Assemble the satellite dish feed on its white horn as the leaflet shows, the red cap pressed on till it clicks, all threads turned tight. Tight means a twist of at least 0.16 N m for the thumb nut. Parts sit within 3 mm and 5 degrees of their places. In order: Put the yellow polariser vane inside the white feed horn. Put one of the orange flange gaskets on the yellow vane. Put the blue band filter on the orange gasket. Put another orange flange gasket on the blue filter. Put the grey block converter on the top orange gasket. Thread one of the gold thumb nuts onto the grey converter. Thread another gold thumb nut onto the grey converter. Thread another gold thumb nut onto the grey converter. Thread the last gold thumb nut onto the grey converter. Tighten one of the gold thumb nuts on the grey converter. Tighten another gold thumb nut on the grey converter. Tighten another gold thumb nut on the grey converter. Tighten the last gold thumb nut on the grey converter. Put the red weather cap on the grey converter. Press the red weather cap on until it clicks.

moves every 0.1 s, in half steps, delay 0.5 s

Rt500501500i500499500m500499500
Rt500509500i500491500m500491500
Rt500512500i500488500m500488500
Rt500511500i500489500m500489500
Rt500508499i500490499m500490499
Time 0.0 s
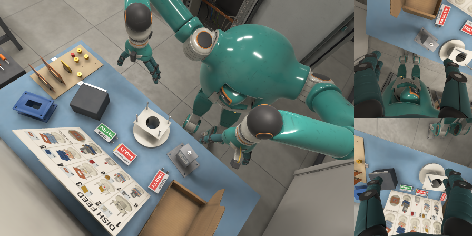C565 R492659365500600500593501464126t500425646i512574647m488574647e489615438 L565649291500600500407500536126t500575645i512426647m488426647e638603286

Rt500507500i500489500m500489500
Rt500506500i500489500m500489500
Rt500506500i500488500m500488500
Rt500507500i500489500m500489500
Rt500507500i500489500m500489500
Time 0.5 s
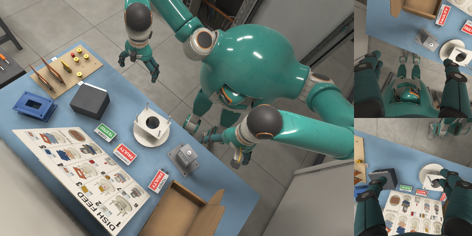C565 R492659365500600500593500464107t500437646i512561647m488561647e489615438 L565649291500600500407500536126t500575645i512426647m488426647e638603286

Rt500508500i500488500m500488500
Rt500509500i500488500m500488500
Rt500509500i500488500m500488500
Rt500509500i500488500m500488500
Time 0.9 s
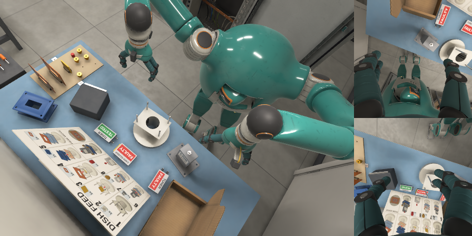C565 R492659365500600500593500464086t500444646i512548647m488548647e489615438 L565649291500600500407500536126t500575645i512426647m488426647e638603286

Rt500509500i500488500m500488500
Rt500512500i500487500m500487500
Rt500512500i500489500m500489500
Rt500512500i500494500m500494500
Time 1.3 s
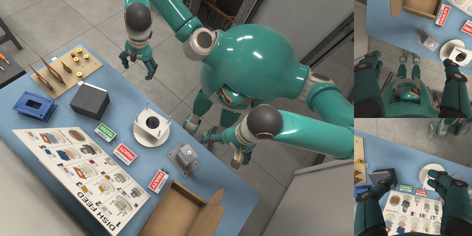C565 R492659365500600500593500464064t500454646i512535647m488535647e489615438 L565649291500600500407500536126t500575645i512426647m488426647e638603286

Rt500513500i500496500m500496500
Rt500507499
Rt500506498i500494498m500494498
Rt500504500i500499500m500499500
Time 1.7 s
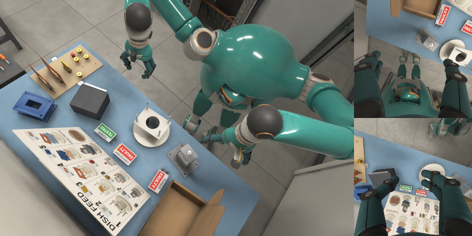C565 R492659365500600500593500464039t500465646i512521647m488521647e489615438 L565649291500600500407500536126t500575645i512426647m488426647e638603286

Rt500505499i500497499m500497499
Rt500509497i500494498m500494498
Rt500502500i500502500m500502500
hold
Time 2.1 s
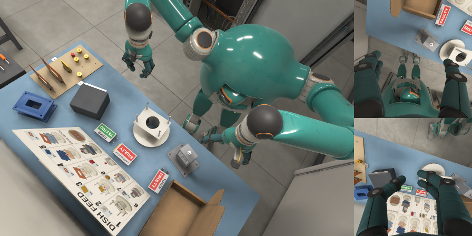C565 R492659365500600500593500464021t500478646i512516647m488516647e489615438 L565649291500600500407500536126t500575645i512426647m488426647e638603286

hold
hold
B500498499
B500493496
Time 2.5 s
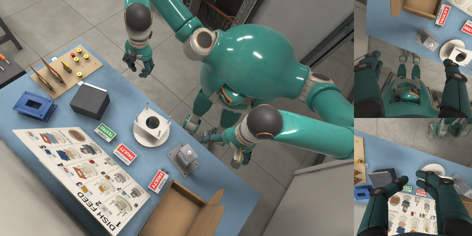C565 R492659365500600500593500464009t500485644i512511645m488511645e489615438 L565649291500600500407500536126t500575645i512426647m488426647e638603286

B499487493
B498480489
B498475486
B498470484
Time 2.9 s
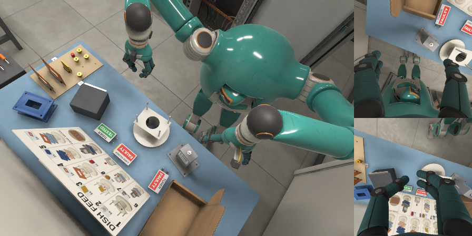C565 R492659365500600500593501464015t500483645i512516646m488516646e489615438 L565649291500600500407500536126t500575645i512426647m488426647e638603286

B497467482
B497466481
B497466481
B497467482
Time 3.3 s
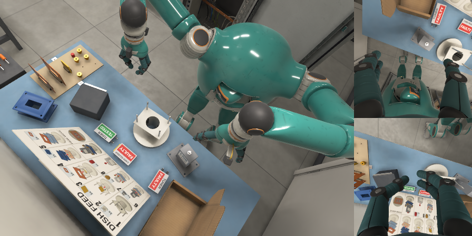C565 R486659371499600501592501461015t500483645i512516646m488516646e483615445 L557649295500600500408500538126t500575645i512426647m488426647e628603289

B497469483
B498472485
B498477487
B499483490
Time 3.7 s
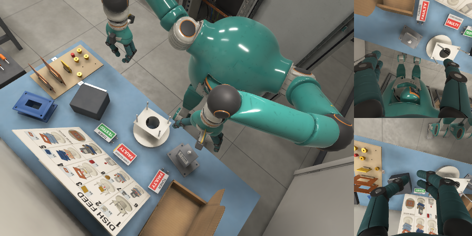C565 R472659384500600500590500456015t500483645i512516646m488516646e473615458 L538649305500600500410500543126t500575645i512426647m488426647e609603294

B499489494
hold
hold
hold
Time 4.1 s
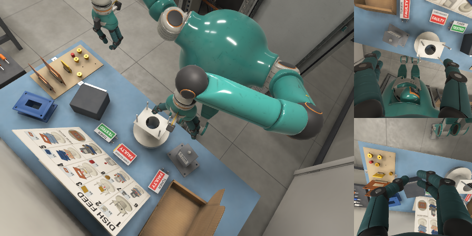C565 R460659397500600500588500452015t500483645i512516646m488516646e466615470 L522649314500600500412500548126t500575645i512426647m488426647e593603300

R495490497500510500500 L525500495t500492500i500509500m500509500 B500499500
R483482498503522499500 L550502490t500488500i500512500m500512500
R462474496506536497500 L584504483t500488500i500511500m500511500
R441474492509548496500 L610508476t500491499i500511499m500511499
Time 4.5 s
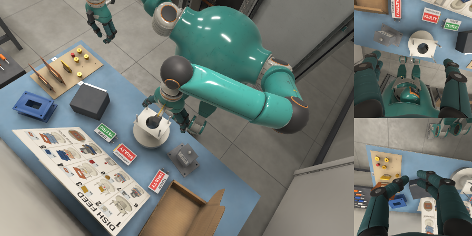C565 R456659401500600500587500451015t500483645i512516646m488516646e464615473 L518649317500600500413500549126t500575645i512426647m488426647e590603301

R421488492513558496500 L623510472t500493500i500511500m500511500e621508475
R407510497515562497500e470496455 L623510472t500494500i500511500m500511500e625510486
R403536504515564497500e475498462 L621512471t500494500i500512500m500512500e624516495
R409558509516566499500 L624512470t500493500i500512500m500512500e624524504
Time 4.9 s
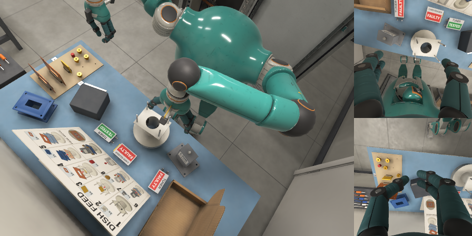C565 R454656400500600502581501442015t500483645i512516646m488516646e462614470 L525650316500600500413500549114t500566646i512436647m488436647e600603298

R417574511514566503500 L624510470t500493500i500512500m500512500e625526516
R423584509510566507500 L625512468t500492500i500512500m500512500e626530527
R430588509503566511500 L624510470t500491500i500512500m500512500e619530540
R441590505501566512500 L624508470t500491500i500512500m500512500
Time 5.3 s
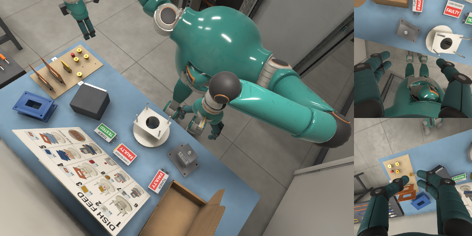C565 R436655399506599510549505413015t500483645i512516646m488516646e456614461 L551652310499600500413499549093t500558646i512448647m488448647e627606294

R456578502495558513500 L623504472t500491500i500512500m500512500
R469560499493548514500 L612502475t500491500i500512500m500512500
R482540500493534510500 L580502485t500488500i500505500m500505500
R490528502495522506500e509480496 L545502492t500488500i500505500m500505500
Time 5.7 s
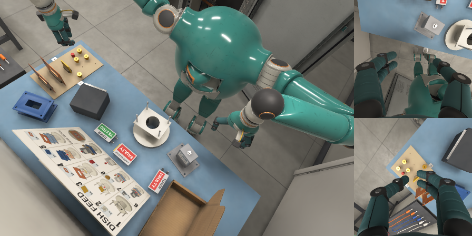C565 R419671402511598514501514401015t500483645i512516646m488516646e451616457 L578654303499600500413499549071t500549646i512462647m488462647e655612300

R492520503495516504500e515462485 L525500495t500488500
R491520500495516504500e517452473 L522500496t500498499i500503499m500503499
R490526497495518504500e514452460 L515500497t500492498i500508498m500508498
R489534499495524504500e513456450 Lt500498500i500501500m500501500
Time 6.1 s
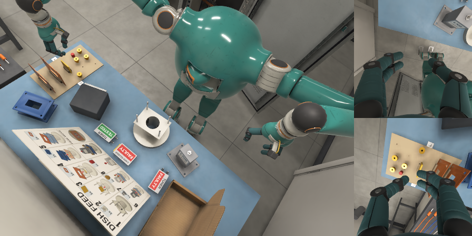C565 R410687403506600507461509408015t500483645i512516646m488516646e451617456 L603656298499600500413499549047t500539646i512475647m488475647e674619312

R487538500496524503500e507466447 Lt500491498i500505499m500505499
R488534498496522503500e503478452 Lt500499501i500497501m500497501
R491524500499516502500e501488467 Lt500499501
R497512501e501496485 Lt500501501
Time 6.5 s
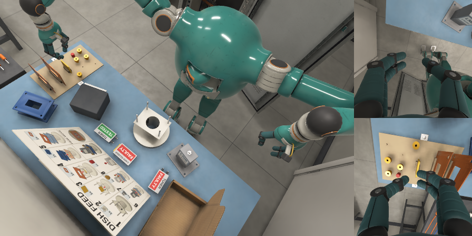C565 R408691402503600503449504414015t500483645i512516646m488516646e454608451 L609656297499600500413500549033t500528645i512478646m488478646e678620315

Re502498496
hold
hold
hold
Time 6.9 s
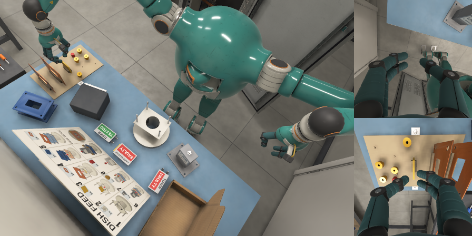C565 R405699401501600501436501423015t500483645i512516646m488516646e455603441 L609656297500600500413500549024t500522645i512481646m488481646e678621315

R507514499501498503500
R512526495504498505500
R509532496
R504530497
R502520501
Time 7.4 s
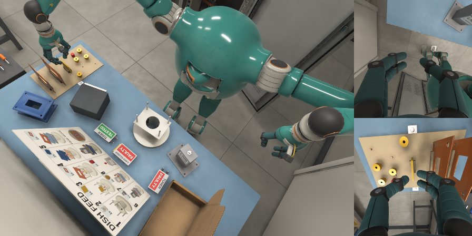C565 R405699401501600501435501424015t500483645i512516646m488516646e455603441 L609656297500600500413500549027t500523645i512479647m488479647e678621315

hold
hold
Rt500503500i500497500m500497500
Rt500504500i500496500m500496500
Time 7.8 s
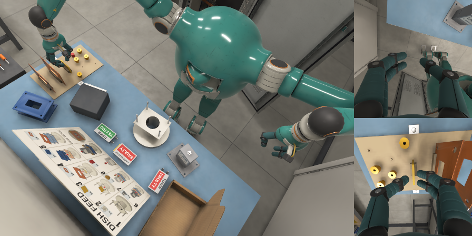C565 R407705400499600503436501423015t500483645i512516646m488516646e454602436 L609656297500600500413500549027t500523645i512479647m488479647e678621315

Ri500496500m500496500
Rt500504500i500496500m500496500
Rt500504500i500496500m500496500
Rt500504500i500496500m500496500
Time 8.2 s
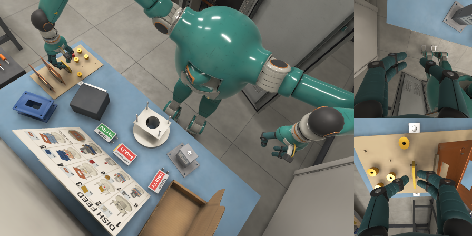C565 R407706400499600503436501423015t500483645i512516646m488516646e454602436 L609656297500600500413500549027t500523645i512479647m488479647e678621315

Rt500504500i500495500m500495500
R500502500t500504500i500501500m500501500
Rt500503499i500498499m500498499
Rt500506496i500495497m500495497
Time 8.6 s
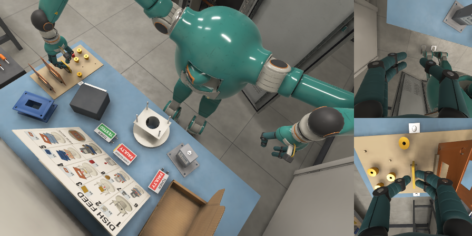C565 R407706400499600503436501423005t500488645i512511646m488511646e454602436 L609656297500600500413500549027t500523645i512479647m488479647e678621315

Rt500509495i500490496m500490496
hold
Ri500492497m500492497
hold
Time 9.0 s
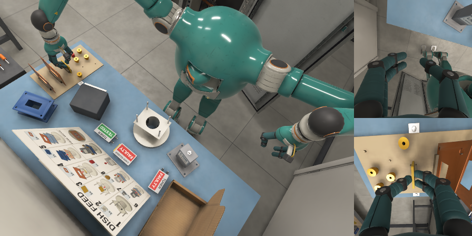C565 R407706400499600503436501423002t500491646i512511647m488511647e454602436 L609656297500600500413500549027t500523645i512479647m488479647e678621315

hold
R500480500
R500462500498500499500
R501450498487500500500
R502446496473500500500
R507440490459500497500e532482560
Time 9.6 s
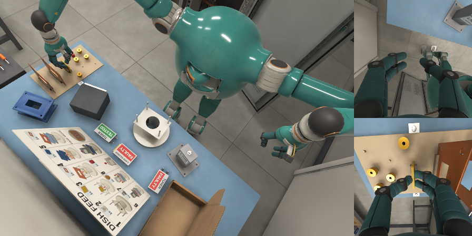C565 R407707400499600503436501423000t500491644i512509646m488509646e454603436 L609656297500600500413500549027t500523645i512479647m488479647e678621315

R509434482446498495500e533492571
R516430465438498493500e526508579
R526430446434498488500e518522577
R536434426434498488500e509530565
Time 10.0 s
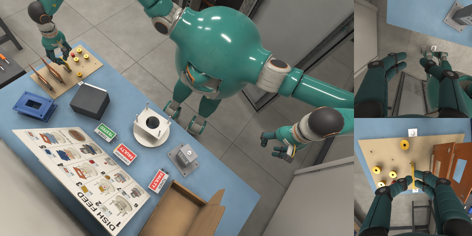C565 R407697400499600493436494424000t500491644i512509646m488509646e459598441 L609656297500600500413500549027t500523645i512479647m488479647e678621315

R543442410435502486500e503536556
R549452402438510488500
R553462399444516491500
R558470397452518493500
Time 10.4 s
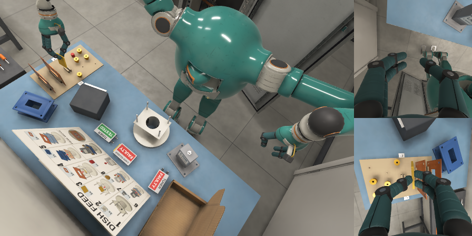C565 R411682392504587451435465433000t500491644i512509646m488509646e465599457 L609656297499600500413500549027t500523645i512479647m488479647e678621315

R563476397461516493500
R566480399471514494500
R571484399480512494500
R573486403491510495500
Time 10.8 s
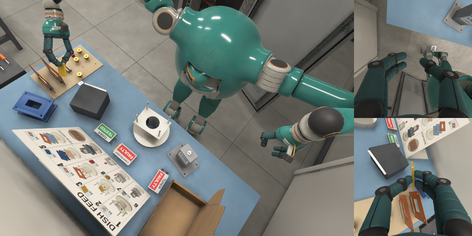C565 R421671371505556417428445458000t500491644i512509646m488509646e465607467 L609656297500600500413500549027t500523645i512479647m488479647e678621315

R579486406500508496500
R578488415510504498500
R577488425517500502500
R580494433524500506500
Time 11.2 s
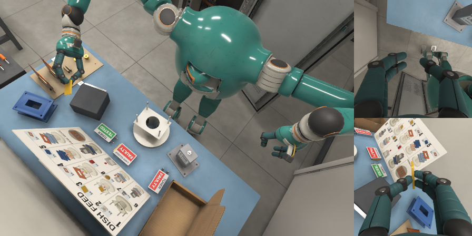C565 R435667348498535406422441480000t500491644i512509646m488509646e458618468 L609656297500600500413500549027t500523645i512479647m488479647e678621315

R593492438531496510500
R606494445543492513500e453530356
R613498457553490514500
R615504474561492514500
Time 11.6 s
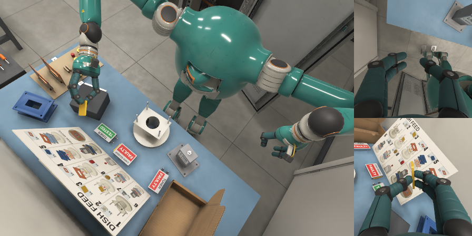C565 R451664330495541409421443479000t500491644i512509646m488509646e447623454 L609656297500600500413500549027t500523645i512479647m488479647e678621315

R607512493568496504500
R598518511570496496500
R589528528569492493500
R579536539565484496500
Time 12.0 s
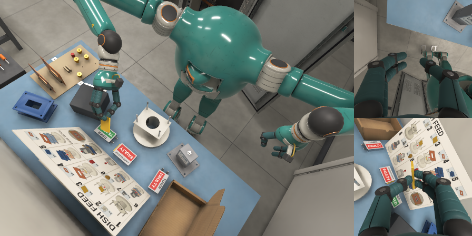C565 R473664318495566425427447458000t500491644i512509646m488509646e438628425 L609656297500600500413500549027t500523645i512479647m488479647e678621315

R564542545555474502500e539488426
R549540544540472505500e531490449
R532530535527478505500
R517520523516486504500
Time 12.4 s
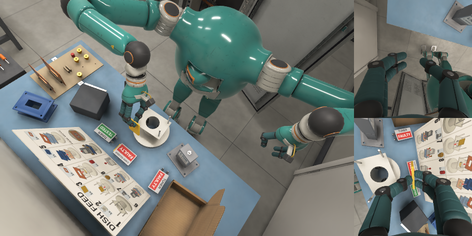C565 R495668320500594465429475434000t500491644i512509646m488509646e444626391 L609656297500600500413500549027t500523645i512479647m488479647e678620315

R507508508
hold
hold
hold
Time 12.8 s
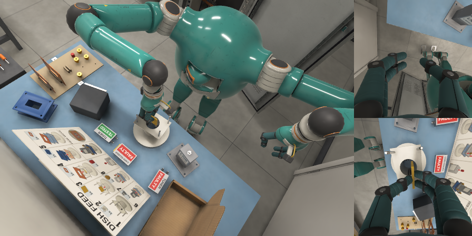C565 R507676330501600497443498418000t500491644i512509646m488509646e451625379 L609656297500600500413500549027t500523645i512479647m488479647e678621315

hold
R498512495499500502500
R498524490497498505500
R500528491497498505500
R502526496
R500528500
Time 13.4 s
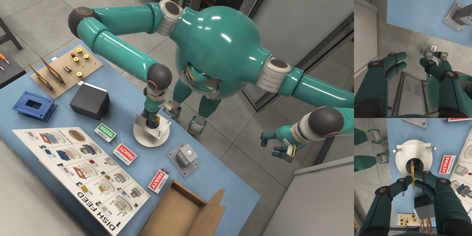C565 R508677331500600500445500416000t500491644i512509646m488509646e451625378 L609656297500600500413500549027t500523645i512479647m488479647e678621315

R500534500
R500542500
R500546500
R500536500
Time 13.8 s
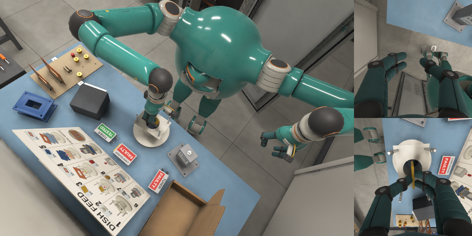C565 R508682329497600498446497416000t500491644i512509646m488509646e452627376 L609656297500600500413500549027t500523645i512479647m488479647e678621315

R500524500t500506497i500494498m500494498
R500512500t500502499i500498499m500498499
Rt500499500i500501500m500501500
Rt500498500i500502500m500502500
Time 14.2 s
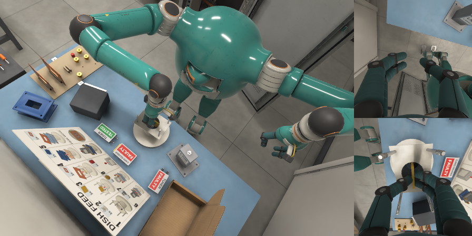C565 R508690329497600499446497416000t500491644i512509646m488509646e451632375 L609656297500600500413500549027t500523645i512479647m488479647e678621315

Rt500497500i500503500m500503500
Rt500497500i500503500m500503500
hold
Rt500498500i500502500m500502500
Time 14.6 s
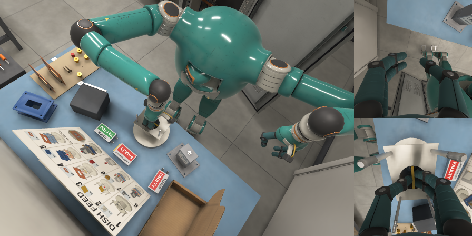C565 R508695329497600498446497416001t500491645i512509646m488509646e451634375 L609656297500600500413500549027t500523645i512479647m488479647e678621315

Rt500498500
Ri500501500m500501500
hold
Rm500501500
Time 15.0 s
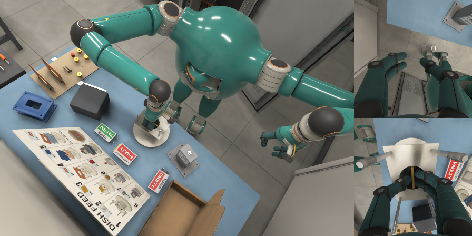C565 R508695329497600498446497416008t500487645i512513646m488513646e451634375 L609656297500600500413500549027t500523645i512479647m488479647e678621315

Rt500499501
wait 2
R500476500
R500448500
R500420500e508454506
R496402500500502500500t500496500i500505500m500504500e507444513
R477398501495508497500t500488500i500513500m500512500
R453404500489518494500t500480500i500521500m500520500
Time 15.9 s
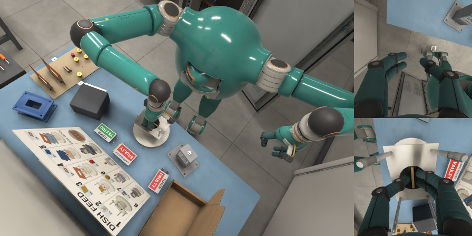C565 R508694329497600499446497416012t500484646i512514646m488514646e451633375 L609656297500600500413500549027t500523645i512479647m488479647e678621315

R421416499477530497500t500474499i500525500m500525500
R400432502467538499500t500472500i500528500m500529500
R387450509459540492500t500474500i500529500m500529500
R381468517456538481500t500472500i500528500m500528500e457514660
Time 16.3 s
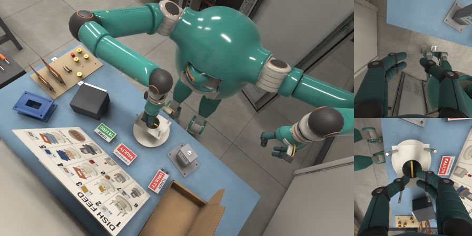C565 R507676329498600498445497416016t500483646i512516646m488516646e451623379 L609656297500600500413500549027t500523645i512479647m488479647e678621315

R375488527452536475500t500477500i500526499m500526499e472520686
R378506540453534473500t500486500i500517499m500517499
R384524554452534475500t500492499
R392536563451536477500t500496499
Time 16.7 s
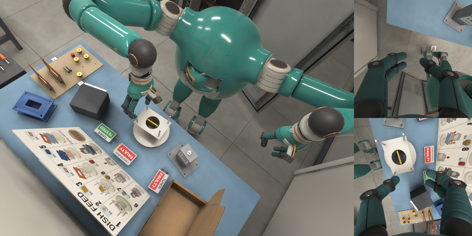C565 R489659329498598479427484433072t500454646i512544647m488544647e443620400 L609656297499600500413500549027t500523645i512479647m488479647e678621315

R403542573453536482500t500496499e582486667
R409546579454538485500t500498499e589488637
R414550582455540490500t500499500e587492606
R420552584460540495500e576492578
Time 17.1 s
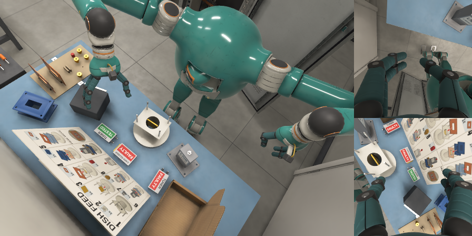C565 R463658336504584446410480462126t500429646i512573646m488573646e442623442 L609656297499600500413500549027t500523645i512479647m488479647e678621315

R433546576464536499500e556476543
R447540563472530501500e537456508
R455542560474528502500e518454487
R441548570472538506500e498476483
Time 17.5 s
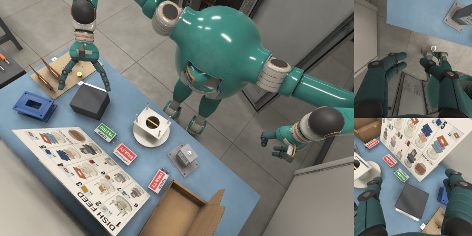C565 R442667351494561421401484495126t500425645i512574646m488574646e460621472 L609656297499600500413500549027t500523645i512479647m488479647e678621315

R437556582470546509500e475502483
R434568587473548508500e457524478
R437572582477544501500e448536470
R441576573484532492500e451536468
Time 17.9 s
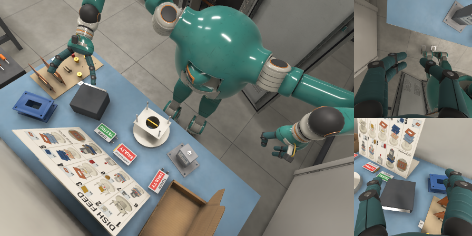C565 R429677367473541413404486523126t500424645i512574646m488574646e469614476 L609656297500600500413500549027t500523645i512479647m488479647e678621315

R448576561491518486500
R462566543495508488500
R476548524497504492500e467518465
R488528510
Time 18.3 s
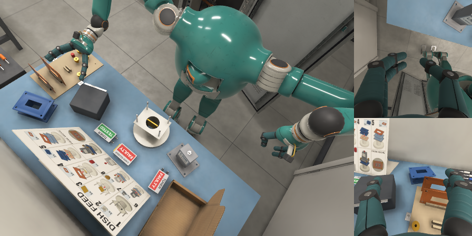C565 R415689385444521420417489555126t500424645i512574646m488574646e461618472 L609656297500600500413500549027t500523645i512479647m488479647e678620315

hold
hold
hold
hold
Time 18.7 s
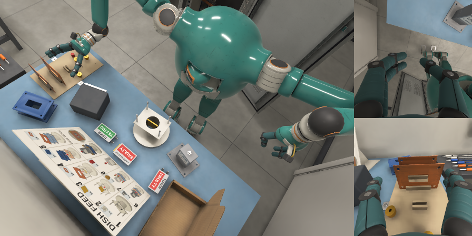C565 R405704397437521425424499565126t500424645i512574646m488574646e452623464 L609656297500600500413500549027t500523645i512479647m488479647e678621315

R491502491
R482506482500502500500
R479508475
R477510475
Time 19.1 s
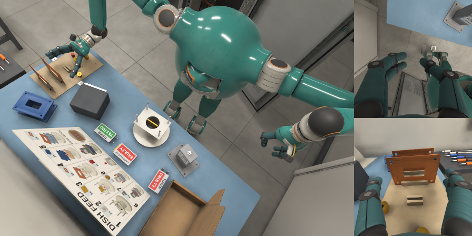C565 R405706398436521426424500565126t500424645i512574646m488574646e451624463 L609656297500600500413500549027t500523645i512479647m488479647e678621315

R480508478
R483506480
R490502488
hold
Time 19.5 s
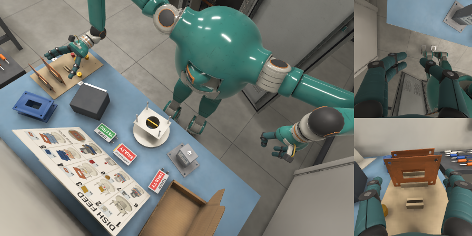C565 R402707395436521426425500566126t500424645i512574646m488574646e450625461 L609656297500600500413500549027t500523645i512479647m488479647e678621315

hold
Rt500505500i500495500m500495500
Rt500511501i500491501m500491501
Rt500504501i500496501m500496501
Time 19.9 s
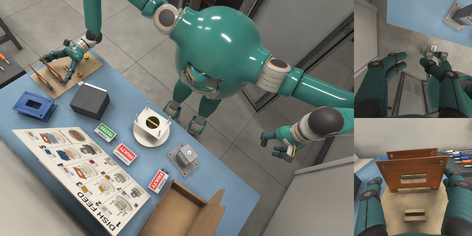C565 R398708391436521426425500566126t500424645i512574646m488574646e447627458 L609656297500600500413500549027t500523645i512479647m488479647e678621315

Rt500507503i500495502m500494502
Rt500512504i500491503m500490503
Rt500513504i500490503
Rt500514503i500490503m500489503
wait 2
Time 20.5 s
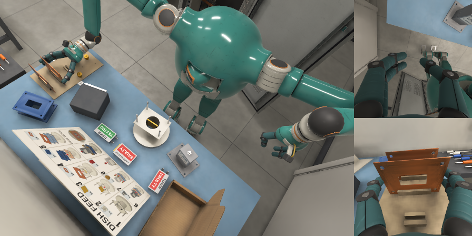C565 R398708391436521426425500566124t500429646i512570647m488570646e447627458 L609656297500600500413500549027t500523645i512479647m488479647e678621315

Ri500490502m500489503
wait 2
R500482500
R501464498502500501500
R503450490506492501500
R509448482513480505500
R519444467524470515500
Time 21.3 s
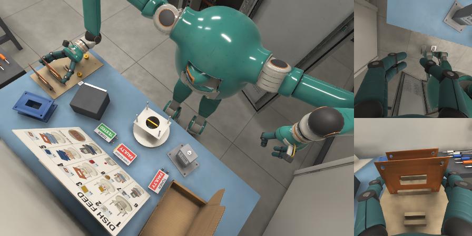C565 R398708391436521426425500566121t500430646i512568647m488569647e447627459 L609656297500600500413500549027t500523645i512479647m488479647e678621315

R530440450533462524500
R540438440539460534500
R546440438541462542500
R553440433541460542500
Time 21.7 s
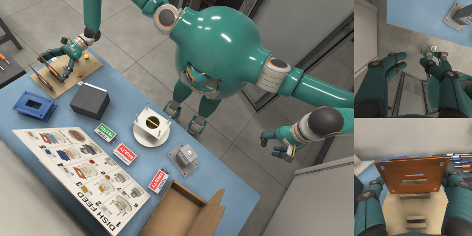C565 R398701389439524425422498563121t500430646i512569647m488569647e454621465 L609656297500600500413500549027t500523645i512479647m488479647e678621315

R559440430542456536500
R569442428542452531500
R574444428541450530500
R577448430539448529500
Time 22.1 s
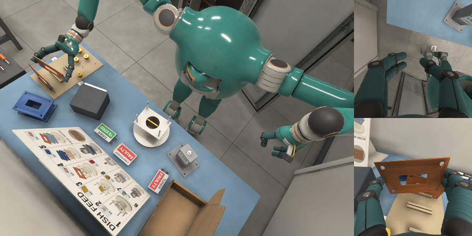C565 R406688378455534418412468535121t500430646i512568647m488569647e461615469 L609656297500600500413500549027t500523645i512479647m488479647e678621315

R581452432537446528500
R587458437535444527500
R590462441535444527500
R592468444533444528500
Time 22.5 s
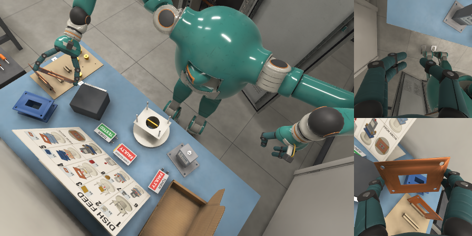C565 R420677363472551419420441491121t500430646i512568647m488569647e463612469 L609656297500600500413500549027t500523645i512479647m488479647e678621315

R595474448530444529500
R597480453529442531500
R599486457526442532500
R600492460526442532500e460532364
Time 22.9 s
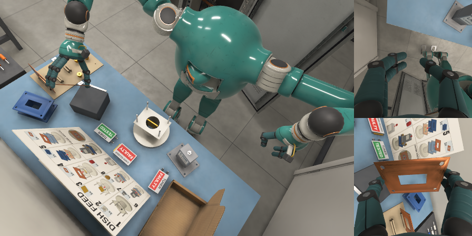C565 R438667349491569428446436445121t500430646i512568647m488569647e453618461 L609656297500600500413500549027t500523645i512479647m488479647e678621315

R602498465525442534500e478520356
R603506468524440531500e496514353
R601516471525440529500e515506354
R598522472527440526500
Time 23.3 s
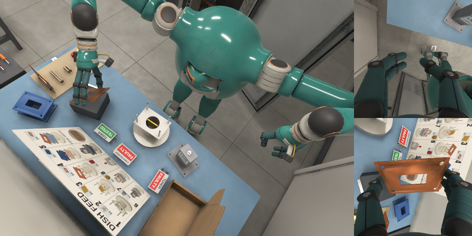C565 R458662338502583444490445417121t500430646i512568647m488569647e440627438 L609656297500600500413500549027t500523645i512479647m488479647e678621315

R594528475528442524500
R584534478523446525500
R571536481516454526500
R550528486509466523500
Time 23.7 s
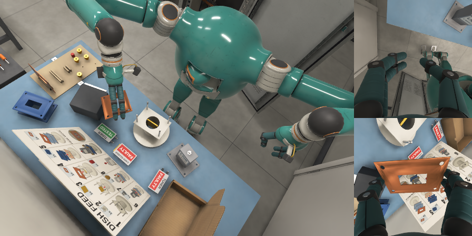C565 R480663330503593462539464415121t500430646i512568647m488569647e438630406 L609656297500600500413500549027t500523645i512479647m488479647e678621315

R531518492504478518500
R513510496
R503504499
hold
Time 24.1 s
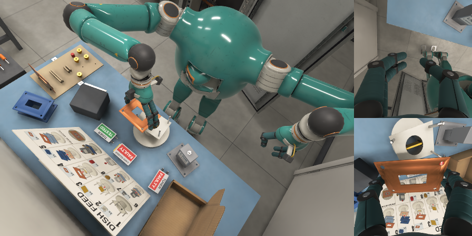C565 R499670325496598480576490435121t500430646i512568647m488569647e448630380 L609656297500600500413500549027t500523645i512479647m488479647e678621315

hold
R502498501500500500500
hold
hold
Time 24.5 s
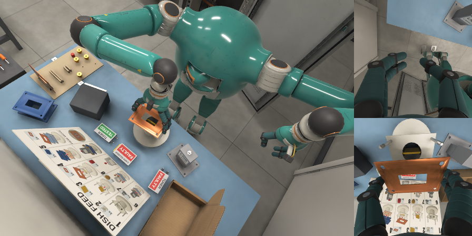C565 R505673323489598483584500446121t500430646i512568647m488569647e452630374 L609656297500600500413500549027t500523645i512479647m488479647e678621315

hold
R508506515
R518510530501502503500
R517512532
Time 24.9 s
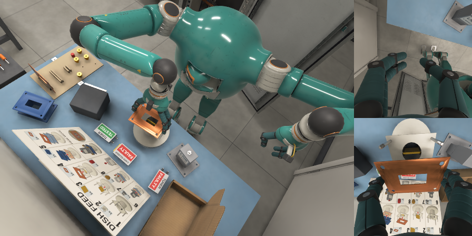C565 R505673324489598483584500446121t500430646i512568647m488569647e452630374 L609656297500600500413500549027t500523645i512479647m488479647e678621315

R513514523499502502500
R506518510500502500500
R503522504
R500524500
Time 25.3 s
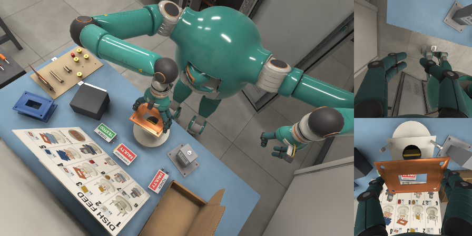C565 R506674327488598483584501446121t500430646i512568647m488569647e452630374 L609656297500600500413500549027t500523645i512479647m488479647e678621315

R500524500
R500516500
hold
hold
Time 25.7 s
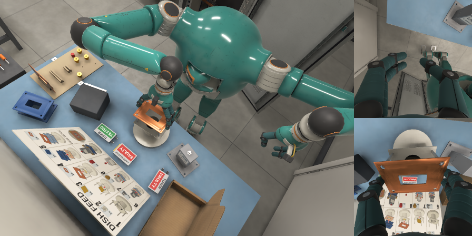C565 R508678330487598483583501445121t500430646i512568647m488569647e452632374 L609656297500600500413500549027t500523645i512479647m488479647e678621315

R501518498505500496500
R499536497510500494500e495516502
R498544499511500492500
R498540499511500492500
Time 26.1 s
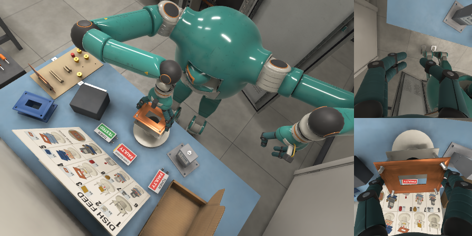C565 R508681330487598483583501445121t500430646i512568647m488569647e451634374 L609656297500600500413500549027t500523645i512479647m488479647e678621315

R498540499t500513502i500491502m500490502
R498532499t500511502i500493501m500493501
Rt500504501i500498501m500498501
R499512502t500499500i500501500m500502500
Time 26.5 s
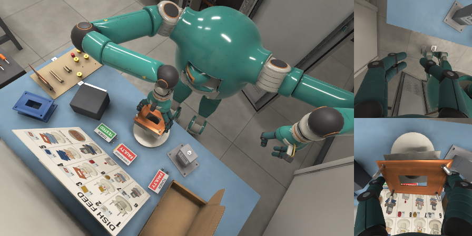C565 R508686329491599488583501445117t500432647i512566647m488567648e451636374 L609656297500600500413500549027t500523645i512479647m488479647e678621315

Rt500498501i500503501m500503501
Rt500497501i500503501m500503501
R498500499t500497501i500502501
Rm500501500
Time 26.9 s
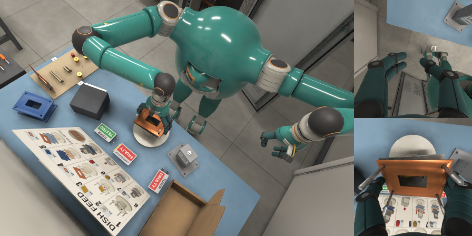C565 R508692329492599491584501445118t500430646i512566647m488566647e451640374 L609656297500600500413500549027t500523645i512479647m488479647e678621315

Rt500499499i500502499m500501499
Ri500502499m500502499
Ri500503499m500503499
hold
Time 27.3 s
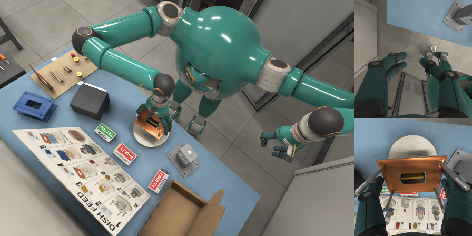C565 R508693330493599491583501445126t500427646i512570648m488571648e450640374 L609656297500600500413500549027t500523645i512479647m488479647e678621315

Rt500499500
hold
hold
R500476500
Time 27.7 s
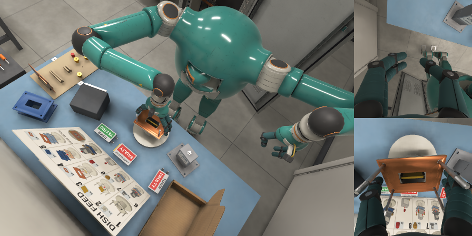C565 R508693329493599491583501445126t500426646i512573647m488573647e450640374 L609656297500600500413500549027t500523645i512479647m488479647e678621315

R499448502
R502422501
R496408498t500504500i500496500m500496500
R469416482496500495500t500512500i500488500m500488500
R435438468488502489500
R402464471477514479500t500509500i500493500m500493500
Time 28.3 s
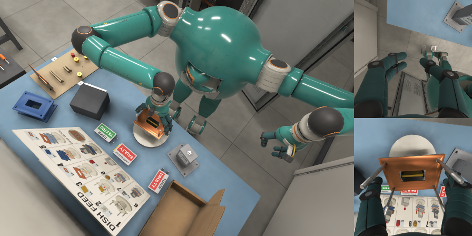C565 R508687329493599491583501445126t500425646i512574647m488574647e450638374 L609656297500600500413500549027t500523645i512479647m488479647e678621315

R381480485470524471500t500501500i500499500m500500501e436516631
R374492504468532463500t500498500i500498500m500499500e443520657
R374498520469536459500t500500499m500497499e462516667
R376506530476536460500t500503499m500498499e481506662
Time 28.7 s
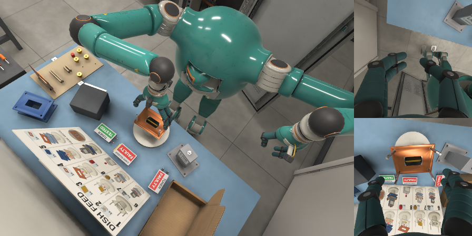C565 R502670326497599486583495444112t500434646i512564647m488564647e449631379 L609656297499600500413500549027t500523645i512479647m488479647e678621315

R376512534483534464500t500502500i500501500m500502500e500490642
R379518534492532469500t500506501i500495501m500498501
R380522534502530474500t500501500i500499500m500499500
R383530534514530482500t500503500i500497500m500496500
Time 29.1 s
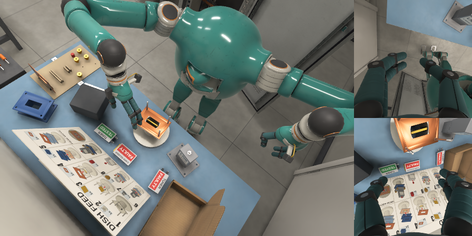C565 R476668326516592464563462433108t500435646i512561647m488561647e437635411 L609656297499600500413500549027t500523645i512479647m488479647e678621315

R385534530523530491500t500507501i500495501m500493501
R387538527530530498500t500499499i500501499m500500499
R389542523537532503500m500502499
R389546519542532511500t500495499
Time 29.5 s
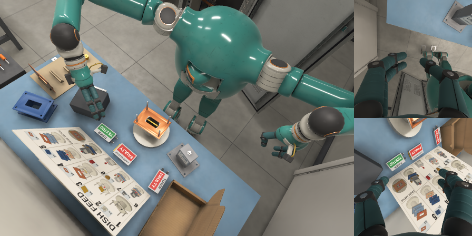C565 R450671333526584452535446424102t500440646i512559647m488560647e438633434 L609656297499600500413500549027t500523645i512479647m488479647e678621315

R391550515543534513500e492518424
R392554513542536515500i500501500
R393554514536536517500
R400558515529534513500
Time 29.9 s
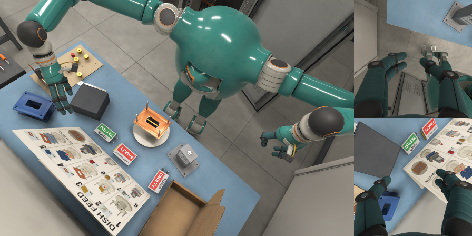C565 R425679340520591465513462409099t500441646i512558647m488558647e436636430 L609656297500600500413500549027t500523645i512479647m488479647e678621315

R409550514521532511500
R433538512512524506500
R456526511506516505500
R477512506503508504500
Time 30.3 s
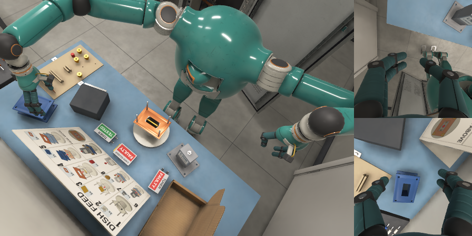C565 R401690345506599490491490401104t500439645i512560647m488560646e436641414 L609656297500600500413500549027t500523645i512479647m488479647e678620315

hold
hold
R501500498
hold
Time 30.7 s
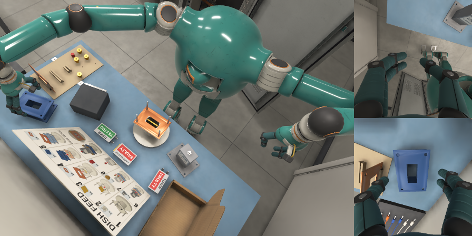C565 R386699349501600500473500404104t500439645i512560647m488560646e437645402 L609656297500600500413500549027t500523645i512479647m488479647e678620315

hold
hold
R504512500
R506524501
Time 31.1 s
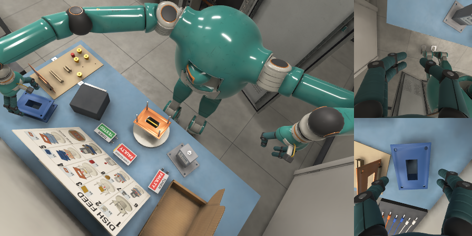C565 R385700349500600500472500404104t500439645i512560647m488560646e438645401 L609656297500600500413500549027t500523645i512479647m488479647e678620315

R505534503
R504534502
R503532499
R503526499
R500516500
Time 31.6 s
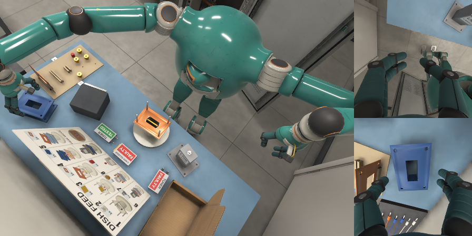C565 R386702349500600500472500404104t500439645i512560647m488560646e437646402 L609656297500600500413500549027t500523645i512479647m488479647e678620315

hold
hold
Rt500505500i500496500m500495500
Rt500513500i500488500m500488500
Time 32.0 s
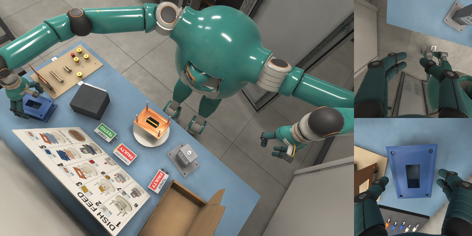C565 R386709349500600500472500404104t500439645i512560647m488560646e437649403 L609656297500600500413500549027t500523645i512479647m488479647e678620315

Ri500488500m500487500
Rt500509500i500488500m500488500
Rt500497500i500499500m500499500
Rt500504501i500493501m500493501
Rt500515500i500487500m500486500
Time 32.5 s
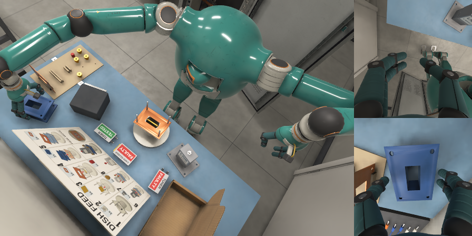C565 R386709349500600500472500404096t500443645i512556647m488556646e437650403 L609656297500600500413500549027t500523645i512479647m488479647e678620315

Rt500524499i500481499m500481499
Ri500482499m500482499
Rt500527497i500478498m500478498
hold
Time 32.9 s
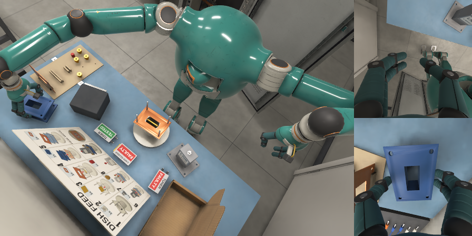C565 R386709349500600500472500404088t500446646i512551647m488551646e437650403 L609656297500600500413500549027t500523645i512479647m488479647e678620315

Rm500478498
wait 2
R500476500
R506448501
R530420498496502498500
R558406497496502495500e495454545
R580402494496502495500e496452550
R591410494e497462539
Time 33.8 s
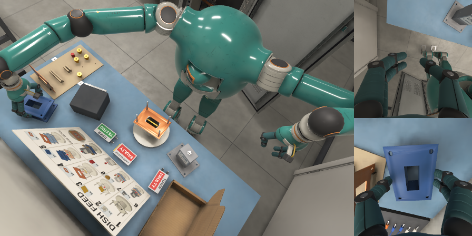C565 R386709349500600501472501404084t500448645i512549647m488549646e437649403 L609656297500600500413500549027t500523645i512479647m488479647e678620315

R601418492498502495500e501466532
R606424492496502491500
R610430492494502490500
R614444494495502488500
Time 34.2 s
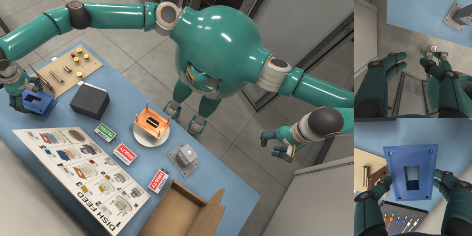C565 R394692349501600498470499404083t500448645i512549647m488549646e436640411 L609656297500600500413500549027t500523645i512479647m488479647e678620315

R617448491495504488500
R620456491497504489500
R624466488497506492500e504486493
R626474487497506494500e503488486
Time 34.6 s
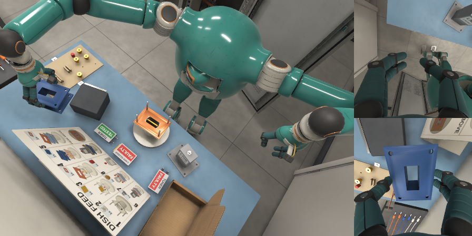C565 R416675347505600495469497405083t500448645i512549647m488549646e436634418 L609656297500600500413500549027t500523645i512479647m488479647e678620315

R627480485500508496500e504488471
R629482482501510498500
R628488479505514503500
R627492478511516506500
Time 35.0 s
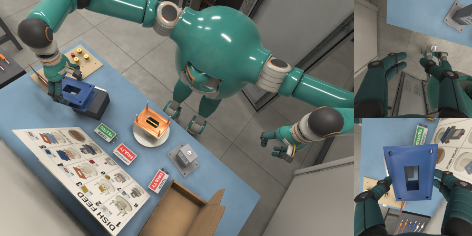C565 R442666344511599492466496406083t500448645i512549647m488549646e437631418 L609656297500600500413500549027t500523645i512479647m488479647e678621315

R623494476513516509500
R614498476511516513500
R588502478508514511500e541470418
R558504485505508507500e532466456 Le502500501
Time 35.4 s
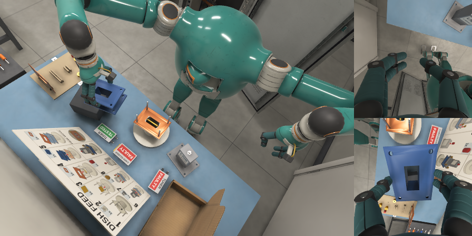C565 R469662341511599491460496409083t500448645i512549647m488549646e438629408 L609656297500600500413500549027t500523645i512479647m488479647e678620315

R526502493501504503500e519476481
R507502499
hold
hold
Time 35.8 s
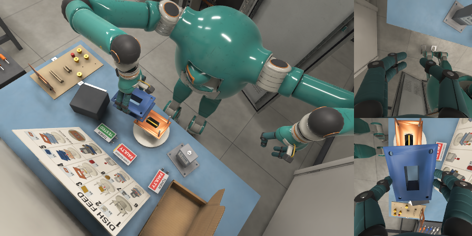C565 R494662335502600499449500414083t500448645i512549647m488549646e446625386 L609656297500600500413500549027t500523645i512479647m488479647e678620315

hold
R514500491
R527504483
R536506478
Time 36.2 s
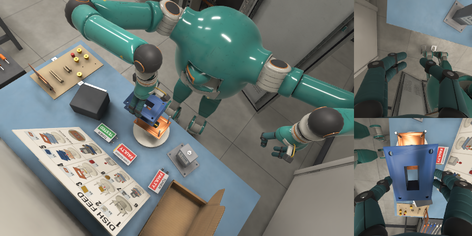C565 R499663334500600500447500415083t500448645i512549647m488549646e448622384 L609656297500600500413500549027t500523645i512479647m488479647e678621315

R535506480
R525508486
R513512493
R504516497
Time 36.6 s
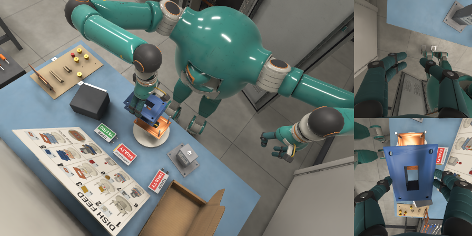C565 R501663333501600500447500415083t500448645i512549647m488549646e450622381 L609656297500600500413500549027t500523645i512479647m488479647e678621315

R500518500
R500520500
R500520500500502500500
R500512500
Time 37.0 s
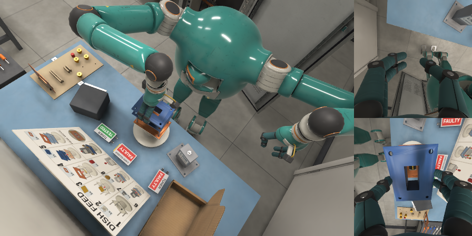C565 R507665329500600500447500415083t500448645i512549647m488549646e453623376 L609656297500600500413500549027t500523645i512479647m488479647e678621315

hold
hold
R500516500
R500536500
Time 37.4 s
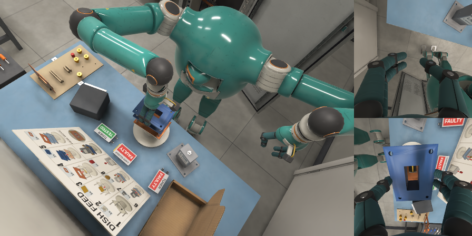C565 R507670329500600500447500415083t500448645i512549647m488549646e452625376 L609656297500600500413500549027t500523645i512479647m488479647e678621315

R500546500
R500542500
R500532500
R500522500t500519499i500484499m500483499
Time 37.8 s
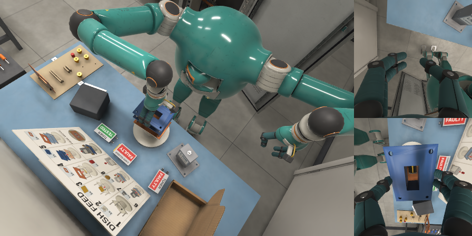C565 R507671329500600500446500416083t500448645i512549647m488549646e452626376 L609656297500600500413500549027t500523645i512479647m488479647e678621315

R500512500t500507500i500495500m500494500
Rt500499500i500501500m500501500
Rt500498500i500502500m500502500
Rt500497500i500503500m500504500
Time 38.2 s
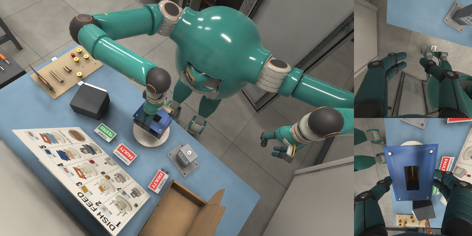C565 R507681329500600500446500416083t500448645i512549647m488549646e451631375 L609656297500600500413500549027t500523645i512479647m488479647e678621315

Rt500497500i500504500m500504500
Rt500495500i500507500m500506500
Rt500497500i500505500
hold
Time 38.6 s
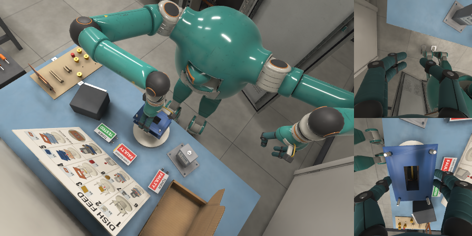C565 R507683329500600500446500416089t500445645i512551646m488551646e451632375 L609656297500600500413500549027t500523645i512479647m488479647e678621315

hold
Rt500501500
hold
hold
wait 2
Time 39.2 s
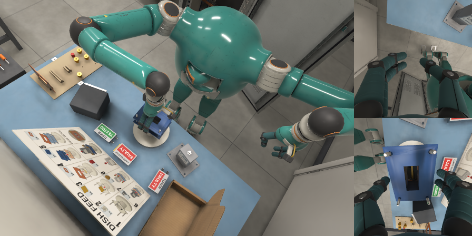C565 R507683329500600500446500416097t500442645i512557647m488557646e451632375 L609656297500600500413500549027t500523645i512479647m488479647e678621315

hold
R501476503e503480504
R495450504498500499500t500496500i500504500m500504500
R476440519494506490500t500488500i500512500m500512500
R450448539487510482500t500487501i500517500m500517500
R424466555475512483500
R407482562466514487500
R399496560465524484500t500495499
R395506554468534479500t500496499
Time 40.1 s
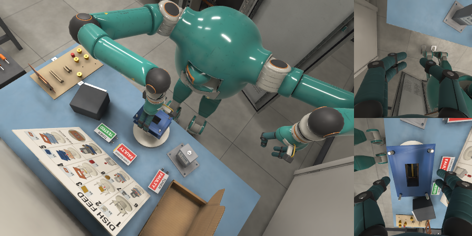C565 R507676329501600499446500416101t500440645i512558647m488558647e449627380 L609656297500600500413500549027t500523645i512479647m488479647e678621315

R394516548470542475500
R393524545468548474500
R391528545466554478500
R388532545464558483500e587454627
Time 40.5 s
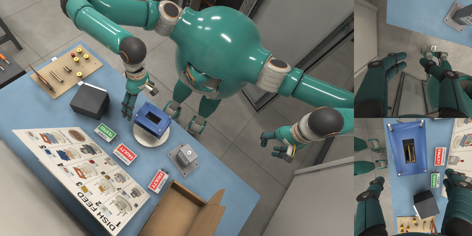C565 R490669341512597478437490423126t500429646i512574646m488574646e438628416 L609656297499600500413500549027t500523645i512479647m488479647e678621315

R386536549461558489500
R389536553461558493500
R392538556462558496500
R396540556462554498500
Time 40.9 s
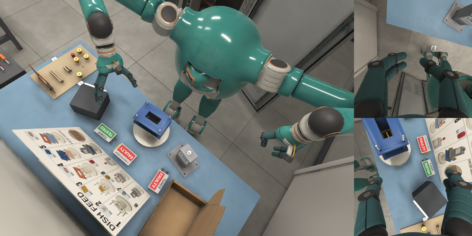C565 R467674351516586452414488450126t500425645i512574647m488574646e449620456 L609656297499600500413500549027t500523645i512479647m488479647e678621315

R397542559465550502500
R395544562465548502500
R395546562466546500500e477516488
R397552559464540495500
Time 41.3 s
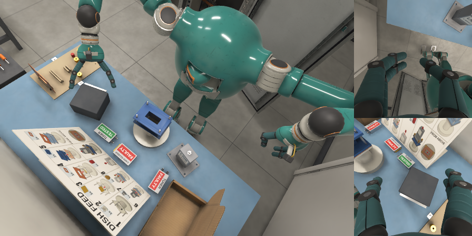C565 R443681362495568427401487495126t500425645i512574647m488574646e464614472 L609656297499600500413500549027t500523645i512479647m488479647e678621315

R404558554465534493500
R412562542470530500500
R427556532479526509500
R450544519487520511500
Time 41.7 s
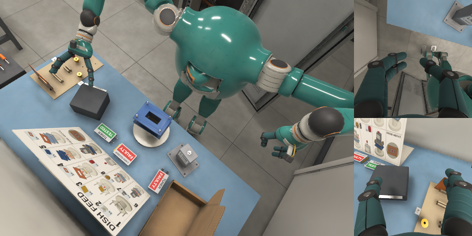C565 R420689375466547418406491534126t500425645i512574647m488574646e464615473 L609656297499600500413500549027t500523645i512479647m488479647e678621315

R473526508494514511500
R489512503
hold
hold
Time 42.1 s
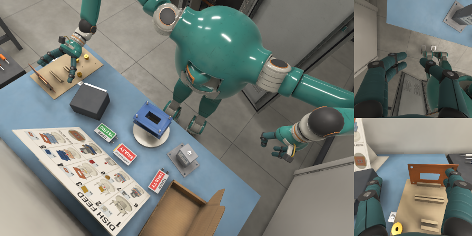C565 R400702386447528420417502556126t500425645i512574647m488574646e452624464 L609656297500600500413500549027t500523645i512479647m488479647e678620315

hold
hold
R495502488500506500500
R487506477500508500500
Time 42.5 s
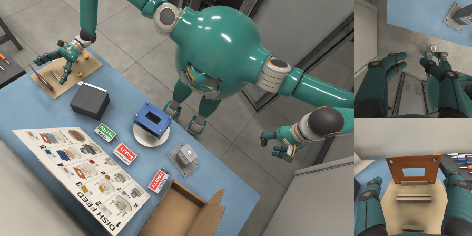C565 R395706388439521424422500562126t500425645i512574647m488574646e448627459 L609656297500600500413500549027t500523645i512479647m488479647e678620315

R483508473500506500500
R479508475500504500500
R481506476
R482504479
hold
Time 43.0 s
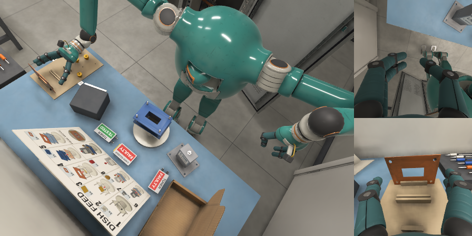C565 R394707386437521425423500564126t500425645i512574647m488574646e446628457 L609656297500600500413500549027t500523645i512479647m488479647e678620315

R497502496
hold
Rt500509500i500491500m500491500
Rt500506502i500498501m500498501
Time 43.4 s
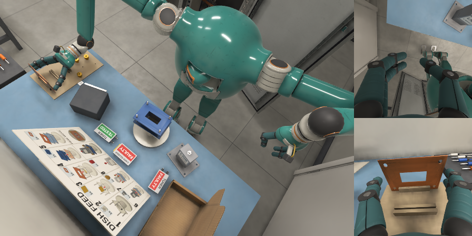C565 R390708381436521427425500566126t500425645i512574647m488574646e444631453 L609656297500600500413500549027t500523645i512479647m488479647e678620315

Rt500507503i500495502m500495502
R500500500t500510504i500494503m500493503
Rt500512503i500488503m500489503
Rt500512503
R498500499
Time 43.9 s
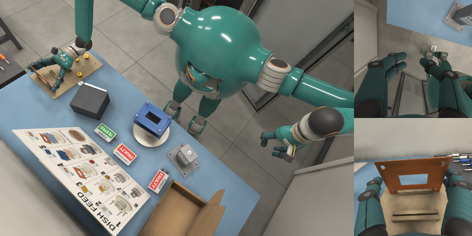C565 R389709380436521427425500566124t500429646i512570647m488570647e444631453 L609656297500600500413500549027t500523645i512479647m488479647e678620315

Rt500512503
Ri500491502
hold
hold
R500482500
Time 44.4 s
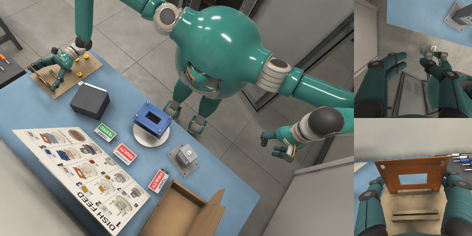C565 R389709380436521426425500566121t500430647i512569648m488569648e444631453 L609656297500600500413500549027t500523645i512479647m488479647e678620315

R501460498
R505440494501498503500
R516432486505492507500
R535428471514480516500e538478549
R554426456522466527500
R571430447527460539500
R582436443532458546500
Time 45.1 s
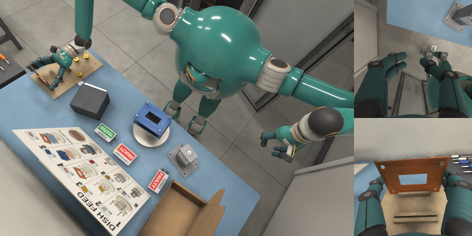C565 R389703380436521426425500566121t500430647i512569647m488569648e447627458 L609656297500600500413500549027t500523645i512479647m488479647e678620315

R590440441533454544500
R591440442533452540500
R594442445535450536500
R598446447535448536500
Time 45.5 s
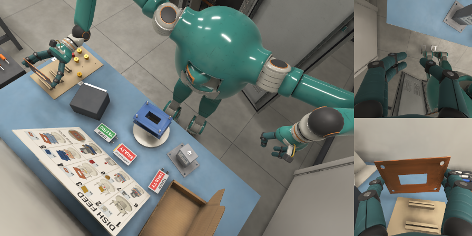C565 R398688372447522418416480550121t500430647i512569647m488569648e455622467 L609656297500600500413500549027t500523645i512479647m488479647e678621315

R598450450534448538500
R596454455533450540500
R599458457533448540500
R600464460532448542500
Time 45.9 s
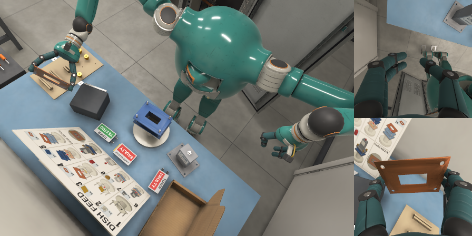C565 R418675359468531410417445510121t500430647i512569647m488569648e460618470 L609656297500600500413500549027t500523645i512479647m488479647e678621315

R599470462531450541500
R599474466531450541500
R596480467530450543500
R594488468530448543500
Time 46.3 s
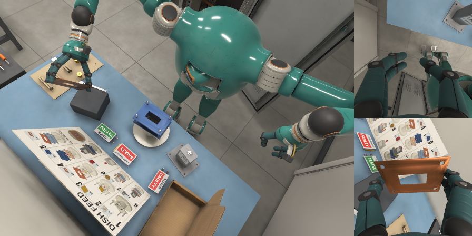C565 R439666349491549413440428465121t500430647i512569647m488569648e457622469 L609656297500600500413500549027t500523645i512479647m488479647e678621315

R592498467530448543500
R590504466531450541500e464498353
R586514466532450537500e484490340
R580520463537450533500e502486336
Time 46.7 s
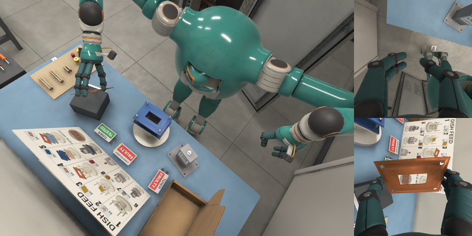C565 R460660341504568427483428432121t500430647i512569647m488569648e447622454 L609656297500600500413500549027t500523645i512479647m488479647e678621315

R573530464541448530500
R570534465539448529500
R568540470532450530500
R560540475523456530500
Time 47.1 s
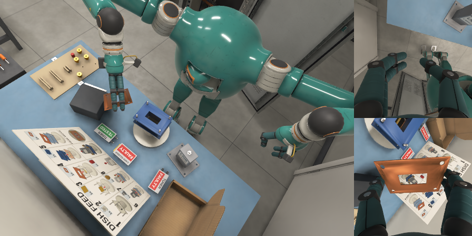C565 R480660334505584446531448421121t500430647i512569647m488569648e439622423 L609656297500600500413500549027t500523645i512479647m488479647e678621315

R547532484514468525500
R531522492506480519500
R514510498502490510500
R504502500
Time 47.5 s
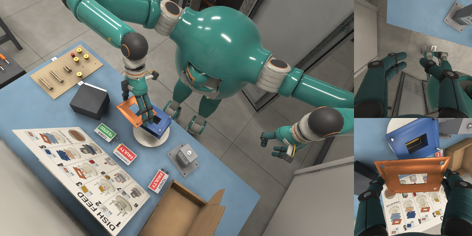C565 R496667326500597474569481430121t500430647i512569647m488569648e446621390 L609656297500600500413500549027t500523645i512479647m488479647e678621315

hold
hold
hold
R508504515501502498500
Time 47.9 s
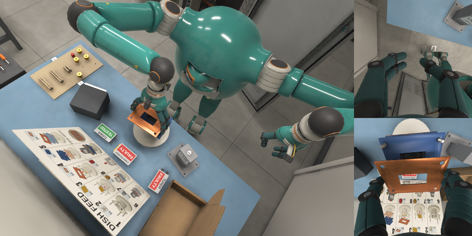C565 R504673323489598483584500446121t500430647i512569647m488569648e453621378 L609656297500600500413500549027t500523645i512479647m488479647e678621315

R515510528
R516512529502502501500e501492503
R514512521502502501500i500490503
R510514512
R502518505
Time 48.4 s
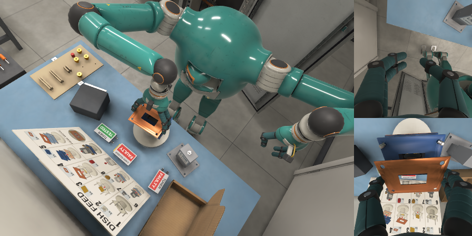C565 R504673324488598483584500447121t500430647i512569647m488569648e452621378 L609656297500600500413500549027t500523645i512479647m488479647e678621315

R500518500
R500518500
R500512500
hold
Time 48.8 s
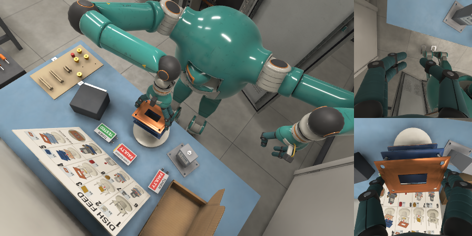C565 R508676329488598484584501445121t500430647i512569648m488569648e453620378 L609656297500600500413500549027t500523645i512479647m488479647e678620315

hold
R500504500503500499500
R500510500504500497500t500508502i500492502m500493502
Rt500503501i500497501m500498501
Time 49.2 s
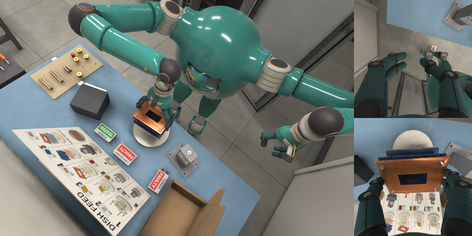C565 R508680329488598484584501445121t500430647i512569648m488569648e452622378 L609656297500600500413500549027t500523645i512479647m488479647e678620315

R497502501501500498500t500499500i500501500m500501500
Rt500498500i500502500m500502500
hold
hold
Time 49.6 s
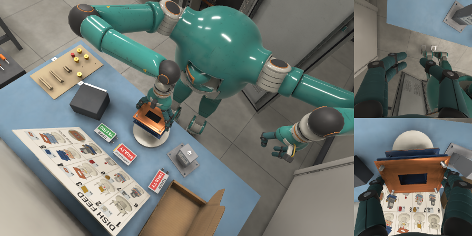C565 R508681329489598485584501445121t500430647i512569648m488569648e452623377 L609656297500600500413500549027t500523645i512479647m488479647e678620315

hold
hold
hold
hold
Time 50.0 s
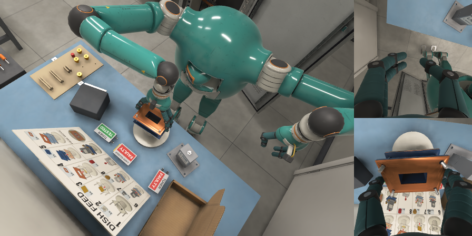C565 R508681329490598486584500445126t500428647i512572647m488572648e452623378 L609656297500600500413500549027t500523645i512479647m488479647e678620315

R502478501
R504454497502496501500t500502499i500497499m500498499
R518444482504482502500t500510499i500490499m500490499
R538452466506464501500i500490499
R560468446510448503500t500510499i500490499m500490499
R575482431513436505500t500507500i500489500m500490500e575494422
R576496427514432503500t500506500i500488500m500489500
R572506432512430502500t500506500i500488500m500488500
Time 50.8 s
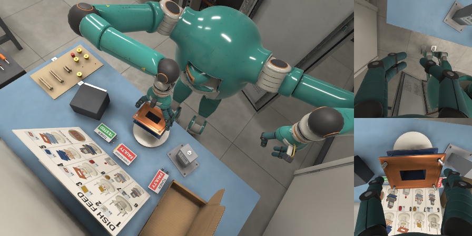C565 R508675329490599486585501448123t500429646i512569647m488570648e454620377 L609656297500600500413500549027t500523645i512479647m488479647e678620315

R566520442510430498500t500506500i500488500m500489500
R560530450508432497500t500507500i500488500m500489500
R556540457506438497500t500508500i500495500m500489500
R553542463506446497500t500508500i500495500m500495500
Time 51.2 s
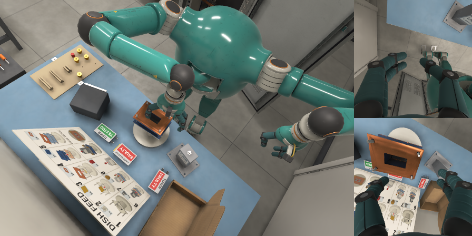C565 R522669316493599491599505486098t500441646i512556647m488557647e468619362 L609656297500600500413500549027t500523645i512479647m488479647e678620315

R542536472504460497500t500509500i500496500m500495500
R525526482503474499500t500509500
R512514490500488500500t500498500i500499500m500498500
Rt500503499i500494499m500494499
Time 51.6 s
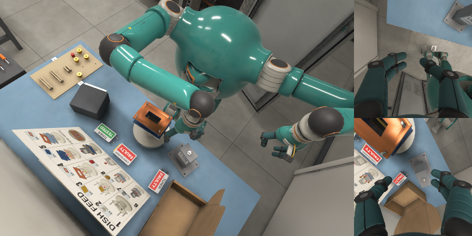C565 R536674304498600497593503536077t500448646i512542647m488544647e482626350 L609656297500600500413500549027t500523645i512479647m488479647e678620315

Rt500500499i500499500m500499500
R500498500500500500500t500508499i500496499m500496499
Rt500503500i500502500m500502500
Rt500503500i500499500m500499500
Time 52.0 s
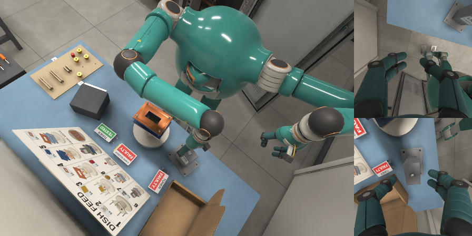C565 R543681299500600500580500560063t500458646i512538647m488538647e489631346 L609656297500600500413500549027t500523645i512479647m488479647e678620315

Ri500502501m500502501
hold
R500504500e499494502
R500520496500498500500
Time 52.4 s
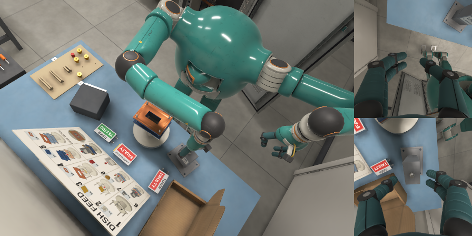C565 R544681299500600500580500560057t500460645i512535646m488535646e489630346 L609656297500600500413500549027t500523645i512479647m488479647e678620315

R499536493500496500500
R498546495
R500546496
R501544498
R500538500
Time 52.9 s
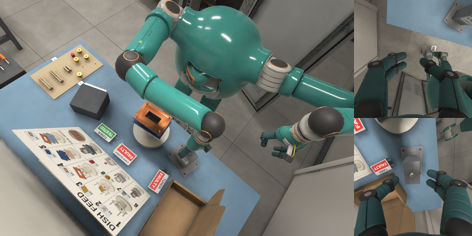C565 R544682298500600500580500560058t500462645i512537647m488537647e489630346 L609656297500600500413500549027t500523645i512479647m488479647e678620315

R500524500
hold
hold
Rt500504501i500496500m500495500
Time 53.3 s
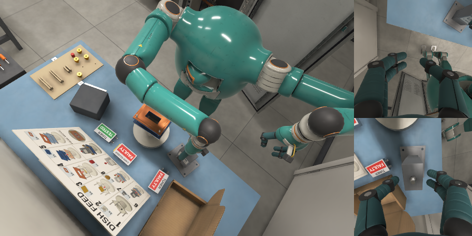C565 R544691297500600500579500561058t500462645i512537647m488537647e488636345 L609656297500600500413500549027t500523645i512479647m488479647e678620315

Rt500512501i500488500m500488500
Rt500512500m500487499
Rt500512500i500488500m500489500
Rt500506498i500495498m500495498
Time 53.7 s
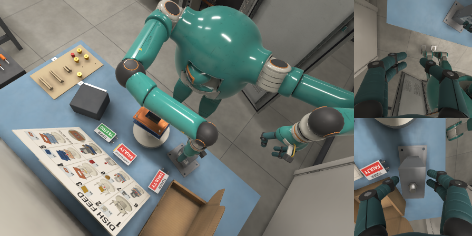C565 R544695297500600500579500561058t500462645i512537647m488537647e488638345 L609656297500600500413500549027t500523645i512479647m488479647e678620315

Rt500514496i500490497m500489497
Rt500523491i500483494m500482494
hold
Rt500524491i500481494m500480494
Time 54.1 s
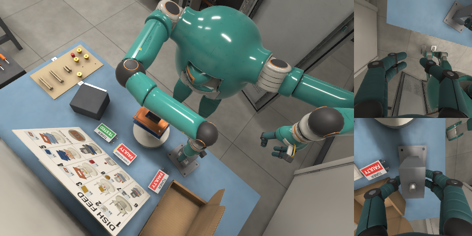C565 R544695297500600500579500561039t500471646i512528647m488528647e488638345 L609656297500600500413500549027t500523645i512479647m488479647e678620315

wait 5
R500496500
hold
hold
R502472501
R499444502497498501500
R495412504487488500500e485444515
R490390511478478500500
R481378519473478500500
R472376528475482500500
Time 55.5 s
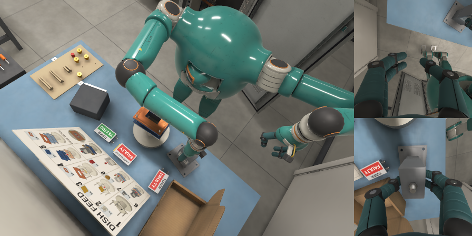C565 R544695297500600500579500561037t500473645i512527646m488527647e488637345 L609656297500600500413500549027t500523645i512479647m488479647e678620315

R464380538484490501500
R456390545493496501500e462442548
R437416555506494501500e456458549
R419444564519490503500e448468556
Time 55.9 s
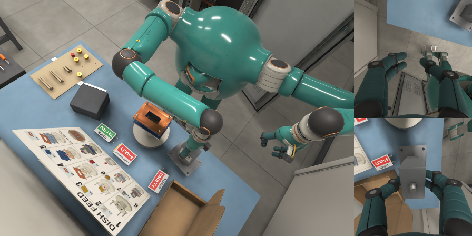C565 R542675298500599489572508569037t500473645i512527646m488527647e483625350 L609656297500600500413500549027t500523645i512479647m488479647e678621315

R414476570527482505500e452476554
R423494570529476506500e458474555
R440510559523480503500e464490542
R461508540512488502500e469500533
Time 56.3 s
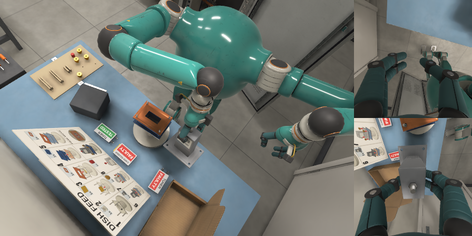C565 R533651307501598478567515573037t500473645i512527646m488527647e473614360 L609656297499600500413500549027t500523645i512479647m488479647e678621315

R482506522506494501500
R495502506
hold
hold
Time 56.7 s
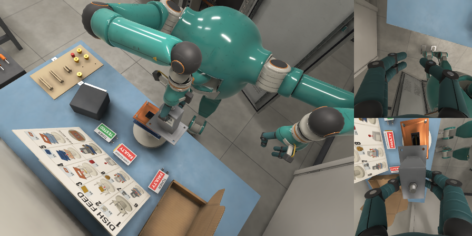C565 R516647322500600496556503583037t500473645i512527646m488527647e463610372 L609656297500600500413500549027t500523645i512479647m488479647e678621315

hold
hold
R485504508
R470510514498502499500
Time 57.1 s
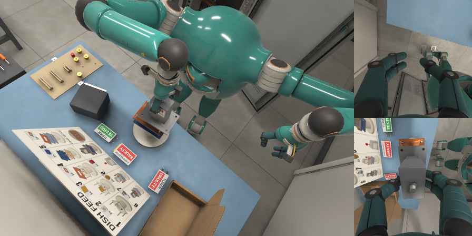C565 R513648326500600500552500585037t500473645i512527646m488527647e461610374 L609656297500600500413500549027t500523645i512479647m488479647e678620315

R471512512
R482512509
R494516503
R499520502
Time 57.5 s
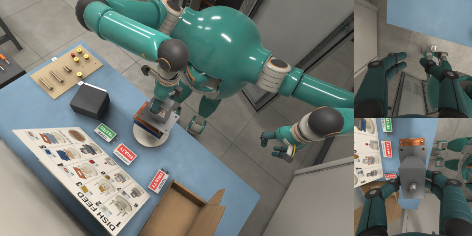C565 R513648326500600500552500585037t500473645i512527646m488527647e460611374 L609656297500600500413500549027t500523645i512479647m488479647e678620315

R500524500
R500522500
R500512500
hold
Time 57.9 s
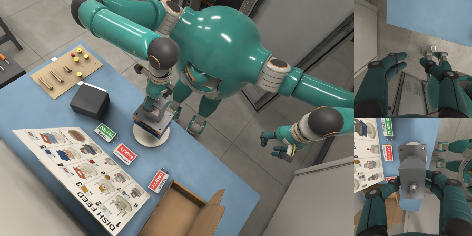C565 R507652329500600499553500585037t500473645i512527646m488527647e456613378 L609656297500600500413500549027t500523645i512479647m488479647e678620315

R500504500501500498500
hold
hold
R500504500
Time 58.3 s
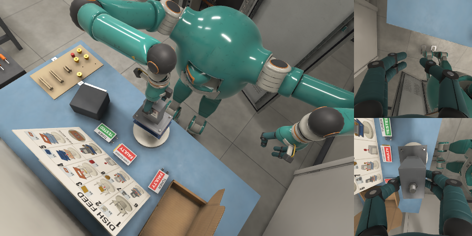C565 R507656329500600499553501585037t500473645i512527646m488527646e455615378 L609656297500600500413500549027t500523645i512479647m488479647e678620315

R499504497
hold
R501504498
R502504501
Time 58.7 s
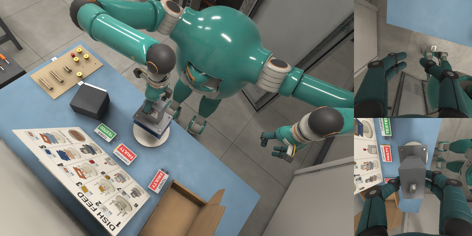C565 R507656329501600499553500585037t500473645i512527646m488527646e455616378 L609656297500600500413500549027t500523645i512479647m488479647e678620315

hold
R501504503
hold
R498504504
R497500501
R496500498
hold
R498500499
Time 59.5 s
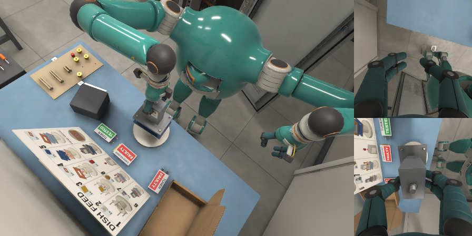C565 R508656329501600499553500585037t500473645i512527646m488527647e455616378 L609656297500600500413500549027t500523645i512479647m488479647e678620315

hold
hold
R500500500
hold
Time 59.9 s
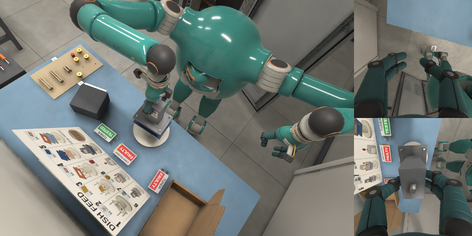C565 R507657329501600500553500585037t500473645i512527646m488527647e455616378 L609656297500600500413500549027t500523645i512479647m488479647e678620315

hold
R500502500t500512497i500490498m500490498
Rt500499500i500499500m500499500
Rt500498500i500501500m500501500
Rt500498500i500503500m500503500
Rt500497500i500504500m500504500
R500502500t500495500i500506500m500506500
Rt500495500i500504500
Rm500503500
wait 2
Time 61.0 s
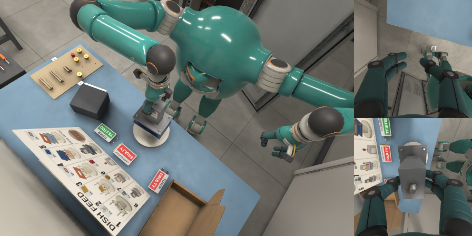C565 R507657329501600500553500585043t500470645i512530647m488530647e455616378 L609656297500600500413500549027t500523645i512479647m488479647e678620315

hold
hold
hold
hold
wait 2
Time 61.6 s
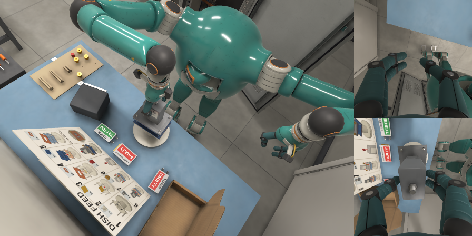C565 R507657329501600500553500585051t500465645i512534646m488534647e455616378 L609656297500600500413500549027t500523645i512479647m488479647e678620315

R500502500
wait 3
R500476500e505480507
R498454504498502499500t500504500i500496500m500496500e509472509
R490442515496514498500t500512500i500488500m500488500
R478448534493528496500m500488500
R454470562486544493500t500506499i500496499m500495499
R433496585483558489500t500502500i500498500m500497500
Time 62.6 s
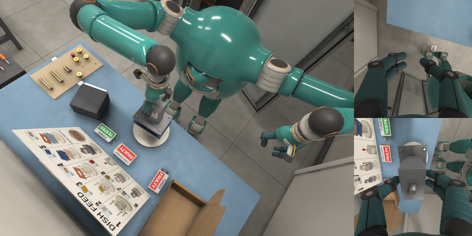C565 R507657329501600500553500585051t500465645i512534646m488534647e455615378 L609656297500600500413500549027t500523645i512479647m488479647e678621315

R420520589481564488500t500505499i500497499m500496499e440520658
R414536582481562488500t500512497i500490498m500490498e458528667
R414550570483558489500t500501500i500499500m500499500e474538667
R412560560487550491500t500506499i500495500m500495499e494538657
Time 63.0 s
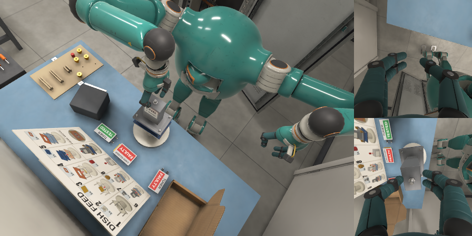C565 R504646334503600495565502576032t500475645i512524647m488524647e451611389 L609656297499600500413500549027t500523645i512479647m488479647e678621315

R411564553491532495500t500495502i500503501m500504501
R411570548495516497500i500502501
R412574547m500503501
R415576546
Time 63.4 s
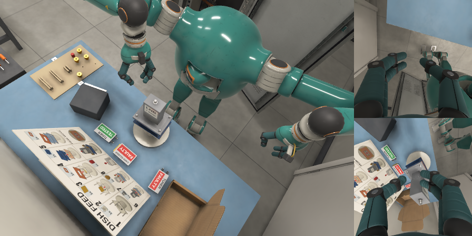C565 R487651352505598479592504538020t500482644i512519645m488519646e441617424 L609656297499600500413500549027t500523645i512479647m488479647e678621315

R417576547
R417576547500500500500t500499500
R416576549501500498500
R417576551e522504532
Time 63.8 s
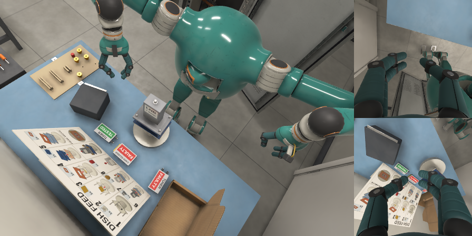C565 R468665363503596472598502518024t500479645i512521646m488521646e446623452 L609656297499600500413500549027t500523645i512479647m488479647e678621315

R417576551e515506524
R419574552500500500500e510504515
R422572554e505502507
R428566551e500504500
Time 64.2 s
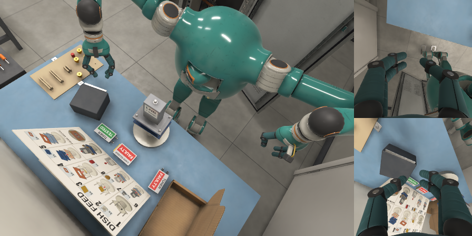C565 R451682374504596472598502518026t500478645i512521646m488521647e453623465 L609656297499600500413500549027t500523645i512479647m488479647e678621315

R443550540502500501500
R463536528
R482516513
R494506503
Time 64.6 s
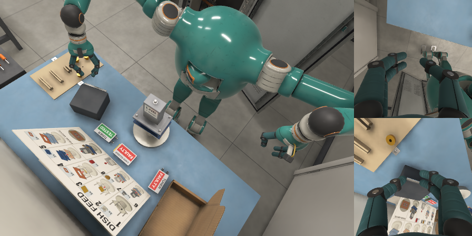C565 R433698386505596472598500518027t500477645i512521647m488521647e455624469 L609656297500600500413500549027t500523645i512479647m488479647e678621315

R500500500
hold
hold
hold
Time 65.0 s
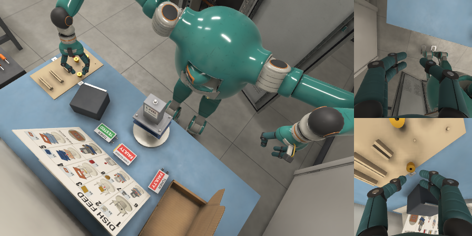C565 R422708394505596473598500518027t500477645i512521647m488521647e455624468 L609656297500600500413500549027t500523645i512479647m488479647e678621315

R497514501
R495526502
R496530500
R498526499
R500516500
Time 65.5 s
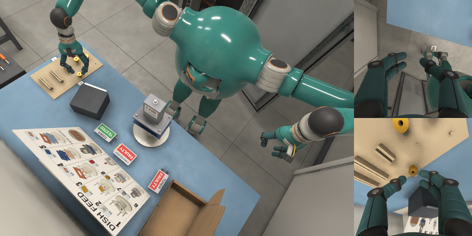C565 R422708394505596473598500518027t500477645i512521647m488521647e455624468 L609656297500600500413500549027t500523645i512479647m488479647e678621315

hold
hold
Rt500504500i500496500m500496500
R500500500t500505500i500495500m500495500
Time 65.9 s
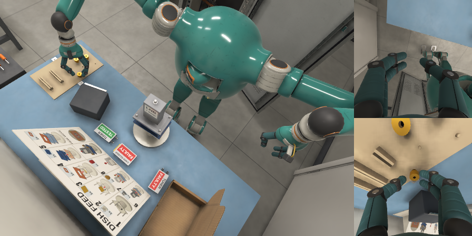C565 R421714394505596473598500518027t500477645i512521647m488521647e453625466 L609656297500600500413500549027t500523645i512479647m488479647e678621315

R500502500m500495500
Rt500505500i500495500m500495500
Rt500505500i500495500m500495500
Rt500502499i500498499m500498499
Rt500507497i500495498m500495498
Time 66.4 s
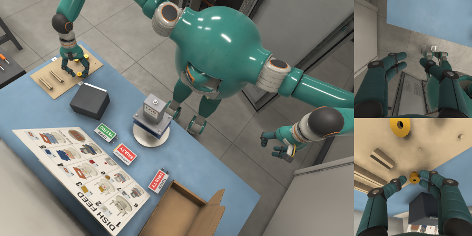C565 R421715394505596473598500518022t500480645i512519647m488519647e453625466 L609656297500600500413500549027t500523645i512479647m488479647e678621315

Rt500511495i500492497m500492497
Rt500512495i500492497m500492497
Ri500490497m500491497
Rt500511496
hold
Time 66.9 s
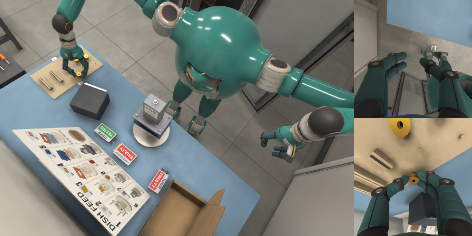C565 R421715394505596473598500518015t500483646i512516647m488515647e453625466 L609656297500600500413500549027t500523645i512479647m488479647e678621315

hold
R500478500
R504454497
R529440484
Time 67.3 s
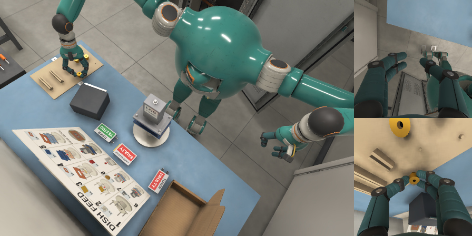C565 R421715394505596473598500518012t500485644i512515646m488514646e453625466 L609656297500600500413500549027t500523645i512479647m488479647e678621315

R558438467500496500500
R577440452500486500500
R587446446502478501500e490508493
R590450444502472501500e481508481
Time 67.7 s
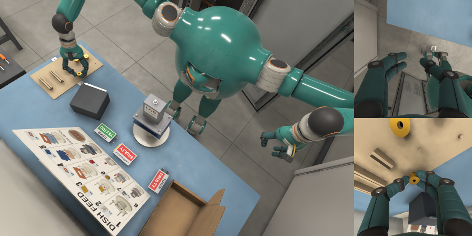C565 R421712394505596473598500518012t500485645i512515647m488514646e454624467 L609656297500600500413500549027t500523645i512479647m488479647e678621315

R592452444502470501500
R592454444501470498500
R593456443501470498500
R594456441500468500500
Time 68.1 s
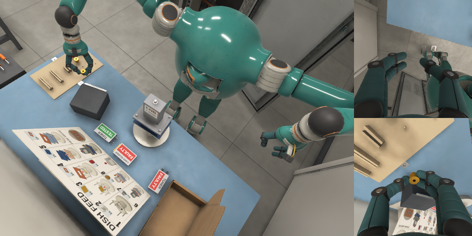C565 R434699386506596474597501525012t500485645i512515647m488514646e455624468 L609656297500600500413500549027t500523645i512479647m488479647e678621315

R593458443500468500500
R593460443501464498500
R594460441499460497500
R592462440499456497500
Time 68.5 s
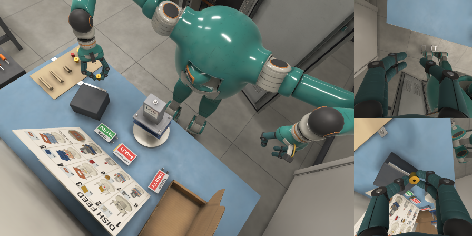C565 R454689374511597477589501545012t500485645i512515647m488514646e449624459 L609656297500600500413500549027t500523645i512479647m488479647e678620315

R591464439498456499500e486488384
R585466441498462499500e498482386
R578470446498470499500
R560478459499478497500
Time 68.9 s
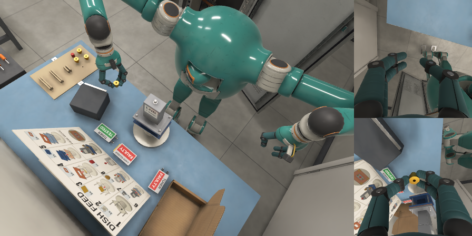C565 R474680361517597481574500567012t500485645i512515647m488514646e441623439 L609656297500600500413500549027t500523645i512479647m488479647e678620315

R540484471498486499500
R518492487500494500500i500490496
hold
hold
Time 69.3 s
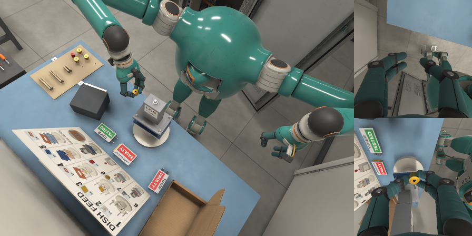C565 R493672348523596486551500586012t500485645i512515647m488514646e440621415 L609656297500600500413500549027t500523645i512479647m488479647e678621315

R498500499498500499500
hold
hold
hold
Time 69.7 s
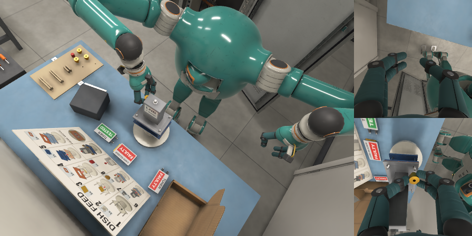C565 R501669342524596488543500590012t500485645i512515647m488514646e441620407 L609656297500600500413500549027t500523645i512479647m488479647e678621315

R502506501509500505500
R502512501516500508500
R502516501512500506500
R502516501507500504500
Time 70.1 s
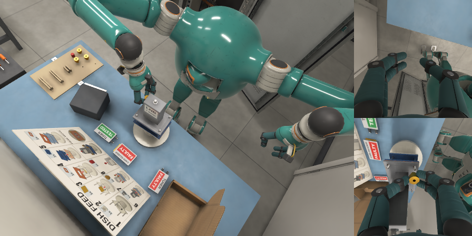C565 R501669342525596487543501590012t500485645i512515646m488514646e441620408 L609656297500600500413500549027t500523645i512479647m488479647e678621315

R499516502
R500516500
R500510500
hold
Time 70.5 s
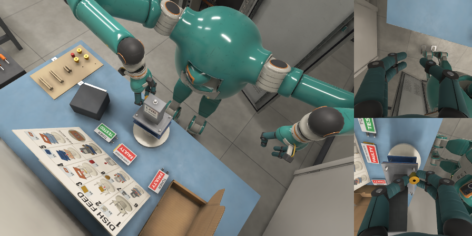C565 R501671343521598495543495590012t500485645i512515646m488514646e442620403 L609656297500600500413500549027t500523645i512479647m488479647e678621315

hold
R500502500i500489495
R500506500m500491497
R500508500
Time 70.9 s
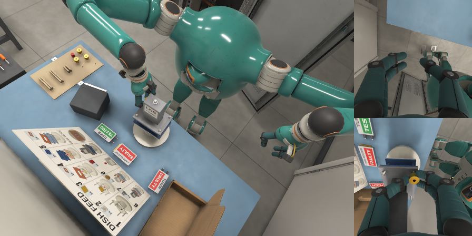C565 R501675343520598496543494590012t500485645i512515646m488514646e442621402 L609656297500600500413500549027t500523645i512479647m488479647e678621315

R500506500500506500500
R497502501500542500500t500512495e501488516
R499502502500582500500
R498502504500600500500
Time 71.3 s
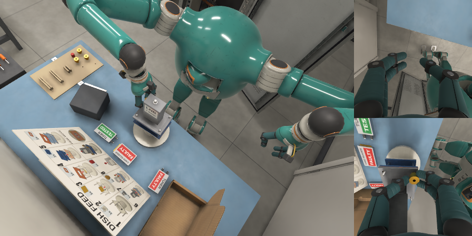C565 R501675343520598496543494590012t500485645i512514646m488514646e442621402 L609656297500600500413500549027t500523645i512479647m488479647e678621315

R498502504500604500500
R501500503500604500500e507476504
R501502503498596499500t500509497i500491497m500492497
R500502500498560499500t500503499i500497499m500497499
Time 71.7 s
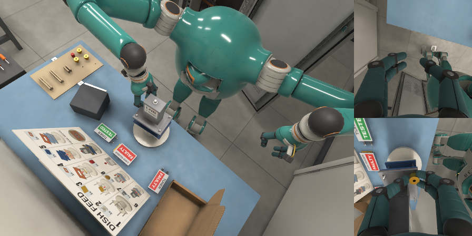C565 R501676343518598490568495573011t500485645i512514646m488514646e442619404 L609656297500600500413500549027t500523645i512479647m488479647e678621315

R498500499501524498500t500499500i500501500m500501500
Rt500498500i500502500m500502500
Rt500497500i500502500m500503500
hold
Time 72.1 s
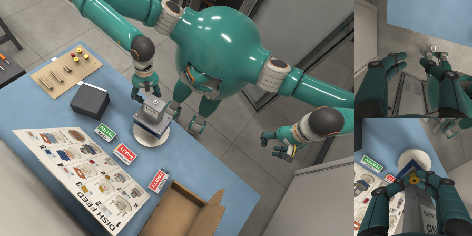C565 R501676343506598480600495508012t500485645i512515646m488514646e443615405 L609656297500600500413500549027t500523645i512479647m488479647e678620315

Rt500499500
hold
R500500500499500502500
R500500500495500504500i500500499
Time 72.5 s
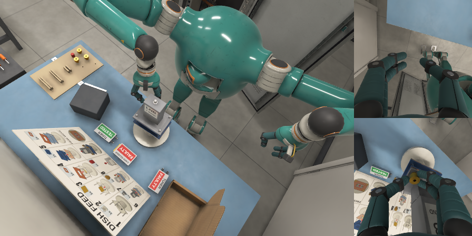C565 R501676343505598480600494497017t500483645i512517646m488517646e443615405 L609656297500600500413500549027t500523645i512479647m488479647e678620315

R500498500493492505500
R500498500490456506500
R496498498488418505500
R496500498492398503500i500499500e483538525
R497500496497394501500e482556500
R498500495500392500500i500498500
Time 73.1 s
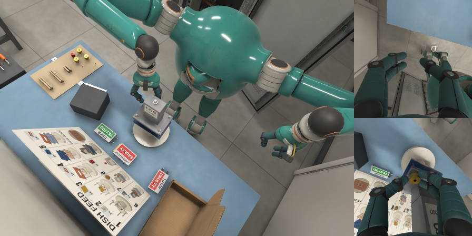C565 R501676343503597478600496498019t500482645i512518646m488518646e443615405 L609656297500600500413500549027t500523645i512479647m488479647e678620315

R498500495500392500500t500501501i500502501
R500500496499424502500t500502499i500499500m500498499
Rt500507498i500495499m500494498
R499500502500532500500t500512495i500491497m500489496
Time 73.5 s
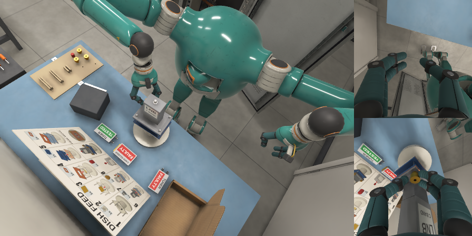C565 R500675343515596477584500555019t500482645i512519646m488518647e440623409 L609656297500600500413500549027t500523645i512479647m488479647e678621315

R499500506500582500500t500513495i500489496m500488496
R499500506500604500500t500512495i500489497m500487496
R500500504500604500500i500490497
R502498505498604499500
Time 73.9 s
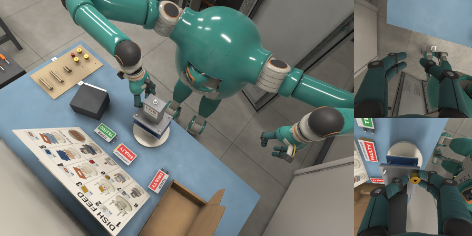C565 R501675342526596490535500594018t500483645i512519646m488518646e439627405 L609656297500600500413500549027t500523645i512479647m488479647e678621315

R503500504498604499500e512474477
R501500503501584498500t500506497i500495498m500494498
R502500501501544498500t500501500i500499500m500499500
R500500500500514500500t500499500i500501500m500501500
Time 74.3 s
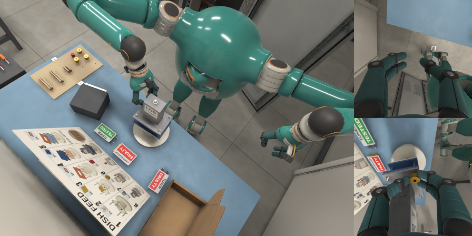C565 R500676343516596478580500559012t500487644i512516646m488516646e440624408 L609656297500600500413500549027t500523645i512479647m488479647e678621315

Rt500499500i500501500m500501500
Ri500501500
hold
hold
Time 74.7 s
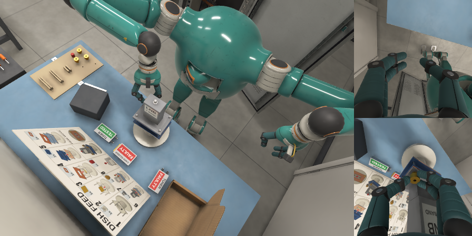C565 R500675344499596473600500498012t500486644i512516646m488516646e442620404 L609656297500600500413500549027t500523645i512479647m488479647e678621315

R496480503t500497500i500503500m500503500
R488464510m500503499
R457466530504504497500i500503500m500503499
R427482550507510495500t500497500i500501500
R409498561510526489500t500497500m500501500
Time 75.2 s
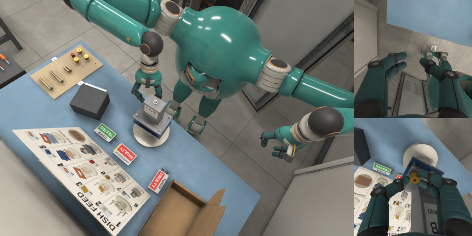C565 R500675344499596473600500496016t500485644i512518646m488518647e442620403 L609656297500600500413500549027t500523645i512479647m488479647e678621315

R405512565515540490500t500497501m500500501
R406520568518548491500t500497501m500500501
R410528568518550491500
R412534569519550494500
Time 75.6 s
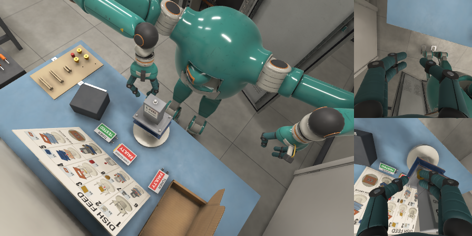C565 R492669350500597475600499492022t500482644i512521646m488521646e440620416 L609656297499600500413500549027t500523645i512479647m488479647e678621315

R415538573517550498500
R419542573514550503500
R420546575510550507500e533504571
R424548576506550510500
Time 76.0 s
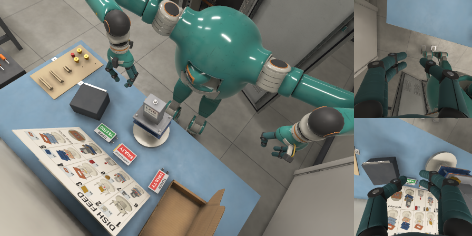C565 R472673365501599486591494460026t500478645i512521646m488521647e442623440 L609656297499600500413500549027t500523645i512479647m488479647e678621315

R430550578502550514500
R433554580498550517500
R435556581493552519500e556494565
R439558583490554519500e557494559
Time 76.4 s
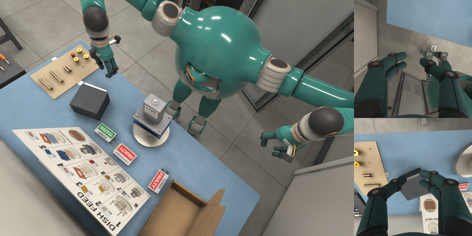C565 R454682382497600497570500429026t500478645i512521646m488521647e448623457 L609656297499600500413500549027t500523645i512479647m488479647e678621315

R444558581490556519500e552492547
R454552575493554514500e539492534
R464544565493546510500
R476534551495532506500
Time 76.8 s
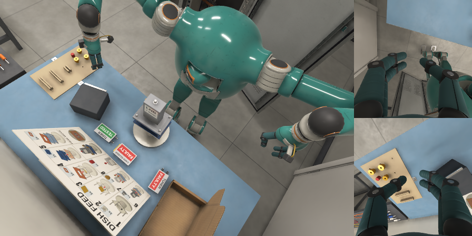C565 R439694399485599499538505408026t500478645i512521646m488521647e459622472 L609656297500600500413500549027t500523645i512479647m488479647e678621315

R486526536499518502500
R493514517
R497504505500502500500
hold
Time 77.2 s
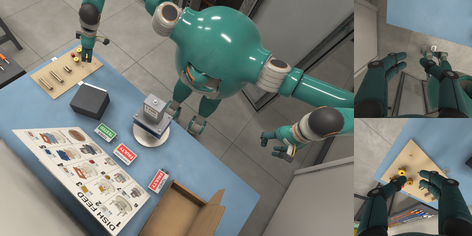C565 R429705416474596501500501400026t500478645i512521646m488521647e467621479 L609656297499600500413500549027t500523645i512479647m488479647e678621315

hold
R501500498
hold
hold
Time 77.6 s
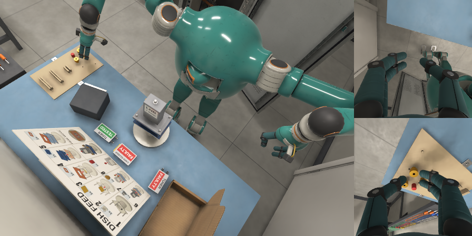C565 R427708421473596503491500400026t500478645i512521646m488521647e469620480 L609656297500600500413500549027t500523645i512479647m488479647e678621315

hold
R497512501
R496524503
R496530503
R500526500
R500514500
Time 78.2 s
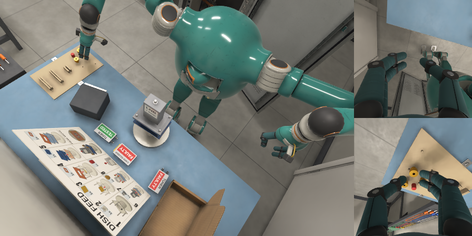C565 R427708421473596503491500400026t500478645i512521646m488521647e469620480 L609656297500600500413500549027t500523645i512479647m488479647e678621315

R500504500
hold
Rt500503500i500497500m500496500
R500500500t500504500i500496500m500495500
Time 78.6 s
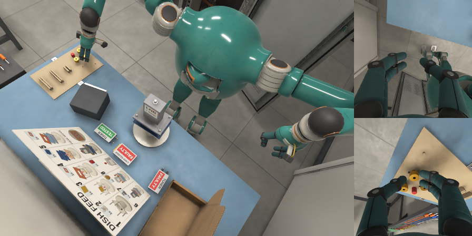C565 R426714421473596503491500400026t500478645i512521646m488521647e466620478 L609656297500600500413500549027t500523645i512479647m488479647e678621315

Rt500504500m500495500
Rt500504501i500496501m500495500
Rt500504501i500496501m500495500
Rt500504500i500496500
Rt500502499i500499499m500498499
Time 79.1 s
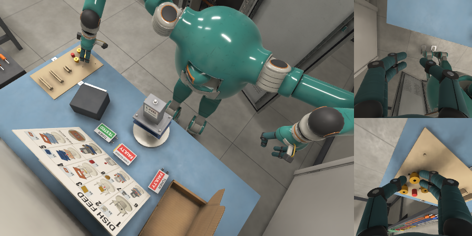C565 R426714421473596503491500400022t500480645i512520646m488519647e466620478 L609656297500600500413500549027t500523645i512479647m488479647e678621315

Rt500506497i500496498m500495498
Rt500509496i500494498m500493497
Ri500494498
Rt500509496i500493498m500492497
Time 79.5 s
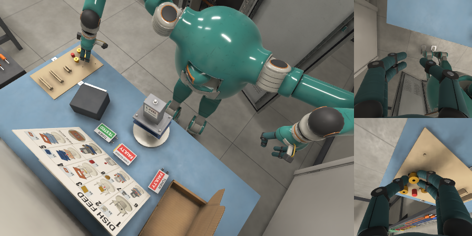C565 R426714421473596503491500400015t500483646i512516647m488515647e466620478 L609656297500600500413500549027t500523645i512479647m488479647e678621315

Rt500507497i500495498m500493497
hold
hold
R500478500e511504510
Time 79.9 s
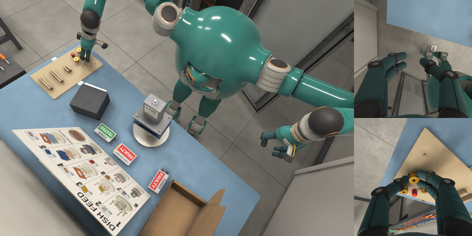C565 R426714421473596503491500400013t500484645i512515646m488514647e466620478 L609656297500600500413500549027t500523645i512479647m488479647e678621315

R503454495e518502516
R517436473501500498500e506500505
R531428449505498496500t500508497i500495498e484502487
R546428429507492490500t500510496i500494497m500492497e462506469
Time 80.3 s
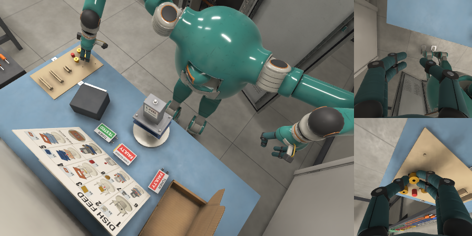C565 R426714421473596503491500400013t500484645i512515646m488514646e466620478 L609656297500600500413500549027t500523645i512479647m488479647e678621315

R554432422510486485500t500511496i500493497m500491497e445508453
R562436420509478482500i500492497e438510441
R566442422510474481500e437510431
R572446423511472479500
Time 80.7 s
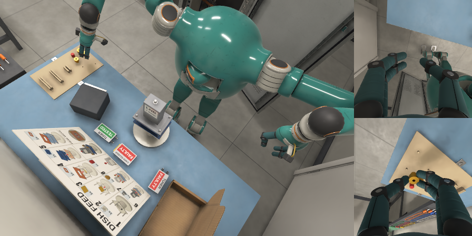C565 R430702415474596504492502400013t500484645i512515646m488514646e467621479 L609656297500600500413500549027t500523645i512479647m488479647e678621315

R577448425509472478500
R582450430506474480500
R586454434502474483500
R591458437500472487500
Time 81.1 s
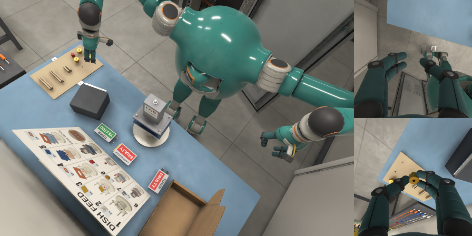C565 R443688398485599508507509401012t500485645i512515646m488514646e455623467 L609656297500600500413500549027t500523645i512479647m488479647e678620315

R595464439497472489500
R599468441492474494500
R600472442489474499500e491484396
R602480443486472506500e502476388
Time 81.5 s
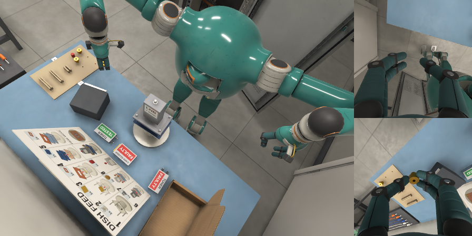C565 R461677382498599510528511405012t500485645i512515646m488514646e444623448 L609656297500600500413500549027t500523645i512479647m488479647e678620315

R604486444482472509500t500507497i500496499m500493498
R603490441482472513500t500509497i500495499m500492497
R600494435481470515500t500510496i500493498m500491497
R593500427483470516500t500507497i500495498m500493497
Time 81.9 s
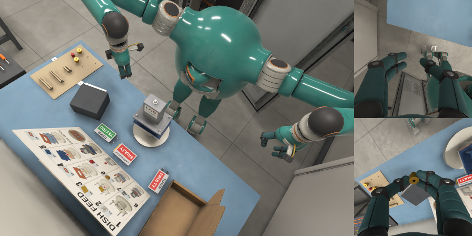C565 R482670369500600506548505412012t500485645i512515646m488514646e440621426 L609656297500600500413500549027t500523645i512479647m488479647e678620315

R587504419483470516500t500508497i500494498m500492497
R576506416486476513500t500510496i500493497m500491496e569486394
R562506415491484509500t500511495i500492497m500490496e564492416
R543504430493492505500
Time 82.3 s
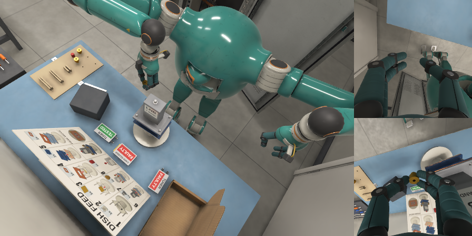C565 R503668355491599492565500424012t500485645i512515646m488514646e445616397 L609656297500600500413500549027t500523645i512479647m488479647e678621315

R525502452
R510500476t500509496i500494498m500492497
Rt500507498i500496499m500493498
hold
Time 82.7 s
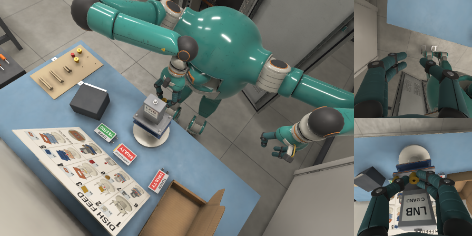C565 R520669337483597480578501437012t500485645i512515646m488514646e460613373 L609656297500600500413500549027t500523645i512479647m488479647e678621315

hold
Rt500508497
hold
hold
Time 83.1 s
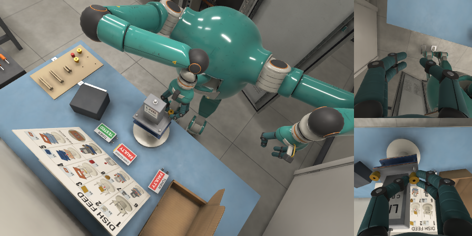C565 R523669330483596478578500438012t500485645i512515646m488514646e464614368 L609656297500600500413500549027t500523645i512479647m488479647e678621315

R500506496505500496500
R501512494507500490500
R500516496506500492500
R499516497
R501516498
R500514500
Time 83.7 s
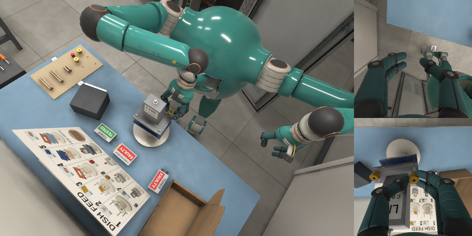C565 R523669330483596478578500438013t500485645i512515646m488514646e464614368 L609656297500600500413500549027t500523645i512479647m488479647e678621315

R500510500
R500504500
hold
hold
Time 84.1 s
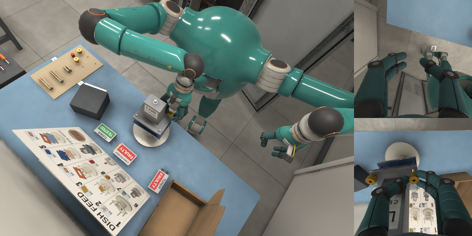C565 R523673329487598482578499438013t500485645i512515646m488514646e463617368 L609656297500600500413500549027t500523645i512479647m488479647e678621315

R500502500
R500506500
R500508500
R501506498500506500500
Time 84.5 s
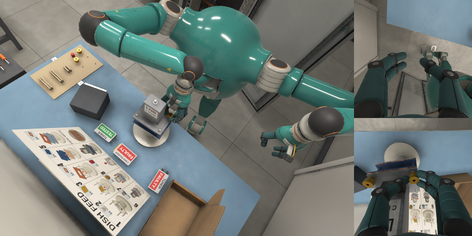C565 R523674329487598482578499438013t500485645i512515646m488514646e462618367 L609656297500600500413500549027t500523645i512479647m488479647e678621315

R501502498500540500500t500509497i500494498m500492497
R502502496501578498500t500510496i500493498m500491497
R502502496500596500500t500512495i500492497m500490496e532476483
R502502496500600500500m500490496
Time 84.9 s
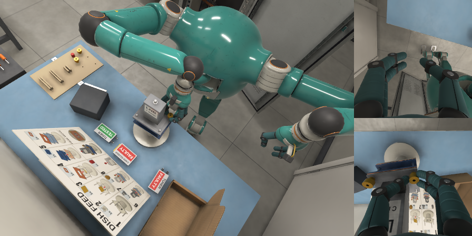C565 R523675329487598482578499438013t500485645i512515646m488514646e462618367 L609656297500600500413500549027t500523645i512479647m488479647e678621315

R500502496498600499500
R500502496498592499500t500509496i500495498m500493497
R499502497500558500500t500503499i500498500m500498500
Rt500499500i500501500m500501500
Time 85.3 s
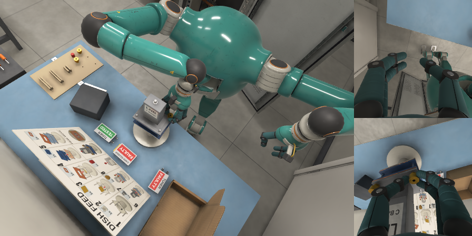C565 R523675329482598489550499413012t500484645i512514646m488513646e467616364 L609656297500600500413500549027t500523645i512479647m488479647e678621315

R498502499500504500500t500498500i500503500m500503500
Rt500498500i500504500m500503500
Ri500503500
Rt500499500i500501500
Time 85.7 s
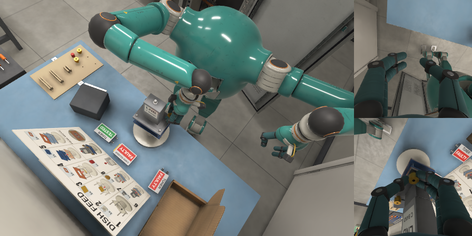C565 R524675329479598502484499401012t500484645i512514646m488513646e471614362 L609656297500600500413500549027t500523645i512479647m488479647e678621315

R500498500501498503500m500501500
R502498501503492508500
R503498504503464508500m500501500
R502500505503432508500i500501500m500502500e500500500
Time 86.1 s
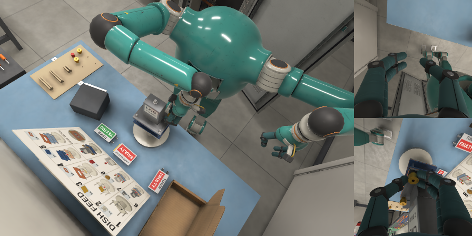C565 R523676329479598504479499402018t500481645i512517646m488516646e471614362 L609656297500600500413500549027t500523645i512479647m488479647e678621315

R497500505502416505500
R496500503501412503500
R496500503500412500500e467512521
R496500503500414500500
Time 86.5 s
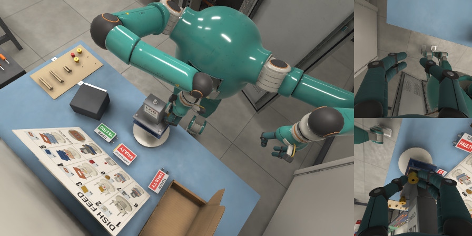C565 R523675329475597503485500401019t500481645i512518646m488517646e473613361 L609656297500600500413500549027t500523645i512479647m488479647e678621315

R496500503502414501500
R497500501502418501500t500504500i500501500m500497500e460516529
R498500499500448500500m500496500
R500500500500490500500
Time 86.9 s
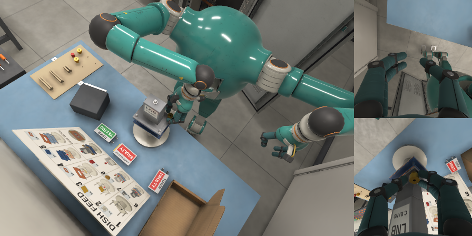C565 R523675330475596488545500411021t500481645i512519646m488518646e468615364 L609656297500600500413500549027t500523645i512479647m488479647e678621315

R503500499500546500500t500502499i500497500m500499500
R504500497500594500500t500506497i500493498m500495498
R505500498500616500500m500496498
R505500498500620500500t500503498i500497499m500497498e548474473
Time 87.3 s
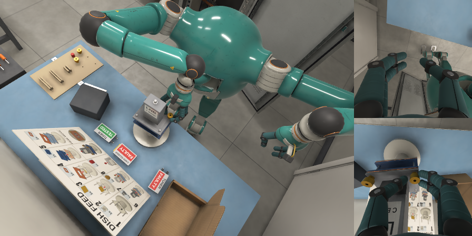C565 R523675330487596476588500452019t500482645i512519646m488518646e461618369 L609656297500600500413500549027t500523645i512479647m488479647e678621315

R504498497498620499500t500504498i500497499m500498499
R505498496498614499500
R502500496498572499500t500502500i500499500m500499500
Rt500499500i500501500m500501500
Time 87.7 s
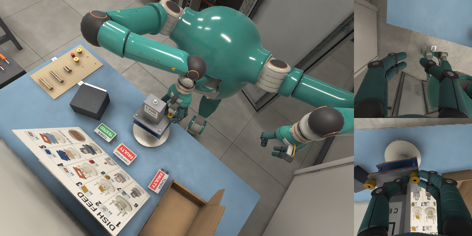C565 R523675330478596484560500420014t500485645i512517646m488516646e468615363 L609656297500600500413500549027t500523645i512479647m488479647e678621315

R500498500500504500500
hold
hold
hold
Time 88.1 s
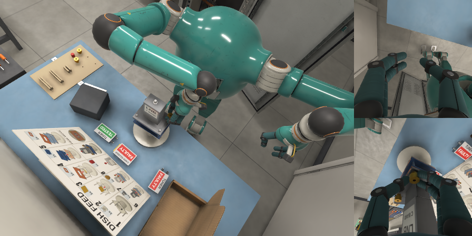C565 R524676330473596506481501402014t500485644i512517646m488515645e475613360 L609656297500600500413500549027t500523645i512479647m488479647e678621315

R504480505t500497500i500503500m500503500
R509462514
R512466551i500503500m500503500
R506482589503502499500t500497500i500501500
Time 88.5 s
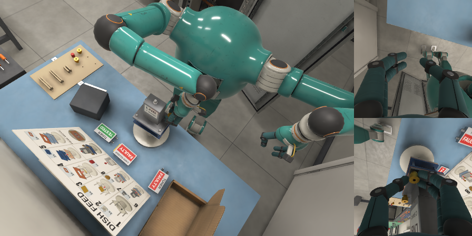C565 R524675330473596507476501403016t500483644i512518646m488516646e475613360 L609656297500600500413500549027t500523645i512479647m488479647e678621315

R478494603505514498500t500497501m500502501e457480548
R444504602505528498500i500500501m500502501e435486568
R419512591505538498500
R403516578507544499500
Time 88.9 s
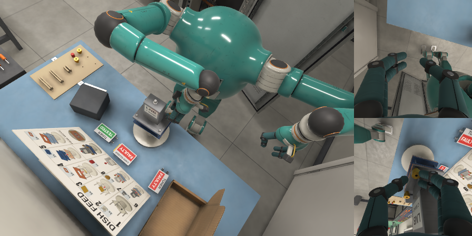C565 R525670334473596507477500403021t500481645i512521646m488519646e475609362 L609656297500600500413500549027t500523645i512479647m488479647e678621315

R396522565507544499500
R392522559507542499500
R390526555504540500500
R391528553504540502500
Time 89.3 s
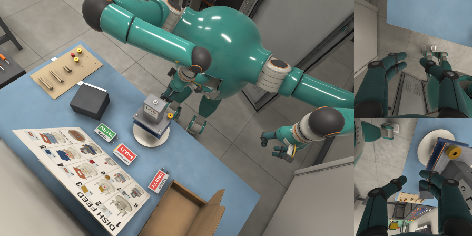C565 R516670356476596513460503408026t500478645i512521646m488521647e462607376 L609656297499600500413500549027t500523645i512479647m488479647e678620315

R392530552503538504500
R392532552500538504500
R394536551498538504500
R393538553498538504500
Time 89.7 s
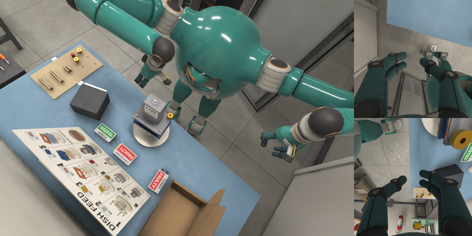C565 R493675370483596524434507426026t500478645i512521647m488521647e445614401 L609656297499600500413500549027t500523645i512479647m488479647e678621315

R393540553497538505500
R395542554497536505500
R398544553495528504500
R401546556496520503500
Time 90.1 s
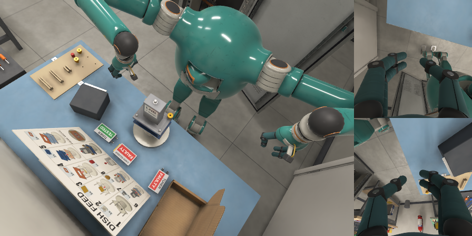C565 R470682382489595529415506448026t500478645i512521647m488521647e440622429 L609656297499600500413500549027t500523645i512479647m488479647e678621315

R402548557496512503500e524508558
R401550559495504504500e522510548
R407550557
R415548555
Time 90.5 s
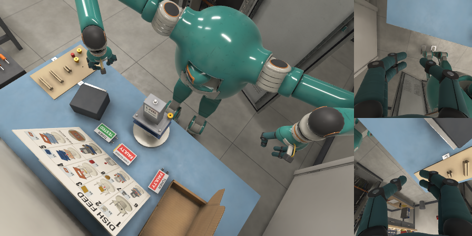C565 R447691394495595530404503472026t500478645i512521647m488521647e444625449 L609656297499600500413500549027t500523645i512479647m488479647e678621315

R435538543499500502500
R457526527
R477514513
hold
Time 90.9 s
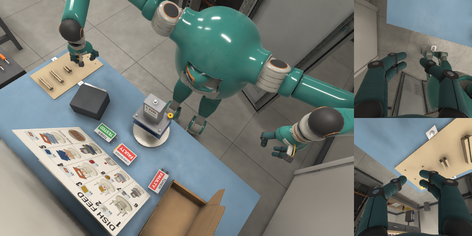C565 R427702407495596528403501477026t500478645i512521647m488521647e448626460 L609656297499600500413500549027t500523645i512479647m488479647e678621315

hold
hold
hold
R501512498
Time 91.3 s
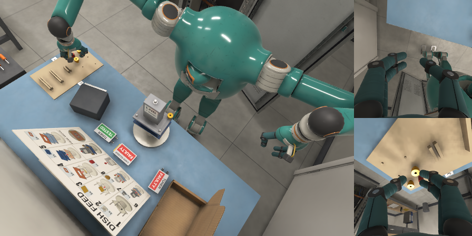C565 R416708414494596527403501477026t500478645i512521647m488521647e449626461 L609656297500600500413500549027t500523645i512479647m488479647e678621315

R501524498
R501530498
R500526500
R502516501
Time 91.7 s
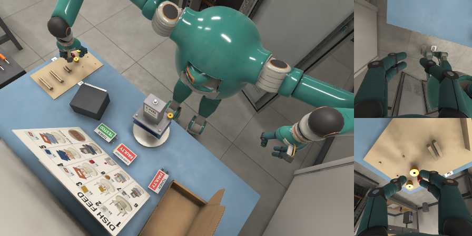C565 R416708414494596527403500477026t500478645i512521647m488521647e449626461 L609656297500600500413500549027t500523645i512479647m488479647e678621315

hold
R500500500
Rt500504500i500495500m500496500
Rt500505500m500495500
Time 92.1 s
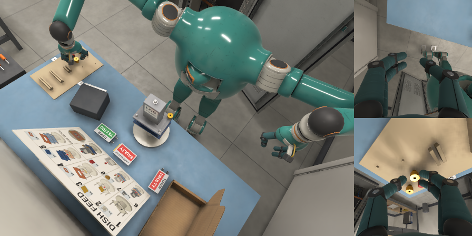C565 R416713414494596527403500477026t500478645i512521647m488521647e448627459 L609656297500600500413500549027t500523645i512479647m488479647e678621315

Rt500505500i500495500m500495500
Rt500505500i500494500m500495500
Rt500501500i500499500m500499500
Rt500505498i500496498m500496498
Rt500510496i500493497m500492497
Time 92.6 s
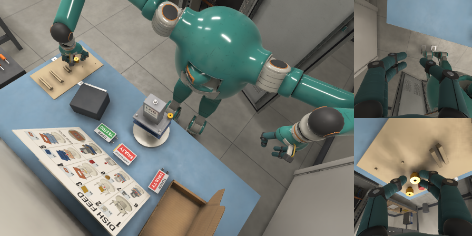C565 R416714414494596527403500477021t500481645i512518647m488519647e448627459 L609656297500600500413500549027t500523645i512479647m488479647e678621315

Rt500513494i500491496m500490496
hold
Ri500491497m500490497
Rt500510496
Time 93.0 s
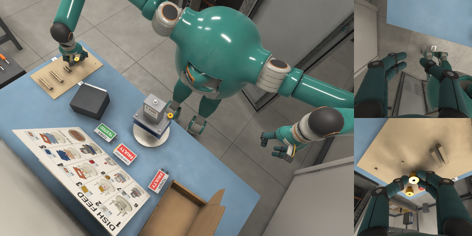C565 R417714414494596527403500477015t500483646i512515647m488516647e448627459 L609656297500600500413500549027t500523645i512479647m488479647e678621315

hold
hold
R500476500
R504452493
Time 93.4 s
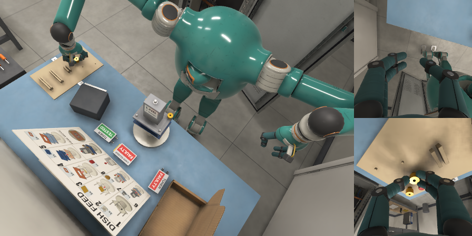C565 R417714414494596527403500477012t500486644i512514646m488515646e448627459 L609656297500600500413500549027t500523645i512479647m488479647e678621315

R523438465
R541438431
R554444411
R558452402499500497500
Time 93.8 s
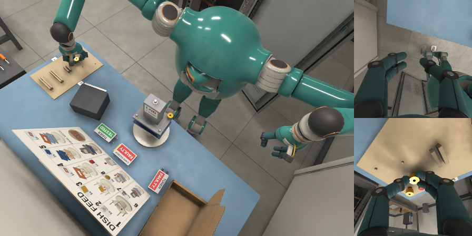C565 R416712414494596527403500477012t500485644i512514646m488515646e448626459 L609656297500600500413500549027t500523645i512479647m488479647e678621315

R563458397
R561460396e472494411
R561464396
R561464396499500497500
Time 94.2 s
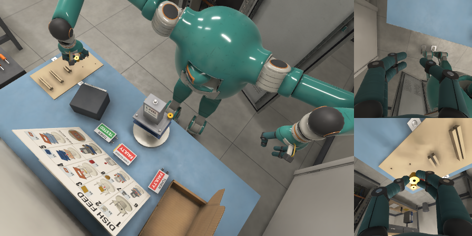C565 R424700401494596527403500477012t500485644i512514646m488515646e446626455 L609656297500600500413500549027t500523645i512479647m488479647e678621315

R563470397
R564468396
R565470397
R568472396e517484389
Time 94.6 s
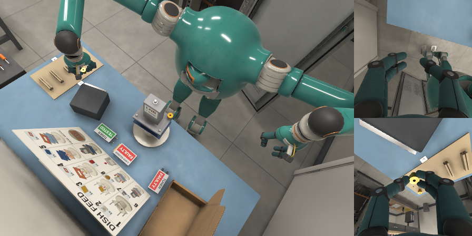C565 R437691378495596526403501477012t500485644i512514646m488515646e440625436 L609656297500600500413500549027t500523645i512479647m488479647e678621315

R570474397e527484388
R569476398e535488390
R572480400498494499500e541494395
R576482402497484501500e552492396
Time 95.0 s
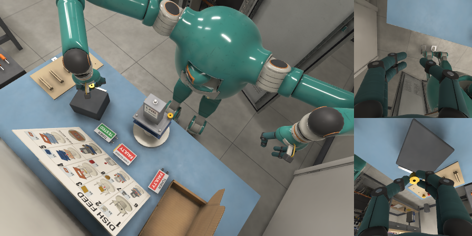C565 R450684356496596526403502477012t500485644i512514646m488515646e439623413 L609656297500600500413500549027t500523645i512479647m488479647e678621315

R581484405499472502500e563492397
R586486409499460502500
R593488418499452502500
R601488428498448504500
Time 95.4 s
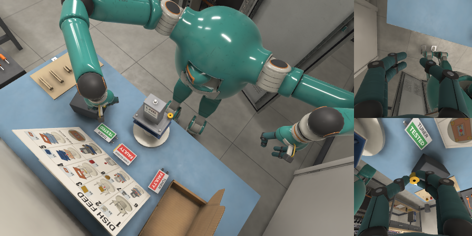C565 R465679333496596526403503475012t500485644i512514646m488515646e447621389 L609656297500600500413500549027t500523645i512479647m488479647e678620315

R609486451500446504500i500492497m500489496e578490437
R616486477501446503500e572482454
R604480514499448502500e550456486
R582476543500454500500e523454508
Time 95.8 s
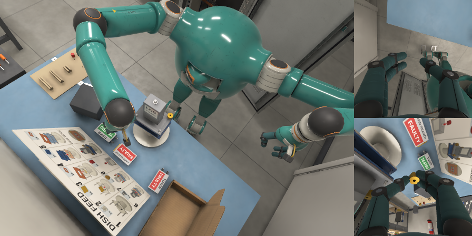C565 R484676313488596524413502450012t500485644i512514646m488515646e462620367 L609656297500600500413500549027t500523645i512479647m488479647e678621315

R551476549500466500500e507466513
R528486537500478500500
R510490519
R503496506501496498500
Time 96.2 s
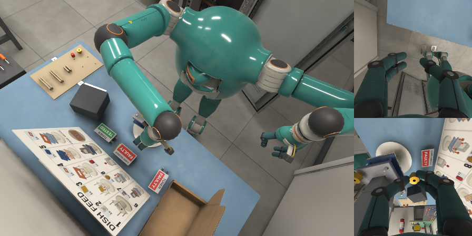C565 R507673307478596517440500420012t500485644i512514646m488515646e477615357 L609656297500600500413500549027t500523645i512479647m488479647e678620315

hold
hold
R498500499500502500500
hold
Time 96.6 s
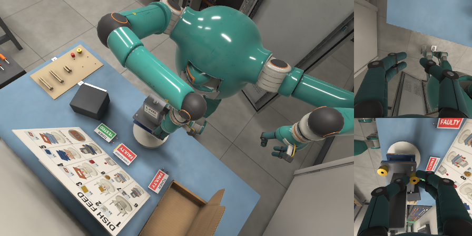C565 R515669315475596512456500410012t500485644i512514646m488515646e477610360 L609656297500600500413500549027t500523645i512479647m488479647e678620315

hold
hold
R502506501496500495500
R502512501493500492500
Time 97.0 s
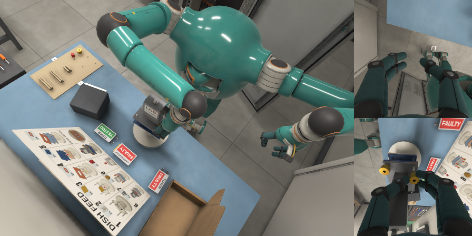C565 R515669315476596512456500410012t500485644i512514646m488515646e477610360 L609656297500600500413500549027t500523645i512479647m488479647e678620315

R500514500492500494500
R500514500
R500514500
R502514501
R500508500
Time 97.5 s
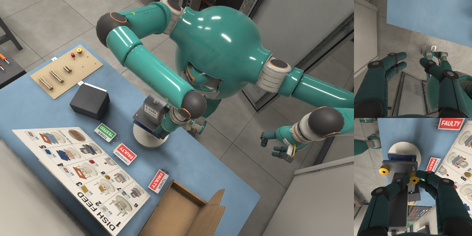C565 R515670315478597510456499410012t500485644i512514646m488515646e475611361 L609656297500600500413500549027t500523645i512479647m488479647e678620315

hold
R500500500
hold
Rt500511496m500488495
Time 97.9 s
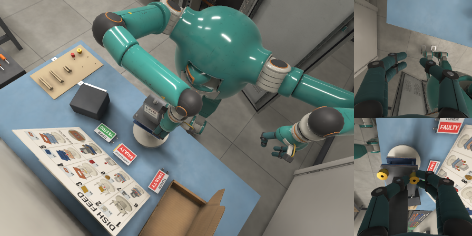C565 R515673315479597508456498410012t500485644i512514646m488515646e473612361 L609656297500600500413500549027t500523645i512479647m488479647e678621315

R501504498t500512496i500491497
R501506498t500512495m500487495
R500506500m500488495
R500504500501506498500
R498502499499542497500
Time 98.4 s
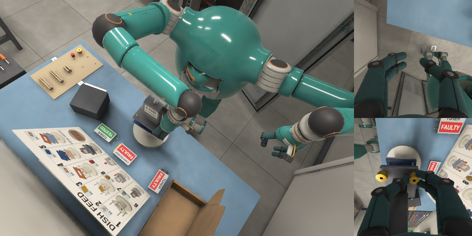C565 R515674315479598508456498410012t500485644i512514646m488515646e473613361 L609656297500600500413500549027t500523645i512479647m488479647e678620315

R499502497498582499500t500512495i500493497m500489495e508494497
R500500496500598500500
R497500496500602500500
R497500496500602500500
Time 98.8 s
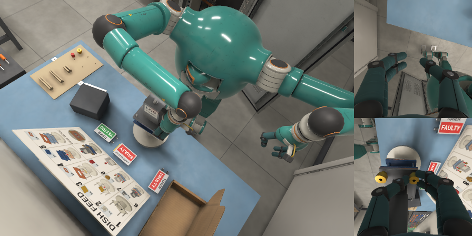C565 R515675315479598508455498411011t500485645i512513646m488514646e473613360 L609656297500600500413500549027t500523645i512479647m488479647e678620315

R496500498500596500500t500509497i500495499m500491497e493492510
R498500499498562499500t500503499i500498499m500497499
Rt500499500i500501500m500501500
Rt500498500i500502500m500502500
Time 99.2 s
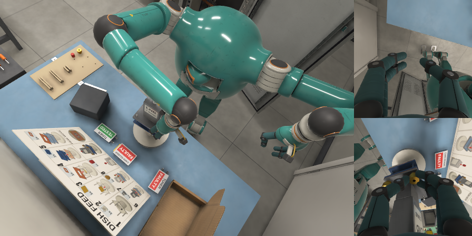C565 R515675315488598518413498450011t500485645i512513646m488515646e474613360 L609656297500600500413500549027t500523645i512479647m488479647e678621315

Rt500497500i500502500m500502500
Ri500502500
Rm500501500
hold
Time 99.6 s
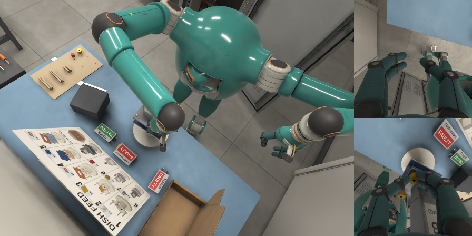C565 R515675314499598521400499504013t500485645i512514646m488516646e473612362 L609656297500600500413500549027t500523645i512479647m488479647e678621315

R500500500502500501500
R500500500504500500500m500499500
R500498500505492498500
R504500502508454497500
R505500503510414498500
R505500503506394501500e520506483
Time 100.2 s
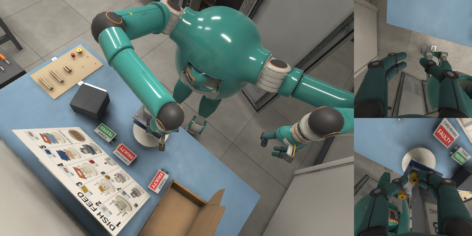C565 R515675314499598522400498504018t500481645i512517646m488518646e473612361 L609656297500600500413500549027t500523645i512479647m488479647e678621315

R503498504502388501500
R502498505500388500500e500492504
R502500505502396501500t500503500i500496500m500501500
R501500503502434501500t500503499i500498499m500497499
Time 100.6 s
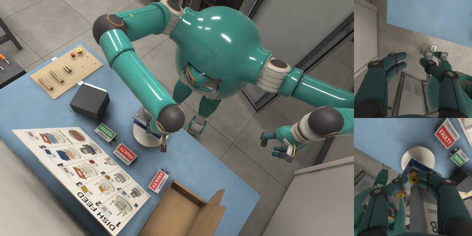C565 R515675315495596526402500481018t500481645i512517646m488517646e476614358 L609656297500600500413500549027t500523645i512479647m488479647e678621315

R500500500500484500500t500508497i500494498m500493498
R499500497498544499500t500512495i500490496m500488496
R500500496498588499500t500513494i500490496
R500500496500608500500t500513495i500490497m500489496e506500497
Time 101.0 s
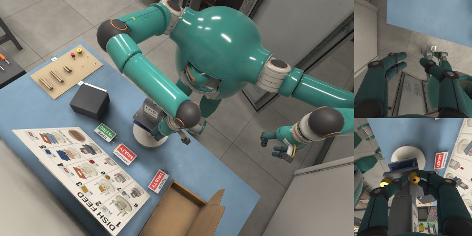C565 R515675315477596515447500415019t500481645i512518646m488518646e476613358 L609656297500600500413500549027t500523645i512479647m488479647e678621315

R498500495501612498500t500508498i500495499m500492498
R497498496498612499500t500507498
R496498498498606499500t500505498i500496499m500494498e484492514
R498500499500568500500t500502499i500498499m500498499
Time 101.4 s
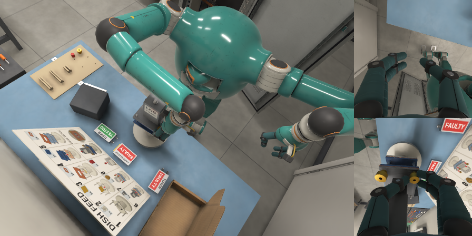C565 R515675315477596515444500417012t500485644i512514645m488516646e477614358 L609656297500600500413500549027t500523645i512479647m488479647e678621315

R500500500500524500500t500500499i500500499m500501499
Rt500499499i500501499
hold
hold
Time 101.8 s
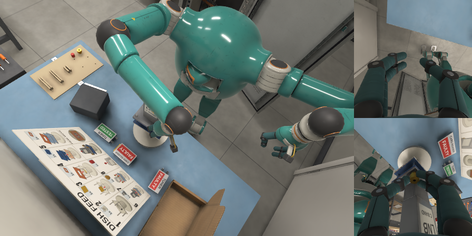C565 R515675314496596527401500485012t500486645i512515646m488516646e475614359 L609656297500600500413500549027t500523645i512479647m488479647e678621315

Rm500499500
Ri500499500
hold
R500496500t500497500i500502500m500502500
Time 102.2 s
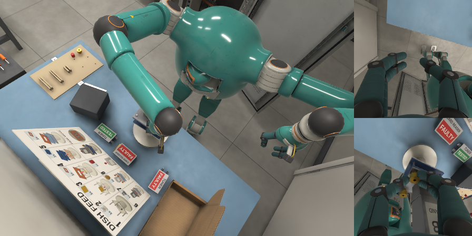C565 R515675314501596527400500504016t500484644i512516645m488518646e474613360 L609656297500600500413500549027t500523645i512479647m488479647e678621315

R498480499496498500500i500503500m500503500
R491462495488494501500
R466456487476480508500
R440460477468466515500t500498501i500502501
R418466475475452525500t500497501i500502501
R406472480489442535500
R408480486500438538500t500498501e493484519
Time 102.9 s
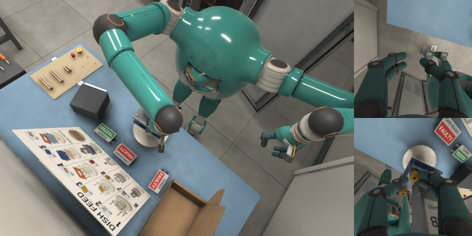C565 R514671314501597523400500502021t500481644i512519645m488520646e473611362 L609656297500600500413500549027t500523645i512479647m488479647e678621315

R411488494507440538500
R410492503505440534500i500501500
R409498509497442528500
R417502515493450521500
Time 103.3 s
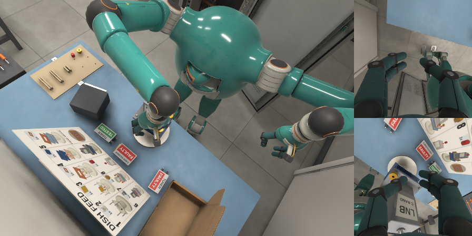C565 R497663309480598503406482470024t500479645i512520646m488521646e469607368 L609656297500600500413500549027t500523645i512479647m488479647e678621315

R425506519491456518500
R418512527490452519500e440512593
R405520539487444525500
R400526554486440531500
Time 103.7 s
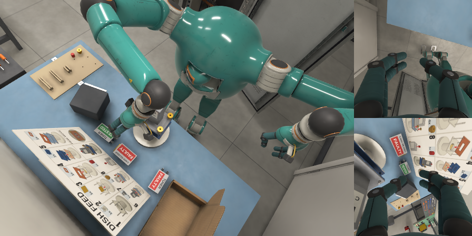C565 R477662309457590490435462434026t500478645i512521646m488521646e462606376 L609656297499600500413500549027t500523645i512479647m488479647e678621315

R400534565490438536500
R410540573493440539500
R419542577495444540500
R434536574498452538500
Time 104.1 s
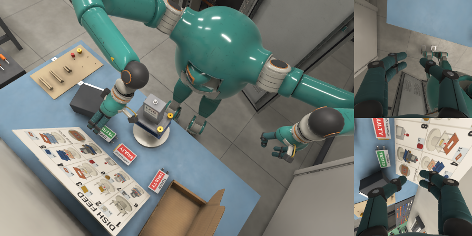C565 R459664314452581466471449419026t500478645i512521646m488521646e449609397 L609656297499600500413499549027t500523645i512479647m488479647e678621315

R447532567500460534500
R451536572504460536500
R452540583506456539500e550526621
R453544595512450542500e563522621
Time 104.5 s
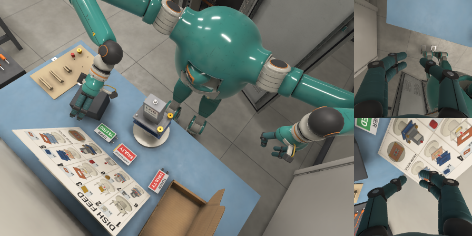C565 R439672329453565440523443421026t500478645i512521646m488521646e440621432 L609656297499600500413500549027t500523645i512479647m488479647e678621315

R458544602514448543500e571502602
R467536589515454537500e560476567
R479528570514460530500
R482522561511464526500
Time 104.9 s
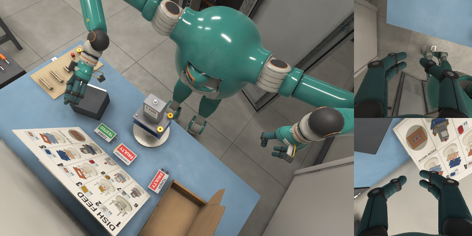C565 R429679345458554427560457433026t500478645i512521646m488521646e447628459 L609656297499600500413500549027t500523645i512479647m488479647e678621315

R483522563512462524500
R484524569516458526500e518438478
R489526573518454525500
R489524578520448526500
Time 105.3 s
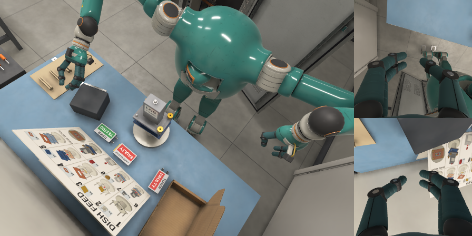C565 R422687365470553421588484456026t500478645i512521646m488521646e460624474 L609656297499600500413500549027t500523645i512479647m488479647e678621315

R490522580522442527500
R493520573524438528500
R494518563525436526500
R494518558525436526500
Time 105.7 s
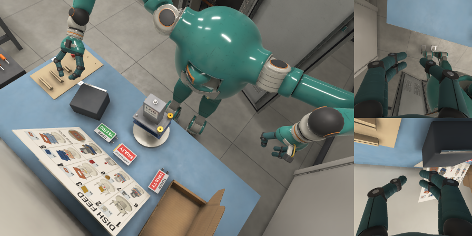C565 R419692379484557420599506485026t500478645i512521646m488521646e464612471 L609656297500600500413500549027t500523645i512479647m488479647e678621315

R495518556525436526500
R495516556525436525500
R494518558526436523500
R495522561530436520500
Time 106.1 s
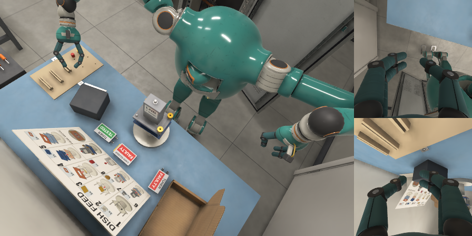C565 R418696395506570429591524532026t500478645i512521646m488521646e463608466 L609656297500600500413500549027t500523645i512479647m488479647e678621315

R496526563534438518500
R495530565534442513500
R495532561534450509500
R496526547527464505500
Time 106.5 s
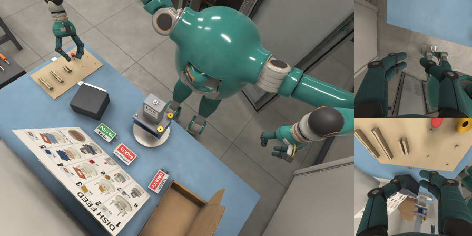C565 R417700408522585452560527575026t500478645i512521646m488521646e460609462 L609656297500600500413500549027t500523645i512479647m488479647e678621315

R497518532519476503500
R498508517511488501500
hold
hold
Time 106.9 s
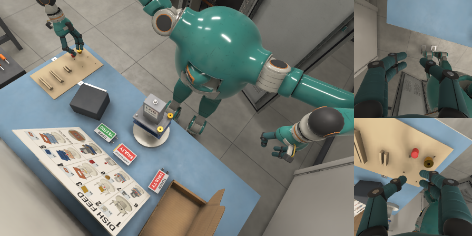C565 R416706423528595485520509598026t500478645i512521646m488521646e456610458 L609656297500600500413500549027t500523645i512479647m488479647e678621315

hold
hold
R499512497
R496522495
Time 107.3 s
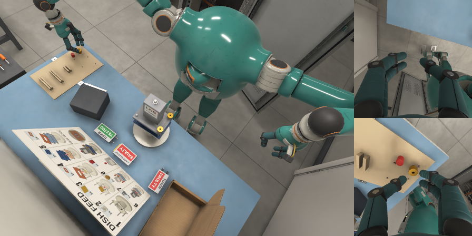C565 R416708427528596497509500600026t500478645i512521646m488521646e455611457 L609656297500600500413500549027t500523645i512479647m488479647e678621315

R495526497
R498524499
R500516500
hold
R500500500
Rt500504500i500501500m500497500
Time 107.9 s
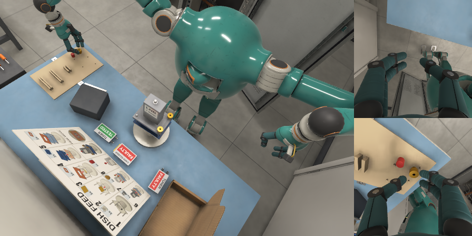C565 R415711427528596497509500600026t500478645i512521646m488521646e453613456 L609656297500600500413500549027t500523645i512479647m488479647e678621315

Rt500505500m500496500
hold
Rt500505500m500496500
Rt500504500m500496500
Rm500496500
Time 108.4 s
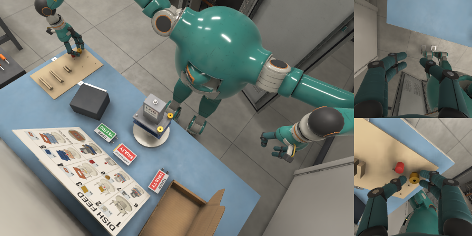C565 R415714427528596497509500600026t500478645i512522646m488521646e452614456 L609656297500600500413500549027t500523645i512479647m488479647e678621315

Rt500501500m500501500
Rt500504498i500497499m500498499
Rt500507497i500494499m500495498
hold
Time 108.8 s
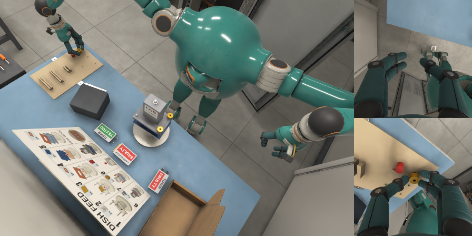C565 R415714427528596497509500600018t500484645i512523646m488517646e452614456 L609656297500600500413500549027t500523645i512479647m488479647e678621315

Rt500506498i500494499m500493498
Ri500493498m500493498
Rt500505498m500493498
Ri500493498m500493498
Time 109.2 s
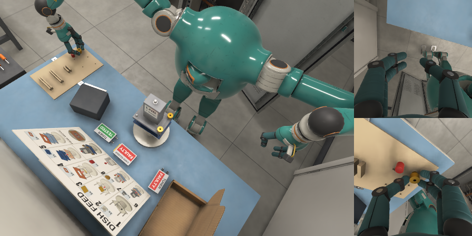C565 R415714427528596497509500600015t500486645i512522646m488517646e452614456 L609656297500600500413500549027t500523645i512479647m488479647e678621315

Rt500507498i500492498m500492498
Rt500508497i500491497m500492497
Rt500509497i500490497m500491497
R499498497t500509496 L497500501500498500500
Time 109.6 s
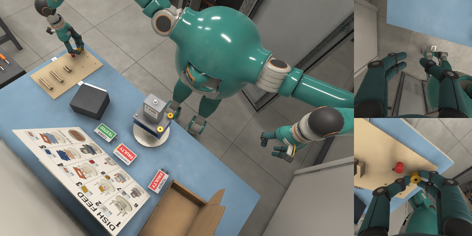C565 R415714427528596497509500600013t500488644i512521646m488515646e452614456 L609656297500600500413500549027t500523645i512479647m488479647e678621315

R499478497i500489496m500490496 L487500504502488501500t500496499i500503499m500503499
R504456493 L470502509504476500500t500499500i500501500m500501500
R525446470t500505498i500494498m500493497 L443506518508462502500t500497499i500502499m500502499
R546446443t500506498m500494498 L417508524510450503500t500495498i500504499m500504499e446478456
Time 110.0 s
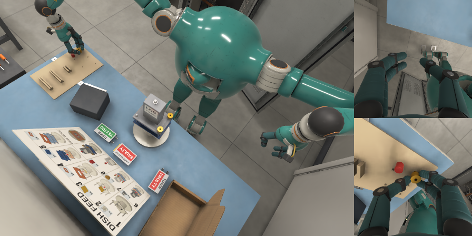C565 R415714427528596497509500600011t500489644i512521646m488514646e452614456 L609656297500600500413500549027t500523645i512479647m488479647e678621315

R559450422 L397512532512442504500t500500501i500500501m500500501e433474451
R565456414502498501500 L386516537509436505500i500499501m500499501e419472451
R570460410502494501500 L381520542508430506500e415476456
R570460410500488500500 L383518543505428507500t500501500e416476463
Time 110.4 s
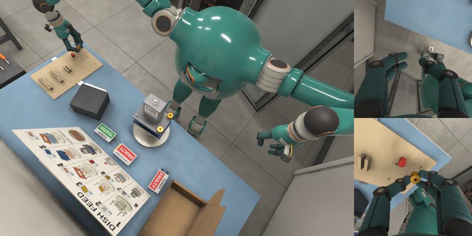C565 R417706424527596497509500600011t500488645i512519646m488514646e455610457 L602656299499600503406498534024t500521645i512480646m488480646e673619311

R571464408500480500500i500495499 L390520542505426507500e419478469
R569464407500474500500t500508497i500494499 L398522539504426509500e423478478
R569466407500472500500t500507497i500495499 L404526538505426512500e426478486
R571466408501472498500 L406526537507428513500e426480491
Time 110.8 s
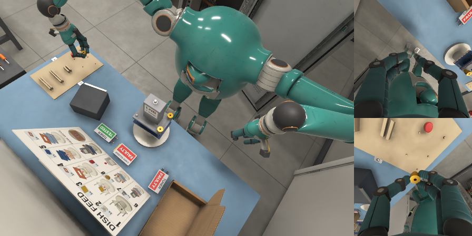C565 R431696406526596499507499600012t500487645i512519646m488514646e458606457 L578659307493599508401494487023t500521646i512481647m488481647e656613300

R566466413498472499500t500508497i500493498m500493498e422628441 L409522536511432510500e419480496
R561468417498472499500t500510496i500492497m500491497e433630413 L409520536511434508500
R566468413500470500500t500511496i500491497 L410516534514438507500
R570470410500468500500e470584355 L415512532515444506500
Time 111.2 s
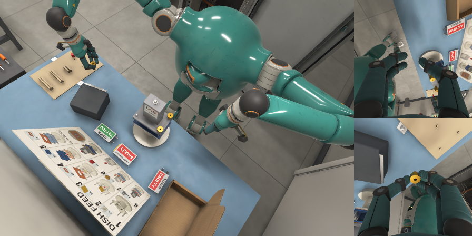C565 R446689386526597504489498599011t500488645i512519646m488514646e451613452 L556664316484598506422491438023t500521645i512480647m488480647e638608295

R573466407500462500500e491532353 L432506526512456504500
R577466409499456497500e508492360 L454502519507470504500
R579466410498456499500e521462373 L477500510504484505500
R579466410498460499500t500507497i500494498m500493498e534448380 L492498503
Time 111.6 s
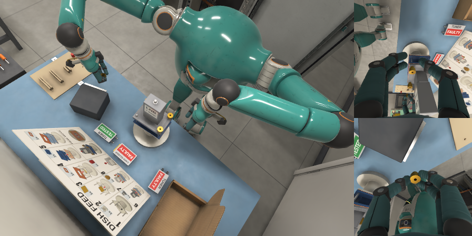C565 R460682367525596510469499595011t500488645i512519646m488513646e436640434 L536669324476597504461494408023t500521645i512480647m488480647e619604295

R574468415498466499500e542440393
R570474422498470499500t500506497m500494498e547440410
R557476439497478501500t500508497m500493497e543450430 L500500500500500500500
R540484458498484499500t500507498i500495499m500494498e534466452
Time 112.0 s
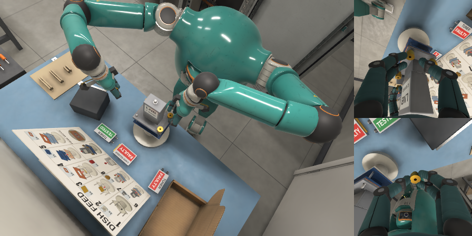C565 R476676348522596517442499581011t500488645i512519646m488513646e437641403 L525669328473596504484500401023t500521645i512480647m488480647e609602297

R521494477500492500500e518490473 L502502501
Rt500507497
Rm500495498
Rt500506497
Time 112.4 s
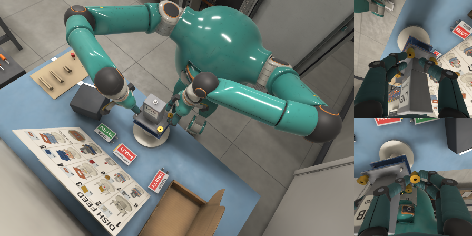C565 R490669331518596521425500566011t500487645i512519646m488513646e447629383 L525669328472596504485500401023t500521645i512480647m488480647e609602297

hold
hold
R501504503491500504500
R503508504485500508500
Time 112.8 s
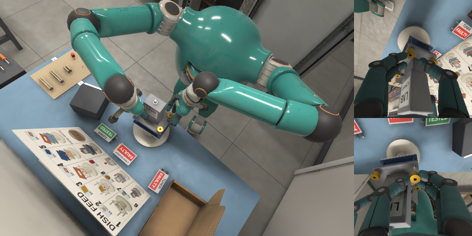C565 R493669328517596521422500563011t500488645i512519646m488514646e450627379 L525669328472596504485500401023t500521645i512480647m488480647e609602296

R503510504485500508500
R503510504488500505500
R502512501494500503500
R500514500
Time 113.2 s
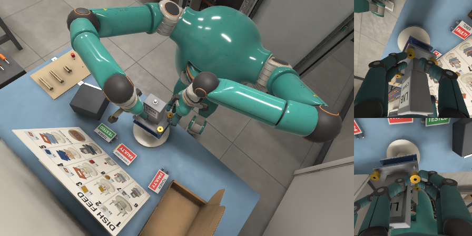C565 R493669328516597519423501563012t500487645i512519646m488514646e449627380 L525669328472596504485500401023t500521645i512480647m488480647e609602297

R500516500
R500514500
R500508500
R500504500
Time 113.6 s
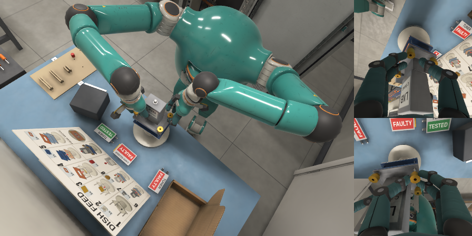C565 R493671328512599510423503563012t500487645i512519646m488514646e447627383 L525669328472596504485500401023t500521645i512480647m488480647e609602297

hold
hold
R500502500
R500506500
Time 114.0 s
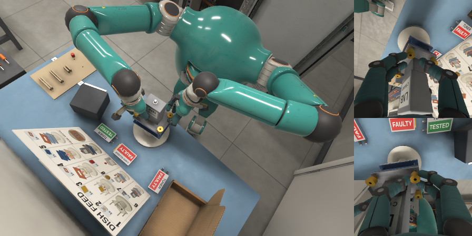C565 R493674328511599510422502563012t500487645i512519646m488514646e447629383 L525669328472596504485500401023t500521645i512480647m488480647e609602297

R500506500
R500504500500506500500
R498502499500536500500
R496500498498570499500i500495498
R496500498498588499500
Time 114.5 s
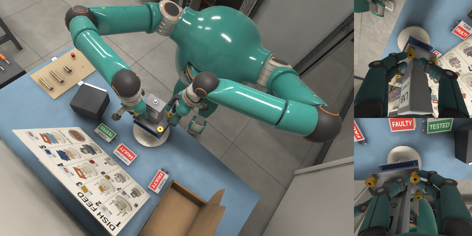C565 R493675328512599510422502563012t500487645i512519646m488514646e447629383 L525669328472596504485500401023t500521645i512480647m488480647e609602297

R496500498500590500500t500507497e490486528
R496500498500590500500
R496500498500584500500t500506498i500496499m500496499
R497500501500552500500t500502500i500499500m500498500
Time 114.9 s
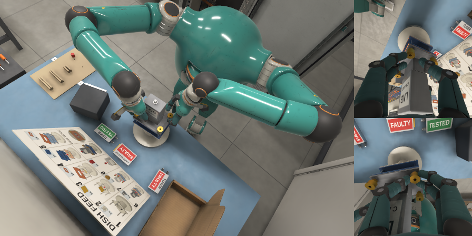C565 R493676328513599508435502576012t500487645i512519646m488514646e446629385 L525669328472596504485500401023t500521645i512480647m488480647e609602297

R498500499500520500500t500499500i500501500m500501500
Rt500498500i500502500m500502500
Rt500497500i500503500m500503500
Rt500497500
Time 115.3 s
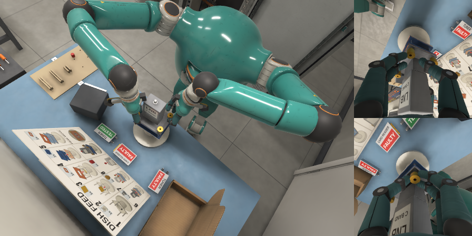C565 R493676328515599498496503600012t500487645i512519646m488514646e444626390 L525669328472596504485500401023t500521645i512480647m488480647e609602296

hold
hold
Ri500498500
R499500502499500493500i500496500m500501499
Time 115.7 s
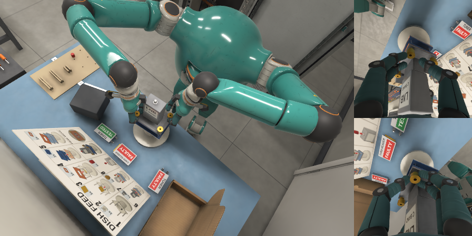C565 R493676328515599496512502599015t500485646i512520646m488516646e444626391 L525669328472596504485500401023t500521645i512480647m488480647e609602297

R496500503501492485500i500495500
R496500500504454484500m500500499
R497500496506414485500e509520466
R502500496505396491500
R504500497502392496500m500500501
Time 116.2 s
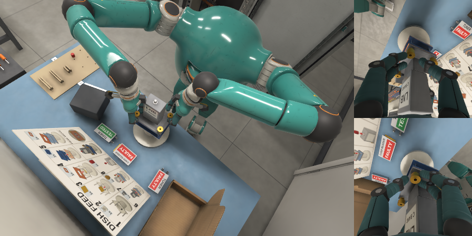C565 R493676328515599496511502599019t500483646i512521646m488517647e443626392 L525669328472596504485500401023t500521645i512480647m488480647e609602297

R505498498500392500500e529504445
R505500498502400501500t500502500i500497500m500498501e530486455
R503500499500436500500i500500501m500500501
R500500500500484500500t500507498i500496499m500496499
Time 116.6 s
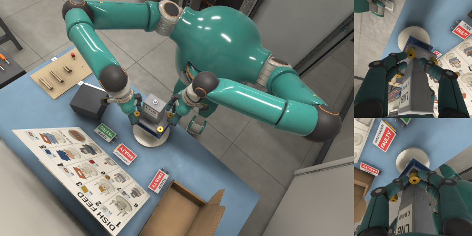C565 R492676328526596508470500595017t500483646i512518646m488518646e445630386 L525670328473596504485500401023t500521645i512480647m488480647e609603296

R497500501499544502500t500511495i500492497m500492497e488492523
R495500502499594502500t500511495i500491496m500491496
R494500503498616499500t500510496i500492497
R494500503498620499500t500509497i500493498m500493498e469484567
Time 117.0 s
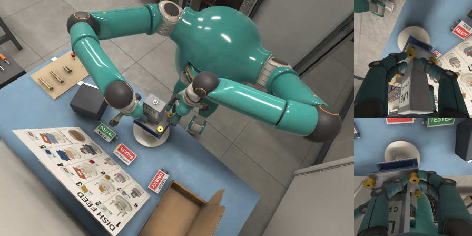C565 R493675328514596524413500550016t500483646i512517646m488518647e450630377 L525669328472596504485500401023t500521645i512480647m488480647e609602297

R495500504498620499500
R495498504498614499500t500507498i500495499m500495499
R498500504501572498500t500502499i500498499m500498499
R500500500501528498500t500499500i500501500m500500499
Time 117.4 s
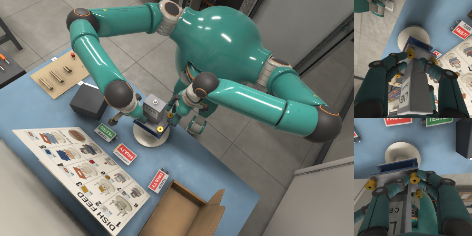C565 R492676328522596516441500581012t500486645i512515646m488516646e446628385 L525669328472596504485500401023t500521645i512480647m488480647e609602297

Rt500498500i500502500m500502500
hold
hold
R500500500t500500499
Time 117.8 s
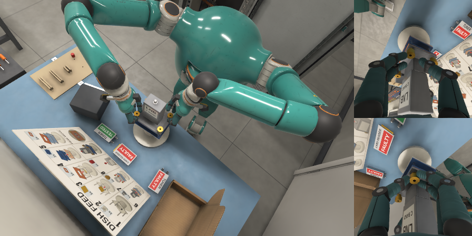C565 R492675328527596494520501598013t500485645i512515646m488517646e442625397 L525669328472596504485500401023t500521645i512480647m488480647e609602296

hold
Ri500500499
L500502500500498500500
L504510502500492500500
R500500500500492500500 L504518505500482500500
R501500498500450500500 L504520505500466500500
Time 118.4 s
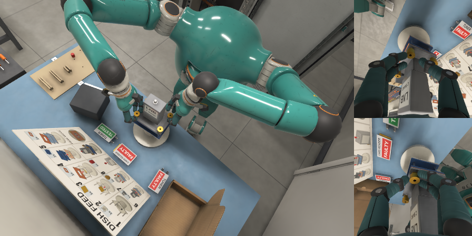C565 R492675328527596493525500597017t500484645i512517646m488519646e442625397 L525669328472596504485500401023t500521645i512480647m488480647e609602296

R503500495502406501500e515510449 L503518504500450500500
R505500496502384501500i500499500m500498499 L501512503500440500500
R505500496500380500500 L501506503500440500500
R505502498500380500500 L501502503500452500500
R505500498500388500500t500501501i500499501m500501501e530504448 L500500500500468500500t500496500i500504500m500504500e487480520
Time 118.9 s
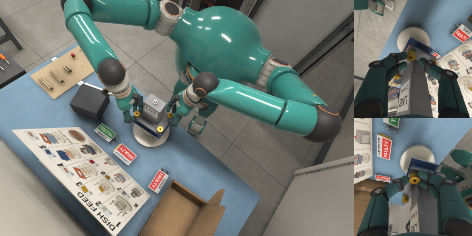C565 R492675328527596495518500598017t500484645i512518645m488519646e442626395 L526672329472596501495500400023t500521645i512480647m488480647e608601297

R504500500500430500500t500498501i500498501 L500500500500484500500i500505500m500505500
R502498501499482502500 L500500500500500500500t500496500i500505500m500505500
R497500501499542502500t500502499i500499499m500498499 L501500498500542500500t500499499i500502499m500501499
R496500500500590500500t500507497i500496498m500494498 L500502496500584500500t500496498i500504498m500504498e528564447
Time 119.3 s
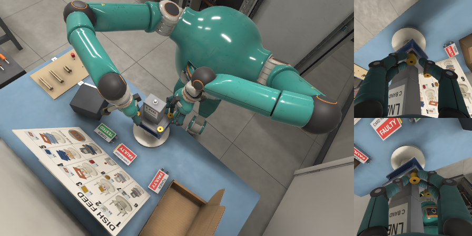C565 R492676328522596517438500579016t500483645i512517645m488518646e448629381 L526674329474596490536500407023t500521645i512480647m488480647e604596302

R496502500499612497500t500512495i500493497m500491497 L498502495500606500500t500493497i500506497m500506497e525606427
R495500502498618499500t500509497i500495498m500494498 L497502494500610500500t500491496i500507497m500507497e509628430
R495500504500618500500t500508497i500494498m500493498 L498502495500610500500t500489495i500510496m500510496e497606453
R495500504500614500500 L498500495500606500500t500491496i500508497m500508497
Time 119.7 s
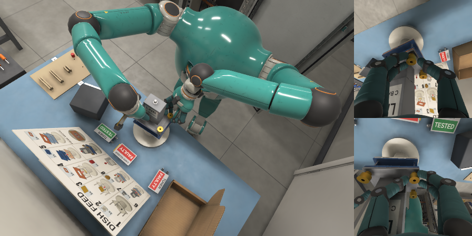C565 R493675328514596523414500551018t500482645i512517647m488519647e449628379 L526674329475596488541500409017t500517645i512483647m488484647e604596302

R498500504499576497500t500503499i500498499m500497499 L499500497500572500500t500497499i500503499m500504499
R499500502501532498500t500499500i500501500m500501500 L500500500500532500500t500501500i500499500m500499500
L501500498t500501500i500498500
Ri500501500 Li500499500
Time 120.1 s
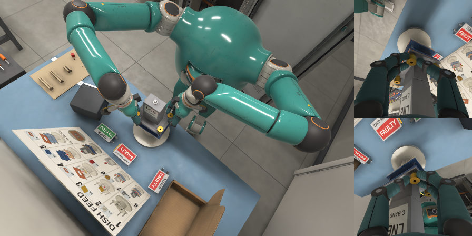C565 R492676328527596505479500598013t500486644i512515645m488517646e444626392 L525675329474596509466500406013t500515644i512485646m488485646e607619289

R501500498
hold
hold
R502500496500454500500 L502500501500456500500
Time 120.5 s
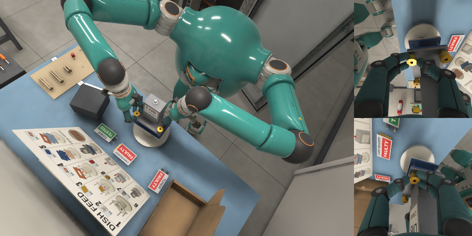C565 R491675328527596493525500597014t500485644i512515645m488518646e442624397 L525674329480596520429500429015t500516644i512484646m488484646e605623287

R503500495499406502500t500501499 L504500502498412499500
R505500496500386500500 L504498502500394500500e509432525
R504500497500386500500e524510441 L502498505500394500500m500502499e500396547
R505500498500386500500i500498500 L502498505500392500500e487398554
R504500500500386500500t500496502i500501501m500501500 L502498505499392502500t500502502i500498501m500500501
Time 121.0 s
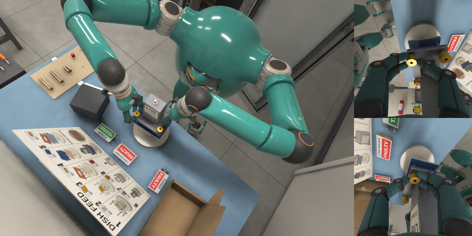C565 R491675328527596494521500598016t500484644i512516645m488518646e443625395 L525675329480596519432500427017t500516644i512483646m488483646e606622288

R503502499500420500500t500501500i500499500m500497499 L501500503500424500500t500502501i500499500m500500501
R500502500500466500500t500508498i500495499m500493498 L500502500500468500500t500495499i500504499m500505499
R498498499499526502500t500515494i500490496m500488496 L500500500500524500500t500488495i500510497m500510496
R497498501500578500500t500511495i500492497m500491497 L499500497500572500500t500485494i500512496m500512495
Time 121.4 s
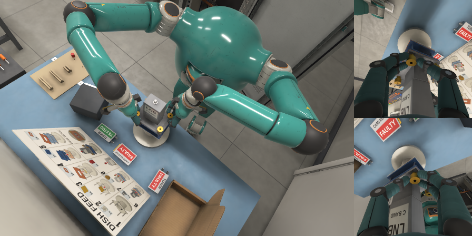C565 R492675328523596516442500581016t500485644i512517645m488518646e447628382 L526675329473596499503500400016t500516644i512483646m488483646e606603296

R496500500498608499500t500511495m500491497 L498500495503600499500t500489496i500509497m500509497e527580449
R495498502498618499500t500509496i500495498m500492497 L497498494503610499500e516616439
R496498503500618500500t500507498i500496499m500493498 L497498494500612500500m500509497e498624447
R496498503500616500500e482478561 L497500494499608502500i500509497
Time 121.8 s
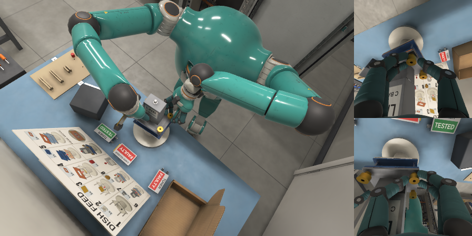C565 R493676328514596524413500548014t500485644i512516646m488517646e449629378 L526675329475596487543499410016t500516644i512483646m488484646e603600299

R498498504499590497500t500503499i500498499m500496499 L496500495499584502500t500495498i500505499m500505498
R500498500499544497500t500500499i500499500m500499500 L497498496500542500500t500501500i500501500m500501500
R501500498502486501500t500499500i500500499m500500499 L500500500500488500500t500502500i500499500m500499500
R503500495502430501500 L504500502498436499500
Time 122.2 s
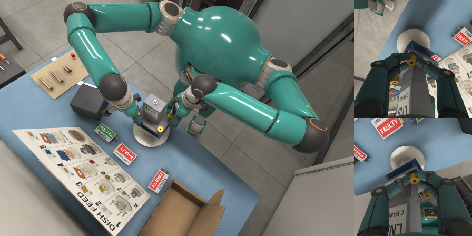C565 R492676328526596507473500596012t500486644i512515645m488516646e444627391 L526674329474596508471501404012t500514644i512485645m488484646e606621288

R503500495500398500500e517512446 L504500505499404502500
R502502496500386500500i500499500 L504502505499394502500
R504500497500386500500t500501499i500498500m500499500 L503502506500392500500
R505502498502386501500 L501500507500392500500
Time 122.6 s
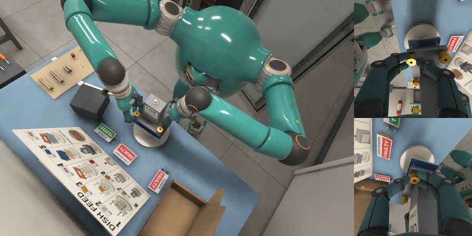C565 R492675328527596493522500597014t500485644i512516645m488518646e442625396 L525674328480596519431500428014t500515644i512484646m488484646e605626287

R504500500502400501500t500498501i500498501m500502501 L502500505500406500500t500502501i500499501
R502500501500440500500t500502500i500499500m500499500 L501500503502444501500t500495499i500503499m500505499
R500500500500494500500t500508497i500495498m500494498e502492501 L500500500502494501500t500489496i500508497m500509497
R497500501500554500500t500510497 L499500497500550500500t500488496i500509497m500510497
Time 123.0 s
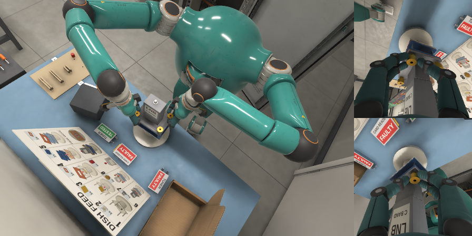C565 R492675328524596513451501587016t500484645i512517645m488518645e447628384 L526675329472596501493499400016t500517644i512484646m488483646e605617290

R495500502500596500500t500506498i500497499m500496499 L500500496500588500500t500491496i500507498m500508497
R495500502498612499500t500506498i500497499m500495499 L498498495501604498500t500492497e525564470
R494500503498614499500t500508497i500495499m500493498 L496498495500608500500i500505499m500507498
R495500504500614500500e480480564 L494498495500608500500
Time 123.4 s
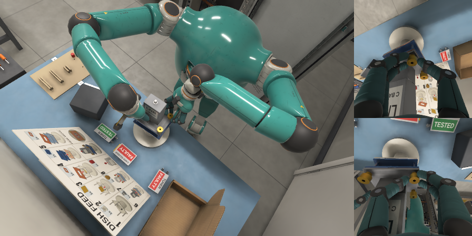C565 R493676328513596524412500547016t500484645i512516646m488518646e450629378 L526675329475596487545500411015t500516645i512484646m488484646e601613292

R498498504500610500500t500507498i500496499m500495499 L494498495500602500500t500494498i500504499m500506498
R499500502500572500500t500502499i500499499m500498499 L496500498500568500500t500498499i500502499m500503499
R500500500501522498500t500499500i500501500m500501500 L498500499499522502500t500501500i500500499m500500499
R502500496500462500500t500499500 L502500501499466502500t500502500i500499500m500499500
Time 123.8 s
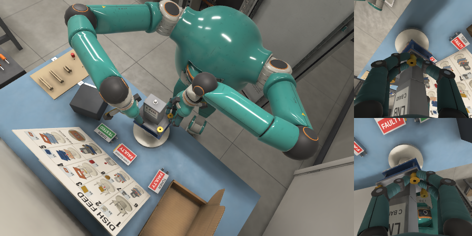C565 R492676328526596510461501592013t500486644i512515645m488517646e444628389 L526675329473596505483500402012t500515644i512486645m488485646e606624287

R503500495500414500500 L504500502499420502500
R505500496502390501500 L504500505500398500500
R504502497502386501500e524514438 L503500506500392500500
R504500497500386500500 L502500505500392500500i500500499m500501499
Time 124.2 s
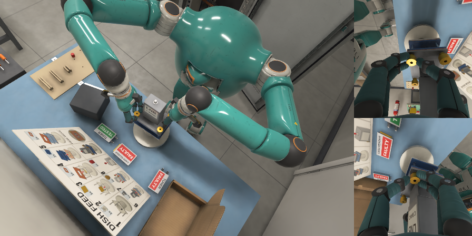C565 R492676328526596493523500597013t500486645i512515645m488518646e442624397 L525674328481596519431500428014t500515644i512485646m488484647e604629286

R504500500500386500500t500498501i500500501m500501501 L502500505500392500500t500502501i500499500m500501500
R504500502500414500500t500499500e523504460 L502500505500420500500t500499500i500501500m500502499
R502502501500460500500t500506498i500496499m500496499 L501500503500462500500t500493498i500505499m500507498
R498500499500520500500t500512495i500492497m500491497 L500500500500518500500t500487495i500510497m500510496
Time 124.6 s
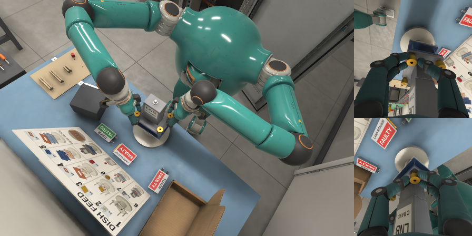C565 R492676328525596510462500593016t500485645i512517646m488519646e446628386 L526674329473596505481500402017t500517645i512484646m488483647e605622288

R496502500500574500500t500515494i500490496m500489496 L500504496501570498500t500490496i500507498m500508497
R495500502500606500500e471490555 L498500495501598498500
R494500503500616500500i500491497m500490497 L497500494500606500500t500491497i500506498m500508498
R494498503500616500500 L497500494502608501500t500492497
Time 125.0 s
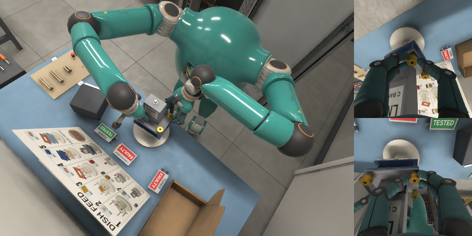C565 R493675328513596524412500547018t500483645i512517647m488520647e450629378 L526674329475596487544499410017t500518645i512484646m488483646e600615292

R495498504498616499500i500492498 L494500495500608500500
R498498504498596499500t500507497i500496498m500494498e485482555 L493500496500592500500t500495498i500504499m500505498
R499498502500554500500t500501500i500499500m500499500 L496500498499552502500t500499500i500501500m500501500
R501500498500500500500t500499500i500501500m500501500 L498500499499500502500t500502500i500499500m500499500
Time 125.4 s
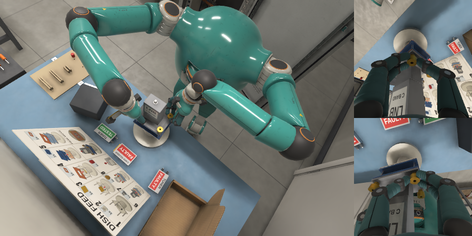C565 R492676328524596514449500586012t500486644i512515645m488517646e445628387 L526675329473596501495500400013t500515644i512486645m488485646e605623288

R502500496500442500500t500499500i500501500m500501500 L502500501498444499500
R503500495501402498500 L503502504498408499500m500500499
R505500496503388499500e523512440 L504502505499396502500e505452512
R504502497502386501500 L503500506499394502500
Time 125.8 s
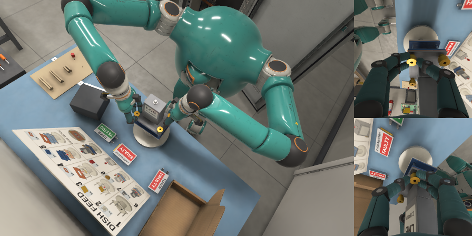C565 R492676328527596494521500598012t500486644i512515645m488517646e442625397 L525674328480596519431501427013t500515644i512485646m488484646e604630286

R504500500499384502500m500500499 L502498505500392500500
R504502500500392500500t500501501i500501501m500497501 L502500505500398500500i500499500
R503500499500432500500t500499501i500502501m500496501 L501500503502436501500t500495499i500504499m500504499
L500500500502474501500t500489496i500508497m500509497
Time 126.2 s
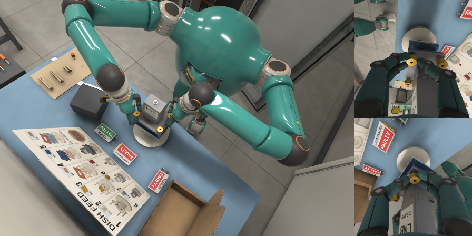C565 R492676328527596507475500597016t500485645i512517646m488519646e445627388 L526675329474596508469500405016t500517644i512484646m488483646e605624287

R499500502500496500500t500502499i500498500m500499499 L500500500t500486495i500511497m500511497
Rt500507497i500495498m500497498 Lt500490496i500508497m500509497
Rm500498498 Lt500492497i500506498m500507498
Rt500506498i500497499
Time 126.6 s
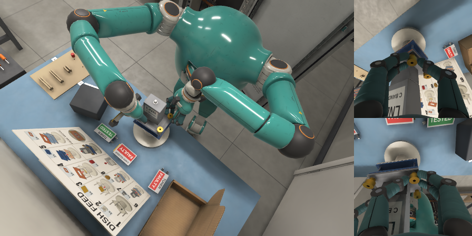C565 R493676328514596524413500550016t500484645i512517646m488518646e450630377 L526675329475596488541499409017t500517644i512484646m488483646e600616291

R500500500500508500500t500507498i500497500m500496499 L500500500500508500500
R497500501500548500500t500508497i500496499m500495498e489490521 L501500498500544500500
R496500500500590500500t500508497i500495498m500494498 L499500497500584500500e532528483
R495500502500610500500t500508497 L498500495500604500500
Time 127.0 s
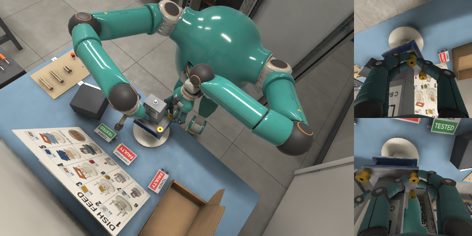C565 R493676328513596524411500545014t500484645i512516646m488516646e450630377 L526675329475596487546500411013t500515644i512486645m488484646e600616291

R495498502498614499500t500507498i500496499 L497500494500608500500t500491496i500507498m500508497
R496500503498616499500 L496500495500608500500
R496500503500614500500t500506498m500495499 L496500495500606500500
R497498501500580500500t500502499i500498499m500498499 L495500497499576502500t500496499i500503499m500504499
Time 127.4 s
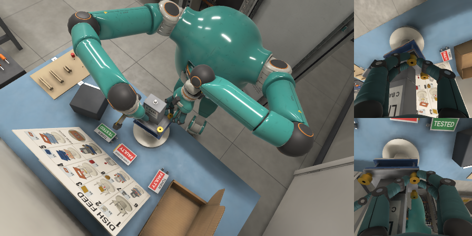C565 R493676328518596521424500565013t500485645i512515646m488516646e448628382 L526675329473596493526500403013t500515644i512486645m488484646e603619289

R500500500500534500500t500499500i500500499m500500499 L496500498499534502500t500501500i500500499m500499500
R501500498500474500500t500498500i500501500m500501500 L500500500497478501500t500502500i500499500
R502500496501422498500t500498500i500501500m500501500e510510460 L504500502498426499500t500501500
R503500495503394499500 L505500503500400500500
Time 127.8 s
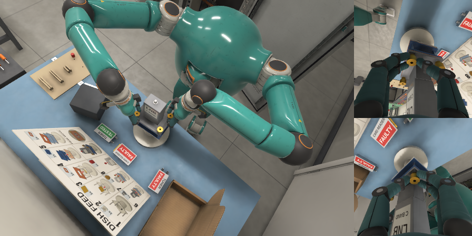C565 R492676328527596500499501600013t500486645i512516646m488517646e443626395 L525675328477596514449500414013t500515644i512486646m488484646e605628286

R504500497502386501500 L504500505500394500500
R505502498500384500500e526510441 L502502505500392500500
R504502500500386500500 L501500507500392500500e469450524
R503500499500406500500t500501500i500496500m500496500 L502500505499412502500
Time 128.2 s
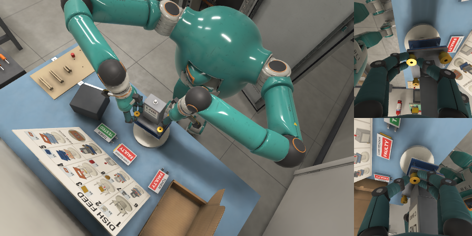C565 R492676328527596498507501600016t500484645i512518646m488518646e443626393 L525675328478596515442500419016t500517644i512484646m488483646e605627286

R502498501500450500500 L501500503500452500500t500494498i500505499m500505499
R500500500499508502500t500499500m500496500 L500500500500506500500t500488496i500509497m500510497
R497500501499564502500t500505498i500499499m500498499 L499500497500560500500t500486494i500510496m500511496
R496500500498600499500t500511496i500496498m500494498 L498500495502594501500t500486495i500510497
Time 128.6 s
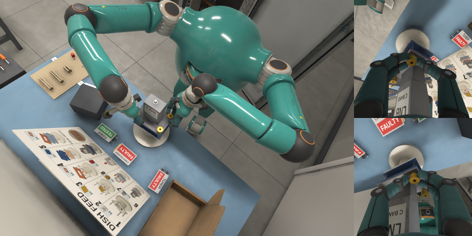C565 R492676328520596519430500572018t500483645i512518646m488519646e449629380 L526675329473596495516500401017t500517644i512484646m488483646e602617290

R495500502499614497500t500512496i500495498m500493497e471486559 L498500495503606499500m500510497e521560477
R496498503499614497500t500508497 L496498495500606500500i500509497
R498498504500614500500t500508497i500494498m500491497 L496498495500606500500t500488495
R498498504500604500500t500505498i500495499m500494498 L495500497500598500500t500492497i500506498m500507498
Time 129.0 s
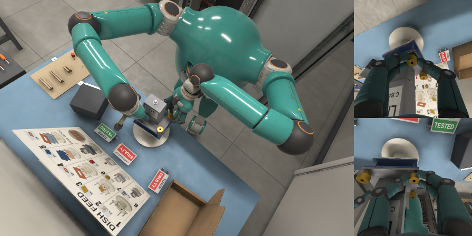C565 R493676328515596523417500556015t500483645i512515646m488517647e449629380 L526675329474596489535499406013t500516644i512486645m488485646e602617290

R499498502500562500500t500501500i500499500m500498500 L496500498499560502500t500498499i500502499m500502499
R501498498500512500500t500499500i500501500m500501500 L498500499499512502500t500501500i500499500m500499500
R502500496500452500500t500498500i500502500m500502500 L502500501500456500500t500502500i500499500m500499500
R505500496500408500500e513510453 L504500502500414500500
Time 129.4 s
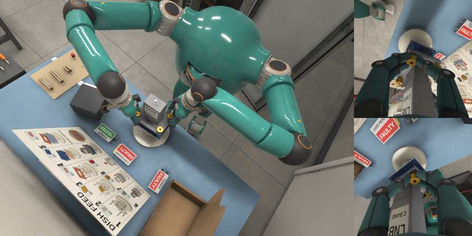C565 R492676328527596504486500599012t500486645i512515646m488517646e443626393 L525675328475596511460500408012t500514644i512486646m488484646e605629286

R505502496502388501500 L504502505497396501500
R504500497502384501500 L503500506497392501500m500500499
R503502499503386499500i500499499 L502500505500392500500
R503500499500390500500t500501501i500498500m500497500e526508450 L502500505502396501500t500502501i500499501m500502500
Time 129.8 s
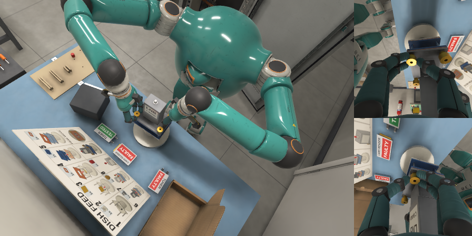C565 R492676328527596495517500599015t500485645i512516646m488518647e443626395 L525675328479596518435500424015t500516645i512484646m488483647e604630286

R504500500500424500500t500501500i500499500m500498499 L500500504502428501500t500498500i500502500m500502500
R502500501t500507497i500495499m500493498 L501500503t500492497i500506498m500507498
R497500501500530500500t500513494i500491497m500490496 L499500497500528500500t500487495i500510497m500510497
R496500500500582500500 L500500496500576500500
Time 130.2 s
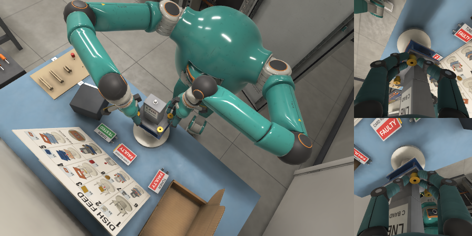C565 R492676328522596516440500580017t500484645i512518646m488519647e448629382 L526675329472596498505499400017t500517645i512484646m488483646e603621289

R495500502498610499500t500513495m500491497e472484558 L498500495500602500500
R495498502498614499500t500512496m500491497 L497498494500606500500
R496498503500614500500t500511496 L496498495500608500500t500491497i500506498
R496500503500614500500 L494500495500608500500
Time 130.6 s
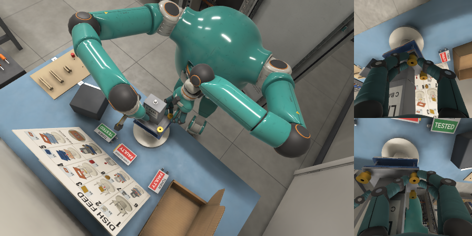C565 R493676328514596524413500549014t500485645i512516646m488517646e449629379 L526675329475596488543500410014t500516645i512486646m488484646e600619290

R498498504498590499500t500505498i500496499m500495499 L495498497500584500500t500495499i500504499m500504499
R499498502499546497500t500499500i500499500m500499500 L496498498499542502500t500500499i500501500m500501500
R501500498501486498500t500498500i500501500m500501500 L500500500499488502500t500502500i500499500m500499500
R503500495502430501500i500501500m500501500 L502500501500436500500i500499500m500499500
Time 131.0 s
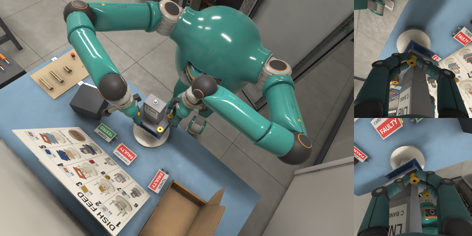C565 R492676328526596507473500596012t500486645i512514645m488516646e444626391 L526675328474596508471500404012t500515644i512486646m488485646e605628286

R503500495502398501500e518510444 L503500504498404499500
R502500496500388500500 L503500506498394499500i500499500
R504500497500386500500m500500499 L503500506499392502500m500500499
R505502498500384500500i500499499m500500499 L502502505500392500500
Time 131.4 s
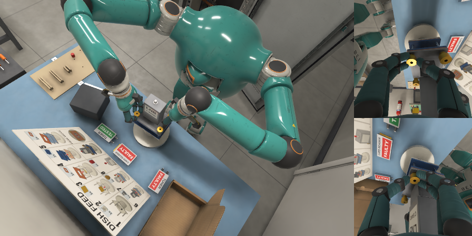C565 R492676328527596493523500597014t500485645i512515646m488517646e442625396 L525675328480596519431500428014t500516645i512485647m488483647e604631286

R504502500500398500500t500499500i500500501 L502502505500406500500t500501501m500501500e466458523
R502500501500442500500t500505498i500496499m500495499 L501500503500444500500t500495499i500505499m500505499
R499500502499496502500t500511496i500492498m500491498 L500498500500494500500t500489496i500510497m500510497
R497500501499554502500t500515494i500489496m500488497e487490525 L499500497502550501500t500485494i500512496m500512496
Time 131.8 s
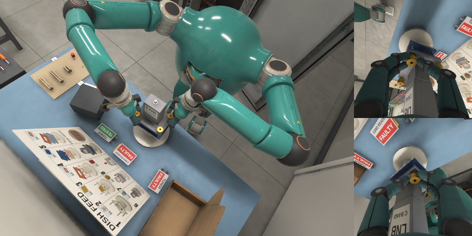C565 R492676328524596513451500587016t500484645i512517646m488518647e447628384 L526675329473596501493499400017t500517645i512484646m488482647e604623288

R496500500500594500500 L498500495502588501500t500488494i500509496
R495500502500612500500 L498498495500604500500t500488495i500509497
R495500502498614499500t500512495i500492497e472482562 L496498495500608500500t500490496i500508497m500509497
R496500503498614499500m500491497 L496498495500608500500
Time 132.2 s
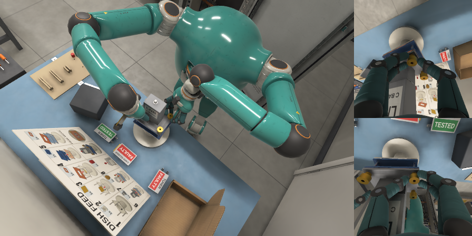C565 R493676328514596524412501547015t500484645i512516646m488517646e450630378 L526675329476596487545499411015t500517645i512485646m488483646e599618290

R496498503499610497500t500509497i500494498m500492498 L496498495499602502500t500492497i500506498m500507498
R497500501501572498500t500503499i500497499m500497499 L495498497499568502500t500497499i500503499m500503499
R500500500500528500500t500499500i500501500m500501500 L496498498500528500500t500501500i500499500m500499500
R501500498500506500500t500498500m500501500 L498498499500506500500t500502500i500499500m500498500
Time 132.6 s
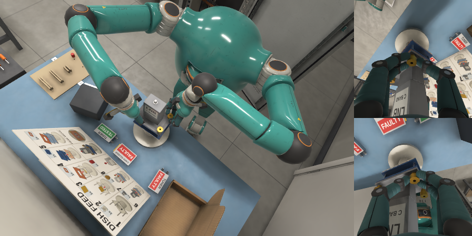C565 R492676328525596511461500592012t500486644i512514646m488516646e445627389 L526675329473596505483500402013t500515644i512486646m488485646e605627286

Ri500501500
L500500500
Lm500501499
R500500500500494500500m500499499 L500500500500496500500i500501499
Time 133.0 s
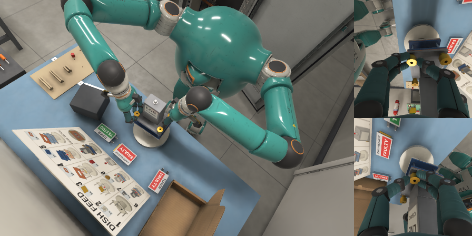C565 R492676328527596494523500597013t500486645i512515646m488517646e442625397 L525675328480596519430500428014t500515645i512485646m488484646e603632286

R501500498500456500500i500499499 L502500501500460500500
R502500496500414500500 L504502502500418500500
R503500495502392501500e519512442 L505502503500398500500i500501499
R504502497502386501500i500498500 L504502505500392500500e495454513
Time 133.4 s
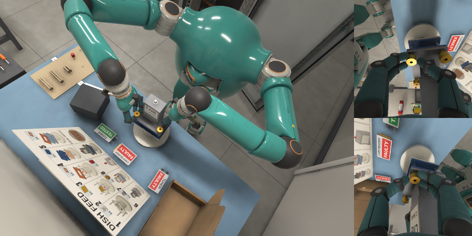C565 R492676328527596493525500597017t500484645i512517646m488519647e442625397 L525674328480596519430500429018t500517645i512483647m488482646e603632286

R504500497500384500500 L503500506500392500500
R504500500500386500500t500499501i500502501m500501501 L501498507500392500500t500501501i500498501m500499501
R504502500500416500500i500501501 L500500504500420500500t500498501m500503501
R502500501500460500500t500506498i500497499m500496499 L501500503500462500500t500502501i500497501
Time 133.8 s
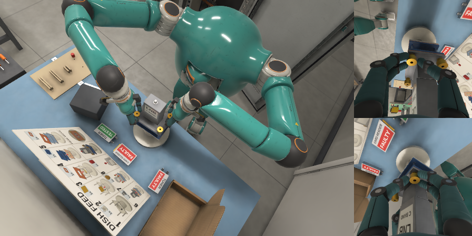C565 R492676328527596508473500596017t500484645i512517645m488518646e444627389 L526675328474596508471500404017t500517645i512484646m488482646e605627286

R498500499500518500500t500513495i500491497m500490497 L501500498500518500500t500496499i500502500m500503499
R496500500499574502500t500516493i500488496m500488496e481488535 L500500496501570498500t500490496i500508498m500507497e529520484
R495500502497606501500t500512495i500492497m500492497 L498500495501598498500t500492497i500507499m500505498
R495498502498614499500m500492497 L498500495500606500500t500495498i500504499
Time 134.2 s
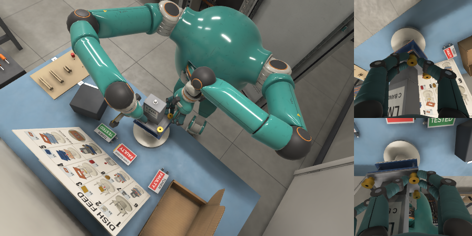C565 R493676328514596524413500550018t500483645i512518646m488519646e450630378 L526675329475596488542500409018t500518645i512483646m488482647e600618290

R495498502499616497500 L496500495502608501500t500494498i500505499m500506498
R496498503500614500500 L496498495502606501500i500505498
R498498504500596500500t500506498i500496499m500495499e487480550 L496498495500590500500t500496499i500503499m500504499
R499498502499554497500t500501500i500499500m500499500 L496498498499552502500t500499500i500501500m500501500
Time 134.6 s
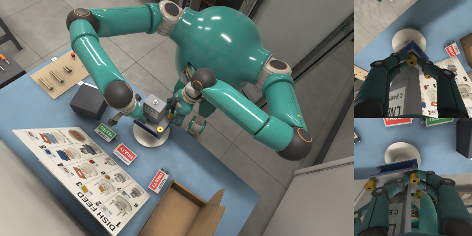C565 R492676328522596516441500581012t500486644i512514645m488516646e447628384 L526675329473596498504500400014t500515645i512485646m488484646e604622288

R501498498501500498500t500498500i500501500m500501500 L500500500499500502500t500502500i500499500m500499500
R502500496502442501500m500501500 L502500501500446500500i500498500m500498500
R503500495500402500500 L504500502498408499500t500502500
R502500496500388500500e521510443 L504502505498394499500i500499500
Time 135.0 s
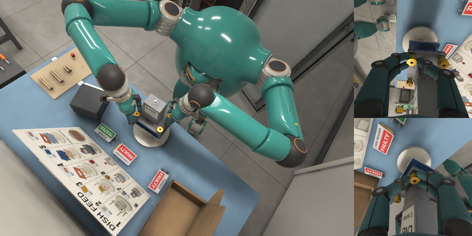C565 R492676328527596495517500599012t500486644i512515645m488516646e442625396 L525675328479596518435500424014t500515645i512485646m488484647e604631286

R504502497500384500500m500500499 L503500506500392500500
R505500498500384500500 L503500506500394500500
R504502500502392501500t500498501i500498501m500501500 L502502505500400500500t500497501i500503500m500504500
R502500501499434502500t500502500i500499500m500499500 L501500503499436502500t500496499i500504499m500505499
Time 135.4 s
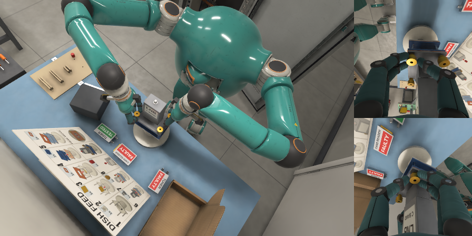C565 R492676328527596504485500599016t500484645i512517646m488518646e444627391 L525675328475596511460500408018t500517645i512483646m488482647e605628286

R500500500500484500500t500508497i500495499m500494499 L500500500500482500500t500489496i500508497m500509497
R499500502500542500500t500511496i500494498m500492498 L501500498502538501500t500487494i500510496m500511495e520512492
R497500501500590500500t500508497i500496499m500494499 L499498497502584501500t500490496i500507498m500509497
R495500502500612500500t500509497i500495498m500493498e472484558 L498498495500604500500i500507498m500509497
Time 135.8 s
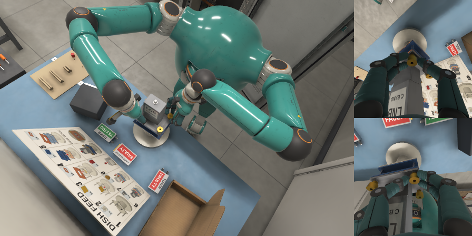C565 R493676328516596523417500555016t500483645i512516646m488518646e449629379 L526675329475596490536499407018t500518645i512483646m488482647e600619290

R495500502498614499500 L496498495500608500500
R496500503498614499500i500494498m500492498 L496498495500608500500t500491497m500508497
R498500504500612500500t500507497i500495498m500493498 L496498495500606500500t500492497i500506498
R498498504501582498500t500503499i500497499m500497499 L495498497500576500500t500496499i500503499m500503499
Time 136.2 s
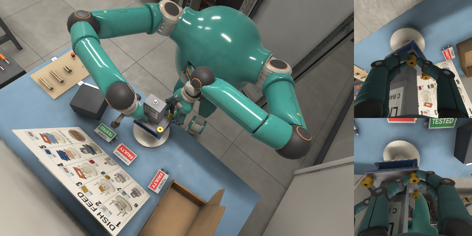C565 R492676328520596519431500573013t500485644i512514646m488517646e448629382 L526675329473596496516500401013t500515645i512486645m488485646e603621288

Rt500499500i500501500m500501500 L498498499499534502500t500501500i500499500m500499500
R502500496500474500500t500498500i500502500m500502500 L502498501499478502500t500502500i500499500m500498500
R503500495499422502500e512508459 L504500502500426500500t500502500i500499500e519468503
R505500496500394500500 L505500503500400500500
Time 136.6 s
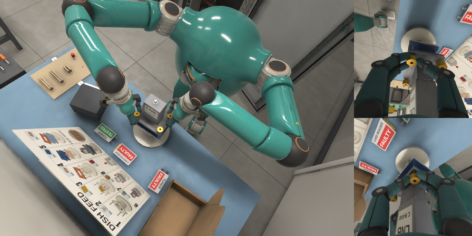C565 R492676328527596497508500600012t500486645i512514645m488517646e443626395 L525675328478596516441500419013t500515645i512486646m488485646e604630286

R504500497502386501500 L504500505500394500500
R504502497502386501500 L502500505500394500500
R504502500500386500500e529504445 L502500505500392500500
R504500500500406500500t500501501i500497501m500496501 L502500505500412500500t500499500i500501500m500501500
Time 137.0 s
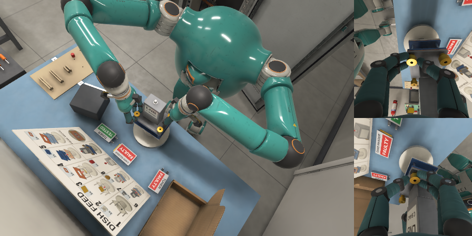C565 R492676328527596500497500600017t500484645i512518646m488519646e443626393 L525675328476596514450500413017t500517645i512484646m488483647e605629286

R502498501500450500500t500498501 L501500503500452500500t500493497i500505498m500506498
R497500501500508500500 L500502500500506500500t500487495i500510497m500510497
R496502500500564500500t500503499i500499499m500499499 L499500497500560500500
R496502500500600500500t500509497i500496498m500495498 L498500495500594500500m500509497
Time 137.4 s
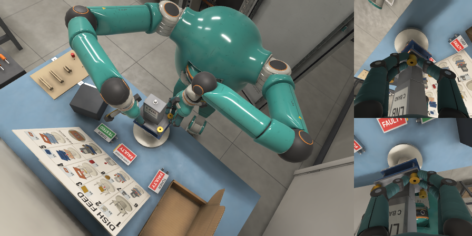C565 R493676328518596521423500564017t500484645i512517646m488519646e448629380 L526675329474596493526500404018t500517645i512483646m488482647e602619289

R497500501498614499500t500511496i500495498m500494497 L497500494500606500500e527538483
R496498503498614499500t500506498i500497499m500495498 L496498495500608500500
R496498503500614500500i500496499m500493498 L494498495500608500500
R498500504500604500500t500503499i500497499m500495498 L495500497500598500500t500493497i500505498m500506498
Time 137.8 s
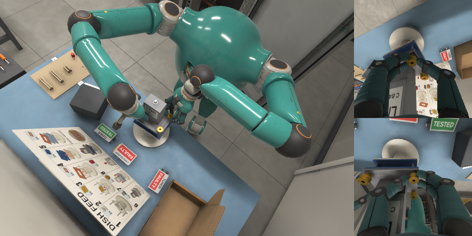C565 R492676328518596521423500563016t500482646i512515647m488517647e449629380 L526675329474596492527500404012t500515644i512486645m488485646e602620289

R499498502498564499500t500501500i500499500m500499500 L496498498500560500500t500498499i500502499m500502499
R501498498499512497500t500499500i500501500m500501500 L498498499500512500500t500501500i500499500m500499500
R503500495500452500500t500498500i500503500m500502500e510504476 L502500501499454502500t500502500i500499500m500498500
R505500496502406501500 L503500504499412502500i500499500
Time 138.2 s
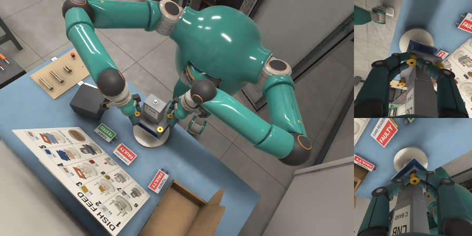C565 R492676328527596501496500600013t500486645i512515646m488517647e443626393 L525675328476596513451500413012t500514644i512486646m488485646e605628286

R504500497502388501500 L504500505500396500500e506456510
R504498497500386500500 L502500505500394500500
R504502497502386501500 L502502505500392500500
R504502500502388501500t500501501i500499501m500497500e529508445 L502502505500394500500t500500501i500499500m500502500
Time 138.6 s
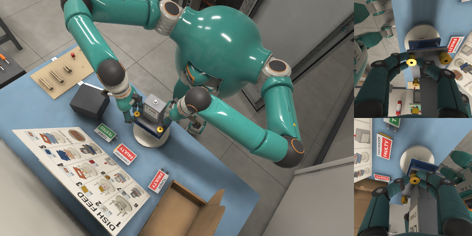C565 R492676328527596497509501600016t500485645i512517646m488519647e443625395 L525675328478596516441500419015t500516644i512484646m488482647e604630286

R504500500500422500500t500502499i500499500m500498499 L503500504500428500500i500501500
R502500501500468500500t500508497i500495498m500493498 L501498503500470500500t500494498i500505498m500506498
R500500500500494500500t500513494i500491496m500490496 Lt500487495i500510497m500510497
Rt500511495i500492497m500491497 Lt500491496i500507498m500508497
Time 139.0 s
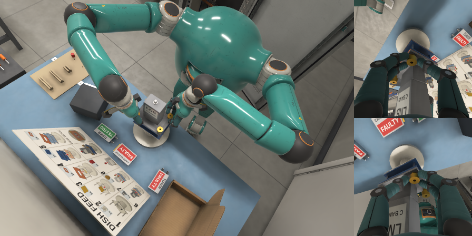C565 R492676328520596519432500574018t500483645i512518646m488519647e447629382 L526675329473596496515500401017t500517644i512484646m488482646e603620289

Rt500511496 Lt500492497i500507499
Rt500511496i500493498m500491497 Li500506499
R498498499500504500500t500512495 L500500500500502500500
R496500500500538500500i500492498m500490497 L499500497500534500500t500493498i500505498m500506498
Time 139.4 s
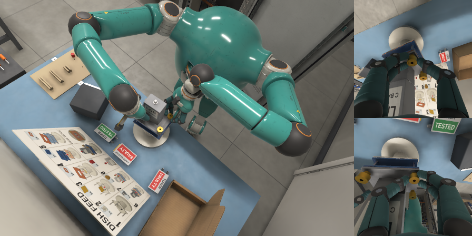C565 R493676328513596525411500546013t500485644i512515645m488516646e450629377 L526675329476596487546499411013t500515644i512486645m488484646e599617291

R496500500498582499500m500491497 L500500496500578500500t500494498
R495498502498608499500 L498500495500602500500i500504498
R495498502500616500500t500511496i500494498e475484561 L497500494500606500500t500495498m500505499e522536484
R495500502500614500500t500507498i500497499m500494498 L494498495500606500500t500494498
R496498503500614500500 L494498495500608500500
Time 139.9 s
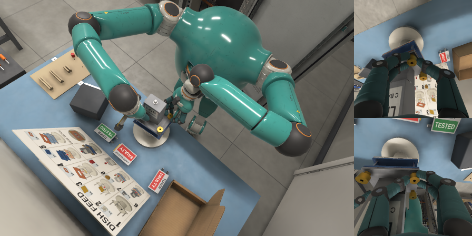C565 R493676328516596523417500555012t500486645i512515645m488516646e449629379 L526675329475596490537500407013t500515645i512486646m488485646e601618290

R496500503501590498500t500503499i500498500m500497499 L495500497502586501500t500497499i500503499m500503499
R499500502499544497500t500500499i500499500m500499500 L496500498502542501500t500501500i500501500m500500499
R501500498500486500500t500498500i500501500m500501500 L500500500499488502500t500502500i500499500m500499499
R502500496502430501500e509508462 L503500504497436501500t500502500i500499500m500499500
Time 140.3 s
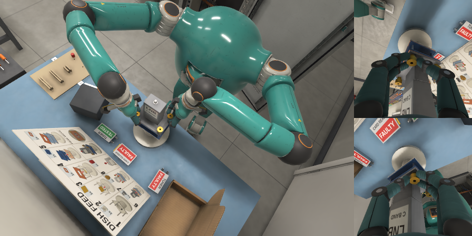C565 R492676328527596504484500599012t500486645i512515646m488516646e444626391 L526675328475596510462500408013t500515645i512486646m488484647e605626287

R503500495502398501500 L504500505498404499500m500499500
R505500496500388500500 L503500504500394500500
R504502497500386500500i500499499e525508443 L502502505500392500500
R503502499500386500500 L502500505500392500500m500501500
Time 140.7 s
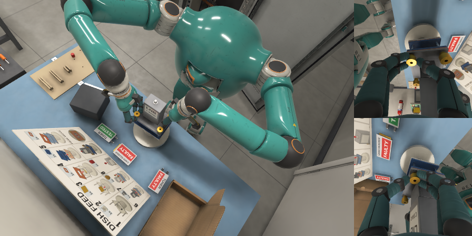C565 R492676328527596495517500598015t500484645i512516646m488518647e442626396 L525675328479596518434500424015t500516645i512485646m488483646e604630286

R504500500500398500500t500501500i500501500m500496500 L502500505500406500500i500499500
R504502502502442501500t500504499i500498500m500497499 L501500503500446500500t500495499i500504499m500505499
R500500500500494500500t500510496i500494498m500492497 L500500500500494500500t500489496i500509497m500509497
R497500501498554499500t500515494i500489497m500490496 L501500498500548500500t500488495m500510496
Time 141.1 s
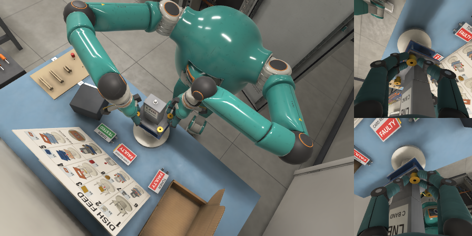C565 R492676328523596516442500582016t500484645i512517646m488518646e447628384 L526675329473596499503500400017t500517645i512484646m488482646e604621288

R496500500498596499500t500513494i500491497 L500500496502588501500t500488496i500510497
R495498502500612500500t500510496i500493498m500492497 L498500495502606501500t500489496i500508497m500509497e530540482
R495498502500614500500t500511496i500493498m500491497e476480559 L497498494500608500500m500508497
R496498503500616500500t500509497i500494499m500493498 L496498495500608500500t500490496i500507498
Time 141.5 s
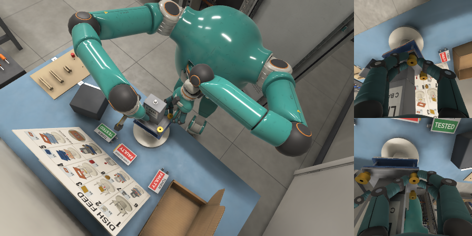C565 R493676328514596524413500549014t500485645i512516646m488516646e450629378 L526675329475596488542499409014t500516645i512485646m488484646e600617291

R496498503498610499500t500505498i500497499m500495499 L495498497500602500500t500492497i500506498m500507498
R497498501498572499500t500502499i500498499m500498499 L495498497499568502500t500497499i500502499m500503499
R500498500501524498500t500499500i500500499m500500499 L498498499499524502500t500501500i500500499m500499500
R502500496502462501500t500498500i500501500m500501500 L502500501500466500500t500502500i500499500m500498500
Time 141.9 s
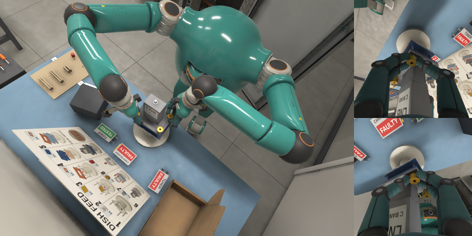C565 R492676328526596508471500596012t500486644i512515645m488516646e444627389 L526675328474596508473500404012t500514644i512486646m488485646e606625287

R503500495502414501500 L503500504500420500500
R502500496500390500500e519514442 L504500505500398500500
R504500497500386500500i500499499m500500499 L504502505498394499500
R503500499502386501500m500499499 L502502505498392499500m500501500
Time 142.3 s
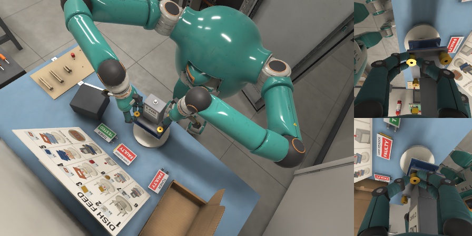C565 R492676328527596493523500597014t500485645i512517646m488518646e442625397 L525675328480596519431500428014t500515645i512485646m488484646e604630286

R504502500502386501500t500499501i500500501m500500499e530506443 L502500505500392500500t500502501i500498501m500500501e466450525
R504502500500414500500i500498501m500501500 L502500505502420501500t500501500i500499500m500501500
R502500501500460500500m500502501 L501498503499462502500t500494498i500504499m500505498
R498500499500520500500t500504499i500498499m500499500 L500500500500518500500t500487495i500510497m500510496
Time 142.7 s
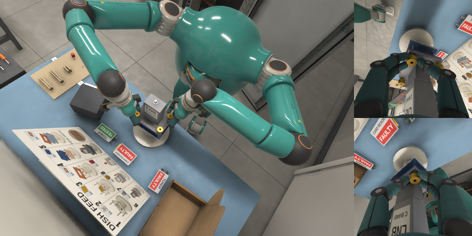C565 R492676328524596513453501588017t500484645i512518646m488519646e446628386 L526675329473596502491500400017t500517645i512484646m488482646e605623288

R496500500500574500500t500510496i500494498m500493499 L500500496501570498500t500484494i500512496m500512496
R495500502498604499500i500495498 L498500495502598501500t500491497i500506498m500507498
R496500503498614499500t500506498i500497499m500495499 L496500495500606500500e519562476
R496498503500616500500t500506498i500496499m500495499e475484561 L496498495500608500500t500493498i500504499
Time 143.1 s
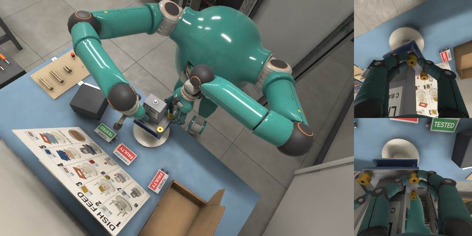C565 R493676328513596525411500546018t500483646i512516647m488519646e450629377 L526675329475596487545500411017t500517645i512484646m488483646e600616291

R496498503500614500500t500507497i500495498m500494498 L494498495500606500500t500492497i500505498
R498498504498596499500t500504499i500497499m500496499 L495500497500590500500t500495498i500503499m500504499
R499500502499554497500t500501500i500499500m500499500 L496500498499552502500t500499500i500501500m500501500
R501500498501500498500t500498500i500501500m500501500 L498500499499500502500t500502500i500499500m500499500
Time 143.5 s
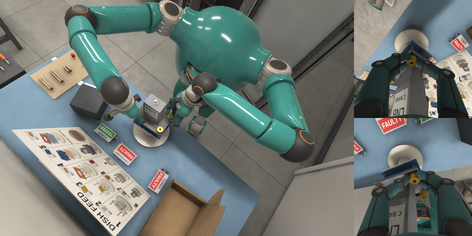C565 R492676328525596511459500591013t500486645i512515646m488517646e445628387 L526675329473596504484500401012t500515644i512486645m488484646e605625287

R502500496502442501500i500502500m500502500e508504468 L501500503500446500500t500502500m500499500
R505500496502402501500 L503500504500408500500e509472505
R505500496500386500500t500499500 L504500505500394500500m500500499
R504502497500386500500e525512439 L503502506500392500500
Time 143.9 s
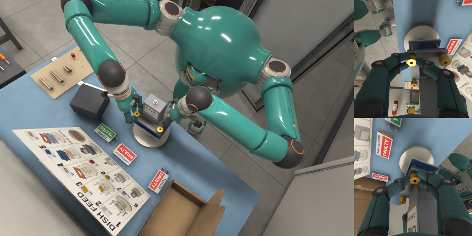C565 R491676328527596493523501597013t500486645i512515646m488518647e442625397 L525675328480596519430500428013t500515645i512485646m488484647e603632286

R503498499500386500500m500498500 L501498507500392500500
R504502500502392501500t500501501i500497501m500496500 L502500505500400500500t500502501i500498501m500504501
R504502500500432500500i500496501m500495500 L501500503500436500500t500498500i500501500m500501500
R500500500500482500500t500502499i500499500m500498499 L500500500500482500500t500491497i500506498m500506498
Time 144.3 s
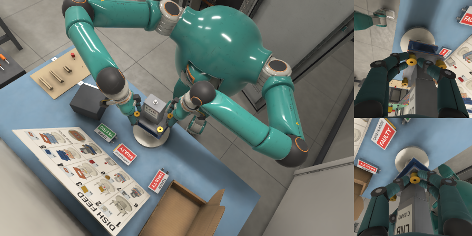C565 R492676328526596510464500593017t500484645i512518646m488519647e445628388 L526675328473596506479500402017t500517645i512484646m488482647e605627286

R497500501499542502500t500507497i500496498m500495498 L501500498500540500500t500486494i500510496m500509496
R496500500499590502500t500509496i500496497m500495497e477488544 L500500496500584500500t500492497i500506498m500505498
R495500502498612499500t500506498i500498499m500497499 L498500495500604500500t500492497i500506498m500505498
R495498502498616499500t500507498i500496499m500494499 L496498495500608500500m500506498
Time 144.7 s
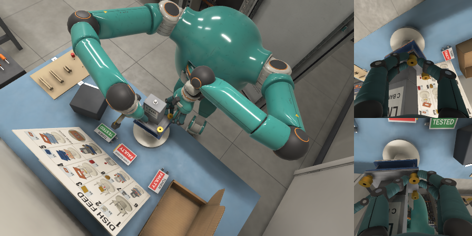C565 R493676328514596524412500547016t500484646i512517647m488517647e450630377 L526675329475596488544500410017t500518645i512484646m488483647e599620290

R496498503499614497500 L496498495500608500500e507534490
R496498503501612498500t500506498i500496499m500494498 L496500495500606500500t500494498m500505499
R498498504500582500500t500502499i500498499m500497499 L495498497500576500500t500497499i500503499m500502499
R500500500500536500500t500499500i500500499m500500499 L498498499500534500500t500501500i500499500m500500499
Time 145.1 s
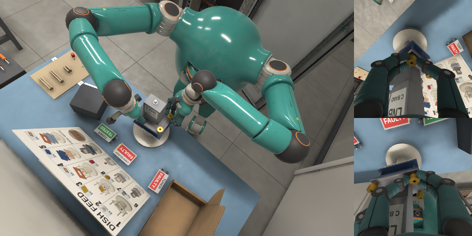C565 R492676328523596514448500585013t500486645i512515646m488517646e446628385 L526675329473596501497500400013t500515644i512485646m488484646e604626287

R501498498500508500500t500498500i500502500m500502500 L498500499499508502500t500502500m500499500
Rt500498500 Lt500501500
hold
L501500498500500500500
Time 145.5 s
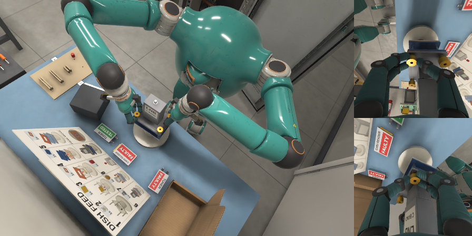C565 R492676328527596494521500598013t500486645i512515646m488517647e442625396 L525675328480596519432500426014t500515644i512485646m488484646e603632286

hold
L500500500m500501499
R501502498500466500500 L502500501500468500500
R502502496500420500500e510510460 L504500502500426500500i500502499
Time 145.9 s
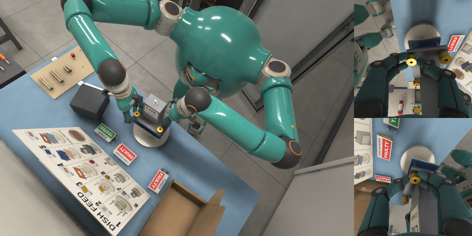C565 R492676328526596493524500597018t500484645i512518646m488519647e442625397 L525675328480596519430500429017t500516645i512483646m488482646e603633286

R502502496502394501500 L505500503500400500500
R504500497502386501500 L504500505500394500500
R505500498500386500500i500499499e526508441 L503502506500392500500
R504500500500386500500t500498500i500499500m500498500 L501500507500392500500
R504500500500406500500t500499500i500501500m500499500 L502500505500412500500t500499500i500500501e469460520
R503500499500452500500t500506498i500497499m500495498 L501498503500454500500t500493498i500504499m500504499
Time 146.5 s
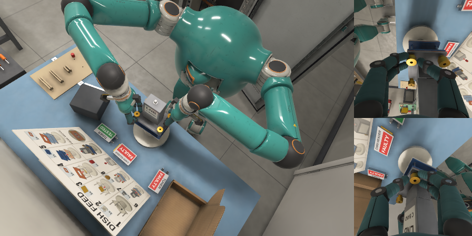C565 R492676328527596503486500599018t500483645i512518646m488519647e444627390 L525675328475596511459500409017t500517645i512484646m488482646e605628286

R498500499500508500500t500512496i500492498m500491497 L500500500500506500500t500487495i500508497m500509497
R496502500500564500500t500516494i500489497m500488496 L499502497501560498500t500486494i500510496m500510497
R495500502500600500500m500489496 L498500495503594499500t500486494m500511497
R495500502500614500500t500510496i500494498m500491497 L496500495502606501500
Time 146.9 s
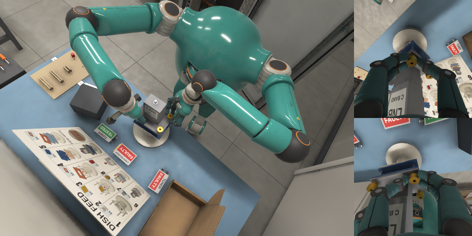C565 R493676328516596523418500557018t500483645i512517646m488519647e450629378 L526675329474596490534500406017t500517645i512484645m488483645e600620290

R496500503500614500500t500507497i500497499m500493498 L496498495499606502500i500509497
R495498504498614499500t500506498e480480564 L496498495499608502500t500488495
R498498504498604499500t500504499i500498500m500495499 L495500497500598500500t500491496i500506498m500507497
R499500502500564500500t500501500i500499500m500498500 L496500498500560500500t500498499i500502499m500502499
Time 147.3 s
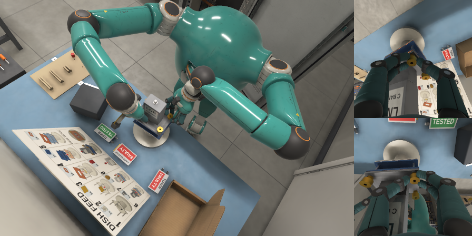C565 R492676328520596519430500571011t500486644i512514645m488517646e447628383 L526675329473596495518500402013t500515644i512486645m488484645e603623288

R501500498501512498500t500499500i500501500m500500499 L498498499500512500500t500501500i500499500m500499500
R504500497500452500500t500499499i500502500m500501499 L501500503499456502500t500501500
R505500496500406500500 L503500504497412501500
R505500496502386501500e522512437 L504500505500394500500
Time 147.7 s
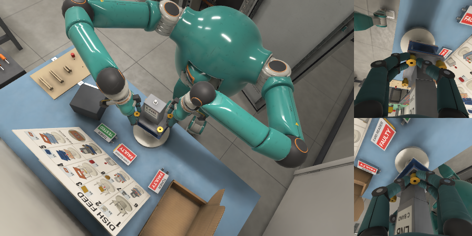C565 R491676328527596498506501600012t500486645i512514645m488517646e442625396 L525675328477596516443500418012t500514644i512486645m488484646e604632286

R506500497502386501500 L504500505500394500500e496454512
R505500498502386501500 L503500506500394500500
R504500500500388500500t500497501i500502501m500499501 L501498507500396500500t500501501i500498501m500500501
R502502501500424500500m500497501 L500502504500426500500t500495499i500503500m500504499
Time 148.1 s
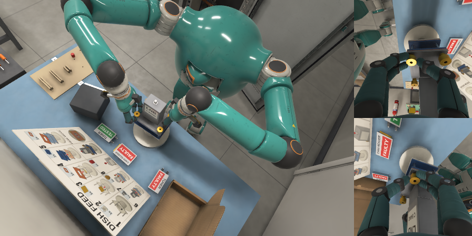C565 R492676328527596499500501600015t500485645i512515645m488519646e443627392 L525675328476596514448500414016t500516644i512484645m488482646e605629286

L501500503500472500500t500489496i500507498m500509497
R500500500500532500500m500499500 L501500498500528500500t500485494i500510497m500511496
R497500501500582500500t500505499i500496499m500497499 L500500496503578499500t500487495m500509497
R496500500500608500500t500511496i500491497m500492497e472490553 L500500496503602499500t500487495i500509497m500509497
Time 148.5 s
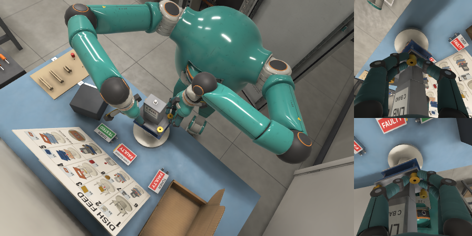C565 R493676328518596521424500565016t500484644i512517646m488519646e449629379 L526675329473596493524499403016t500517644i512484645m488482646e601620289

R495500502498614499500t500516494i500487496m500488496 L497500496500606500500t500488495e524538483
R496498503498614499500t500508497i500494498m500492497 L497498496499606502500t500493497i500506498m500505498
R498496504498614499500m500491497 L496498495500608500500t500492497i500507498m500506498
R499498502501590498500t500503499i500498500m500495499 L497500496500586500500t500496499i500504499m500503499
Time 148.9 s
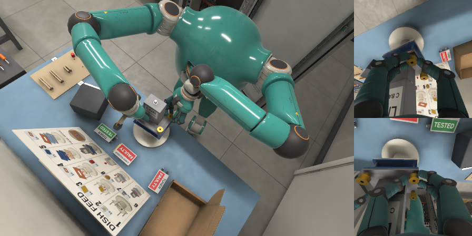C565 R493676328517596522422500562019t500482645i512518647m488517647e448629381 L526675329474596491529499404013t500515644i512485646m488485646e602622288

R502498501501544498500t500499500i500501500m500499500 L498498499499542502500t500499500i500501500m500501500
R504498497500512500500t500498500i500503500m500500499 L500500500499488502500t500502500i500499500m500498500
Ri500503500m500500499 L504500502500436500500i500500499
L505500503498404499500
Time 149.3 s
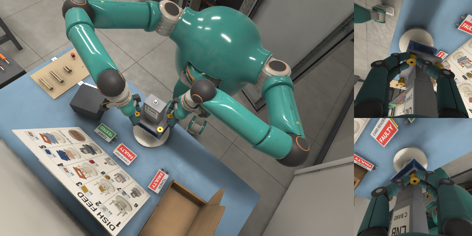C565 R492676328527596501494501600012t500486644i512513645m488517647e443625394 L525675328476596513453500412013t500515644i512485646m488485646e604630286

L504500505498394499500
L503500506500394500500m500501500e487450516
Rm500498500 L503500506500392500500
L502500505500406500500t500501501i500503501m500503501
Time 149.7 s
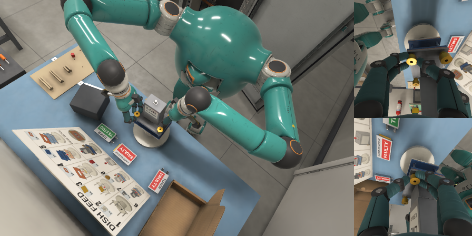C565 R491676328527596493525500597014t500485644i512514645m488519647e442625397 L525675328478596517440500420016t500516645i512483647m488483646e604630286

L501500503499444502500t500496499i500502500m500502500
Rm500498499 L501500498502494501500t500490497i500506499m500506498
Rm500498499 L502500496502550501500t500485494i500509496m500509496
L500500496500590500500t500488495i500508497
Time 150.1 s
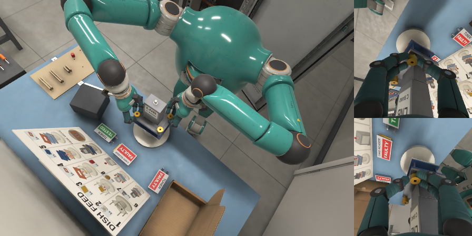C565 R491676328527596493525500597016t500484644i512515645m488520647e442625397 L526675329473596496513500401017t500518645i512483646m488483646e602620289

Rm500498499 L498500495500604500500t500488496i500509497m500509497
L496498495500608500500t500492498i500506499m500507498
Rm500498499 L494498495500608500500t500493498i500506498
L493500496500604500500t500494498i500506498m500506498
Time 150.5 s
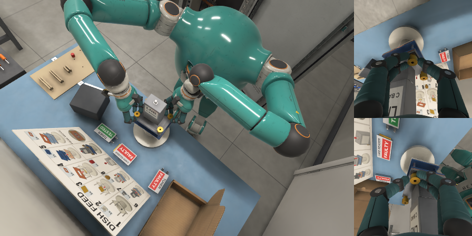C565 R491676328527596493524500597016t500484644i512515645m488519647e442625397 L526675329475596489538500408014t500516645i512485646m488485646e601620289

R500500500m500498500 L496500498500568500500t500498499i500503499m500502499
L501500498499528502500t500501500i500502499m500498500
Lt500502500i500501499m500495500
Li500501499
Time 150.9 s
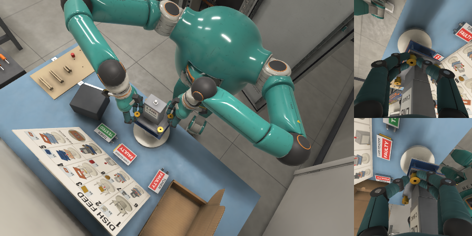C565 R492676328526596493524500597015t500484644i512515645m488519646e442625397 L526675328475596510464500407013t500515645i512485646m488485646e605629286

Ri500499500m500498499
Lt500500499
hold
hold
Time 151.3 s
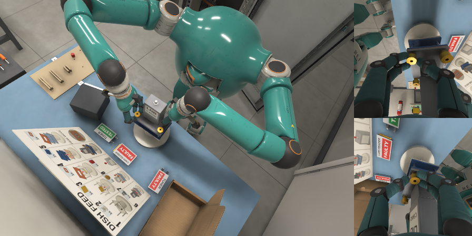C565 R492676328527596493524500597015t500484644i512515645m488519647e442625397 L525675328480596519430500429015t500516645i512482647m488486646e603632286

R501500498500476500500 L502500496500476500500
R504500497500456500500t500501501i500503501m500499500 L503500495500456500500t500498501i500499500m500502501e515480501
R504500497500468500500t500502501m500501500 L502500496500468500500m500503501
L501500498t500497501m500499500
Rt500504498i500496499m500495498 Lt500498500i500502500m500503499
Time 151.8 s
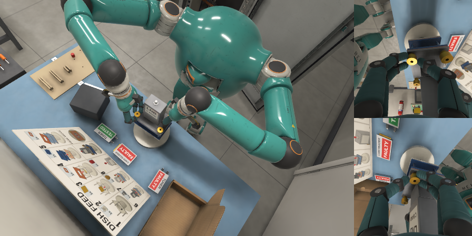C565 R492676328527596493524500597015t500484644i512515645m488518646e442625397 L525675328480596519430499429018t500517644i512482646m488483646e603632286

R500502500500504500500t500510495i500490497m500489497 L501500498500504500500t500493497i500507498m500507497
R499502502500524500500t500513493i500488496m500487496 L498500499500522500500t500494497
R499500502500540500500t500510496i500492498m500491498 L496500498500540500500t500494497
R499500502500530500500t500510496i500492498m500491497 L498500499500530500500t500493497i500507498m500508497
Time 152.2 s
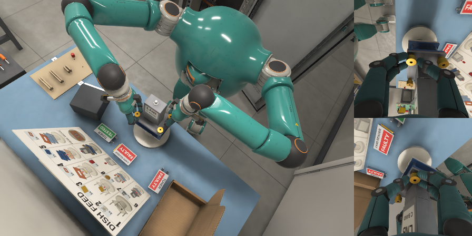C565 R492676328527596499503501600016t500485645i512518646m488519646e443626394 L525675328477596515446499416017t500516645i512481646m488482647e605630286

R500500500500512500500t500508497i500495499m500494498 L499500497500512500500t500494497i500506498m500506498
Rt500503499i500499499m500498499 Lt500498499i500502499m500502499
Rt500499500i500501500m500501500 Lt500501500i500499500m500499500
Rt500498500i500502500m500501500 Lt500503500i500498500m500498500
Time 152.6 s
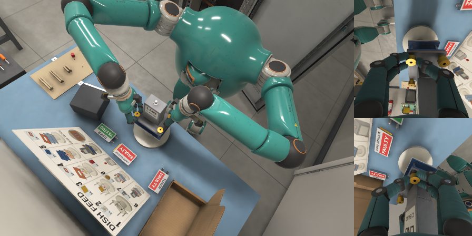C565 R492676328527596494519500598012t500486644i512514645m488516646e442625396 L525675328479596518434500425013t500514644i512483646m488483646e604631286

Ri500502500 Li500498500m500498500
hold
hold
hold
R502500496500454500500e508498480 L504500502500456500500i500501500
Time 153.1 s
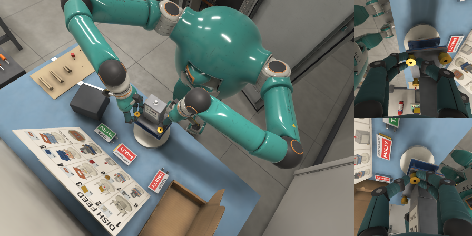C565 R492676328526596493524500597014t500485644i512515645m488518646e442625397 L525675327480596519430500429015t500514644i512482646m488482646e604632286

R503500495500406500500m500500499 L506500505500412500500i500502500
R505500496502388501500 L506498505500394500500t500502501m500501500
R504500497502388501500 L503500506500394500500t500503501i500501500
R504500497500386500500 L503500506500394500500
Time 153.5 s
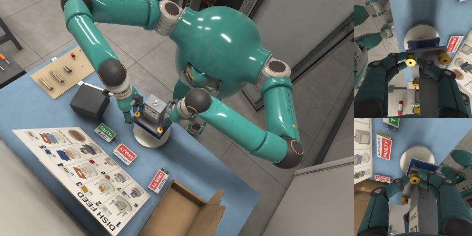C565 R492676328526596493524500597016t500484644i512517645m488518646e442625397 L525675327480596519430500429019t500516644i512480646m488480647e604632286

R504500500500386500500t500499501i500501501m500503501 L502500505500394500500t500500501m500501500e468454522
R504500500500420500500t500502501i500497501 L501500503500424500500t500496500i500504500m500505500
R502500501500464500500t500498501 L501500503500466500500t500496500
Ri500496500 Lt500496500m500505500
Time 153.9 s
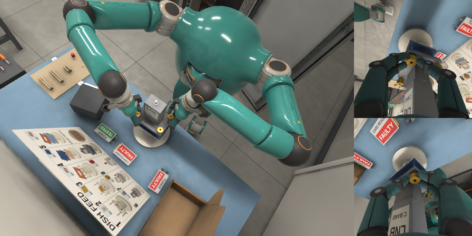C565 R493676328524596513451500587017t500484644i512518646m488518645e446628385 L526675328473596501493500400019t500518645i512482646m488481647e605624287

Rt500502500i500499500m500499500 Lt500499500i500499500m500501500
R498500499500534500500t500508497i500496498m500495499 L499500497502530501500t500492497i500505499m500506498
R496500498500580500500t500511496i500494497m500492498e481488537 L500500496502574501500t500485493i500509496m500511495
R496500500500608500500t500508497m500494499 L498500495500600500500t500485493i500511496m500511495
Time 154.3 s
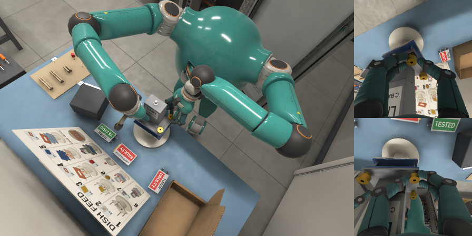C565 R493676328513596524411500546018t500484645i512517647m488521646e450630377 L527675328476596487545499411016t500516645i512484646m488483647e600618290

R495498504498614499500t500508497i500494498m500495498 L497500494500606500500i500511496m500512495
R497498505498614499500t500510496i500493498m500492497 L496498495500608500500t500488495i500510497
R500498504498614499500t500511495i500493498m500488496 L497498496500610500500t500487495i500513496
R500498500500594500500t500511495m500485495e489478546 L497498496499590502500i500515494m500508497
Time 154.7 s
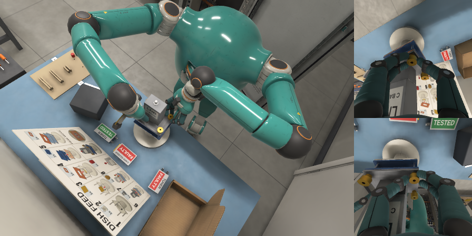C565 R493676327519596520427500568013t500486645i512515646m488518646e448629381 L526675328473596494522500402013t500514645i512485646m488484647e603621289

R501498498501550498500t500511495i500495498m500483494 L499500497499546502500i500517493m500504498
R502498496t500506498i500498500m500490497 L501500498499514502500t500493497i500510496m500502499
Rt500500501i500501500m500499500 Lt500500499i500502500m500500499
Rt500498500i500503500m500501500 L501500498500502500500t500502500i500499500m500498500
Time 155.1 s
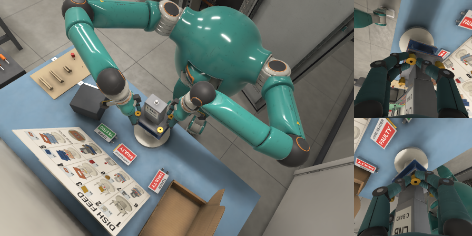C565 R492676328527596499502501600009t500489644i512510644m488521646e443626394 L525675328477596515446501416011t500513644i512482647m488489645e605630286

Rt500497500i500505500m500502500 Lt500503500i500498500m500497500
L501500498t500503500i500498500m500497500
R504498497500500500500t500498500
Ri500503501 Lm500498500
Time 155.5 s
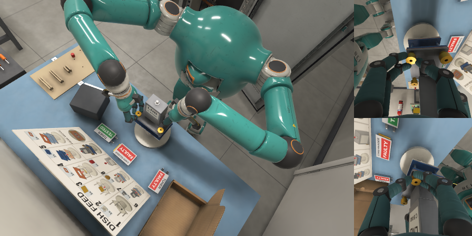C565 R492676328527596493524500597008t500489644i512509644m488522647e442624397 L525675328480596519430500429011t500513644i512480647m488489645e604632286

Rt500499500i500503501m500499499
Rm500498499
Ri500504501
hold
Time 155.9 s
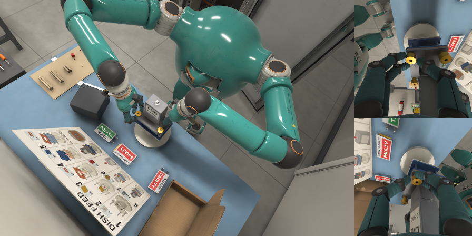C565 R492676328527596493525500597014t500487644i512511644m488525647e442624397 L525675328481596519430500429018t500517644i512478647m488486645e604632286

L503500499
Ri500504501m500497499
Li500501500
Ri500504502 Lm500500499
hold
Ri500504502 L502498501t500501500m500499499
R502482501500502500500i500504501 L504480500500504500500
R498464504500508500500 L506460497499510502500
R490452515499526502500 L509448487497528505500t500501500m500498501
R482454529500548504500t500496501i500501500m500499501 L510448476496550507500t500502501m500497502
R498470542499562502500t500495501i500501500m500498501 L496466464497564505500i500501499m500497502
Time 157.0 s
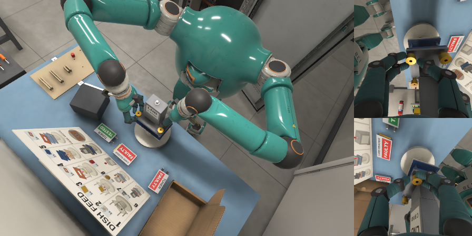C565 R492676328527596493525500597016t500486644i512514645m488525646e442624397 L525675328480596519430500429019t500517644i512479647m488485645e604632286

R523490551500566500500t500495501i500502501m500497501 L477490454497570501500t500502501
R543508552500564500500t500496501 L460512452500566496500
R552518547499558497500 L451524456501560494500t500501500m500499500
R547520536499544497500i500501500 L458526469501548494500t500501500
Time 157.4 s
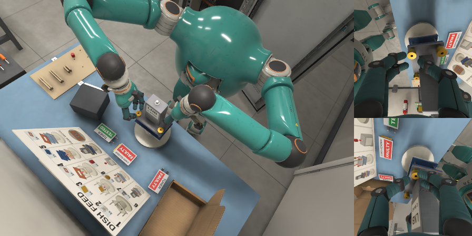C565 R490669330525596489538501592017t500486644i512517646m488523646e442620403 L527666326481596521420497440020t500518644i512479647m488483645e605629286

R533516524501528498500 L471520482499532497500
R519508512501514498500t500499500 L486512493498516499500
hold
hold
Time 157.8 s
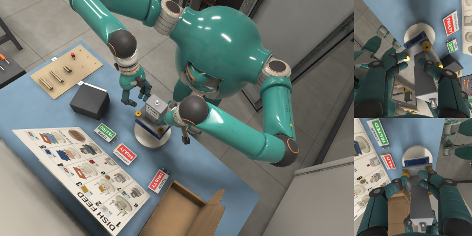C565 R496667340516596478576502565022t500480645i512519646m488520647e442617411 L521665316494596527401498485023t500520645i512480647m488481646e593633288

hold
hold
hold
R503510495500494500500 L495510502500494500500
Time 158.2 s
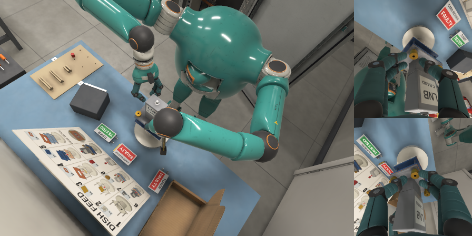C565 R502670344513596476587501550023t500479645i512520646m488520647e442616410 L516669313502596528400500506024t500521645i512480646m488480646e587634290

R506520489500486500500 L489518503500484500500
R503524490500468500500e501506489 L492524503500466500500
R501522494500452500500 L500522500500448500500
R500514496500440500500 L504514500500434500500
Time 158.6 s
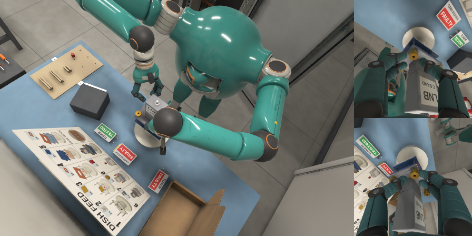C565 R502670344514596476587500550023t500479645i512520646m488520647e442616410 L516669313502596527400500505024t500521645i512480646m488480646e587634290

R501506498500436500500 L503506499500432500500
R501502498500448500500 L501502498500446500500e529486492
R501500498500466500500t500504500i500496500m500496500 L501500498500464500500t500496500i500504500m500504500
R500500500502482501500t500505500m500495500 L502500501500482500500t500495500i500500501m500499500
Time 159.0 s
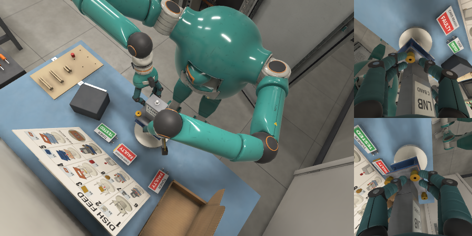C565 R503674343519596479573500568023t500479645i512520646m488520647e442618408 L515673313495596527402500481024t500521645i512480646m488480646e590636289

R500500500500500500500i500496500m500495500 L500500500500502500500i500499500
R499500502500544500500t500501500i500499500m500499500 L497500501500546500500t500499499i500502499m500502499
R498500504500584500500t500504498i500496498m500496498 L495500502500590500500t500496498i500506498m500506499
R498500504497602501500t500508497i500493498m500493497e506476514 L495500502500608500500t500489496i500512497m500512497
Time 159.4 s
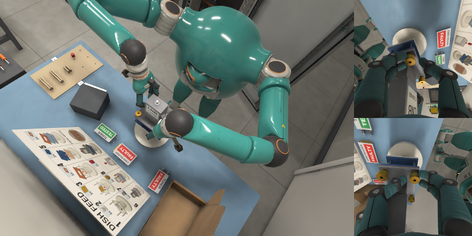C565 R503675342525596488543500590023t500479645i512519646m488519647e441621406 L515674313485596523417500445024t500520645i512480647m488480646e596634287

R500500504497604501500i500494498 L495500502500610500500t500486494i500513496m500513496
R501500503498604499500t500509496i500493497m500490496 L496500503502610501500m500512496
R502500501501602498500e519470467 L495500504502610501500t500489495i500512496e452464531
R500500500500580500500t500504498i500497499m500495498 L496500503499584502500t500494498i500506498m500506498e470444527
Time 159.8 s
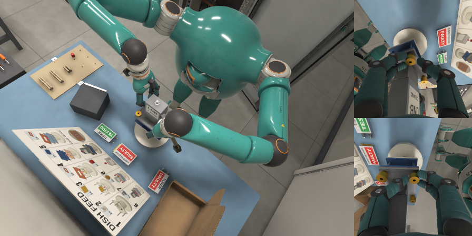C565 R503675343520596482567500574016t500483645i512517646m488517647e441620407 L515674313492596526404500473018t500516645i512481646m488481646e591636288

R500498500500540500500t500499500i500500501m500500501 L497500501499542502500t500500501i500499500m500499500e487460516
R498500499500512500500t500498500i500502500m500502500 L498500499t500502500i500498500m500498500
Rt500498500
R499500497i500501500
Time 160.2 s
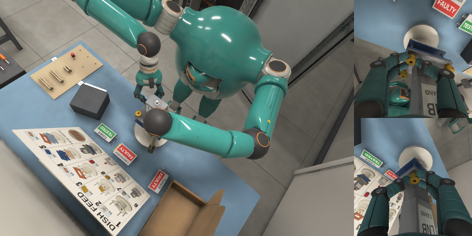C565 R503675343502596473600500508012t500486644i512515645m488516646e444614405 L515674314515596524414500552012t500513644i512483646m488484646e579633294

hold
hold
hold
Lm500501500
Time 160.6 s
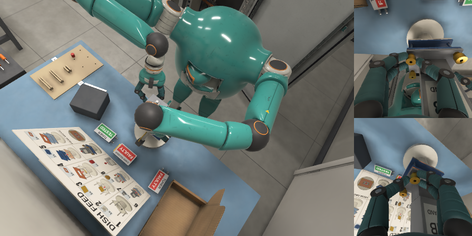C565 R503675344497596473599500490016t500484644i512517646m488519647e445612402 L515674314518596521425500566017t500515644i512481646m488481646e578628296

hold
L498500499
Ri500499500
Lm500502499
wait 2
R496500498500460500500 L499500497500456500500
R497500496500416500500 L500500496500410500500
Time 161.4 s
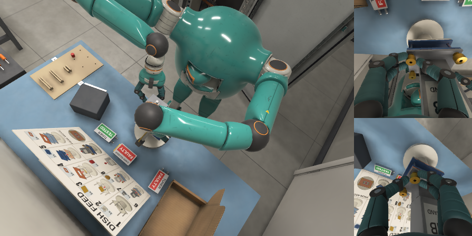C565 R503675343497596473599500490017t500484644i512517646m488519646e445612402 L515674314518596521425500566017t500515644i512481646m488481646e578628296

R497500496501398498500e474554525 L503500495500390500500e561486473
R497500496501394498500i500498499e473574504 L505500496500388500500i500501500
R497502496500390500500e481574485 L504500497500384500500m500503499
R498502495500390500500t500498501i500499500m500499500 L504500497500382500500t500502502m500501500
R500500496500420500500t500499501 L503498499500414500500t500500501i500502500m500502500
Rt500505499i500496499m500494499 Lt500494498i500506498m500507498
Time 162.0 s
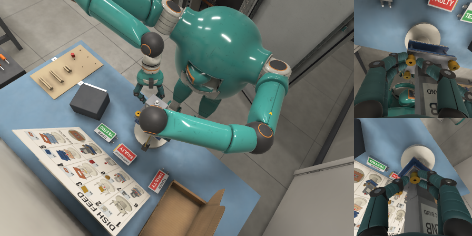C565 R503675343508596473596500529017t500484644i512518646m488519646e442618407 L514674314508596526404500529017t500515644i512481646m488480646e586627292

R499500502499522502500t500512496i500490497m500490497 L496500500501526498500t500487494i500511496m500511496
R498500504499572502500t500513494i500489496m500489496 L493500501501578498500t500488494i500511496m500511496
R500500504500598500500t500509497i500492498m500492498 L493500501500606500500t500489495i500512496m500512496
R500500504498604499500 L494500503502612501500t500490496i500512496
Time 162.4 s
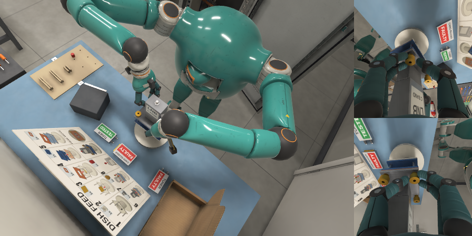C565 R503675342525596487548500588018t500483644i512517646m488519646e439630403 L515674313485596523414499449018t500516645i512481646m488480646e598622289

R502500505498604499500t500510496i500491497m500491497 L495500504502612501500
R503500504500602500500t500511496i500490497e517472468 L495500504502612501500
R502500501500590500500t500507497i500494498m500494498 L496500503500598500500t500493498i500507498m500507498e448500527
R500500500498554499500t500502500i500499500m500499500 L497500501500558500500t500498499i500501499m500502499
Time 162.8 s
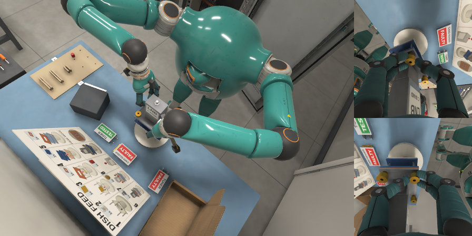C565 R503675343519596481570500572012t500486644i512515646m488516646e439627405 L515674313493596526403500475012t500512643i512483646m488482646e591626291

R498500499498506499500t500499500i500501500m500501500 L498500499500508500500t500501500i500499500m500499500e499482506
R496502498503452499500t500498500i500502500m500502500 L500502496500452500500i500499500e524476492
R497502496503416499500 L501500494500410500500
R497500496500398500500e477560517 L503500495501392498500
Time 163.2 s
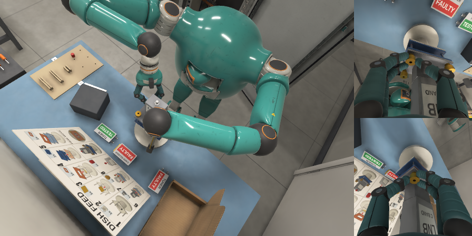C565 R503675343501596473600501505012t500486644i512515646m488515646e442622400 L515674314514596524415499553012t500512643i512484646m488483646e579628295

R497498496500394500500e482580495 L504500497501388498500t500499499e561492478
R496502495500390500500 L504500497500384500500
R498502495500394500500t500501501i500497500 L504500497500386500500t500504502i500498501m500501500
R502498496500430500500t500501500i500499500m500498500 L503498499500424500500t500499501i500502500m500504499
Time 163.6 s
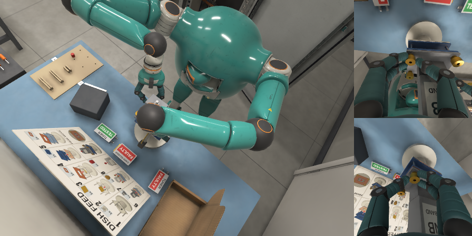C565 R503675343504596473599500514016t500484645i512518646m488517647e441624403 L514674314512596524410500544016t500514644i512482646m488480646e583624294

R500500500500476500500t500505498i500495498m500494498 L499498502500476500500t500493498i500507498m500509497
R499500502499536502500t500510496i500492497m500491497 L495500502500538500500t500486494i500512496m500512496
R498500504499584502500t500506498i500495498m500495498 L493500501500590500500
R500500504498606499500t500506497i500495498m500494498 L494500503501614498500t500489495i500512496m500512496
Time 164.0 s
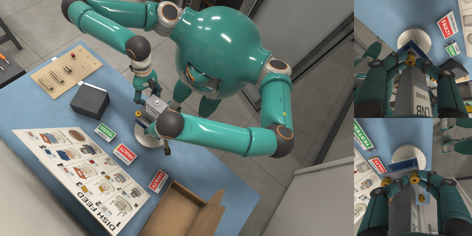C565 R503675342522596484560500580017t500483645i512518646m488518647e438637401 L515674313489596525407499463016t500514643i512482646m488480646e597621290

R500500504498608499500t500508497i500493498m500493498 L494500503501618498500
R502500505500608500500t500509496i500492497m500492497 L495500504502616501500
R503500504500606500500 L497500505502614501500t500491496i500510497m500510497
R501500503498576499500t500504499i500497499m500497499 L498500504500582500500t500496499i500504499m500504499
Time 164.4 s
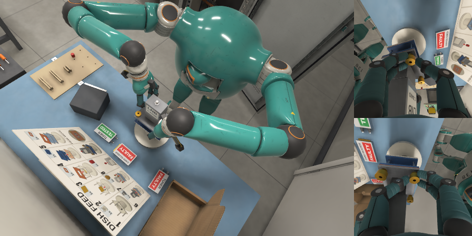C565 R503675342522596484559500581013t500485644i512516646m488516646e438636401 L515674313489596525408499461012t500512643i512482646m488482646e594623290

R499498502498534499500t500499500i500501500m500501500 Lt500500499i500499500m500499500
R498500499501478498500i500501500m500502500e494500515 L499500497500474500500t500501500i500498500m500499500e513490496
R497500496503426499500t500499500 L501500494500422500500m500499500
R496500498500400500500e483550527 L503500495500394500500
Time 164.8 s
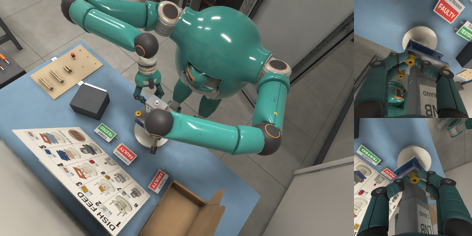C565 R503675343503596473599501514012t500486644i512516646m488515646e441630397 L515674314512596525410499544012t500512644i512484646m488483646e580627295

R497500496500394500500 L505500496500388500500
R498500495500392500500m500499500 L505500496500384500500
R498498495500388500500i500499500 L504498497500382500500m500502499
R499500497500412500500i500499500 L503498499500406500500i500501500m500503499
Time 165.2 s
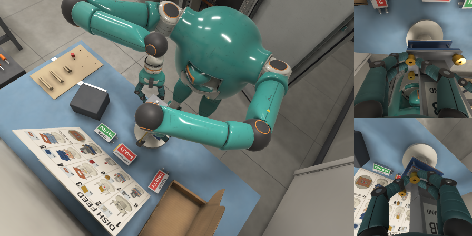C565 R503675343501596473600500506016t500484644i512518646m488517646e440631399 L514674314514596523415500552016t500514644i512482646m488480646e582626295

R499502497499456502500t500506498i500495499m500495499 L502500501500454500500t500494498i500506499m500508498
R500502500499512502500t500512495i500491497m500491497 L497500501500514500500t500490496i500510497m500511497e492498503
R498500504500568500500t500509497i500493498m500493498 L495500502501572498500t500492497i500507498m500508498
R500500504500600500500t500508497i500493498m500492498 L493500501501606498500t500492497i500508498m500508498
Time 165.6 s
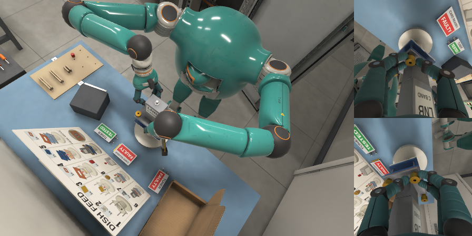C565 R503675342521596482566500575016t500484644i512518646m488518646e438640400 L515674313491596526404499471016t500514644i512481646m488480647e596622290

R502500505500608500500t500509497 L494502503502616501500t500491496i500509497m500509497
R502500505498608499500t500511496i500491498m500490497 L495502504502616501500t500489495i500511496m500511496
R503500504498608499500t500512495i500491497m500490496 L496502503500616500500t500490496
R503500504500592500500t500507497i500494498m500494498 L496500503500598500500t500494497i500506498m500506498
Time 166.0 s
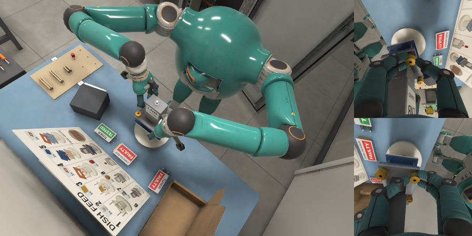C565 R503675342523596486553500585013t500486644i512516646m488516646e438640400 L515674313487596524411499455013t500512644i512482646m488482646e595622290

R502500501500550500500t500501500i500499500m500499500 L499500502500554500500t500499500i500501500m500501500
R500500500500500500500t500498500i500501500m500501500 L499500497500500500500t500501500i500498500m500498500
R496500498501446498500i500502500m500501500 L500500496500440500500e530488486
R496502495501408498500 L501502494500402500500
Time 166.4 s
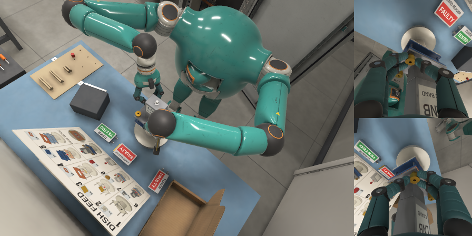C565 R503675343506596473598500522012t500486644i512516646m488516646e440634397 L515674314510596526407500537013t500512644i512483646m488482646e581627295

R496500495500394500500 L503500495500388500500
R497500496499392502500 L505498496500384500500m500501500
R498500495500390500500 L505498498500382500500m500502500
R500500496500398500500t500498501i500501500m500501500 L504498500500392500500t500503502i500499501m500501500
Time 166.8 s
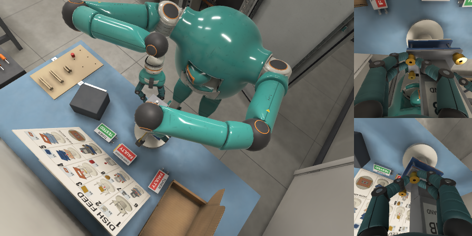C565 R503675343499596472600501500015t500484645i512517646m488517646e440634396 L514674314516596522419500558016t500514644i512482646m488480647e580626295

R499500497500438500500t500504499i500496499m500496499 L503500499500434500500t500497499i500504499m500505498
R500500500499478502500t500510497i500492498m500491497 L500500500501476498500t500491497i500508498m500509497
Rt500514494i500488496m500488496 Lt500488495i500510497m500510497
Lt500491497i500508498m500508498
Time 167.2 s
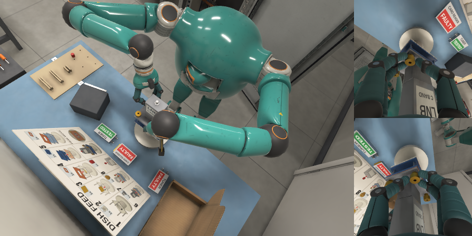C565 R503676343519596480572500569017t500484644i512519646m488518646e438641400 L515674313494596527402499479017t500513644i512481646m488479647e594623290

Rt500513494i500490497m500489496 Lt500491496i500509497m500508497
Rt500512495i500491497 Lt500490495i500510497m500510497
R500500500500510500500 L497500501500512500500m500509497
R499500502500550500500m500490497 L497500501500554500500t500489495i500511497m500510497
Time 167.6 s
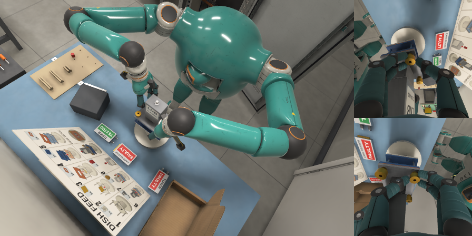C565 R503675342525596489541500591013t500486644i512517646m488516646e439643398 L515674313484596522419500442014t500512644i512482646m488482646e598620290

R500500504498590499500t500511496i500492498 L495500502500596500500
R500500504498608499500t500509496i500494498m500492497e500464513 L494500503502614501500t500491497i500509498m500508498e437524517
R500500504501608498500t500511496i500493498m500490497 L495500504502616501500t500492497i500508497
R503500504501608498500t500510496 L498502504502616501500i500509497m500509497
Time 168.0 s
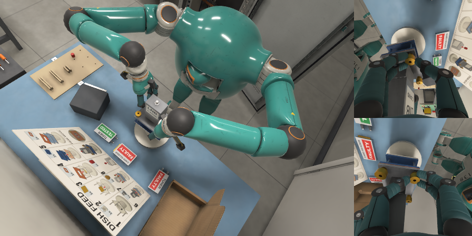C565 R503676342524596488543500590012t500486644i512516645m488515646e439643398 L515674313485596523417500445012t500511644i512482646m488482646e598621290

R503500504498604499500t500508497i500494498m500492497 L498502504500610500500t500492497i500508498m500507498
R502500501498568499500t500503499i500498499m500497499 L499502502500572500500t500497498i500502499m500502499
R500500500500522500500t500499500i500501500m500501500 L498502499500524500500t500501500i500499500m500499500
R498500499502466501500t500498500i500502500m500502500 L500502496499464502500t500501500i500497500m500498500
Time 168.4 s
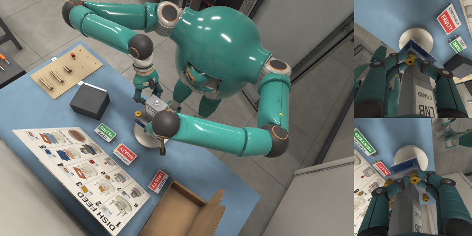C565 R503675343510596475592500539012t500486644i512516646m488516646e439636400 L514674314505596527402500518013t500512644i512482646m488482646e586626293

R497500496502420501500i500501500 L501500494499414502500t500501500m500498500e548488478
R496502495501398498500 L503500495500388500500
R496500495500394500500 L505498496500384500500i500501501
R497500496500390500500 L504500497500384500500i500502500
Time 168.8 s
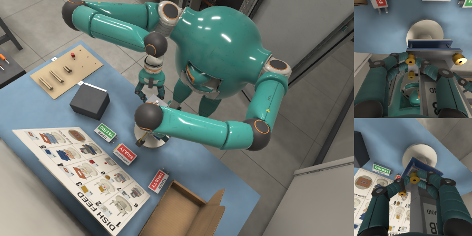C565 R503675343497596472600500491014t500485645i512517646m488516646e441633394 L515674314518596521424500565014t500513644i512482646m488482646e578627297

R501500494500390500500t500500501i500500501 L504498497500384500500t500501501i500501500m500501500
R500500496500420500500t500501501i500497501 L503500499500416500500m500505500e544474494
R498500499499464502500 L502500501502464501500
R499500502499524502500t500502499i500497499m500497499 L497500501501526498500t500498499i500503499m500502499
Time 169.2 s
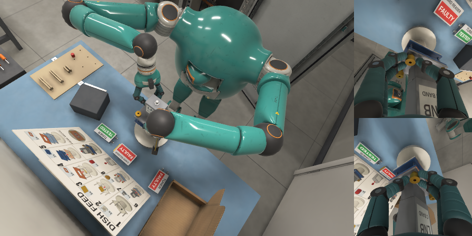C565 R503676343515596477584500555017t500484645i512519646m488518647e438638400 L515674313499596527400500498018t500514645i512480646m488479646e589625292

R500502504500578500500t500507497i500495498m500493498 L495500502501582498500t500491497i500507498m500506498
R500500504498604499500t500506497i500497498m500495498 L495500502500610500500t500486494i500512496m500509496
R501500503498608499500t500506498i500497499m500495499 L495500502502616501500t500488495
R503500504500608500500t500506497i500496498m500494498 L496500503500614500500i500512496m500510496
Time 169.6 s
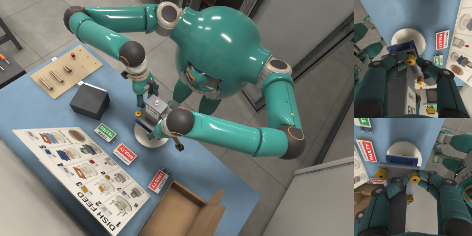C565 R503675342525596489541500591016t500484646i512518647m488518646e439643398 L515674313484596522418499443018t500515645i512480646m488481647e598620290

R504500502500608500500t500507497i500494498m500493498 L496500503500614500500i500511497m500509497e440506529
R502500501498584499500t500504499i500497499m500496499 L499500502500590500500t500495498i500505499m500504499
R500498500498542499500t500499500i500501500m500501500 L498500499500544500500t500499500i500499500m500499500
R498498499501488498500t500498500i500502500m500502500 L500500496500486500500t500501500i500498500m500498500
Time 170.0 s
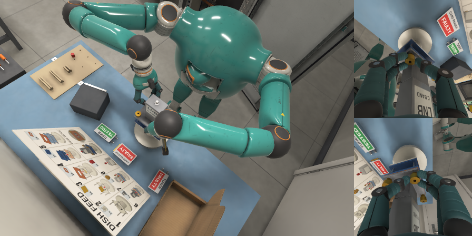C565 R503676343512596475589501546013t500486644i512517646m488517646e438638400 L514674314503596528401500511013t500512644i512482646m488482646e587626292

R497500496503436499500 L501502494499430502500t500501500
R496500495500404500500 L502502492499396502500
R497500496500394500500 L505500496500386500500e563484474
R497500496500392500500 L504498497500384500500t500500499i500502500
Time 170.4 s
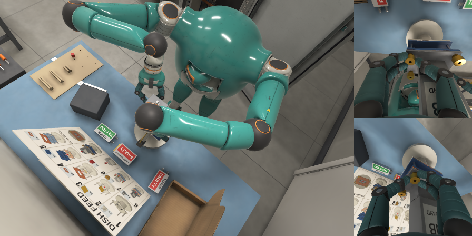C565 R503676343497596472600501490014t500486645i512517646m488517646e441633394 L515674314519596521425500566014t500513645i512482646m488482646e578627297

R498500495500390500500 L504498497500384500500i500503500
R500502496500404500500t500501501i500496500m500501500 L505500498500400500500t500501500i500501500m500499500
R499500497499446502500i500497501 L502500501502442501500t500497499i500502499m500503499
R500500500499500502500i500497501 L498498504502500501500t500491497i500506498m500508498
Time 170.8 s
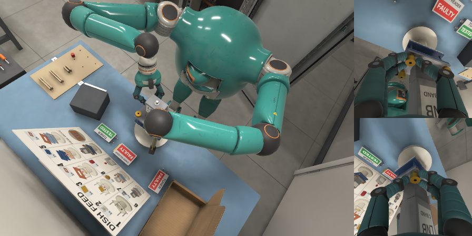C565 R503675343513596476587500549017t500484644i512519646m488519646e438638400 L515674313502596527400500507017t500514645i512480646m488480646e588625292

R501500503500558500500t500502499i500499499m500497499 L495500502501562498500t500488495i500509497m500510497e468512506
R500500504500596500500t500505498i500497498m500495499 L495500502501602498500t500488495i500511496m500510497
R502500505500608500500 L495500504500614500500t500488495i500511496
R503500504498608499500t500506498i500497499m500494499 L495500504500616500500
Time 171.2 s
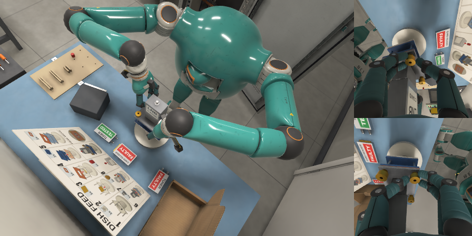C565 R503676342525596489542500591017t500484645i512517646m488520646e439644398 L515674313484596522418499443017t500514644i512481646m488480646e598621290

R503500504498606499500t500507497i500495499m500493498 L497500505500614500500
R504500502498596499500t500505498i500497499m500495499e519466465 L498500504502604501500t500492497i500507498m500507498
R503500499500560500500t500501500i500499500m500499500 L499500502502564501500t500498499i500502499m500502499
R499498497500512500500t500498500i500501500m500501500 L501500498500512500500t500501500i500499500m500499500
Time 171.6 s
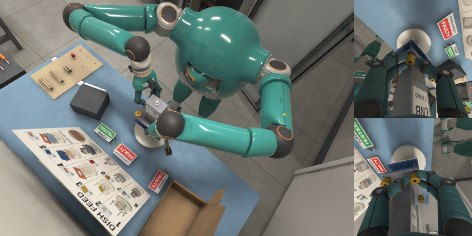C565 R503676343514596477585500553014t500486645i512516646m488518646e438639399 L515674313500596527400500502012t500511644i512482646m488482646e589625292

R497500496501456498500t500498500i500502500m500502500 L502502496500452500500
R496500495501414498500 L501500494498406499500i500499500
R496500495500396500500 L504500493498388499500
R498500495500392500500 L505500496500386500500e566476478
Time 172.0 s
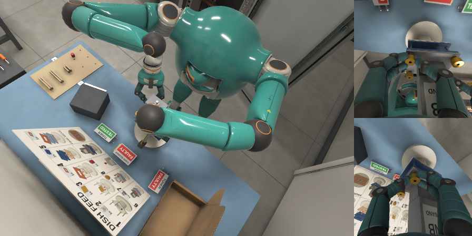C565 R503676344497596472600501491013t500486645i512516646m488518646e441633394 L514674314518596521424500565013t500512644i512482646m488482646e578627296

R498500495500390500500m500499500 L504500497500384500500t500499499
R500500496500394500500t500501500i500498500m500497500 L505498498500386500500t500502501i500501501m500499501
R499502497499430502500t500501501i500496501m500495501 L504500500500424500500t500498500i500502500m500503500
R501500498499476502500m500496500 L500498500500476500500t500492497i500507498m500507498
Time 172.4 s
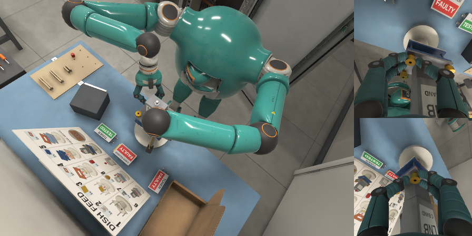C565 R503676343511596475591500541017t500484645i512519646m488520646e439637400 L514674313504596527401500516016t500513644i512481646m488480646e586626292

R499500502500536500500t500501500i500499500m500499500 L497500501500540500500t500485494i500511496m500512496
R498502504500584500500t500507497i500496498m500495498 L495500502502590501500t500489495i500509497m500509497
R500502504500606500500t500508496m500495497 L495500502503612499500t500492497i500508498m500506498
R503500504500608500500t500504498i500498499m500495498 L496500503500614500500t500492497m500506498
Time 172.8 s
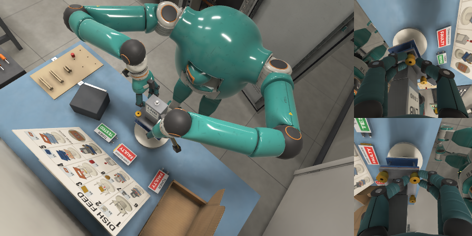C565 R503676342525596488543500590016t500485645i512518646m488518647e438643398 L515674313484596522417500444017t500514645i512481646m488480647e598620290

R503500504500608500500t500504498i500497499m500495498 L496500503500614500500t500491496i500510497m500507498
R504500502498606499500m500494498 L498500504500614500500i500509497
R503498499498576499500t500502499i500498499m500497499 L499500502502582501500t500496498i500504499m500503499
R501498498500534500500t500499500i500501500m500501500 L498500499500536500500t500500499i500499500m500499500
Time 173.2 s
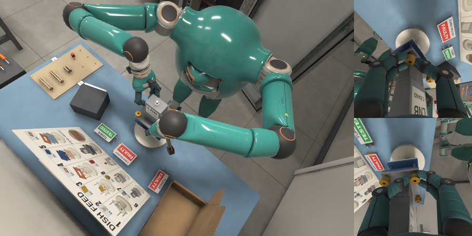C565 R503676343516596478580500560013t500486645i512516646m488518647e438639400 L515674314498596528400500493013t500512644i512482646m488482646e590625291

Rt500498500i500502500m500502500 Lt500501500i500498500m500498500
Rt500499500 L499500497499500502500
hold
Rm500499500 Li500501500
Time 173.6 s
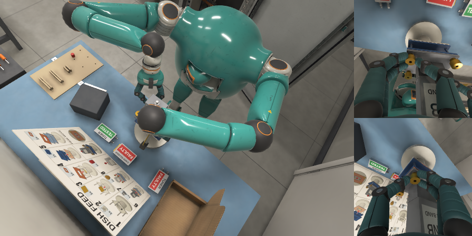C565 R503676344498596472600500493013t500486644i512516646m488518646e441634394 L515674314518596522423500564013t500512644i512482646m488482646e578628296

L500502500500498500500i500503500
R498502499500470500500 L501502498500466500500e515492492
R496502498500426500500e484516539 L502500496500420500500i500502500
R497500496500400500500 L503498495500394500500t500499499
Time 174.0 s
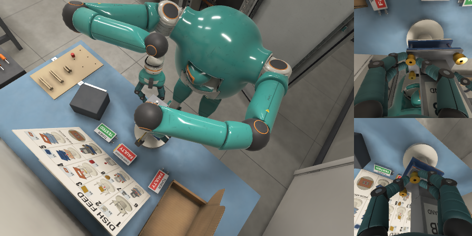C565 R503675343497596473599501490017t500484645i512519646m488519646e441634393 L514674314518596521425500566017t500514645i512480646m488480646e578628296

R497498496500394500500 L504498497500388500500
R497500496500392500500i500499500 L504500497500384500500
R498500495500388500500 L504500497500382500500
R500500496500412500500t500501501i500496500 L504500502500408500500t500502501i500499500m500499500e547470493
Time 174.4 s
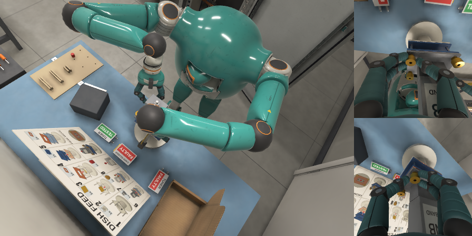C565 R503676343504596473599501515017t500484645i512519646m488518646e440636397 L514674314511596524410500543016t500514645i512483646m488480646e582626294

R501500498499456502500 L501498503502454501500t500497499i500504499m500504499
R499500502499512502500i500499500m500498500 L496498503503514499500t500491497i500508498m500509498
R498500504500568500500t500504498i500497499m500495499 L495500502501572498500t500486494i500512496m500512496
R499502506500600500500t500505497 L494500503500606500500t500488495m500510497
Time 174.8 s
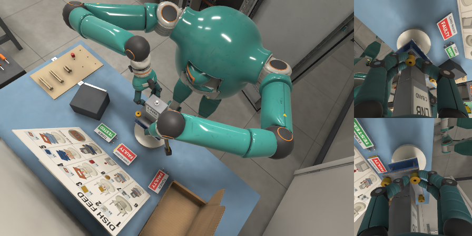C565 R503676342523596484558500582017t500484645i512518646m488519647e438642399 L515674313489596524408499460016t500514644i512483646m488480646e596623290

R502502505500608500500 L493500505500616500500t500488495i500512496m500510497
R503500504500608500500t500505498i500497499m500495498 L495502504500618500500t500489495m500509497
R503500504498608499500t500506498i500495499m500494498e516464470 L497502505502618501500i500511496
R501500503498592499500t500504499i500497499m500496499 L497500505503600499500t500494497i500506498m500506498
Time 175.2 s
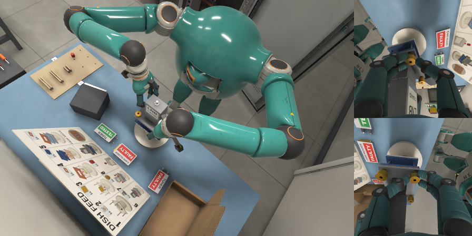C565 R503676342522596483561500579015t500485645i512517647m488518647e438641400 L515674313490596525407500463013t500512644i512483646m488482646e595622290

R502498501500552500500t500501500i500499500m500499500 L499500502501556498500t500499500i500501500m500501500
R498500499501500498500t500498500i500501500m500501500 L500500500500500500500t500501500i500498500m500499500
R496500498501446498500i500502500m500502500 L501502498498442499500t500501500m500498500e532488487
R496500495500410500500 L502502496498402499500
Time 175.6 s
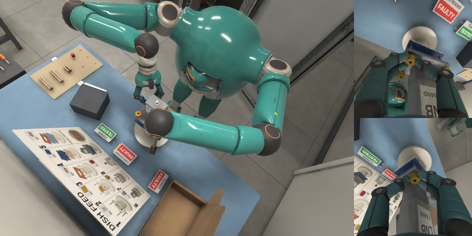C565 R503676343503596473599501512013t500486644i512517646m488517646e440635397 L514674314512596524411499546012t500512644i512484646m488482646e582627294

R497500496500394500500 L503500495500388500500
R497500496500392500500 L505500496500384500500
R498500495500390500500 L505498498500382500500m500501500
R500500496499398502500t500501501i500496500m500495500 L504498500500392500500t500501501i500499500m500504500
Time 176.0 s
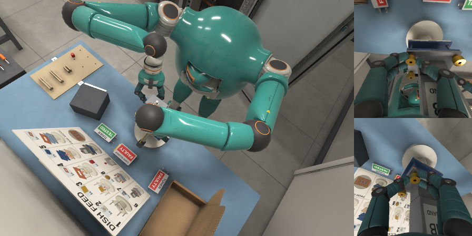C565 R503676343502596473600500508016t500485645i512519647m488518647e440634397 L514674314514596524414500551015t500514644i512483646m488481646e580627295

R501500498499436502500m500499500 L503498499500434500500t500503501
R500500500500488500500i500496500 L500500500500488500500m500504500
R499500502500548500500t500502499i500498499m500497499 L496500500500550500500t500501500m500499500
R498502504500590500500t500507497i500496498m500494498 L493500501501596498500t500493498i500505499m500504499e450522510
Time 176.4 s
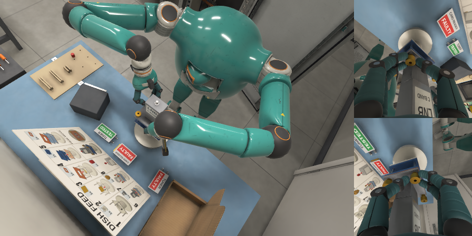C565 R503676342521596482565500576018t500484644i512519646m488520647e438641400 L515674313491596526405500468017t500514644i512481646m488480646e594623290

R500500504498606499500t500506497 L495502502503614499500t500487495i500510497m500508497
R503500504498610499500t500504498i500498499m500495498 L496502503502616501500t500485494i500512496m500512496
R504500502500608500500t500504498i500497499m500494498e510466476 L496500503500616500500
R504500502500602500500i500497499m500495498 L496500503500610500500t500490496i500509497m500508497
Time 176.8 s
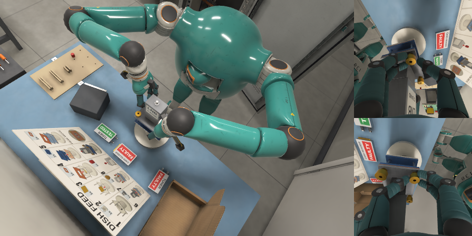C565 R503676342523596485555500584015t500485645i512517647m488518647e438642399 L515674313488596524410499456019t500517645i512480646m488482646e596622290

R502500501500568500500t500502500i500499500m500498500 L497500501500572500500t500496498i500503499m500503499
R500500500500524500500t500499500i500501500m500501500 L498502499499524502500t500501500i500499500m500499500
R496500498500466500500t500498500i500502500m500502500 L500500496499464502500t500502500i500498500m500498500
R496500495501420498500m500502500 L501500494500414500500t500501500
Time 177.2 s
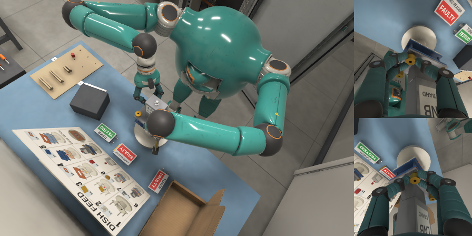C565 R503676343505596473598500520014t500486644i512516646m488517646e439635398 L515674314511596526408500539012t500512644i512482646m488484646e582627294

R496500495501398498500 L501500494500390500500e559486474
R497500496500392500500 L503500495500384500500
R498500495499390502500 L506498497500382500500i500501500
R498502495500390500500t500500501i500500501m500498500 L505500498500382500500t500501501i500500501m500499500
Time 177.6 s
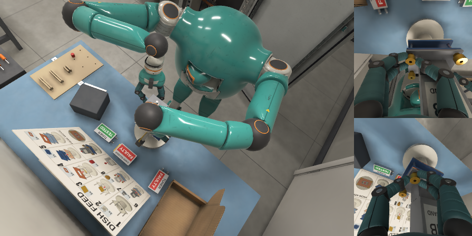C565 R503676343500596472600501501016t500485645i512517646m488519647e440634395 L515674314515596522418500557015t500514644i512481646m488482646e579627296

R500500496500420500500t500501501i500497501m500495500 L503498499500416500500t500498500i500501500m500503500
Lt500492497i500506498m500507498
R501500503499526502500t500500501i500499500m500499500 L497500501500526500500t500489495i500509497m500510497
R498500504499578502500t500503499i500498499m500497499 L495500502500582500500t500494497i500505498m500505498e458518507
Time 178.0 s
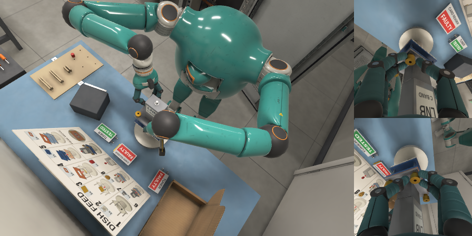C565 R503676342519596481570500571018t500484645i512519646m488520647e438640400 L515674313493596527403500477017t500514644i512480646m488481646e593624290

R500500504500602500500t500507497i500496498m500495498 L496500503501610498500t500493497i500506498m500505498
R502500505498608499500 L496500503500616500500t500492497i500507498m500506498
R503500504498608499500t500507498i500495499m500492498e507468486 L496500503502614501500t500490496i500509497m500508497
R504500502501608498500t500507498i500495499 L498500504502614501500t500489495i500510497m500509497
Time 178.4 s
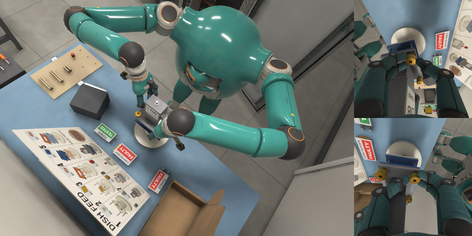C565 R503676342524596486549500587016t500484646i512517647m488518647e438642399 L515674313486596524413499450014t500513644i512481646m488483646e597622290

R502498501501584498500t500503499i500497499m500496499 L498502504500590500500t500494498i500505499m500505499
R501500498500542500500t500499500i500501500m500501500 L498500499500546500500t500501500i500499500m500499500
R499500497500488500500t500498500i500502500m500502500 L499500497499488502500
R496500495500436500500t500498500i500502500m500502500 L500502496499430502500i500499500
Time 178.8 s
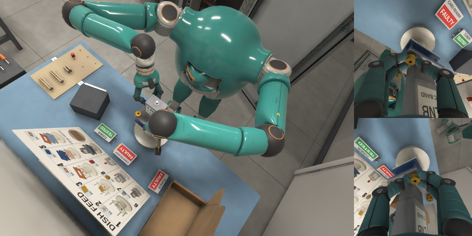C565 R503676343507596473596501528013t500487645i512516646m488518647e439636399 L514674314508596527405500531013t500512644i512482646m488483646e584627293

R496500495500404500500i500502500 L501500494500396500500e551488475
R496500495500394500500 L503500495500388500500
R497500496500392500500 L504498497500386500500
R498500495500390500500m500499500 L505498498500382500500
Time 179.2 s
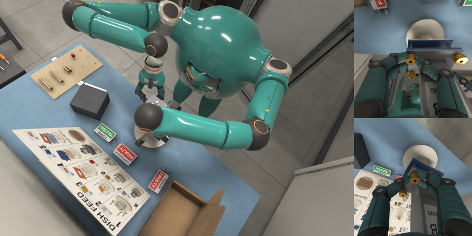C565 R503676343498596473600501496015t500485645i512517646m488519647e441633395 L515674314517596522421500561016t500514644i512481646m488482646e579628296

R500500496500406500500t500501500i500496500m500498499 L505500498500398500500t500501501m500501500
R501500498500448500500 L503500499500444500500t500495498i500504499m500505498e529480497
R500500500500482500500i500496500 Lt500489496i500509498m500509497
Rt500503499i500499499m500496499 L497500501501498498500t500492497i500506499m500506498
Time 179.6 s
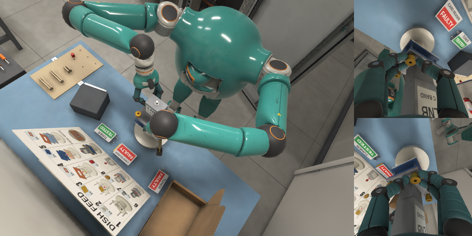C565 R503676343518596479576500565018t500484645i512519646m488520647e438640401 L515674313496596527401499486016t500514644i512480646m488481646e591625291

Rt500507497i500497498m500494498 L500500500m500506499
Rt500508497m500493498 Li500506498m500506498
Ri500496499 Lt500492497i500507498m500507498
R500500500499518502500m500493498 L500500500500518500500
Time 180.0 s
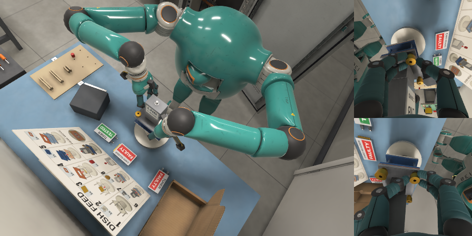C565 R503676342526596489541500591016t500484645i512516647m488519647e438643398 L515674313484596522418499442014t500513644i512481646m488483646e598621290

R501500503499560502500i500496499 L497500501500564500500
R500500504500596500500m500492498 L495500502500602500500
R502500505501608498500 L495500502502614501500
R503500504499608497500t500507497 L496502503502614501500t500490496i500509497m500508497
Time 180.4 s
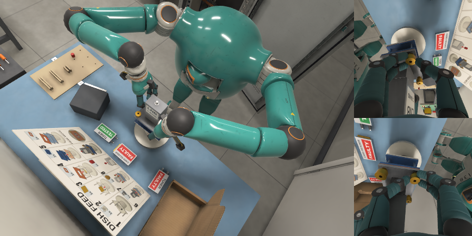C565 R503676342526596489541500591013t500486645i512516646m488518646e438643398 L515674313484596522418500442013t500513644i512482646m488483646e598621290

R503500504498608499500t500508497i500495498m500491497 L496502503500616500500t500489495i500510497m500510497
R504500502500598500500t500506498i500496499m500494498 L498502504500604500500t500492497i500507498m500507498e448504527
R501500498500560500500t500502500i500499500m500498500 L499500502502564501500t500498499i500502499m500502499
R499500497500512500500t500499500i500501500m500501500 L498500499500512500500t500501500i500499500m500499500
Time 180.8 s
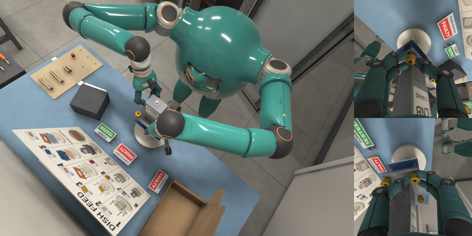C565 R503676343514596477585500553013t500486645i512515646m488518647e438639400 L515674314500596527400500501013t500512644i512482646m488483646e588626291

R497500496501456498500t500498500i500502500m500502500 L499502497499452502500t500501500i500498500m500498500
R496502495501414498500 L501502494499408502500
R496502495500396500500 L503500495500388500500
R496500495500392500500m500501500 L505498496500386500500e561480478
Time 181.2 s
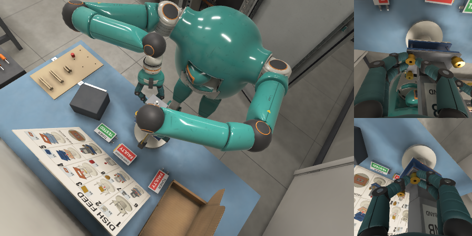C565 R503676343497596473600501491013t500486645i512516646m488518647e441634394 L515674314518596521424500565013t500513644i512482646m488483646e578628296

R498498495500390500500 L504498497500384500500i500502500
R500500496500392500500t500501501i500498501m500499500 L504498497500386500500t500502501i500502501m500502501
R499502497500428500500t500502500i500499500m500497499 L503502499501424498500i500499501m500504501
R501500498499476502500t500508497i500495498m500492497 L502500501500476500500
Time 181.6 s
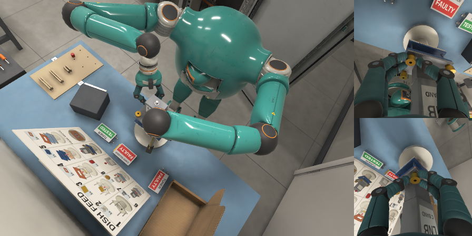C565 R503676343511596475591500541017t500484645i512519646m488519647e439638399 L514675313504596527401500516017t500514645i512480646m488481646e586627292

R499500502499538502500t500513494i500491496m500488496 L497500501500538500500t500498499i500502499m500502499e483508502
R500500504500586500500 L496500500500590500500t500492497i500507498m500505497
R499500506500606500500i500492498 L495500502501614498500t500487495i500511497m500509496
R502498505498608499500 L495500502502616501500
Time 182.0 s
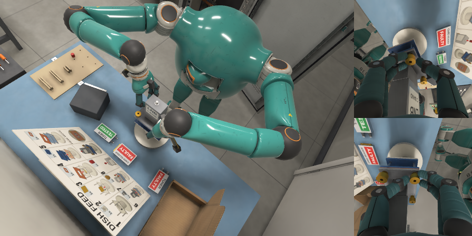C565 R503676342525596488543500590016t500485646i512518647m488519647e438644398 L515675313485596523417500444017t500515645i512481647m488481647e598622290

R503498504498608499500 L496500503502614501500i500510497m500509497
R504500502500606500500t500510496i500494498m500491497e518464462 L498500504500612500500t500492496i500509497m500508497
R502500501500576500500t500505498i500497499m500496499 L497500501500580500500t500496499i500504499m500503499
Rt500499500i500501500m500501500 L498500499500534500500t500501500i500499500m500499500
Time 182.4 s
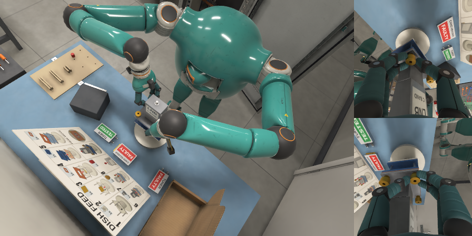C565 R503676343516596478580500560012t500487644i512515645m488518646e438640400 L515675314498596527400500493013t500513644i512481646m488484646e590625291

R497500496501476498500t500498500i500501500m500502500 L499500497499476502500t500502500i500498500m500498500
R496500495501428498500t500499500 L500500496499422502500i500498500m500498500e542488479
R496500495500402500500 L501500494500392500500
R497500496500394500500 L503498495500386500500i500499500
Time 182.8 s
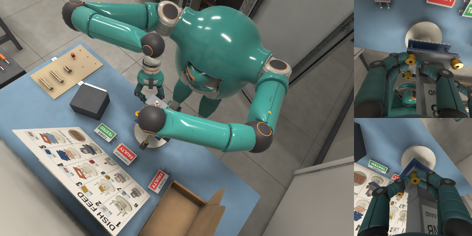C565 R503676343497596472600501493012t500487644i512516646m488518646e441633394 L515675314518596522423500563013t500513644i512482646m488484646e578628296

R497500496500390500500i500498499 L505498496500384500500i500501500
R498500495500388500500 L505500498500382500500i500503500
R500500496500412500500t500500501i500501501m500496501 L504500500500408500500t500500501i500505500m500505500
R501500498499456502500t500502500i500499501m500498500 L503500499500454500500i500501500
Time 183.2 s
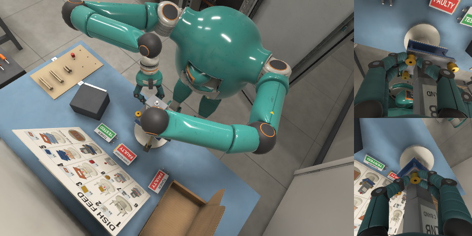C565 R503676343509596474594500534017t500485645i512518646m488520646e439637399 L514675314506596527403500524017t500515645i512480646m488481647e585626293

R499502502499512502500t500508497i500495499m500494498 L498500499501514498500i500501500m500501500e492500503
R498502504500568500500t500512495i500491497m500492497 L495500502501572498500t500494498i500503499m500503499
R500500504500600500500t500508497i500494498m500494498 L494500503500606500500t500494497i500505498m500504498
R502500505500608500500t500509497i500494498m500492498 L495502502502616501500t500496498i500504498m500503498
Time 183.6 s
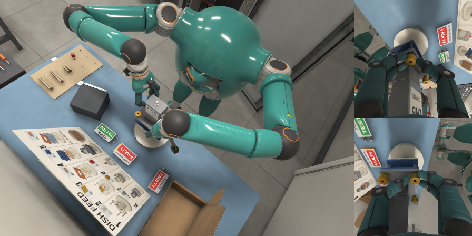C565 R503676342525596487546500589016t500485645i512517646m488520646e438643398 L515675313485596523415499447017t500515645i512481647m488482646e598622289

R502500505500608500500t500510496i500493498m500491497 L496502503502616501500t500495498i500507498m500505498
R503500504498608499500t500511496i500492498m500490497 L496500503500614500500t500494498i500508498m500506498
R502500501498592499500t500507497i500495498m500494498 L496500503500596500500t500496499i500505499m500503499
R500500500500552500500t500501500i500499500m500499500 L497500501500554500500t500499500i500501500m500501500
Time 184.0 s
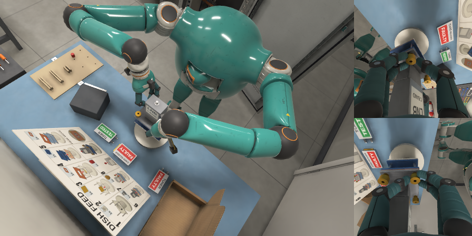C565 R503676342518596479575500566013t500487644i512516646m488518646e438640400 L515674313495596527401500484014t500513645i512481647m488484647e591625291

R499500497501500498500t500498500i500501500m500501500e500494504 L498500499499500502500t500502500i500498500m500498500
R497500496501446498500i500501500m500502500 L500500496499442502500i500498500
R496500495500408500500 L501500494500402500500e553486476
R496502495500394500500t500499500 L503500495500386500500
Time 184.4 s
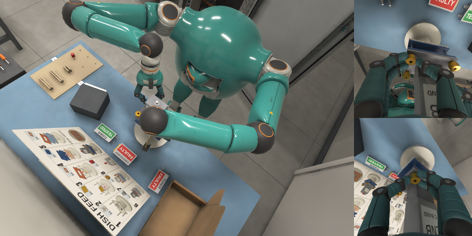C565 R503676343499596472600501497013t500487645i512516646m488518646e441635395 L515675314517596522420500560013t500513645i512482646m488484646e579628296

R496500495500392500500 L504498497498384499500
R498498495500390500500 L504498497500384500500i500502500
R500500496500398500500t500500501i500496500m500495500 L504500497500392500500t500500501i500505500m500504500
R502502496500438500500m500500501 L504500497500434500500
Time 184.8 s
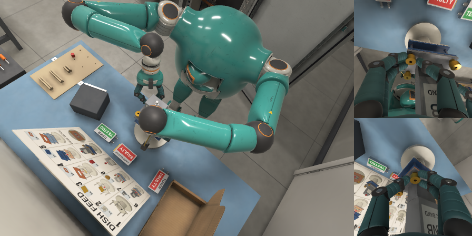C565 R503676343507596474596500526017t500485645i512519646m488520646e439636398 L515675314509596526405500533017t500515645i512480647m488481646e584627293

R500500500499488502500i500500501m500499500 L500500500500488500500t500499500i500502500m500501500
R498500504499548502500t500506497i500497498m500496498 L495500502500550500500t500493497i500505498m500505498
R498500504500590500500t500507497i500496498m500495498 L495500502501596498500t500487494i500509496m500509496e447520511
R500500504498606499500t500504498i500498499m500497499 L494502503503614499500t500490496i500509496m500508497
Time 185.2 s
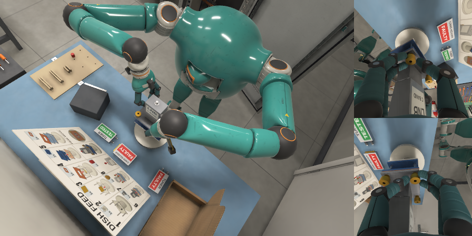C565 R503676342524596487550500587017t500484645i512518646m488520646e438642399 L515675313486596523413499451017t500515645i512481647m488482646e597622290

R503500504498608499500t500506498i500496499m500494498 L495500504502616501500i500510497m500508498
R504500502500608500500t500507498i500495499m500492498 L496500503502614501500
R504500502501604498500t500506498m500493498e518466462 L496500503500610500500t500493498i500508498m500506498
R503500499498568499500t500502500i500499500m500498500 L498500504500572500500t500497499i500503499m500502499
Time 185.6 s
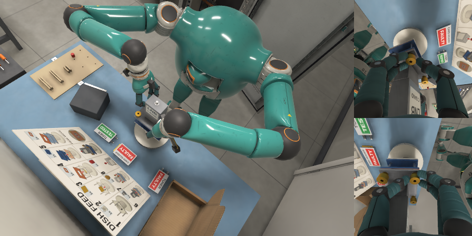C565 R503676343519596481570500572014t500486645i512516646m488519646e438641400 L515675313493596526403500476013t500513644i512482647m488484646e593624290

R499500497498526499500t500499500i500501500m500502500 L497500501499528502500t500500499i500499500m500499500
R497500496500506500500t500498500i500502500m500503500 L498502499t500501500i500498500m500498500
Ri500502500m500502500
Lt500501500
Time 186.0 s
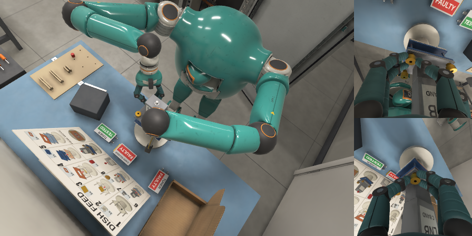C565 R503676343500596473600500501012t500487645i512515646m488519646e440634396 L515675314516596523417500556013t500513644i512482646m488484646e579628296

R499500497 Lm500500499
R499500497500494500500m500497500 L499500497500494500500
R497500496500460500500 L500500496500458500500m500501499
R496500495501420498500 L502500496500414500500i500501500
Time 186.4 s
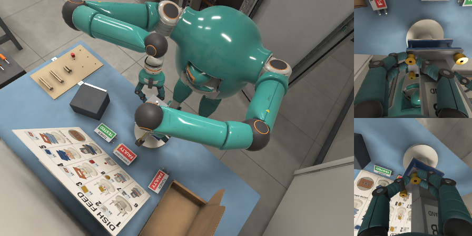C565 R503676343496596472599501489016t500485645i512517646m488521646e441633394 L515675314518596521425500566016t500514644i512480647m488482647e578628296

R496500495503398499500 L503500495500392500500i500502500e556484475
R497500496500392500500i500498499 L503498495500386500500
R497500496500390500500 L504498497500384500500
R498500495499390502500t500500501i500499500 L505498498500382500500t500501501m500499501
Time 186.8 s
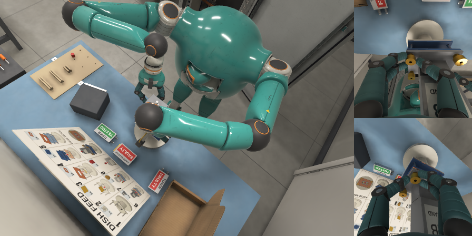C565 R503676343500596472600501501017t500485645i512518646m488520647e440634396 L514675314515596523417500556017t500515644i512480647m488481646e579628295

R500500496499420502500i500497501 L503500499501414498500t500498500i500504499m500502500
R500500500500466500500 Lt500492497i500508497m500506498
R498500504500524500500i500496501 L497500501500528500500t500489495i500511496m500509497
R498502504500576500500t500505498i500498499m500496499 L495500502500582500500t500491496i500509497
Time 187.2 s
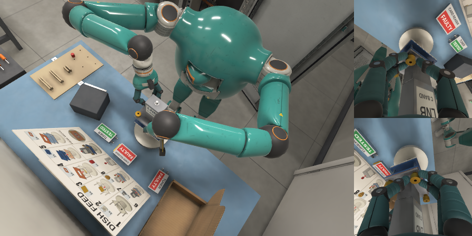C565 R503676342520596481571500571016t500485645i512518646m488519647e438640401 L515675313493596526403499477017t500515644i512481647m488481646e593624290

R500500504500604500500t500510496i500495498m500492498 L494500503502610501500t500493498i500508498m500505499
R500500504498610499500t500511495i500495497m500491497 L495500504502616501500t500492497i500509497m500506498
R503500504498608499500t500508497 L497500505500616500500t500491496i500510497m500507498e434508527
R504500502500608500500t500506498 L497500505500616500500t500489495i500511496m500508497
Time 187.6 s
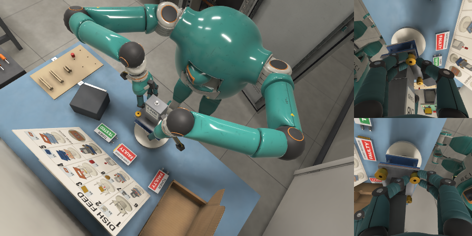C565 R503676342524596487549500587016t500484646i512517647m488519647e438642399 L515675313486596523413500451013t500513644i512483646m488483646e597622290

R503498499500584500500t500503499i500498500m500496499 L497500505500590500500t500495498i500505499m500504499
R501498498500542500500t500499500i500500501m500500501 L499500502500544500500t500501500i500499500m500499500
R497498496500488500500t500499500i500502500m500502500 L500500500500486500500t500502500i500498500m500498500
R497500494500436500500t500498500i500502500m500503500e487508534 L502500496500432500500
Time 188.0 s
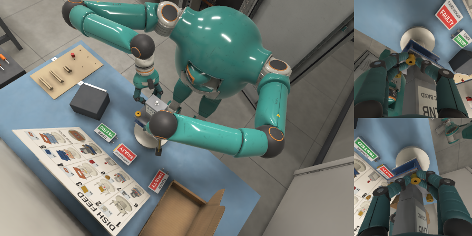C565 R503676343507596473596500528012t500488645i512515646m488519647e439636399 L515675314508596526405500531013t500513644i512483646m488483646e584627293

R497500494500404500500 L503500495500398500500
R497500496500392500500 L503500495500386500500
R497500496500392500500m500499500 L505498496500384500500e565476480
R498500495500390500500m500497500 L505500498500382500500
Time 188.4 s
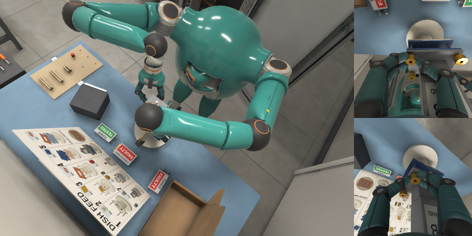C565 R503676343499596473600500496014t500486645i512516647m488520647e441634395 L514675314516596522421500561016t500514644i512481646m488481646e579627296

R500500496500404500500i500495500m500494499 L503498499500400500500t500500501i500499500m500503500
R501502498500446500500m500494499 L503502499501444498500
R500500500499500502500t500501500i500499500m500498499 L500500500501500498500t500503501m500503501
R499500502499558502500t500507497i500497498m500496498 L496500500500560500500m500504501
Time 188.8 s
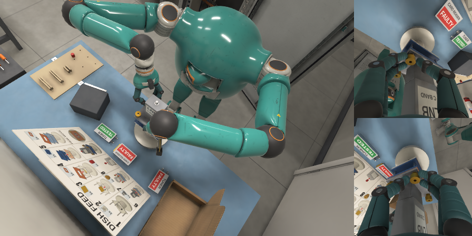C565 R502676342518596479576500565018t500485645i512519646m488522647e438638401 L515675313496596527401500486017t500515644i512481646m488481646e591625291

R500500504500596500500t500512495i500494497m500492497 L495500502500602500500t500497499i500502499m500501499
R500500504498608499500t500510496 L496502503502614501500t500491497i500506498m500504498
R503500504498608499500 L496502503502616501500t500486495i500510497m500507496
R503500504500608500500i500494498m500491497 L496500503500614500500t500486494i500512496m500510496
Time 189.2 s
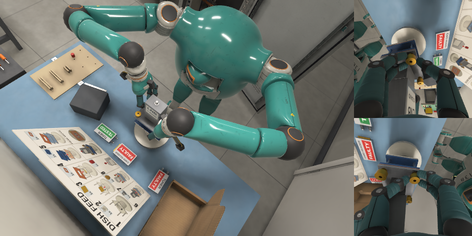C565 R503676342524596488545500589015t500484645i512516647m488518647e438641399 L515675313485596523415500447017t500515645i512480646m488482646e597622290

R502500501501598498500t500506498i500496499m500494498 L497500501500604500500t500491497i500508498m500507498e447498529
R501500498499560497500t500502500i500499500m500498500 L498500499500564500500t500498500i500502500m500501500
R499500497500512500500t500499500i500501500m500501500 Lt500502500i500498500m500498500
R497500496500456500500t500498500i500502500m500502500 Lt500502500m500498500
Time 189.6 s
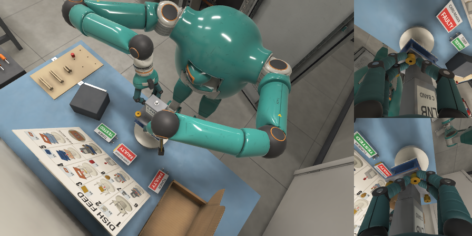C565 R503676343509596474594501535012t500487644i512515646m488518646e439636400 L514675314506596527403499523013t500513644i512481646m488484646e585627293

R496500495500414500500
R496500495500396500500
R496500495502392501500 Li500502500
R498500495500390500500 Li500504500m500501500
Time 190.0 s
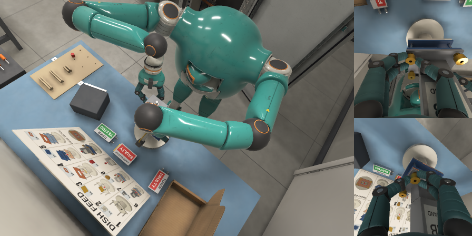C565 R503676343497596472600500492014t500486645i512516646m488519647e441633394 L515675314519596521425500566014t500513645i512480646m488484646e578627297

R498500495500394500500t500500501i500498501
R499500497500428500500i500496501
R501500498500476500500 Li500503500
R501500503500536500500t500504499i500498499m500497500 Lm500502499
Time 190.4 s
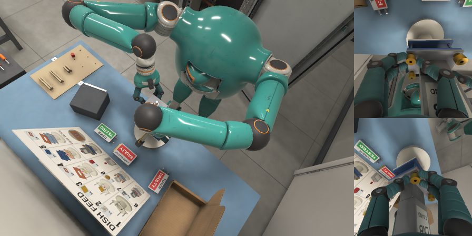C565 R502676343516596478581500559017t500485645i512518646m488520646e438639400 L515675314518596521425500566017t500515645i512479646m488482646e578627296

R500500504500584500500t500507497i500496498m500494499 Lt500499499
R502500505500604500500t500505498i500498498m500496499 Li500503499
R503500504500608500500t500505498i500497499m500494499 Li500504499
R503500504500608500500t500506498i500497499m500494498
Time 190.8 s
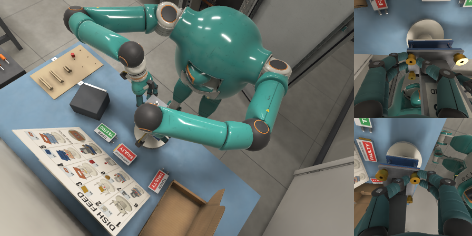C565 R503676342525596488542500591016t500485646i512516647m488520646e438643398 L515675314518596521425500566016t500515645i512482646m488482646e578627296

R504500502498606499500t500505498
R503500499498576499500t500502499i500498499m500498499 Li500504499
R501500498500536500500t500499500i500501500m500501500
Rt500498500i500503500m500502500 Li500505499
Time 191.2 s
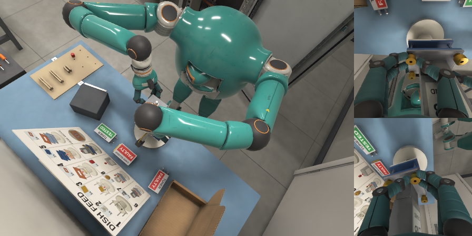C565 R502676343511596475590500543013t500487645i512515646m488519646e438638400 L515675314518596521425500566016t500515644i512482646m488482646e578627296

Rm500502500 Lt500498500i500505498
R497500496
Rm500501500 Li500505498m500502500
Rm500498500 Li500505498
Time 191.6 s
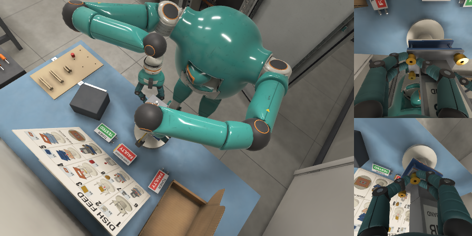C565 R503676344497596473599500490014t500486645i512515645m488520646e441634394 L515675314518596521425500566016t500515644i512482646m488482646e578627297

Rm500497500
Li500506498
R498500499500482500500i500499500 L498500499500484500500
R499500497500460500500t500500501i500501501m500499500 L498502499500462500500t500500501i500503499m500501500
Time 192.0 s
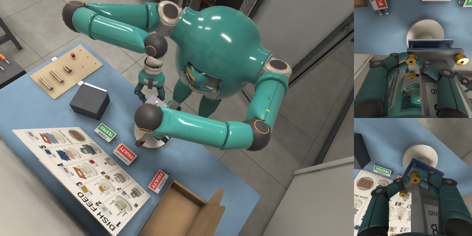C565 R503676343497596473599500489018t500484645i512518646m488521646e441634394 L515675314518596521425500566015t500514645i512483646m488483646e578627296

R498500499500464500500t500502499i500499500m500498499 L498502499500464500500t500494498i500505499m500506498
Rt500508497i500494498m500493498 Lt500487495i500509497m500512496
R500500500t500514494i500488496m500488496 Lt500483492i500512496m500515494
Rt500516492i500486495m500486495 Li500512496
R500500500500516500500t500515493 L499500502500516500500t500488495i500511497m500512496
R502500501500538500500t500516493i500487496m500486495 L499500502500538500500t500489495i500510497
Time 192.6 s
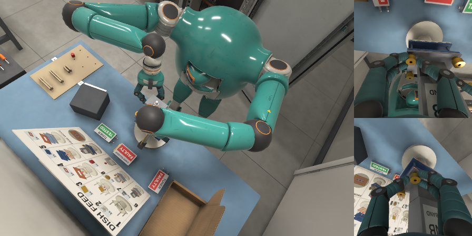C565 R503676343502596473600500507017t500484645i512519646m488519647e440636396 L514675314514596524415500552015t500515645i512483646m488482647e580627295

R502500501500536500500 L497500501500534500500t500490496i500509498m500510497
Rt500514494i500489497m500488496 L497500501500516500500i500509497
R499500502500504500500t500507497i500495498m500495498 Lt500495499i500504499m500505499
Rt500500499i500501500m500501500 L500500500502502501500t500501500i500500499m500500499
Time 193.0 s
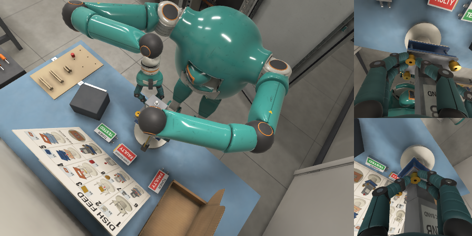C565 R503676343502596473600500509012t500488644i512517646m488517646e440636396 L514675314514596524414500551012t500512644i512483645m488483646e580627295

Rt500498500i500502500m500502500 Lt500502500i500499500m500499500
R500500500i500502500m500502500 Lt500502500i500498500m500498500
Lm500499500
hold
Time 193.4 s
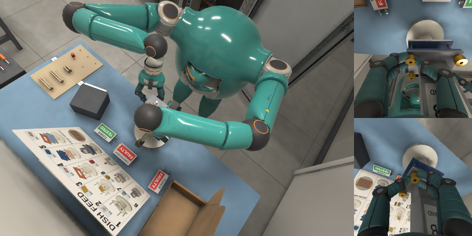C565 R503676343497596473600500490011t500487644i512516646m488516646e441634393 L514675314518596521425500566012t500512644i512483646m488483647e577627297

hold
L499500497498452499500
L501500494498402499500
L504500493500380500500m500500499
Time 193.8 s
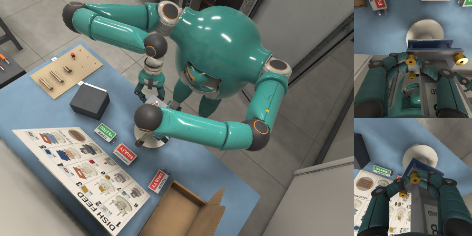C565 R503676343497596473599500490017t500485644i512519646m488519646e441634393 L514675314518596521425500566017t500515645i512480646m488481647e578628296

Rm500499500 L505500496500380500500m500501499
Rm500498500 L504498497500380500500i500501500e568472482
L504498497500388500500i500503500m500504500
L503498499500428500500i500499501
R500502500500502500500 L500502500500482500500t500498500i500502500m500501500
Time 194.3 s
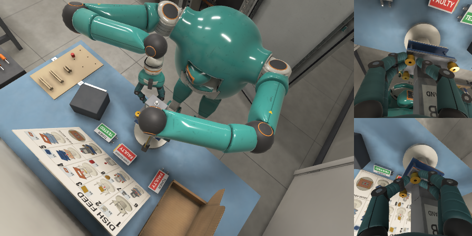C565 R503676343497596473599500490017t500485644i512519646m488520646e441634393 L514675313507596526403500526018t500515645i512480646m488480647e586627292

Ri500499500 L496500500500544500500t500492497i500506498m500504498
Rt500501499i500498500 L495500502501594498500i500506498
Rm500499499 L495502502501616498500t500496498i500505498m500503499
Rm500498499 L496502503500620500500t500496498i500505498m500503499
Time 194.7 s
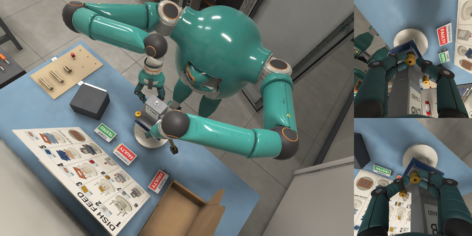C565 R503676343497596473599500490016t500485644i512519646m488519646e441634393 L515675313485596523416499446017t500515645i512481646m488481646e598622290

L497502505502622501500t500495498i500506498m500505498
Ri500498500 L498502504502612501500i500505499m500504499
L499500502500572500500t500498500i500501500m500501500
Ri500497499 L500500500t500501500i500498500m500499500
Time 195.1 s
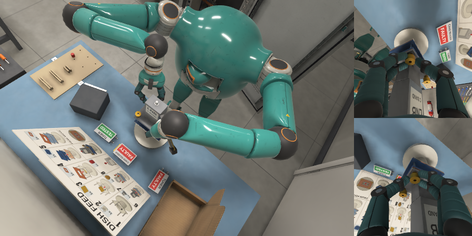C565 R503676343497596473599500489016t500485644i512519646m488518646e441634393 L514675313496596527401500485014t500512644i512481646m488482646e589626291

L501500498499506502500t500501500i500498500m500499500
Ri500497499
Ri500497499 L500500500500500500500
Rm500498500 Li500502500
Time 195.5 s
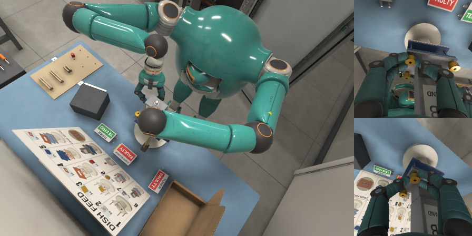C565 R503676343497596473599500489016t500485644i512518646m488518646e441634393 L514675314517596522422500562013t500512644i512482646m488482646e578629296

hold
Rt500501500
L500500500500496500500
Ri500496499 L501500498500476500500i500501500
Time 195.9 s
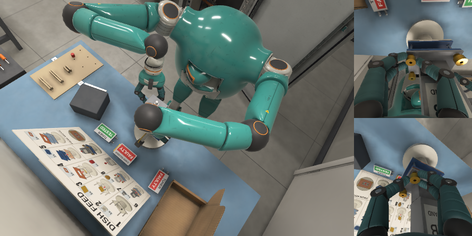C565 R503676343497596473599500489015t500485644i512518646m488518646e441634393 L514675314518596521425500566017t500514645i512480646m488480646e578628296

L501500498500458500500t500502501i500503501m500499500e519492490
L501502498500470500500i500504500
Rm500498499 Lt500499500i500501500m500502500
Lt500493497i500504498m500506498
L499500502500504500500t500492497i500504498m500507498
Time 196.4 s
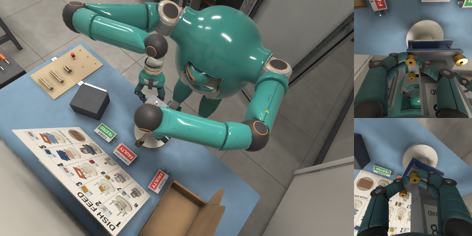C565 R503676343497596473599500489015t500485644i512518646m488518646e441634393 L514675314517596521423500564017t500514644i512482646m488480646e579628296

L499500502500522500500t500492497i500506498m500507498
Ri500496498 L498500504500538500500t500491497i500507498m500507498
L499498502500530500500t500490496i500508497m500508498
Lt500492497i500507498m500507498
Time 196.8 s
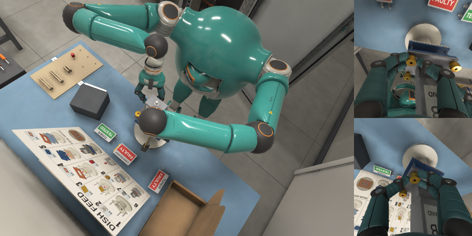C565 R503676343497596473599500489015t500485644i512517646m488517646e441634393 L514675313513596524413500550017t500515645i512483647m488480646e581627295

L500500500500504500500t500497499i500502499m500502499
Lt500501500i500499500m500499500
Lt500502500i500498500m500498500
Rt500502499
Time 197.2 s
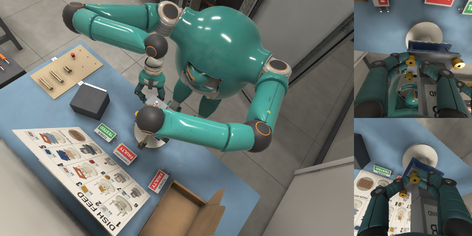C565 R503676343497596473599500489015t500485644i512517646m488518646e441634393 L514675314517596521423500564013t500513644i512484646m488482646e578628296

hold
Ri500496499
hold
hold
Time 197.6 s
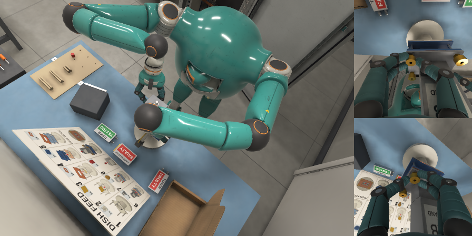C565 R503676343497596473599500489015t500485644i512517645m488518646e441634393 L514675314518596520425500566015t500514645i512482646m488481646e578628296

R498500499500454500500i500495499 L501500498500454500500
R496500498500410500500e484516544 L502498496500406500500
R497500496500394500500 L503498495500386500500
R497498496500392500500t500501500 L503498495500386500500m500501500
R498500495500392500500 L505500496500384500500e567476481
R498500495500392500500t500499501i500498500m500499500 L505500498500384500500t500500501i500499500m500502500
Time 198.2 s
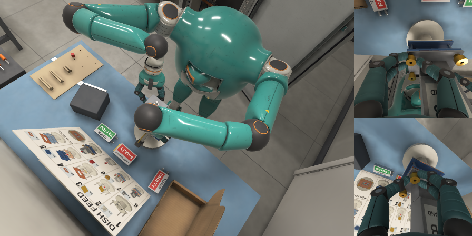C565 R503676343500596473600500502014t500485644i512517646m488517646e440636395 L514675314515596522417500556017t500515645i512482646m488480646e579628295

R499500497499424502500t500505498i500496499m500495499 L504498500500420500500i500501500m500501500
R501500498497468501500t500513495i500491497m500490497 L500498500500468500500t500495498i500505499m500505499
Rt500516493i500488496m500488496 L497500501501492498500t500488495i500510497m500509497
R500500500500502500500t500513494i500490496m500491496 L497500501501502498500t500485493i500513496m500512496
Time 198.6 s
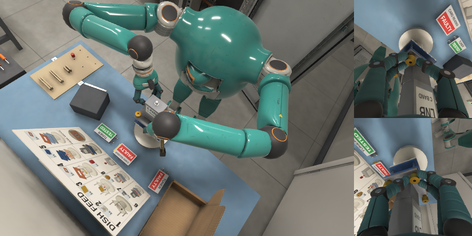C565 R503676342520596481569500572014t500485644i512516646m488517646e438641400 L515675313493596526403499475018t500515645i512481646m488480646e593625290

R499500502500536500500t500514494i500489496m500489496 L497500501500540500500i500513495
R500500504500580500500 L496500500502588501500t500486494i500514495m500512496
R500500504500604500500t500514494m500488496 L495500502502612501500t500490495i500510496m500508497
R502500505500608500500t500516492i500488496m500487495 L495500504500614500500e437516521
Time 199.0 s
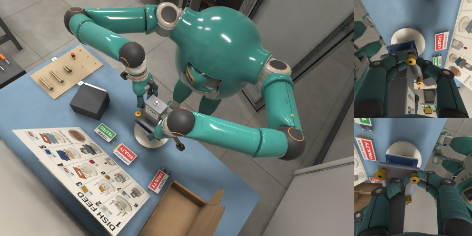C565 R503676342525596488541500591012t500486644i512515646m488516646e438644398 L515675313484596522418500442014t500513644i512482646m488482646e598622289

R504500502498608499500t500516493i500491497m500485495 L496500503500614500500t500488494i500513495m500509496
R504500500498608499500i500493498m500484494 L497500501500614500500t500487494i500516494
R500500500498582499500i500495498m500481493 L499502502502586501500i500518494m500504498
R498500499500540500500t500513494i500497499 L500500500501542503500t500487494i500520493
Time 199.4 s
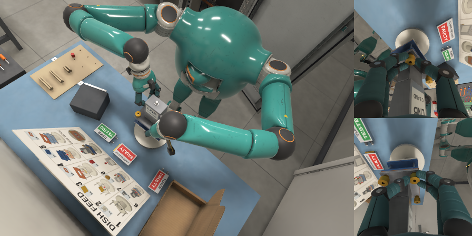C565 R503676343516596479579500562011t500486644i512513645m488517646e438640400 L514675313497596528400500491012t500512644i512482646m488484646e590626291

Rt500506497i500499499m500489497 L498502499t500494497i500510497m500500501
Rt500499500i500501500m500499500 L498502499500502500500t500501500i500501500m500499501
Rt500498500i500502500m500501500 Lt500502500i500499500m500497501
Rt500497500i500504500m500502500 Lt500502500i500499500m500497500
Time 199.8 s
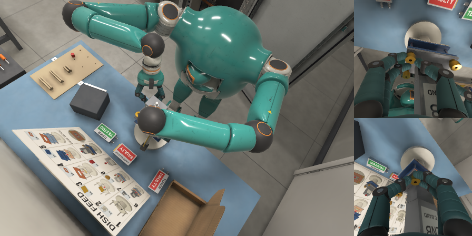C565 R504676343498596472600500495008t500489643i512508644m488520647e441634394 L515675314518596522422500562009t500511643i512479646m488490643e578628296

Rt500497500
hold
Lm500498500
Ri500502501m500499499
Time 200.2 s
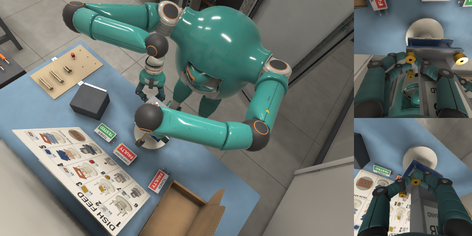C565 R503676343497596473600501490010t500488643i512509644m488522647e441634393 L515675314518596521425500566012t500512643i512478647m488490644e578628296

Ri500503501 Li500501499m500498500
R499488497501498498500 L499488497500496500500t500501500
R498470499501492498500i500503501 L500472496500490500500e509472505
R496460503498474499500 L504464493501472503500e525458500
R493464510500450500500m500498500 L507468490503448506500t500504501m500498501e546470486
R490474511500436500500t500497501i500502500m500497500 L513474489508434511500t500505501i500502500m500496502e564484473
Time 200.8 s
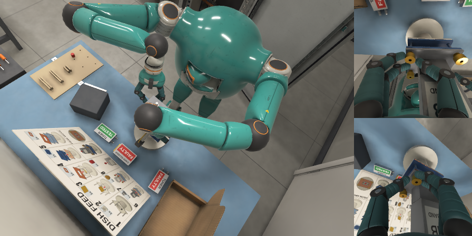C565 R503676343496596473599501490015t500485644i512511644m488524647e441634393 L514675314518596521425500566014t500513643i512477647m488487643e578628296

R487480502499430497500t500496501i500504501m500497500e486508544 L516476490510430515500t500505502i500503501m500495503
R487486495499428497500t500495501 L518484496512430515500t500504501e587502467
R485490490498428499500t500496501i500504501 L519490503515430515500m500497501e588508469
R482496482498428499500 L519496507517428511500
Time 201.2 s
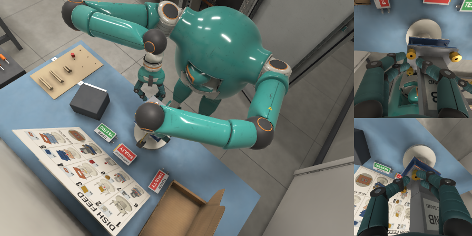C565 R503670344501596472600500503017t500485644i512514645m488524647e440633397 L515669313513596524416498554016t500514643i512478646m488486644e583622295

R481496476497428501500i500502501 L517496511516428504500
R481502472499428502500 L517502516513428496500
R481504467498428504500 L515502519511428488500
R483508464498428504500 L516504522507428483500
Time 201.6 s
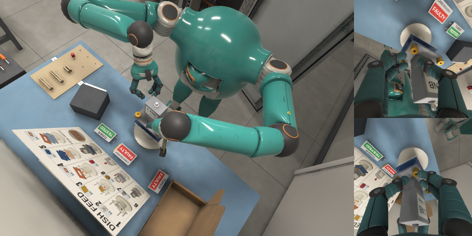C565 R500666344516596476585499553021t500481644i512518646m488521646e438636404 L518665312488594532401486505022t500520645i512480647m488482646e601622289

R484510462500430504500e516516448 L517506524502428479500
R486512461501430503500e520490454 L516506526499430479500
R490512463501432503500e519468463 L515508528499432481500
R493510469499446502500e517464473 L513508527498444486500
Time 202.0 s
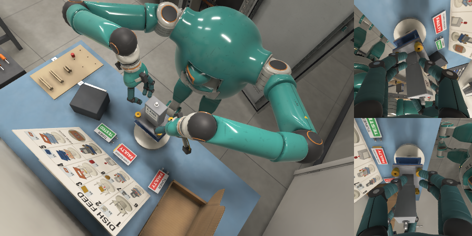C565 R496666339526596487546500589023t500479645i512520646m488521646e439641398 L521665315470590530413487452023t500521645i512480647m488480646e613619288

R496510478499462502500e512482477 L510512523500460491500
R496502487497478501500 L506504514500476496500
R498502495499490502500
L502500501
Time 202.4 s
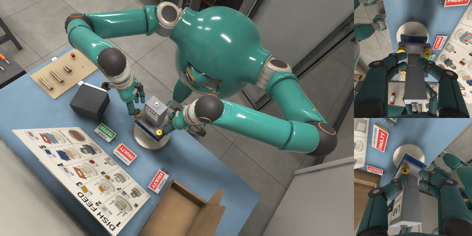C565 R493668331529596501496500600023t500479645i512520647m488520646e443640388 L524666320471594515448498414023t500521645i512480647m488480646e614608292

hold
hold
hold
R506510501 L499512502
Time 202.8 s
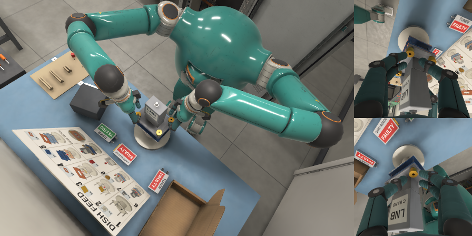C565 R492670327527596508471500596023t500479645i512520647m488520646e444638384 L527668324473596508472500404023t500521645i512480647m488480646e612605294

R511520501500496500500 L500524504500498500500
R507524499500480500500 L500526504500486500500
R504522497500466500500e506502488 L501522503500472500500
R503516499500452500500e510486485 L501518503500456500500
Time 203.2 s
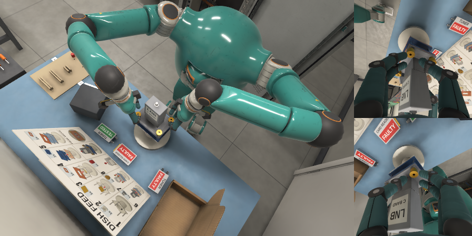C565 R492670327526596508471500596023t500479645i512520647m488520646e444638384 L527668324473596508472500404023t500521645i512480647m488480646e612605294

R503510499500444500500e514474482 L500514504500446500500
R503506499500444500500e515476481 L502508505500444500500
R503502499500448500500e516474483 L501504503500448500500e485468524
R502502501500460500500e513472489 L502502501500460500500
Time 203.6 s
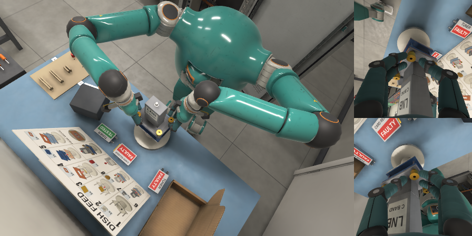C565 R493675327525596512458500591023t500479645i512520647m488520646e445639382 L527673324473596505482500402023t500521645i512480647m488480646e611605294

R500500500500474500500t500503500i500496500m500496500e509472496 L500498500500474500500t500497501i500505500m500503501
R500500500500486500500t500504500i500495500m500495500 L500500500500486500500t500496501m500504501
R500500500500504500500i500495500 L500500500500502500500i500505500m500505500
R497500501500546500500t500499500i500499500m500499500 L498500499500544500500t500499499i500502499m500502499e514534473
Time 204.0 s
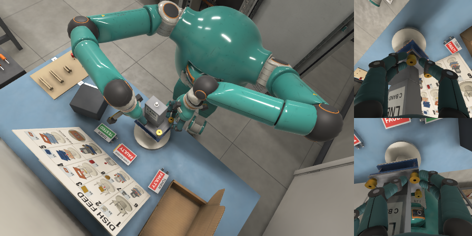C565 R494676327519596521426500567023t500479645i512520647m488520646e448634379 L527675325473596494522500402023t500521645i512480647m488480646e608600298

R496500500500590500500t500503499i500497499m500497499 L497502496500584500500t500496498i500504498m500504498e521586443
R496500500498614499500t500508497i500494497m500493497 L497502492500606500500i500504498e515622433
R496500503498618499500t500510496i500493497m500492497 L497500492500612500500t500494497i500505498m500504498e499632441
R498498504500618500500t500509497i500493498m500491497 L497498492500610500500t500492496i500508497m500507497
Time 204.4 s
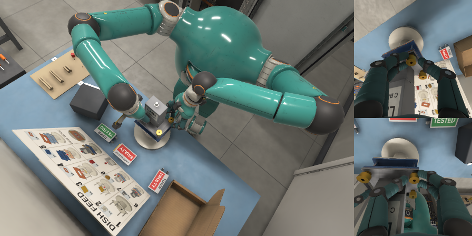C565 R494676328516596522419500559017t500483645i512517647m488517647e449631378 L527675325474596491532500405018t500517646i512483647m488482647e607597300

R501498503500612500500t500506498i500496499m500492498 L497500494500604500500t500493497
R502498501498576499500t500502499i500499500m500496499 L497500496500572500500t500498499i500503499m500502499
R501498498499534497500t500498500i500503500m500499499 L498500499500532500500t500502501i500500501m500498501
Rt500497500i500505501m500499499 Lt500503501i500499500m500496501
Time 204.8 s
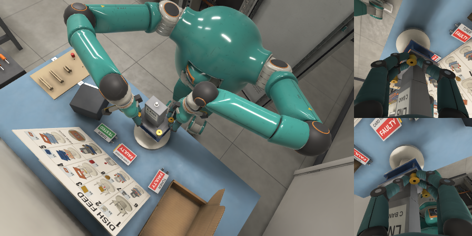C565 R493676328527596505481501598012t500485644i512513645m488517646e444628390 L526675325475596510462500407014t500515644i512484646m488484646e609620288

hold
Li500501499
L500500500m500499500
hold
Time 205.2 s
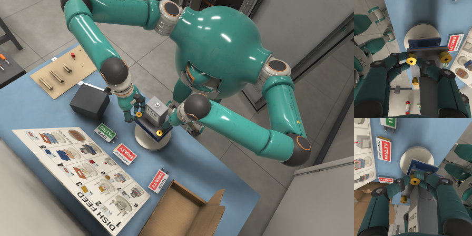C565 R492676328526596489537500593012t500486644i512511645m488520647e441626398 L526675324483596522421500438014t500515644i512481647m488486645e606627286

Rm500497499
R501500498500496500500m500496499 L500500500500498500500i500502499
R504502497502460501500 L504500497499462502500
R506502497501412503500i500501500e512510455 L506500497499418502500
R507502495500388500500m500496499 L507500499500396500500
R505502496500386500500 L505500503500394500500
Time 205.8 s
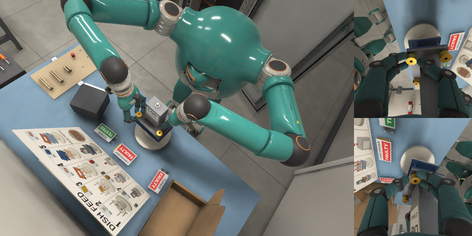C565 R493676328526596489537500593017t500484644i512515645m488521647e441626398 L526675324483596521421500439018t500517644i512481647m488483646e606627286

R504502497500386500500 L503500504500394500500i500501500
R504502497501386503500t500497502i500502501e532506440 L502500505502392501500t500501501i500500501
R504500497502414501500t500501502m500501500 L503500504502418501500t500497501i500499501m500504500
R503500499500460500500 L502500501500462500500
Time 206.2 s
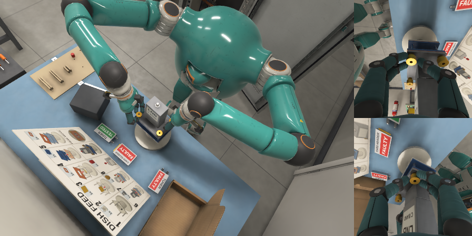C565 R494676328527596501496500600016t500484644i512516646m488518646e444628390 L527675324476596513451499413018t500517644i512482646m488482646e610622287

Rt500504500 Li500499500m500501500
Rt500504498i500496499m500496499 Lt500497499i500505499m500503499
R497500501500530500500t500509496i500491498m500491498 L500500500500526500500t500493496i500508497m500506497
R495500502500574500500t500508497i500492498m500492498 L499500497500570500500t500493496m500507497
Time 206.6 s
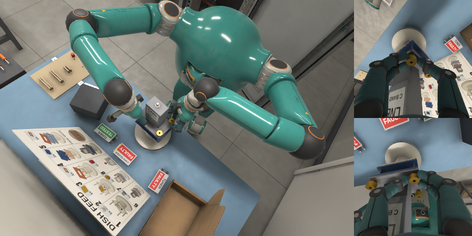C565 R494676327518596521424500565018t500482645i512517646m488517646e449630378 L527675324473596493525500403018t500518645i512482646m488482646e607614291

R495498502498604499500t500508497m500492498 L497500496500598500500t500491496i500507497m500508497e518564473
R495498502498614499500t500510496i500495498m500492497 L496500495500606500500t500491496
R498498504500616500500t500511495m500490496e476480562 L496500495501608498500t500489495i500509497m500509497
R501498503500616500500t500512495m500486495 L497498496500610500500t500488495i500513496m500508497
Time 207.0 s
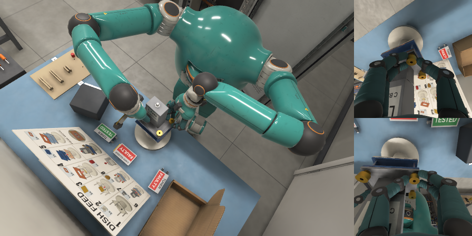C565 R495676327516596522419500559015t500485645i512517646m488518646e449631379 L528675324474596491532500405015t500515646i512483647m488483647e607614290

R501498503499596497500t500508497i500499500m500487496 L500498496500592500500t500487494i500517494m500508497
R500498500499552497500t500508497m500484495 L500500496500550500500t500486494i500519493m500505498
R499500497500516500500t500504498m500490497 Lt500492497i500511497m500502499
R500500496t500501500m500498500 Lt500499500i500501500m500499500
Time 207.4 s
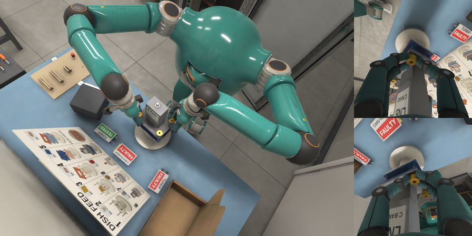C565 R493676328527596505482500598011t500486645i512512645m488518647e443628391 L526675324475596510463500407012t500514644i512482646m488487645e609626286

R500500496500502500500t500498500i500502500m500501500 L501500498499502502500t500502500i500499500m500497500
R500500496t500497500i500504500m500502499 Lt500503500i500498499m500496500
Rt500497500m500501499 Li500499499
hold
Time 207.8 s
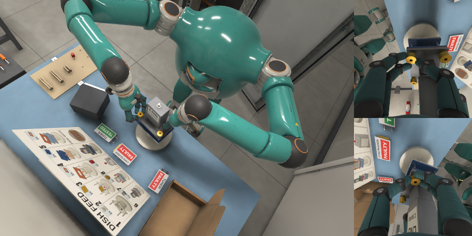C565 R493676328526596490536500593009t500488644i512510644m488520647e442626397 L526675323483596522421500438010t500512644i512481647m488491644e606630286

L500500500
Ri500503501
Rm500498500
R498492504m500497500 L503490499t500502500i500498500m500497500
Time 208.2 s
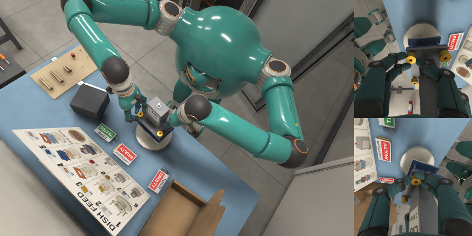C565 R493676328526596489537500593014t500486644i512512644m488524647e442626397 L526675323483596521421500439015t500515644i512478647m488488645e606630286

R491478509m500497499 L511472497
R470476527i500501500m500497499 L532458490i500499500
R443496558501502503500t500498500m500498499 L570458478t500503501i500502500m500496501
R424518580503506504500t500497501i500502501m500497500e481502605 L602464470t500504501m500496502
R417530590504510505500t500496501i500503501e489500616 L617470466t500504501m500496502
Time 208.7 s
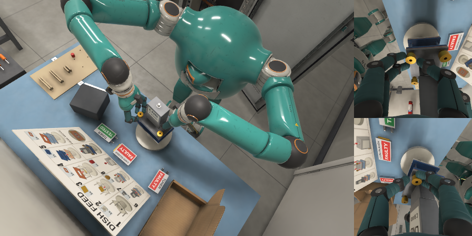C565 R493676328526596490537500593017t500485644i512514645m488524647e442626397 L526674323483596521421500439017t500516644i512477647m488486645e606630286

R417534590503514506500e498502616 L618474465m500497501
R417536590503514506500i500502501e508500615 L619476463
R417536590505514507500t500498500i500502501 L620478461
R417538590505514507500 L621480462t500501500m500499500
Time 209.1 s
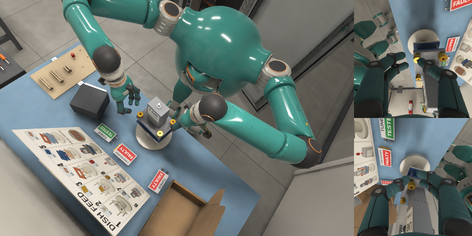C565 R482675339524596489539500592017t500484644i512515645m488521646e439625412 L540666319482596521421499439023t500519645i512478647m488482645e620627285

R416540592505516507500 L621480462501500498500
R419538591505516507500 L621482462
R419540591505514507500 L620486461
R417540590505514507500e537494567 L618490460
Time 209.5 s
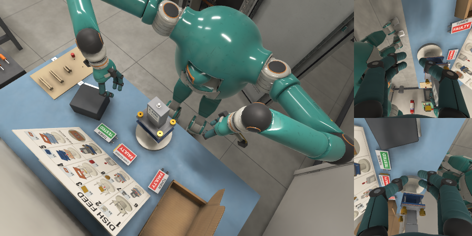C565 R464682359519598490548500588020t500481645i512518646m488519647e440625437 L566661311482596521421499439026t500522645i512478647m488479646e647626291

R417540590505516507500e536496557 L602492465
R418540588505516507500e533494544 L575496474
R420542589508518506500e527494534 L545498483
R418542588509518509500 L518498491
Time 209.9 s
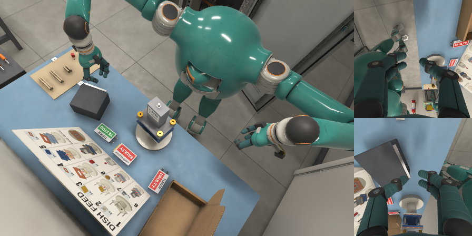C565 R447690379512599491558500582022t500480645i512519647m488519647e448623457 L592657303482596522421499438027t500522645i512478647m488479646e671624306

R417540585507520508500
R418540583507520508500 L500502500
R429532571507516508500
R447524554
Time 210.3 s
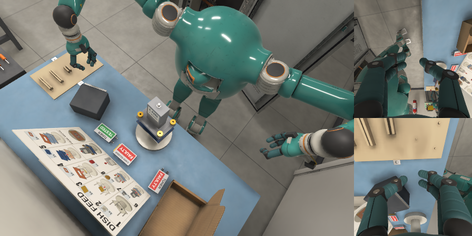C565 R429699399507600495567499574022t500480645i512519647m488519647e455622467 L609656297482596522421499439027t500522645i512478647m488479646e681622319

R469516533e497506501
R485508515
hold
hold
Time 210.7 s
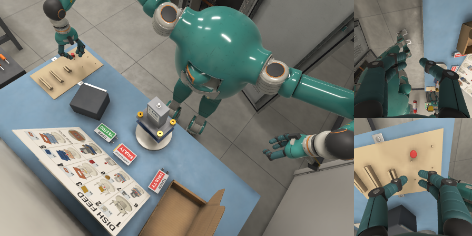C565 R412707417501600499577500564022t500480645i512519647m488519647e457621469 L609656297483596522421500439027t500522645i512478647m488479646e681622319

hold
hold
R504510497
R506522497
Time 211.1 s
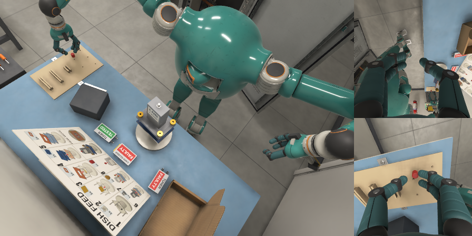C565 R408709422500600500577500564022t500480645i512519647m488519647e456622469 L609656297483596522421500439027t500522645i512478647m488479646e681622319

R505526498
R502524501
R500514500
hold
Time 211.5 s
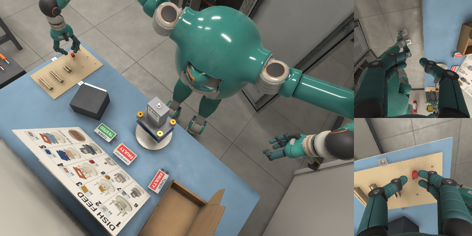C565 R408710421500600500577500564022t500480645i512519647m488519647e456622468 L609656297483596522421500439027t500522645i512478647m488479646e681622319

hold
R500500500t500503500i500496500m500496500
Rt500504500i500495500m500495500
Rm500495500
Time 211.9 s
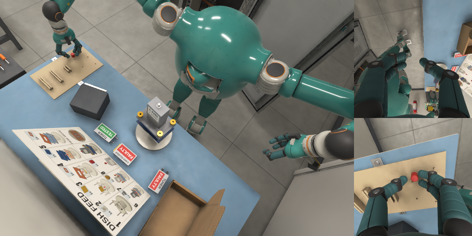C565 R409715421500600500577500564022t500480645i512519647m488519647e455622467 L609656297483596522421500439027t500522645i512478647m488479646e681622319

Rt500504501i500495500m500495500
Rt500504501i500495500m500495500
Rt500504500m500495500
Rt500501500i500499500m500499500
Rt500503498i500498499m500498499
hold
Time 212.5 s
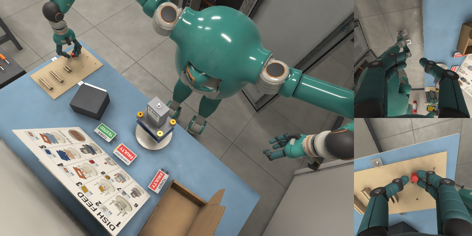C565 R409715421500600500577500564014t500483645i512515647m488515647e455622467 L609656297483596522421500439027t500522645i512478647m488479646e681622319

Rt500505499i500496499m500497499
Rt500504499
hold
hold
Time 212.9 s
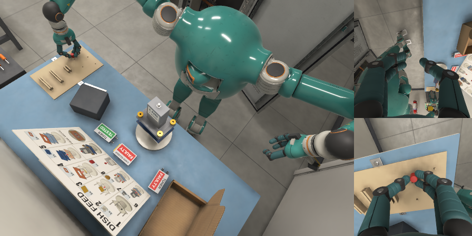C565 R409715421500600500577500564009t500485646i512512647m488511647e455622467 L609656297483596522421500439027t500522645i512478647m488479646e681622319

R501476498
R505448494
R527430474498500499500
R552422448496500498500e515498515
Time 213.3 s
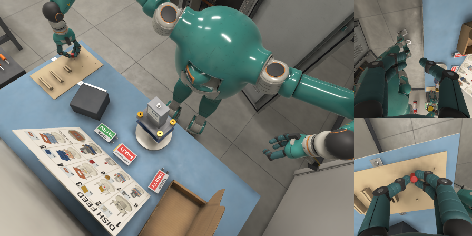C565 R409715421500600500577500564007t500487645i512512647m488510646e455622467 L609656297483596522421500439027t500522645i512478647m488479646e681622319

R567422431496498495500i500496498m500497499e509502509
R572428427494498495500i500495498e501502503
R577434425492496494500t500504499e494502495
R583438424492494494500e488502489
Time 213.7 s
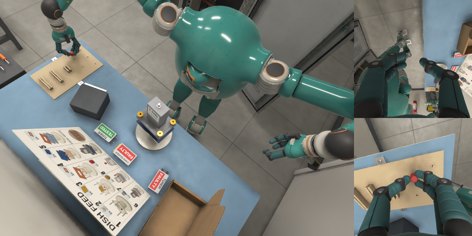C565 R410707420500600500577500563007t500487645i512511647m488510647e458620469 L609656297483596522421500439027t500522645i512478647m488479646e681622319

R586442426492492494500e482504482
R588444426490492493500e479506475
R592446428492492494500
R593446429496492495500
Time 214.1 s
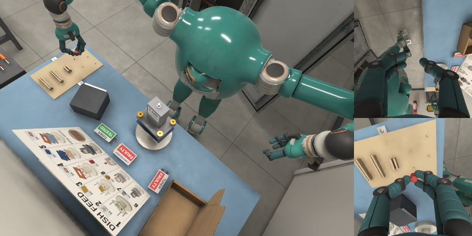C565 R424691405502600495577501564006t500487645i512511647m488510646e458621471 L609656297483596521421500439027t500522645i512478647m488479646e681622319

R593446429496492498500
R593448429498492499500
R593446429502492501500
R592446428504492505500
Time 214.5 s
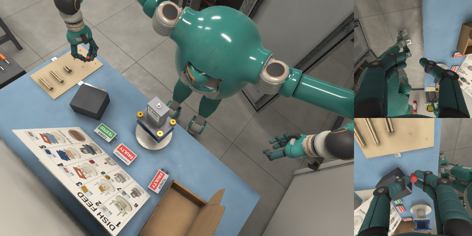C565 R443679388507599489573502568006t500487646i512511647m488510646e454622465 L609656297483596522421500439027t500522645i512478647m488479646e681622319

R591444426506494505500e466492349
R590444423506494505500e487480340
R589444420508494506500e507472339
R586448418508494506500
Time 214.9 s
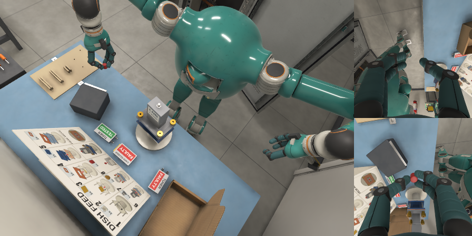C565 R463667373508599488569503573006t500487646i512511647m488510646e444622447 L609656297483596521421500439027t500522645i512478647m488479646e681622319

R585450416506492505500e550458357
R586450414504492505500e567442381
R581456414504494505500e578434403
R575462417503494504500e580440420
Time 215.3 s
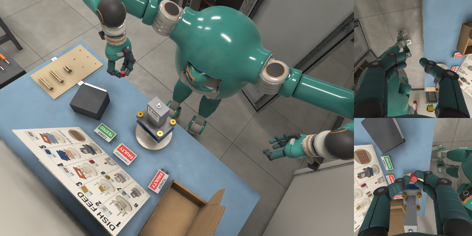C565 R483655356505600493565502576006t500487646i512511647m488510646e441619413 L609656297483596521421500439027t500522645i512478647m488479646e681622319

R558474433e566454447
R538484452500496500500e545474465
R517492477
R504496493
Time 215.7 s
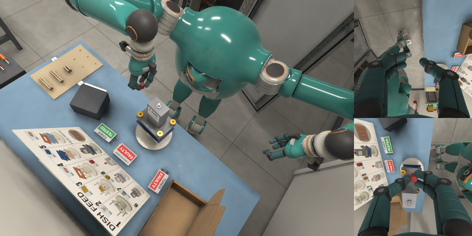C565 R500644338501600499561500580006t500487646i512511647m488510646e454607386 L609656297483596521421500439027t500522645i512478647m488479646e681622319

hold
R500500500498500499500
hold
hold
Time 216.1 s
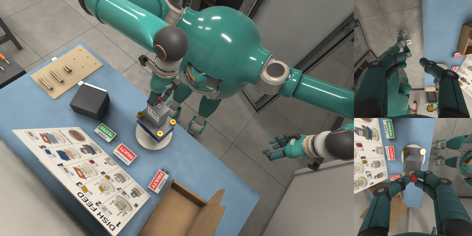C565 R511639325500600501558500581006t500487646i512511647m488510646e465601377 L609656297483596522421500439027t500522645i512478647m488479646e681622319

hold
R495510502502500496500
R491518504501500494500
R494520503501500494500
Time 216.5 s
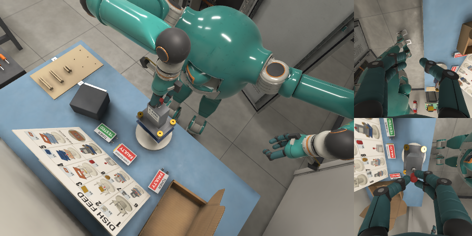C565 R512639324500600500558500582006t500487646i512511647m488510646e465601377 L609656297483596522421500439027t500522645i512478647m488479646e681622319

R496518503
R500518500 L500500500
R500516500
R500510500
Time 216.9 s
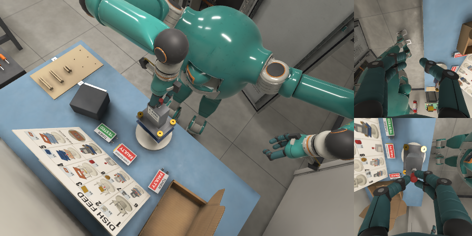C565 R511641325502600500558498582006t500487646i512511647m488510646e463602378 L609656297483596522421500439027t500522645i512478647m488479646e681622319

hold
hold
hold
R500502500i500497499m500498500
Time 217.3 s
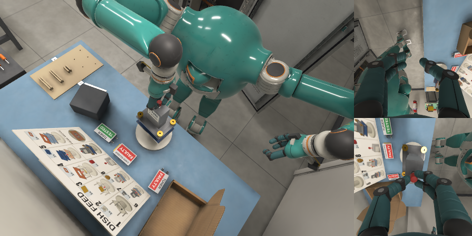C565 R510644325504600501558497581006t500487646i512511647m488510646e461604378 L609656297483596522421500439027t500522645i512478647m488479646e681622319

R500504500t500501500i500499500m500499500
R501504503t500499500i500501500m500501500
Rt500498500i500502500m500502500
Rt500496500i500503500m500504500
R502496501t500496500i500505500m500505500
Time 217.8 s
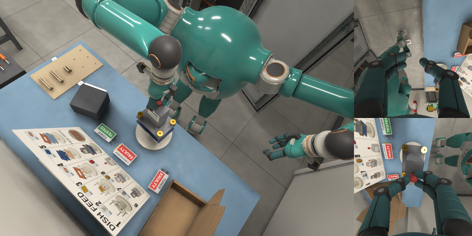C565 R510645325504600501558497581006t500487646i512511647m488510646e461604378 L609656297483596522421500439027t500522645i512478647m488479646e681622319

R502486501t500495500i500506500m500506500
R502476501t500506500i500494500m500495500
R502476501498500504500i500494500m500495500
R502484501498500508500
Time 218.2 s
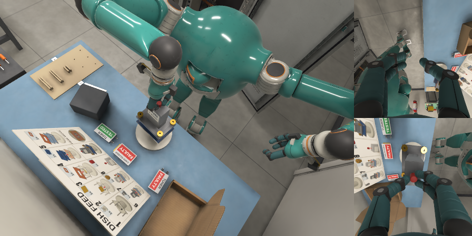C565 R510645325504600501558497581010t500485646i512512647m488511647e461605378 L609656297483596522421500439027t500522645i512478647m488479646e681622319

Rt500507499i500494499m500494499
Rt500507500i500494500m500494500
Rt500506500
Rt500502499i500498499m500499499
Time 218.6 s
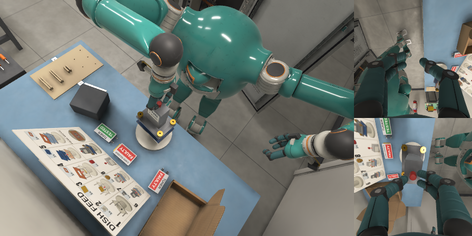C565 R511642325504600500558498581013t500484646i512514647m488514647e462603378 L609656297483596522421500439027t500522645i512478647m488479646e681622319

Rt500506497i500495498m500496498
Rt500507497i500494498m500495498
Rt500509496i500493497m500492497
Rt500505498i500495499m500495499
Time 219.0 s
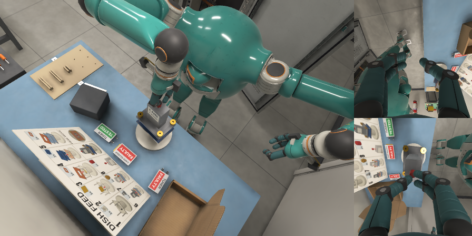C565 R511641325500600500558500582000t500493646i512507647m488507647e463602378 L609656297483596522421500439027t500522645i512478647m488479646e681622319

Rt500502500i500498500m500498500
hold
R500504500t500501500i500499500m500499500
R500510500t500500499
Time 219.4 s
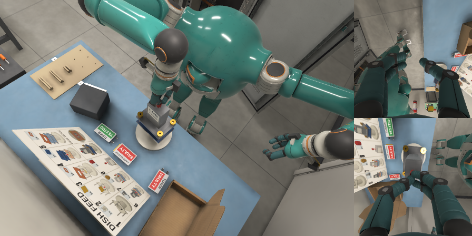C565 R511641325500600500558500581000t500496645i512504646m488504646e463602378 L609656297483596522421500439027t500522645i512478647m488479646e681622319

R500516500
R500516500
R500518500t500505498i500497498m500496498
R500524500t500514493i500490495m500490495
R500528500t500523487i500483491m500483491
R502532501
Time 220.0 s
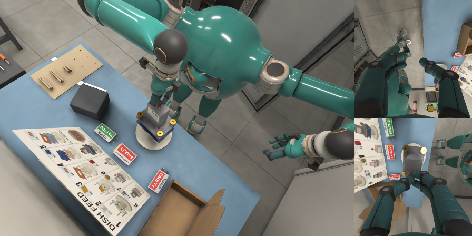C565 R511642325500600500558500581000t500495646i512504647m488504647e463603378 L609656297483596522421500439027t500522645i512478647m488479646e681622319

R503534504
hold
hold
R503520506
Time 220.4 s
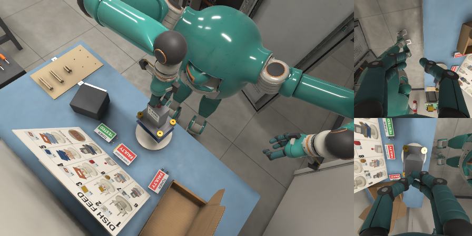C565 R511643325500600498558501581000t500495644i512502645m488502645e462603378 L609656297483596522421500439027t500522645i512478647m488479646e681622319

R505508507t500518490
R503498506t500511495i500494496m500493496
R503488504t500496500i500507500m500507500
R498484499t500486502i500514501m500513501
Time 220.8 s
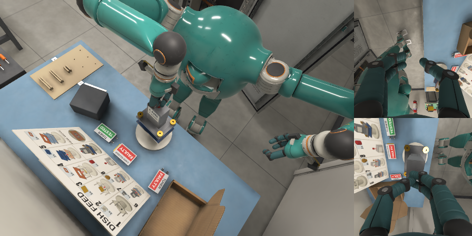C565 R510643325500600497558502581000t500498642i512500645m488501645e462603378 L609656297483596522421500439027t500522645i512478647m488479646e681622319

R497488494t500485502i500515502m500514501
R497494494m500512502
Rt500494501
R500500500
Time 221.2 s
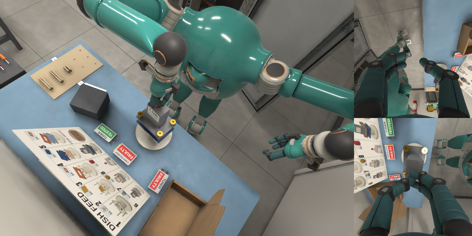C565 R511642325500600500558500581000t500497643i512502645m488502645e463603378 L609656297483596522421500439027t500522645i512478647m488479646e681622319

Rm500502500
hold
hold
R500514500
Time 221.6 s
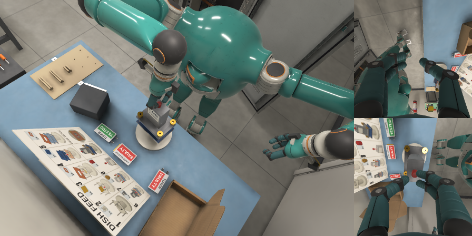C565 R510640324500600500558500581016t500482645i512516647m488516646e463602378 L609656297483596522421500439027t500522645i512478647m488479646e681622319

R500528500
R500532500
R500528500
R500518500
hold
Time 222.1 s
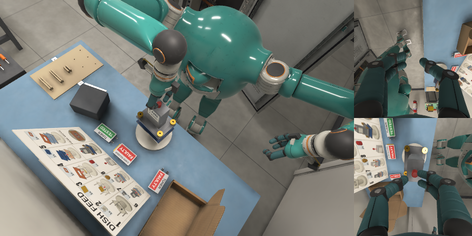C565 R510641325500600500558500582018t500481646i512517647m488518646e463603378 L609656297483596522421500439027t500522645i512478647m488479646e681622319

hold
Rt500505500i500496500m500496500
Ri500495500m500495500
Rt500505500i500495500
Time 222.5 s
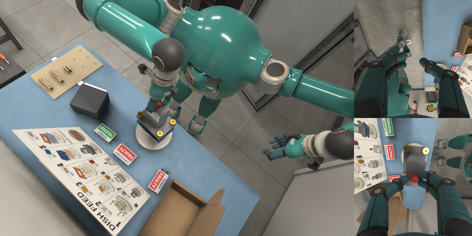C565 R510647325500600500558500581018t500481646i512517647m488518646e462605377 L609656297483596522421500439027t500522645i512478647m488479646e681622319

Rt500504500i500496500m500495500
Rt500501499i500499499m500500499
hold
hold
Rt500501500i500498500m500499500
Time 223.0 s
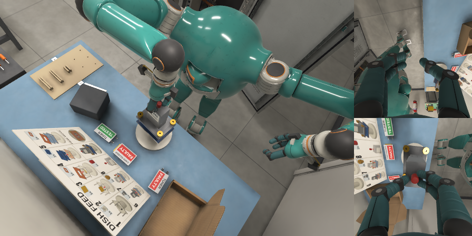C565 R510647325500600500558500581012t500485646i512514647m488514647e462605377 L609656297483596522421500439027t500522645i512478647m488479646e681622319

hold
R500496500
R500492500i500498499
hold
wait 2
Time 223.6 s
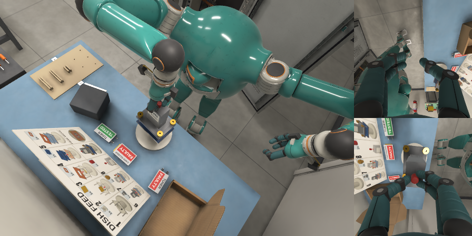C565 R510647325500600500558500581009t500487645i512514647m488513646e462605377 L609656297483596522421500439027t500522645i512478647m488479646e681622319

hold
hold
Ri500499500
Ri500499500m500501500
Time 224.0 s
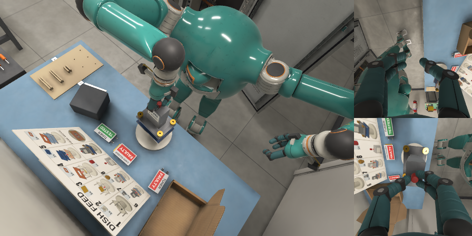C565 R510646325500600500558500581009t500487645i512514647m488514646e462605377 L609656297483596522421500439027t500522645i512478647m488479646e681622319

Rt500498500i500502500m500502500
Rt500497500i500503500m500503500
Rt500495500i500504500m500504500
Rm500502500
Rt500497500
hold
Rm500501500
hold
R500494500
R500480500
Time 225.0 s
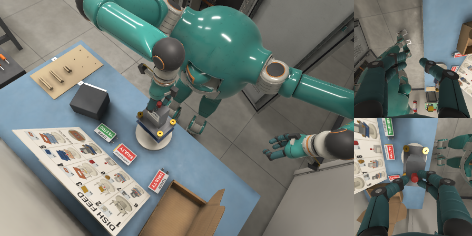C565 R510646325500600500558500581018t500482645i512518647m488517646e462605377 L609656297483596522421500439027t500522645i512478647m488479646e681622319

R500468504t500492500i500508499m500508500
R500462513t500484500i500515499m500515500e507478513
R497458537
R496456568i500510500m500510500
R495456588
R495456592
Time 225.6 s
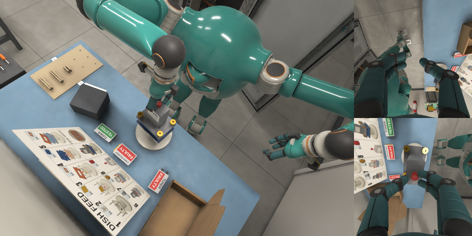C565 R510642325500600500558500581020t500481645i512518647m488519646e463603378 L609656297483596522421500439027t500522645i512478647m488479646e681622319

R495464579
R496474555
R498484530502500501500
R501494512
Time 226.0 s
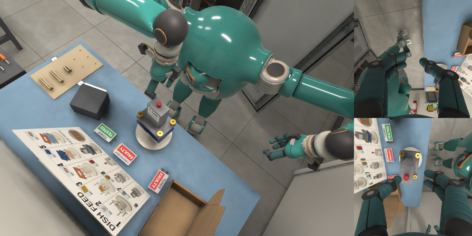C565 R510633337500600499558500582049t500466645i512532646m488532647e460599387 L609656297483596522421500439027t500522645i512478647m488479646e681622319

hold
hold
hold
hold
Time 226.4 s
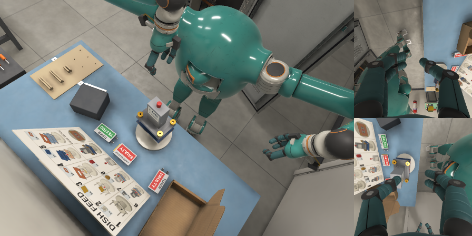C565 R509627350500600499558500582049t500466645i512533646m488533647e457597395 L609656297483596522421500439027t500522645i512478647m488479646e681622319

hold
hold
hold
hold
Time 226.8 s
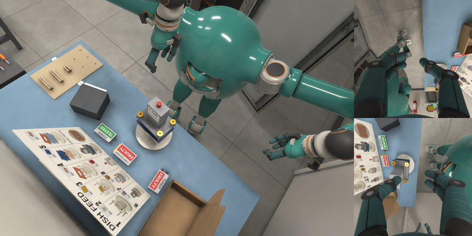C565 R509627351500600500558500582049t500466645i512533646m488533647e458596395 L609656297483596522421500439027t500522645i512478647m488479646e681622319

hold
hold
hold
hold
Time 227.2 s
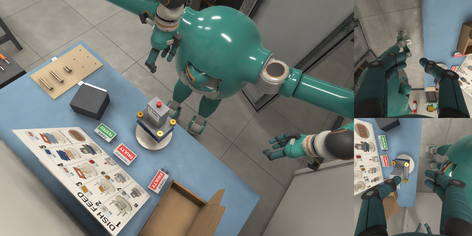C565 R509627350500600500558500582049t500466645i512533646m488533647e458596395 L609656297483596522421500439027t500522645i512478647m488479646e681622319

hold
hold
hold
hold
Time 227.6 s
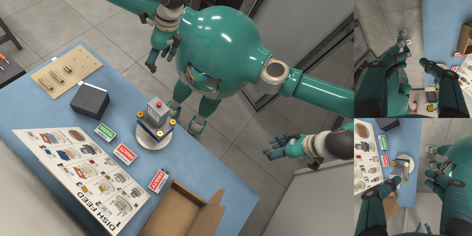C565 R509627350500600500558500582049t500466645i512533646m488533647e458596395 L609656297483596522421500439027t500522645i512478647m488479646e681622319

done
